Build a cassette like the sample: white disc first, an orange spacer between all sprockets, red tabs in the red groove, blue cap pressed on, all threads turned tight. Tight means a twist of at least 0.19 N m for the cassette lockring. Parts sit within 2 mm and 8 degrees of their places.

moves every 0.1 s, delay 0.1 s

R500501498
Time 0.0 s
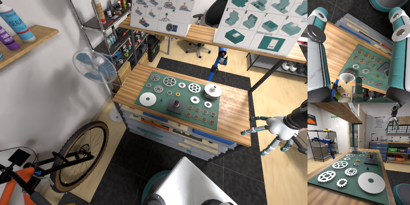C556 R632647299500600500429500571158t500410647i585472647m553573647r447573647l415472647e570533238

B501502502
B504509506
B508518511
B512528517
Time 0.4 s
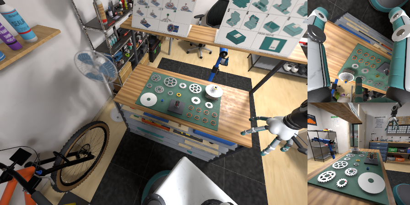C556 R632647300500600500429500571158t500410647i585472647m553573647r447573647l415472647e569533240

R498501503 B515536523
B518544528
B521550532
B523556535
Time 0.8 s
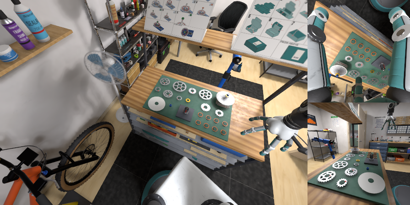C556 R632647299500600500429500571158t500410647i585472647m553573647r447573647l415472647e569533239

B524560538
B525563540
B526564541
B526564541
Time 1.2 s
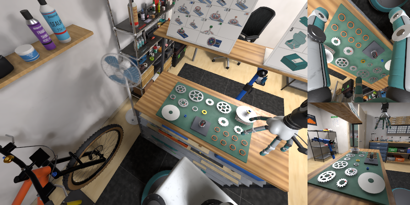C556 R632647299500600500429500571158t500410647i585472647m553573647r447573647l415472647e569533238

B525563541
B524560539
B523556536
B521551533
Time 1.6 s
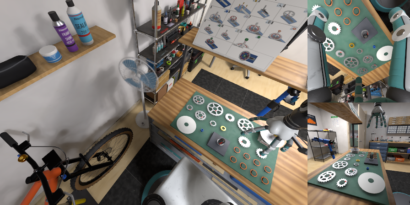C556 R632647299500600500429500571158t500410647i585472647m553573647r447573647l415472647e570533237

B519545529
B516537524
B513529519
B509521514
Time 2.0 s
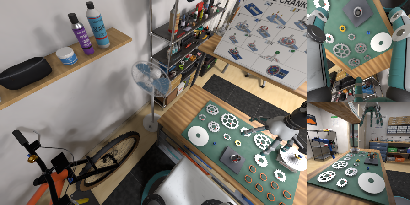C556 R632647298500600499429500571158t500410647i585472647m553573647r447573647l415472647e570533237

B505512508
hold
hold
hold
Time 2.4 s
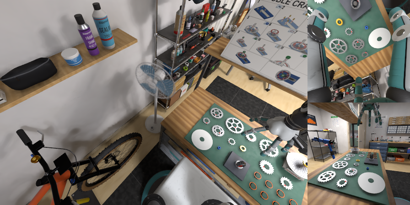C556 R632647298500600500429500571158t500410647i585472647m553573647r447573647l415472647e570533237

hold
hold
hold
hold
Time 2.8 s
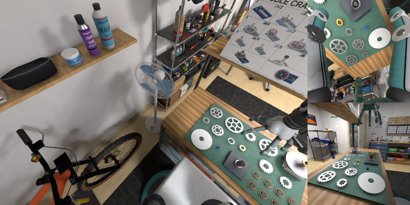C556 R632647299500600500429500571158t500410647i585472647m553573647r447573647l415472647e570533238

hold
R501508495t500501500i499500500m499499500r501499500l501500500
R502517492t500505500i495502500m497496500r503496500l505502500
R503526490t500508500i492503500m495494500r505494500l508503500
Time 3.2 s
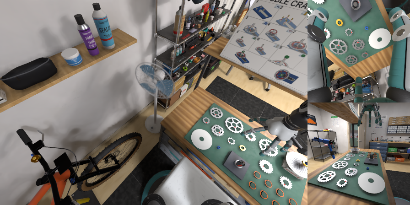C556 R632650298500600500429500571158t500412647i584473647m552571647r448571647l416473647e571533239

R503531487t500510500i491503500m494492500r506492500l509503500
R503534486t500510500i491503500m494492500r506492500l509503500
R503534486t500508500i490503500m494491500r506491500l510503500
R504534486t500506500i490503500m494491500r506491500l510503500
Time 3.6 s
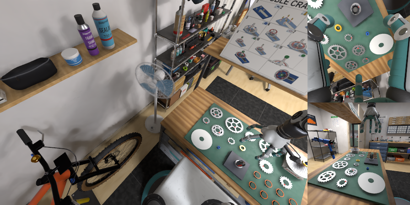C556 R634664293500600500429500571135t500425647i572477647m544561647r456561647l428477647e576535242

R503534486t500505500i490503500m494491500r506491500l510503500
R503533486t500506500i490503500m494491500r506491500l510503500
R503534486t500507500i490503500m494491500r506491500l510503500
R503534486t500508500i490503500m493491500r507491500l511503500
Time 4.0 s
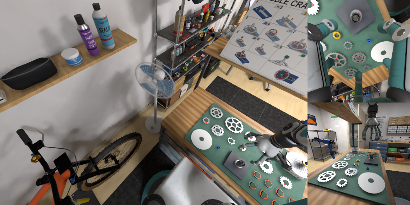C556 R635678288500600500429500571113t500432647i560480647m537550647r463550647l440480647e584539246

R504534487t500508500i489504500m493491500r507491500l511504500
R504534486t500508500i489504500m493491500r507491500l511504500
R503534486t500508500i489504500m493491500r507491500l511504500
R503533486t500508500i489504500m493490500r507490500l511504500
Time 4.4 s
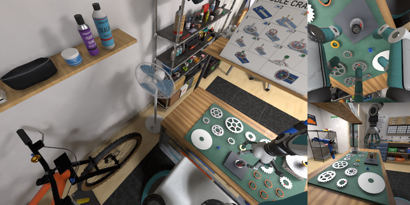C556 R637693282500600500429500571088t500442647i547485647m529540647r471540647l453485647e593545250

R503532487t500509500i490503500m497495500r503495500l507502500
R502528489t500510500i494502500m497495500r503495500l506502500
R502521492t500511500i496501500m498497500r502497500l504501500
R501511495m499499499r501499499l502500499
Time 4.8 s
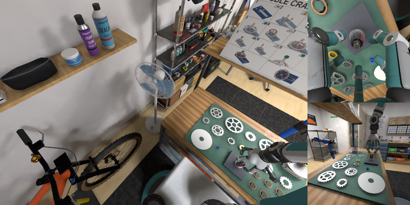C556 R638704278500600500429500571070t500454647i538488647m524533647r476533647l461487647e600552253

Rt500508498i488504496m492489496r508489496l513504496
Rt500502500i499500500m499499500r501499500l501500500
Rt500502499i499500499m499499500r501499500l501501500
Rt500501501i505498502m503504502r497504502l495499502
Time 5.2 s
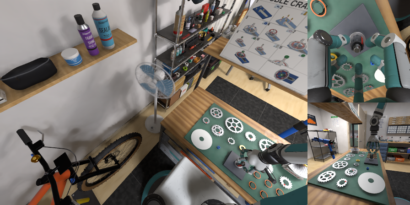C556 R638705278500600500429500571059t500459646i534489646m521529646r479529646l466489646e601552253

Ri503499501
hold
R500501498
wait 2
R499501499
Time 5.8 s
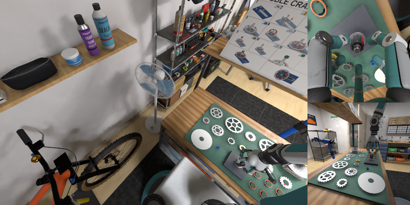C556 R638705277500600500429500571062t500461647i537488647m523531647r477531647l463488647e601552253

hold
R500504499t500501500i499500500m499499500r501499500l501500500
R500510499
R501519499
R501528499
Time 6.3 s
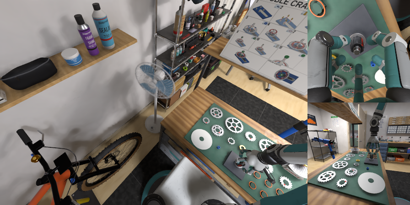C556 R638709277500600500429500571060t500462647i536488647m522530647r478530647l464488647e604555255

R502534500
R501535499
R501531499
R500523499
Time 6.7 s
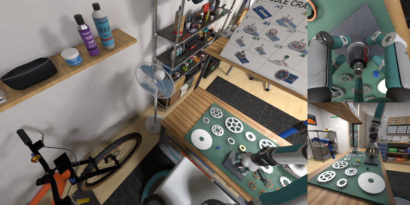C556 R638723277500600500429500571060t500462647i536488647m522530647r478530647l464488647e611565259

R500513499
R499505499
hold
R499501499
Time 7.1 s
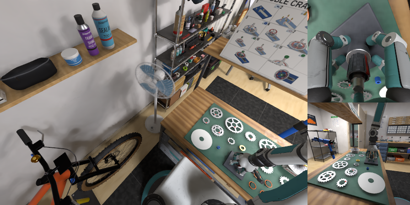C556 R638727277500600500429500571060t500462647i536488647m522530647r478530647l464488647e613568261

Rt500504500i496502500m497497500r503497500l504501500
Rt500508500i493503500m495494500r505494500l507502500
Rt500511500i490503500m494491500r506491500l510503500
Rt500511500i489503500m494491500r507491500l511504500
Rt500504498i495502497m497495497r503495497l506502497
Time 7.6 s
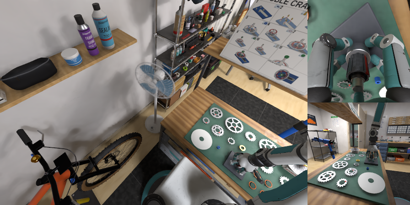C556 R638727278500600500429500571045t500470647i529491647m518524647r482525647l471490647e613568260

Rt500514492i482506490m488484489r512483489l519506489
Rt500523486i471510480m481474479r519472478l531510479
Rt500521488i474508484m483477483r518475482l528509482
Rt500523487i471509482m481475481r520473480l531510480
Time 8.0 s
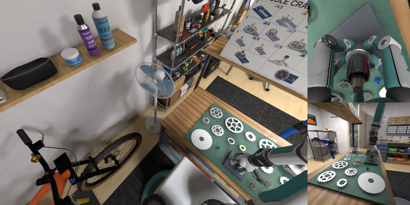C556 R638727277500600500429500571041t500471646i526492645m517522646r483524646l472491646e613568260

Rt500525485i468510479m479473478r522470477l534511477
Rt500527484i467511477m478471476r522469475l536511475
hold
hold
Rm477472476
hold
R500498500
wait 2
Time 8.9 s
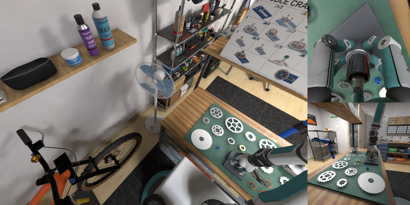C556 R638727277500600500429500571041t500472646i525492645m517522645r483524646l473491646e613568261

R499495499
R497494498
R494493497i466511476m478471475
R491493496
R490493495
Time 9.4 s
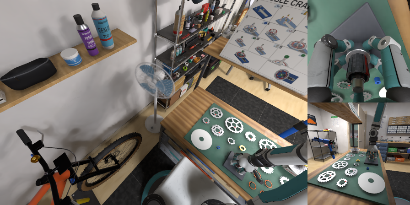C556 R637727277500600500429500571040t500472646i525492645m516522645r483523646l472491646e612567260

R489493495
R490493495
R491493496
R494493497
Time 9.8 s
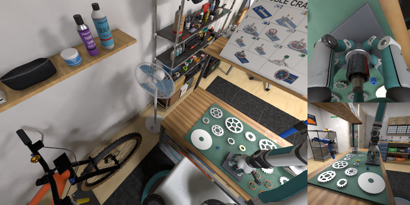C556 R633727275500600500429500571040t500472646i525492645m516522645r482523646l472491646e611567260

R497494498
R502495500
R505497502
R505497502
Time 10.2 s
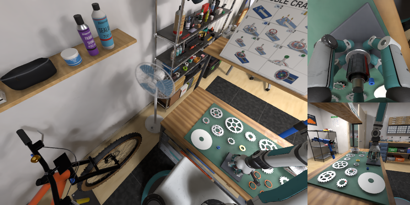C556 R633727275500600500429500571040t500472646i525492645m516522645r483524646l473491646e612567260

hold
hold
hold
R500501499500500500500
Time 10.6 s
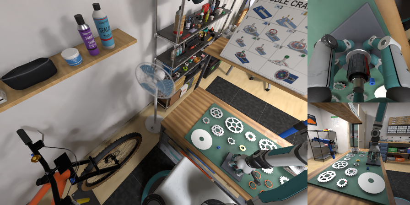C556 R634727276499600500429500571040t500472646i525492645m517522645r483524646l473492646e612567261

hold
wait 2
Rt500523487i471510480m480475480r519473480l531509480
R501499500t500510496i487505494m491488494r509487494l514504494
R503498501500500500500t500499500i500500501m500500501r500500501l501500500
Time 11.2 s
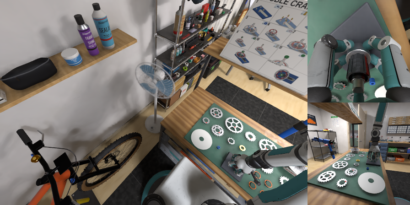C556 R634727276499600500429500571041t500472646i526491645m517522646r483524646l472491646e612567261

R503498501i501500500m500501500r499500500l499500500
R502499501501500499500r499500499
R501500500t500500499i499500499m499500499r499500499l499500500
Rt500498500i499500499m499500499r499502500l498499500
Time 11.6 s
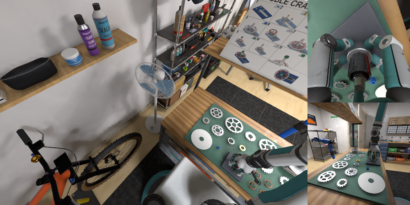C556 R635727276500600500429500571046t500469646i529491646m519524647r482525646l471491646e612567261

Rt500494500i504498499m502505499r497505500l494498500
Rt500493500i507497499m503506499r496505500l494498500
R500500499t500495501i508497500m503507500l495498501
Ri504498501m502503501
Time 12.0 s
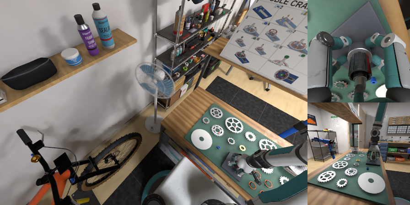C556 R635726276500600500429500571058t500463646i535489646m522530646r479530646l466489646e612567260

Ri501500501
Rt500498500i501500501m501501501r499502501l498499500
R500496499t500495500i504499500m502503500r497504501l495498500
R500489499t500492500i507498500m504506500r495507500l492497500
R500478499t500490500i510497500m506508500r494509500l489496500
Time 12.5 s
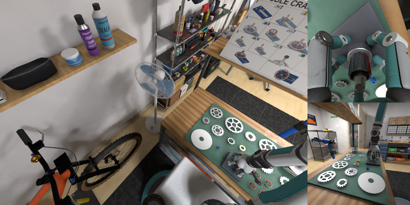C556 R635725276500600500429500571065t500459647i538488647m524533647r476532647l462488647e611565260

R499468499t500489500i511496500m507509500r493509500l489496500
R499463499m505507500
R499464499r497504500
R499471499
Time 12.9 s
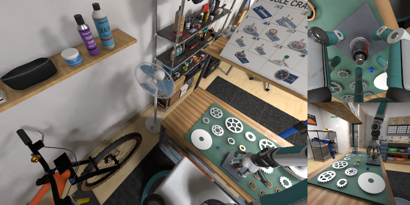C556 R635711276500600501429500571088t500448647i549484647m530542647r470542647l451484647e602554254

R500480499i501500500l499500500
R500490499
hold
hold
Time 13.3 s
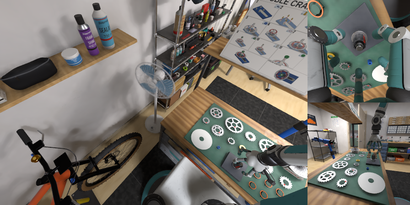C556 R635703276500600500429500571090t500447647i550484646m531543647r469543647l450484647e599550252

hold
hold
R500501498
R500502498
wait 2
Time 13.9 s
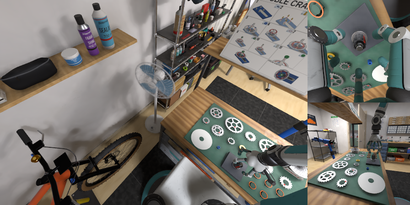C556 R635704276500600500429500571090t500447647i550484646m531543647r469543647l450484647e599550252

hold
R499501499t500499500i502499501m501501500r499501500l498499500
Rt500492502i513496502m505507502r495507502l486495501
Rt500480503i529491500m512517503r488517503l468490500
Rt500470501i553483487m517524501r484522501l451484490
Rt500473498i545485485m516523498r486520499l452485482
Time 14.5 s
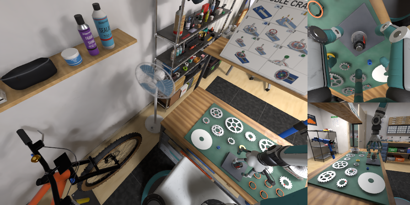C556 R635704276500600500429500571117t500433650i570478649m539554650r461554650l429477649e599550252

Ri526491488m511515497r489515497l468490483
Rt500491498i512496491l484495489
Ri509497493l494498495
Rt500499499
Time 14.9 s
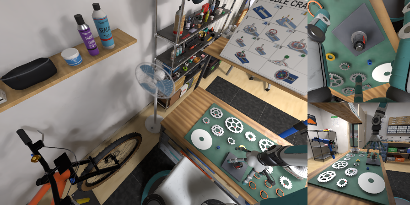C556 R635704276500600500429500571158t500410647i607465634m552572647r448572647l388464630e599550252

R498501501t500501500
R493501506
R484501515500499500500
R472501527500497500500
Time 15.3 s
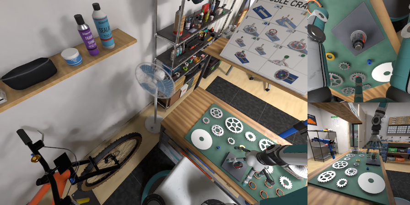C556 R633704278500600500429500571158t500410647i612463629m553573647r447572647l388464630e597550254

R463501535500495500500
R459502539500492500500
R458506540500490500500
R459514539500489501500
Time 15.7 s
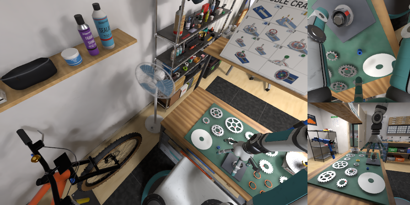C556 R618705294501600500423501564158t500410647i612463629m553573647r447572647l388464630e589550264

R461521538501489501500
R462525538501489501500
R462525537501490500500
R463524535501491500500
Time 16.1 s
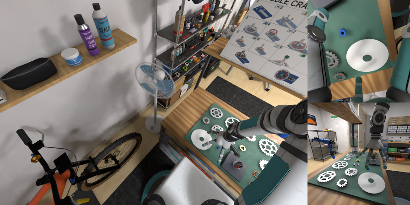C556 R601713310500600499414501551158t500410647i612463629m553573647r447572647l388464630e582558279

R469522529501493501500
R481520517
R492516506
R498508501
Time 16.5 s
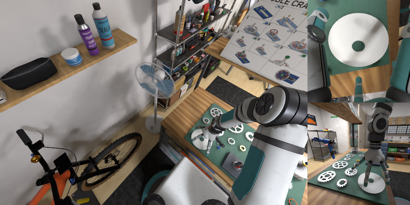C556 R590722321500600500410500543158t500410647i612463629m553573647r447572647l388464630e578566287

hold
hold
hold
R501505499
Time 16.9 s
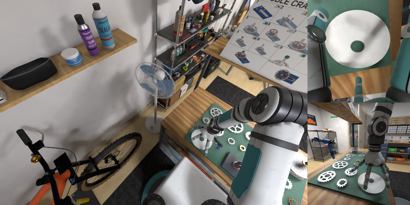C556 R590723322500600500410500544158t500410647i612463629m553573647r447572647l388464630e578566288

R501510499
R501516499
R501520499
R501518499
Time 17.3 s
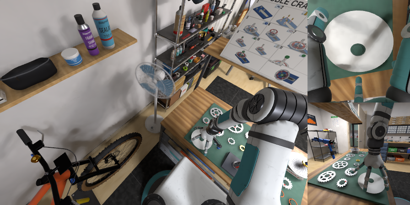C556 R590729322500600500410500544158t500410647i612463629m553573647r447572647l388464630e579571291

R501512499
R500505499
hold
hold
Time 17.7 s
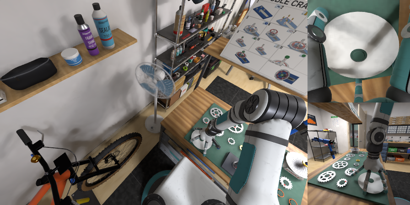C556 R590732322500600500410500544158t500410647i612463629m553573647r447572647l388464630e579574292

hold
Rt500503500m498497500r502498500
Rt500505500m497496500r503496500
hold
Rt500505500m498497500r503496500
Rt500504500m498497500
Rt500501501m499499501r501498501
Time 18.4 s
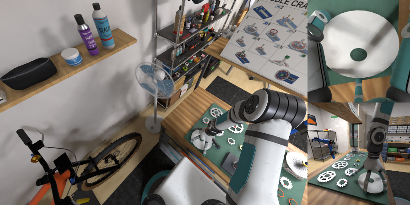C556 R590732322500600500410500544153t500415646i612463629m550568647r451568646l388464630e579574292

Rt500507503i497501503m496495502r504494502l502500501
R500501499t500513503i494502505m493491503r507490503l505501504
Rt500515503m492490503r508488503l508502506
Rt500515503i494502505m492489503r508488503l506502505
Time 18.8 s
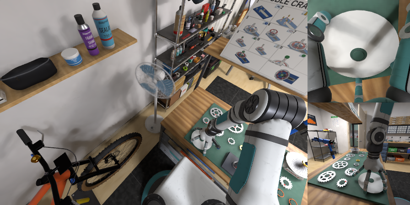C556 R590732322500600500410500544151t500416647i607465634m549567647r451568647l395466636e579574292

Ri494502505l504502503
Ri494502505
Ri494502504l501500500
R501496498i495502504
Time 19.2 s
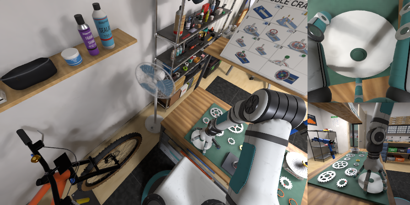C556 R590732322500600500410500544151t500416647i601467639m549567647r451568647l403468642e579574292

R501487498
R507476492500501500500i496501502r508487503
R518466480500503500500i500500499m493490502l496499497
R529463468500506500500
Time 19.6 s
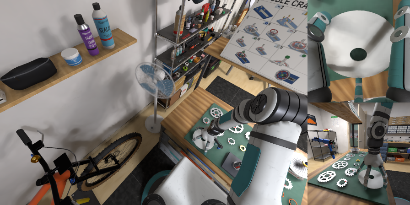C556 R594722318500600500411500545150t500416647i595469643m548567648r451567647l405469643e581565285

R537467461500508500500
R540471458500510500500
R541473457500511500500
R542478456499511500500
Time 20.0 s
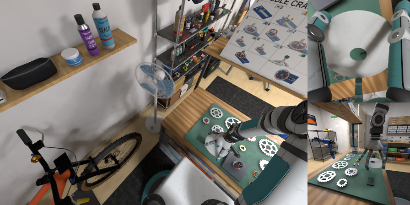C556 R610709301500600501418499557150t500416647i595469643m548566647r451567647l405469643e588553269

R544485454499510499500
R545492454499510499500
R544498454499509500500
R536504462500506500500
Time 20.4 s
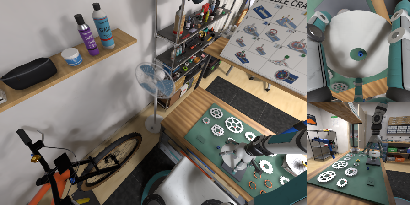C556 R628704282499600500427499569150t500416647i595469643m548566647r451567647l405469643e596550256

R523511476500503499500
R511512489
hold
R500502499
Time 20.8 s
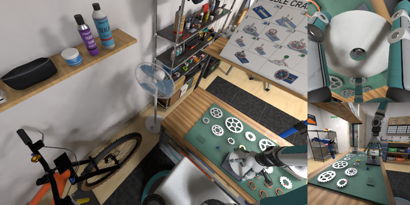C556 R635708276500600500429500571150t500416647i595469643m548566647r451567647l405469643e601553253

hold
hold
R499504499
R498508500
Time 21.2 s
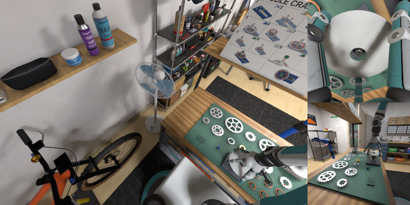C556 R635708276500600500429500570150t500416647i595469643m548566647r451567647l405469643e602553254

R499511500
R499511499
R500509499
R500507499
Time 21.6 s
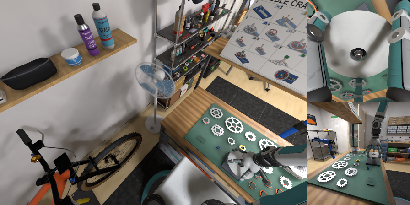C556 R634712276500600500429500570150t500416647i595469643m548566647r451567647l405469643e604556256

R500505499
R500503499
R499502499
hold
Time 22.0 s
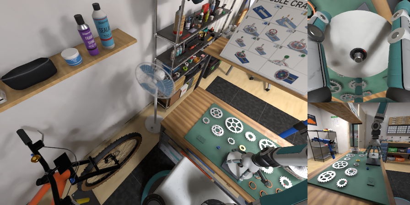C556 R634714276500600500429500570150t500416647i595469643m548566647r451567647l405469643e605557256

hold
hold
R500501498
hold
Rm493491502r507487503
R500502499
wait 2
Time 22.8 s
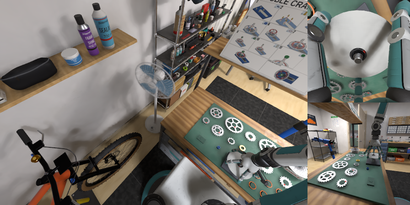C556 R634714276500600500429500570150t500416647i595469643m548567647r450567647l405469643e605557256

hold
R500502499
R500504499
R500505499
R500506499
R500506499
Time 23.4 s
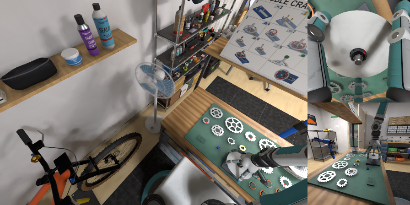C556 R634716276500600500429500570150t500416647i595469643m548567647r450567647l405469643e606558257

R499506499
R499506499
R500506499t499515502r509487503
R500506499
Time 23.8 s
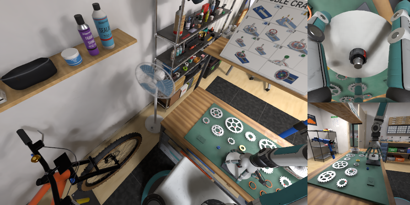C556 R634718276500600500429500570150t500416647i595469643m548567647r450567647l405469643e608560258

R500505499t499515502
R500505499t499514503
R499506499t499514503
R499506499t499514503
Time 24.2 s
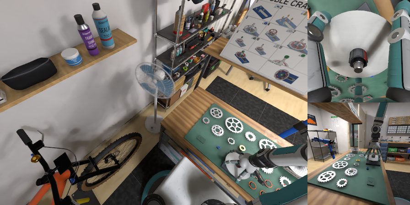C556 R634720276500600500429500570150t500416647i595469643m548567647r451567647l405469643e609562259

R500506499t499515503
R500506499t499507502i503499498m497495502r504494502l497499498
R500506499t500501500i501500500m500501500r500501500l499500500
R500504499t500499500
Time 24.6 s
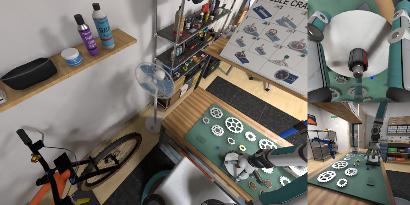C556 R634723276500600500429500570151t500415647i595469643m548567647r450567647l406469643e610564259

Rm500501500r499501500
Rt500499500
Rm501501500r499501500
Rt500497500i503499498m503503500r498503500l497499498
hold
Ri508497494m502503500l492497494
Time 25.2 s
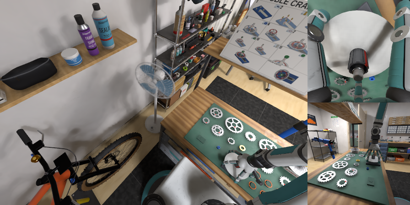C556 R634723276500600500429500570158t500412646i596469642m551571647r448571647l404469642e610564259

Ri509497493r500501500l491497493
Ri512496491m501501500r500501500l488496491
Ri510497492l490497492
Ri507498494l493498494
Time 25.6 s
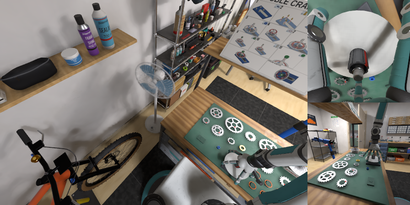C556 R634723276500600500429500570158t500410646i607465634m553573647r447573646l393465634e610564259

R499495499t500503500i504499496m498497500r503497500l496499496
R500487500t500506500m496494500r505494500
R504481512t500509500m494492500r506492500
R512481532500499500500t500510500m494492500r506491500
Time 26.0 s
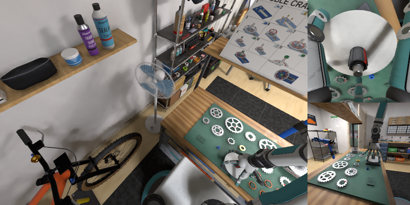C556 R634719276500600500429500571153t500415647i609465632m550568647r451568647l391465632e607560259

R518482548500498501500t500509500m498497500r502496500
R521484555500497500500m498497500r502496500
R521487557500497500500t500499500m498497500
R521491557500497500500t500499500
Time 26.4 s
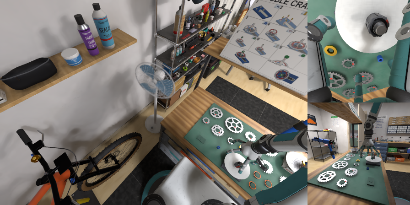C556 R642712297500600500427500568136t500425647i609465633m546563647r455561647l391465633e604562266

R522498557501496500500t500498500m500501500r501500500
R522507557501496500500t500504501i503499497m498497501r503496501l497499497
R521514556501496500500t500501500i504499496m500499500r501500500l496499496
R521517556501496500500t500503500m499498500r501498500
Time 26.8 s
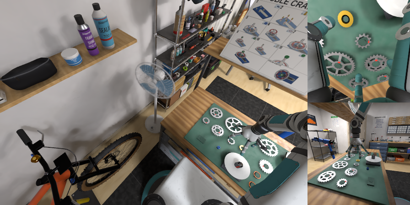C556 R652712322500600499423500564133t500425647i609465633m544560647r457559647l391465633e606575276

R521517554501497500500t500508500i502499498m496495500r504495500l498499498
R519516551501498499500t500500499i504498496m500501500r500501500l496499496
R516515542501498499500m501502499r498502499
R510516526l496499496
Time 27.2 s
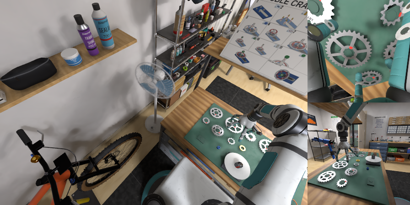C556 R660719345500600499421500561127t500429647i609464633m542558647r458558647l391465633e608597285

R506514512t500498500
R503508503i504499497r500501500
hold
Ri502500498
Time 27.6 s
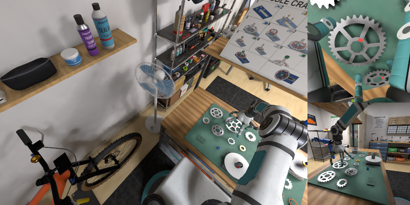C556 R662724350500600500420500560133t500425646i612464630m544560646r456560646l391465633e608603286

hold
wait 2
R501499499
hold
hold
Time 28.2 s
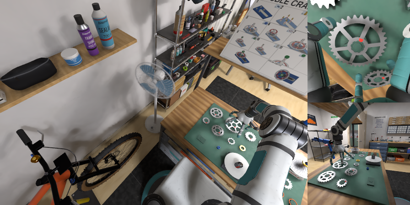C556 R663723350500600500420500560133t500425646i613464629m544561646r457560646l391465633e608603286

hold
R500504498
R500508498
R500512499
R500515499
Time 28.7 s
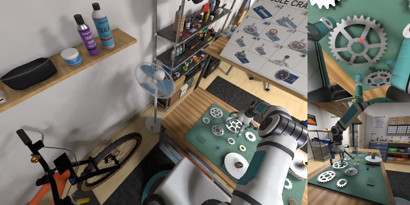C556 R663725350500600500420500560133t500425646i613464629m544561646r457560646l391465633e609605287

R500514499
R500509498
R500504498
hold
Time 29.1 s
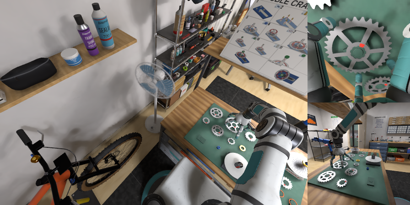C556 R663730350500600500420500560133t500425646i613464629m544561646r457560646l391465633e609609287

Rt500502500m499498500r501498500
Rt500506500m497495500r503495500
Rt500509500m495493500
Rt500502500m496495500r503495500
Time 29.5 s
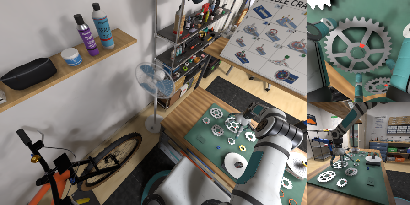C556 R663730350500600500420500560126t500430646i613464629m542557646r458558646l391465633e609609287

Rt500496500m496495500r504495500
Rr504495500
Rt500502501i499500501m497496501r503497501
Rt500511501i495501504m495493501r505493501l499499499
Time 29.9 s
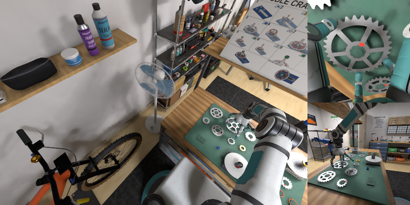C556 R663730350500600500420500560121t500427647i613464629m539553646r461554646l391465633e609609287

Rt500517500i494502505m492490500r508490500l502500502
Ri494502505m492490500r508490500l505501504
Rt500515499i494502505m490488499r509488499l506502505
Ri494502505l506502504
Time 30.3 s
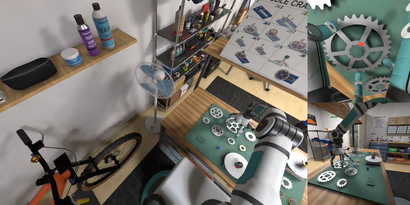C556 R663730350500600500420500560117t500432647i606466635m539552647r461553647l395466636e609609287

Ri494502504l504502503
Ri494502504r510488500l503501502
Ri494502504l505502503
R500500499i493502504
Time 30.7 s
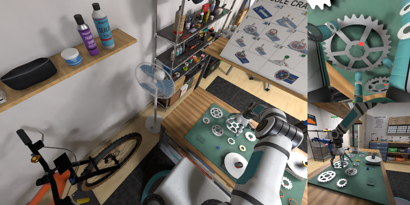C556 R663730350500600500420500560117t500432647i599468640m539552646r461553646l400468640e609609287

R500492498i493502504l504501503
R499483495500501500500i493502504l504501502
R494473482500504500500
R487470465500507500500i496501502l500500499
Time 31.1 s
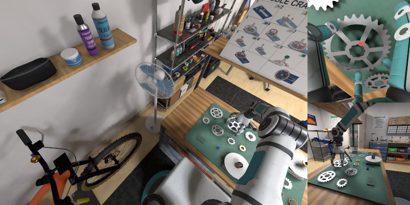C556 R661724347500600500422500562116t500432647i591470644m539552647r461553647l406470643e608600285

R483473452500511500500l501500500
R479479444500514500500l503501501
R478483441500516500500l505502502
R478483440499517501500
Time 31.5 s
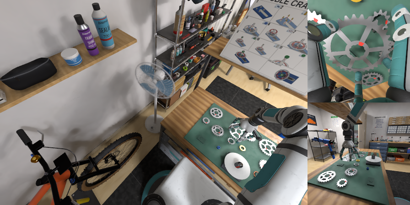C556 R653714325501600501435500576117t500431647i589471645m539552647r461553647l409470644e606576276

R478484440499518501500
R477484441499518501500
R477485440499518500500
R478487440499517500500
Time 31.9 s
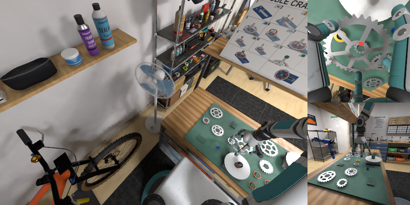C556 R644706301501600500458500591117t500431647i589471645m539552647r461553647l410471644e602559264

R478490441500514501500
R479493444500512501500
R485501459499507500500
R491509477499503500500
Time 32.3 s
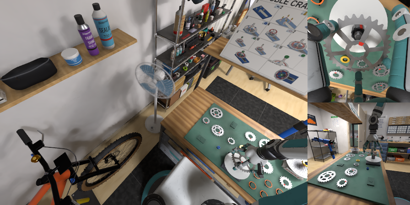C556 R635704279501600501474499597117t500431647i589471645m539552647r461553647l410471644e599550254

R497509491
hold
hold
hold
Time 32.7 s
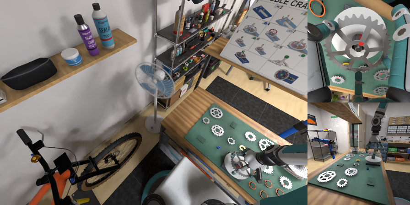C556 R634706276500600500475500597117t500431647i589471645m539552647r461553647l410471644e600551253

hold
hold
R499501500
hold
R499501499
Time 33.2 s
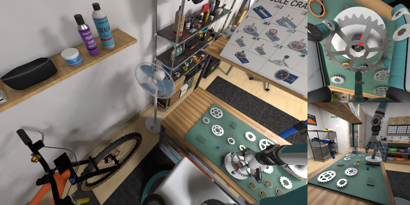C556 R634706277500600500475500597117t500431647i589471645m539552647r461553647l410471644e600551253

Rt500516500m491488500
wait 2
R499504499
R499507499
R499510499
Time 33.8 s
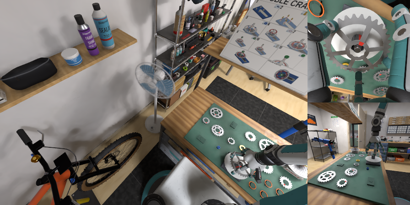C556 R634707277500600500475500597117t500431647i589471645m539552647r461553647l410471644e601552254

R500510499
R500508499
R500506499
R500504499m491488499r508488499
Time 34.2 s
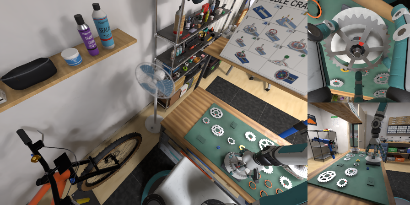C556 R634711277500600500475500597117t500431647i589471645m539552647r461553647l410471644e603555255

R500503499
R499502499
hold
hold
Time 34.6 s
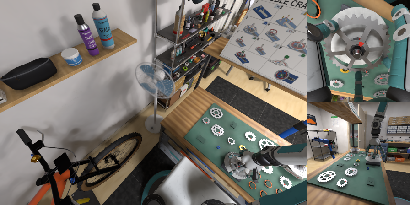C556 R634712277500600500475500597117t500431647i589471645m538552647r461553647l410471644e603555256

R499501498
R500501498
hold
hold
R500502499
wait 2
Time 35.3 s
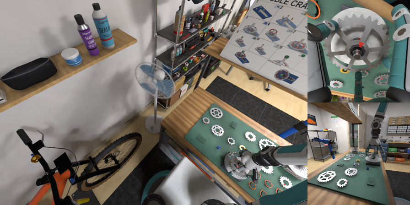C556 R634712277500600500475500597117t500431647i589471645m538552647r460553647l410471644e604556256

hold
R500501499
R500503499
R500505499
R500506499
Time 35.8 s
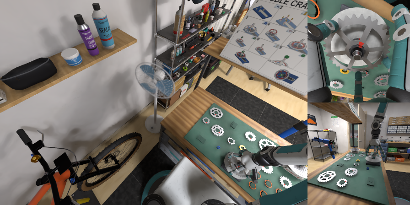C556 R634713277500600500475500597117t500431647i589471645m538552647r461553647l410471644e604556256

R500506499
R500506499
R500506499
R500506499
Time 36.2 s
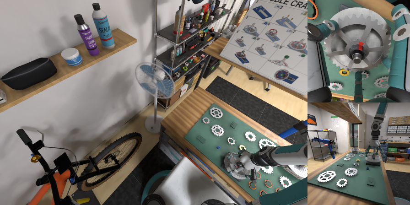C556 R634716277500600500475500597117t500431647i589471645m539552647r461553647l410471644e606558257

R499506499
R499506499
R500507498
R500506498
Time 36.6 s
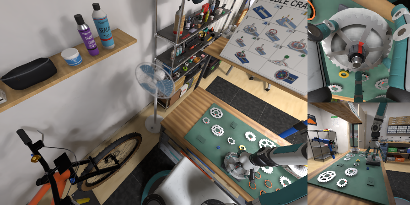C556 R634718277500600500475500597117t500431647i589471645m539552647r461553647l410471644e607560258

R500506499t500508500m496494500r504494500
R500506499t500499500m500499500r500499500
R500505499m501500500r500501500
Rt500499500m501501500r499501500
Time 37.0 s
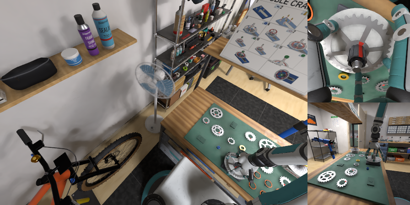C556 R634720277500600500475500597118t500430647i589471645m539552647r461553646l410471644e608562259

Rt500498500
Rt500497500i502500499m501502500r498502500l498499499
Rt500493500i503499499m504506500r496505500l497499499
R499501499t500489500i512496493m507512500r493510500l487496493
Rt500489499i515495491m508513499l484495490
Rt500492499i513496492r498505500l485495490
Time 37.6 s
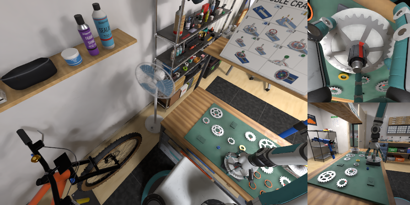C556 R634720277500600500475500597136t500421647i596469642m544560647r455560647l403469641e608562259

Rt500499500i512496491m501501500r500501500l489496492
Rt500503500i508498493m499498500l493497494
Rt500505500r501499500l496498496
Rt500504500i504499496m499498500
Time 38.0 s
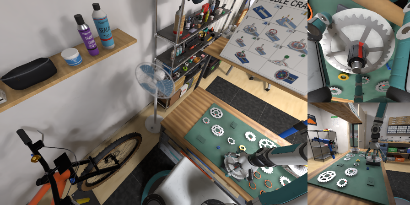C556 R634720277500600500475500597142t500419647i609465632m546563646r454563647l389464631e608562259

R500496499t500503500m498498500r502498500l497499497
R500487499t500505500m496495500r503495500
R502477497t500508500m494493500r505493500
R506470494500498500500t500510500m493491500r506491500
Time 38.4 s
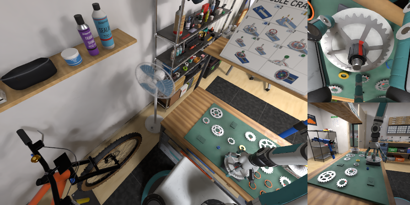C556 R634716277500600500475500597132t500424647i610465632m543559646r457559647l390464632e605557257

R513474489500496500500t500509500i503499497m493491500r507491500
R523484483500495500500t500507500m493491500r507491500
R530492478500494501500t500506500m493491500r507491500
R532496476500493501500t500506500m493490500r507490500
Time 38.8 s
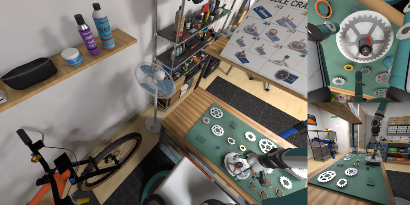C556 R642707272500600500469500595108t500435647i610465632m535549646r465549647l390464632e605553249

R531498476500493500500t500507500m493490500r507490500
R530499477500492499500t500508500m493490499r507490499
R530501477500491499500t500508500m493490495r507490495
R531504477499491500500t500509500m493491492r507490491
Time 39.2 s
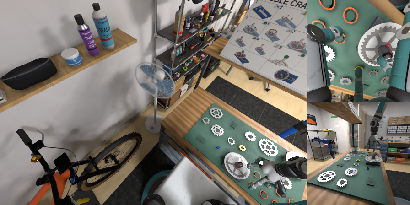C556 R655706262500600501458499591083t500444647i610465632m527537646r473537646l390464631e610555243

R530507477499491500500t500510500m496494494r504495494
R530509478500491499500t500511496m497496494r503496494
R529510478500491499500t500512492m498496494r502497494
R530511478500491500500t500511489r502497495
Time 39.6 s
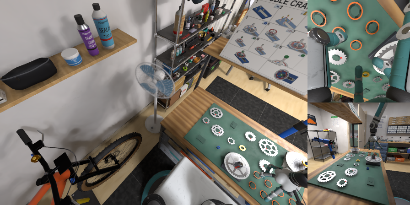C556 R668709252500600500446500584060t500457645i610465632m521529637r479529638l390464631e617561237

R530511478500491500500t500505495
R529511478500492499500t500504495
R529511478500492499500t500503499m499500500r501499500
R529511478500492499500t500503501i501499498m498498499r502497499l499500499
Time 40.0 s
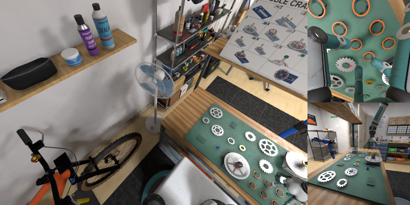C556 R680713243499600500436499577051t500465636i610465632m520526634r481527634l390464631e624569232

R529512478500492499500t500500499i503499497m500501500r500500501l498500498
R529512478499493500500t500500498i502499498m500501500r499501500l497499497
R529511479499494500500
R529511479500495499500i504499496
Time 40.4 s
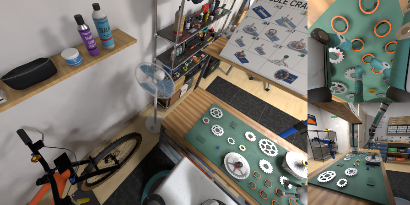C556 R693718234499600500427500569049t500467635i609464632m519527633r481526634l390464632e630579227

R524512482500496499500
R515515487
R507513494500499499500i502499498
R502507498
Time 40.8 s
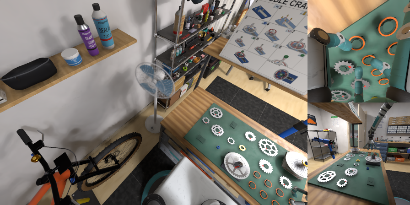C556 R702724227499600500424500565050t500467634i610464632m519527633r480527634l389464631e634587224

hold
Ri504499496
hold
hold
hold
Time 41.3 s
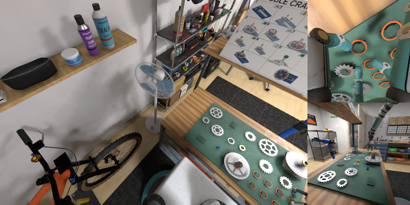C556 R703724227500600500424500565050t500467634i610464632m519527633r480527634l389464631e634587224

R498500501
hold
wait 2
R499504500
R498510500
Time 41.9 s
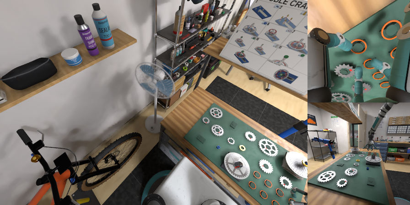C556 R703724227500600500424500565050t500467634i610464632m519527633r480527634l389464631e634588224

R498518500
R499522500
R499519500
R499513500
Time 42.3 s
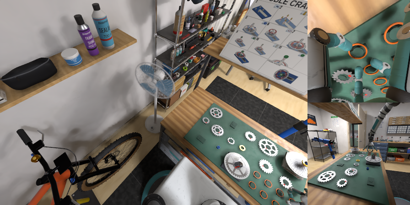C556 R703732227500600500424500565050t500467634i610464632m519527633r480527634l389464631e636594224

hold
R499502500
R499500500t500502498i502499497m499498499r501498499l498500498
Rt500505498m497495499r504495499
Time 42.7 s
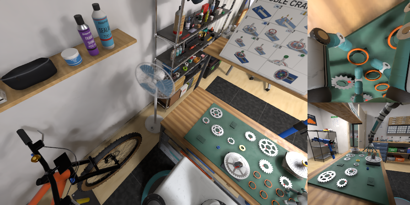C556 R703734227500600500424500565050t500467634i610464632m519527633r480527634l389464631e637595224

Rt500508499m495493499r505493499
Rt500510500m494491500r507491500
Rm497496500r503496500
Rt500502499m500499499r501499499
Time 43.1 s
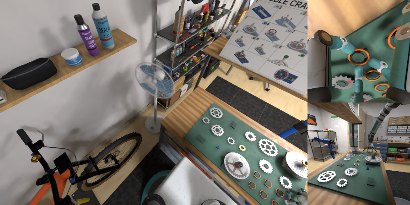C556 R703734227500600500424500565035t500475634i609465633m515521634r485521634l390465632e637595224

Rt500504497i503499498m499498497r501498497l499499499
Ri499500500m498497497r502497497l502500502
Ri497501502l504501503
Rt500504498i494502505m498498499l505502504
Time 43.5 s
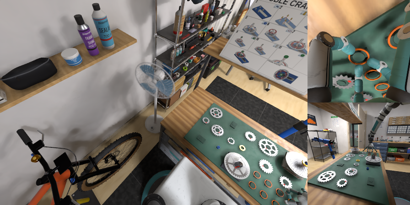C556 R703734227500600500424500565035t500475633i608465633m515521632r485521632l391464633e637595224

Ri494502505l504502504
Ri494502505l506502504
hold
R498500500i497501502l501500501
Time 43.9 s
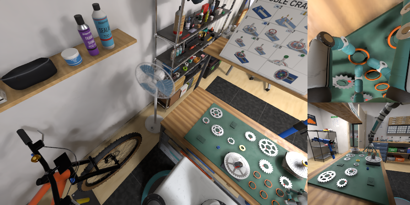C556 R703734227500600500424500565035t500475633i602467638m515521632r485521632l398467639e637595224

R498493500
R497485501
R486476509i499500501l497499498
R472473518
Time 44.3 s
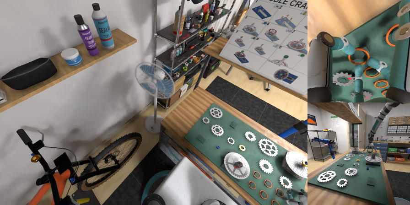C556 R702730228500600500424500565035t500476633i599468640m515521632r485521633l398467639e634588225

R461476527
R454483532i503499498
R452487534
R452487533
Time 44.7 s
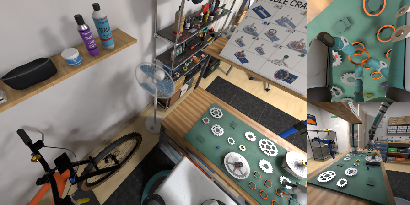C556 R685720240501600500424501565035t500476633i600467640m515521632r485521633l397467638e627573233

R452487533
R451487533
R451488533
R452488533
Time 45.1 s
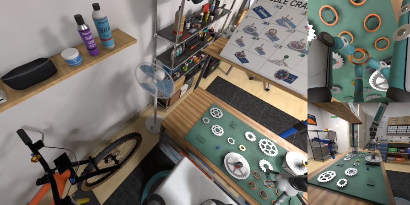C556 R665714254501600500424501565035t500476633i602466638m515521632r485521633l397467638e617562242

R452487533
R452487533
R454489532
R458493529
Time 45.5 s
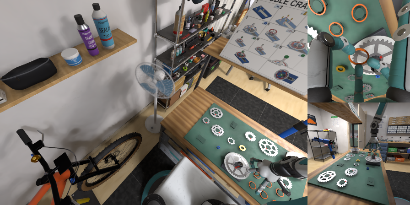C556 R645709269501600500424501565035t500476633i602466638m515521632r485521633l397467638e605554250

R471501519
R485509509
R495509503
R499504500
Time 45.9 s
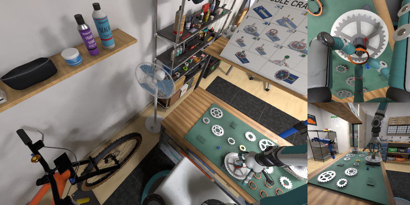C556 R635709276500600499424501565035t500476633i602466638m515521633r485521633l397467638e603554255

hold
hold
hold
hold
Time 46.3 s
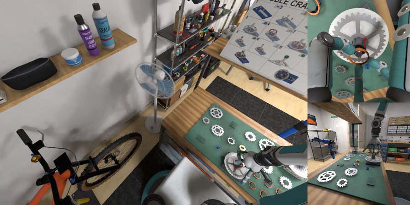C556 R634710276500600500424500565035t500476633i602466638m515521633r485521633l397467638e603554255

R501501498
Rm497498499r502498499
hold
R500501499
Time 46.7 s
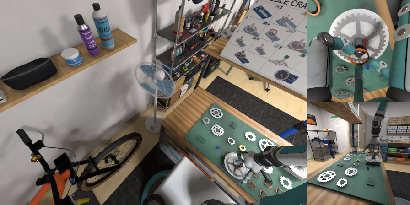C556 R635710276500600500424500565035t500476633i602466638m514521633r485521633l397467638e603554255

hold
hold
R499502498499500499500
R499505498497500497500
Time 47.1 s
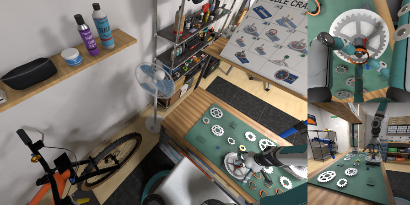C556 R635710276501600499424501565035t500476633i602466638m514522633r485521633l397467638e603554255

R498506500495500495500
R498506500495500494500
R498507500495500494500
R498507500495500494500
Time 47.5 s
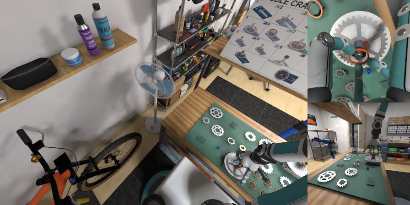C556 R634712276508599492424512564035t500476633i602466638m514522633r485521633l397467638e602556259

R499507501496500494500
R499505500497500495500
R499505499
R500503498
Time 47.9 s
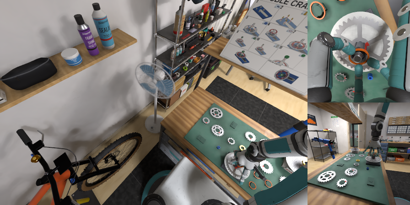C556 R634714276515598487425519564035t500476633i602466638m514522633r485521633l397467638e601558263

R502502497
R502501497m497497497r503498498
R501501497
R501502497502500503500
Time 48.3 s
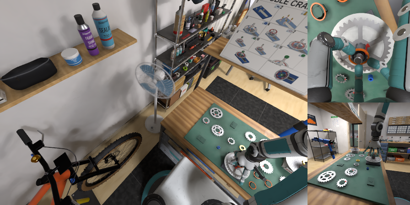C556 R635715276515598487425519564035t500476633i602466638m515522633r485521633l397467638e601558263

R501503497505500506500
R501503498507500508500
R501502498508500509500
R501502498507500508500
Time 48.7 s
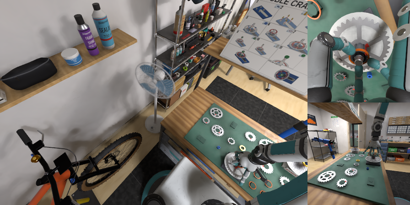C556 R635715275504600496424506565035t500476632i602466638m515522633r485522633l397467638e605558258

R500502499505500505500
hold
R499503499
R499505499
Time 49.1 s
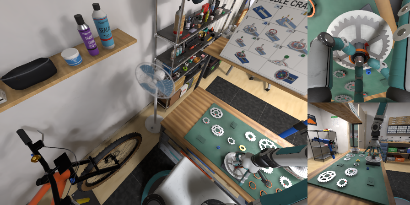C556 R635716276500600500424500565035t500477632i602466638m515522633r485522633l397467638e607559257

R500506499
R500506499
R500506499
R499506500
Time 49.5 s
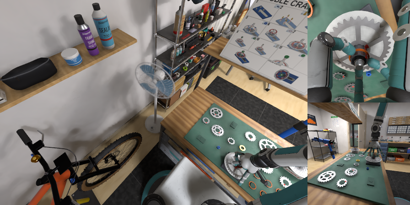C556 R635718276499600500424499565035t500477632i602466638m515522633r485522633l397467638e608560257

R500506500
R500506499
R499506499
R499506499
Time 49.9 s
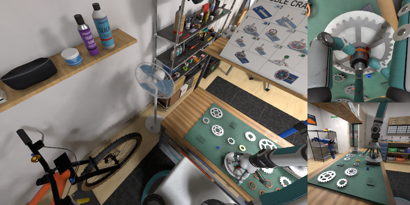C556 R635721276500600500424500565035t500476632i602466638m515522633r485522633l397467638e609562258

R500506499
R500506499t500502499m498498499r502499499
R500505499t500501500m499499500r501500500
R499505499t500499500m501500500r499500500
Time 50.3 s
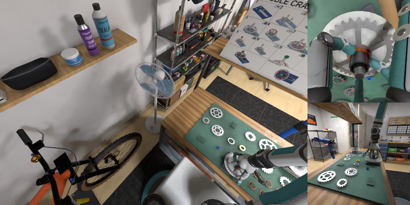C556 R635723276500600500424500565035t500476633i602466638m514522633r485522633l397467638e610564259

Rm501501500r499501500
Rt500499500
R500501499t500498500m501502500r499502500
Rt500497500m502502500r498503500
Rt500497500m501502500
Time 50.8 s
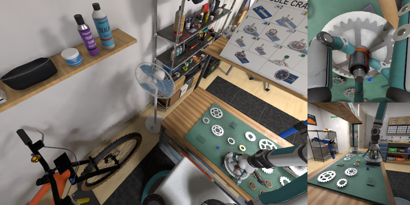C556 R635723276500600500424500565038t500474633i602466638m515523633r484523633l397467638e611564259

hold
hold
hold
R500492499t500496500i502499499m502502500r498503501l498499499
R500482499t500493504i506498495m505505505r495506506l494498495
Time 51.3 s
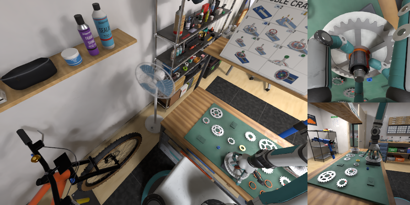C556 R635723276499600500424500565043t500472633i602466638m516525633r483525633l397467638e610563259

R500472499500501500500t500490508i508498493m507507509r494507509l495498496
R503467500500503500500t500489511m506508511r493508511
R513470505500505500500t500489510i507498494m507509509r495507508l496499496
R523478509500506500500t500489506i507498494m507509505r494508505l496499496
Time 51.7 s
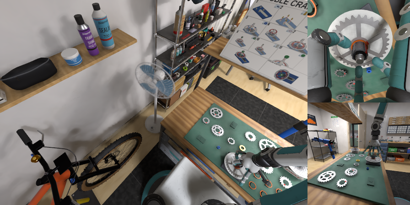C556 R636711276500600500426500567066t500460642i606466635m524533643r476534643l393465634e604554254

R530487512500507500500t500489503i506498494m507509503r494509503
R534494513500508500500t500489501i503499497m507509501r493509501
R534500513500508500500t500489500m507509500r493510500
R534504513500509500500t500489500m507509500r493510500
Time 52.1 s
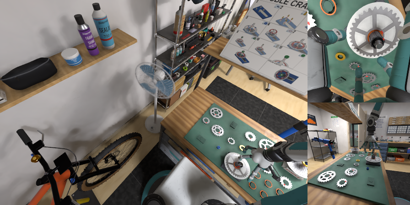C556 R649706282500600500434500575092t500446647i611464631m532544647r468544647l393465635e606557254

R534507513500510500500t500489500i503499497m507510500r493510500
R533509513500510500500t500492500m505507500r495506500
R533509513500510499500
R533509513500510499500
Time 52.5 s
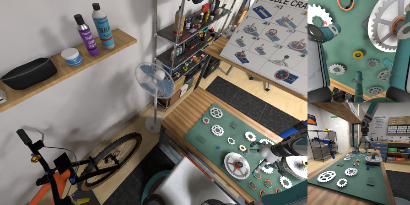C556 R663708288499600500445500584116t500434647i611464631m539554647r461554647l393465635e613566257

R533510513500510499500
R533510513501510500500
R534509513501509500500
R534509513500509499500
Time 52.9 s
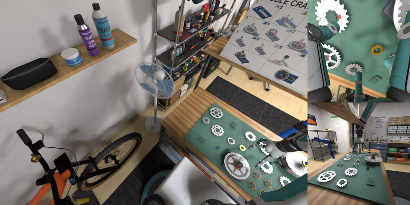C556 R678712293499600500458500591118t500433647i611464631m539554647r461554647l393465635e620577259

R533510513500509499500
R532510513500509500500
R533509513500508500500
R533509513501507499500
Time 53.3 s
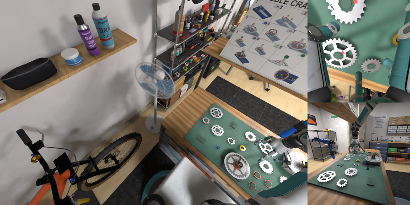C556 R692716299499600499471500596118t500433647i611464631m540554647r461554647l393465635e625591261

R533509513501506499500
R532510512500506499500
R523513509
R513514505
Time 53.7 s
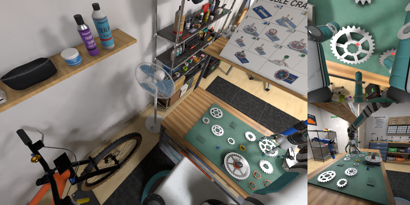C556 R706720305499600499480501598118t500433647i611464631m540554647r461554647l393465635e629610262

R506509502501501499500
hold
hold
hold
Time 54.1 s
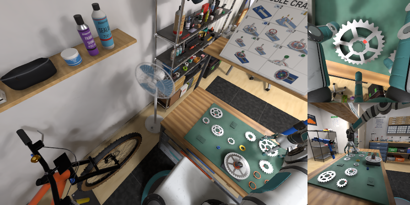C556 R709724306500600500481500598118t500433647i611464631m540554647r461554647l393465635e629615262

hold
hold
R499500500
hold
R499500500
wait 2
R499504499
R499507499
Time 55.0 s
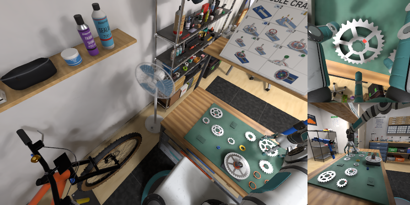C556 R709724306500600500480500598118t500433647i611464631m540554647r461554647l393465635e629615262

R499512500
R500514500
R499513499
R499509499
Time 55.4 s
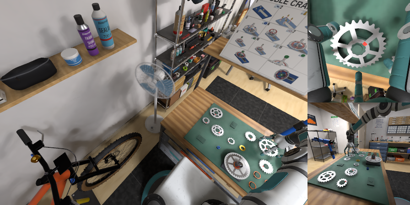C556 R709729306500600500480500598118t500433647i611464631m540554647r461554647l393465635e629620262

R499505499
hold
hold
Rt500502500i502499498m498497500l494498494
Rm496494500
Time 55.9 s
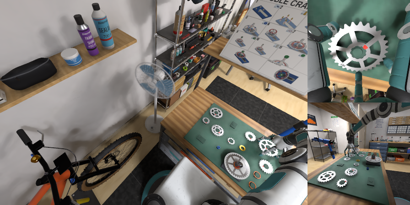C556 R709730306500600500480500598118t500433647i611464631m539554646r460554647l393465634e629621262

Rm494492500
Rt500505500i500500499m499499500r502497500l495499496
Rt500507500i498501502m498498500r504496500l498499498
Rt500508500i497501503m499498500r504495500l499500499
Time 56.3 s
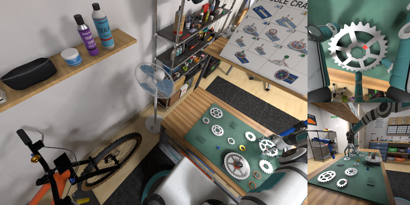C556 R709730306500600500480500598110t500437647i610464631m536550646r462552647l391465632e629621263

Rt500507499i498501502m497497500r504495500l501500501
Rt500506499i497501502m497495500r504495500l502501501
Rt500509499i496501503m495493500r505492500l502501501
Rt500510500i497501503m494492500r506492500l502501502
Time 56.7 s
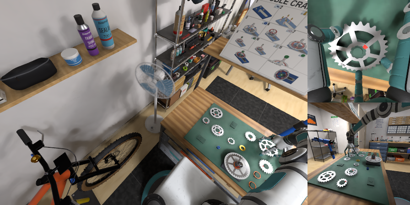C556 R709730306500600500480500598104t500441646i606465635m535548646r464549647l394466635e629621263

Rt500512499i494502505m493491499r506491499l506502504
R499496499t500513498m493490499r507490499
R499487499t500514498i497501502m492490499l506502504
R493480497500499500500t500515498i499500501m492489499r508489499l507502504
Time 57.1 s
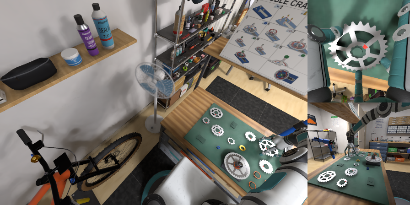C556 R708728306500600500480500598103t500442646i601467639m535548646r464549647l400468639e629618262

R483478493500497500500
R474479489500496500500i500500499l507502504
R469480487500496500500i499500500m491488499l506502503
R463484484500494501500i498501501l505502503
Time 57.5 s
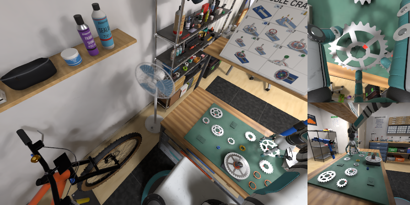C556 R699719302501600500476500597103t500442646i599467640m535548647r464549647l407470643e627597262

R457486482499492501500i494502504
R451486479499491500500
R445485477500489500500
R441484475500488501500
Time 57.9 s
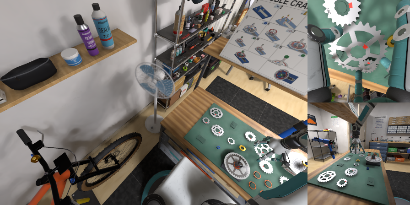C556 R679712294501600500463500593103t500442646i594469643m535548647r464549647l410471645e619576259

R440484475499488501500
R440485475499488501500
R440486475500488501500
R441488475500490501500
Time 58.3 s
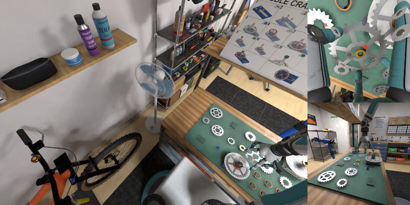C556 R654705284501600500447500585103t500442646i594469644m535548647r464549647l410471645e607558255

R442491475499492501500
R454499480499494501500
R472507488500497501500
R488509494500499501500
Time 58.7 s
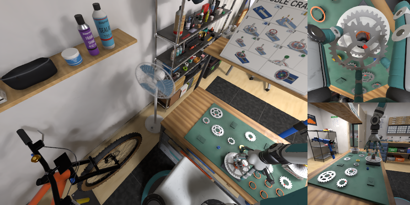C556 R635704277501600500439500579103t500442646i594469644m535548647r464549647l410471645e600550253

R496506497
hold
R500500499
hold
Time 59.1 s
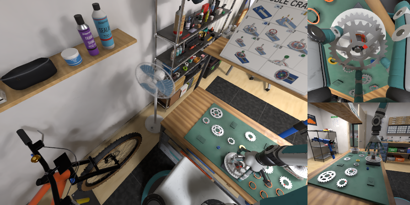C556 R634706276500600500439500579103t500442646i594469644m535548647r464549647l410471645e600551253

hold
hold
R500501499
R500501498
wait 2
R500501499
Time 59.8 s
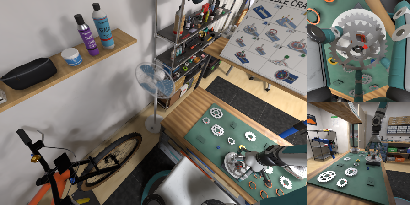C556 R634706276500600500439500579103t500442646i594469644m535548647r464549647l410471645e600551253

R500504500
R500507500
R500510500
R500511499
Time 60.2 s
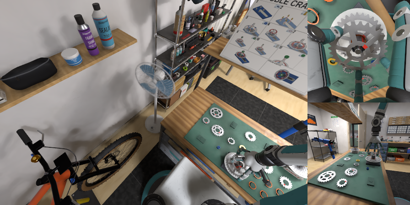C556 R634708276500600500439500579103t500442646i594469644m535548647r464549647l410471645e602553254

R500509499
R500506499
R500504499
R499503499
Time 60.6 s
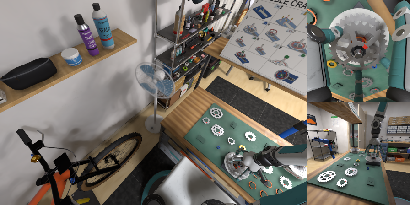C556 R634711276500600500439500579103t500442646i594469644m535548647r464549647l410471645e603555255

R499502499
hold
R499502499
R499502498
hold
R500502498
hold
R500503499
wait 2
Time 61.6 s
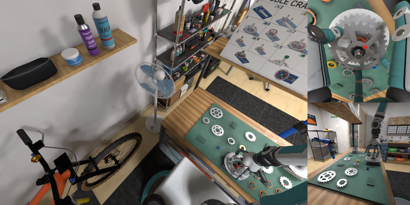C556 R634711276500600500439500579103t500442646i594469644m535548647r464549647l410471645e604555255

R499502499
hold
R500502498
hold
R500502499
hold
R500502500
R499502500
R499502499
R498502498
R499502497
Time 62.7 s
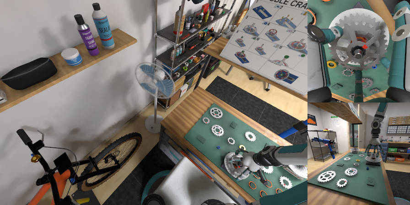C556 R634711276500600500439500579103t500442646i594469644m535548647r464549647l410471645e603555255

R500502497
R501502498
R501502500
R500502501
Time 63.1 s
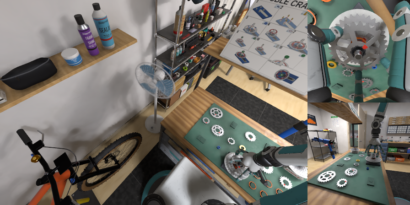C556 R634711276500600500439500579103t500442646i594469644m535548647r464549647l410471645e604555255

hold
R499503500
R499503499
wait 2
R500502498
R500500498
R499498499
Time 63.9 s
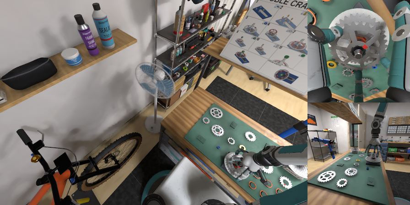C556 R634711276500600500439500579103t500442646i594469644m535548647r464549647l410471645e604555255

R499497499
hold
R500499499
hold
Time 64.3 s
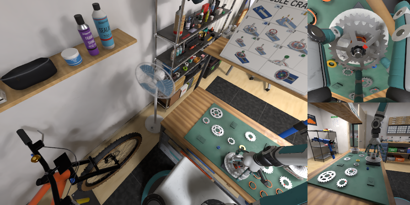C556 R634710276500600500439500579103t500442646i594469644m535548647r464549647l410471645e603554255

hold
R500502499
R500503499
R500503499
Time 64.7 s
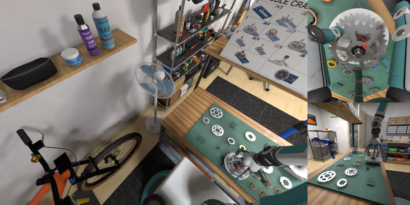C556 R634711276500600500439500579103t500442646i594469644m535548647r464549647l410471645e603555255

R500503499
R499503499
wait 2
R499502498
hold
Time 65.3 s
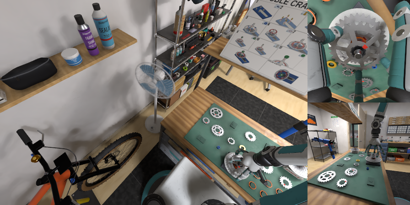C556 R634711276500600500439500579103t500442646i594469644m535548647r464549647l410471645e603555255

R500502497
R501502498
R501502499m492488498r510489499l501500500
R500502500
R499502501
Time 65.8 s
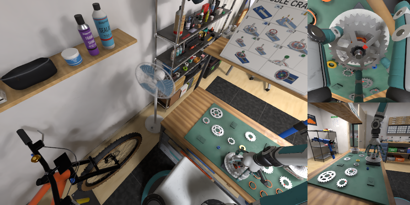C556 R635711276500600500439500579103t500442646i594469644m536548647r465550647l411471645e604555255

R498502499
R497502498
R498502497
R500502497
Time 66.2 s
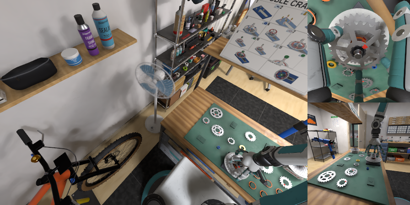C556 R634711276500600500439500579103t500441647i594469644m536548646r465549647l411471645e603555255

hold
R500501499
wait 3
R500502499
R500504499
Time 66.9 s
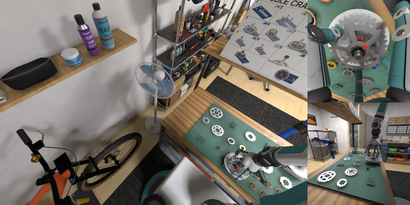C556 R634712276500600500439500579103t500442647i594469644m536548646r465549647l411471645e604555255

R500506499
R500506499
R500506499r508489499
R500506499
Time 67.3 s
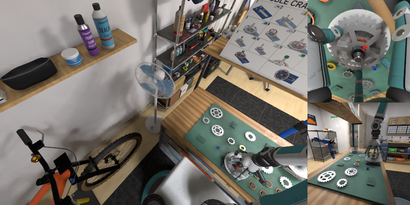C556 R634714276500600500439500579103t500442647i594469644m536548646r465549647l411471645e605557256

R499507499
R499507499
R500506499
R500506499
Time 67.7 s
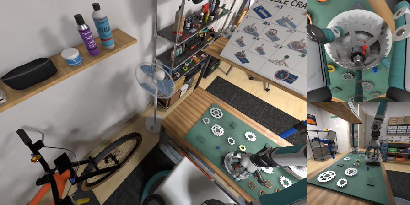C556 R634717276500600500439500579103t500442647i594469644m535548646r465549647l411471645e607559257

R500506499t500508500m495494500r504494500
R500506499t500501500m500501500r499500500
R500505499t500499500r500501500
Rm501501500r499501500
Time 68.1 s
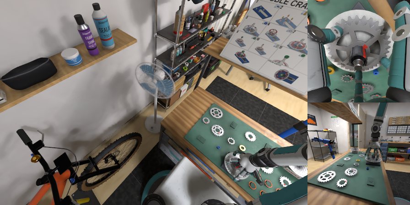C556 R634719276500600500439500579104t500442647i594469644m535548647r464549647l411471645e608561258

Rt500498500m501501500r499501500
Rt500497500m502502500r498502500
R499501499t500493500i501500499m504505500r496506500l498499499
Rt500491500i510497493m505507500r495507500l488496493
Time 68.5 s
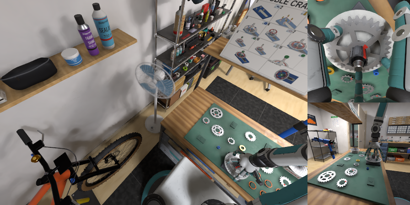C556 R634719276500600500439500579109t500438647i593469644m537550647r463551647l411471645e608561258

Rt500492500i511496492m503505500r495507500l484495491
Rt500498500i513496491m501501500r498502500l484495490
Rt500501500i511496491m499499500r501499500l487496490
Ri508497493r502497500l491497493
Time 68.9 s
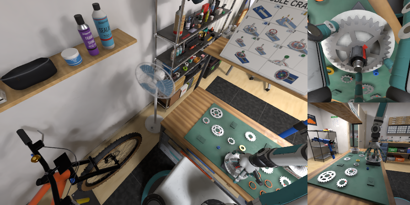C556 R634719276500600500439500579120t500432647i607465634m540554647r459556647l394466635e608561258

Ri505498495l494498495
R500496499t500502500i503499497m498498500l496499497
R500488499t500505500m496495500r502497500
R504481495t500508500m494492500r504494500
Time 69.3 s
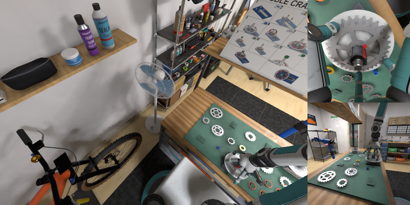C556 R634717276500600500439500579114t500435647i612463629m538552647r461554647l387464629e606559257

R509477488500499500500t500510500i501500500m493491500r506492500
R515478481t500508500m493491500r506491500
R520482476500499500500t500506500m493491500r507491500
R523489473500499500500t500506500m493490499r507490500
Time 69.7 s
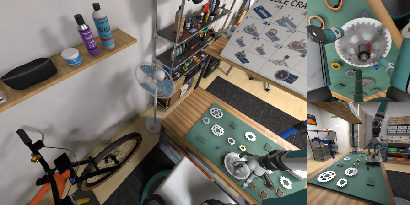C556 R640707269500600500438500579091t500445647i613463629m530542647r468544647l388464630e604553249

R524496472500499500500t500508500m493490495r507490498
R524501472500498500500t500509500m493490491r507490494
R523506472500498500500t500510495m496495494r507490490
R523508473500498500500t500511491m498497494r503495494
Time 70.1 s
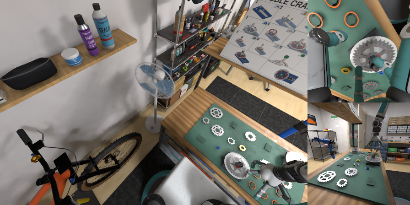C556 R650707258500600500436499577064t500456646i613463629m522530639r477532641l388464630e609554242

R523509473t500511488m498497494r502497494
R523509472500498499500t500505495m498497495r502497495
R522510472t500503496
R522509473499498500500t500501500m499499500r501499500
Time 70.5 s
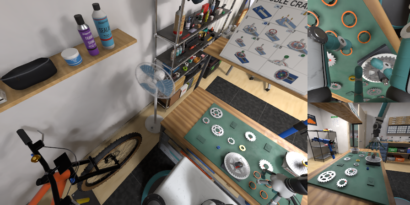C556 R660711246500600501434499575051t500465636i613463629m519527634r480527634l388464630e615558235

R523509473499498500500t500503500i498501502m498497498r502498500l501500501
R523509473t500499500i500501500m501500500r500500499l499499499
R523509473500499499500t500501500m499499500r501499499
R523509473500498499500t500500498i501500499m501501501r499501499
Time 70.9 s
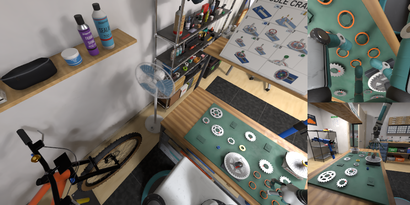C556 R670714235499600500432499574049t500466635i612464630m519526633r481526634l388463630e621564229

R522509473i501499499
R523509473500498500500
R523509473
R522509473500499499500m500501500
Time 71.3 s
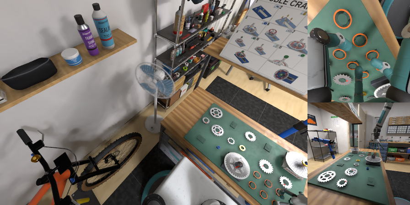C556 R680718223499600501430499572050t500467634i613463629m519526634r480527634l387463629e626571222

R522509473499499499500
R519510477
R512513485
R505512493
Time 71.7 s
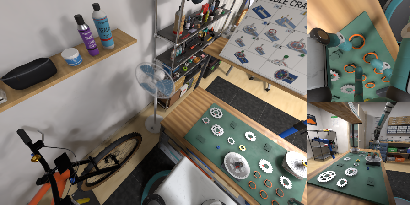C556 R688723214499600500430500571050t500467634i613463629m519527634r480527634l387463629e630578217

R501507498
hold
hold
hold
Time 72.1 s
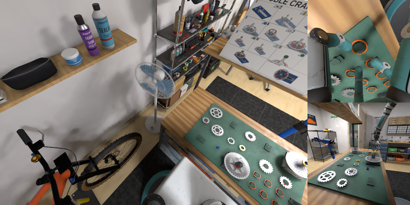C556 R689724213500600500430500571050t500467634i613463629m519527634r480527634l387463629e631579216

hold
R498500500
R498499501
R498499501
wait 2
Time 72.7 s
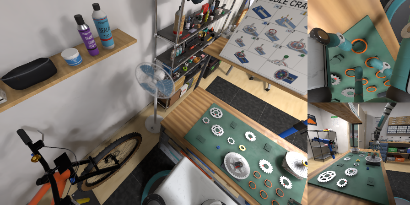C556 R688724214500600500430500571050t500467634i613463629m519527634r480527634l387463629e631579217

hold
R498505500
R498511500
R498519500
R498523500
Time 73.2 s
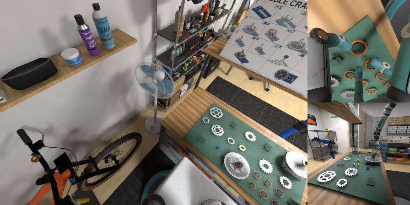C556 R688728214500600500430500571050t500467634i613463629m519527634r480527634l387463629e632582217

R499520500
R499513500
R499506500
hold
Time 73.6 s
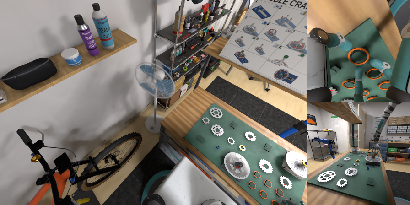C556 R688734214500600500430500571050t500467634i613463629m519527634r480527634l387463629e634587217

hold
Rt500502499m499499499r501498499
Rt500505499m497496499r504495499
Rt500508499m495493499r506493499
Rt500510499m494491499r507491499
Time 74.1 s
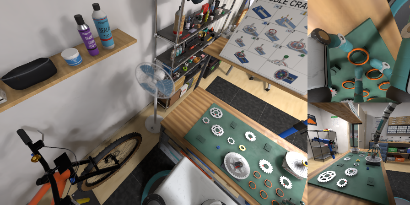C556 R688734214500600500430500571041t500472633i613463629m517524633r483523633l387463629e634587217

Rt500507500m497495500r503496500
Rt500499499i499500501m497496499r503496499
Rt500500497i497501502m496495497r504494497l502501502
Rt500501497i494502505l506502505
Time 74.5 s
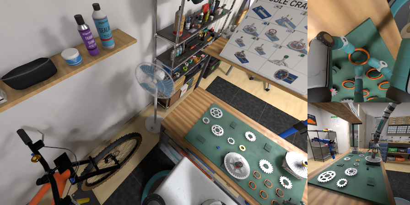C556 R688734214500600500430500571036t500472633i612463630m515520634r485520634l387463629e634586217

Rt500503497i494502505r504496497l507502506
Ri494502505r503497498l506502505
Rt500503499i494502505l506502505
Rt500502499i494502505l506502505
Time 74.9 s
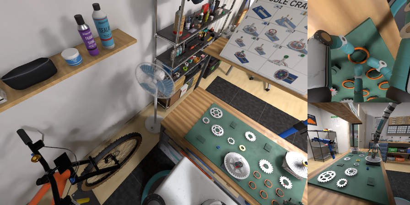C556 R688734214500600500430500571034t500473632i605466636m515519633r486518632l395466636e634586217

Ri494502504l506502504
R498501500i495502503l502501502
R498494500
R497485502i496501502l501501501
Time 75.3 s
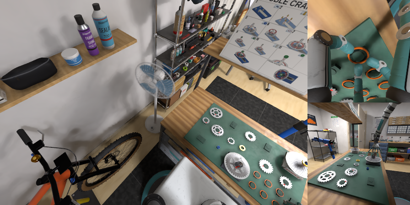C556 R688733214500600500430500571034t500472632i598468640m515519633r486518632l399467639e633586217

R489476511l500500499
R478472523
R469476535l500500499
R464483541l505501503
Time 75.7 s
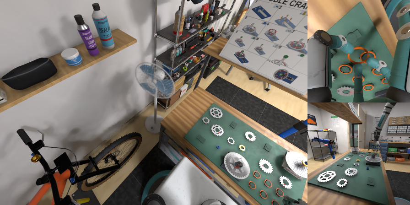C556 R680723223500600500430500571034t500472632i596469641m515519633r486518633l400468639e628574222

R461487543
R461487543
R461487543
R461487543
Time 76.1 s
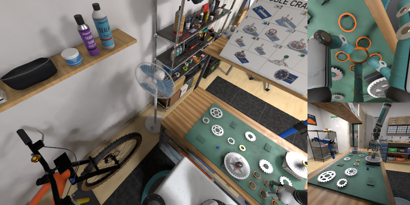C556 R664717241500600499430501571034t500472632i596469642m515519633r486518633l405469642e620564233

R462487543
R461487543
R461487543
R462488542
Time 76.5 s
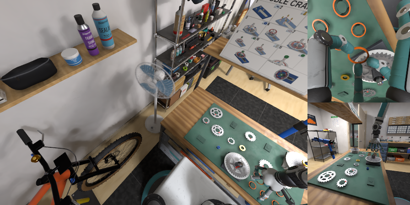C556 R648711260500600499430501571034t500472632i596469642m515519633r486518633l405469642e610556245

R463490541
R466493537t500502500m498496498
R477501526
R488508513
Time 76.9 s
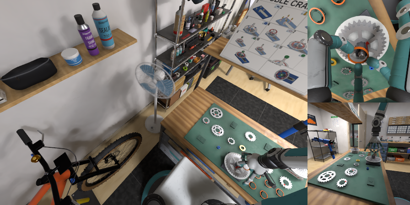C556 R635708275501600499430501571033t500472633i596469642m515518633r486518632l405469642e602553253

R496508503
hold
hold
R500501499501500500500
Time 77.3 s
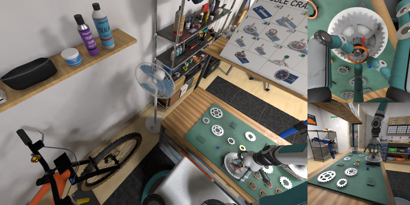C556 R634710276500600499430500571034t500472633i596469642m515518633r486518633l405469642e602554255

hold
hold
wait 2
R500501498
hold
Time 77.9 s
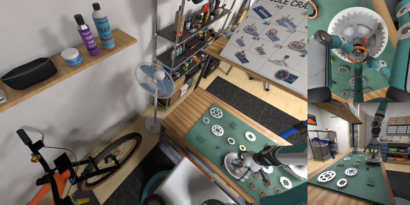C556 R634710277500600500430500571034t500472633i596469642m515518633r486518633l405469642e602554255

hold
hold
R500502499499500499500t500503498m498497498r501498499
R500504500497500497500
R499506501495500496500
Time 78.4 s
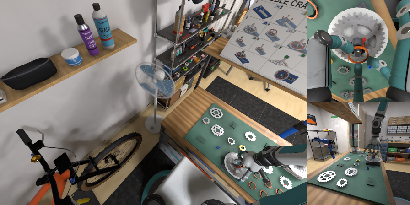C556 R634710276501600499430501571034t500472633i596469642m515518633r486518633l405469642e602554256

R498506501495500495500
R498506501495500495500
R498507500495500495500
R499507500495500495500
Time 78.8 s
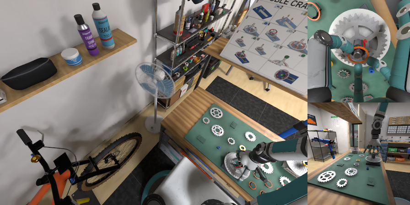C556 R634712277508599491430512571034t500472633i596469642m515518633r486518633l405469642e601556261

R500506500496500495500
R500505500
R500504499
R500502498500500499500
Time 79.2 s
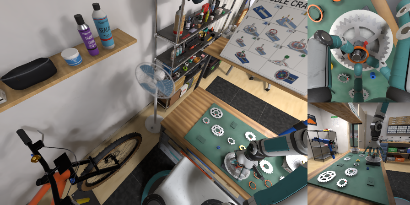C556 R634715277513598487431519570034t500472633i596469642m515518633r486518633l405469642e601558263

R501501497
R501501497
R501502497501500501500
R501502497504500505500
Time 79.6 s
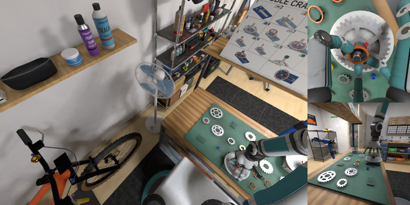C556 R634715277513598487431519570034t500472633i596469642m515518633r486518633l405469642e601558263

R501502497507500508500
R501502498509500508500
R501502498509500508500
R501501498506500505500
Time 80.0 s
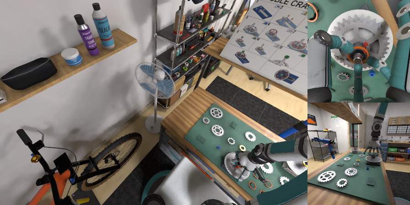C556 R634715276503600497430505571034t500472633i596469642m515518633r485518633l405469642e605558258

R500502499
R499503500
R499505500
R499506499
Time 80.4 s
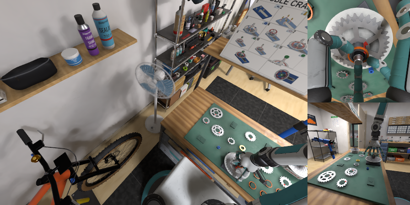C556 R634716277500600500430500571034t500472633i596469642m515518633r486518633l405469642e606559258

R499506499
R500506499
R500506499
R500506499
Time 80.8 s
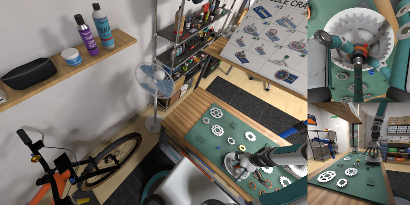C556 R634719277500600500430500571034t500472633i596469642m515518633r485518633l405469642e608561258

R499505499
R499505499
R500506499m499497499r501498499
R500506499t500501499m499499499r500499499
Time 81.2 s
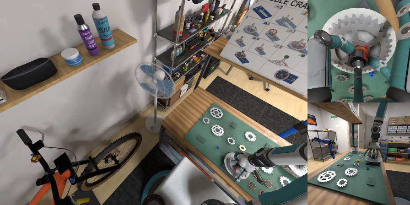C556 R634721277500600500430500571034t500472633i596469642m515518633r485518633l405469642e609562259

R500506499t500499500m500501500r500501500
Rm500501500r500501500
Rt500499500m501501500r500501500
Rt500498500m501501500r499501500
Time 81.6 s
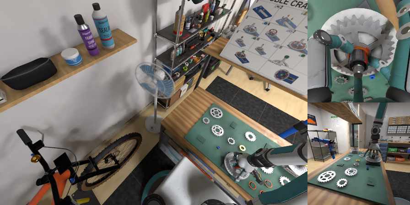C556 R634722277500600500430500571035t500471633i596469642m515519633r485518633l405469642e609563260

Rt500497500i506498496m503505500r497505500l493498496
Rt500499500i511497493m502504500l488496492
Rt500501500i511497492m501504500l488496491
Ri509497493l491497493
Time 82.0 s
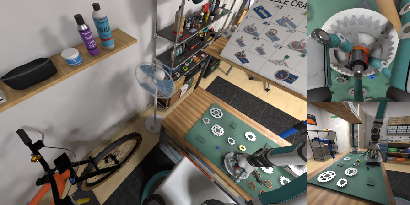C556 R634722277500600500430500571042t500469633i604466636m517523633r483522633l395466636e609563260

Ri507498495r500501500l494498495
hold
hold
R500491499t500498500m501502500r499502500l499500499
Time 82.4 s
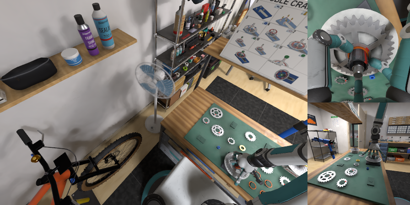C556 R634722277500600500430500571043t500470633i611464631m517524633r483523633l390464632e609563260

R499480501t500495503i501500499m503505503r497505503l498500498
R499466509t500492507m505507508r495508508
R499461520t500491510m507509511r494508510l496499496
R500474539t500490510i501499499m507509510r494509510l496499496
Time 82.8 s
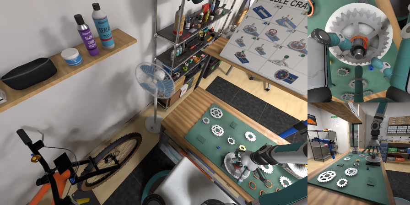C556 R634709281501600500430500571060t500463639i612464630m522531640r478531640l391465632e601554257

R500493555t500490507m507509507r493509507
R500506563t500490503m506509503r493509503l497499497
R499509563t500489501m506509501r493509501
R499510562t500489500m506509500r493510500
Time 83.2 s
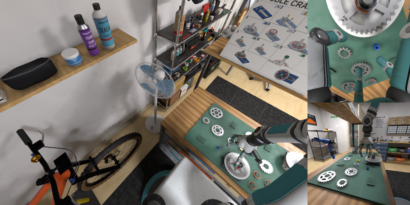C556 R634709306500600499430501571086t500450646i613463629m530542647r470541646l390464632e598560269

R499510562t500491500r495507500l496499496
R499510562m503504500
R499510562
R500510562501499500500
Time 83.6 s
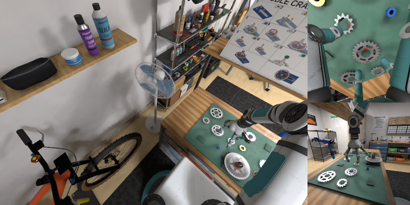C556 R634713333500600499430501571102t500441646i613463629m534548647r465548646l389464631e596572282

R500510562
R500510562
R500510561
R500509554
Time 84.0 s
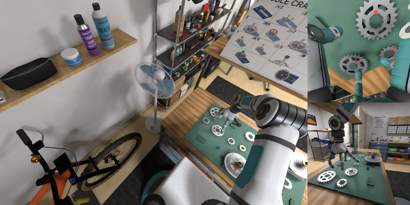C556 R634718360500600499429501571102t500441646i613463629m535548647r465548646l389464631e594591293

R500507546
R500507538
R500511526
R500513514
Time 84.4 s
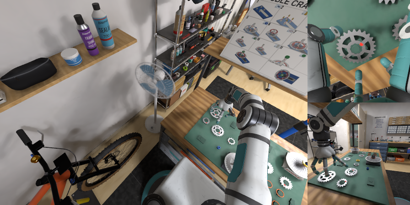C556 R634721377500600499429501570102t500441646i613463629m535548647r465548646l389464631e593610298

R500508505
hold
hold
hold
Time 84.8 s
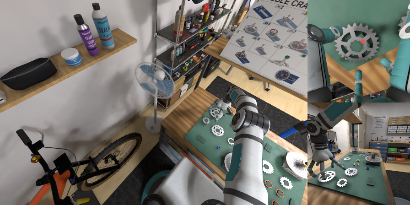C556 R634723379500600500429500571102t500441646i613463629m535548647r465548646l389464631e592613298

hold
R501503499
R502507499
R502512499
R502514499
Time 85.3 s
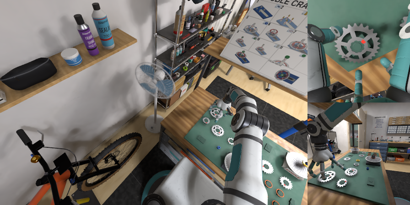C556 R634725379500600500429500571102t500441646i613463629m535548647r465548646l389464631e593617298

R501513499
R500509499
R500504499
hold
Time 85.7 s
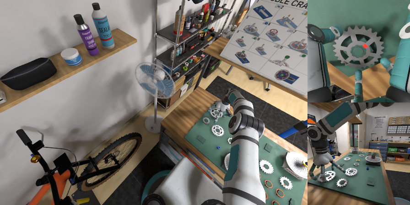C556 R635730379500600500429500571102t500441646i613463629m535548647r465548646l389464631e593621298

hold
Rt500502500m499498500r501498500l498499498
Rt500505500m497496500r503496500
Rt500505500m495493500r505493500
Rt500505500m497496500r503496500
Rt500505500m501501500r503496500
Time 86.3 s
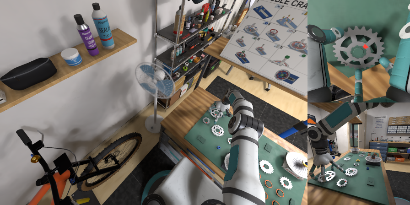C556 R635730379500600500429500571093t500445646i613463629m532544647r468543646l389464631e593621298

Rt500505500r503496500
Rt500501500m499499500r501499500
Rt500505499i499501501m495494499r503496499l500500499
Rt500510498i496502504m492489498r505492498l503501502
Rt500514497i493502506m492489498r507490498l506502505
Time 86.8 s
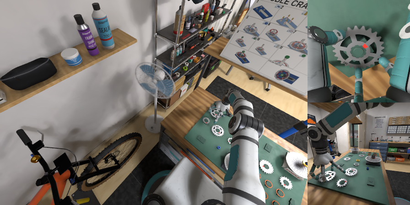C556 R635730379500600500429500571088t500448646i612464630m531543646r470542646l390464632e593621298

Rm493490498l506502505
Rt500515497i494502505r508489498l504501503
Ri494502505l502500502
Ri494502505r507489498
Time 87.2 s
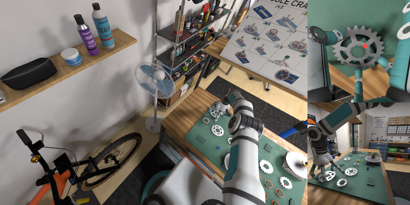C556 R635730379500600500429500571088t500448646i605466636m531543646r470541646l399467639e593621298

hold
R500499498l502501501
R500492498r507488498l503501502
R500483496l504501502
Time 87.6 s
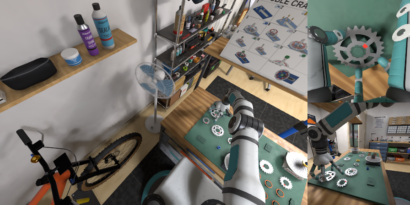C556 R635730379500600500429500571088t500448646i600467640m531543646r470541646l401468640e593619298

R500478486l504501502
R500478474500501500500
R500480465r506488497l504502502
R500484455500502501500
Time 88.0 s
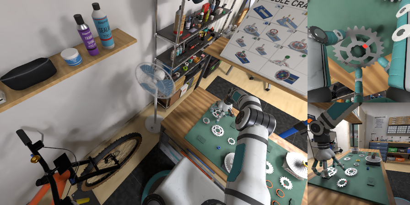C556 R635721372500600500430500571088t500448646i600467640m531543646r470541647l405469642e594600296

R500488448500502501500l504502502
R501489442499503500500
R500489439499503500500l503501501
R500489437499503500500
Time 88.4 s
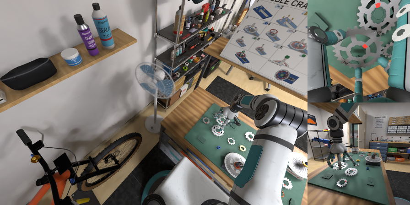C556 R635715350500600501432500574088t500448646i600467640m531543646r470541647l409471644e596580287

R500489437499503500500
R500489437499503501500
R500489437500504501500
R500489438500504500500
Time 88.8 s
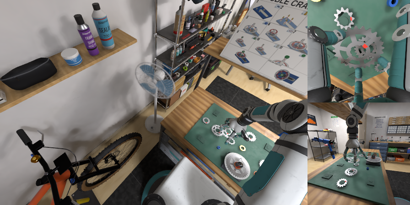C556 R635710324500600501436499577088t500448646i600467640m531543646r470541647l411471645e597565274

R500489438499503500500
R500489438499503500500
R500490438
R500491439499502500500
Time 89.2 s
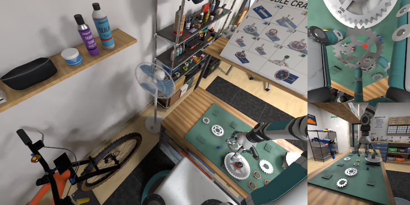C556 R634705298500600501440499580087t500448646i600467640m531543646r470541647l411471645e598554261

R500493442499502500500r505487497
R500501458
R500509477
R500509491
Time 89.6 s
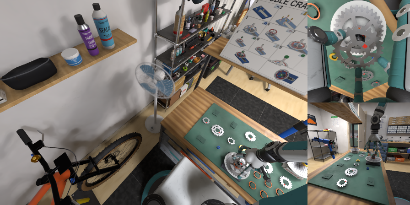C556 R634704278500600501441500581087t500448646i600467640m530543646r469541647l411471645e600551253

Rm495489499
hold
hold
R499504500
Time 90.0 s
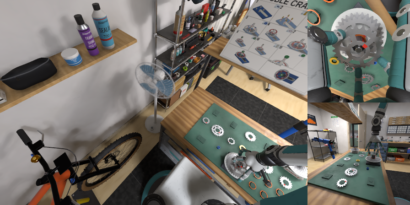C556 R634705276500600500441500581087t500448646i600467640m530543647r469541647l411471645e600551253

R499507501
R499510500500499500500
R499511499
R499509499
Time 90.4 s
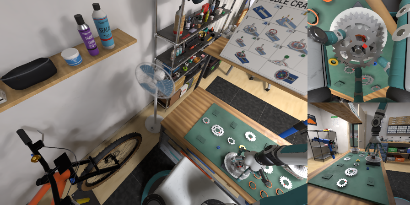C556 R634709276500600500441500580087t500448646i600467640m530543647r469541647l411471645e602553255

R500506499
R500504499
R500504499
hold
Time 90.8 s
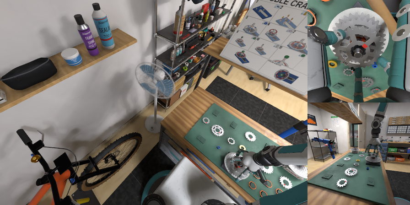C556 R634711276500600500441500580087t500448646i600467640m530543647r469541647l411471645e603555255

hold
R499502499
R499502498
hold
R500502498
hold
R499503499
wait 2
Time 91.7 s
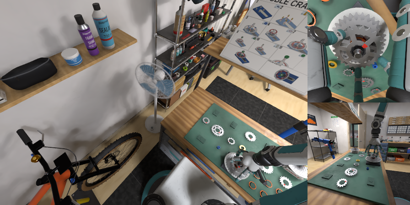C556 R634711277500600500441500580087t500448646i600467640m531542647r469540647l411471645e603555256

hold
R499502498
hold
R500501498
R500501499
hold
R499501500t499515497m496490498r507488497
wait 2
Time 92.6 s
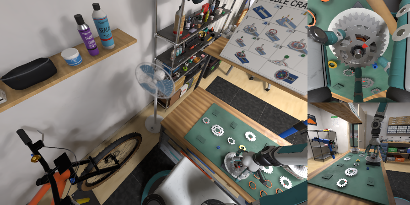C556 R634711277500600500441500581087t500448646i600467640m531542647r469540646l411471645e603555256

R498501498
R499501498
R500501497
R501501498
R501500500
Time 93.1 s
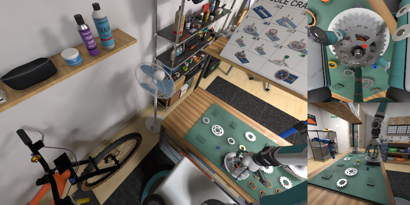C556 R634711276500600500441500580087t500448646i600467640m531542647r469541646l411471645e604555255

R500500501
R499501501
R499501500
R499502499
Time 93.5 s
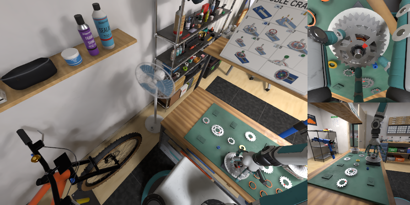C556 R634712277500600500441500581087t500448647i600467640m532542647r470540646l411471645e603555256

hold
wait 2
Rt499515497m494492498r507488497
R499502499
R499504499
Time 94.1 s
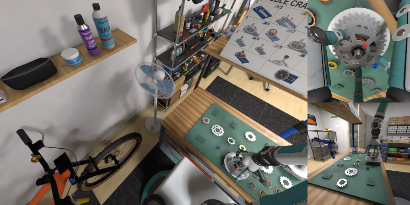C556 R634712277500600500441500581087t500448647i600467640m531542647r470540646l411471645e604556256

R499505499
R500506499
R500506499
R499505499
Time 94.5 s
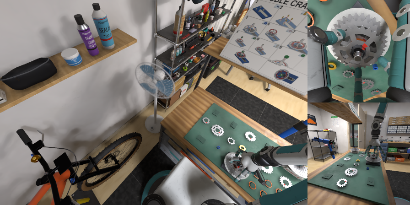C556 R634714276500600500441500580087t500448647i600467640m531542647r469540646l411471645e605557257

R499505499
R499505499
R499505499
R499506499t499512498m496494499r506491498
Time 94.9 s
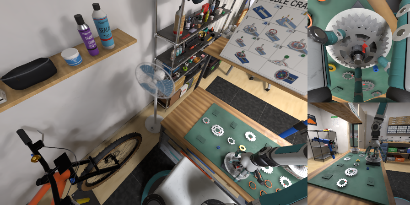C556 R634716276500600500441500580087t500448647i600467640m531542647r469540646l411471645e606559257

R500506499t500504500m499498500r502497500
R500505499t500499500m500501500r500501500
R499503499m501501500r499501500
Rt500498500
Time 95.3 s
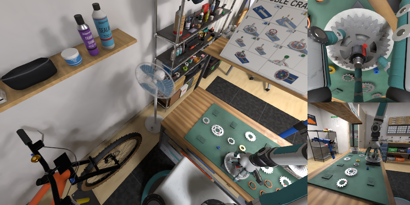C556 R634718276500600500441500580088t500448647i600467640m531542647r469540646l411471645e607560258

Rt500498500m501502500r499502500
R500501499t500496500m503503500r498503500
Rt500493500i504499497m503505500r496507500l492497496
Ri507498495l487496493
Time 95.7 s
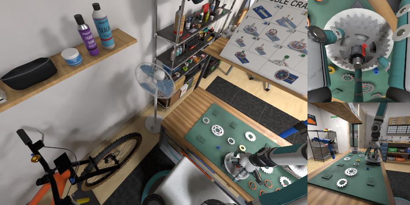C556 R634718276500600500441500580095t500443647i600467640m533545647r467543646l410471644e607560258

R500500499t500497500r498504500l487496492
Rt500501500i506498495l487496491
Rt500501500l489496492
Ri504499497l491497493
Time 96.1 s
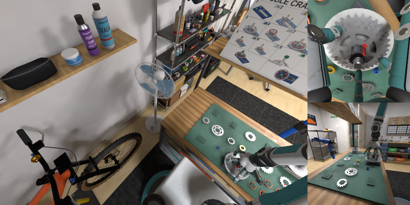C556 R634718276500600500441500580101t500441647i606466635m534547647r465547646l393466634e607560258

R500500499t500502500i507498494m499499500r501499500l494498495
R500493499t500505500m497496500r504496500
R501485497t500508500m495493500r506493500
R508476489t500510500m493491500r507491500
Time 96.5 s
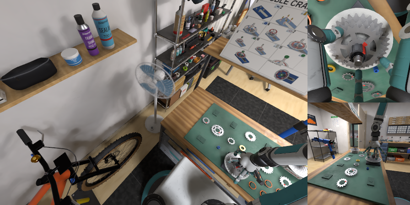C556 R634714276500600500441500580093t500446647i612464630m532544647r468544646l388464630e605557256

R517471478t500511499m493490499r507490499
R527480467500499500500t500511495m493490494r507490494
R533494459t500512491m493490490r507491491
R537507456500499500500t500509491m496495494r503495494
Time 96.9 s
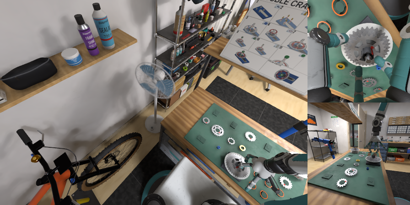C556 R645706264500600500440500580063t500460642i613464629m523532641r477532641l387464629e606552246

R537514456500498500500t500505495m497496494r503496494
R535518456t500503496m498497495r502497495
R535519456500498500500
R535519457t500502498m500501500r500500501
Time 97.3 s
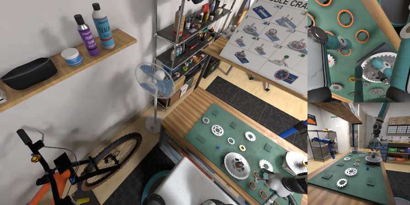C556 R660713245499600501438499578051t500466635i613464629m520527634r480527635l387464629e617560235

R535518457499499499500t500500502i499500501m499498500r501498500l501500501
R533517459499499499500t500499501i500499500m500500499r500499499l500500499
R529517463t500501500i500499500m500499500r500500499
R519517475500499499500t500504497i499500501m498497498r502498498l501500501
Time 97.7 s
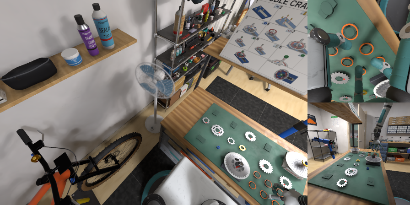C556 R674720228499600501437499577050t500466636i613463629m519526634r481526634l389464631e625569225

R509515488t500501498i500501500m500501500r500501500l496499496
R502509497m500501500l496499496
R500503500i501500499r499501500l497499497
Ri503499497l497499497
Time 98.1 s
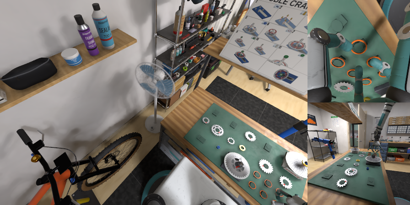C556 R677724225500600501436499577049t500467634i610464632m519527634r481527634l389464631e628573223

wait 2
Rl498499498
R498501500
R498501501
Rl500500499
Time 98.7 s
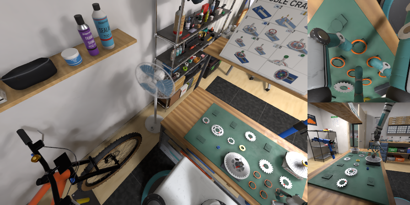C556 R676724225500600500436500577050t500467634i612464630m519527634r480527634l387463629e628573223

R499500500l501500500
hold
hold
R499505500
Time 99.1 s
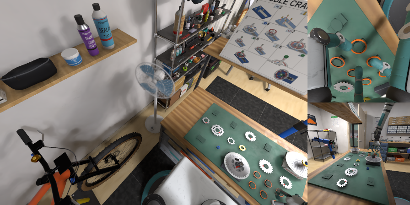C556 R677724225500600500436500577050t500467634i612464630m519527634r480527634l388463629e628573223

R499511500l500500501
R499518501
R499522501l500500501
R498519500
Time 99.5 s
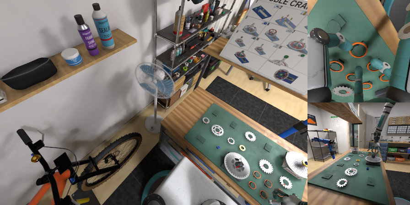C556 R677731226500600500436500577050t500467634i612464630m519527634r480527634l387463629e631579224

R498513499
R499506499l499500499
hold
hold
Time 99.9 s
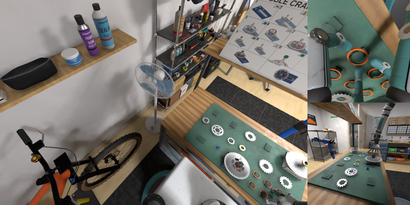C556 R676734225500600500436500577050t500467634i612464630m519527634r481527634l389464631e632581223

Rt500501499i501499499m499499499r501499499
Rt500505499m497496499r503496499
Rt500508499m495493499r505493499
Rt500510499i501500499m494491499r507491499
Rt500507500m497495500r503496500
Rt500503499m499499499r500499499
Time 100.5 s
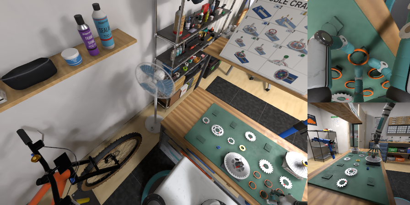C556 R676734225500600500436500577035t500475633i612463630m515521634r485521633l389464631e632581223

Rt500504497i499500501m498498497r501498497l500500499
Rt500505497i496501503m498497497r502497497l503501503
Ri495502505l505502504
Ri494502505r502498499l504501504
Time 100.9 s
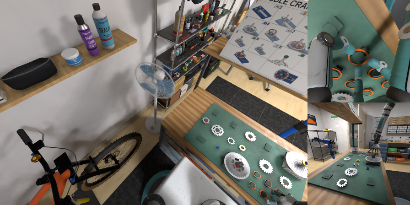C556 R677734225500600500436500577035t500476632i609464633m515521632r484521632l392465633e632581223

Rt500503498i494502505l504501503
Ri495502504l505502504
Rm497499499r503497498l505502504
R498501500
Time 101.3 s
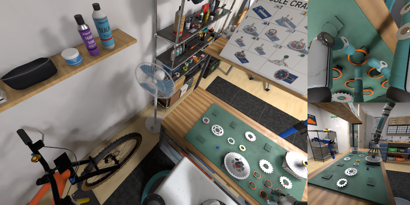C556 R677734225500600501436500577035t500476632i603467638m516520632r484522633l397467638e632581223

R498493500
R496483503i498500501r504497498l500500499
R486473515t500503499l499500499
R475469529l501500500
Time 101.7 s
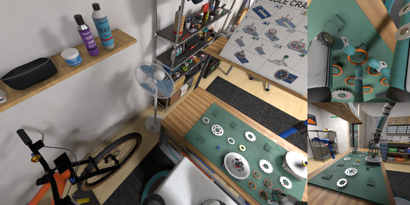C556 R675729227500600501436500577035t500476632i601467639m515521633r484522633l400468640e628575225

R465473540i498501501l504501502
R460479545i497501502
R458482547500500501500i497501502l504501502
R459482547i497501502
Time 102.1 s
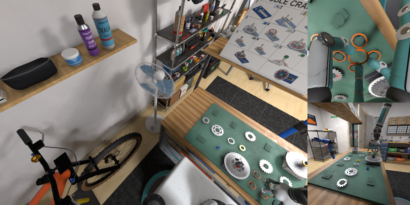C556 R661718244501600500436500577035t500476633i598468641m514521633r485522633l403469641e618562237

R459482546i498501501
R459483546
R459484546
R462488543
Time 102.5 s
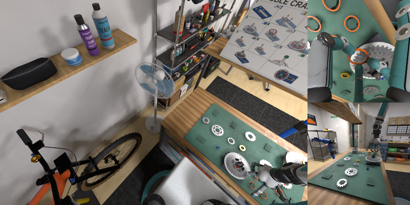C556 R644710264500600500436500577035t500476633i596469642m514521633r485522633l405469642e606554248

R473498530
R486507516
R495508506
hold
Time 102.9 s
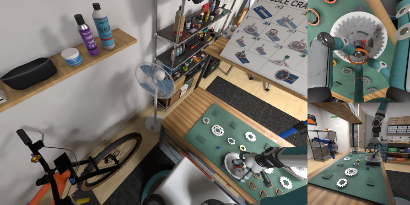C556 R634709275500600500436500577035t500476633i596469642m514521633r485522633l405469642e603554254

hold
hold
hold
Rt500504498i499500500r502496498
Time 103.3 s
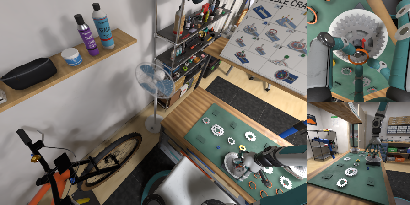C556 R634710276500600500436500577035t500476633i596469642m514521633r485522633l405469642e603554254

R501501498
hold
hold
hold
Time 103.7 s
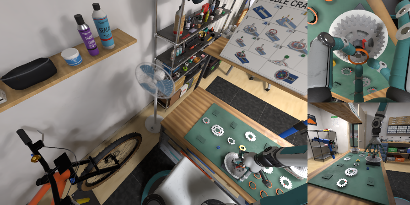C556 R634710275500600500436500577035t500476633i595469642m514521633r484522633l405469642e603554254

R499502499498500499500
R499505500496500497500
R499506501495500495500
R499506501495500495500
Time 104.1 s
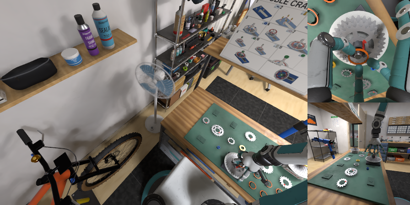C556 R634711276504600495436506577035t500476633i595469642m514521633r484522633l405469642e602555257

R498506500494500495500
R498507500494500495500
R499507501494500495500
R500506500496500496500
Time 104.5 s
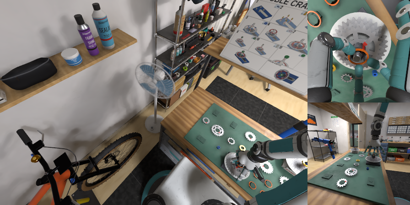C556 R634713276510599487437517576035t500476633i595469642m514521633r484522633l405469642e601557262

R500505499
R500503498
R501502498
R501501497
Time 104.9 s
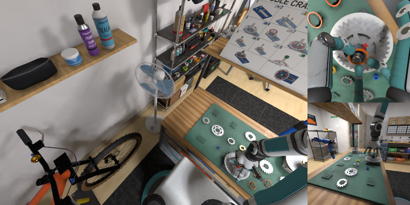C556 R634715276512598485437519575035t500476633i595469642m514521633r484522633l405469642e601558263

R501501497
R501501497503500502500m499499500r503495497
R501502497507500506500
R501503497509500508500
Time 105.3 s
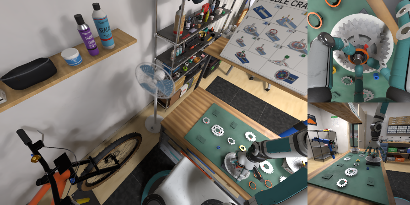C556 R634715275508599490436513576035t500476633i595469642m514522633r484522633l405469642e603558260

R501503498509500507500
R501502498507500506500t500502498i501500500m500499499r502496497l499500500
R500502499504500503500i502500499
R499502500502500501500i502499499r503495497l498500499
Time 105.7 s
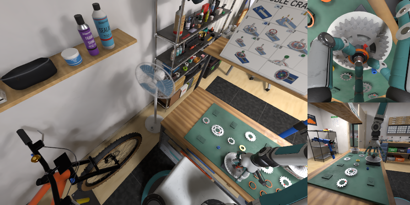C556 R635716275500600499436501577035t500477632i596469642m515522633r484522633l404469642e606558257

R499504499
R499505499
R500506499i501500499l499499499
R500506499
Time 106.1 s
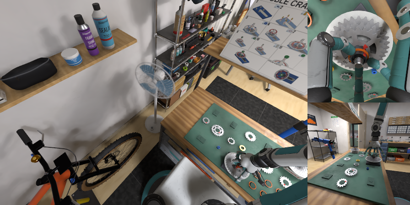C556 R634717276500600500436500577035t500476632i597468641m515522633r485522633l403469641e607559257

R499506499
R499506499
R500506499
R500506499t500502499r502498499
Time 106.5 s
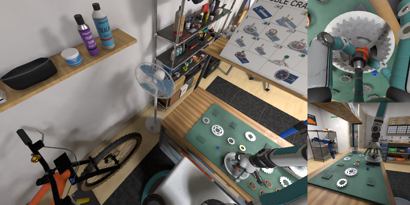C556 R634720276500600500436500577035t500476632i597468640m515521633r485522633l402468640e608561258

R500506499t500501500r500499500
R500505499t500499500m500501500r499500500
Rm501501500r499501500
Rt500498500
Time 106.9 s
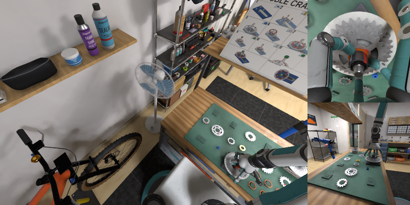C556 R634721276500600500436500577036t500475633i597468640m515522633r484522633l402468640e609563259

Rt500498500m501502500r499502500
R499500499t500497500m502503500r498503500
Rr498504500
Rt500498500i503499498m501501500r499502500l497499498
Ri508497495r500499500l491497494
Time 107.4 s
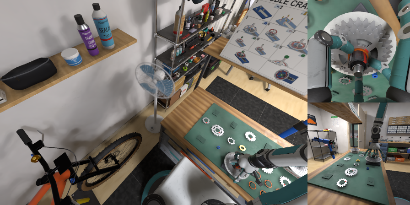C556 R634721275500600500436500577043t500472633i598468640m517525633r482525633l402468640e609562259

Rt500499500i509497494l489496492
Rt500499500i509497494l490497493
Ri508497494l493498494
R500498499t500497500i506498495m502501500r499502500
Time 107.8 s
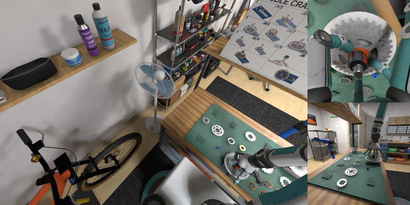C556 R634721275500600500436500577043t500471633i609464632m517525633r482524633l390464632e609562259

R500491499t500494504m504504504r497505504l498499498
R499480502t500492507m506507508r495507508
R498468509500498500500t500490511m505506509r496506509l499500499
R496465521500495500500t500490510i501500499m505507508r495507508
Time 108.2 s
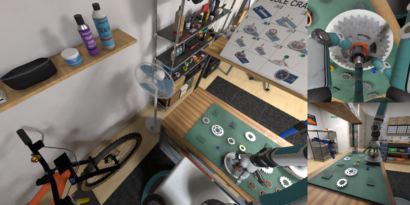C556 R634713277500600500435500576059t500462640i612463630m522531640r478530640l388463630e604556256

R494476538500493500500t500489507m507509507r493510507
R492492551500491500500t500489503m508510505r492511505
R491506555500490501500t500491500i502499498m506509502r493509502
R492514555500489501500t500494500
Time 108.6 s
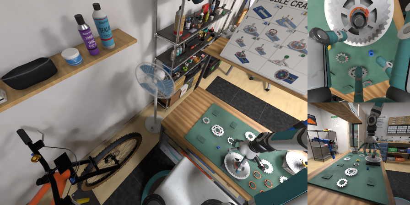C556 R631707297500600499426500568086t500449647i611464631m530541647r470541647l388464629e597556264

R492518554501488500500m502503500
R491518553501489500500i501500499
R491517553501489500500
R492517553501490500500
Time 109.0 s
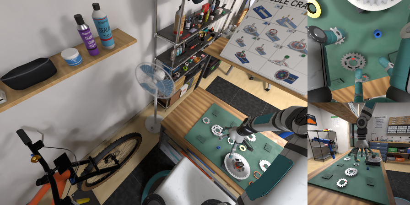C556 R628715320500600499416500554092t500446647i613463629m532544647r468544646l388464629e595566278

R493517551501492500500
R494517542501494500500
R496516525
R498513510501499500500
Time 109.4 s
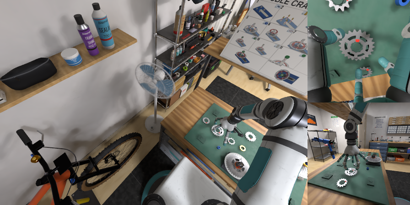C556 R625722338500600499411500546092t500446647i613463629m532544647r468544646l388464629e594578287

R500507502
hold
hold
hold
hold
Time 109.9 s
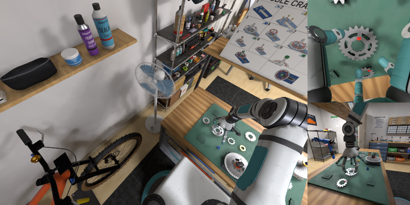C556 R625723339500600500411500546092t500446647i613463629m532544647r468544646l388464629e594579288

R500504498
R500507498
R500512499
R501514499
R501513499
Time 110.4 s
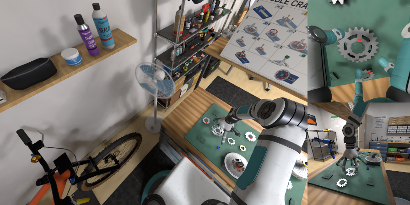C556 R625727339500600500411500546092t500446647i613463629m532544647r468544646l388464629e595583289

R500509499
hold
R500501499
Rt500502500m499499500r501499500
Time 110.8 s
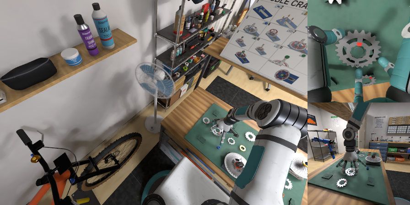C556 R626730339500600500411500546092t500446647i613463629m532544647r468544646l388464629e595584290

Rt500505500m497496500r503496500
Rt500509500m495493500r505493500
Rt500505500m497496500r503496500
Rt500498500m500500499r503496500
Rm501501500r503496500
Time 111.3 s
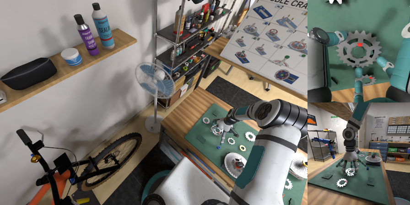C556 R626730339500600500411500546081t500452647i613463629m529539647r471539646l388464629e595584290

hold
Rt500505499i499500501m498497500r501499500
Rt500511498i496501504m495493499r503495499l503501503
Rt500516497i494502505m492490498r506492498l506502505
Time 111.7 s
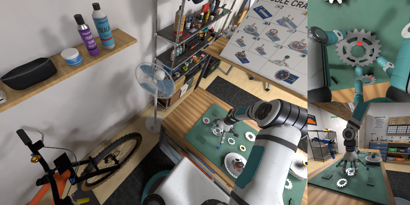C556 R626730339500600500411500546080t500451646i613463629m529539647r473537646l388464629e595584290

Rt500513497i494502506m494491498r506491498
Rt500514497i494502505m494491498r508489497l506502505
Ri494502505l506502505
Ri494502505l506502504
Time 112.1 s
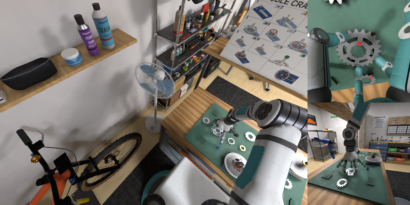C556 R626730339500600500411500546076t500454646i606466635m527538646r473537646l394466635e595584290

Ri494502504l506502504
R500500498t500514496l506502504
R500492498l507502504
R500482495500501500500i496501502m493490497l507502504
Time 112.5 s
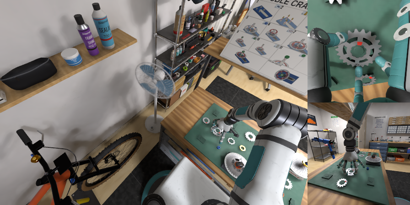C556 R625730339500600500411500546076t500454646i599468640m527538646r473538646l401468640e595583289

R502472481500508500500i495502503l507502504
R505468463500516500500
R508470449500524500500i495502503l504501502
R509476442500530500500
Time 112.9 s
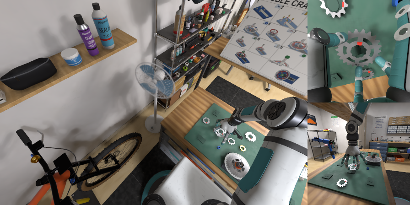C556 R627718329500600500420500560076t500454646i594469643m527538646r473538647l409470644e595569280

R509479440500534500500
R509479439499536500500
R509481439499536500500
R509483439500535500500
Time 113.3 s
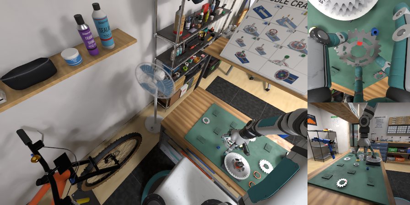C556 R631708304500600500459500591076t500454646i592470644m527538646r473538647l410471645e597556265

R509487439500530501500
R508492443499524501500
R506501459499515500500
R503509478499507500500
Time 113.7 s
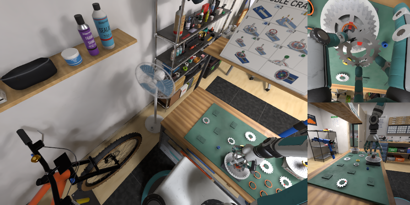C556 R634703280500600501500499600076t500454646i592470645m527538646r473538647l410471645e599550253

R501509491499502500500
hold
hold
hold
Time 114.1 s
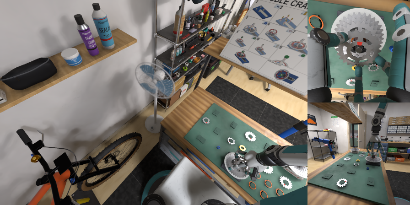C556 R634706276500600500503500600076t500454646i592470645m527538646r473538647l410471645e600551253

R500503500
R500507501
R500510500
R500511499
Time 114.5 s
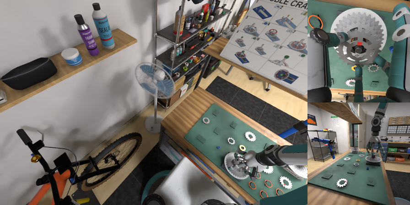C556 R635707276500600500503500600076t500454646i592470645m527538646r473538647l410471645e602553254

R500509499
R500506499
R500504499
R500504499
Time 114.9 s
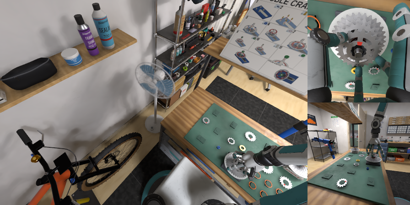C556 R635711276500600500503500600076t500454646i592470645m527538646r473538647l410471645e603555255

hold
R499501500
R499500499r507488497
R499500498
hold
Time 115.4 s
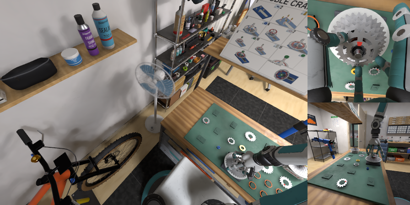C556 R635711276500600500503500600076t500454646i592470645m527538646r472537647l410471645e603555255

R500501498
R500502499
hold
R500502499
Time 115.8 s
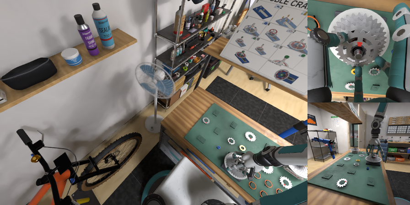C556 R635712276500600500503500600076t500454646i592470645m526538646r472537647l410471645e604555255

hold
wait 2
R500501499
R500503499m495490498
R500505499
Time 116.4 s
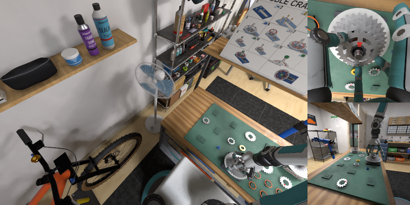C556 R635712276500600500503500600076t500454646i592470645m526538646r472537647l410471645e604556256

R500505499
R500505499
R500505499
R500506499
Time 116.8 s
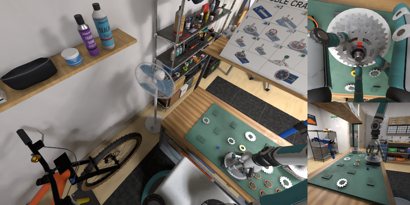C556 R635714276500600500503500600076t500454646i592470645m527538647r473537647l410471645e605557256

R499506499
R499505499t500507499m497495499r504494499
R500505499t500500499m499500500r500499500
R500504499t500499500m500501500r500501500
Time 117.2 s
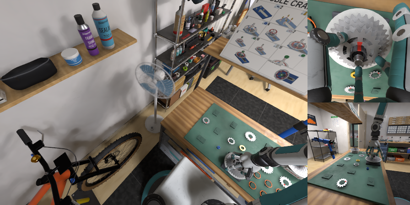C556 R635716276500600500503500600076t500454646i592470645m527538647r473537647l410471645e607559257

Rt500499500m501501500r499501500
Rt500498500m501502500r499502500
Rt500498500m502502500r498502500
Rt500495500i501500499m504504500r497505500l498500499
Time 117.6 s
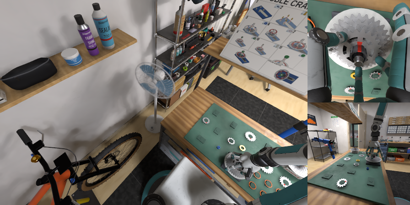C556 R635717276500600500503500600079t500452646i592470645m527539647r472538647l410471645e607559257

Rt500495500i511496493m504504500r497505500l488496494
Ri516495490l484495490
Ri515495490l486495491
Ri510496492
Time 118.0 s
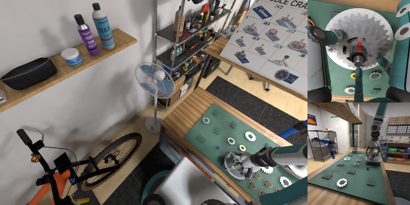C556 R635717276500600500503500600089t500447646i603467637m531543647r469543647l397467638e607559257

Ri505498495l494498495
Ri504499497
R500495499t500503501i505499495m498497500r502497500l494498494
R500486499t500507501m496494500r504494500
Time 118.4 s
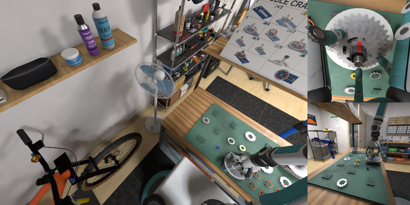C556 R635717276500600500503500600090t500447646i609465633m531543647r469543647l393465634e606559257

R506479490500497500500t500510499i503499497m494492498r506492498
R518475474500490500500t500511494m493491494r507491494
R530481460500483500500t500511491m493491491r507490491
R537494452500476500500t500509491m496495494r504495494
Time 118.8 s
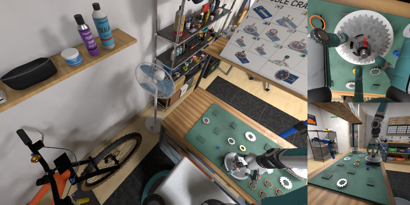C556 R640707269500600500493500600066t500459643i613464629m524534643r476534643l392465633e605552247

R538509450500472500500t500504495m497496494r503496494
R536521451500470500500t500502496m498497495r502497495
R534529453500471499500t500501498
R533531455499474499500t500502499m500499500r500499500
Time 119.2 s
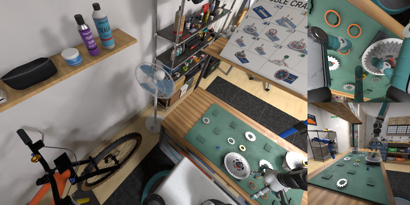C556 R655712249499600501454499589052t500466635i613463629m520528635r480528635l392465633e616559236

R526529464499481499500t500501502i498500502m499498499r501498499l497499497
R516525478500489499500t500499501i500499500m500500499r500500499l495499496
R507517491500495499500t500500499i499500500m499499499r500500499
R501508497i500500499l497499498
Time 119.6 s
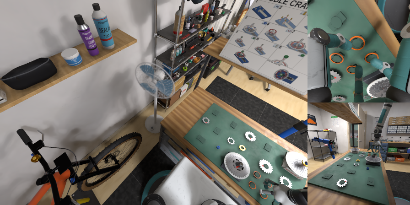C556 R665723237500600501434499575050t500466636i612463629m519526634r481526634l391465633e624569231

Rt500501498i501500499l497499497
R498501500
Rm501501500
hold
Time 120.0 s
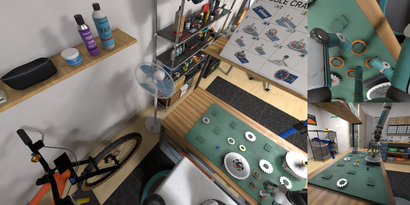C556 R665724236500600500434500575049t500467634i613463628m519526634r481527634l388464630e625569230

hold
R499500500
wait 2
R499501500
hold
R499502500
R499505500
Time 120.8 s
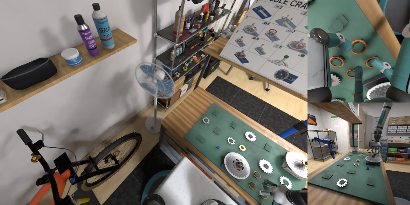C556 R665724236500600500434500575050t500467634i613463629m520527634r481527634l387463629e625569231

R499510501
R499518501
R499523502
R500520501
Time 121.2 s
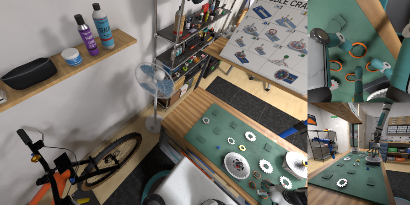C556 R665731237500600500434500575050t500467634i613463629m520527634r481527634l387463629e628575232

R499514500
hold
hold
hold
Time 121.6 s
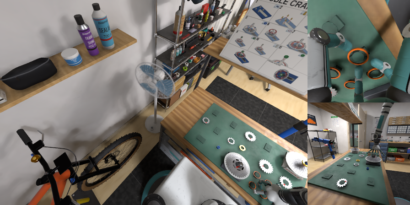C556 R665734237500600500434500575050t500467634i613463629m520527634r481527634l387463629e629577232

Rt500503499m498497499r502497499
Rt500507499m496494499r504494499
Rt500510499m494492499r506492499
Rt500509499m496495499r504495499
Rt500503500
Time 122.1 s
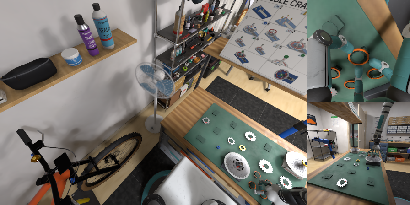C556 R665734237500600500434500575037t500475633i613463629m516522633r484521633l387463629e629577232

Rt500503498i498501502m499498498r501498498l501500501
Rt500505497i494502505m498497497r502497497l506502505
hold
Rt500504498i494502505l506502505
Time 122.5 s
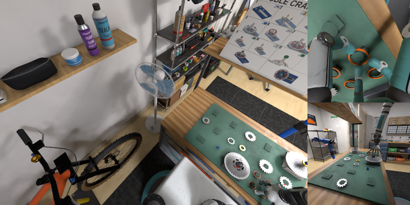C556 R665734237500600500434500575035t500476633i610464632m516521632r484521632l390464632e629577232

Ri494502505r502498499l506502505
Ri494502505m497499499l506502505
Ri494502504l506502504
Ri494502504l506502504
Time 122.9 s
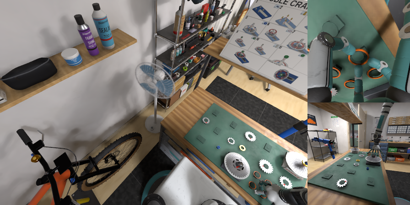C556 R665734237500600500434500575035t500476632i603466637m516521632r484521632l397467637e629577232

R499497500i494502504
R499488500i495502503l505502503
R494477507
R483468520
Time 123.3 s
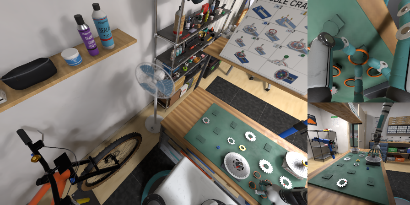C556 R664730238500600500434500575035t500477632i596469641m516521633r484521633l403469641e626573232

R473466533
R466470541
R463474544
R463476545500500501500
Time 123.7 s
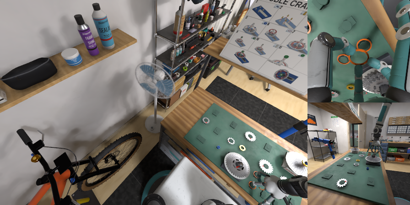C556 R653717252501600500434501575035t500477632i595469642m516521633r484521633l405469642e615559242

R463478545
R463482545
R470491536m497499499r503498499
R481503523
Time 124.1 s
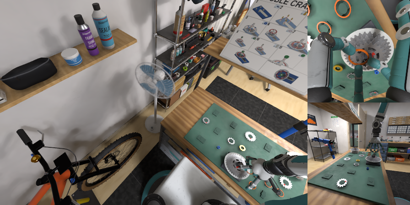C556 R638708271501600500434501575035t500477632i595469642m516521633r484521633l405469642e603553252

R491509510
hold
R500502499
hold
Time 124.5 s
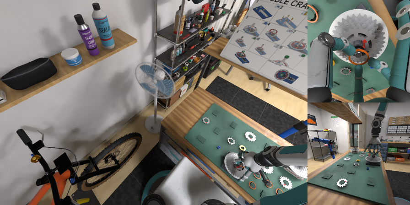C556 R634710276500600500434500575035t500477632i595469642m515522633r484521633l405469642e603554254

R500501499r504499498
Ri501500499l499499499
Ri502499499
R501501498t500502499l498499499
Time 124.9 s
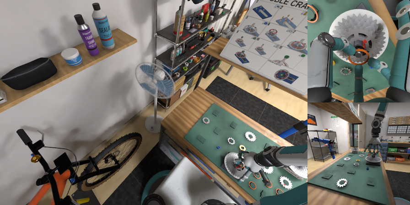C556 R634710276500600500434500575035t500477632i595469642m515522633r484522633l404469642e603554254

hold
hold
hold
R499502499499500499500
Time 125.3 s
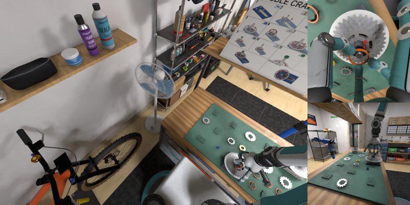C556 R635710276500600500434500575035t500477633i597468641m515522633r485522633l402468641e603554254

R498504500496500497500
R498506501495500495500
R498507501494500495500
R498507500494500495500
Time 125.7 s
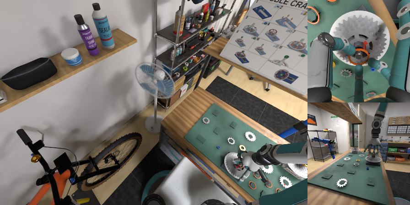C556 R634711276505600495434507575035t500477633i597468641m515522633r485522633l402468641e602555258

R498507500494500494500
R499506500495500494500
R500505500497500496500
R500504500
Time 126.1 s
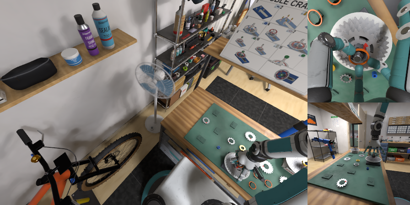C556 R634714276512598486435518573035t500477633i597468641m515522633r485522633l402468641e601558263

R500503498
R501502497500500500500
R501502497
R501501497
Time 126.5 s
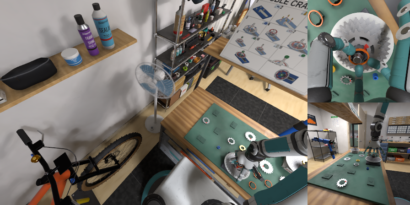C556 R634715276513598486435519573035t500477633i597468641m515522633r485522633l402468641e601558263

R501502497503500503500
R501502497507500507500
R501503498509500508500
R501502498509500507500
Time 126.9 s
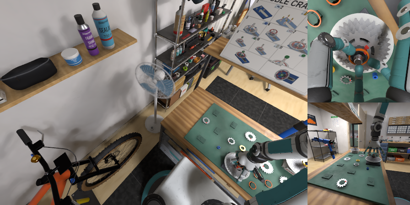C556 R635715275506599492434510574035t500477633i597468641m515522633r485522633l402468641e604558259

R500502498507500506500
R500502499
R500503500t500502498l501500500
R499504500
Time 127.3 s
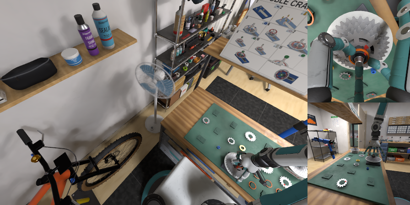C556 R635716276500600500434500575035t500477633i597468641m515522633r485522633l402468641e607559257

R499505500l499500500
R500506499
R500506499i501500500
R499506499
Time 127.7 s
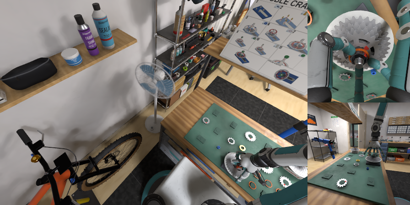C556 R635718276500600500434500575035t500477632i597468641m515522633r485522633l401468641e608560258

R499506499t500501499m499499499r501499499
R500506499t500501500i499500500m500499500r500499500
R500505499t500499500m501500500r500501500
Rm501501500r499501500
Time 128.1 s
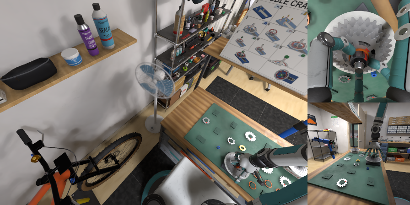C556 R635720276500600500434500575035t500476633i597468641m515522633r485522633l402468641e609562258

Rt500498500m501502500r499502500
Rt500498500m501502500
R499500499t500497500m502503500r498503500
Rt500497500m503503501r498503501
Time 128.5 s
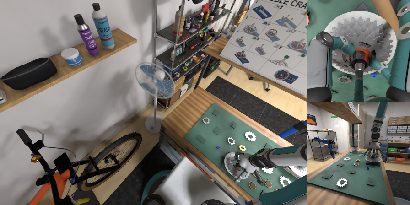C556 R635720276500600500434500575039t500474632i597468641m516524632r484523632l402468641e609562258

Ri502499499m501501500r498502500l498499499
R500501499t500498500i508497494m500499500r499500500l492497494
Ri510497493r500499500
Ri509498494l493498494
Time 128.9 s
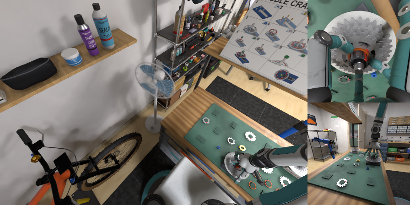C556 R635720276500600500434500575044t500471632i601467638m517525633r482525633l397466638e609562258

Rl493498494
R500496499t500497501i503499498m502502501r498502501l493498494
R500488499t500493505i502499498m504505505r496505505
R505478499500503500500t500491508i503499497m506507508r494507508l494498495
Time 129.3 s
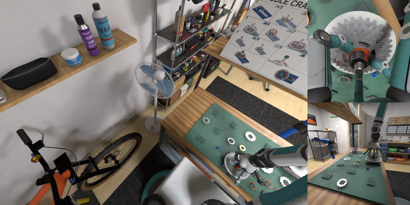C556 R635719276500600500434500575045t500469633i609465633m518525633r482525633l394465635e607560257

R516468499500508500500t500491511i503499497m505506510r493509512l495498495
R531469498500514500500t500491509i504499496m507509510r493509510l496499497
R547482498500521500500t500492505m506508506r495508505l496499496
R556499498500527500500t500494502r497505502
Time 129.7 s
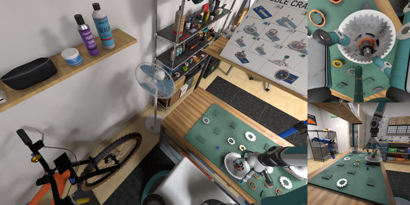C556 R644707276500600500446500584071t500458645i610464632m525535645r474536646l390464632e606555252

R558512498500530500500i503499498
R556519498500530500500t500498500
R555522498500530499500t500498500i503499497
R554523498500528499500i502499498
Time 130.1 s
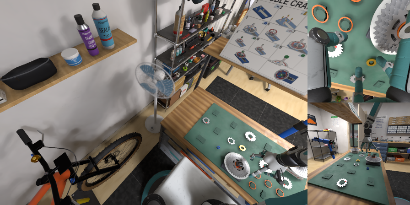C556 R668712275499600500487500599080t500453646i611464630m528539646r472539647l387463629e618568251

R551522499501523499500
R540521499501516499500
R523519499500509499500
R509514499
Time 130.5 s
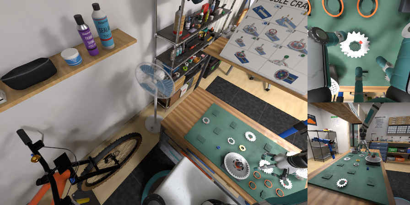C556 R688721274499600500517500598080t500452646i613463629m528539646r472539647l387463629e627583250

hold
hold
R499500500
hold
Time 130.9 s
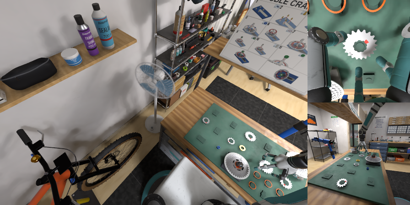C556 R689723274500600500519500598080t500452646i613463629m528539646r472539647l387463629e628584250

hold
R499500500
hold
R499500500
R499500500
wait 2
R498507500
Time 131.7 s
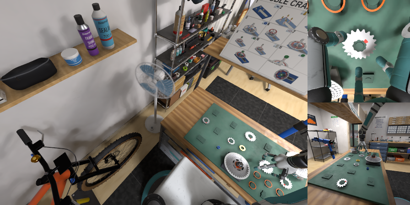C556 R689723275500600500518500598080t500452646i613463629m528539646r472539647l387463629e627584250

R498513501
R498516501
R499515500
R499509499
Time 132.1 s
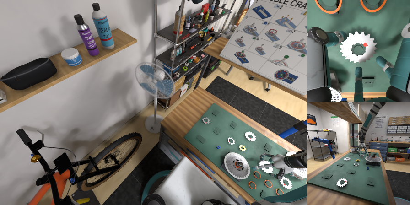C556 R689729275500600500518500598080t500452646i613463629m528539646r472539647l387463629e629588251

hold
hold
Rt500501501m499499501r501498500
R500501500t500504501m498497501r502496500
Rt500504499i499500501m498497499r502497499l501500501
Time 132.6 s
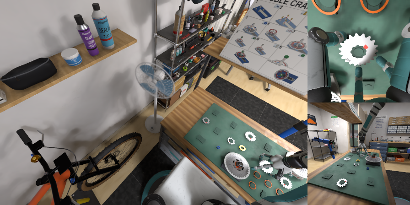C556 R689730275500600500518500598078t500453647i613463629m528538647r472538647l387463629e629589251

Rt500501500m499499500r501499500l500500501
Rt500501500m499499500r501499500
hold
Rm499499500
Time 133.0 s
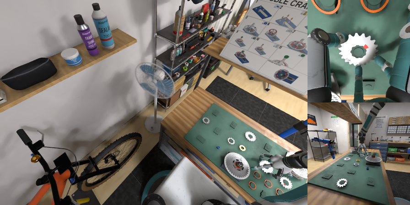C556 R689730275500600500518500598073t500455647i612463630m526536647r474536647l388464630e629589251

R499501499t500502500m499498500r501499500
R499502499t500507499i499501501m497495499r503495499l501500500
Rt500502500i500500499m499499500r501499500l499499498
R499502500t500505498i499500501m497495499r503496499l499500499
Rt500508497i495502504m495493498r505494498l501500501
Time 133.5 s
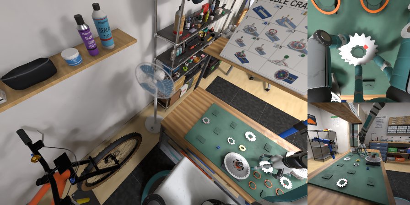C556 R689730275500600500518500598067t500459646i612464630m525534646r475534646l391464633e629589251

Rt500512496i494502505m493491497r506492497l503501503
Ri494502505l505502504
R499502499i494502505r506492497l506502505
Ri494502505l505502504
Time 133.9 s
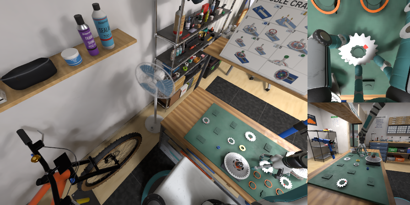C556 R689730275500600500518500598067t500459646i605466636m525534646r475533646l396466637e629589251

Ri494502504l505502503
Ri494502504l503501502
Ri494502504
Ri493502504l504501502
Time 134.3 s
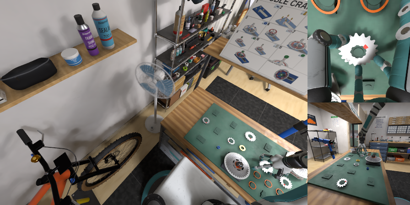C556 R689730275500600500518500598067t500459646i598468641m525534646r475533646l400468640e629589251

hold
hold
R499495499i497501501l504501502
R497486499i497501501l504501502
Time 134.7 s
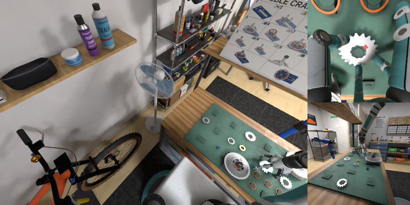C556 R688729275500600500518500598067t500459646i592470644m525534646r476533646l405469642e629588251

R486474500500495500500
R472467500500489500500i498501501l504501502
R459468500500482500500
R449474500500476500500
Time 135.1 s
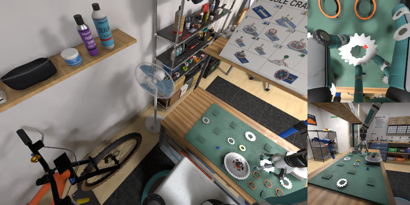C556 R678717275500600500503500600067t500459646i589471645m525534646r476533646l410470645e622574251

R445478501500472500500
R446479500500470500500
R446480500500470501500
R445482500499471501500
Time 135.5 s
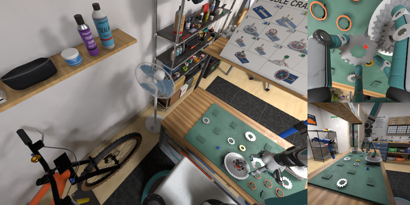C556 R655707276501600500461500592067t500459646i589471645m525534646r476533646l410470645e609558251

R446487500499475501500
R450493500500481501500
R466502499500489501500
R482509499500495500500
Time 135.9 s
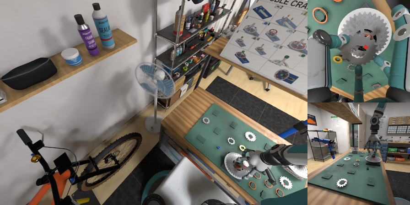C556 R636704276500600500436501577067t500459646i589471645m525534646r476533646l410470645e600550252

R494509499
hold
hold
hold
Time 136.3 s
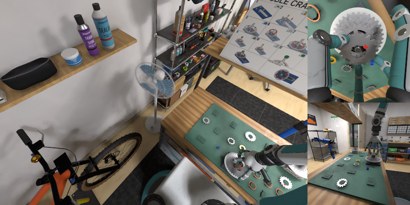C556 R634706276500600500435501576067t500459646i589471645m525534646r476533646l410470645e600551253

hold
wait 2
R500501498
hold
hold
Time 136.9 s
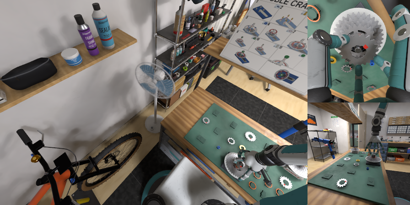C556 R634706276500600500435501576067t500459646i589471645m525534646r476533646l410470645e600551253

hold
R500506500
R500511500
R500512499
R500510499
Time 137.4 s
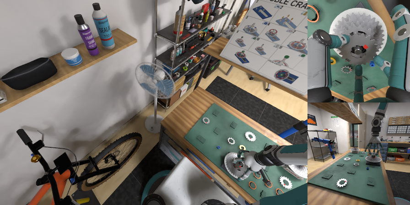C556 R634709276500600500435501576067t500459646i589471645m525534646r476533646l410470645e602554255

R500507499
R500504499
R500502499
R499502499
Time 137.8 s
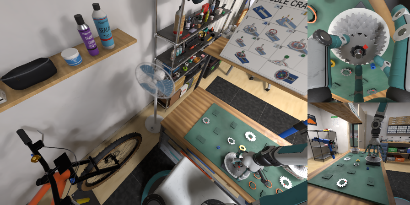C556 R634711276500600500435501576067t500459646i589471645m525534646r476533646l410470645e603555255

hold
R499502498
hold
R500502498
R500503498
R500504499
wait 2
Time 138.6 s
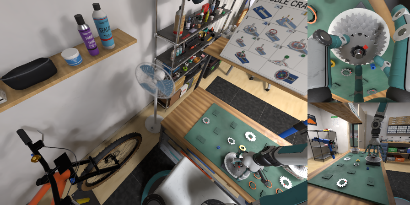C556 R635711276500600499435501576067t500459646i589471645m525534646r476534646l410470645e604555256

R499503499
R499502499501500500500
hold
R500502498
R500502499
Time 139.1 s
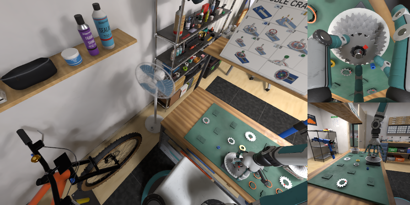C556 R634711276500600500435500576067t500459646i589471645m525534646r475534646l410470645e604555255

hold
R499502500
Rt500511496m492491496r505491497l501501500
R499502499
R498502498
R499502498
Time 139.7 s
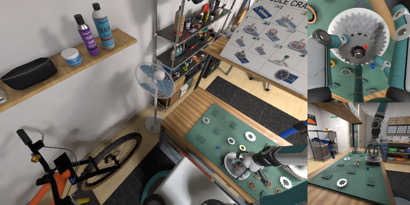C556 R634711276500600500435500576067t500459646i589471645m524534646r475533646l412471645e603555255

R500502498
R501502499
R502502500
R501502501
R500502501
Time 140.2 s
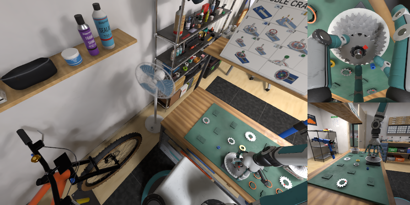C556 R635711276500600500435500576067t500459646i589471645m525534646r475533646l411471645e604555256

R499502500
R499503499
hold
hold
R500501499
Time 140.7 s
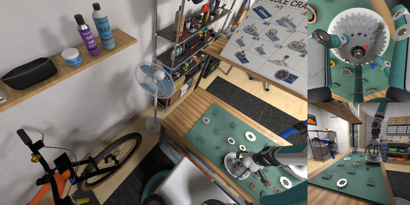C556 R634711277500600500435500576067t500458646i589471645m525534645r475533646l411471645e604555256

R500499499
R500498499
R499497498
R499498498
R500499499
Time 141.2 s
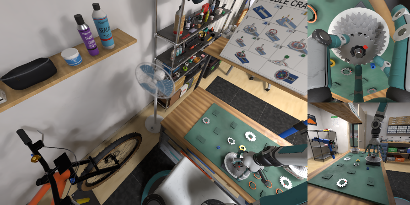C556 R634710276500600500435500576067t500459646i589471645m525534645r475533646l411471645e603554255

hold
hold
R499502499
R499504499500499500500
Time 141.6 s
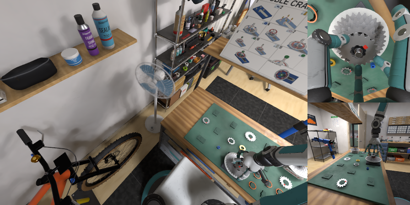C556 R634710276500600500435500576067t500459646i589471645m525534645r475533646l411471645e603554255

R499504499
R500504499
hold
R499502500m493492498r507492497
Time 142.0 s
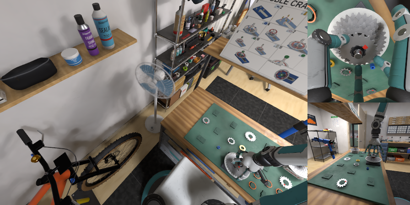C556 R634711276500600500435500576067t500459646i589471645m524534645r475533646l411471645e604555255

R499502499
hold
R500502498
hold
R501502499
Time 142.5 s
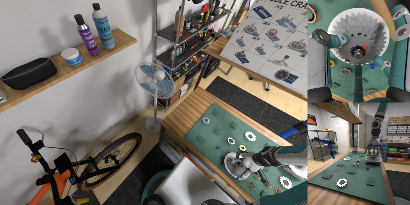C556 R634711276500600500435500576067t500459645i589471645m525534646r475533646l411471645e604555255

hold
R500502500
R499502500
R498502499
hold
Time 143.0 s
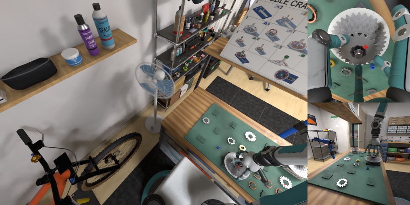C556 R634711277500600500435500576067t500459645i589471645m525534646r476533646l411471645e604555256

R499502498
R500503497
hold
R499503499
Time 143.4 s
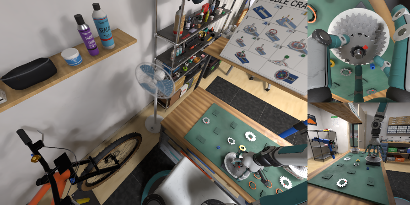C556 R634711276500600500435500576067t500459645i589471645m525534646r475533646l411471645e604555255

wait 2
R500502499
R500500499
R499498499
R499497499t500511497m493491496
hold
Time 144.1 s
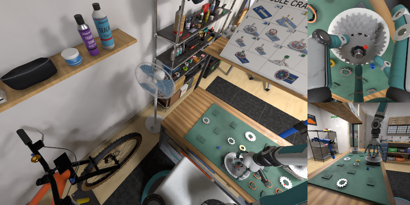C556 R634711276500600500435500576067t500459645i589471645m525534646r475534646l411471645e603554255

hold
hold
R500501499
R500502498
R500503498
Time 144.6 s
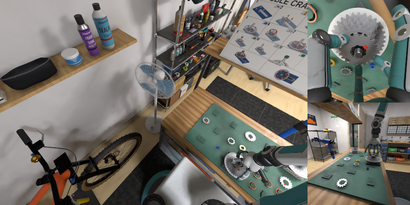C556 R634710276500600500435500576067t500459646i589471645m525534646r476533646l411471645e603554255

R500504498
hold
hold
R501501499
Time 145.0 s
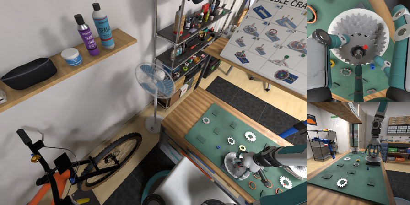C556 R634711276500600500435500576067t500459646i589471645m525534646r476533646l411471645e604555255

R501501500
R500501501
R498502500
hold
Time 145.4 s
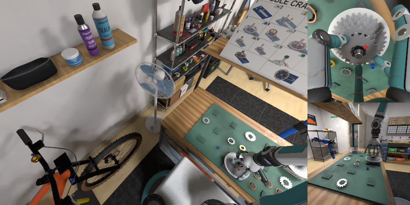C556 R634711276500600500435500576067t500459646i589471645m525534646r476533646l411471645e604555255

R498501498
R499501497
R501502497
R502501498
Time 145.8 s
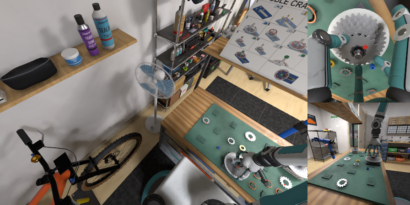C556 R634712276500600500435500576067t500459646i589471645m525534646r475533646l411471645e604555255

R502501500
R501501501m493491497r506490496
R499501502
R499501500
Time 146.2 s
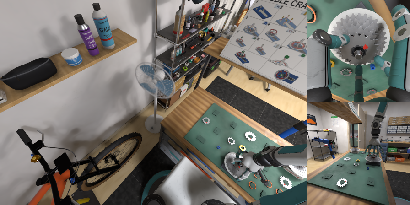C556 R634712277500600500435500576067t500458646i589471645m526533646r476533646l411471645e604555256

R500501499
R500501498
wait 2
R500501499
R500502499
R500504499
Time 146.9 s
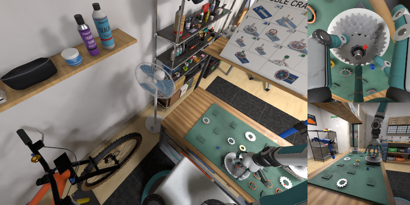C556 R634712276500600500435500576067t500458646i589471645m525533646r476533645l411471645e604556256

R500505499
R500506499
R500506499
R500505499t500509497m494494498r504493498
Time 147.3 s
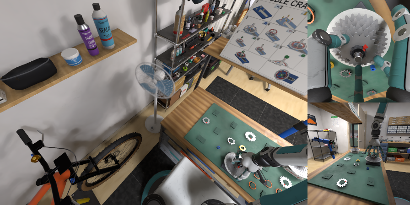C556 R634714276500600500435500576067t500458646i589471645m525533646r476533645l411471645e605557256

R500505499t500503499m498498499r501498499
R500505499t500500501m500500501r500500501
Rt500499501m501501501r499501501
Rt500498501
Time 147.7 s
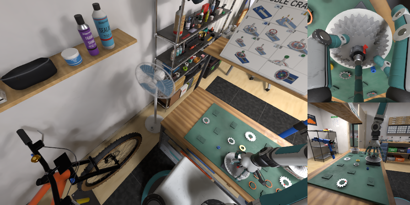C556 R634716276500600500435500576067t500458646i589471645m525534646r475533646l411471645e606558257

Rm501502500r499502500
Rt500495500m502503500r498503500
Rt500492500i508497496m504507500r496505500l492497496
R500500499t500491499i513496492m504507500r496505500l487496493
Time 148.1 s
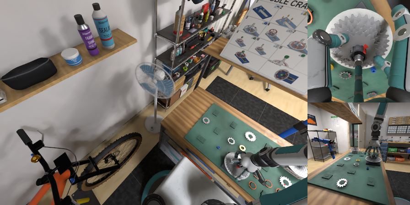C556 R634716276500600500435500576073t500455647i589471645m527536646r474535646l411471645e606558257

Rt500495499i516495490m502504500r497504500l487496492
Rt500499500i513496491l487496491
Ri510497493l489496492
Ri508497494r500501500l492497494
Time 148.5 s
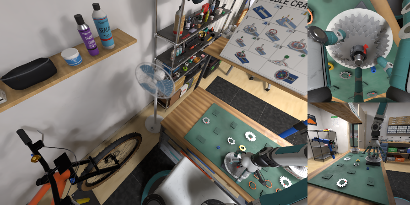C556 R634716276500600500435500576084t500449646i606466635m530541646r471540646l396466636e606558257

R499499499t500501500i506498495m499499500r501499500l493498494
R500491499t500504500m497496500r503496500
R502483498500502500500t500508499m495493498r505493497
R511479493500516500500t500510495m494491494r507492493
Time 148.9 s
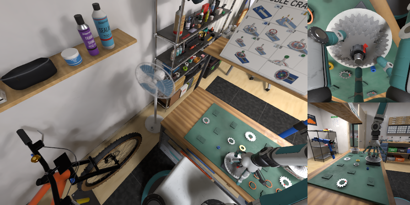C556 R634713276500600500435500576080t500451647i612464630m528539646r472538646l388464629e604555255

R521481490500532500500t500511491m494491491r507491490
R525487488500545500500t500509491m497495494r503496494
R523494489500551500500t500504495m497497494r502496494
R521499490500553500500t500503496m498498495r501498496
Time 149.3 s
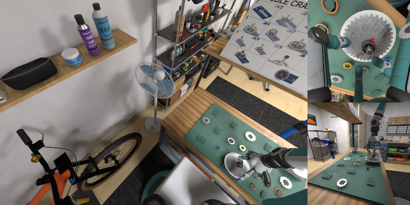C556 R643706272500600500481500598055t500465637i612464630m522529638r479529637l387464629e604553250

R519502491500553500500m498498496
R517504491500553500500t500502500m499499500r501499500l501500501
R516506492500554500500t500502501i499500501m498497499r503497498l503501503
R516508492500554500500t500500499i500500499m500499500r501500500l500500501
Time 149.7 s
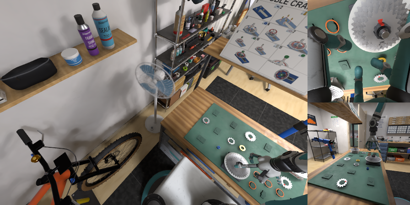C556 R651706269500600500556500583050t500467635i612464630m519527634r481526634l387464629e608556248

R515510492500553500500t500501499m499498498r501499499l501500500
R515510493500553500500t500500499m501501500r499502501l499499499
R515511493500554499500t500500499i504499496
R515511492500554499500i504499496l497499497
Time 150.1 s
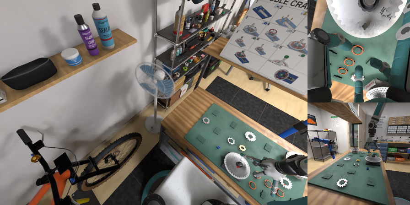C556 R658710266499600500598501518048t500468635i609465633m519526633r482526633l389464631e613560247

R515513492500553500500l498500498
R517515492500553500500l499500499
R517517492500551500500
R512519493500540499500
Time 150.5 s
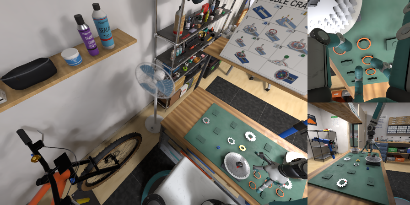C556 R665716263499600500582500443049t500467634i610465632m519526634r481527634l389464631e619567245

R506519496500526499500
R502512499500513499500
R500505499
hold
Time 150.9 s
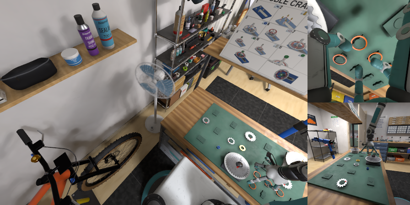C556 R667722262500600500558500419049t500467634i610465632m519526634r481527634l389464631e622571245

hold
R500506500500498500500
R500513501
R500521502501497500500
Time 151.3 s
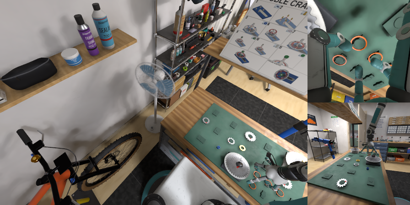C556 R668724262500600500560500420049t500467634i610465632m519526634r481527634l389464631e623573246

R500526502501497500500
R499523501500498500500
R499516500
R499508499
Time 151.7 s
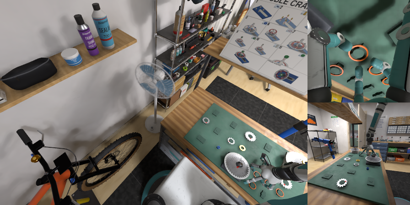C556 R667733262500600500562500422049t500467634i610465632m519526634r481527634l389464631e627580248

hold
hold
Rt500501499m499499499r500499499
Rt500505499m497496499r503496499
Rt500508499m495493499r505493499
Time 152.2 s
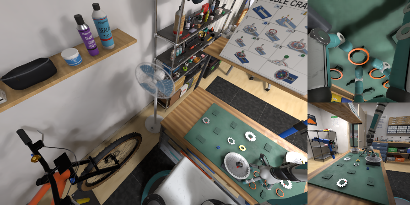C556 R668734262500600500562500422047t500469633i610465632m519525633r482526633l389464631e627580248

Rt500510499m494491499r506491499
Rt500507500m497496500r503495500
Rt500502499i503499497m499499499r500499499
Rt500504497i502499498m498498497r502498497l500500499
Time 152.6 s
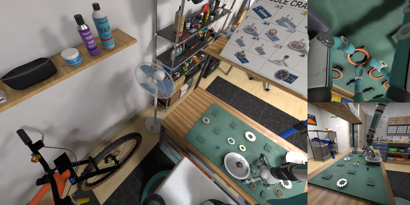C556 R668734262500600500562500422036t500475634i609465632m515521634r485521634l389464631e627580248

Rt500505497i499500501m498497497r502497497l503501503
Rt500504498i497501503l505501504
Ri496501503l504501503
Ri496501503l504501503
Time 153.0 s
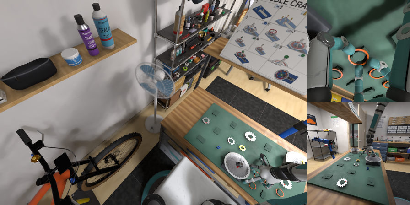C556 R668734262500600500562500422034t500476632i606466635m515521632r485521632l394465635e627580248

Ri497501502l505502503
Ri496501503l505502504
R499500499i496501503l505502503
R499494499i496501503l505502503
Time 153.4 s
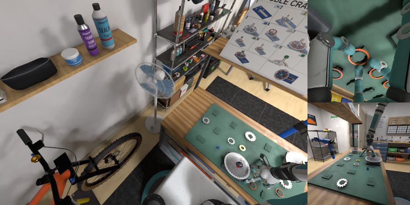C556 R668734262500600500562500422034t500476632i602467638m515521632r485521632l399467639e627580247

R499485500l503501502
R497469501i499500500l504501502
R492458502
R477460508r502498499
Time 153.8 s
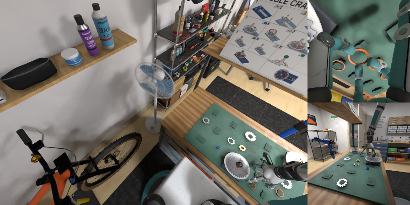C556 R666722263500600500562500422034t500476632i599467640m515521632r485521632l405469642e621570246

R461468515i497501502
R453475519
R451479520
R451485519
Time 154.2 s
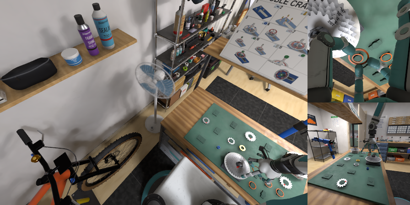C556 R648710271500600500562500422034t500476632i597468642m515521632r485521632l405469642e608557250

R455491517
R468501511
R484508505
R495508501
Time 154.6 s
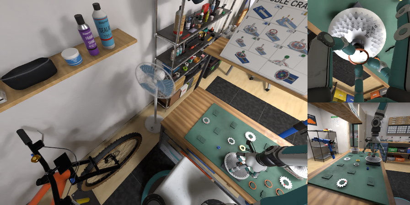C556 R635709276500600500562500422034t500476632i596468642m515521632r485521632l405469642e602553254

hold
hold
hold
R499502498501500501500
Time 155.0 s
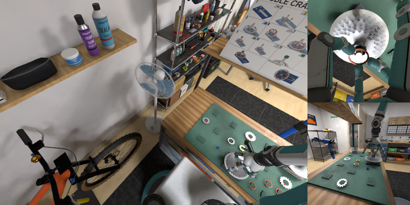C556 R634709276500600500562500422034t500476632i596468642m515521632r485521632l405469642e602554255

R500505497503500503500
R501506497505500504500
R502506497506500504500
R501506498506500504500
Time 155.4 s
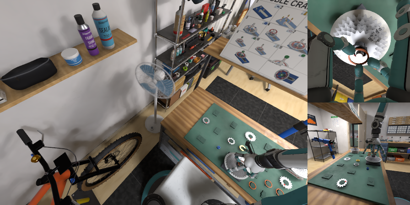C556 R634711276495600506562508422034t500476632i596468642m515521632r485521632l405469642e605555253

R501507498506500504500
R501507498505500504500
R500506497505500504500
R500505498504500503500
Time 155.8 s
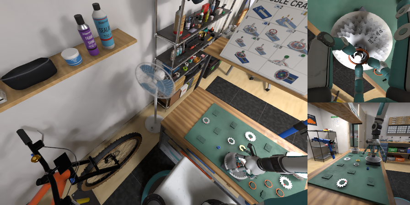C556 R635714275489598514561517423034t500476632i596468642m515521632r485521632l405469642e610558250

R500504499
R499503500
R498502501
R498501501t500504498m498498499r501499500
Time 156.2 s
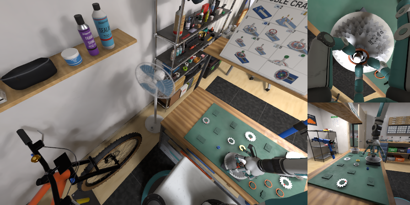C556 R634715276488598515561519423034t500476632i596468642m515521632r485521632l405469642e611559250

R498501501
R498502500496500497500
R498503500492500494500
R498503500491500492500
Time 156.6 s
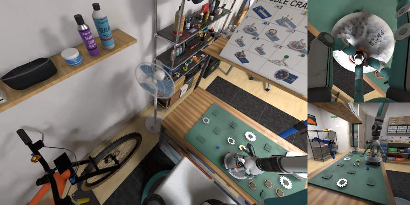C556 R634715276492599510562512422034t500477632i596468642m515521633r485522633l405469642e609559253

R498503500491500492500
R499502499493500495500
R499503499497500498500t500503498r502497498
R500504498
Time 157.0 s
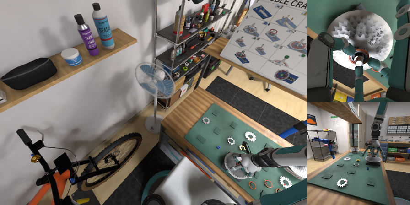C556 R634716276500600500562500422034t500477632i596468642m515522633r486522633l405469642e606558257

R500505498
R500505498
R499506498t500503498r501498499
R499506498t500501499m499499499r501499499
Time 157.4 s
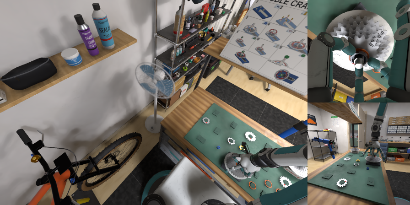C556 R634718276500600500562500422034t500477632i596468642m516521633r486521633l405469642e607560257

R499506498t500499500m500501500r499500500
R500505499r499501500
Rt500499500m501501500
R500501499t500499500m501502500r499502500
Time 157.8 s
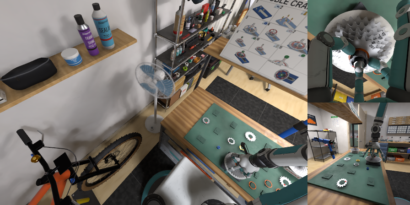C556 R634719276500600500562500422035t500475632i596468642m515521632r486522632l405469642e608561258

Rt500498500m502503501r498503501
Rt500496500m503504501r497504501
Rt500496500r497504501
Rm503503501r497504501
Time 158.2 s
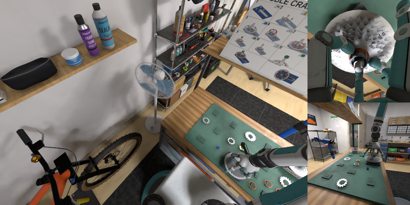C556 R634719276500600500562500422042t500472632i596468642m517524632r484524632l405469642e608561258

R499501499m502503501
Rt500500501
R500501499t500501500
hold
Rt500499500m502502501r499502501
R500495499t500495503i508498495m504505504r496505504l491497495
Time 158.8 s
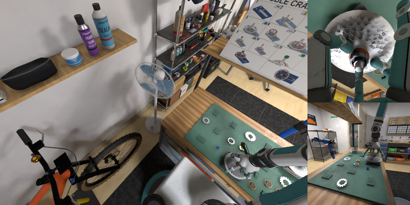C556 R634719276500600500562500422046t500472632i596468642m519526633r482526633l405469642e608561258

R500487499t500491507i511497492m505507508r494507508l487496491
R506477505t500491509i511497492m506508511r493508511l487496491
R515470514t500490511i509497493m505507510r494507510l490497492
R527478526t500492507i507498494r497504506
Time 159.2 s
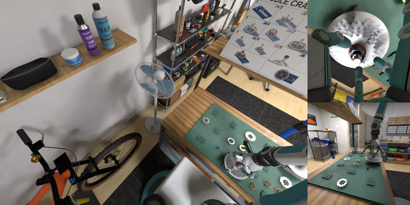C556 R637710279500600500562500422069t500461642i608465634m526535644r474536644l391465633e604555256

R536495536l497499497
R541508541i502499498l498499498
R542513542i503499497
R541514541t500499501
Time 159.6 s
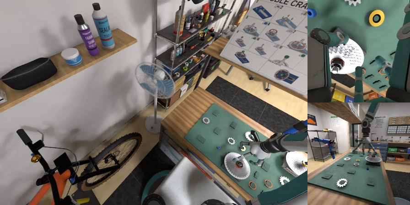C556 R654711295499600500562500422075t500456646i611464631m527537647r473537646l388463630e609564262

R541514540500499499500
R541513540
R541513541
R540513540
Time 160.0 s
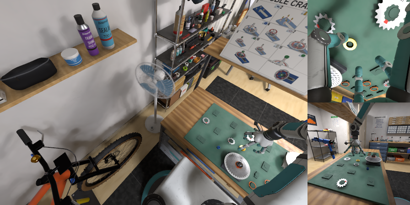C556 R672716313499600499563500422075t500455647i611464631m527537647r473537646l387463629e616582270

R538513538
R529513528
R517514516
R507511506
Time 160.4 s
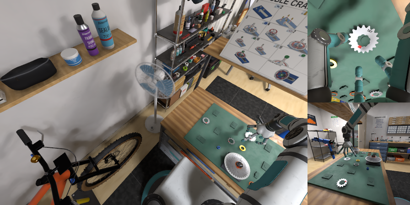C556 R684722325499600499563500422075t500455647i611464631m527537647r473537646l387463629e619600274

R502505501
hold
R500500499501500500500
hold
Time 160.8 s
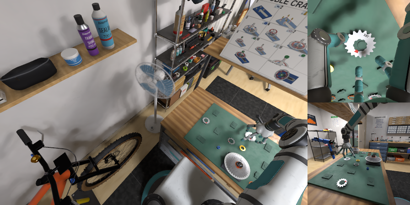C556 R685723326500600500563500422075t500455647i611464631m527537647r473537646l387463629e620602274

hold
R501504499
R502511500
R502515500
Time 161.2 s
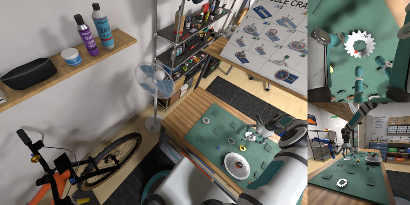C556 R685725326500600500563500422075t500455647i611464631m527537647r473537646l387463629e620604274

R502515499t500501500
R501511499
R500507499t500505499i501500499m497497499r502497499
Rt500501499i502499498m499498500r501499500
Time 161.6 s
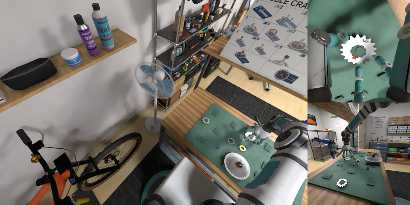C556 R686730326500600500563500422074t500457647i611464631m527537647r473537646l387463629e621609275

Rt500502500m499498500r501498500
R499501499t500506497i500500499m497496499r503496499l502501502
R499502499t500508497i497501502m496495499r504494499l504501504
Rt500499500i502500498m499500500r500499500l500500499
R500502499t500500501i503499497m498498499r502497499l500500499
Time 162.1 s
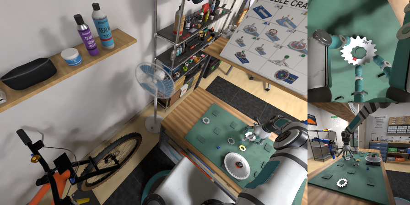C556 R686730326500600500563500422063t500463644i607465634m524533646r476533646l389464631e621609275

Ri503499497l501500500
Rt500501500i501500499l501500500
Rt500502499i500499500m499498499r502498499
Rt500503499i500500499m499498499r502498499l499500499
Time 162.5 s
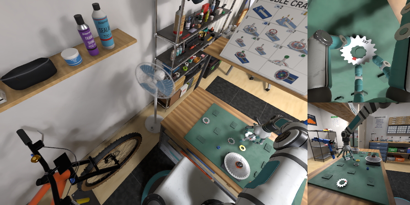C556 R686730326500600500563500422062t500462645i606466635m523532645r477532645l395465636e621609275

Rt500504498i499500500m498497499r502497499l499500499
Ri499501501m498497499r503496499l499500499
Rt500505497i494502504r503496498l499500499
Rt500506497m497496498r504495498l499500499
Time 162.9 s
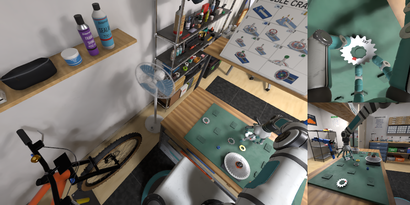C556 R686730326500600500563500422061t500462644i606466635m523531645r477531645l398467638e621609275

Rt500507497i494502504m496495498r504494497l499500499
Rt500508497i493502504m496494497r505494497l499500499
Rt500509497i493502504m495494497r505493497
Rt500510496i493502504l498499499
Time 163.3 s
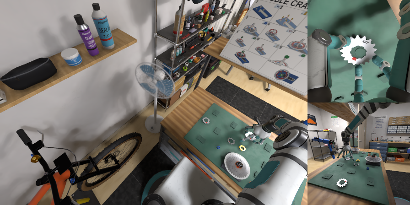C556 R686731326500600500563500422061t500462644i597468641m523531644r477531644l402468641e621609275

Ri494502503
R499500498
R499493498
R497483496
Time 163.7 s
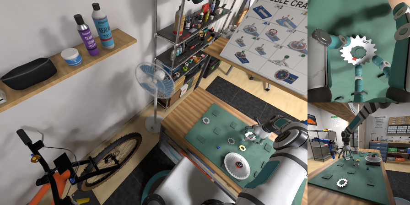C556 R685730326500600500563500422061t500462644i591471644m523531644r477531644l400467640e621608274

R488474487500502500500
R477471476500504500500
R468474467500505500500
R462480461500506500500
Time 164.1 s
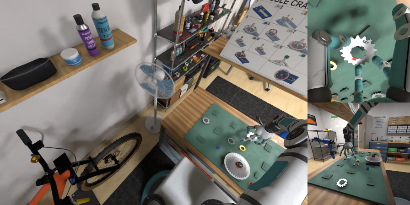C556 R679720319500600500560500420061t500462644i590471644m522531644r477531644l400467640e617588271

R459484458500508500500i499500501m495493497r506493496l501500501
R458485457500509501500
R458485457499509501500
R459485457499509501500
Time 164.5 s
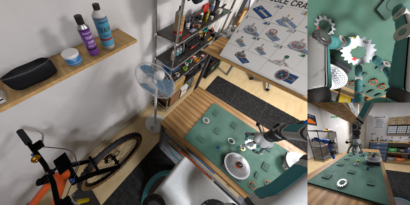C556 R662712302501600501550501413061t500462644i590471645m522531644r477531644l401468641e610568263

R458485457500509501500
R458486457500509501500
R460488458499507501500
R463492462499505501500
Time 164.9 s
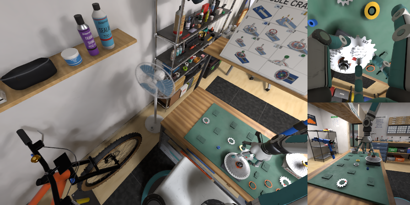C556 R644705285501600501538501408061t500462644i589471645m522531644r477531643l402468641e602554255

R474501474499503500500
R486509486
R495509494500501501500
hold
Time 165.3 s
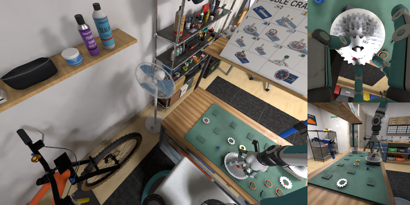C556 R635706275501600500535500406061t500462644i589471645m522531644r477531643l402468641e601551253

hold
hold
R500504500500499499500
R500507500500499498500
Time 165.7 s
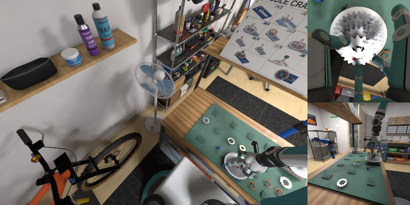C556 R635706275500600500534500406061t500462644i589471645m522531644r477531643l402468641e601552253

R499510500
R499511500501500499500
R500509499
R500506499
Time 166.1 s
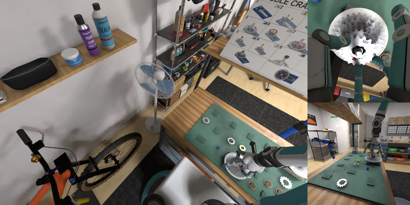C556 R634711276502600501535500406061t500462644i589471645m522531644r477531643l402468641e603554255

R500504499
R500504499
hold
R499502499
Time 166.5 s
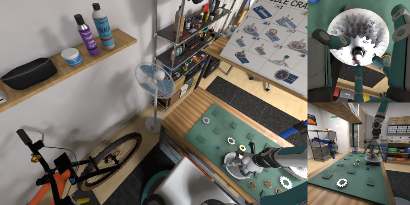C556 R635712276502600501535500406061t500462643i589471645m522531644r477531643l402468641e604555255

hold
R499502498
hold
R500502498
hold
R499503499
hold
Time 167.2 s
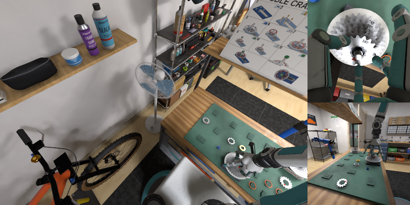C556 R635712276502600501535500406061t500462643i589471645m523531644r477532643l402468641e604555255

hold
hold
R499501499
R500501498
Rr505493498l498500499
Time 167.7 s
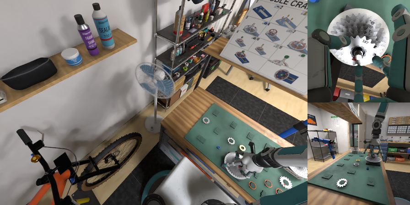C556 R635712275502600501535500406061t500462643i589471645m523531644r477531643l402468641e604555255

R500501499
hold
R499501500
R499501500
R499501499
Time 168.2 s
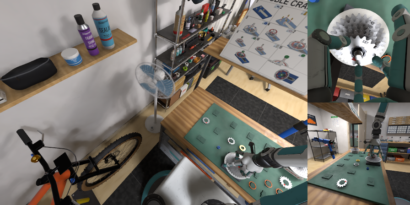C556 R634712276502600501535500406061t500462643i589471645m522531644r476532643l401468640e604555255

R499501498m495492496
hold
R500501498
R501501498
R501501499
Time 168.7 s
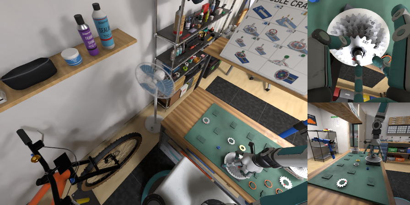C556 R635712275502600501535500406061t500462643i589471645m522531643r477531643l400468640e604555255

R500500501
R499500501
R499501500
R499502498
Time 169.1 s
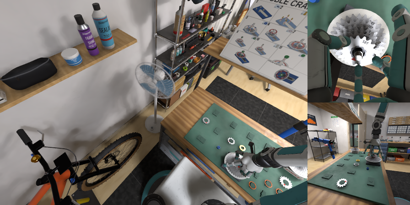C556 R634712276502600501535500406061t500462643i589471645m522531643r476531644l400468640e604555255

hold
hold
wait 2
R500501499
R500503499
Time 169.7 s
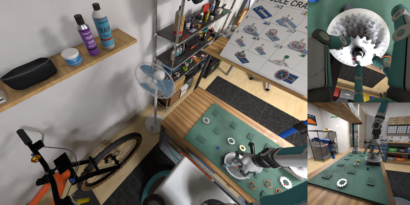C556 R634713276502600501535500406061t500462643i589471645m522531643r476531644l400468640e604556255

R500504499r507493497
R500505499
R500505499t500507498m496494498r505495498
R499505499t500502499m499498499r502498499
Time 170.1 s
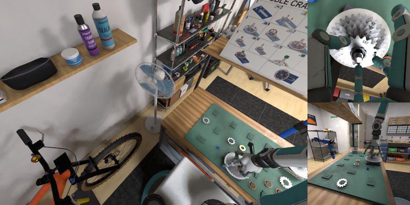C556 R635714276502600501535500406061t500462643i589471645m523531643r477531644l400468640e605557256

R499505499t500500501m500500501r500500501
Rt500499501m500501501r499501501
R500501499t500499502m501501502r499501502
R500500499t500498502m501502502r498502502
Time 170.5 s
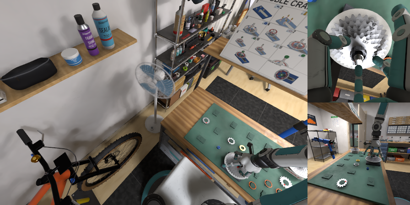C556 R634715276502600501535500406062t500462644i589471645m523532644r476532644l400468640e606558256

R500499499t500496502m502503502r497503502
Rt500495502r497504502
R499500499t500495501r498503501
Rt500498500r500501500
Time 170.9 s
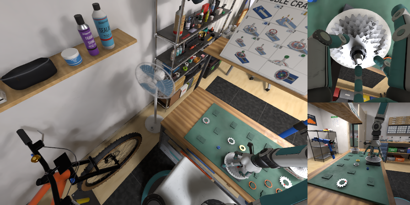C556 R634715276502600501535500406071t500457647i589471645m525534646r473535647l400468640e605557256

R500500499i502500499m501501500l499500499
Rt500499500i512496493m502502500r500501500l493498495
Rt500498500i515495491m502502500
R500499499t500502498i521493485m499499498r502499498l488496490
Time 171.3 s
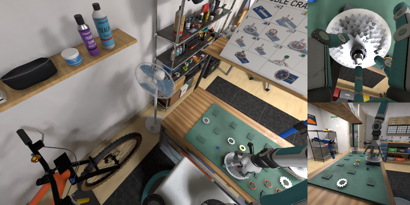C556 R634715276502600501535500406073t500455646i598468640m526536646r474536647l396467637e605557256

R502492498t500506494m496495494r504495494
R507485495t500509490m494493490r506493490
R523482486500497500500t500506493m497496494r503496494
R539484476499492501500t500504494i501500499m498497494r502497494
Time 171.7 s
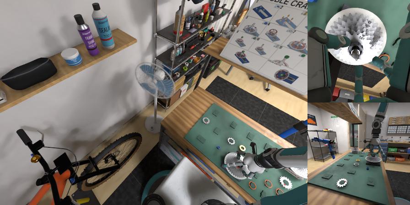C556 R639709273502600501536500407056t500464638i613463629m521529638r479529638l388464630e604554252

R550496471499488501500t500503497m499497496r502497496
R552511469500486501500
R552521470500484500500t500501501m499499500r500499500
R551524470499483499500t500502501i497501503m497497499r502497499l502500501
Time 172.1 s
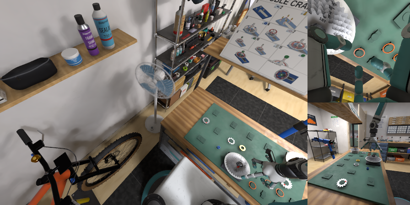C556 R660711261500600501554501416051t500467635i613463629m520527634r481527635l388464630e615560244

R549525471499485499500t500500499i500500499m500500499r500500499l500500499
R544524474500488500500t500501500i499500500m499499499r501499499l500500499
R530522482500492500500t500499499i501500499m501501500r499501500l498499498
R515518491t500500499i504499496l499500500
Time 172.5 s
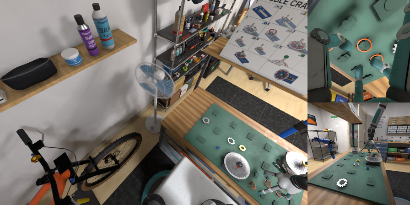C556 R678722251499600501569501427048t500467635i609465633m519526634r481526634l388464629e626574238

R504511497499499499500i504499496
Rl500500501
hold
Ri502499498
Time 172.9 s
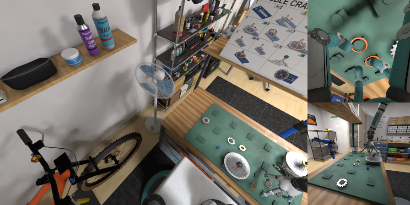C556 R680724249500600500569500428049t500467634i610465632m519526634r481526634l388464630e627576238

Rl499499499
hold
Ri504499496
R499500501l499500499
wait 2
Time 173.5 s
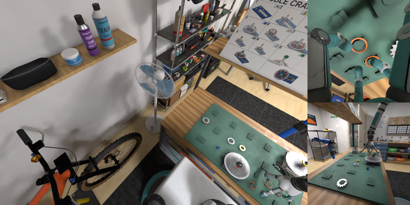C556 R680724250500600500569500428049t500467634i610464632m519526634r481526634l387463629e627576238

hold
R499505499
R499511500
R500518501
R500523501
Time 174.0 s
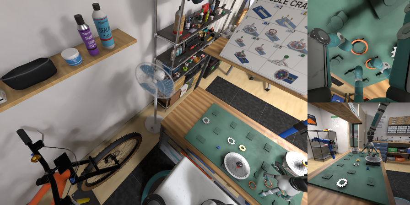C556 R680728250500600500569500428049t500467634i610464632m519526634r481526634l387463629e629579239

R499520500
R499513500
R499506500
hold
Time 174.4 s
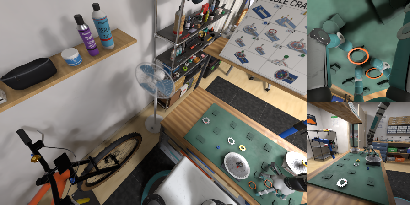C556 R680734250500600500569500428049t500467634i611464631m519526634r481526634l387463629e631584239

Ri502499498
Ri503499497
Rt500503499i502499498m498498499r502498499
Rt500507499m496495499r504495499
Rt500510499m494492499r506492499
Rt500509499m497495499r504495499
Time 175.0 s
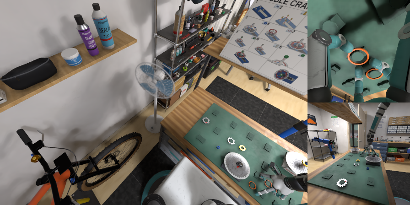C556 R680734250500600500569500428038t500474633i611464631m516522633r484523633l387463629e631584239

Rt500502499r501499499
Rt500503498i501500499m499499498r502498498l501500501
Rt500505497i498501502m498498498r502496497l505502504
Rt500504498i495501504m497498498l506502505
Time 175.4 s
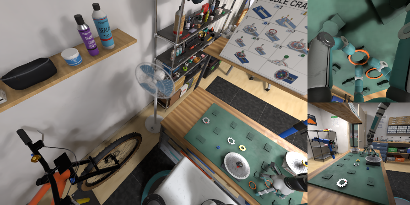C556 R680734251500600500569500428036t500476633i610464632m516521633r484522633l388464630e631584239

Ri495502504r502497498l506502505
Ri495502504l506502505
R498502499i494502505l506502505
Ri494502505l506502504
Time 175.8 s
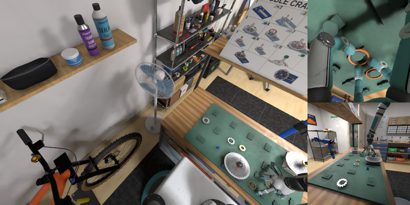C556 R680734251500600500569500428035t500476632i608465634m516521633r484522633l396466637e631584239

Rl506502504
R498498499i496501503m497498498
R498491499i496501503l505502503
R493481502
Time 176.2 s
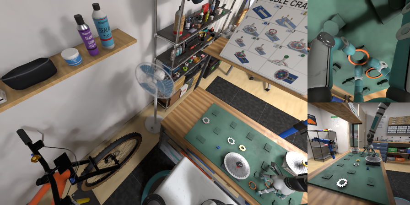C556 R680732250500600500569500428035t500476632i604466637m515521633r484521633l402468640e630582239

R484471508i497501502r503498498
R472467515
R461471521i497501502
R455476525i497501502
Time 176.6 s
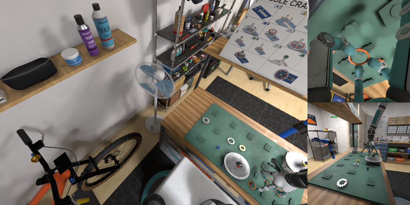C556 R669719256501600500569500428035t500476632i601467639m515522633r484522633l404469642e622569242

R453478525
R454479525
R453482525
R453486525i498500501r503498499
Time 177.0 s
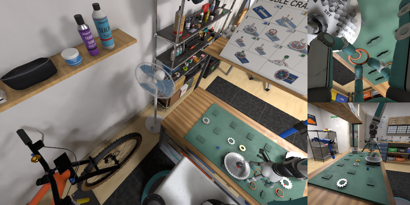C556 R650710268501600500569499428035t500476633i599468640m515522633r484522633l404469642e609557248

R454489524
R464496519
R479506511i498501501
R492510504501500501500
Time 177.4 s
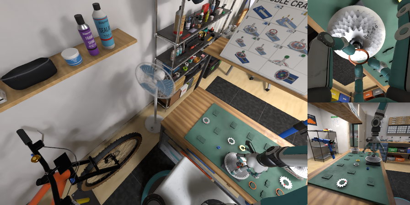C556 R635708276501600499569499428035t500476633i597468641m515522633r485522633l404469642e602553254

hold
Ri498501501l501500501
hold
hold
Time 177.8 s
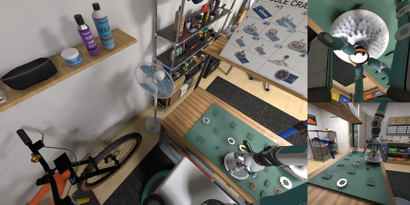C556 R634710276500600500569500428036t500476633i595469642m515522633r485522633l405469642e602554255

R499501499
hold
hold
R500501498
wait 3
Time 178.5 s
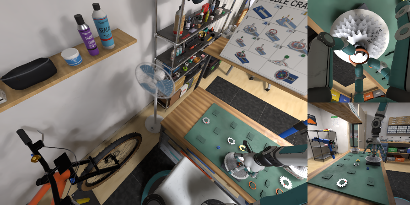C556 R634710276500600500569500428036t500476633i594469643m515522633r485522633l405469643e603554255

R500502498501500501500
R500505498503500503500
R501506498505500505500
R502506498506500505500
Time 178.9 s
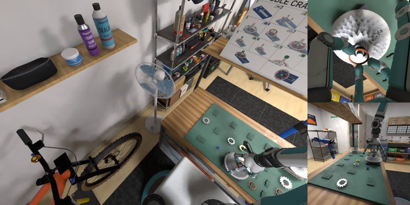C556 R634711276496600504569506428036t500476633i594469643m515522633r485522633l405469643e605555253

R502506498506500505500
R501507497505500505500
R501507498505500505500
R500506499505500504500r502496497
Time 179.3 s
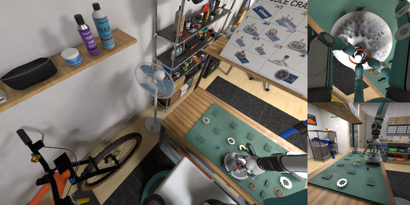C556 R635714276488599512568516429036t500476633i594469643m515522633r485522633l405469643e609558251

R500504499
R499503499
R498502500
R498501501
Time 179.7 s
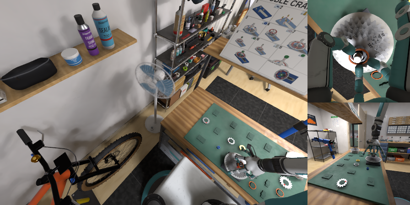C556 R634715276487598514568519429036t500476633i594469643m515522633r485522633l405469643e611559250

R497501501
R498502500497500498500
R497503499494500494500
R498503500492500492500i498500501m497496498r502496498l501500500
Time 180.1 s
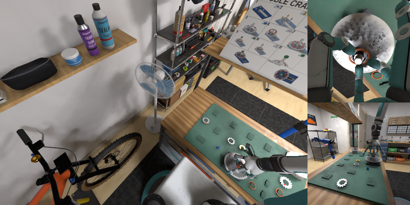C556 R634715276491599510569514429036t500476633i594469643m515522633r485522632l405469643e609559253

R498502500491500491500
R499502500493500493500t500504498i498501501r502497499l502501501
hold
R500503499499500499500
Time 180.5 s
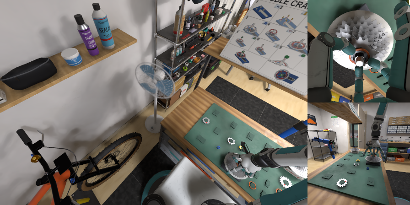C556 R634716276500600501569501428035t500476633i592470644m515523633r485522633l407470643e606558257

R500504499
R500505499t500502499m498498498r501499499
R500506499t500500499m499500500r500500499
R500505499t500499500m500501500r500501500
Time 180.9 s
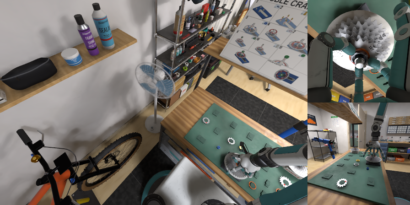C556 R634718276500600500569500428036t500476633i592470644m515523633r485522633l408470644e607560258

Rm501501500r499501500
Rt500499500r499501500
Rt500498500m502502500r499502500
Rt500496500m503504500r498503500
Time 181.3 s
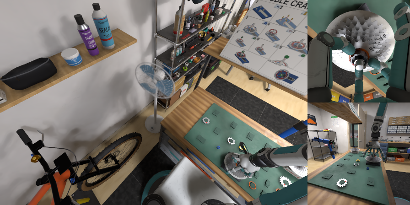C556 R634718276500600500569500428038t500475632i592470644m516523633r484523632l408470644e607560258

Rm504504500r499502500
Rm503504501
hold
hold
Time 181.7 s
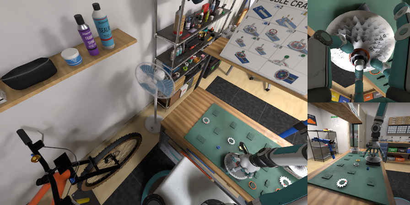C556 R634718276500600500569500428045t500472632i592470644m519527633r483525632l408470644e607560258

R500491499t500498500i501499499m502503501r499501500l498499499
R503481498500499500500t500494503i511496494m504505505r496504503l489496493
R518474493500492500500t500492506i515495490m505505508r494506507l487496492
R535474487500484500500t500489511i514496490m503503508r493508511l487496491
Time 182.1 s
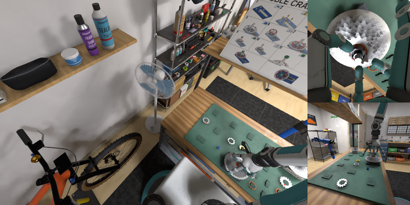C556 R637711275500600500573500432055t500467635i602467638m522532638r480528635l399467639e605555254

R551483482500475500500t500491510i509497492m503503508r495507510l489496491
R559496480500468500500i509497492m501502504r497504506
R561507479500463500500t500498502m501501502l495498495
R560513479500460500500
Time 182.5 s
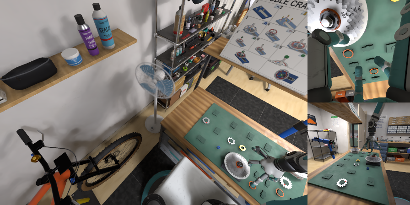C556 R661708268500600501595501469069t500458645i610464632m525535645r475535645l389464631e612559246

R559515480500459499500
R559515480500459499500l499500499
R559516480500460499500
R559516480500462499500
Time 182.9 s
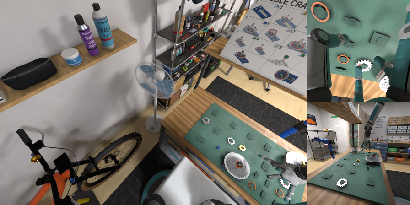C556 R686714259499600501596501529069t500458645i612464630m525535645r475535645l388463629e625573241

R557516481500467499500
R552516483500474499500
R535518488500484498500
R517518494499493498500
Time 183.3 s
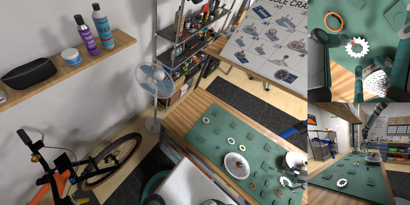C556 R707721252499600501578500563069t500458645i612464630m525535645r475535645l387464629e633590237

R505511499
R500503501500500499500
hold
hold
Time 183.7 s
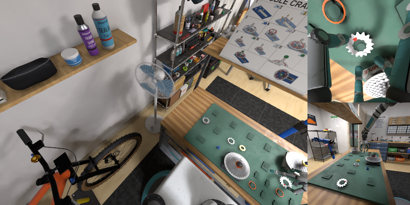C556 R709724251500600500577500564069t500458645i612464630m525535645r475535645l387464629e635593237

hold
R499501500
hold
R499500501
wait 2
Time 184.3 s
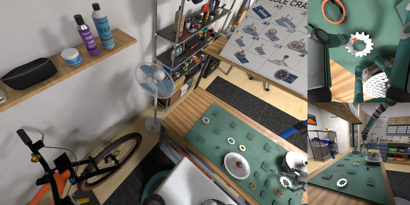C556 R709724252500600500577500564069t500458645i612464630m525535645r475535645l387464629e635593237

hold
R498507500
R497514501
R497516501
R499514500t500501498i501500499m499498498r501498498
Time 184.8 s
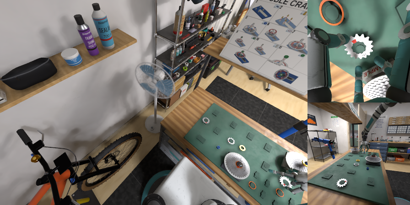C556 R708728252500600500577500564069t500458645i612464630m525535645r475535645l387464629e635596237

R499510499t500503499m498497499r502497499l501500501
R499505499t500501499m499499499r501499499l499500500
Ri502499498r500500499
Rt500500498i502499498m500500498r500500498
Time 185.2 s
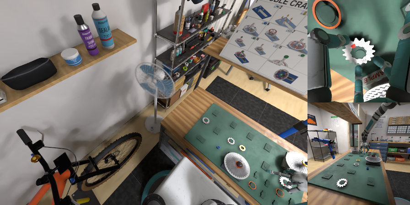C556 R708731252500600500577500564065t500460644i611464631m524533643r476533644l387463629e636599237

R499501500t500501500m499499500r501499500l501500501
R499502500t500506498i499500501m497496498r503496499l503501503
Rt500501500i500500499m500499500r501499500l501500500
Rt500503498i499500501m498497498r502497498l502500501
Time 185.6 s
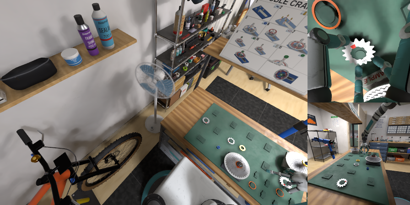C556 R708731252500600500577500564061t500462642i612464630m523532643r477531643l388464630e636599237

Rt500502499i498501502m497496498l503501502
R499502500i498501502l502501501
Rt500503498i498501502m497496497r502498498
Rt500504498i497501503m496495497r502497498l499500499
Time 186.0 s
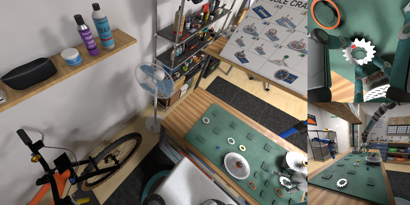C556 R708732252500600500577500564059t500464641i609465633m523531642r478529641l395466636e636599237

Rt500504498i497501503r503497498l499499499
Rt500504499i497501503m495494497r503496498l499499499
Rt500504498i497501502m495493496r504496498l499500499
Rt500505497i497501502r505495497l499500500
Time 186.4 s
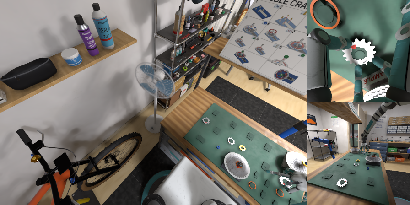C556 R708732252500600500577500564057t500466640i605466636m523531641r478529640l398467638e636599237

Rt500506496i497501502m494492495l500500499
Rt500507496i494502504m493491495r506494496l500500499
R498501499t500508496i494502504l503501502
Ri493502504l507502504
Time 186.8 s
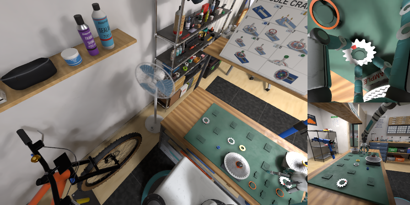C556 R708732252500600500577500564057t500466639i599468640m523531641r478529640l399467638e636599237

Rt500507497i494502503
Ri495502503l506502504
Ri494502503l506502503
R499501498
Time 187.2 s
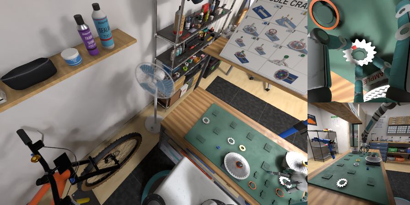C556 R708732252500600500577500564057t500466639i594469643m522531640r479530640l406469643e636599237

hold
R499500498i497501501r505492497l502501501
R499492498
R496481499t500508496m494491495r505492496
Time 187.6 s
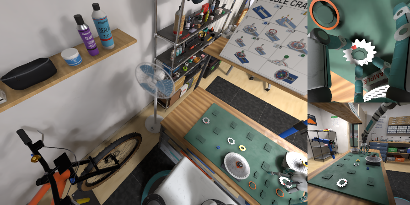C556 R708731252500600500577500564056t500465639i590471644m522530640r478529640l410471645e636598237

R483470505500499500500
R467466511500497500500
R452469515500496500500t500510495m495493496
R444476517500496500500
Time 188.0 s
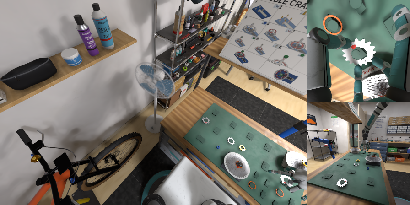C556 R696718256500600501575499566056t500465640i589471645m521530639r478528639l411471645e629580239

R441479518500496500500
R441480519500495501500
R440481518500494501500
R440484518500494501500m496493497
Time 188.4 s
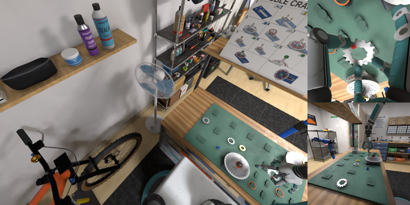C556 R671709264501600500570499572056t500465639i589471645m521530639r478529639l411471645e617563244

R439488518500495501500
R439493518500496501500
R440496518500496501500
R445499517500497501500
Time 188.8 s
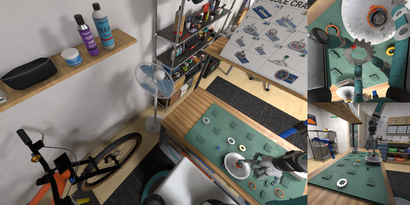C556 R646705272500600500565500576056t500465639i589471645m522530639r478529639l411471645e604553249

R461505511500498500500
R479511505
R492509501
hold
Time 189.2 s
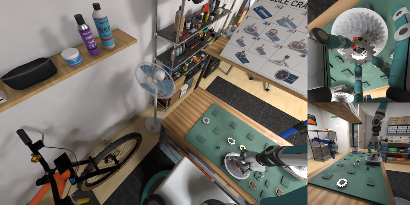C556 R634707276501600500563500577056t500465639i589471645m522530639r478529639l411471645e601552253

hold
R500501499
Rm497492497r505493496
R502504499
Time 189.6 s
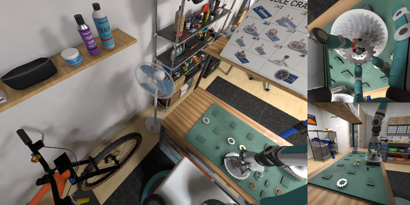C556 R634707276500600500563500577056t500465639i589471645m522530639r478529639l411471645e601552254

R503507499
R502510499
R500512499
R500510499
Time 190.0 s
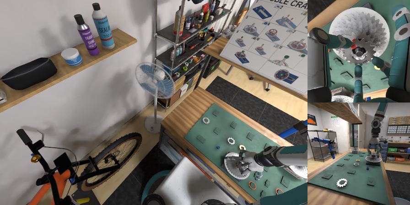C556 R635711276500600500563500577056t500465639i589471645m522530639r478529639l411471645e604555255

R500507499
R500505499
Rt500511494m497493498r504493497
R499502500
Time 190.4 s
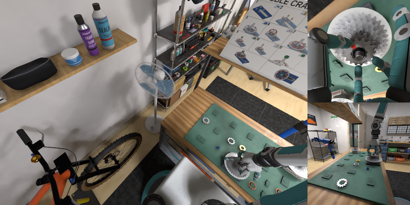C556 R635713276500600500563500577056t500464639i589471645m522530639r478529639l411471645e605556256

hold
R499502499
R499502498501499500500
R500502498
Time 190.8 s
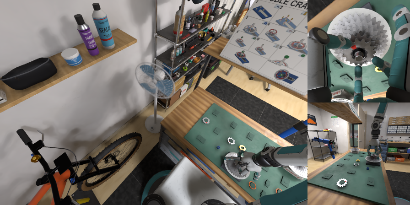C556 R635713276500600500563500578057t500465639i589471645m522530640r478529639l411471645e605556256

R501502498500500500500
R501503499m496493497r504491496
hold
hold
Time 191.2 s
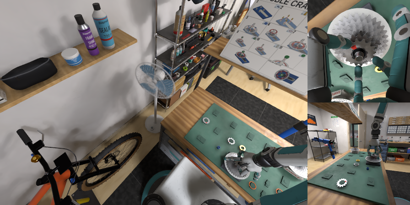C556 R635713276500600500563500578057t500465639i589471645m523530639r478529639l411471645e605557256

R500503499
R500502499
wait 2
R501502499
hold
R500502500
Rt500510495m495495498
R499502499
hold
R500502498
R501502497
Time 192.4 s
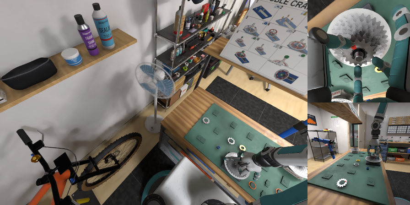C556 R635713276500600500563500578057t500465638i589471645m522530639r477529639l411471645e605556256

R502502498
R502502500
hold
R500502501
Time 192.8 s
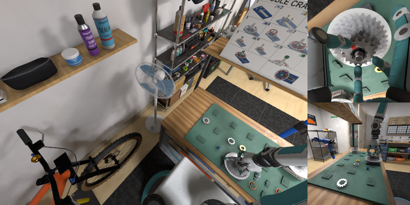C556 R635713276500600500563500578056t500465638i589471645m522529639r477528639l411471645e605557256

R500503500
R500503498
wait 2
R501502499
R501500499
R500498499
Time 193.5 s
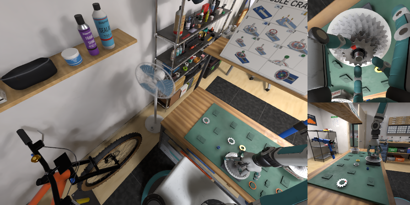C556 R635713276500600500563500578056t500464638i589471645m522529639r477528639l411471645e605556256

R500497498
Rt500511495m498495498r506492496
R500499499
hold
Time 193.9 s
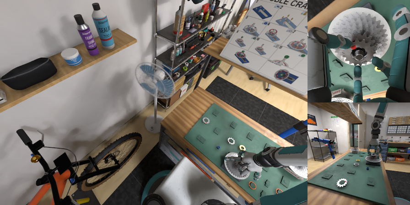C556 R635712276500600500563500578056t500465638i589471645m522530640r477529639l411471645e604556255

hold
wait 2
R500501498
hold
hold
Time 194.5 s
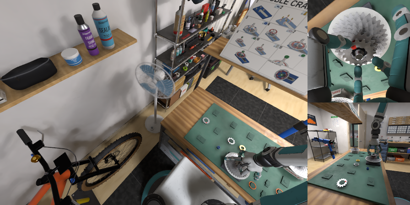C556 R635712276500600500563500578057t500465638i589471645m522530640r477529639l411471645e604556255

hold
R499501498501499501500r507491496
R498502499502499502500
R498504499501499502500
hold
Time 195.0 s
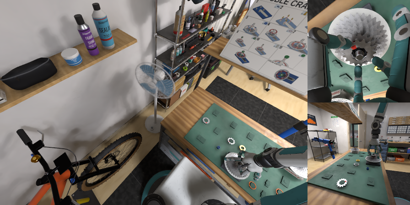C556 R635712276498600502562500578057t500465638i589471645m522530640r478529639l411471645e605556255

R500502499
R499501499
hold
R499501498
hold
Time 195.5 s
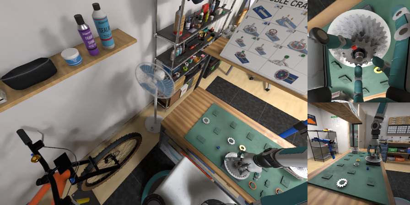C556 R635713276498600501562500579057t500465638i589471645m523530640r478530640l411471645e605556255

R500501498
R501501499
R501501500
R500501501
R498501501m496496499r506490495
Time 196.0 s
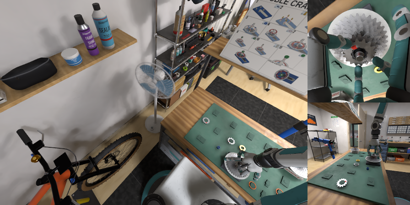C556 R635713276498600501562500579057t500465638i589471645m523530640r478529640l411471645e606557255

R498501500
R497502498
R499502497
R500502496
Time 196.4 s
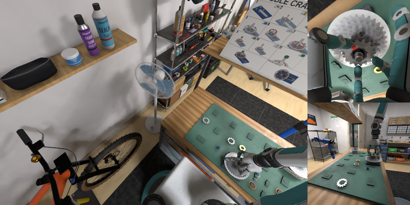C556 R634713276498600501562500579057t500466638i589471645m522530640r477529640l411471645e605557255

R501501498
R500501500
Rt500508496m495494497r507490495
hold
R499501500
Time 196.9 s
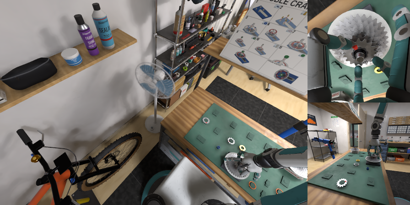C556 R635713276498600501562500579056t500466638i589471645m523531641r478529639l411471645e606557255

hold
hold
R499503500
R499505500t500507497m496496498r506493496
R499506500t500502499m499499500r502498499
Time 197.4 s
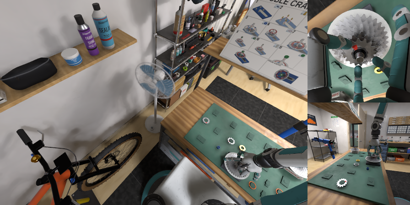C556 R635714276498600501562500579056t500466638i589471645m522530640r477529639l411471645e606557256

R499506500t500500501m500500501r500500501
Rt500499501m501501501r499501501
R499500499t500499502m501502502r499501502
R499498499m502502502r499502502
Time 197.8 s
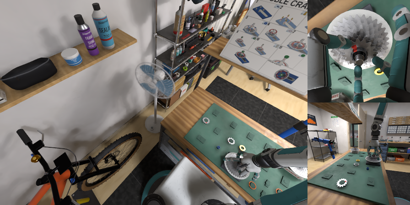C556 R635715276498600501562500579058t500465639i589471645m523531641r477529640l411471645e607558256

R500498499t500496505i502500499m502503505r498503505l498499499
R500498499t500495505i507498497m502502503r498503504l493498497
R500498499t500495504i512496493r499503503l487496492
Rt500497501i513496492l485495490
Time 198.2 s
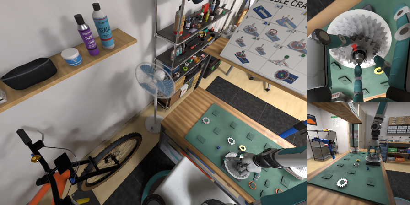C556 R635714276498600501562500579067t500460645i595469642m525534645r474533645l405469642e606557255

Rt500498500i513496491m500501500l485495489
Ri510497493
Rt500499500i507497494l493497494
R500500498t500501498i506498495m499499498r501499498l496498496
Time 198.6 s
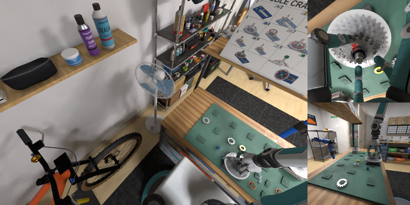C556 R635714276498600501562500579069t500458645i608465633m525535645r475534645l390464632e606557255

R502493497t500504494m497496494r503497494
R507485494500499500500t500505494r503497494
R523482484500490499500t500504495m497496494r503497494
R539486474500480499500t500504495m497496494r503496494
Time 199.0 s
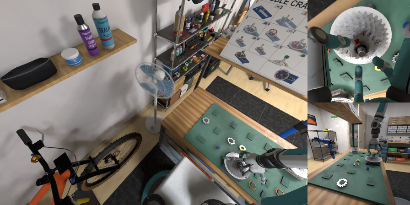C556 R639709273498600501557500582058t500463639i612464629m522530639r478530639l388463629e605554251

R548497468500470499500t500503496m497497495r503496495
R550508467500463499500t500503497
R549514468500459499500t500501501m500499500r501499500l500500501
R548516469500457499500t500498502m500500499r500500499
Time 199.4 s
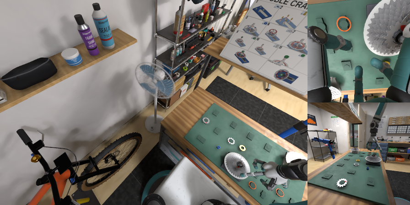C556 R660710259498600501510499600050t500467635i612464629m519527634r481527634l387463629e614559242

R547518468500456499500t500501499m501500500r499500500
R547518468500456499500t500503499i499500501m498497498r502497498l502501502
R547518468500460498500t500502499i501500500m500499500r500500499l499500500
R547518469500465498500t500500499m500501500r500501500
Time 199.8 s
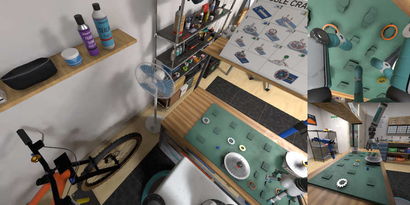C556 R680717246499600501449499586047t500468635i612464629m519525634r481525633l388463630e625571235

R537518475500475499500m501501500
R522517485499487499500
R509513494499495498500
Ri502499498
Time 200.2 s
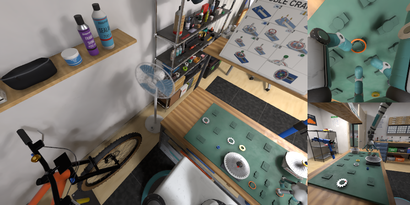C556 R691724239499600500430499571050t500467634i611464631m519526634r481527634l388463630e631581231

hold
hold
Ri500500499
hold
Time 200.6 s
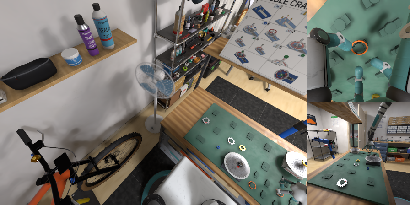C556 R691724239500600500430500571050t500467634i613463629m520526634r481527634l388463630e631581231

hold
R498500501
Ri500500501
hold
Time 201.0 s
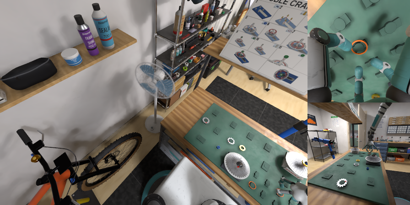C556 R691724239500600500430500571050t500467634i613463629m520526634r481527634l388463630e631581231

Ri500500501
hold
R499502500
R499506500i501500499
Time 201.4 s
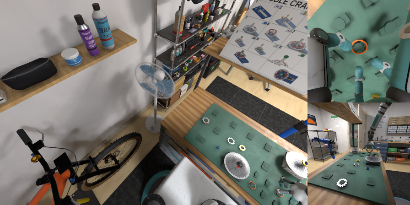C556 R691724239500600500430500571050t500467634i612464630m520526634r481527634l388463630e631581231

R498511500
R498518500
R498522501i502499498
R499519501
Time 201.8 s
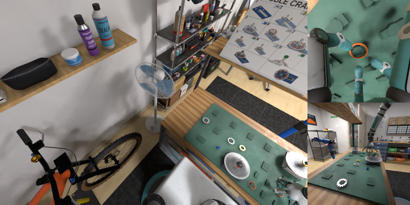C556 R691731239500600500430500571050t500467634i611464631m520526634r481527634l388463630e633586231

R499512500
R499505499i500500499
hold
hold
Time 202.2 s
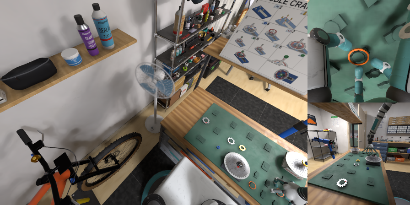C556 R691734239500600500430500571050t500467634i611464631m520526634r481527634l388463630e634588232

Rt500502499m499499499r501498499
Rt500506499m497496499r503495499
Rt500509499m495493499r505493499
Rt500510499m493491499r505494499
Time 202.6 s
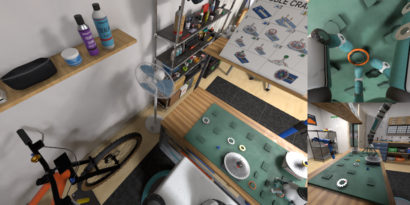C556 R691734239500600500430500571041t500472633i608465633m517523633r483523633l388463630e634588232

Rm497496500r503496500
Rt500503499m499500499r501499499
Rt500505497i502499498m498499497r502497497l502501501
Ri499500501m498498497l505502504
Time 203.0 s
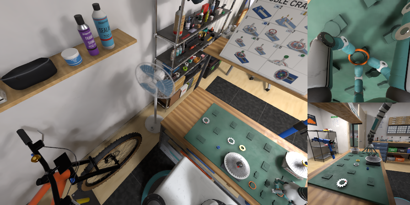C556 R691734239500600500430500571036t500476633i608465633m516522633r484522633l389464631e634588232

Rt500504497i497501502l506502505
Ri497501503r502498499l504501503
hold
Ri495502504l501501501
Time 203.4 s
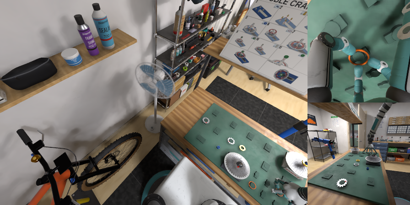C556 R691734239501600500430500571035t500477632i605466636m516521632r484521632l396465637e634588232

hold
R498500500t500502499i497501502m497499499r503498499l500502501
R498494500
R496485502
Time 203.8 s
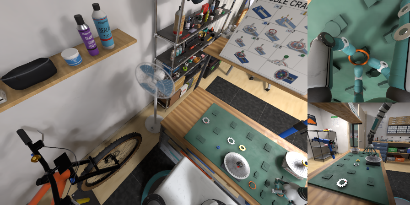C556 R691733239500600500430500572035t500477632i601467639m516521633r484522632l397466637e633587231

R486475508i498500501
R474470515
R462474523
R455480528i498501501l501500501
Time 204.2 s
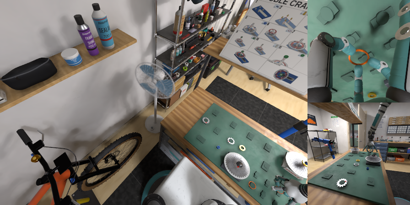C556 R681722245501600500430500571035t500477632i599467640m516521633r484522633l397467638e627574235

R452484529
R453484529i498501501r504499498
R453484529i497501501m496499498
R453484529
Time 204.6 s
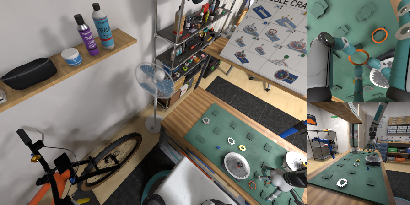C556 R661715258501600500430501571035t500477632i596469641m516521633r484522632l399467639e617562243

R452484529
R453485528
R455488527
R460493524501500501500
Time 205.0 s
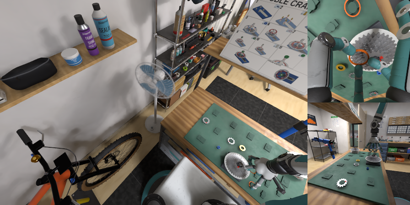C556 R642708271501600500430501571035t500477632i595469642m516522632r484522632l399467639e605554250

R473502516
R487509508
R496508502
hold
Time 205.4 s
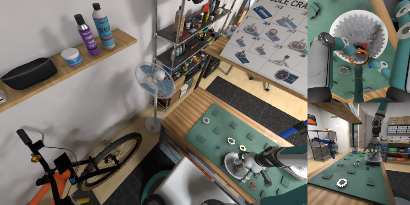C556 R634709276500600500430500571035t500477632i595469642m516522632r484522632l399467639e603554254

hold
hold
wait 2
R500502498
hold
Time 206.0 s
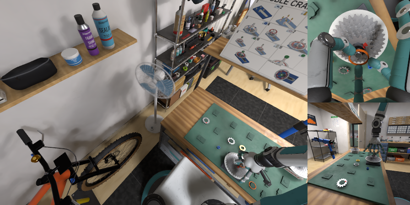C556 R634710275500600500430500571035t500477632i595469642m516522632r484522632l399467639e603554254

R501501498
hold
hold
hold
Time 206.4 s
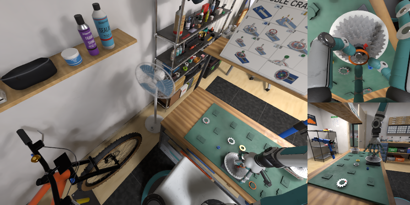C556 R635710275500600500430500571035t500477632i595469642m516522632r484522632l399467639e603554254

R499502499498500499500
R499504500496500497500
R498506502495500495500
R498507502495500495500
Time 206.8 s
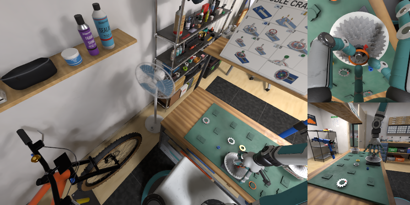C556 R634711276504600496430506571035t500477632i595469642m516522632r484522632l399467639e602555257

R498507500495500495500
R499507500495500494500
R499506500495500494500
R499506500496500496500
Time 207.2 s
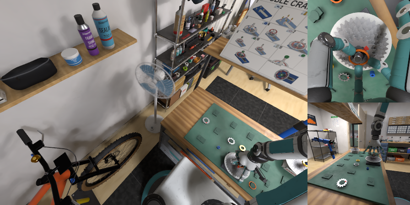C556 R634714276511599488431517570035t500477632i595469642m516522632r484522632l399467639e601557261

R499505500
R500503498
R501502497
R502501497
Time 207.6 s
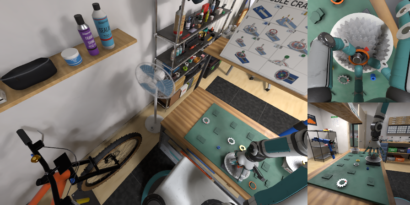C556 R634715276513598486431519570035t500477632i595469642m516522632r484522632l399467639e601558263

R502501497
R501502498503500502500
R500503498506500505500
R500503497508500508500
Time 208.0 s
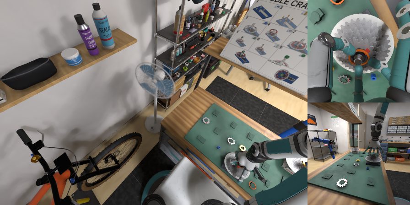C556 R635715275509599490430514571035t500477632i595469642m516522632r484522632l399467639e603558261

R501502497508500508500
R501502498507500507500
R500502499505500504500
R499502500t500501500m497499499r503499499
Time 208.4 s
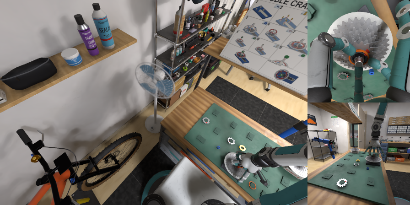C556 R635716275500600500430500571035t500477632i595469642m516522632r484522632l399467639e606558257

R499504500t500501500m499500500r501500500
R499505500t500499500m500501500r500501500
Rm500501500r499501500
Rt500498500m501501500r499501500
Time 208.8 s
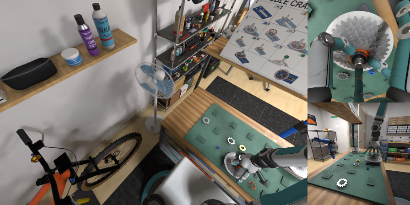C556 R635717276500600500430500571037t500476632i595469642m516522632r484522632l399467639e607559257

Rm501502500r498502500
Rt500497500m502503500r498503500
Rt500496500
hold
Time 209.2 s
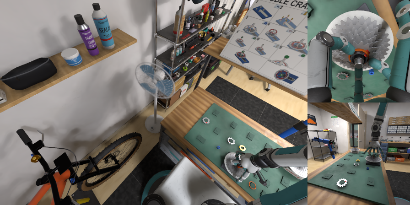C556 R635717276500600500430500571042t500474632i595469642m517524632r482525632l399467639e607559257

hold
hold
R500492499t500499500r499501501
R499483502t500494501i507498496m503504504r497504505l496499497
R494476517t500491506i510497494m505506508r496506508l492497494
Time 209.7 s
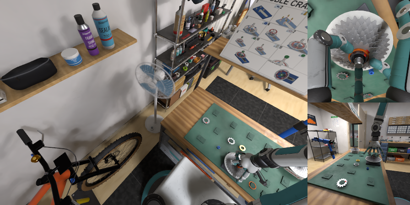C556 R634715276500600500430500571045t500471632i595469642m518525632r481526633l399467639e605556256

R488477534500499500500t500493507i511497493m505506508r496506508
R484488548t500496505i510497493m502503504r498503504l492497493
R482500555500499500500i508497494
R481509557t500499501i506498495r501499499l496499496
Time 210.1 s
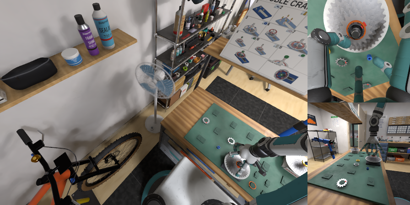C556 R630707292500600500429500571061t500463639i607465634m523531640r477532641l390464632e597555264

R481511557500499501500i504499497
R481513556501498501500
R481513556501498500500t500499500i502499498
R481513556l498499498
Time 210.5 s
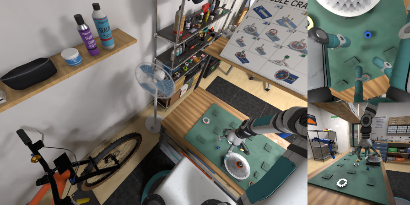C556 R622712316500600499428500569061t500462640i612464630m523531640r477531640l391465633e591563277

R481513557501499500500
R482513556501498500500
R482513555l496499496
R482512554501499500500
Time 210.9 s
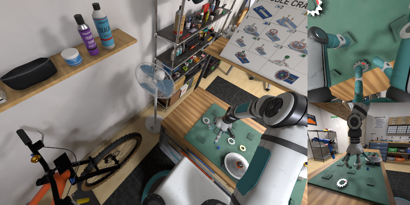C556 R614717341500600499426501568061t500462640i613463629m523531640r478531640l391464633e586575290

R483512550
R488514534l498499498
R494515516
R499509504
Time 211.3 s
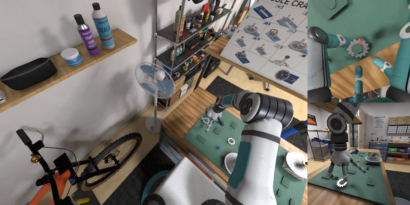C556 R608723359500600499426501567061t500462640i613463629m523531640r477531640l391465633e583586296

R500503500l496499496
hold
hold
R500503499l498499498
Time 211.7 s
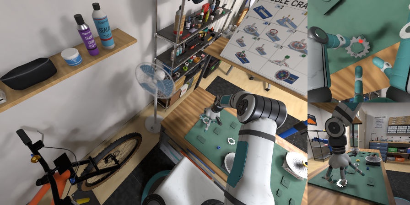C556 R608725360500600500426500567061t500462640i613463629m523531640r478531640l391465633e583587297

R501507500
R501512500
R501515500l496499496
R501513500
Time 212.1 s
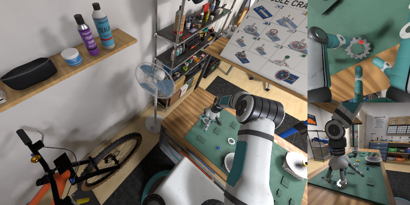C556 R608728361500600500426500567061t500462640i613463629m523531640r478531640l392464633e583590298

R500509499t500502498m499498498r501499498
R500506499t500503498i499500501m499498499r501498499
Rt500501499m499499499r501499499
R500502499m500500499l498499498
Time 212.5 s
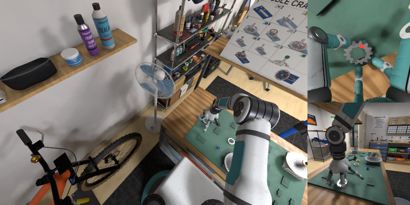C556 R608732361500600500426500567058t500464638i613463629m522530639r478530639l391465633e584593299

Rt500500499m499499498r501499498l496499496
R500502498t500501500m499499499r501499499
Rt500504499i498501502m498497499r502497499l498499498
Rt500501500i500500499m500499500r499500500l496499496
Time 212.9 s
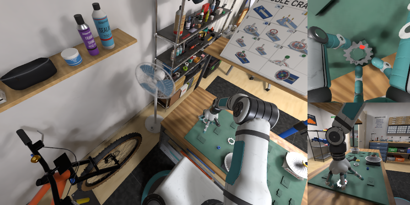C556 R608732361500600500426500567055t500464638i612463630m521529638r479529638l391465633e584593299

R500501499t500502499i499501500m499498499r501498499l497499497
Rt500502499i498501502m498498499r501498499l500500499
Ri495502504l501500501
R500501499t500503499m498498499r502498499l502501501
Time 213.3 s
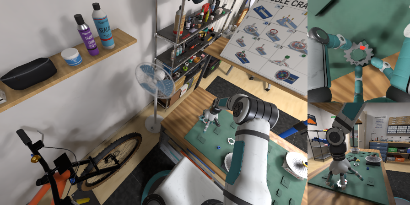C556 R608733361500600500426500567052t500466637i611464631m520528637r480527637l393465635e584593299

Ri494502505m498498498l501500501
Ri494502504r501498498
Rt500503498i495502504r502498498l504501503
Ri494502504m498497498r502497498l503501502
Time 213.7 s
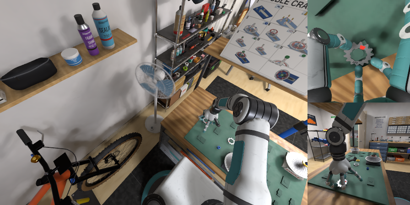C556 R608732361500600500426500567051t500466637i603467637m520527636r480527636l394465635e584593299

Rt500505497i494502504m497496498r503497498l503501502
Ri493502504l504502503
Ri493502504l506502504
Ri493502504r502496498l506502504
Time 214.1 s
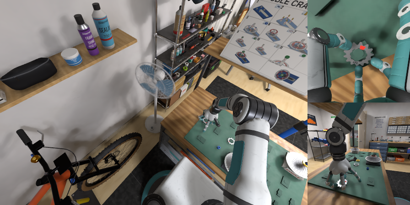C556 R608733361500600500426500567051t500466636i596469641m520527636r480527636l398467638e584593299

hold
R500500499500499501500i496501502l506502503
R500492498
R501483495500500501500l506502504
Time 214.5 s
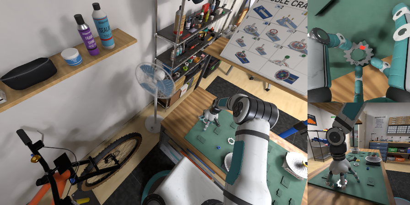C556 R608732361500600500426500567051t500466636i590471645m520527636r480527636l401468640e584592299

R506475481500503500500l507502504
R511472465500506500500
R516477451500509500500l503501501
R518484444500511500500l502501501
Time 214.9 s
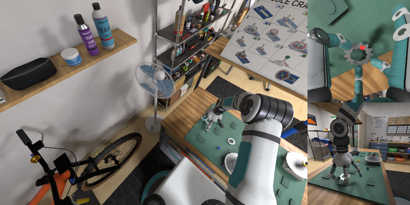C556 R611722351500600501430500571051t500466636i589471645m520527636r480527636l409470644e586578291

R519487441500512501500
R518487441500513501500
R518487441499514500500
R518487441499515500500
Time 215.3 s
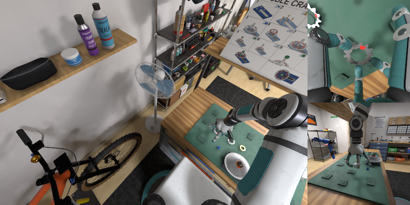C556 R619716326499600501444499583051t500466636i589471645m520527636r480527636l410471645e591565279

R519487441499515500500
R519488441499514500500
R519488442499513500500
R518488442499512500500
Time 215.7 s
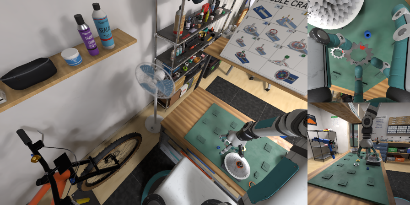C556 R627710302499600501463499593051t500466636i589471645m520527636r480527636l410471645e597556266

R518490443500510500500
R517493447500508500500
R512501462499505500500
R506509479499502499500
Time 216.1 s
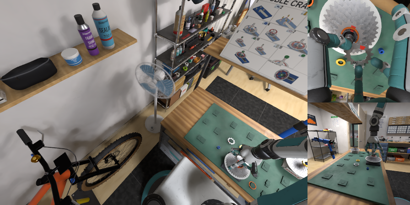C556 R634706279499600501477499597051t500466636i589471645m520527636r480527636l410471645e601552254

R502509492
hold
hold
hold
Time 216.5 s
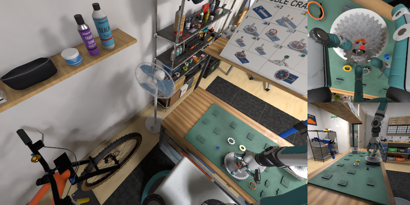C556 R635708276500600500477500597051t500466636i589471645m520527636r480527636l410471645e602553254

R499504500t500508496m496494497r503494497
R498507500t500509495m496493496r504493496
R499510500l501500500
R500511499
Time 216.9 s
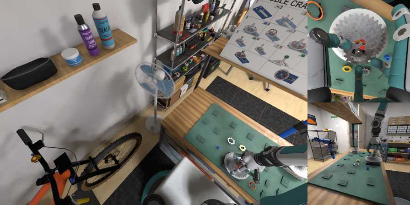C556 R634710276500600500477500597051t500466636i589471645m520527636r480527636l410471645e603555255

R500509499
R500506499
R500504500
R500504499
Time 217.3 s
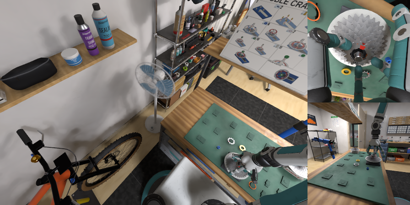C556 R634713276500600500477500597051t500466636i589471645m521527636r480526636l411471645e605557256

R499503499
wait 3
R499501498
hold
R500502499
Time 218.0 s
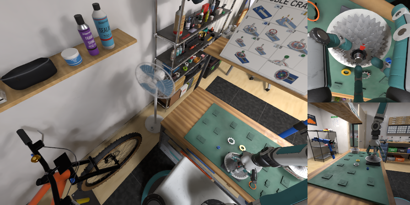C556 R634714276500600500477500597051t500466636i589471645m521527636r480526636l411471645e605557256

R500503499
hold
hold
hold
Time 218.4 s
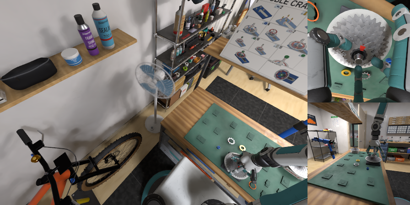C556 R634715276500600500477500597051t500466636i589471645m521527636r480526636l411471645e606558256

R499501499t500508497i502500499m495494497r505495497l498499499
R499503499t500503500i511497494m498498500r502499500l489496494
Rt500498503i517495489m501503504r499504504l479493487
Rt500495504i520493486m502504505r497505505l483495489
R500499499t500494504m503505505r497506505l488496491
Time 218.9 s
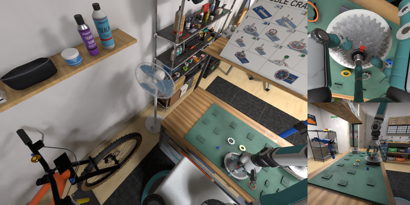C556 R634715276500600500477500597055t500465638i604466636m521529639r479529639l393465635e606558257

R500498500t500495502m503504503r498503502
R500498499t500498500i503499497m501502501l494498494
R500498499m500500499l496499496
Rt500501500
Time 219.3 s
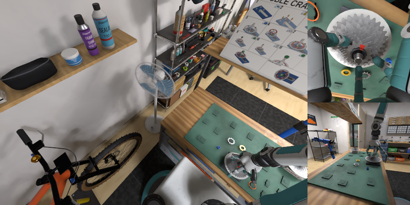C556 R634714276500600500477500597063t500461640i612463630m523532642r477532641l390464631e605557256

Rt500500501l496499496
Rl496499496
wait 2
R500493498t500504496m498497496r502497496l498499498
R502485495t500505494m497496494r503496494
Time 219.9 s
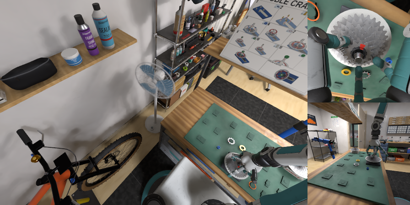C556 R634714276500600500477500597062t500461641i613463629m523532641r477532641l389464631e604556256

R511481481500496500500t500505494m497496494r503496494
R521486466500491500500r502497496
R528501457500486500500t500501502i499500501m499499500r501498500l499500499
R530517454500482500500t500497503i501500500m500500499r500499499l498500498
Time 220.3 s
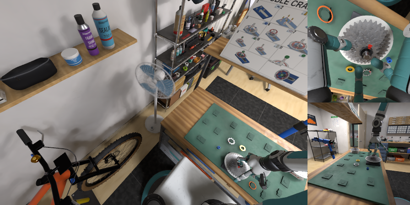C556 R641707267500600500469500595051t500467635i613463629m519527634r480527634l389464631e606553246

R529528457500481500500t500501499
R525531463500483500500t500502499i499501501m498497498r502498498l498499498
R516528475499489500500t500501498i499500500m500499500r500501500l496499496
R507521487499494499500t500500498i502500498m500500501r500501500
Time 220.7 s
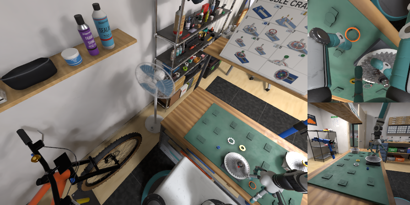C556 R652718250499600501446499584048t500467635i611464631m519526633r481526633l390464632e618563239

R501511496i504499496m501501501l497499497
Ri504499496
hold
R499501500
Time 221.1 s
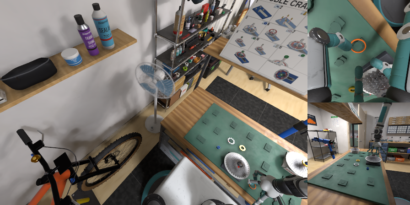C556 R653722248500600500443500582050t500467633i611464631m519526634r481527634l388464630e620565239

R499502500
R500507500
R500513500
R500521501
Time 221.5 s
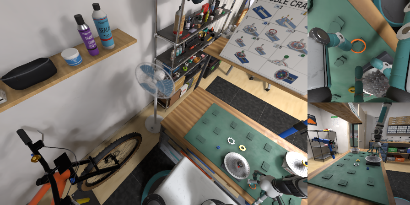C556 R653724248500600500443500582050t500467633i610464632m519526634r481527634l388464630e622567240

R501526502
R500523501
R499516500
R499508499
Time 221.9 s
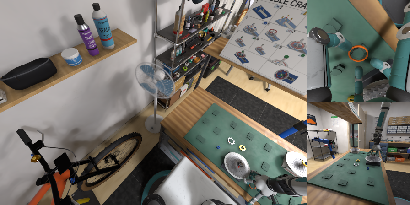C556 R653733249500600500443500582050t500467633i610464632m519526634r481527634l388464630e626575241

hold
R499501500
Rt500502499i503499497m499499498r501498499l499500499
Rt500506499m497496498r503495499
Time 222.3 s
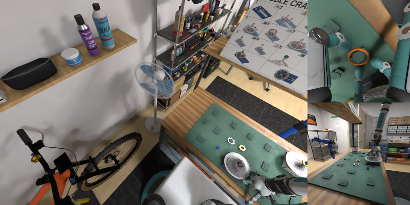C556 R653734249500600500443500582049t500467633i610464632m519526634r481527633l388464630e626575241

Rt500509499m495494499r505493499
Rt500510500m494492500r506491500l498499498
Rm497496500r503496500
Rt500502499i502499498m499500499r501499499l498499498
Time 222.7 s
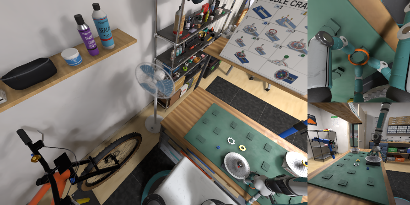C556 R653734249500600500443500582035t500475634i611464631m516521634r485521634l388464630e626575241

Rt500504497i500500499m498498497r502498497l501500500
Ri497501502l504501504
Ri496501504l506502505
Rt500504498i497501503l505502504
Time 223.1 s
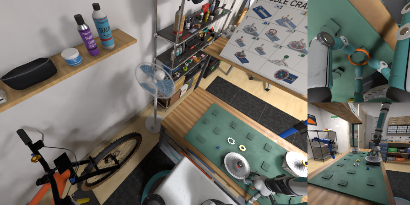C556 R653734249500600500443500582035t500476632i606466636m515521632r485521633l392465634e626575241

Ri498500501l504501503
Rl506502504
hold
R499500499i501500499l505502504
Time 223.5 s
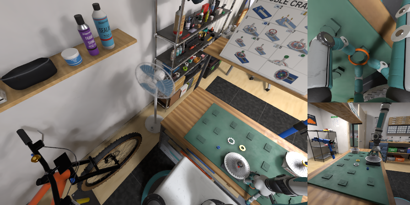C556 R653734249500600500443500582034t500476632i600467640m515521632r485521632l397467638e626575241

R499493499l506502504
R498481501
R493466509l501500501
R486456518l501500501
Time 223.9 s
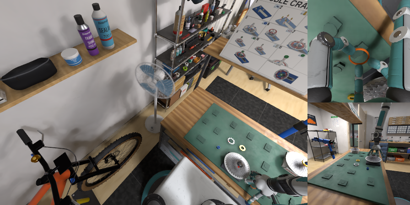C556 R652726251500600500443500582035t500476632i598468641m516521632r485521632l402468641e621568241

R477457530
R471464540l498499498
R467473545
R468482544l498499498
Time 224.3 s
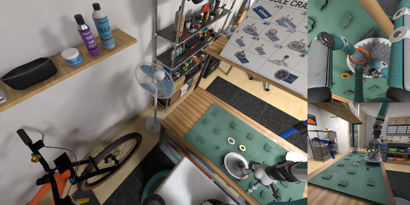C556 R641710266501600500443501582035t500476632i598468641m516521632r485521633l401468640e607554249

R477496532l502501501
R487507517
R495508506r501497498l504501502
Rt500502498m499498499
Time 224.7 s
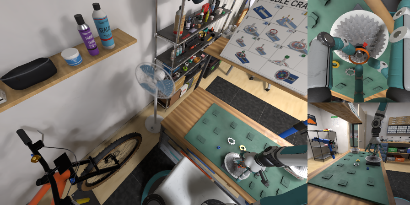C556 R634710276500600499443501582035t500476632i598468641m515521632r485521633l403468641e603554254

Ri506498496l501500500
Rl499500499
Rr501498499l498500499
R499503499498500499500
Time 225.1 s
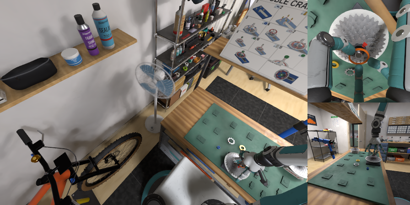C556 R634710276500600500443500582035t500476632i602467638m515521632r485521632l404469641e603554254

R499506500495500497500
R499507501494500496500
R499506501494500495500
R499506501494500495500
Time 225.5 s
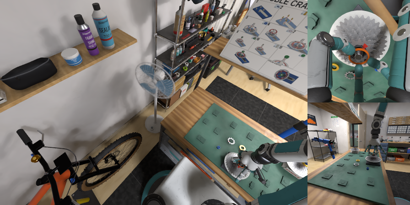C556 R634712276505600492443510582035t500476632i603467638m515521632r485521633l403469641e602556259

R499507500494500496500
R499507500495500496500
R499506499497500497500
R500504499
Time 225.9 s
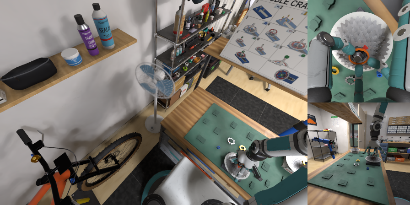C556 R634714276510598485444519581035t500476632i603467638m515521632r485521633l403469641e601558263

hold
R501501497
R501501497
R501502497
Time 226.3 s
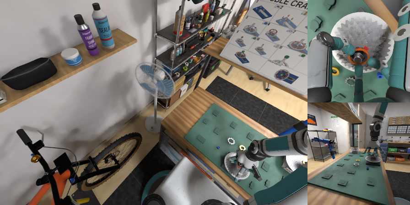C556 R635715276511598485444519581035t500476632i603467638m516521632r485521633l403469641e602559263

R500503497504500503500
R500503497508500506500
R501502497510500507500
R501502498510500507500
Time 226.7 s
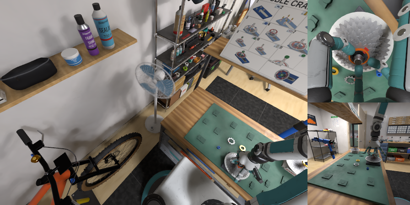C556 R635715276504600494443507582035t500476632i603467638m516521632r485521633l403469641e605558259

R500502499507500504500
R500502499503500502500t500503499r502498498
Rl501500501
Rm498498499l502500501
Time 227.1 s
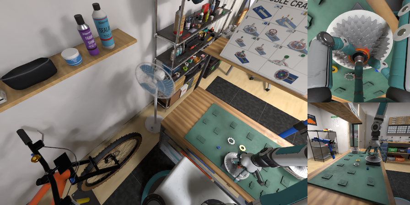C556 R635716276500600500443500582035t500476632i603467638m516521632r485521632l403469641e606558257

Ri499500500
hold
Rr502498499
Rt500501500i503499498m499499500r501499500
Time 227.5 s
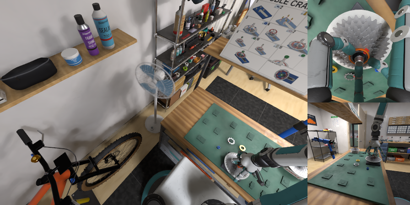C556 R635716276500600500443500582035t500476632i598468641m516521632r485521632l405469642e606558257

Rt500499500m501500500r500501500
Rm501501500
Rt500499500r499501500
Rt500498500m501502500r499501500
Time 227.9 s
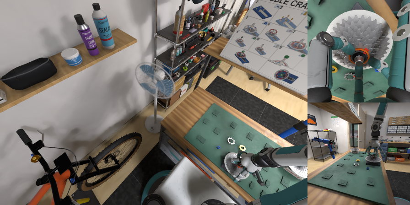C556 R635716276500600500443500582037t500475632i603466638m517522632r485522632l405469642e606558257

Rt500497500m502503500r498502500
Rt500497500r498503500
hold
hold
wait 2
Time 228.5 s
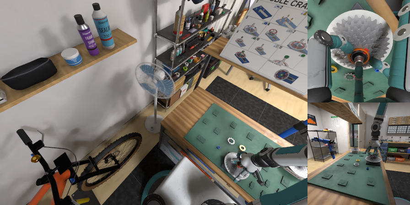C556 R634716276500600500443500582044t500472632i603466638m518525632r482525632l405469642e606558257

hold
R499500499
hold
R500500499t500498500i502499498l495499497
Ri506498495m499500500r500499500l490497494
Ri508498493l487496491
Rl489497492
Ri507498494l492497493
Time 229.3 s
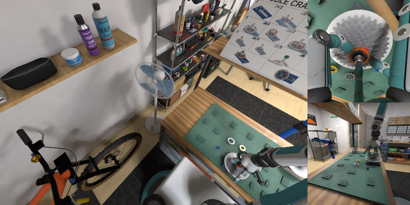C556 R635716276500600500443500582044t500470632i606466635m518525632r482524632l395466635e606558257

Ri507498494
Rt500498501m501502501r499502501l497499497
R500495500t500496503i503499497m503503503r497504503
R500488501t500496503
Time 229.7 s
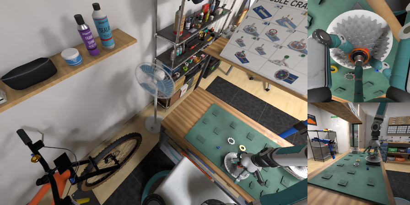C556 R635715276500600500443500582046t500469633i612464630m518525633r482525633l388464630e606558256

R503484515500502500500
R507485532500504500500r499501501
R511496546500506500500i502499498m500501501
R512511550500508500500l499500500
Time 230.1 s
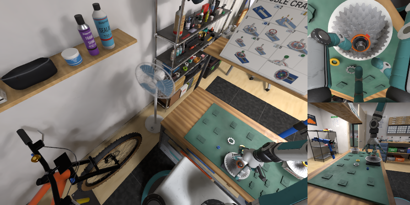C556 R637709286500600500447500585053t500466635i611464631m520527635r480528635l388464629e602557260

R512520550500510500500
R512523549501511500500
R511523547501510500500
R510523543501508500500
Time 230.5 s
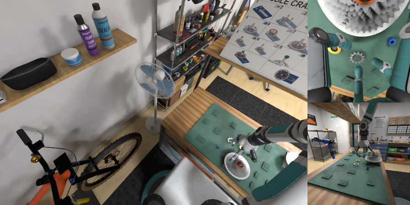C556 R642717307499600499460500592053t500466635i613463629m520528636r480528636l387463629e605570272

R507521529501505499500
R503518513501503499500
R501511502
hold
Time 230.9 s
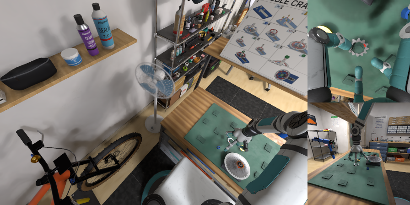C556 R645725317500600500466500594053t500466635i613463629m520528636r480528636l387464629e607579277

hold
hold
R500504499
R501508499
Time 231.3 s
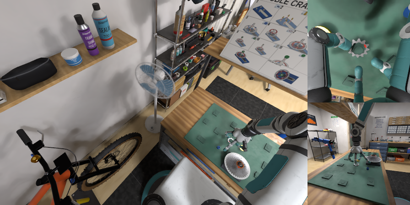C556 R645726318500600500466500594053t500466635i613463629m520528636r480528636l387464629e607579278

R501513500
R500515500
R500513499
R500509499t500501499m499498498r501499499
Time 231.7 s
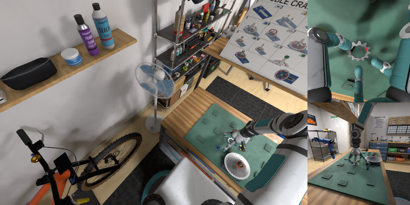C556 R645731318500600500466500594053t500466635i613463629m520528636r480528636l387464629e608583279

R500506499t500502498i499500501m499498499r501498499l501500501
R500504499t500501499i499500500m499499499r501499499l500499500
Rm500500499
Rt500500499i501500499m499499498r501499498
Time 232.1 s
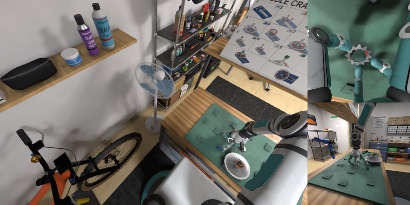C556 R645733318500600500466500594050t500467634i611464631m519527635r480527635l387463629e608585279

Rt500500501i502499498m500499499r501499499l500501500
R500502499t500503499i501500499m498498499r502497498l502501502
Rt500505498i497501502m498497499r503496498l506502505
Ri494502505l507502506
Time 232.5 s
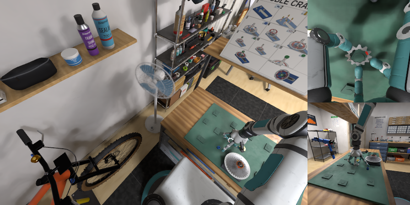C556 R645734318500600500466500594048t500468634i609464633m519526633r481526634l389464631e609585280

Rt500504498i495502504m498497498r503496497l507502506
Rt500501499m499498498
Rl501500500
Ri503499498l499500499
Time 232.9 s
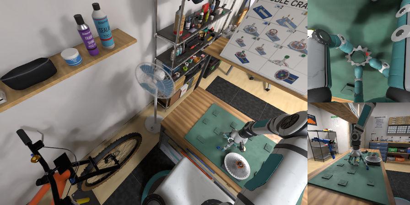C556 R645734318500600500466500594046t500470633i600468640m518525632r481526633l398466638e608585279

hold
Rt500502499m498498499l503501502
Ri500500499l505502503
Rt500503499i498500501l506502504
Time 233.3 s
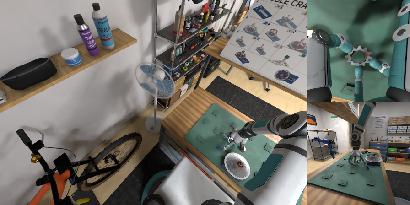C556 R645734318500600500466500594046t500470632i603467638m518525632r481526633l398467638e608585279

Ri498501502r504496497l506502504
Ri494502504l506502503
hold
Ri497501502l504501502
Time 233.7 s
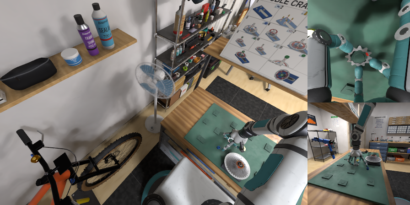C556 R645734318500600500466500594046t500470633i599468641m518525632r481526633l404469642e608585279

Rt500502499i497501502r503495497l506502503
R499500497
R499492497
R499481497500499501500t500501499i499500500r502497498l504501502
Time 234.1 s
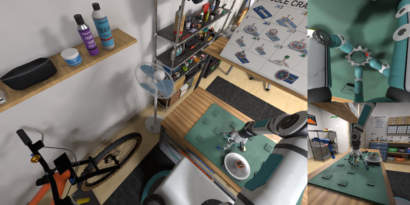C556 R645733318500600500466500594045t500470633i597469642m518525632r482526633l407470643e608584279

R499464491500495500500i502499498m499499499l498499499
R496453480500489500500l495498497
R492452466500482500500i501500499l494498497
R489459454500478501500
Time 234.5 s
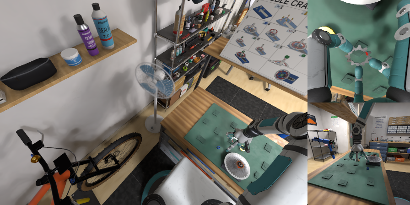C556 R644717312500600500456500590045t500469633i597468641m518524632r482525632l407470643e603567271

R487471446500475501500l497499498
R487482442500475500500i501500499
R486494440500477500500
R486502443499481500500
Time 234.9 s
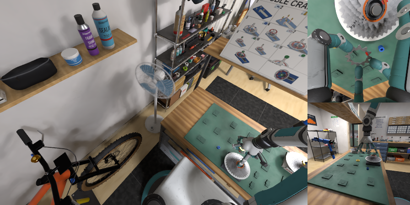C556 R638706290500600501427500568045t500469633i597469641m518525632r482525632l403468641e600554257

R490509460499488500500
R495513479499494500500
R498510492
R499504497
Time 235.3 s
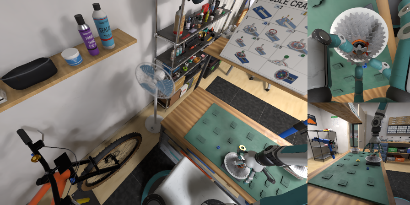C556 R634709276500600500417500556045t500469633i598469640m518525632r482525632l403468641e603554254

R499501498500500500500
hold
hold
R500504501500506499500t500502498i501499500l498500499
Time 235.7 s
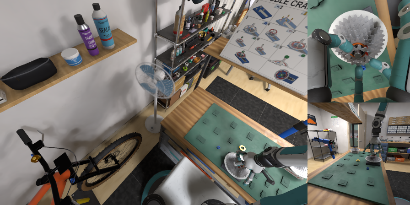C556 R634710275500600500417500556045t500469633i598469640m518525632r482525632l403468641e603554254

R500507502500512499500i502499499r501497499l497499499
R500510501500509499500i503499498m500498500l496499498
R500511500i503499498l497499498
R500509499
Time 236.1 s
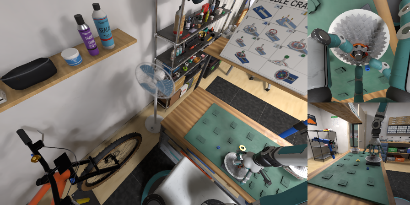C556 R634713276501600500424501565045t500469632i600468639m518524632r482525632l399467639e604556256

R500506499m499499499l498499499
R500504499
R500504499
R500503499i501500499l499500499
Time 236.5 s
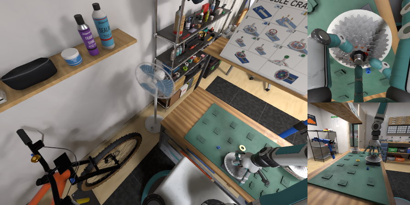C556 R634715276501600500424501565045t500469632i602467638m518524632r481525632l397466637e605558257

Rl498499498
R500502499
Rl501500500
hold
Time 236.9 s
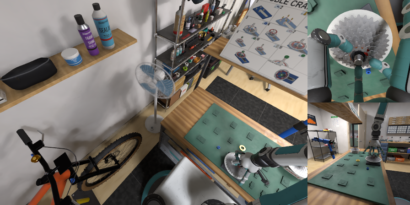C556 R635715276501600500424501565045t500469632i603467637m518524632r481525632l397466637e606558257

hold
R499501499500495500500
R499500499500490500500
R500501499500492500500
R500502499
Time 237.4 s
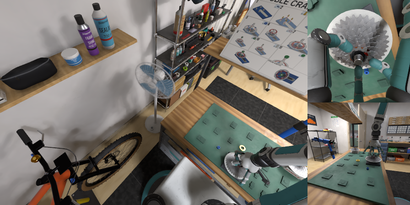C556 R634715276501600500418501558045t500469632i603467637m518524632r481525632l398466637e606558257

hold
hold
R499502499
R499502498
hold
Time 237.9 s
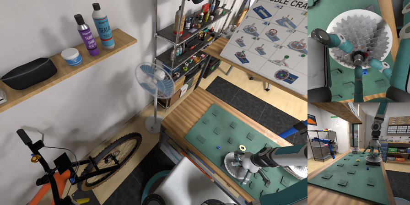C556 R634715276501600500418501557045t500469632i603467637m518524632r481525632l398466637e606558257

R500502498
hold
R500502499
hold
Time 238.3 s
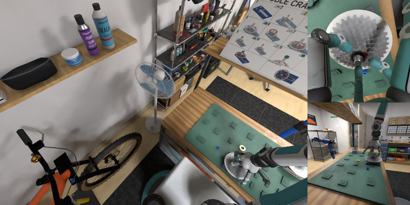C556 R634715276501600500418501557045t500469632i603467637m518524632r481525632l398466637e606558257

hold
R500501499
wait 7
Rt500502500r501498499
Rt500501500r500499500
Rt500500501m500501500r500501500
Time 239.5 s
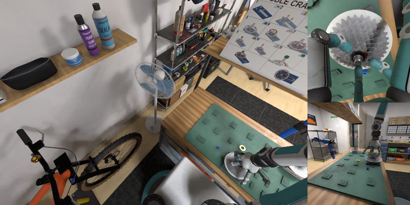C556 R634715276501600500418501557045t500469632i603467637m518524632r481525632l398466637e606558257

Rt500499500r499501501
Rm501501501
Rt500499501m501501502r499501502
Rt500497504m502503504r498503504
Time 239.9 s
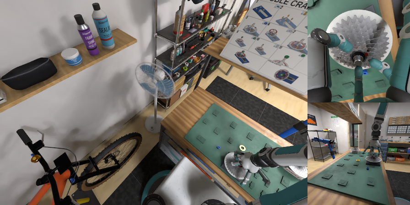C556 R634716276501600500418501557048t500468632i603467637m518525633r481526633l398466637e606558257

Rm502503504r497503505
Rt500497504r497503505
hold
R499503499t500498500r498503503
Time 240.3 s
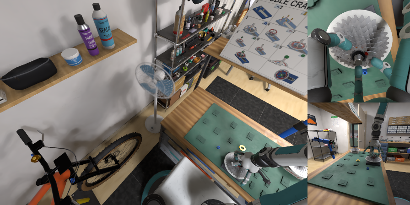C556 R635715276501600500418501557053t500465637i603467637m520528636r479527637l398466637e606558257

Rr498504503
Rt500501498
Rt500502497
R499501499t500503496r498504502
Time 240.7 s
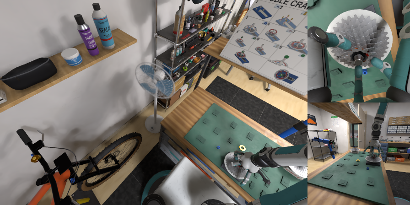C556 R634716276501600500418501557054t500466635i603467637m520528636r478529639l398466637e606558257

R500499499t500501500
R500498499t500500502
R500498499t500498504i503499498m501501501r500500499l497499498
R499498499t500498503i506498495r501499499l493498495
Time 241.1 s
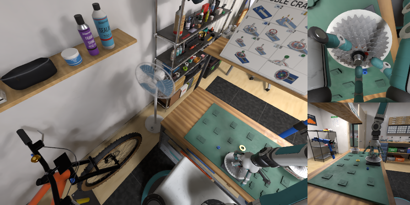C556 R634715276501600500418501557055t500466635i603467637m520528637r478531639l397466637e605557257

Rt500498502i507497494l492498494
Ri506498495l493498495
Rl496499496
Ri503499498l497499498
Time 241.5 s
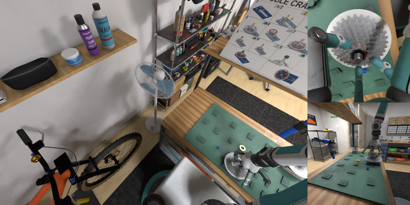C556 R634714276501600500418501557056t500464637i610464631m521529637r478530638l389464631e605557256

R501499499t500502498i502499498m499499498r501498498
R502492501t500504496m499500500r501499499
R507486506500498500500t500503499i499500501m498498499r502497499l501500501
R519486521500492500500t500499500i501500499m499499498r501499498l500500499
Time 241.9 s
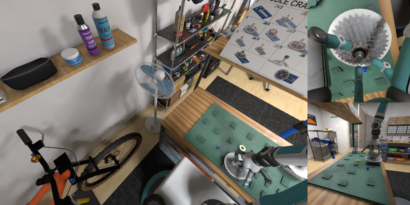C556 R636711277501600500417501556052t500467635i612463629m520528637r479529637l387463629e603555256

R532494535500486501500t500501499i501500500m501500500r500499500l500500499
R538509542500478501500t500502500i498501502m499498499r502497499l501500501
R539522542500474500500t500500499i501500500m500499498r500499498l499500499
R537527540500474500500t500501499m499499499r500500499l499500500
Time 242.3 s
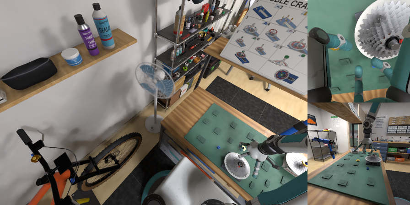C556 R651713294500600500405500530049t500468635i612464630m519527635r481526636l388463629e608564262

R532527535501478500500t500503498i497501502m498497498r502498498l503501503
R521524522501485500500t500500499i499500500m500501500r500501500l499500500
R510519510501493500500t500501500i500500499m499498499r502498499l502500502
R503510503t500498500i504498496m500501499r500500499l499500499
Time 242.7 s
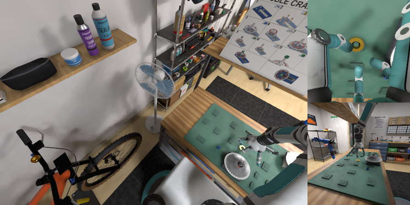C556 R660723304499600500400499507047t500469633i608465634m519526634r481526634l388464630e614578268

R500504500t500501500i504499496m499499499r501499499
R500501499t500505497i501500499m497496497r502496497l502501502
Rt500499499i502499498m501501499r499501499l497499497
R500502499t500498500i505498495l497499497
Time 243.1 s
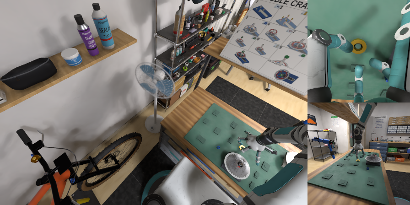C556 R661724305500600500400500507042t500471631i607465635m517523632r483524632l390464632e615579269

R500506499l497499497
R500512499m501501501
R501520499i503499498
R500524499
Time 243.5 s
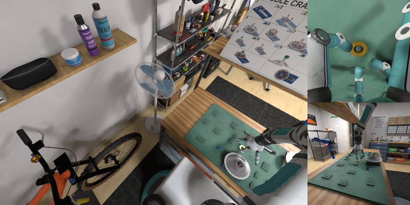C556 R661729305500600500400500507048t500468633i609464633m519526633r481526633l389464631e616583270

R500520499i504499496
R500513499i503499497
hold
R500502499
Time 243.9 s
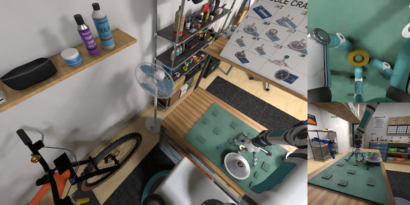C556 R661735305500600500400500507048t500468633i612463629m519526633r481526633l389464631e617587271

Rr500499500
Rt500503500m498497500r503497500
Rt500507500m496494500r505494500
Rt500509500m496494500
Rt500507500r503496500
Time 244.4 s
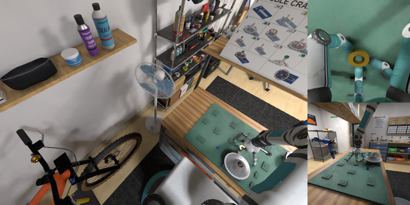C556 R661735305500600500400500507039t500473633i613463629m517523633r484523633l389464631e618588271

Rt500501499m499499499r500499499
Rt500504497i498501502m497496497r502496497l500500499
Rt500508494i494502505m495494495r504493495l503501502
Rt500510494m494492495r506492495l505502505
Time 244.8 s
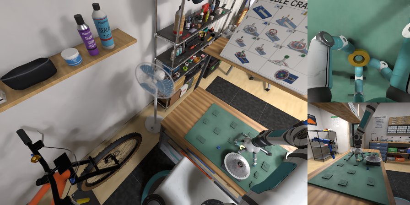C556 R661735305500600500400500507036t500475633i612464630m515521633r484522632l390465632e618588271

Ri494502505m495493495l505501504
Ri494502505l504501503
Ri494502505l505501503
Ri494502504l505501503
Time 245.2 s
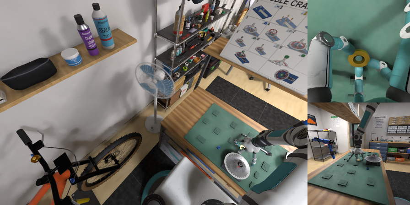C556 R661735305500600500400500507035t500475632i605466636m515521632r485521632l396466637e618587271

Ri494502504l506502504
R499496499i494502504m496493496l506502504
R499489499i494502504l506502504
R495477494500498500500i493502504l506502504
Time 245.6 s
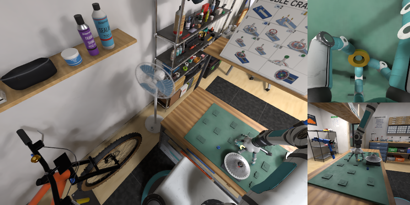C556 R661733305500600500400500507035t500475632i600468639m515521632r485521632l401468640e617585270

R489465486500495500500i493502504l505502503
R481460478500490500500
R473462470500486500500i495502503
R468467465500484500500
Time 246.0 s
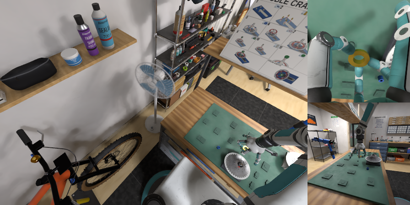C556 R655719298500600500400500496035t500475632i593470644m515521632r485521632l406470643e610568264

R467472462500483500500
R466479461499484501500
R466486461499486501500
R473496469500490500500t500510494l502500501
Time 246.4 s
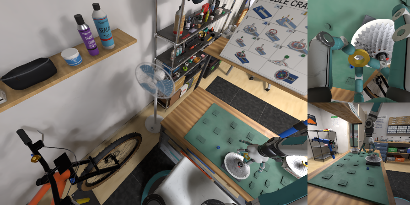C556 R641708283500600500404500473035t500475632i590471645m515521632r485521632l407470644e602554255

R484506482500495500500
R493509492
hold
hold
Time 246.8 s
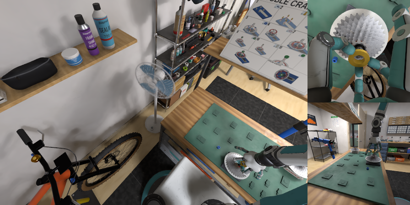C556 R634709276500600500406500466035t500475632i590471645m515521632r485521632l408470644e602553254

hold
R499501499
R499504499
R499506500
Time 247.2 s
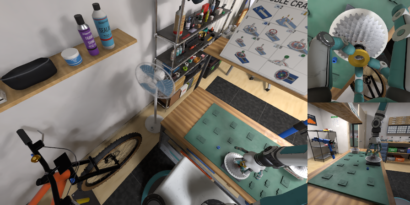C556 R634709276500600500406500466035t500475632i590471645m515521632r485521632l408470644e602554254

R499506500
R499506499
R499506499
R500506499
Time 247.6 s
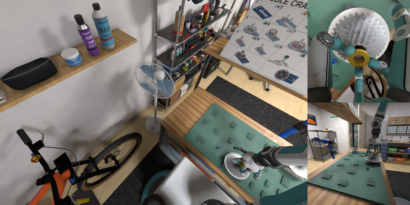C556 R634711276500600500406500466035t500475632i590471645m515521632r485521632l408470644e604555255

R500507499
R500507499
R500506499
R500506499
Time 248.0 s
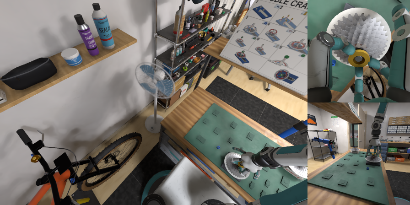C556 R634714276500600500406500466035t500476631i590471645m515521632r485521632l408470644e605557256

R500507499
hold
hold
R499503499
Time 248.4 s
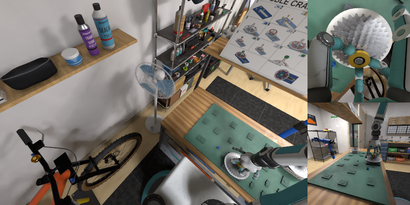C556 R634715276500600500406500466035t500476632i590471645m515521632r486521632l408470644e606558257

hold
hold
hold
R499502499500521500500
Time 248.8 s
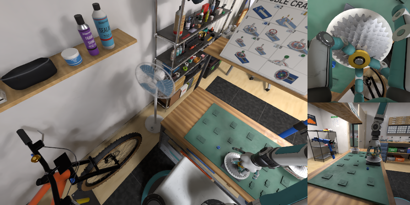C556 R634715276500600500406500466035t500475632i590471645m515521632r486521632l408470644e606558257

R500502499500543500500
R500502499500552500500
R500502498500553501500
R500501498500553500500
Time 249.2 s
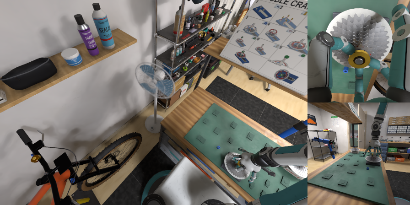C556 R634715276500600500403500524035t500475632i590471645m515521632r486521632l408470644e606558257

R500501499500553500500
R500501499500553500500
R500501498500553500500r503493496
R500501498500553500500
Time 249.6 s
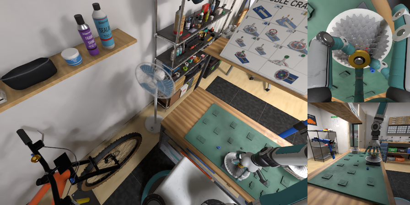C556 R635715276500600500448500585035t500475632i590471645m515521632r486521632l408470644e606558257

R500500498501552500500
R500500498501552500500
R500500498500552500500
R500500498500552500500
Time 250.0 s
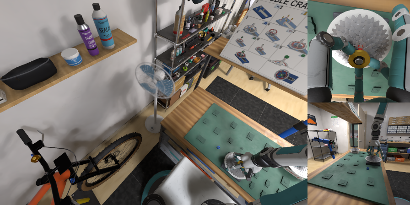C556 R635715276500600500523500597035t500475632i590471645m515521632r486521632l408470644e606558256

R500500499500552500500
R499500498500553500500
R499500498500552500500
R499500498500552500500
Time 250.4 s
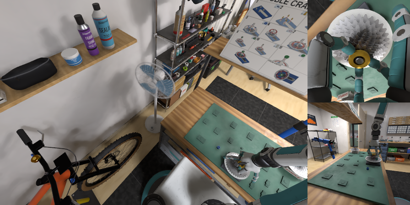C556 R634714275500600500584500554035t500475632i590471645m515521632r486521632l408470644e605557256

R500500499501552500500
R499500499501552500500
R499500499500553500500
R499500499500553500500
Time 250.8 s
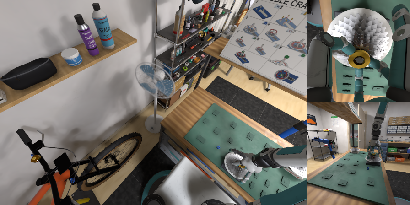C556 R634714275500600500598500480035t500475632i590471645m515521632r486521632l408470644e605557256

R499500499500552500500
R499501499500552500500
R499501499500552500500
R499501499501552500500
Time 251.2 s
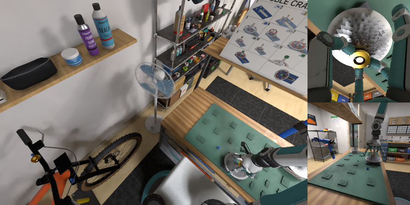C556 R634714275500600500556500417035t500475632i590471645m515521632r486521632l408470644e605557256

R499500499501552500500
R499500499500553500500
R499501499500553500500
R499501500500552500500t500510494m497492496r503493496
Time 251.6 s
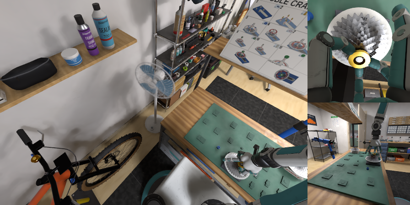C556 R634714276500600500481500402035t500475632i590471645m515521632r486521632l408470644e605557256

R499501499500547500500
R500501499500529500500
hold
hold
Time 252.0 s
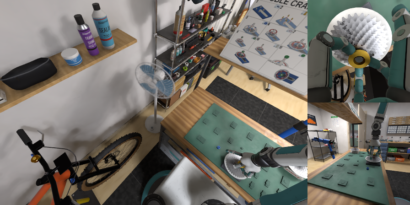C556 R634714276500600500433500426035t500475632i590471645m516521632r486521632l408470644e605557256

Rt500509494
R500500498500500500500t500505497m498497498r501497498
R500500498500497500500t500499500m500499500r500499500
R500500498500479500500m500501500r500501500
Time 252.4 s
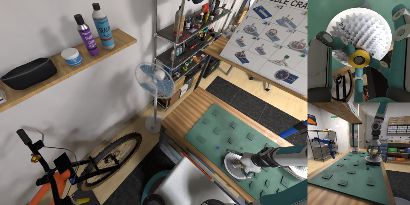C556 R634714276500600500434500425036t500474632i590471645m516521632r485521632l408470644e605557256

R500500499500459500500m501501500r500501500
R501500499500450500500t500500499r499501500
R500500499500448500500t500499500m501501500r499501500
R500500499500447500500t500496500m503503500r497503500
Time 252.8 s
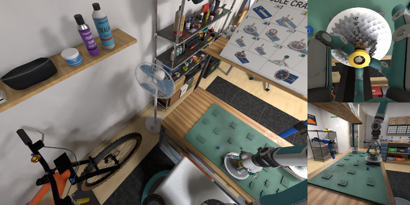C556 R634714276500600500495500400039t500473632i590471645m517523633r485523632l408470644e605557256

R500500500500447500500t500495500
R500501499501448500500i503499499m501502500l497499499
R500501499501448500500t500499500i513496492l488496493
R500501499500448500500i513496492l485496490
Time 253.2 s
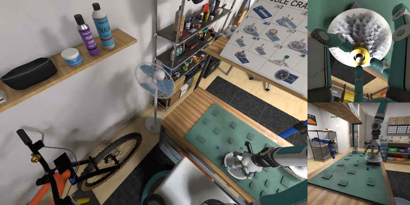C556 R634714276500600500567500425047t500468633i594470643m519525633r482525632l404468642e605557256

R500501499500448500500i512496492l488497491
R500501499500448500500i512496491
R500501499500448500500i510497492
R499500499500447500500l496498497
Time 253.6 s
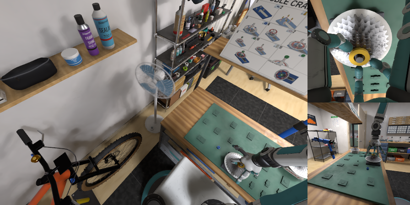C556 R634714276500600500600500493046t500469633i609465633m518525633r482525632l395466636e605557256

R499500499500447500500i503499497r499500500
R500501499500448500500l496498497
R500501499500448500500i501499499l495498495
R500501499500448500500i503499497
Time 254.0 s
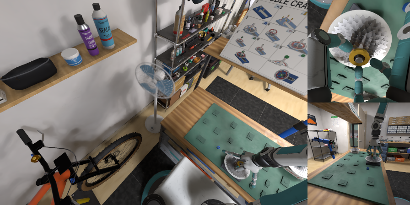C556 R634714276500600500576500565047t500469633i610464631m518525633r481525633l391464632e605557256

R500501499500448500500i503499497l496499496
R500501499500448500500
R499500499500448500500
R499500499500448500500
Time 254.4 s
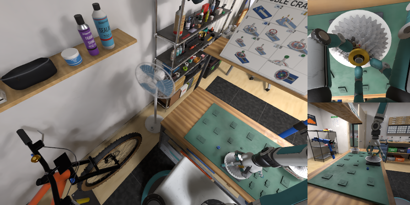C556 R634714276500600500509500600047t500469633i612464630m518525633r481525633l390464632e605557256

R500501499500448500500
R500501499500447500500
R500501499500447500500
R499501499501448500500
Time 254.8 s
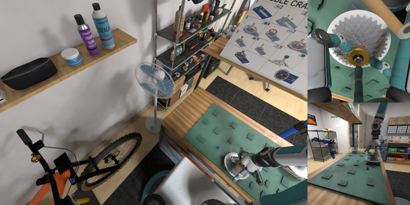C556 R634714276500600500436500577047t500469633i612464630m518525633r481525633l390464632e605557256

R500501499501448500500
R500500499500448500500
R500500499500448500500t500502500i501500499m498497500r502498500l497499497
R500501499500448500500t500505500m496495500r504495500
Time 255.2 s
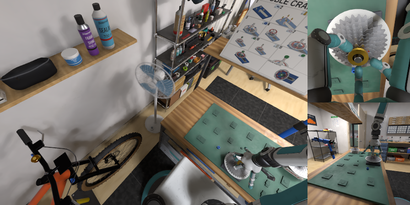C556 R634714276500600500401500511046t500469633i611464631m518525633r481525632l390464632e605557256

R499502498500453499500t500508500m494492500r506492500
R498502498500471500500t500509500i502499498m497496500r506492500
R498501498500495500500t500501500r501500500
R498502499500522500500t500505496i501499499m499497497r502498497l498499498
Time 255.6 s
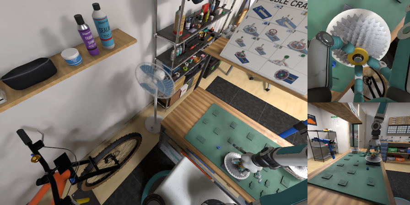C556 R634714276500600500405500469035t500473634i611464631m514520633r485520634l390464632e605557256

R498502499500543500500t500509493i498501502m497494495r504495494l501500501
R498502499500552500500t500512492i494502505m495493494r505492494l504501504
R499501499500553500500i492503506m495494496r504493496l506502505
R499501499500553500500t500510494i493502505l507502505
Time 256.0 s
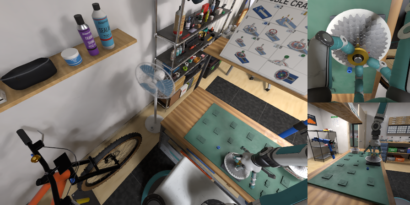C556 R634714276500600500407500535034t500474632i606466635m514519632r486521632l393465635e605557256

R499501500501554500500i494502505l506502505
R499501500501553500500i494502504l506502504
R499501499500552500500i494502504l506502504
R500501500500552500500
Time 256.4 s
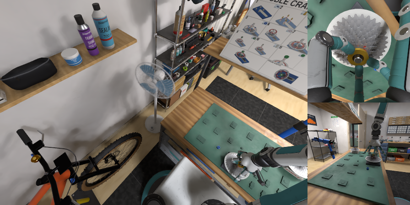C556 R634714276500600500459500591034t500474632i598468640m514520632r486521632l401468640e605557256

R500501499500553500500i495502503r504492495l504502502
R500501499500553500500i495502503l503501502
R500501499500553500500r503492495l503501502
R500501499500552500500i496501502l504501502
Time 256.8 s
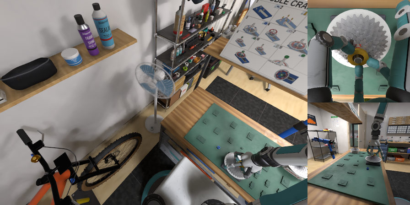C556 R634714276500600500535500594034t500474632i594470643m514520632r486521632l405469643e605557256

R501501498500552500500l502501501
R501501498500553500500
R500501498501553500500i498500501l501501500
R500500497501552500500
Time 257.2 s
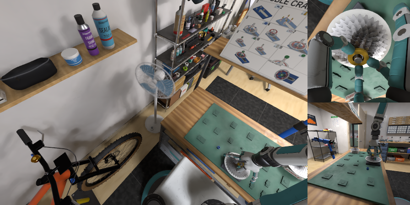C556 R635714276500600500590500543034t500474632i591470644m514520632r486520632l408470644e605557256

R500500497500552500500
R500501497500552500500l502500501
R500501497500553500500
R499500497500553500500
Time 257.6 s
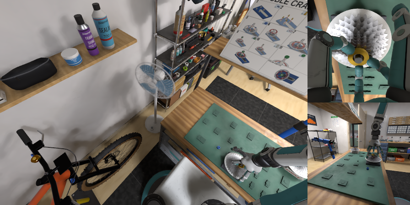C556 R635714276500600500595500467034t500474632i590470645m515520632r486520632l410471645e605557256

R499500497500552500500
R499500497500552500500
R499500497500553500500
R498500497500553500500
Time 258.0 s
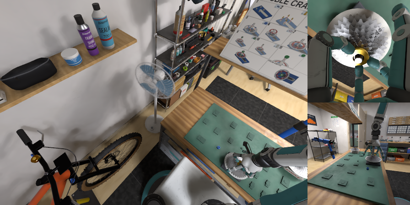C556 R634714275500600500545500411034t500474632i590470645m515520632r486520632l410471645e605557256

R498500497500552500500
R498500497500552501500
R498500497500552501500
R498500498500553500500
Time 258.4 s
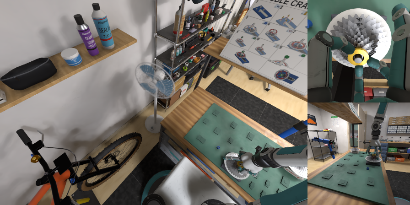C556 R634714275500600500470500405034t500474632i590470645m515519632r486520632l410471645e605557256

R498500498500546500500
R498500498500527500500
hold
hold
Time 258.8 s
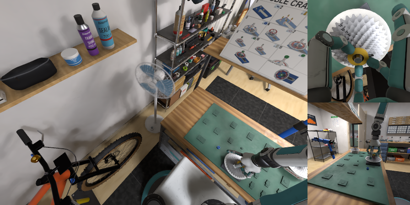C556 R634714275500600500432500427034t500474632i590470645m514519632r486520632l410471645e605557256

Rt500509495m496495497r502493496
R499500499500496501500t500504498m498498499r501497499
R499499499500478500500t500499500m500500501r500501500
R499499499500459500500m501500500
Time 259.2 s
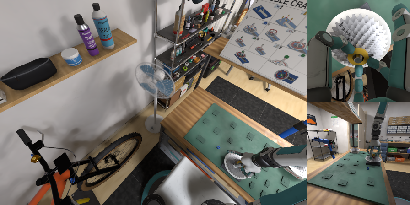C556 R634714276500600500442500419035t500473633i590470645m514520633r485520633l410471645e605557256

R499500499500449500500m501500499r500501499
R500501500500447500500t500500499m501501499r499501500
R500501499500447500500t500498499m502501499r498502500
R500501499500447500500t500495500i504499498m504504500r497504501l496499498
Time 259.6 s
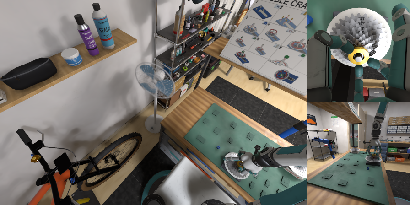C556 R634714276500600500514500401038t500472632i590470645m515522632r485521632l410471645e605557256

R500501499500448500500t500496500i513496492m504505500r497504500l487496492
R500501500500448500500t500498500i516495489m502503500l482494489
R500500499500447500500i516495489
R500500499500447500500i511497491l489497491
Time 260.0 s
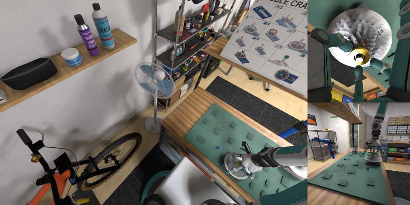C556 R634714276500600500580500440047t500468632i605466636m519525632r482525632l394465635e605557256

R500501499500448500500i507498494
R500501499500448500500i503499497
R500501499500448500500i502499498
R499500499500448500500
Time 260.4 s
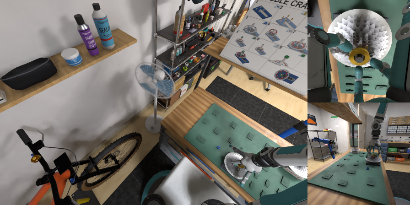C556 R634714276500600500599500512047t500468632i609465633m519525632r482525632l393466634e605557256

R499500499500447500500i504499496
R500501499500447500500
R500501499500448500500
R500501499500448500500i502499498
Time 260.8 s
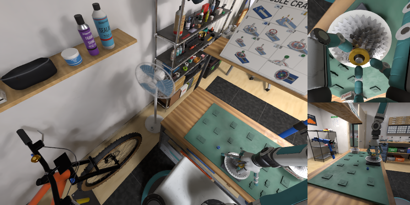C556 R634714276500600500562500578047t500468632i609465633m519525632r482525632l393466634e605557256

R500500499500448500500
R500501499500448500500
R500501499500447500500i504499496
R499501499500447500500
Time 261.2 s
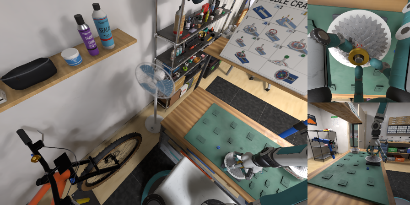C556 R634714276500600500489500599047t500468632i609464633m519525632r482525632l393466634e605557256

R499500499500448500500
R500500499500448500500i502499498
R500501499500448500500
R500501499500447500500
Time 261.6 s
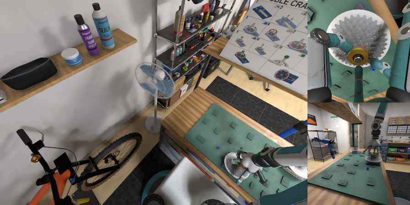C556 R634714276500600500423500564047t500468632i609465633m519525632r482525632l393466634e605557256

R500501499500447500500i504499496
R500501499500448500500t500502500m498498500r502498500l494498495
R499501499500448500500t500506500m496495500r504495500
R499501499501453500500t500509500m495493500r505492500l495498495
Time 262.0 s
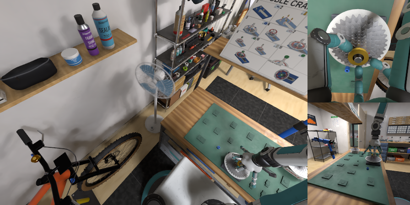C556 R634714276500600500400500491043t500470632i609465633m517524632r483524632l390465632e605557256

R499501498501471500500t500509500m494492500r506492500
R498502498500495500500t500500501m497496500r503496500
R498502498500522500500t500503498i503499497m500499498r501499498l498499498
R498503499500543500500t500507495i501500499m498497496r503496496l500500499
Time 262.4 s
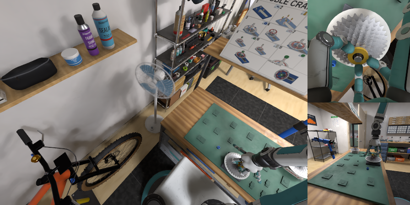C556 R634714276500600500402500479034t500473634i609465633m514519633r486520633l391465632e605557256

R499502499500552500500t500512492i497501502m496495494r504494494l503501502
R499502499500553500500t500511493i495502504m496494496l505502504
R499502499500553500500i495501504r504493495l505501504
R499501499500553501500i497501502l503501502
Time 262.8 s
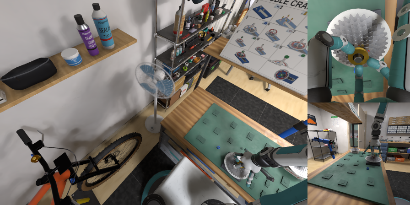C556 R634714276500600500415500553034t500474632i602467639m515520632r486520632l398467639e605557256

R499501499500553501500
R499501499500553500500
R499501499500553500500i497501502l503501502
R499501499500553500500i495501503l505501503
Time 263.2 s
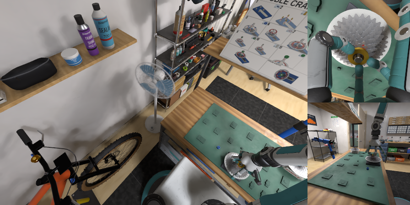C556 R634714276500600500476500597034t500474632i600468640m515520632r486520632l400468640e605557256

R500501499500553500500
R500501499500552500500
R500501498500552500500i498501501r503492496l502501501
R500501498500553500500
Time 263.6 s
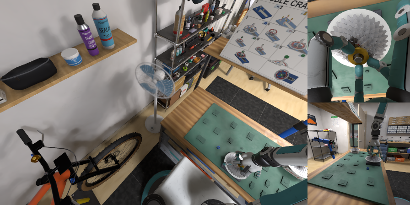C556 R635714276500600500551500586034t500474632i595469642m515520632r487521632l405469642e605557256

R500501498500553500500i498501501l502501501
R500501498500552500500i497501501r503491495l502501501
R500501498500552500500
R500501498500553500500i497501501l503501501
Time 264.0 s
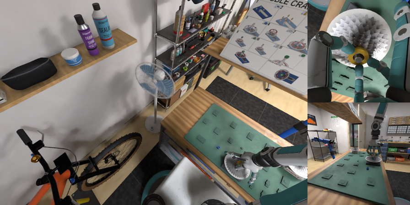C556 R635714276500600500597500526034t500474632i592470644m515520632r487521632l407470644e605557256

R500501498500553500500i497501501r502491495
R499501497500552500500
R499501497500552500500l502501501
R499501497500553500500
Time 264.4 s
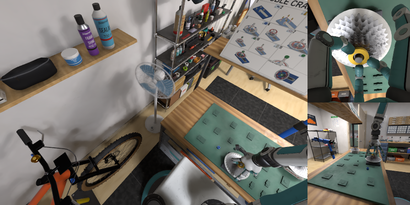C556 R635714276500600500587500451034t500474632i589471645m515520632r487520632l410471644e605557256

R499501497500553500500
R499501497500552500500
R499501497500552500500
R499501497500553500500
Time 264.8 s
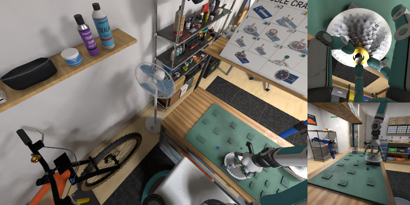C556 R634714275500600500528500404034t500474633i589471645m515520632r486520632l411471645e605557256

R498501498500553500500
R498501498500552500500
R498501498500552500500
R498501498500546500500
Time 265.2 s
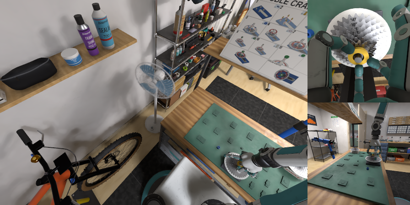C556 R634714275500600500452500412034t500474633i589471645m515520632r486520632l411471645e605557256

R498501498500527500500
hold
hold
R499501498t500510494m496495497r502493496
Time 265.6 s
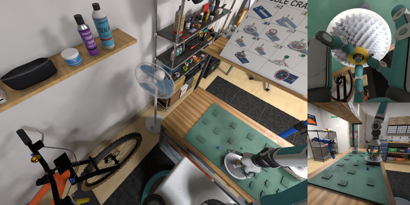C556 R634714276500600500433501426034t500474633i589471645m515520632r486520632l411471645e605557256

R499500498500496500500t500505498m498498499r501496499
R499500499500478500500t500499500m501500500r501500500
R499500499500459500500r500501500
R500500499500449500500m501501500
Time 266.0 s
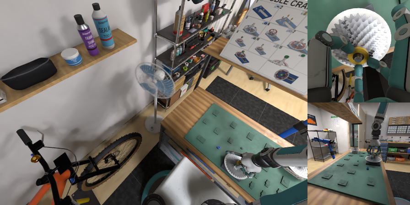C556 R634714276500600500458500409035t500472633i589471645m515520632r486520632l411471645e605557256

R500501499500447500500t500499500m501501500r499502500
R500501499500447500500t500498500i502500499m502502500r498503500l498499499
R500501499500447500500t500495500i506498497m503504500r496505500l494498497
R500501499500448500500t500496500i514495492m503504500l487496492
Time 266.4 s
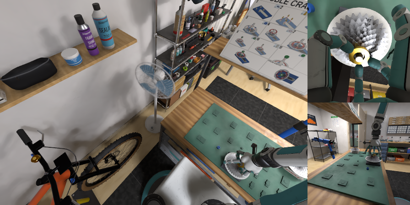C556 R634714276500600500534500406041t500470633i591471644m517522632r484523632l409471644e605557256

R500501499500448500500t500498499i516495490l485495491
R500500500500448500500i515495490l485495490
R500500499500448500500t500501500i510497493l489496492
R500501499500448500500i507498494l493498494
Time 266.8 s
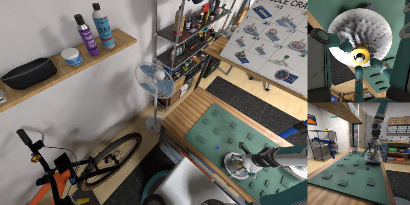C556 R634714276500600500590500456047t500468632i609465633m519525632r482525632l391465633e605557256

R500501499500448500500
R500501499500448500500
R500501499500448500500
R500501499500448500500i502499498l499499499
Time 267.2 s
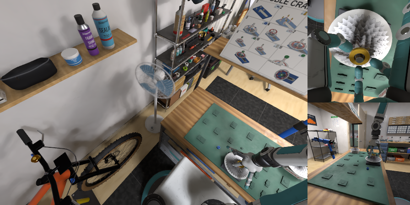C556 R634714276500600500595500531047t500469633i609465633m519525632r482525632l388464630e605557256

R500500499501447500500
R499500499500447500500
R499501499500448500500i504499496
R500501499500448500500
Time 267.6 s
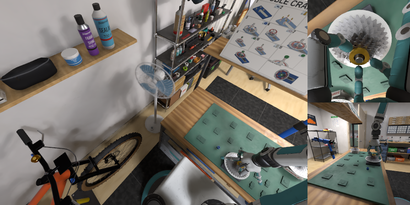C556 R634714276500600500546500589047t500469633i609465633m519525632r482525632l387463629e605557256

R500501499500448500500
R500501499500448500500
R499501499500448500500
R500500499500448500500
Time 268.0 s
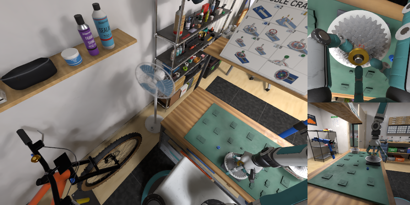C556 R634714276500600500471500596047t500469633i609465633m519525632r482525632l387463629e605557256

R500500499500448500500
R500501499500448500500
R499501499500448500500
R499501499501448500500
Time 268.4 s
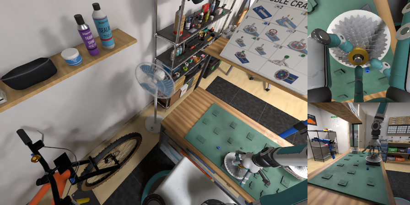C556 R634714276500600500412500548047t500469633i609465633m519525632r482525632l387463629e605557256

R500501499501448500500t500502500m498498500r502498500
R500501499500448500500t500505500m496495500r504495500
R500501499500452500500t500508500m494493500r505492500
R499501499500471500500m494492500r506492500
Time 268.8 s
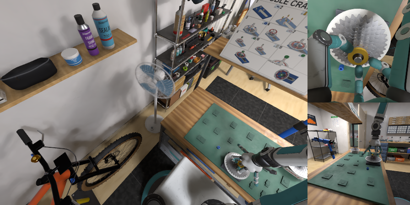C556 R634714276500600500403500476037t500473633i609465633m516521632r485522633l387463629e605557256

R498502498500495500500t500501500m497496500r503496500
R498502499500522500500t500503497m499499498r501499498
R498503499500543500500t500505496i502499498m499499497r502499497l502501502
R499502499500552500500i501500499r501499498l503501503
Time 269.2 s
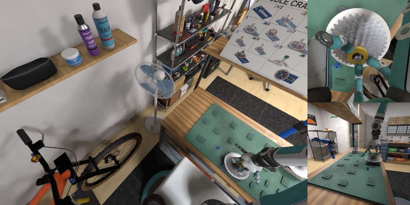C556 R634714276500600500400500498035t500473633i609465633m515520632r486520632l388463629e605557256

R499502499500553500500t500505498i500499500m498499499l504501503
R499501499500553500500r500497499l503501503
R499501500500553500500
R499502500500553500500i500500499l503501503
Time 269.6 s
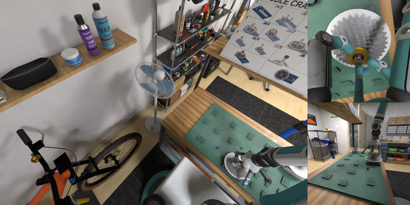C556 R634714276500600500428500569035t500474633i608464633m515520632r485520632l391464633e605557256

R499502500500553500500i500501500l501501501
R500502499500553500500
R500502499500552500500i497501503
R500501499500552500500
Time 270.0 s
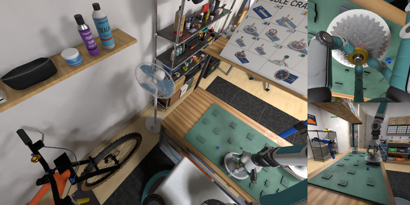C556 R634714276500600500497500600035t500474633i608465634m515520632r485521632l392465634e605557256

R500501499500552500500i498501502m499498499l501500501
R501502499500553500500i501500499
R501502499501553500500
R501502498501552500500i502499498l500500499
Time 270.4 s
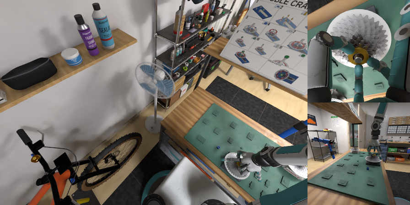C556 R635714276500600500568500573035t500474633i605466636m515520632r485521632l393465635e605557256

R500502498500552500500
R500501498500553500500
R500501498500553500500
R500502497500552500500
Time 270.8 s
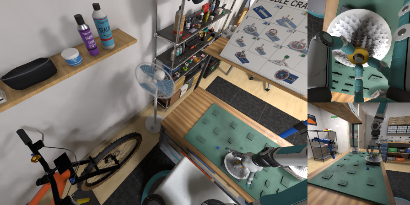C556 R635714276500600500600500505035t500474633i604466637m516520632r486520632l397466637e605557256

R500502497500552500500
R500502498500553500500
R500502498500553500500m496499499
R500502497501552500500
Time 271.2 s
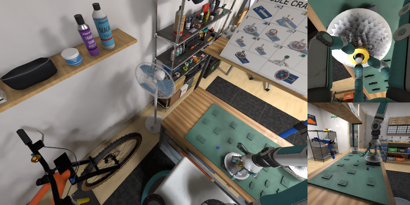C556 R635714276500600500575500433034t500474633i604466637m516520632r486520632l397466637e605557256

R499502497501552500500
R499501497500553500500
R499502498500553500500
R499502498500552500500
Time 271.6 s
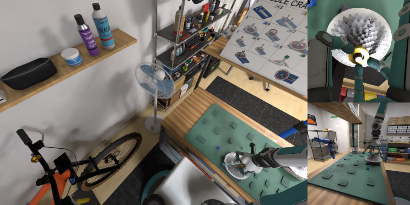C556 R634714275500600500507500400034t500474633i604466637m515520632r486519632l397466637e605557256

R499502498500552500500
R499502498500553500500t500505497m498499499r501500500
R499502498500546500500
R499502497500527501500
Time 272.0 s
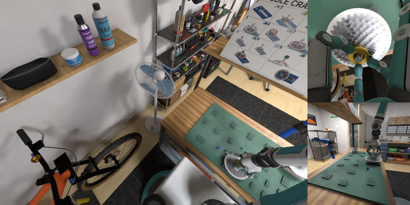C556 R634714276500600500438500422034t500474633i604466637m514520632r485519632l397466637e605557256

hold
R499502497500501500500
hold
Rm500498499
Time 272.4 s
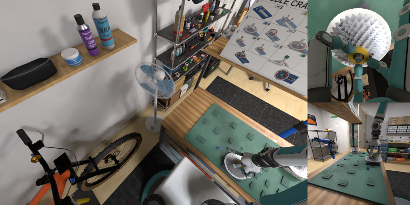C556 R634714276500600500432500427034t500474633i604466637m514520632r485519632l397467637e605557256

Rt500503499i502499498m500499500l497499498
R499501498t500501500i501500500r501500500l499500499
R499501498500493500500t500499500m500501500r500501500l499500500
R500501498500473500500r499501500l501500501
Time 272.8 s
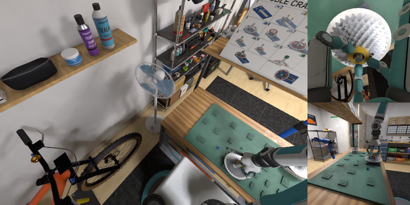C556 R634714276500600500434500425035t500473633i604466637m514520632r486519632l396466637e605557256

R500500499500455500500t500499500i501500500m501502500l502500501
R499500499500447500500t500499500r499501500l501500501
R499501499500446500500t500496500m503503500r497503500
R500501499500446500500t500495500m503503500r497504500l501501501
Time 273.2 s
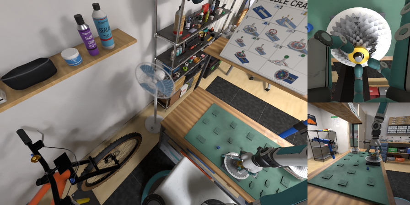C556 R634714276500600500500500400039t500471633i604466637m516522632r484521632l397466637e605557256

R501501499500446500500i502499498l498500499
R501501499500446500500t500499499i506498495r499503500l494498495
R500501499500446500500i507497494l493498494
R499500499500446500500t500501500l496498496
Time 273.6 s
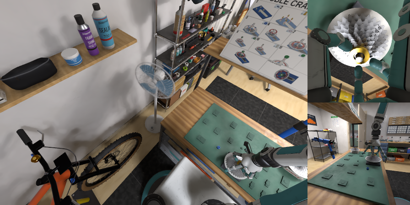C556 R634714276500600500572500430046t500468632i607465635m518525632r482525632l394466635e605557256

R499500499500446500500i504499496l496499497
R500501500500447500500i503499497l496499497
R500501500500447500500i503499497m501501501r500500501
R500501499500446500500l496499497
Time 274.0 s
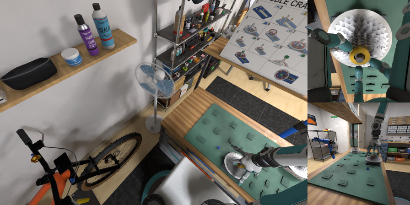C556 R634714276500600500600500502046t500468633i609464633m518525632r482525632l391465633e605557256

R500501498500446500500l496498496
R500501499500446500500i504499496
R500500499500446500500
R500500499500446500500
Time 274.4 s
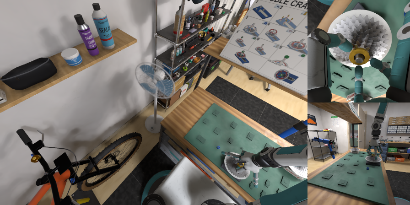C556 R634714276500600500568500573047t500468633i610464631m519526633r482525633l388464630e605557256

R499501499500447500500
R499501499500447500500t500502500i502499498m498497500r502497500l499500499
R500501499500446500500t500505500m496495500r504495500
R500501499500452500500t500509500m494492500r506492500
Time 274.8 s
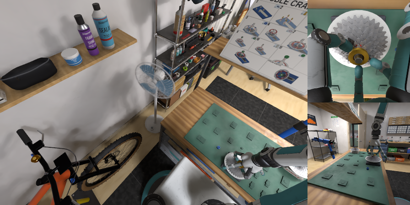C556 R634714276500600500495500600042t500470633i611464631m517524633r483523633l389464631e605557256

R499502500500473500500t500509500m497495500r503495500
R499502500500498500500m497495499r500500499
R499502500500525500500t500504497m498497497r503498497
R499503500500544500500t500504496i500501500r504496497l501500500
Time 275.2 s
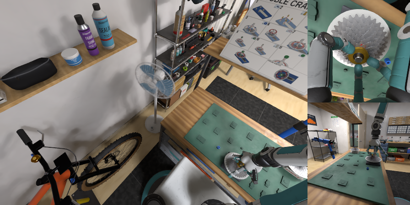C556 R634714276500600500487500599034t500475634i611464631m515520634r485521633l389464631e605557256

R500503500500552500500i499501501r503496498l501500501
R500502499500554500500i498501501l501500501
R500502498500555500500r502497499
R500502498500554500500
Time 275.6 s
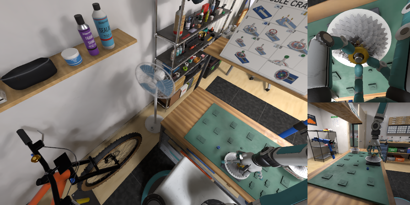C556 R635714276500600500559500581034t500474633i606466635m515520633r486520632l391464633e605557256

R500502498500554500500i502499498l501500500
R500502498500554500500
R500502498501554500500
R500502498501554500500m496498498r501497499l503501502
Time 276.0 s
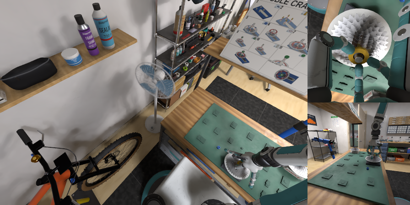C556 R635714276500600500599500516034t500474633i605466636m515520633r486521632l393465633e605557256

R500502498500551500500
R500502498500542501500
R499502498500534500500t500506497i503499498m496497498r501496499l503501502
R499502497500530500500t500507496i502499498l503501503
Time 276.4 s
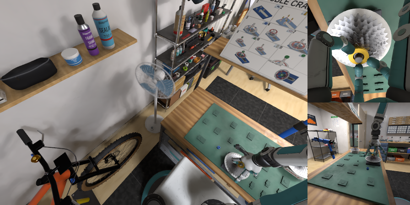C556 R635714276500600500590500456034t500474633i605466636m515520632r486520632l395466635e605557256

R499502497501529500500i501500499m496496498r502495499
R499502497501529500500t500508495m495496497r502495498l504502503
R499502497500529500500i496501503r502494498
R499502497500529501500t500509494i495501503m495495496r503494497
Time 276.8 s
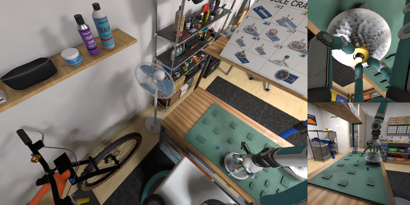C556 R635714276500600500564500424034t500474633i605466636m515520633r486520633l400467639e605557256

R499502497500529501500t500510494i495501504m494495496l503501502
R499502497500530500500i495502503m494494496r503493497l504501502
R499502497500529500500t500511493i496502503m494494495r503493496l504501503
R498502497500529500500i498501501r504493496l504501502
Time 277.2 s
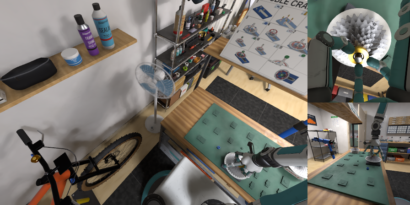C556 R635714275500600500528500404034t500474633i599468640m514520633r485520633l403469641e605557256

R498502497500529500500t500512492i497501502m494493495r504492496l504501502
R498502497500529500500
R498502497500527500500t500513491i496501502m493492494r505492495l503501502
R498502497500520500500
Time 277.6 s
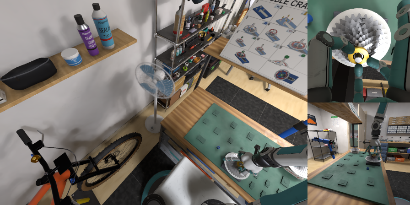C556 R634714275500600500488500401034t500474633i596469642m514520633r485520633l407470643e605557256

R498502497500514500500i497501501l503501502
R498502497500511500500i496501502
R498502497500511500500
R498502497500511500500i496501502
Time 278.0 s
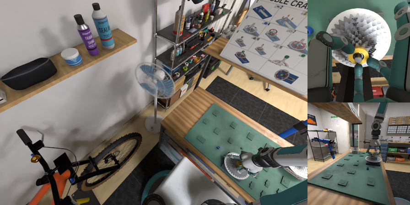C556 R634714275500600500472500404034t500474633i592470644m514520633r485520633l410470645e605557256

R498502497500509500500
hold
hold
R498502497500505501500
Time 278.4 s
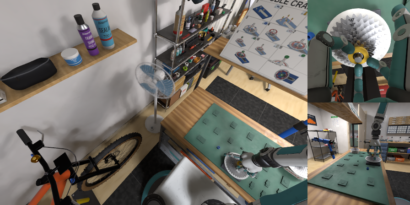C556 R634714275500600500465500406034t500474633i589471645m514520633r485519633l410470645e605557256

R498502497500509501500
R498502497500511500500
R498502497500511500500
R498502497500510500500
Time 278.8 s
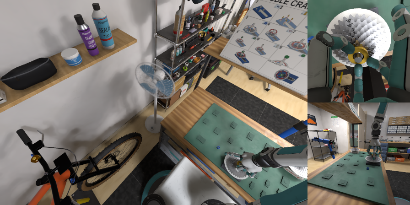C556 R634714275500600500453500412034t500474633i589471645m514520633r485519633l410470645e605557256

R498502497500510500500
R498502497500510500500
R498502497500510500500
R498502497500507500500
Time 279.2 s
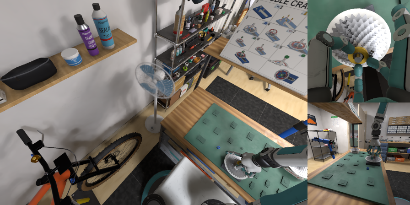C556 R634714275500600500442500419034t500474633i589471645m514520633r485519633l410470645e605557256

hold
hold
R498502498t500510493m496494496r504494497
R499501498500497501500t500504498m499498499r501498499
R499501498500479500500t500499500m500501500r499500500
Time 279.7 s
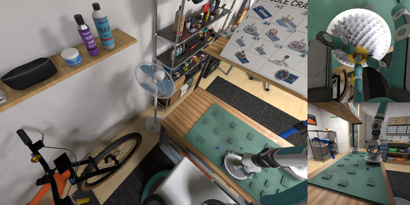C556 R634714276500600500440500420034t500474633i589471645m514520633r485519633l410470645e605557256

R499501499500459500500r500501500
R499501499500449500500t500499500m501501500r500502500
R499501499500447500500t500499500m502501500r499502500
R499501499500447500500t500496500m503502500r498503500
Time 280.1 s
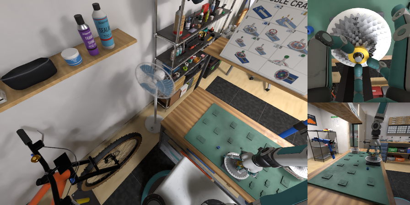C556 R634714276500600500495500400036t500473633i589471645m514521633r484520633l410470645e605557256

R500501499500447500500t500500499i517495490m501500500r500501500l484495490
R501501499500447500500t500506499i524493484r504496500l477493484
R500502499500448500500t500506500r504496500
R500502499500461500500t500505500r503496500
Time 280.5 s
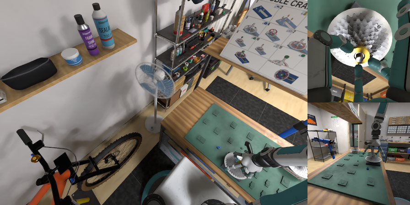C556 R634714276500600500567500426036t500474633i607466635m516521633r485520633l393465635e605557256

R501502498500482500500t500500499m499499499r501499499
R501503498501502500500t500503497i499500500m497496497r502496497l501500500
R501503498501517500500i498500502m498497498l502501502
R500502498500525500500t500504498i497500502m498497499l503501502
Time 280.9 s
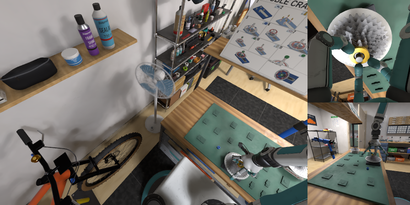C556 R635714276500600500580500440035t500474632i611464631m515521632r486519633l389464630e606557256

R500502498500527500500i495501504l505501504
R500502498500527500500i496501503r501498499l504501503
R500502498500528500500i497501503l503501503
R500502498500528500500
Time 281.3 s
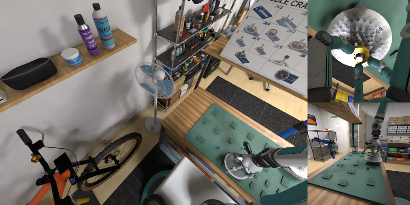C556 R634714275500600500553500415034t500474632i607465634m516520632r486519632l393465634e605557256

R500502498500528500500
R500502498500527500500i501500499l500500499
R500502497500527500500
R500502497500528500500
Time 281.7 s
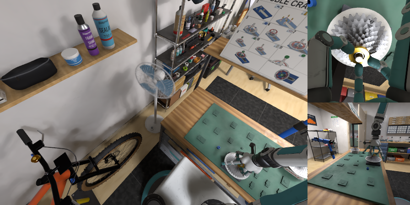C556 R634714275500600500516500401034t500474632i606465635m516520632r486519632l394466635e605557256

R500502497500528500500t500505498l500500501
R500502497500523500500
R500502497500516500500
R500502497500512500500l499500499
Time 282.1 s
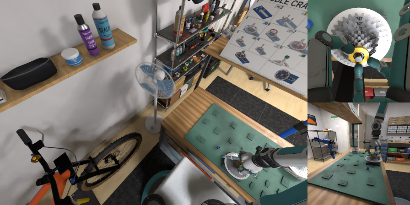C556 R634714275500600500482500402034t500473633i605466636m515520632r486518632l393465635e605557255

R500502497500511500500
R500502497500511500500
R500502497500510501500
R500502497500508501500
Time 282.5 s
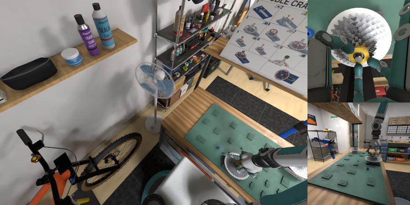C556 R634714275500600500468501405034t500473633i605466636m515520632r486518632l395466636e605557255

hold
hold
R500502497499502500500
R500502497499505500500
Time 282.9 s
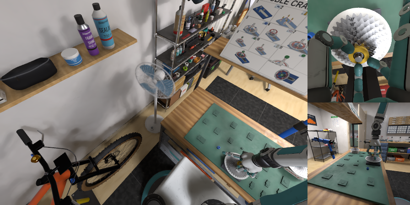C556 R634714275500600500463500407034t500473633i605466636m515520632r486518632l395466636e605557256

R500502497500508500500
R500502497500510500500
R500502497500511500500
R500502497500511500500
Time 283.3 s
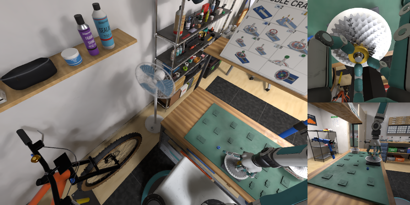C556 R634714275500600500454500411034t500473633i605466636m515520633r486518632l395466636e605557256

R500502497500510501500t500506497m498497498r502498499
R499502497500510501500
R499502497500510500500t500507496i502499498r502497499l498499498
R499502497500507500500t500508495m497496497r503497498l499499499
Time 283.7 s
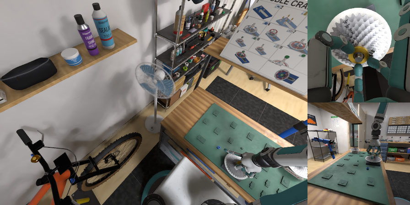C556 R634714276500600500442500419034t500473633i605466636m515520632r486518632l395466636e605557256

Ri501500499r503496498
hold
Rt500510494m496495496r503495497l499500499
Rt500508496i502499499m497496497r503496498
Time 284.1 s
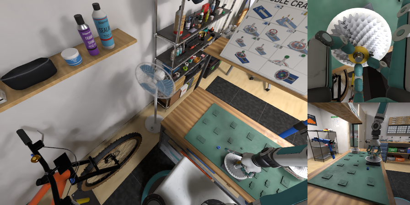C556 R634714276500600500439500421034t500473633i602467638m515520632r486519632l396466637e605557256

R500502497t500503498i501499499m499499499r501499499l499500500
R500501497500497500500t500499500m500501500r500501500
R500501498500479500500m501501500
R500501498500460500500t500499500i499501501r499501500
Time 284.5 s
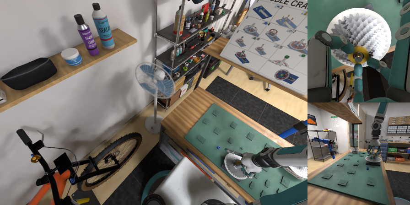C556 R634714275500600500450500414035t500473633i603466637m515520632r485519632l396466637e605557256

R500501499500450500500t500498500m502501500r499501500l501500501
R500501499500448500500t500496500m502503500r498503500l502500502
R500501499500448500500t500495500i503499497m503504500r496506500l497499498
R500500499500448500500t500502500i510496491m499500500r500501500l491497492
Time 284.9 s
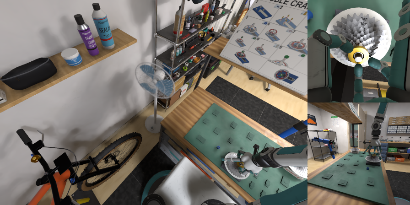C556 R634714275500600500522500403042t500469633i603467638m517523632r483522632l396466637e605557256

R500501499500448500500t500507500m497496500r503497500
R500501499500448500500t500511500m494493500r505494500
R500502499500461500500t500505500m497496500r503496500
R501502498500482500500t500499500m501500500r503496500
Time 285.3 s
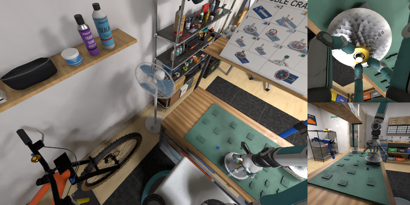C556 R634714276500600500580500440034t500475634i612463630m514521634r485520633l387463629e605557256

R501503497500502500500t500503497i500501500m498496497r502497498
R500503498500517500500t500505497i497501503l502501502
R500502499500525500500i496502504r501499498l503501503
R500502498500527500500i495502504
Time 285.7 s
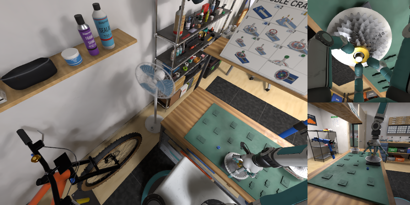C556 R635714275500600500569500428034t500473633i610464631m514520632r486519633l388464630e605557256

R500502498501528500500i497501503l503501502
R500502498501528500500i497501502r501498499
R500502498500528500500
R500502498500527500500t500506497m498496498l504501503
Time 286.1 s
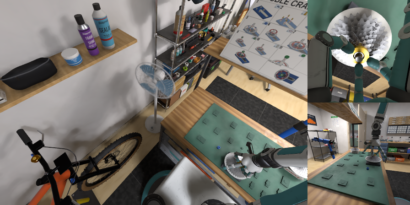C556 R634714275500600500536500407034t500474633i606466635m514520632r486519632l392465633e605557256

R500502498500527500500i498500501l503501503
R500502498500528500500
R500502498500528500500i498501502r501497498l503501502
R500502497500527500500
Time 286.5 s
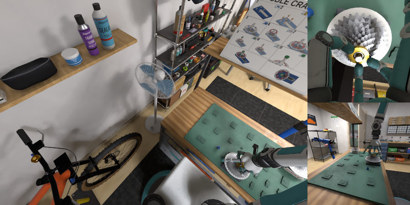C556 R634714275500600500498500400034t500473633i604466636m514520632r486519632l395466636e605557256

R500502497500523500500t500507496i498501502m498495498r502496498l503501502
R500502497500517500500
R500502497500512500500
R500502497500510500500t500508495i498500501m498494497r503496497l502501501
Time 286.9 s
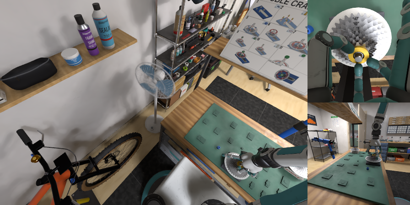C556 R634714275500600500473500404033t500473633i602467638m514520632r486518632l398466637e605557255

R500502497500510501500
R500502497500511501500t500510495i498501501m498493497r504495497l502501502
R501502497500509500500t500510494i498501501m498493496l502501502
hold
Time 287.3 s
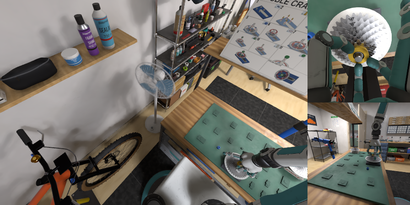C556 R634714275500600500461500408033t500473633i600468639m514520632r486518632l399467639e605557255

Rt500511493i498501502m497492495r504494495l503501502
hold
Rt500512493i497501502m497491495r505493495l503501501
R500502497500503500500
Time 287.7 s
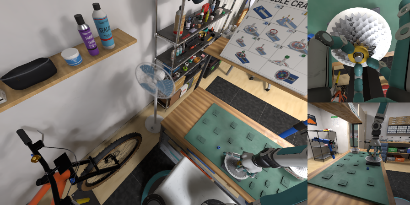C556 R634714275500600500460500408033t500473633i598468641m514520632r486518632l403468641e605557255

R500502497500507500500t500513492m497490494l503501502
R500502497500510501500t500514491i498501501m496489494r506492494l503501502
R501502497500510501500i497501502m496489493l503501502
R501502497500510500500
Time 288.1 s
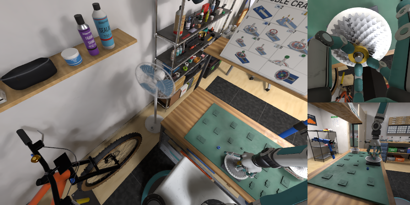C556 R634714275500600500451500413033t500473633i595469642m514520632r486518632l406470643e605557255

R500502497500511500500t500515490i496501502m496488493r507491493l503501501
R500502497500511500500
R501502497500510500500t500516490l503501501
R501502497500508500500i498500501
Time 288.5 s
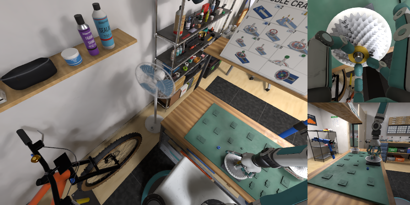C556 R634714275500600500439501421033t500473633i591471644m514520632r486518632l409471644e605557255

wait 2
Rt500515491i499501500m495489493l501500501
Rt500507496m498494497r503495497
R501501498t500499500i501500500m500499500r501500500l500500499
Rm501500500r500501500l500500499
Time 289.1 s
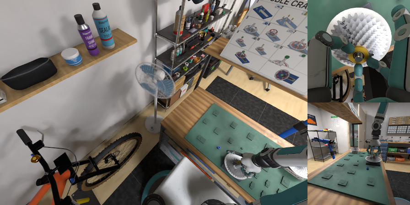C556 R634714275500600500437501423033t500473633i589471645m514520633r486518632l411471645e605557256

Rt500499500m501501500
R501501498t500498500m501502500r499501500l499500500
Rt500498500i501499499m502503500r499502500l498499500
Rt500495500i504498498m503505500r496506500l495499498
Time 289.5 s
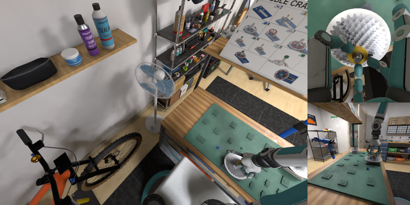C556 R634714275500600500436500423037t500471633i591471645m515521633r485520633l409471644e605557256

Rt500497500i511496493m503504500l487496493
Ri516495489l484495490
Ri514496490r499502500l485495490
Ri511497491m501501500l490497492
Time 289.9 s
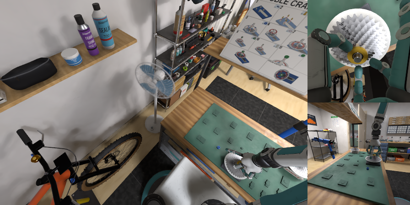C556 R634714275500600500436500423047t500468633i605466636m518525633r481525633l394466635e605557256

R499501499500497500500i507498494l494498495
R499501499500478500500i505498496l497499497
R500501499500458500500l496499496
R500500499500448500500l497499497
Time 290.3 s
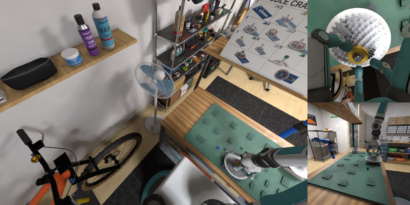C556 R634714275500600500463500407047t500468633i613463629m518526633r481525633l389464631e605557256

R500500499500446500500l497499497
R500501499500446500500
R500501499500446500500m500499500r501500500l498499498
R500501499500446500500t500503499m498497500r503497500
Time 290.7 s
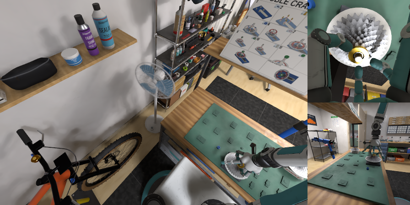C556 R634714275500600500541500409047t500468633i613463629m518526633r481525633l389464631e605557256

R500501499500447500500t500507499m496494500r505494500
R500502499500461500500t500510500m494492500r506491500
R501502499500482500500t500508500m497496500r503496500
R501501498500502500500t500501500r503495500
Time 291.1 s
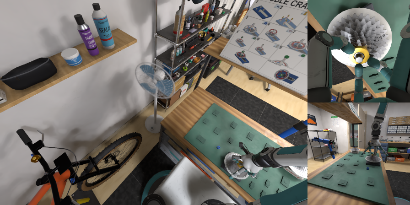C556 R635714276500600500583500444034t500474634i613463629m514521634r486520634l388464630e605557256

R501502497500517500500t500504497m498496497r502497497
R501503498500525500500i498501502l501500501
R500503498500527500500i497501503l502501502
R500502498500527500500l503501502
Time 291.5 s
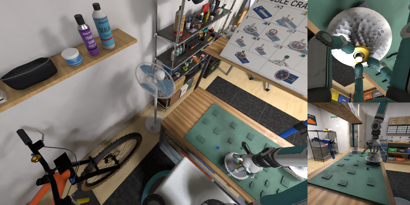C556 R635714275500600500563500422034t500473633i611464631m515520633r487519632l389464631e606557256

R500502498500528500500i498501502r501498499l502501502
R501502498500528500500
R501502498500528499500l503501503
R501502498500528499500i499500501l501500501
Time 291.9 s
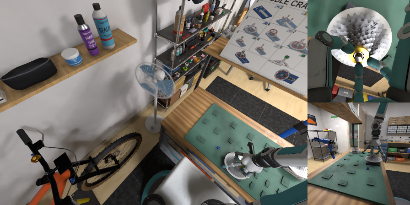C556 R635714275500600500529500404034t500473633i609465632m514520633r486519632l391465633e606557256

R501502498500527500500
R501502498500527500500
R501502498500528500500
R501502497500524500500
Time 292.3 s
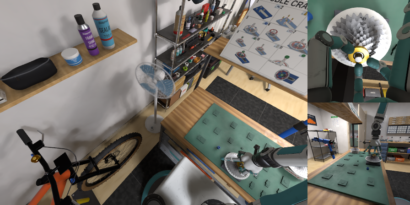C556 R634714275500600500490500400034t500473633i609464633m514520633r486519632l392465633e606557256

R501502497500517500500m500497499
R501502497500512500500
R501502497500510500500
R501502497500510500500
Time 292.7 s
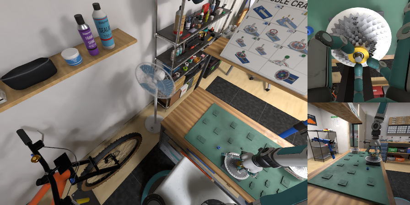C556 R634714275500600500471500404034t500473633i609464633m514520633r486518633l392465633e606557255

R500502497500510500500
R500502497500508500500
R501502497500505500500
hold
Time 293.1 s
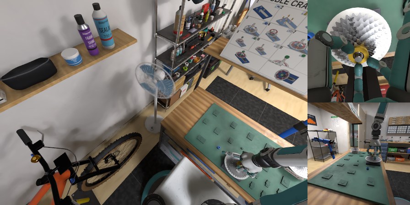C556 R634714275500600500462500407034t500473633i609464633m514520633r486519633l392465633e605557255

hold
R501502497500505500500t500507497
R501502497500509500500t500507496i499501501m499497498l501500500
R500502497500510500500t500508496m499496498r503497498l501500501
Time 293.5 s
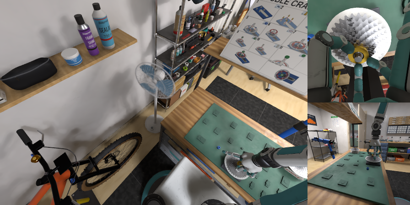C556 R634714275500600500457500410034t500473633i608465633m514520633r486519633l392465634e605557255

R500502497500510500500
R500502497500510500500t500509495i499500501m498495497l504502503
R500502497500511500500i498500501r504496497l502501502
R500502497500511500500
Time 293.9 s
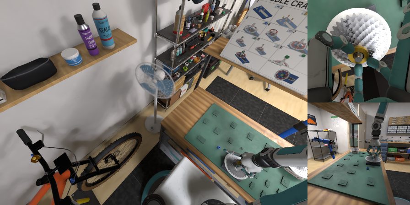C556 R634714275500600500445500417034t500474633i607465634m514520633r486519633l395466636e605557256

R500502497500510501500t500510494i498501502m498494497r505495497l503501502
Rt500511493m497493496r505495496l501500501
R500502497500503500500
Rt500512493i501500499r505494496l502501501
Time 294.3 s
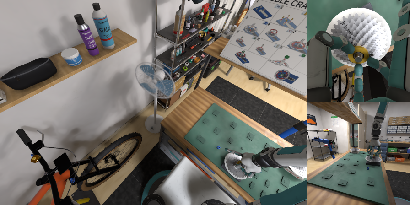C556 R634714275500600500438500421034t500474633i604467637m514520633r486519633l395466636e605557256

Rt500512492m496492495r506493495l502501501
Rt500510494m497494496r504495496l501500500
R501502497t500503498m499498499r502498499l498499499
R501501497500497500500t500499500i503499498m500501500r500501500l499500500
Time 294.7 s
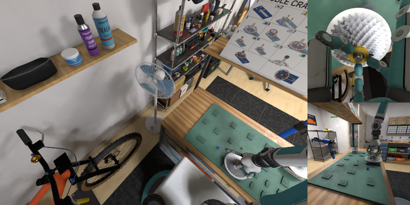C556 R634714275500600500438500422034t500474633i601468640m514520633r486519633l397466637e605557256

R501501498500479500500m501501500r500501500l499500500
R501501498500459500500t500499500r500501500
R500500499500449500500t500498500m502501500r499501500l499500499
R500501499500447500500t500496500m502503500r498503500
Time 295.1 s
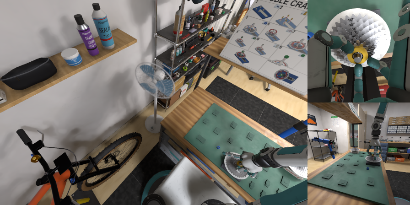C556 R634714275500600500484500401036t500472633i603467637m515521633r485520633l396466637e605557256

R500501499500447500500t500495500i503499497m503505500r496506500l496499497
R500501499500446500500t500502500i509497492m499500500r500501500l490497491
R500501499500446500500t500508500m497496500r503496500
R500501499500447500500t500511500m496494500r504495500l493497493
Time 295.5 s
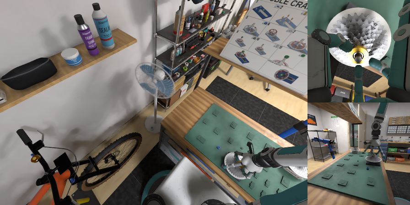C556 R635714275500600500559500419039t500472633i608465634m516522633r484522633l392465634e605557256

R500501499500461500500t500501500i505498495r503496500
R500502497500481500500t500499499m497496500r503496500
R501503497500502500500t500504497m498497498r503497498l496499496
R500503498500517500500t500510494i500499500m495494495r505494495l499500499
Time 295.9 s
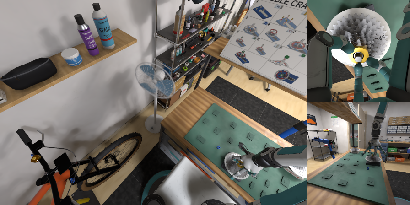C556 R635714275500600500582500443033t500472633i610464632m514518633r486518633l392465633e605557256

R499502498500525500500t500516490i497501502m492491492r507492492l502501501
R500502498500527500500t500516490i495502504m492490491r507491492l504501503
R500502498500528500500i494502505l504501503
R500502498500528500500i494502505r507490492l502501502
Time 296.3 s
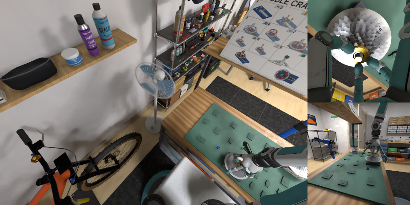C556 R635714275500600500556500417033t500473633i605466636m514519633r486519633l399467639e605557256

R500502498500528500500i494502504l501500501
R500502498500528500500
R501502498500528500500
R501502498500528500500t500515491i495502503l501500500
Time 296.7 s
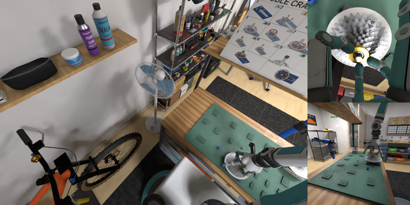C556 R635714275500600500520500402033t500473633i599468640m516519633r487519633l400467640e606557256

R501502498500528500500i494502504m490490491r505489492
R501502498500528500500
R503502498500525500500i496501502m485491490r503490493
R502503496500518500500t500515490i499500500m487489490r503494496
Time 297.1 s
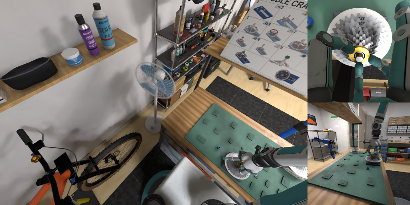C556 R635714276500600500485500401027t500475633i593470644m518518633r491511627l405469643e606557255

R499502495500513500500
R497502496500512500500i498501500m490490492r504498498
R498502496500512501500
R498502496500511501500i497501501l495499497
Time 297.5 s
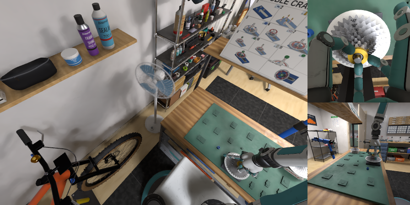C556 R635714275500600501469501405027t500476633i591471644m519516633r491512627l405469643e605557255

R498502496500509501500
hold
hold
hold
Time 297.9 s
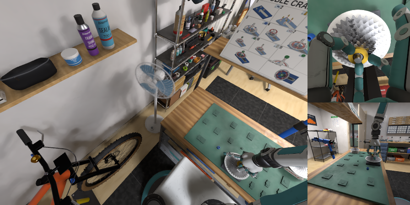C556 R635714275500600501463501407027t500476633i589471645m520515633r492512627l401468640e605557255

R498502497t500510494m491493495r501497499
R499502497t500503499m497498499r500499500
R499501497t500499500m500501500r500501500
hold
Rt500499500m501502500r499501500
Rt500499500r499502500
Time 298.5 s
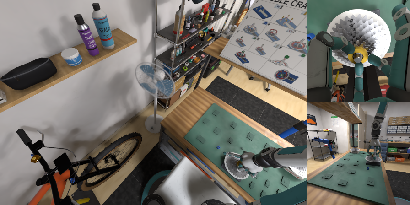C556 R635714275500600501462500407029t500474633i589471645m520516633r492513628l400468640e605557255

Rt500497500i502499499m502503500r497504501
Rt500493500i510497495m502507500r493509503l495498496
Rt500492500i516495491m500507500r492509504l491497493
Rt500497499i515495490m498506500r494508503l493498494
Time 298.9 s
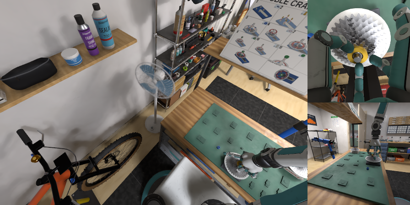C556 R635714275500600500462500408040t500469633i595469642m522520633r487519629l399467639e605557256

Ri512496491r496505502
R499501499t500502499i509497493m498502499l495498495
R499501499500493499500i506498495m499501500l493498494
R500501499500476499500t500501500m499501500r499501501l494498495
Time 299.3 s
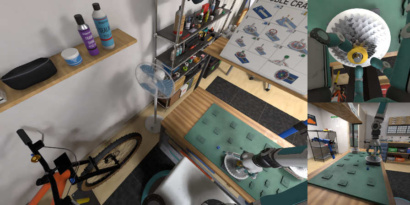C556 R634714275500600500463500407047t500468632i611464631m519525633r482525632l392465633e605557256

R500500499500461500500i501500499
R500500499500455500500i501500499
R500501499500455500500
R500501499500455500500
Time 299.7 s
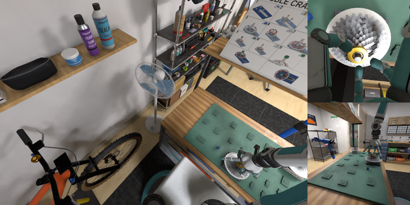C556 R635714275500600500518500402047t500468632i612464630m519526633r482525633l387463629e605557256

R500501499500454500500t500502500m498498500r502498500
R500501499500454500500t500505500m496495500r504495500
R500501499500462500500t500508500m494492500r506492500
R500502499500479500500t500509500m494491500r506492500
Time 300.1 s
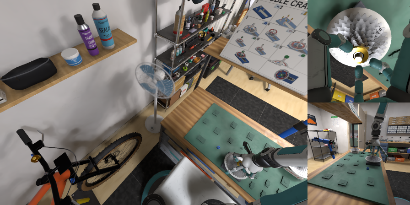C556 R635714275500600500575500434040t500472632i612464629m516523633r484523633l387463629e605557256

R501502498500498500500t500501500m497495500r503496500
R500502497500514500500t500502498m499498498r501498498
R500503497500523500500t500505496i498500502m498497496r502497496l502501502
R500503498500526500500i496501504m497498497r501498498l503501503
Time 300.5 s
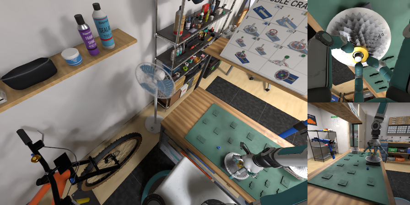C556 R635714275500600500574500432033t500472633i612464629m515519633r487518633l387463629e606557256

R500502498500527500500i494502505l504501503
R501502498500528500500t500507497i496501503m496498498r499496499l504501503
R501502499500528500500i498501502m494497497r500496498l503501503
R501502498500528500500t500508496i496501503l506502505
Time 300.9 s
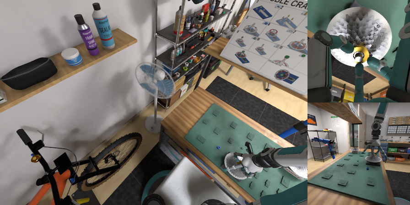C556 R635714275500600500543500410034t500472633i607465634m516519633r487519632l392465633e606557256

R501502498500528500500
R500502498500528500500t500508496i497501502m494496497r502495497l503501502
R500502498500528500500t500509495i497501502r502493496l502501501
R501502498500528499500i497501502m492495496l502501501
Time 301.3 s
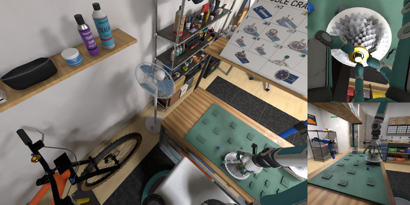C556 R635714275500600500506500400034t500473633i603466637m516518633r487520632l397466637e606557256

R500502497500525500500t500510495i496502503r502491496l504501503
R499502497500519500500t500510494i496502503m490497495r502490495l505501503
R499502498500514500500
R500502498500512500500t500512493i497501502m492496495r503490495l503501502
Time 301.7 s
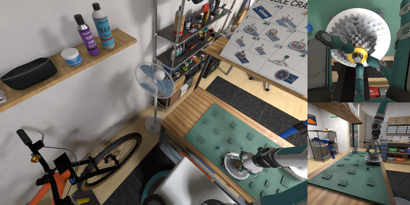C556 R635714275500600500476500403033t500473633i599468640m514518633r488520633l401468640e605557256

R500502498500511500500m492495495r503489494l503501502
R500502498500511500500
R500502498500510500500t500513492i498500501m492494494r502487493l503501502
hold
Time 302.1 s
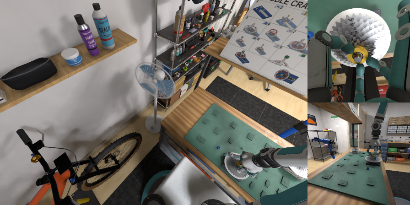C556 R635714275500600500463500407033t500473633i597469641m514518633r489521633l404469642e605557256

Rt500514491i497501501m491493493r501485492l503501501
Rt500515491i497501502l502501501
Ri496501502m490493493r501484492l503501501
Rt500509495i498501501m494495496r501490495l501500501
R500502499t500502499i501500499m499499499r500498499l499500500
R501501499t500499500m500501500r500501500
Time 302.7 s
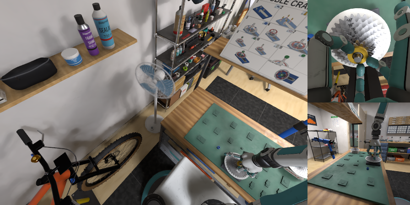C556 R635714275500600500461500408033t500473633i592470644m514518633r489522633l408470644e605557256

Rm501501500r499501500
Rt500498500r499501500
Rt500498500m501502500r499501500
Rt500495500m503504500r498503500
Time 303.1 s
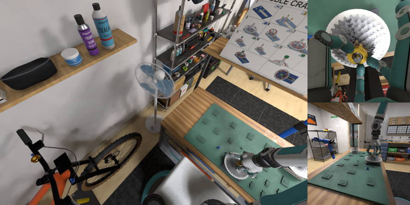C556 R635714275500600500459500409036t500472633i595470642m515519633r488523633l406470643e605557256

R499500499i508497495m504506500r495504500l492497494
Rt500498500i511496493r495503500l488496492
Ri512496492r496501500l485495489
Ri512496490m499499500r499497500l487496490
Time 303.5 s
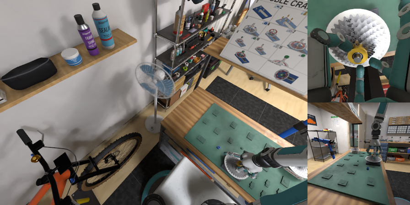C556 R635714275500600500459500409046t500468633i603467637m519524633r484526633l398467638e605557256

R500494500t500504500m496496500r502495500
R499486501t500505500r502495500
R490486515500491500500m497496500r503495500
R479492533500480500500m498497500
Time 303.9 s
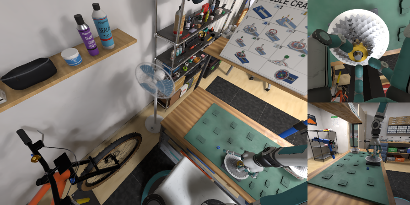C556 R634710276500600500460500408038t500472633i612464629m516521633r485522633l388464630e601554256

R474502544500467500500t500504500
R473511546500456500500t500504498i500500501m499498498r501498498
R474520544500453501500t500501500i501500500m499500500r500500499
R475525540500457501500t500501500
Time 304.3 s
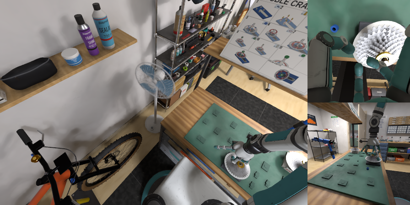C556 R624711295500600499512499401031t500476632i613463629m514519632r486519632l388464630e596557268

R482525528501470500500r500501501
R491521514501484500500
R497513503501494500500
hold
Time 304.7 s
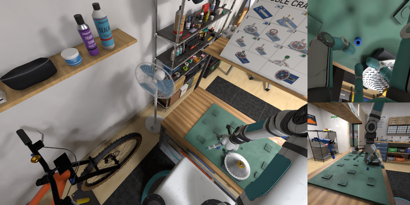C556 R618721305500600499549499413031t500476633i613463629m513519633r486519633l388464630e595565276

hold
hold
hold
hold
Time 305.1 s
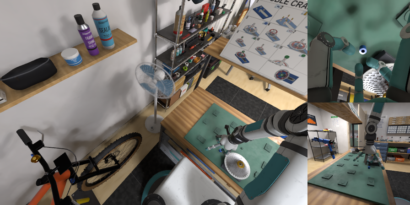C556 R617721305500600500549500413031t500476633i613463629m513519633r486519633l388464630e595565276

R503498493
R507495485
R511492475
R513492469500499501500
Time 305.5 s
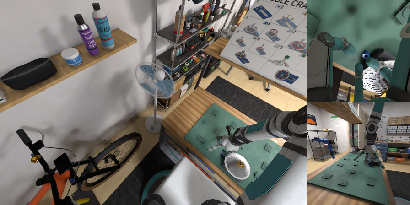C556 R619720302500600500549500413031t500476633i613463629m513519633r486519633l388464630e597562272

R510501478
R504511490500499500500
R500511498
hold
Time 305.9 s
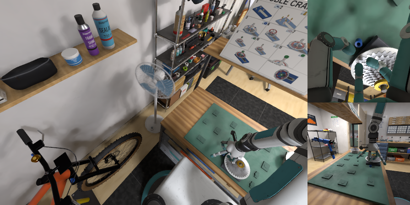C556 R622721295500600500550500413031t500476633i613463629m513519633r486519633l388464630e600563271

hold
hold
R500507499
R500515499
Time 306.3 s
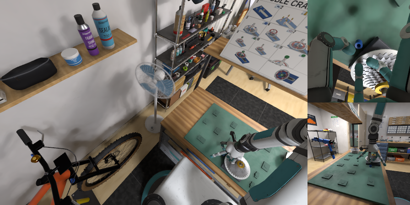C556 R622721295500600500550500413031t500476633i613463629m513519633r486519633l388464630e600564271

R500524499
R499530498
R498535498
R497538498m501505505r500502505
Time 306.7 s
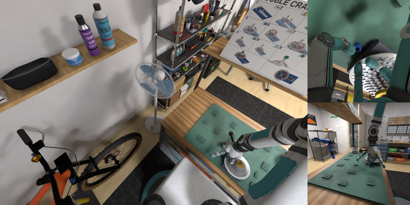C556 R624726296502600498551497414028t500476633i613463629m513515628r486517628l388464630e603568275

R503502501500500500500t500498500m502506507r499504507
R504501500500501500500m502506508r499504508
Rr499504506
Rm501502502
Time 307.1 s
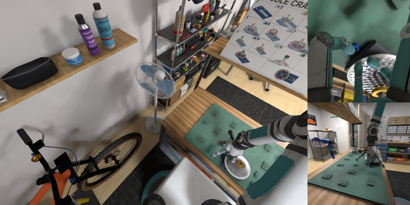C556 R624724295504600494551493414033t500475633i613463629m514520632r485518632l388464630e600566274

R498506496
R498505496r498505504
R498504497m501502502r498506504
R499503498r497507504
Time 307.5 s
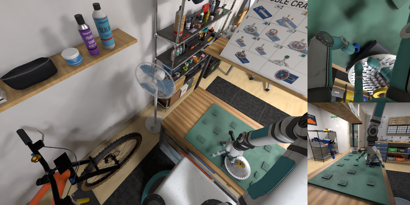C556 R624724296503600496551495414033t500474632i613463629m515520633r487518633l388464630e601566274

hold
R499502497
R499501497r497506503
R499500498m501500501r497506503
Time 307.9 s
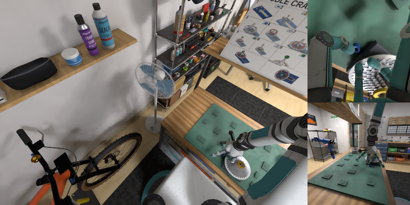C556 R624724296502600497551496414035t500474632i613463629m515521633r486520633l388464630e600566273

hold
R499496498r497505502
R499488498501500501500m500499499
R499475499502500501500t500497500m501502499r497503500
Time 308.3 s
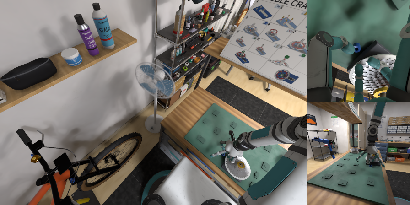C556 R623722295502600497551497414038t500474633i613463629m516521634r483524635l388464630e599564272

R499462500502499501500t500494500m503505499r498502498
R503460491501491501500t500491504m505508503r496504501
R511469477500477501500t500490508m507509508r495506506
R518483466500467501500t500489511m507509511r496505508
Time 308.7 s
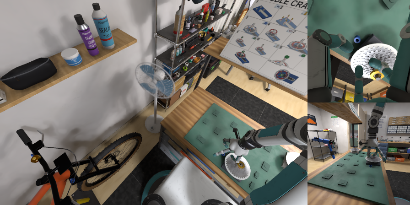C556 R624707293501600499559499419051t500467635i613463629m519527635r480528635l388464630e595552262

R522495461501464501500t500489510r495506508
R521501463501467501500t500489506m506509506r493509507
R515502471500476500500t500489502m507509503r492510504
R510501482500486500500t500489501m508510502r492511502
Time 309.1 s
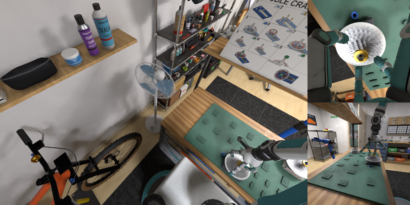C556 R632705279499600501590501456076t500453646i613463629m527537646r473537645l388464630e599550253

R504501492t500489500m507510500r493510500
Rt500488500m507510500r493510500
Rt500488500m507510500r493510500
R500501499t500488500m507510500r493510500
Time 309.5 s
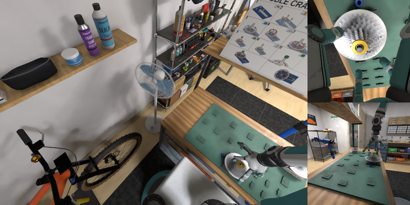C556 R634705276499600501593501463105t500439647i613463629m535549646r464549646l388464630e600550252

Rt500489500m507510500r493509500
Rt500489500m507510500r493509500
Rt500489500m507509500r493509500
Rt500489500m507509500r493510500
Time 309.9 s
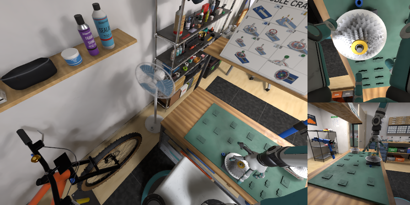C556 R634705275499600501593501463134t500424647i613463629m544561647r456560647l388464630e600550252

Rt500489500m507509500r493510500
Rt500490500m506508500r495508500
Rt500495500
hold
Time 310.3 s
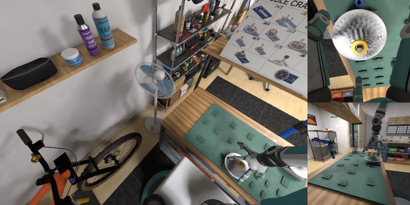C556 R634705276499600501593501463158t500410647i613463629m553572647r448572647l388464630e600550252

hold
hold
hold
R500506499
R500512499
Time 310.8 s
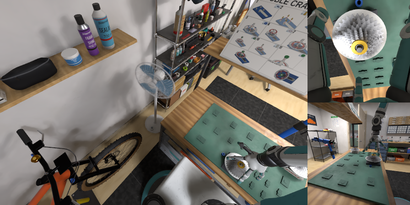C556 R634705276499600501593501463158t500410647i613463629m553573647r447573647l388464630e600551252

R500520498
R500527498
R501529498
R501526499
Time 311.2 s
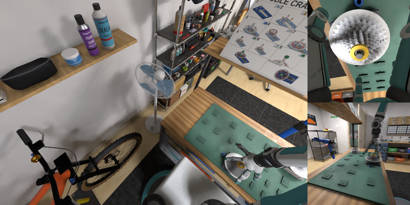C556 R634714275499600501593501463158t500410647i613463629m553573647r447573647l388464630e607558256

R500519499
R499514499
R499510499
R500508499
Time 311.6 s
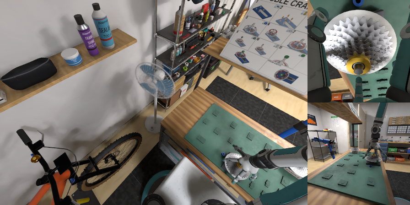C556 R635722275499600501593501463158t500410647i613463629m553573647r447573647l388464630e610563258

R500505499
hold
hold
Rt500502500m499498500r501498500
Rt500505500m497496500r503496500
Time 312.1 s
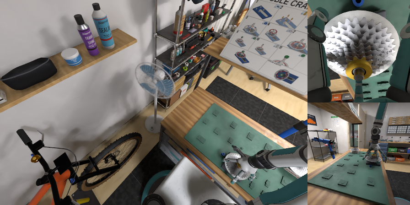C556 R635723275499600501593501463158t500413647i613463629m552571647r449571647l388464630e611564259

Rt500508502i498500501m495494502r504494502l501500501
Rt500500499i499500500m500500499r500500499l499500499
Rt500499500m500501500r499500500
Rt500507502i498501502m496495502r504494502l502501502
Rt500516504i497501503m491488504r509488504l506502505
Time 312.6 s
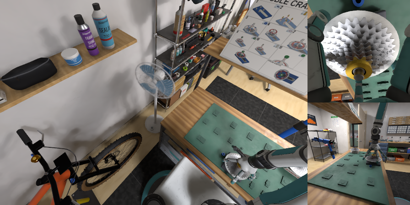C556 R635723275499600501593501463155t500415647i612464630m550569647r450569647l388464630e611564259

Rt500518503i495502505m490486503r510486503
Rt500515503i494502505m492489503r509488503l506502505
Ri494502505r508489502l506502505
Rt500512502i494502505m494492502r506491502l506502505
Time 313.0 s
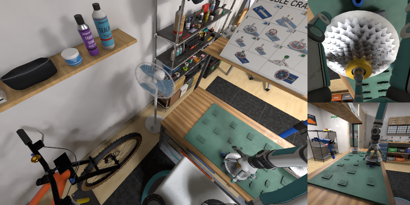C556 R635723275499600501593501463151t500416648i606466635m549567648r451567648l395466636e611564259

Rt500509502i494502504m495494502r505493502l506502504
Rt500507502i494502504m497495502r503495502l507502504
R500501499t500503501i494502504m499498501r501497501l506502504
R502501498t500502500i494502503m499499500r501498500l505501503
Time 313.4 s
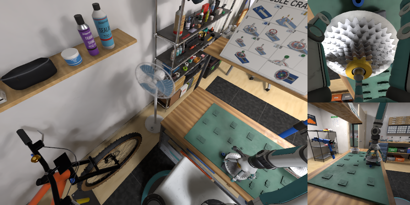C556 R635723275499600501593501463152t500416648i599468640m550568648r451568647l403469641e611564259

R504501497i497501502l502500501
R505501497i500500499r501498501l499500499
R507501497i502499499r500500501l498499498
R508500497t500507502i502499499m499499501r501499501
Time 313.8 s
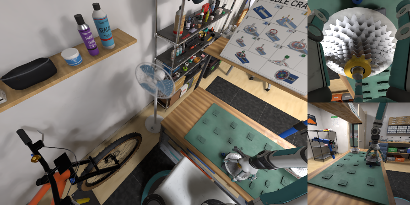C556 R636723274499600500593501463154t500411645i596469641m549567648r451566648l404469641e612565258

R508500497500499499500t500512503i500500501m497496501r503496501l500499500
R509500497t500519505i497501502m495492502r506492502l502501502
R508500497t500522506m494491502r507491502l504502503
Rt500522506m496495501r504495501l505502503
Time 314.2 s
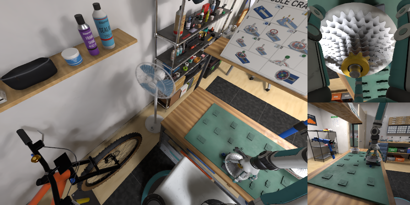C556 R638723273499600500593501463147t500406644i595469642m545562649r456560650l405469642e613565257

R500501499500500500500i497501501
R500501499i497501501m498498501l503501501
Ri497501502m497496502r501497501l503501501
Ri497501501m497494502r501495501
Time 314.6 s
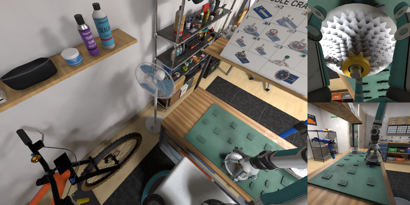C556 R637723274499600500593501463147t500408645i592470644m546563649r456561649l410471645e612565258

Rt500520505i497501501
Rt500527506i500500499m492488502r506490502l499500499
R503500498501499499500t500539506m485479502r513480502l498499499
R503498497501499498500t500541506i501500500m484478502r514479502l499500500
R505497497t500542505l500500501
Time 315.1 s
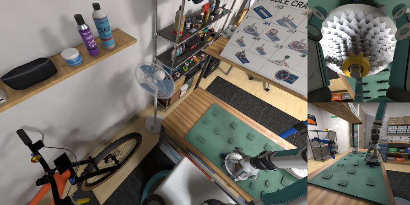C556 R637723274500600501593501463145t500408645i591470644m545561649r457560650l409470644e612564257

R506497497i499500501l502501501
R508497496r512481501
R510498496
R508503495t500538501m485481499r514482499
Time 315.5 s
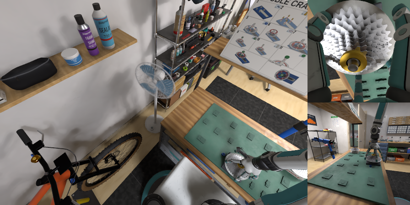C556 R639722274498600502593503464131t500416647i590471645m542556651r459554651l411471645e612564256

R509503496
R510503496t500539501i499501500m486485499r512486499
R511502496m487487500r511489499
R512501495t500538503m490490500r509492500
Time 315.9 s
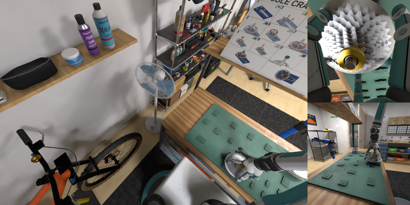C556 R640722273497600501593504464129t500413646i589471645m541552650r461550650l411471645e614564255

R514501495t500535504m491492500r507493500
R515501496t500530504m495496500r503498500
Rt500509502i512496494m506512496r491515496l488496493
R511503497t500515502i521493488m509516495r488518495l476492484
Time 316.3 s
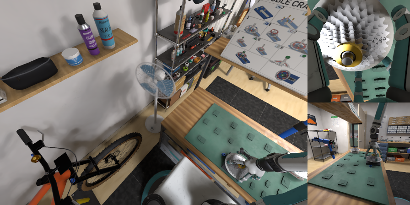C556 R643721272497600502593504464127t500411645i591471644m538551650r463550650l409471644e615564254

Rt500516502m509513496r490514496l482494488
Rt500521504i513495490m504505499r496505499l487495490
Rt500524505i507497494l495498495
R500501499500500500500t500526505
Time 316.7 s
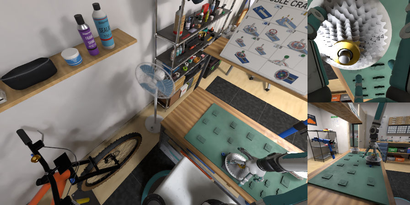C556 R643721272498600501593503464149t500410643i611464631m547564646r453564647l388463630e614564254

Rt500527505r501499500
Rt500526504m499500500
Rt500525503l498499498
Rt500524503l498499498
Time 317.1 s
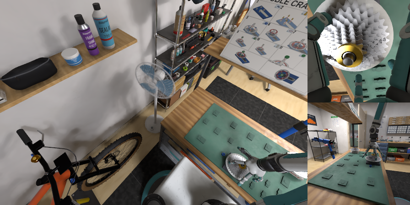C556 R642721272495600502593505464142t500419646i613463629m546563647r454563647l391464633e614564254

Rt500524502
Rt500523502l496499496
hold
Rt500522502
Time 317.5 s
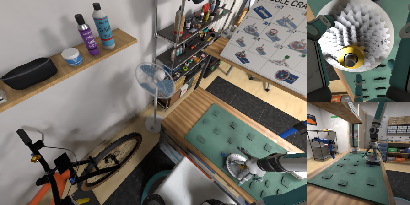C556 R642721272495600502593505464139t500423646i613463629m546563647r454563647l391464633e614564254

hold
Rt500520502
hold
Rt500517502m501501500r499501500
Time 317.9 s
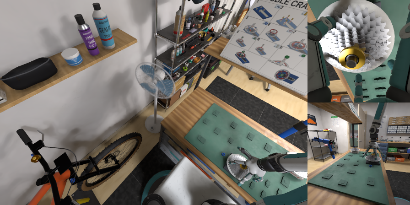C556 R642721272495600502593506464138t500425647i613463629m546563647r454563647l391464633e614564254

R502503499t500512503m503503500r497504500
R500503500499500496500t500506504m505506500r495507500
R497503501499500495500t500502505m506508500r494508500
R495503502499500495500t500500504r496506500
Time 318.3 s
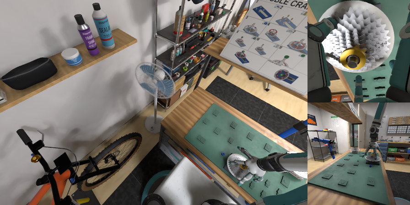C556 R642720273496600502593504464148t500427650i613463629m551570647r449570647l391464633e613563254

R493504502498501495500t500496502r498503500
R492506502t500488498
R491506502498501495500t500484496
R493504501498500495500t500487495
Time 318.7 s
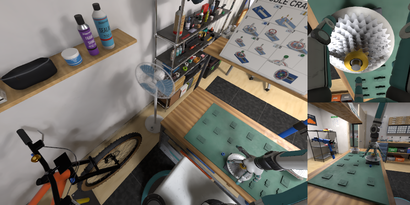C556 R639720274499600501593501464158t500418650i613463629m553573647r447573647l391464633e611562256

R496504500t500491496
R498507499t500495498
R500510499t500498499
R500512499
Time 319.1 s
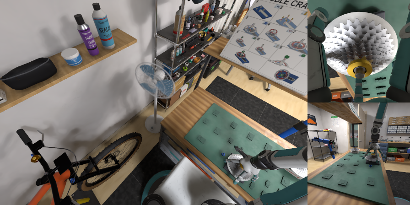C556 R638723274502600500593498464158t500409647i613463629m553573647r447573647l391464633e611564258

R500512499
R500510499
R500506499
R500503499
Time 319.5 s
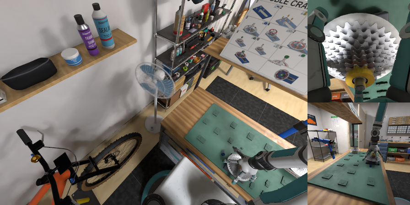C556 R638727274502600500593498464158t500410646i613463629m553573647r447573647l391464633e613567259

hold
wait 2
R502500498
R504500497
R505501497
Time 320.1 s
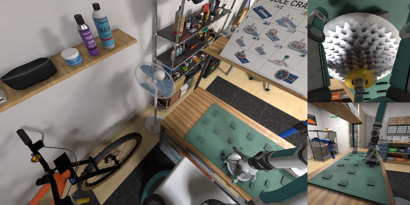C556 R639727274502600500593498464158t500409646i613463629m553573647r447573647l391464633e614567259

R505501497
R506501497t500503501
R507501497t500504502
R508501497t500506503
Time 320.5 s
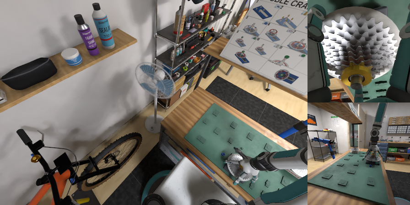C556 R640727273502600500593498464158t500405644i613463629m553573647r447573647l391464633e615568258

R508500497t500509504
R509500496t500512505
R510501496t500515507
R511501496t500519508
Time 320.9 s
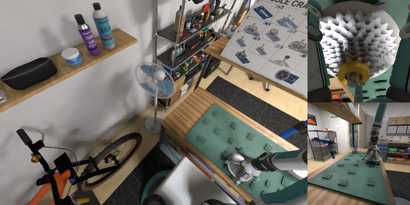C556 R642727272502600499593498464158t500398641i613463629m553573647r447573647l391464633e616568257

R512500496t500523510
R513500496t500528511
R515500496t500532512
R516501496t500536513
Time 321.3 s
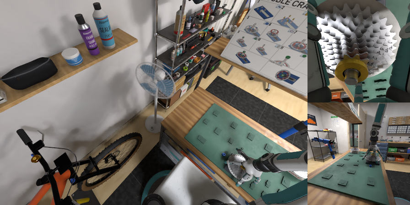C556 R644726271501600499593499463158t500394638i613463629m553573647r447573647l391464633e617568255

R517501496t500540515
R518501496t500546516
R500502499500500500500t500550516
R498502500t500553516
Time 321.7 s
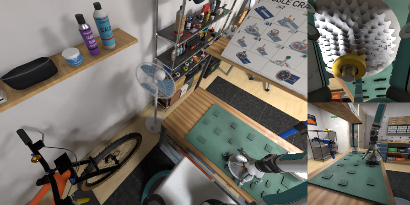C556 R646726270500600499593500463158t500393638i613463629m553573647r447573647l391465633e618568255

Rt500548512
Rt500543509
Rt500542508
Rt500542508
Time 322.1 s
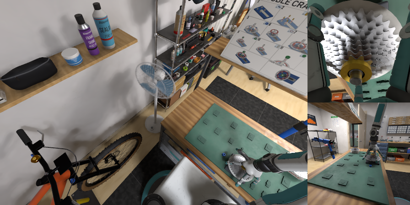C556 R643726271498600499593502462158t500406644i613463629m553573647r447573647l391465633e617568255

hold
R513502497
R515501496
R516500495t500540508
R518500495t500541508
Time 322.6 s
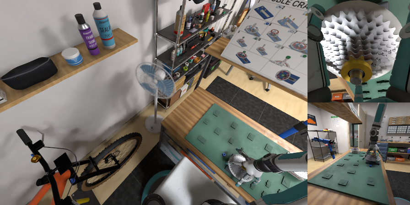C556 R643726270498600499593502462158t500405644i613463629m553573647r447573647l391465633e618568254

R518501496
R518501497
R517501497
R518501497t500540508
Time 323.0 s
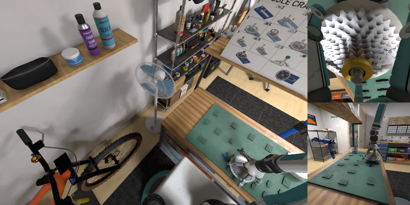C556 R645725269498600499593501463158t500405644i613463629m553573647r447573647l391465633e618568254

R518501496
R518501497
R519501497
R519501497
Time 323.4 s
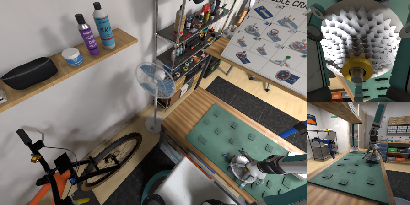C556 R647726268498600499593501463158t500405644i613463629m553573647r447573647l391465633e619568253

R519501497
R519501497t500540508
hold
hold
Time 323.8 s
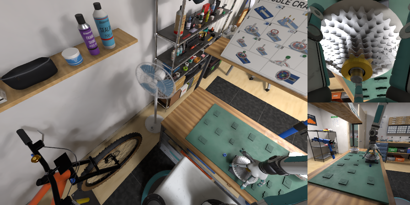C556 R649726267498600499593501463158t500405644i613463629m553573647r447573647l391465633e620569252

Rt500539508
Rt500538508
R512501500
R509501501t500537508
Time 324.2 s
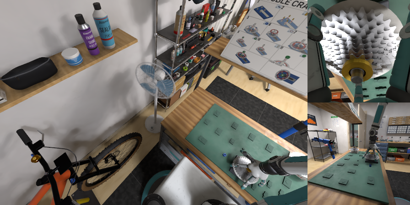C556 R649726268498600499593501464158t500406644i613463629m553573647r447573647l391465633e620569252

R505501502
R502501503t500535508
R502501503t500532507
R504501501t500528506
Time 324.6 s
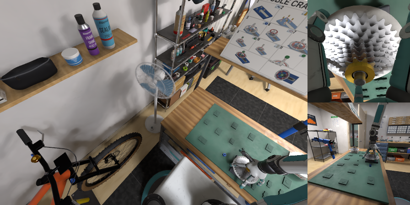C556 R647726269499600499593501464158t500416648i613463629m553573647r447573647l391465633e618568254

Rt500524505
Rt500521504
R507502500t500520504
Rt500519504
R506501501t500517504
R505501503t500516504
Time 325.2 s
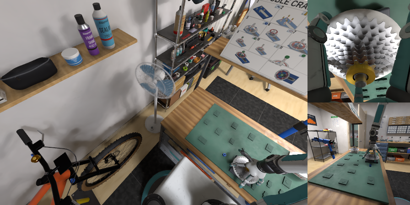C556 R646726269499600499593501463158t500417649i613463629m553574646r447573647l391465633e618568254

R504501503t500514504
R503501503t500512503
Rt500510502
Rt500508502
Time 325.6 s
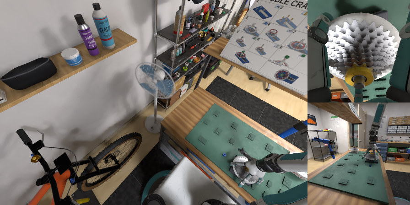C556 R646726271500600499593500464158t500419650i613463629m553573647r447574646l391465633e617568255

Rt500505501
Rt500504501
Rt500491497
Rt500490496
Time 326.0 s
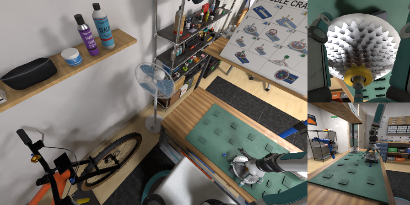C556 R646726271500600499593500464158t500416649i613463629m553573647r447573646l391465633e616568255

Rt500490496
R500501499t500496498
Rt500501501
hold
hold
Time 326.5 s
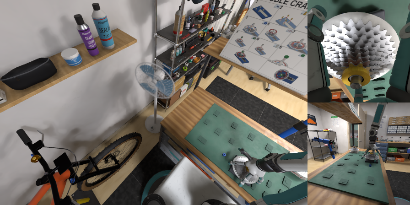C556 R647726271500600499593499463158t500408646i613463629m553573647r447573647l391465633e616568255

hold
hold
R499494498
R498485497t500502500m499498500r501498500l496499496
R498478497t500506500m497496500r503496500
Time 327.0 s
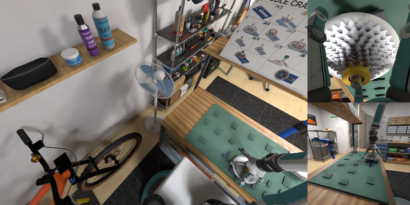C556 R646724271500600499593499463158t500410647i613463629m553573647r447573647l391465633e615566254

R498474498t500509500m495493500r505493500
R500471500501500500500t500510500m494492500r506492500
R500472500t500510500m494492500r506492500
R500476499t500507500m494492500r506492500
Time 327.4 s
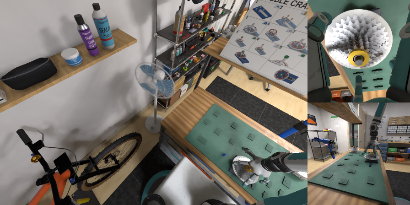C556 R646712271501600500593499463143t500420647i613463629m547564647r453564647l391465633e608557250

R499481498500500501500t500506500m494491500r506491500
R500490499t500505500m494491500r506491500
Rt500506500m494491500r507491500
R500501499t500507500m494491500r507491500
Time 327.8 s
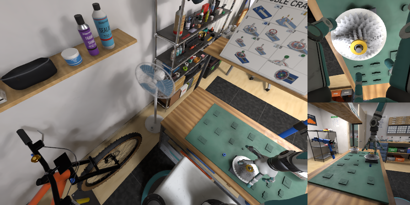C556 R646705271500600500593500463121t500429647i613463629m539554647r460554647l391465633e605553249

Rt500508500m493491500r507491500
Rt500508500m493491500r507491500
Rt500508500m493491500r507491500
R499501500t500508499m493491499r507491499
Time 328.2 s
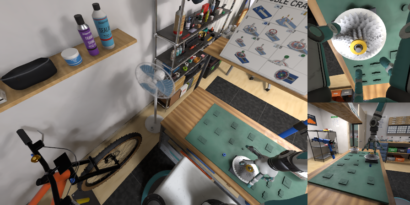C556 R646705270500600500593500463097t500438647i613463629m532544647r469543647l391465633e605553249

Rt500508499m493490495r507490495
Rt500509499m493490491r507490491
Rt500510500m494491489r506491489
Rt500511498m494492490r506492490
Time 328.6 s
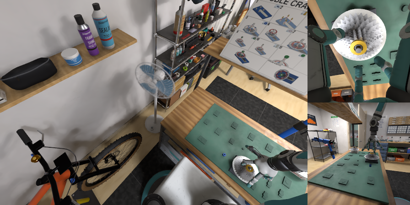C556 R646705271500600500593500463069t500449646i613463629m523531641r478531640l391465633e605553249

Rt500511495m494492494r506492494
Rt500511491m494492497r506492497
Rt500510488m498497499r502497499
Rt500510492m498497500r502497500
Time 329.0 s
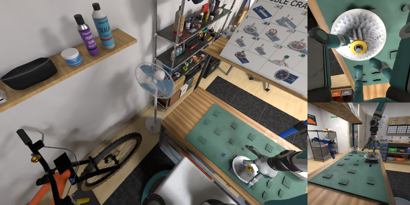C556 R646705271500600500593500463044t500463639i613463629m516522633r484522633l391465633e605553249

Rt500510495m498498500r502498500
Rt500508499
Rt500497502m499498499r501498499
Rt500501498i498501502m496494496r504494496l498499498
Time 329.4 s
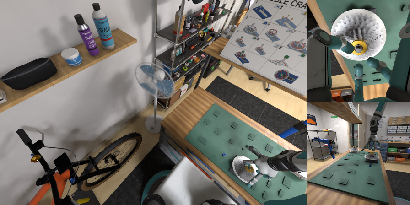C556 R646705271500600500593500463033t500474633i613463629m514520633r486520633l391465633e605553249

Rt500492502m501501501r499501501l499500499
Rt500484508m508511509r492511509l498499498
Rt500466516i500500499m523531519r477531519
Rt500453512i501500499m532544515r468544515l495498495
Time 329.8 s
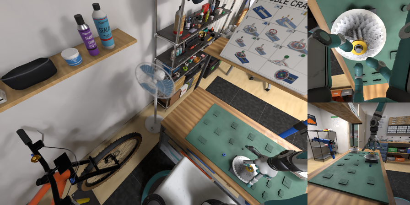C556 R646705271500600500593500463049t500461639i611464631m517524637r483524637l392465634e605553249

Rt500457505i502499498m530541506r470541506l494498494
Rt500472498l496499496
Rt500487497i501500499m510515496r489515496l497499498
Rr495507498
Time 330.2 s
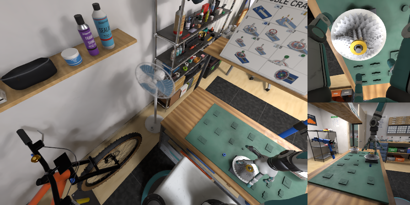C556 R646705271500600500593500463154t500413647i613463629m549568648r451568648l391464633e605553249

Rt500498500l496499496
hold
R499500499t500502501m500499500r500499500
R496500502500501500500t500509500m498496500r503496500
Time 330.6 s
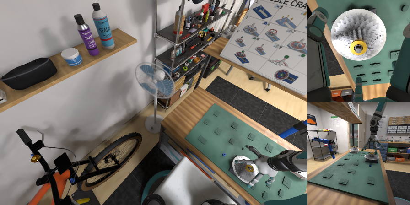C556 R646705271500600500593500463158t500410647i613463629m552573646r447573647l388464629e605553249

R491500507500503500500t500512500m496493500r505494500
R486500513500506500500t500510500m494492500r506492500
R482499517500510500500t500508500m494492500r506492500
R481499518500512500500t500506500m494492500r506492500
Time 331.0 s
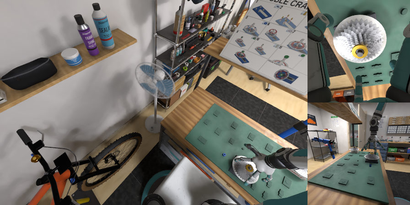C556 R642705275500600500590500457143t500422647i613463629m547565647r453565647l387463629e602552252

R481499518500513500500m494491500r506492500
R481499519501514500500t500504500m493491500r506492500
R480498519501514500500t500505500m493491500r506491500
R480499518500513500500t500507500m493491500r506491500
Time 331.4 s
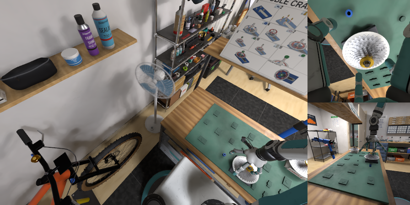C556 R634704283500600500580500440122t500429647i613463629m540554647r460555647l387463629e598551256

R481501518500512500500t500507500m493491500r506491500
R483507517501509500500t500508500m493490500r506491500
R485514514501506500500t500508500m493490500r507491500
R490521509t500508500m493490500r507491500
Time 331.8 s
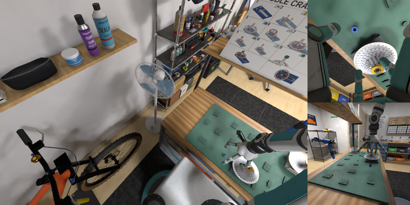C556 R626706291500600500570500428098t500438647i613463629m531543647r467545647l387463629e595553262

R495525504t500508500m493490500r507491500
R498524500t500508500m493490500r507490500
R500519499t500509500m493490500r507490500
R500512499500500500500t500510500m493491500r507490500
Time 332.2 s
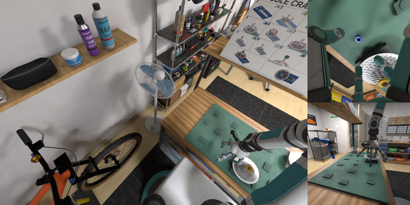C556 R624715293500600500569500427073t500448647i613463629m523532647r475534647l387463629e599559267

Rt500511499m493491499r507490499
Rt500512499r507490499
Rt500512500m497495500r504495500
R500501498t500511500m498496500r503496500
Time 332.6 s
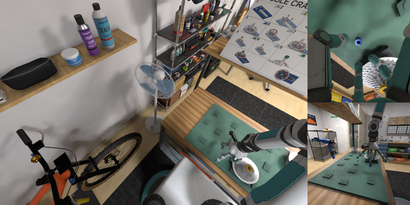C556 R624717293500600500568500427047t500462647i613463629m516522646r483523647l387463629e599560268

Rt500511500m498497500r502497500
Rt500502499m499499499r501498499
Rt500509496i497501503m494493496r506492496l503501503
R500501499t500502500i500500501m499500500r501499500l500500501
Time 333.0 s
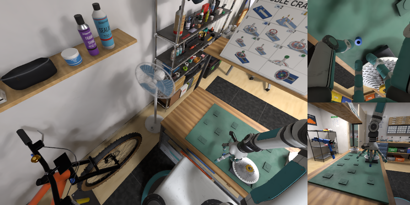C556 R624717293500600500568500427035t500471646i613463629m514519646r486519646l387463629e599560268

R500506499t500503501
R499511499t500501502
R499517499t500505498i499500501m497496499r503496498l501500501
R500520500t500514493i497501502m492489494r508489494l503501503
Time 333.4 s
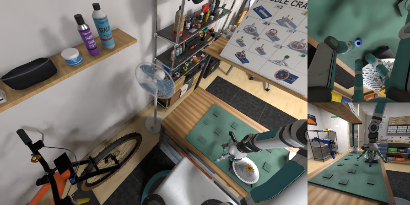C556 R624720293500600500568500427030t500476646i612464630m513519646r487518646l388464630e601564270

R500520500t500500501i502499498m501501501r499501501l499500498
R499516499t500496503i502499498
R500512499r495507503l497499497
R500509498
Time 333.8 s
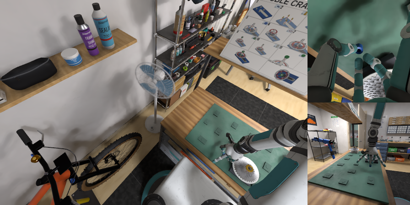C556 R624728294500600500569500427026t500478646i613463629m512517646r488517646l391465632e604569273

R500508498
R500507499
Rl497499497
hold
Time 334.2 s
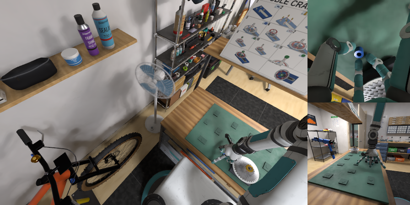C556 R624731293500600500568500427030t500477647i613463629m513519647r486519646l389464631e605571274

hold
Rt500501500m500499500l499499498
Rt500504500m498496500r502498500
Rt500508500m496494500r504495500
Rt500506500m496494500r506492500
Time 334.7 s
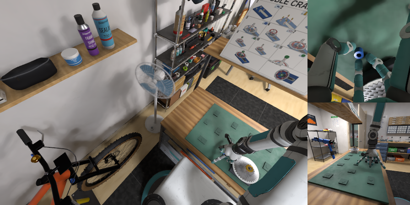C556 R624731294500600500568500427027t500479647i613463629m513517647r487518646l391464632e605571274

Rt500506500m497495500r503496500
Rt500505500m496495500r503496500l496499496
Rt500504498m497497498r502498498
Rt500509494i497501502m495493494r505493495l498500499
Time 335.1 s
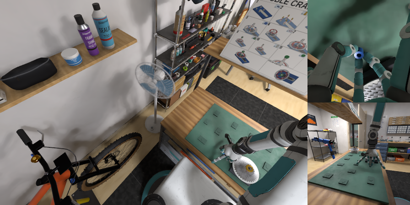C556 R624731294500600500568500427016t500485648i613463629m510513648r490513647l391464633e605571274

Rt500514490i494502505m492489491r508489492l502501501
Rt500514491i494502505l505502504
Rt500514492i494502505l506502505
Ri494502505l506502505
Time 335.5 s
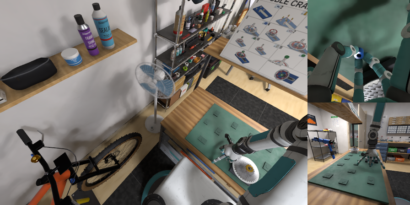C556 R624731294500600500568500427014t500486646i607465634m509513646r491512646l394466635e605571274

Ri494502505l506502504
Ri494502504
R500497499i494502504l504501502
R500490498i495502504r508490493l505502503
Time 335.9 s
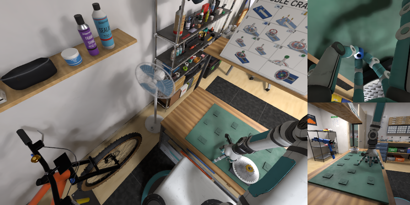C556 R624731294500600500568500427014t500486646i600467639m509513646r491512646l401468640e604571274

R500478498i494502503l506502504
R499466498i496501502l506502503
R501457497i499500500m492489493
R504454494i498501501
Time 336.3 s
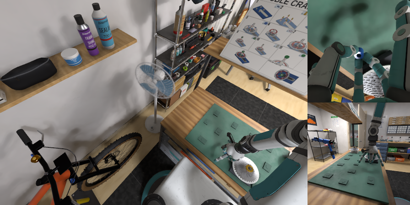C556 R624719293500600500569500427014t500486646i594469643m509513646r491512646l407470644e599560268

R512460487i497501502l503501501
R521469477
R528481469
R532492466
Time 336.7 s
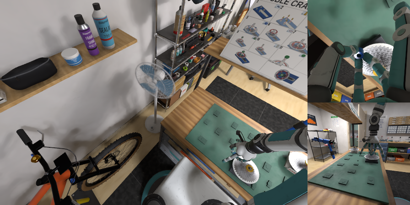C556 R630703287500600500569500427014t500486646i592470644m509513646r491512646l411471645e597550256

R534498465i501500499r508491493
R532500466
R524504473
R513509485i498501500
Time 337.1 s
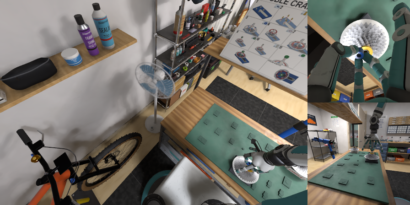C556 R644702273500600500568500427014t500486646i592470644m509513646r491512646l411471645e603551248

R505510494
hold
hold
hold
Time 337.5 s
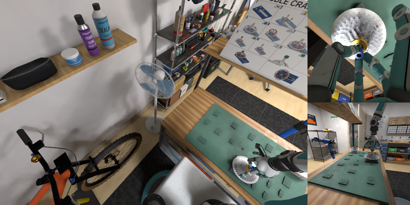C556 R646705270500600500569500427014t500486646i589471644m509513646r491512646l411471645e605553248

R499501499
R499503499
R499505499
R499506499
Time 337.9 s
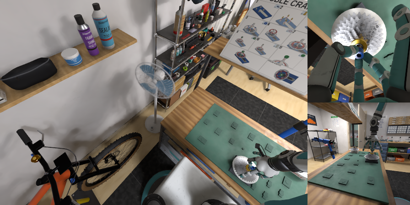C556 R646705270500600500569500427014t500486646i590471644m509513646r491512646l411471645e605553249

R499506499
hold
hold
R500501499
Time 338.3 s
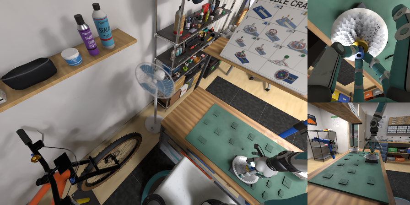C556 R646707270500600500569500427014t500486646i590471644m509513646r491512646l411471645e606554249

hold
hold
R500502499
R500503499
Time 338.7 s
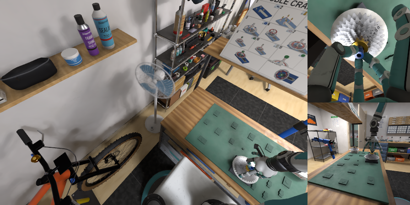C556 R646707270500600500568500427014t500486646i590471644m509513646r491512646l411471645e606554249

R500504499
R499504499
R499503499
Ri499500501m492488492r508491494
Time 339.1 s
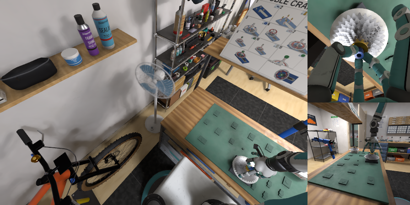C556 R646708270500600500568500427014t500486646i590471644m509513646r491512646l411471645e607555250

hold
hold
Rt500507496m496494496r504496497
Rt500499500i501500499m499500500r500499500
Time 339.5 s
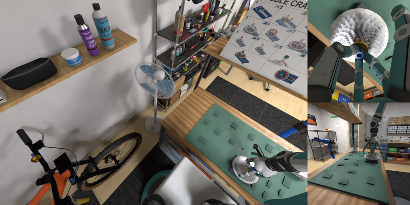C556 R646708270500600500568500427014t500486646i589471645m510512646r492512646l411471645e607555250

Ri501500499m500501500r499500500
Rr499500500
Rt500500499m500501499r500501499
Rt500499499i502499499m501501499r499501499l498499499
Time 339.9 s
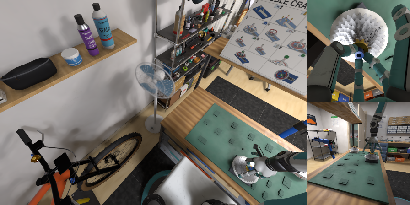C556 R646708270500600500568500427017t500484646i589471644m510514647r490513646l411471645e607555250

Rt500495500m503504500r498504500
R500500499t500495500r497504500
Ri506498497m502502500r498502500l494498497
Rt500499500i511497494r499501500l487496492
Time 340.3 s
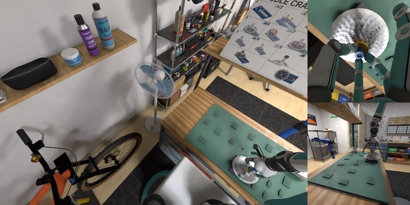C556 R646708270500600500568500427025t500480646i591470644m513517647r488517646l409470644e607555250

Rt500500501i512496492r500500501l484495490
Rt500500501i514495490l485495490
Ri512496491r500500501l490497492
R499500499l494498495
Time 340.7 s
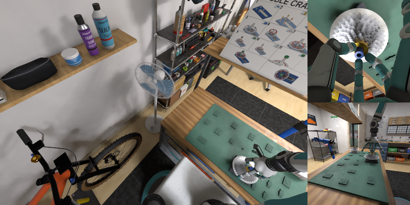C556 R646708270500600500568500427026t500479647i606466635m513517646r488517647l392465633e607555250

R499497499
R500493499i502499498l498499498
R500491499
R500491499
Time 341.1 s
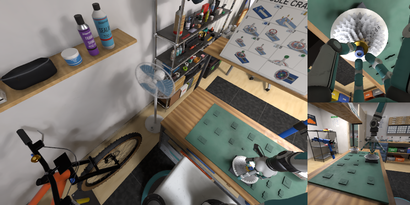C556 R646706270500600500568500427026t500479647i612464630m513517646r488517647l388463630e605553249

R500494499
Ri501500500
hold
hold
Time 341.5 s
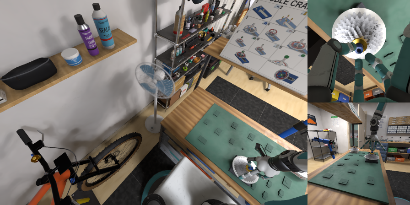C556 R646704270500600500568500427026t500479647i613463629m513517646r488517647l388463629e604552248

Rt500504500m498498501r502497500
R499502499t500505500m497497501r503496500
Rt500506500m497496500r503495500
R500502499t500506500m496495500r503495500
R500502499t500506500m496495500r504495500
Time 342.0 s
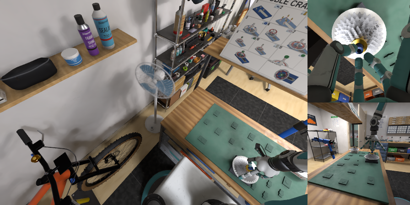C556 R646704270500600500568500427017t500484647i613463629m510514647r490513647l388463629e604552248

R500502499t500506500m496495500r504495500
R499502499t500506499m496495499r504495499
R499502499t500506499m496495499r504494500
R499503499t500505500m495494501r505494502
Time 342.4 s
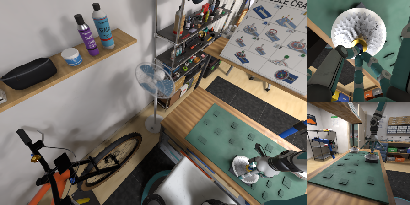C556 R646705270500600500568500427004t500492647i613463629m507509647r493508647l388463629e605553248

R500503499m495494501r505495501
R500504499t500507496i498501501m494494495r507493496l501501501
R499507500t500505497i496502504m495496495r506495497l505502505
R499509500i494502505m495496496l505502505
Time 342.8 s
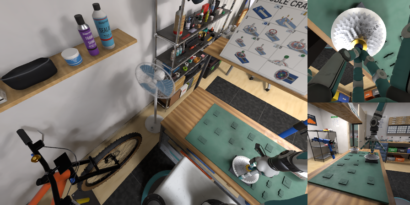C556 R646705270500600500568500427000t500494647i611464630m506505649r494504650l388464630e605553249

R499510500t500505497r506495497l506502505
R499512500t500512494i495501504m491491494r510490494l502501501
R499513500t500512493i496501503m490490493r511490493
R498515500t500514492i496501503r511490493l503501502
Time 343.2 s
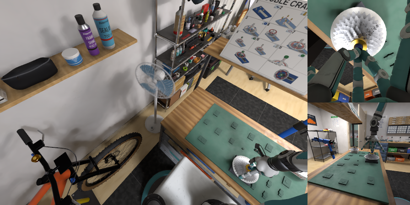C556 R647706271501600500568499427000t500494647i606465635m507505649r495503650l394466635e606554250

R498516500m490489492r511489492l504501503
Rt500515491i498501502m489489491r512488491
Ri498501502m489488491l503501502
Rt500516489i498501502m488487490r513487490l503501502
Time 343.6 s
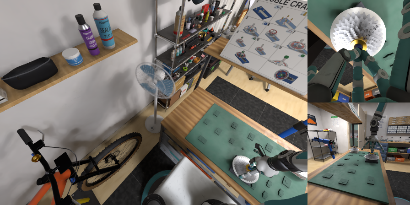C556 R647706271501600500569499427000t500494647i603466637m506505649r495503650l397467637e607554250

Rt500517489i499500500r513486490
R498515500t500518488i501500499m487486489r514485489l502501502
R498509500i501500499l502501502
R498502500t500519487i498501501m487485488r515484488l502501502
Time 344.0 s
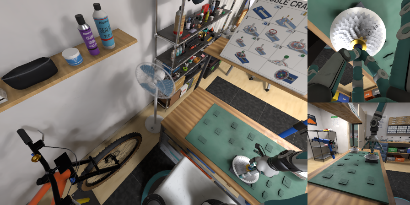C556 R647706271501600500568499427000t500494647i602467638m506505649r494502650l400468639e606554249

R498498500t500520486i496501502m486485487r516484487l502501501
R498494500i497501502l501500500
R498488499t500510492i502499499m492493492r510491493l497499498
R498483499t500490498i509497494m503508497r498508498l490496493
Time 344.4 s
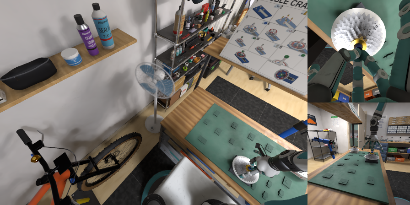C556 R646703270500600500569500427000t500495646i600468640m506505648r494503650l401468640e603551248

R499478498t500478501i512496491m510517499r490518498l487495490
R499474499i510497491m511518500r488521497
R500476499t500483502m509515501l494498495
R500482499
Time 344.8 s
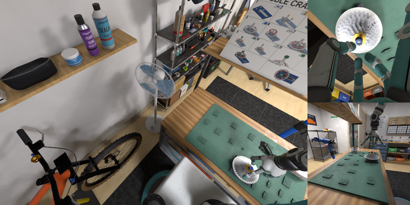C556 R646692270500600500569500427036t500474647i610465632m515521647r485520647l389463631e597545244

R500491499i504499496
Ri504499496
hold
Ri504498496
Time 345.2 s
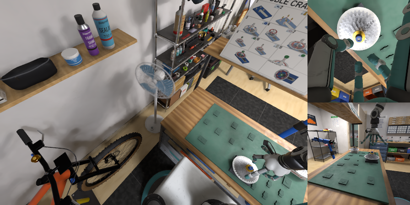C556 R646690270500600500568500427044t500470647i609465633m517524647r482524647l387463629e595544243

hold
hold
hold
Ri503499497
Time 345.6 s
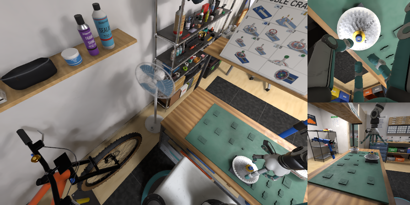C556 R646690270500600500568500427044t500470647i611464631m517524647r482524647l387463629e595544243

hold
hold
hold
hold
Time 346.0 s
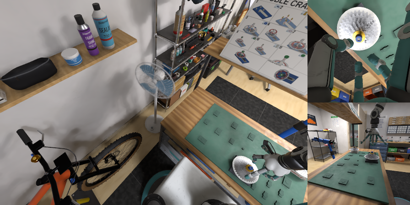C556 R646690270500600500568500427044t500470647i611464630m517524647r482524647l387463629e595544243

done
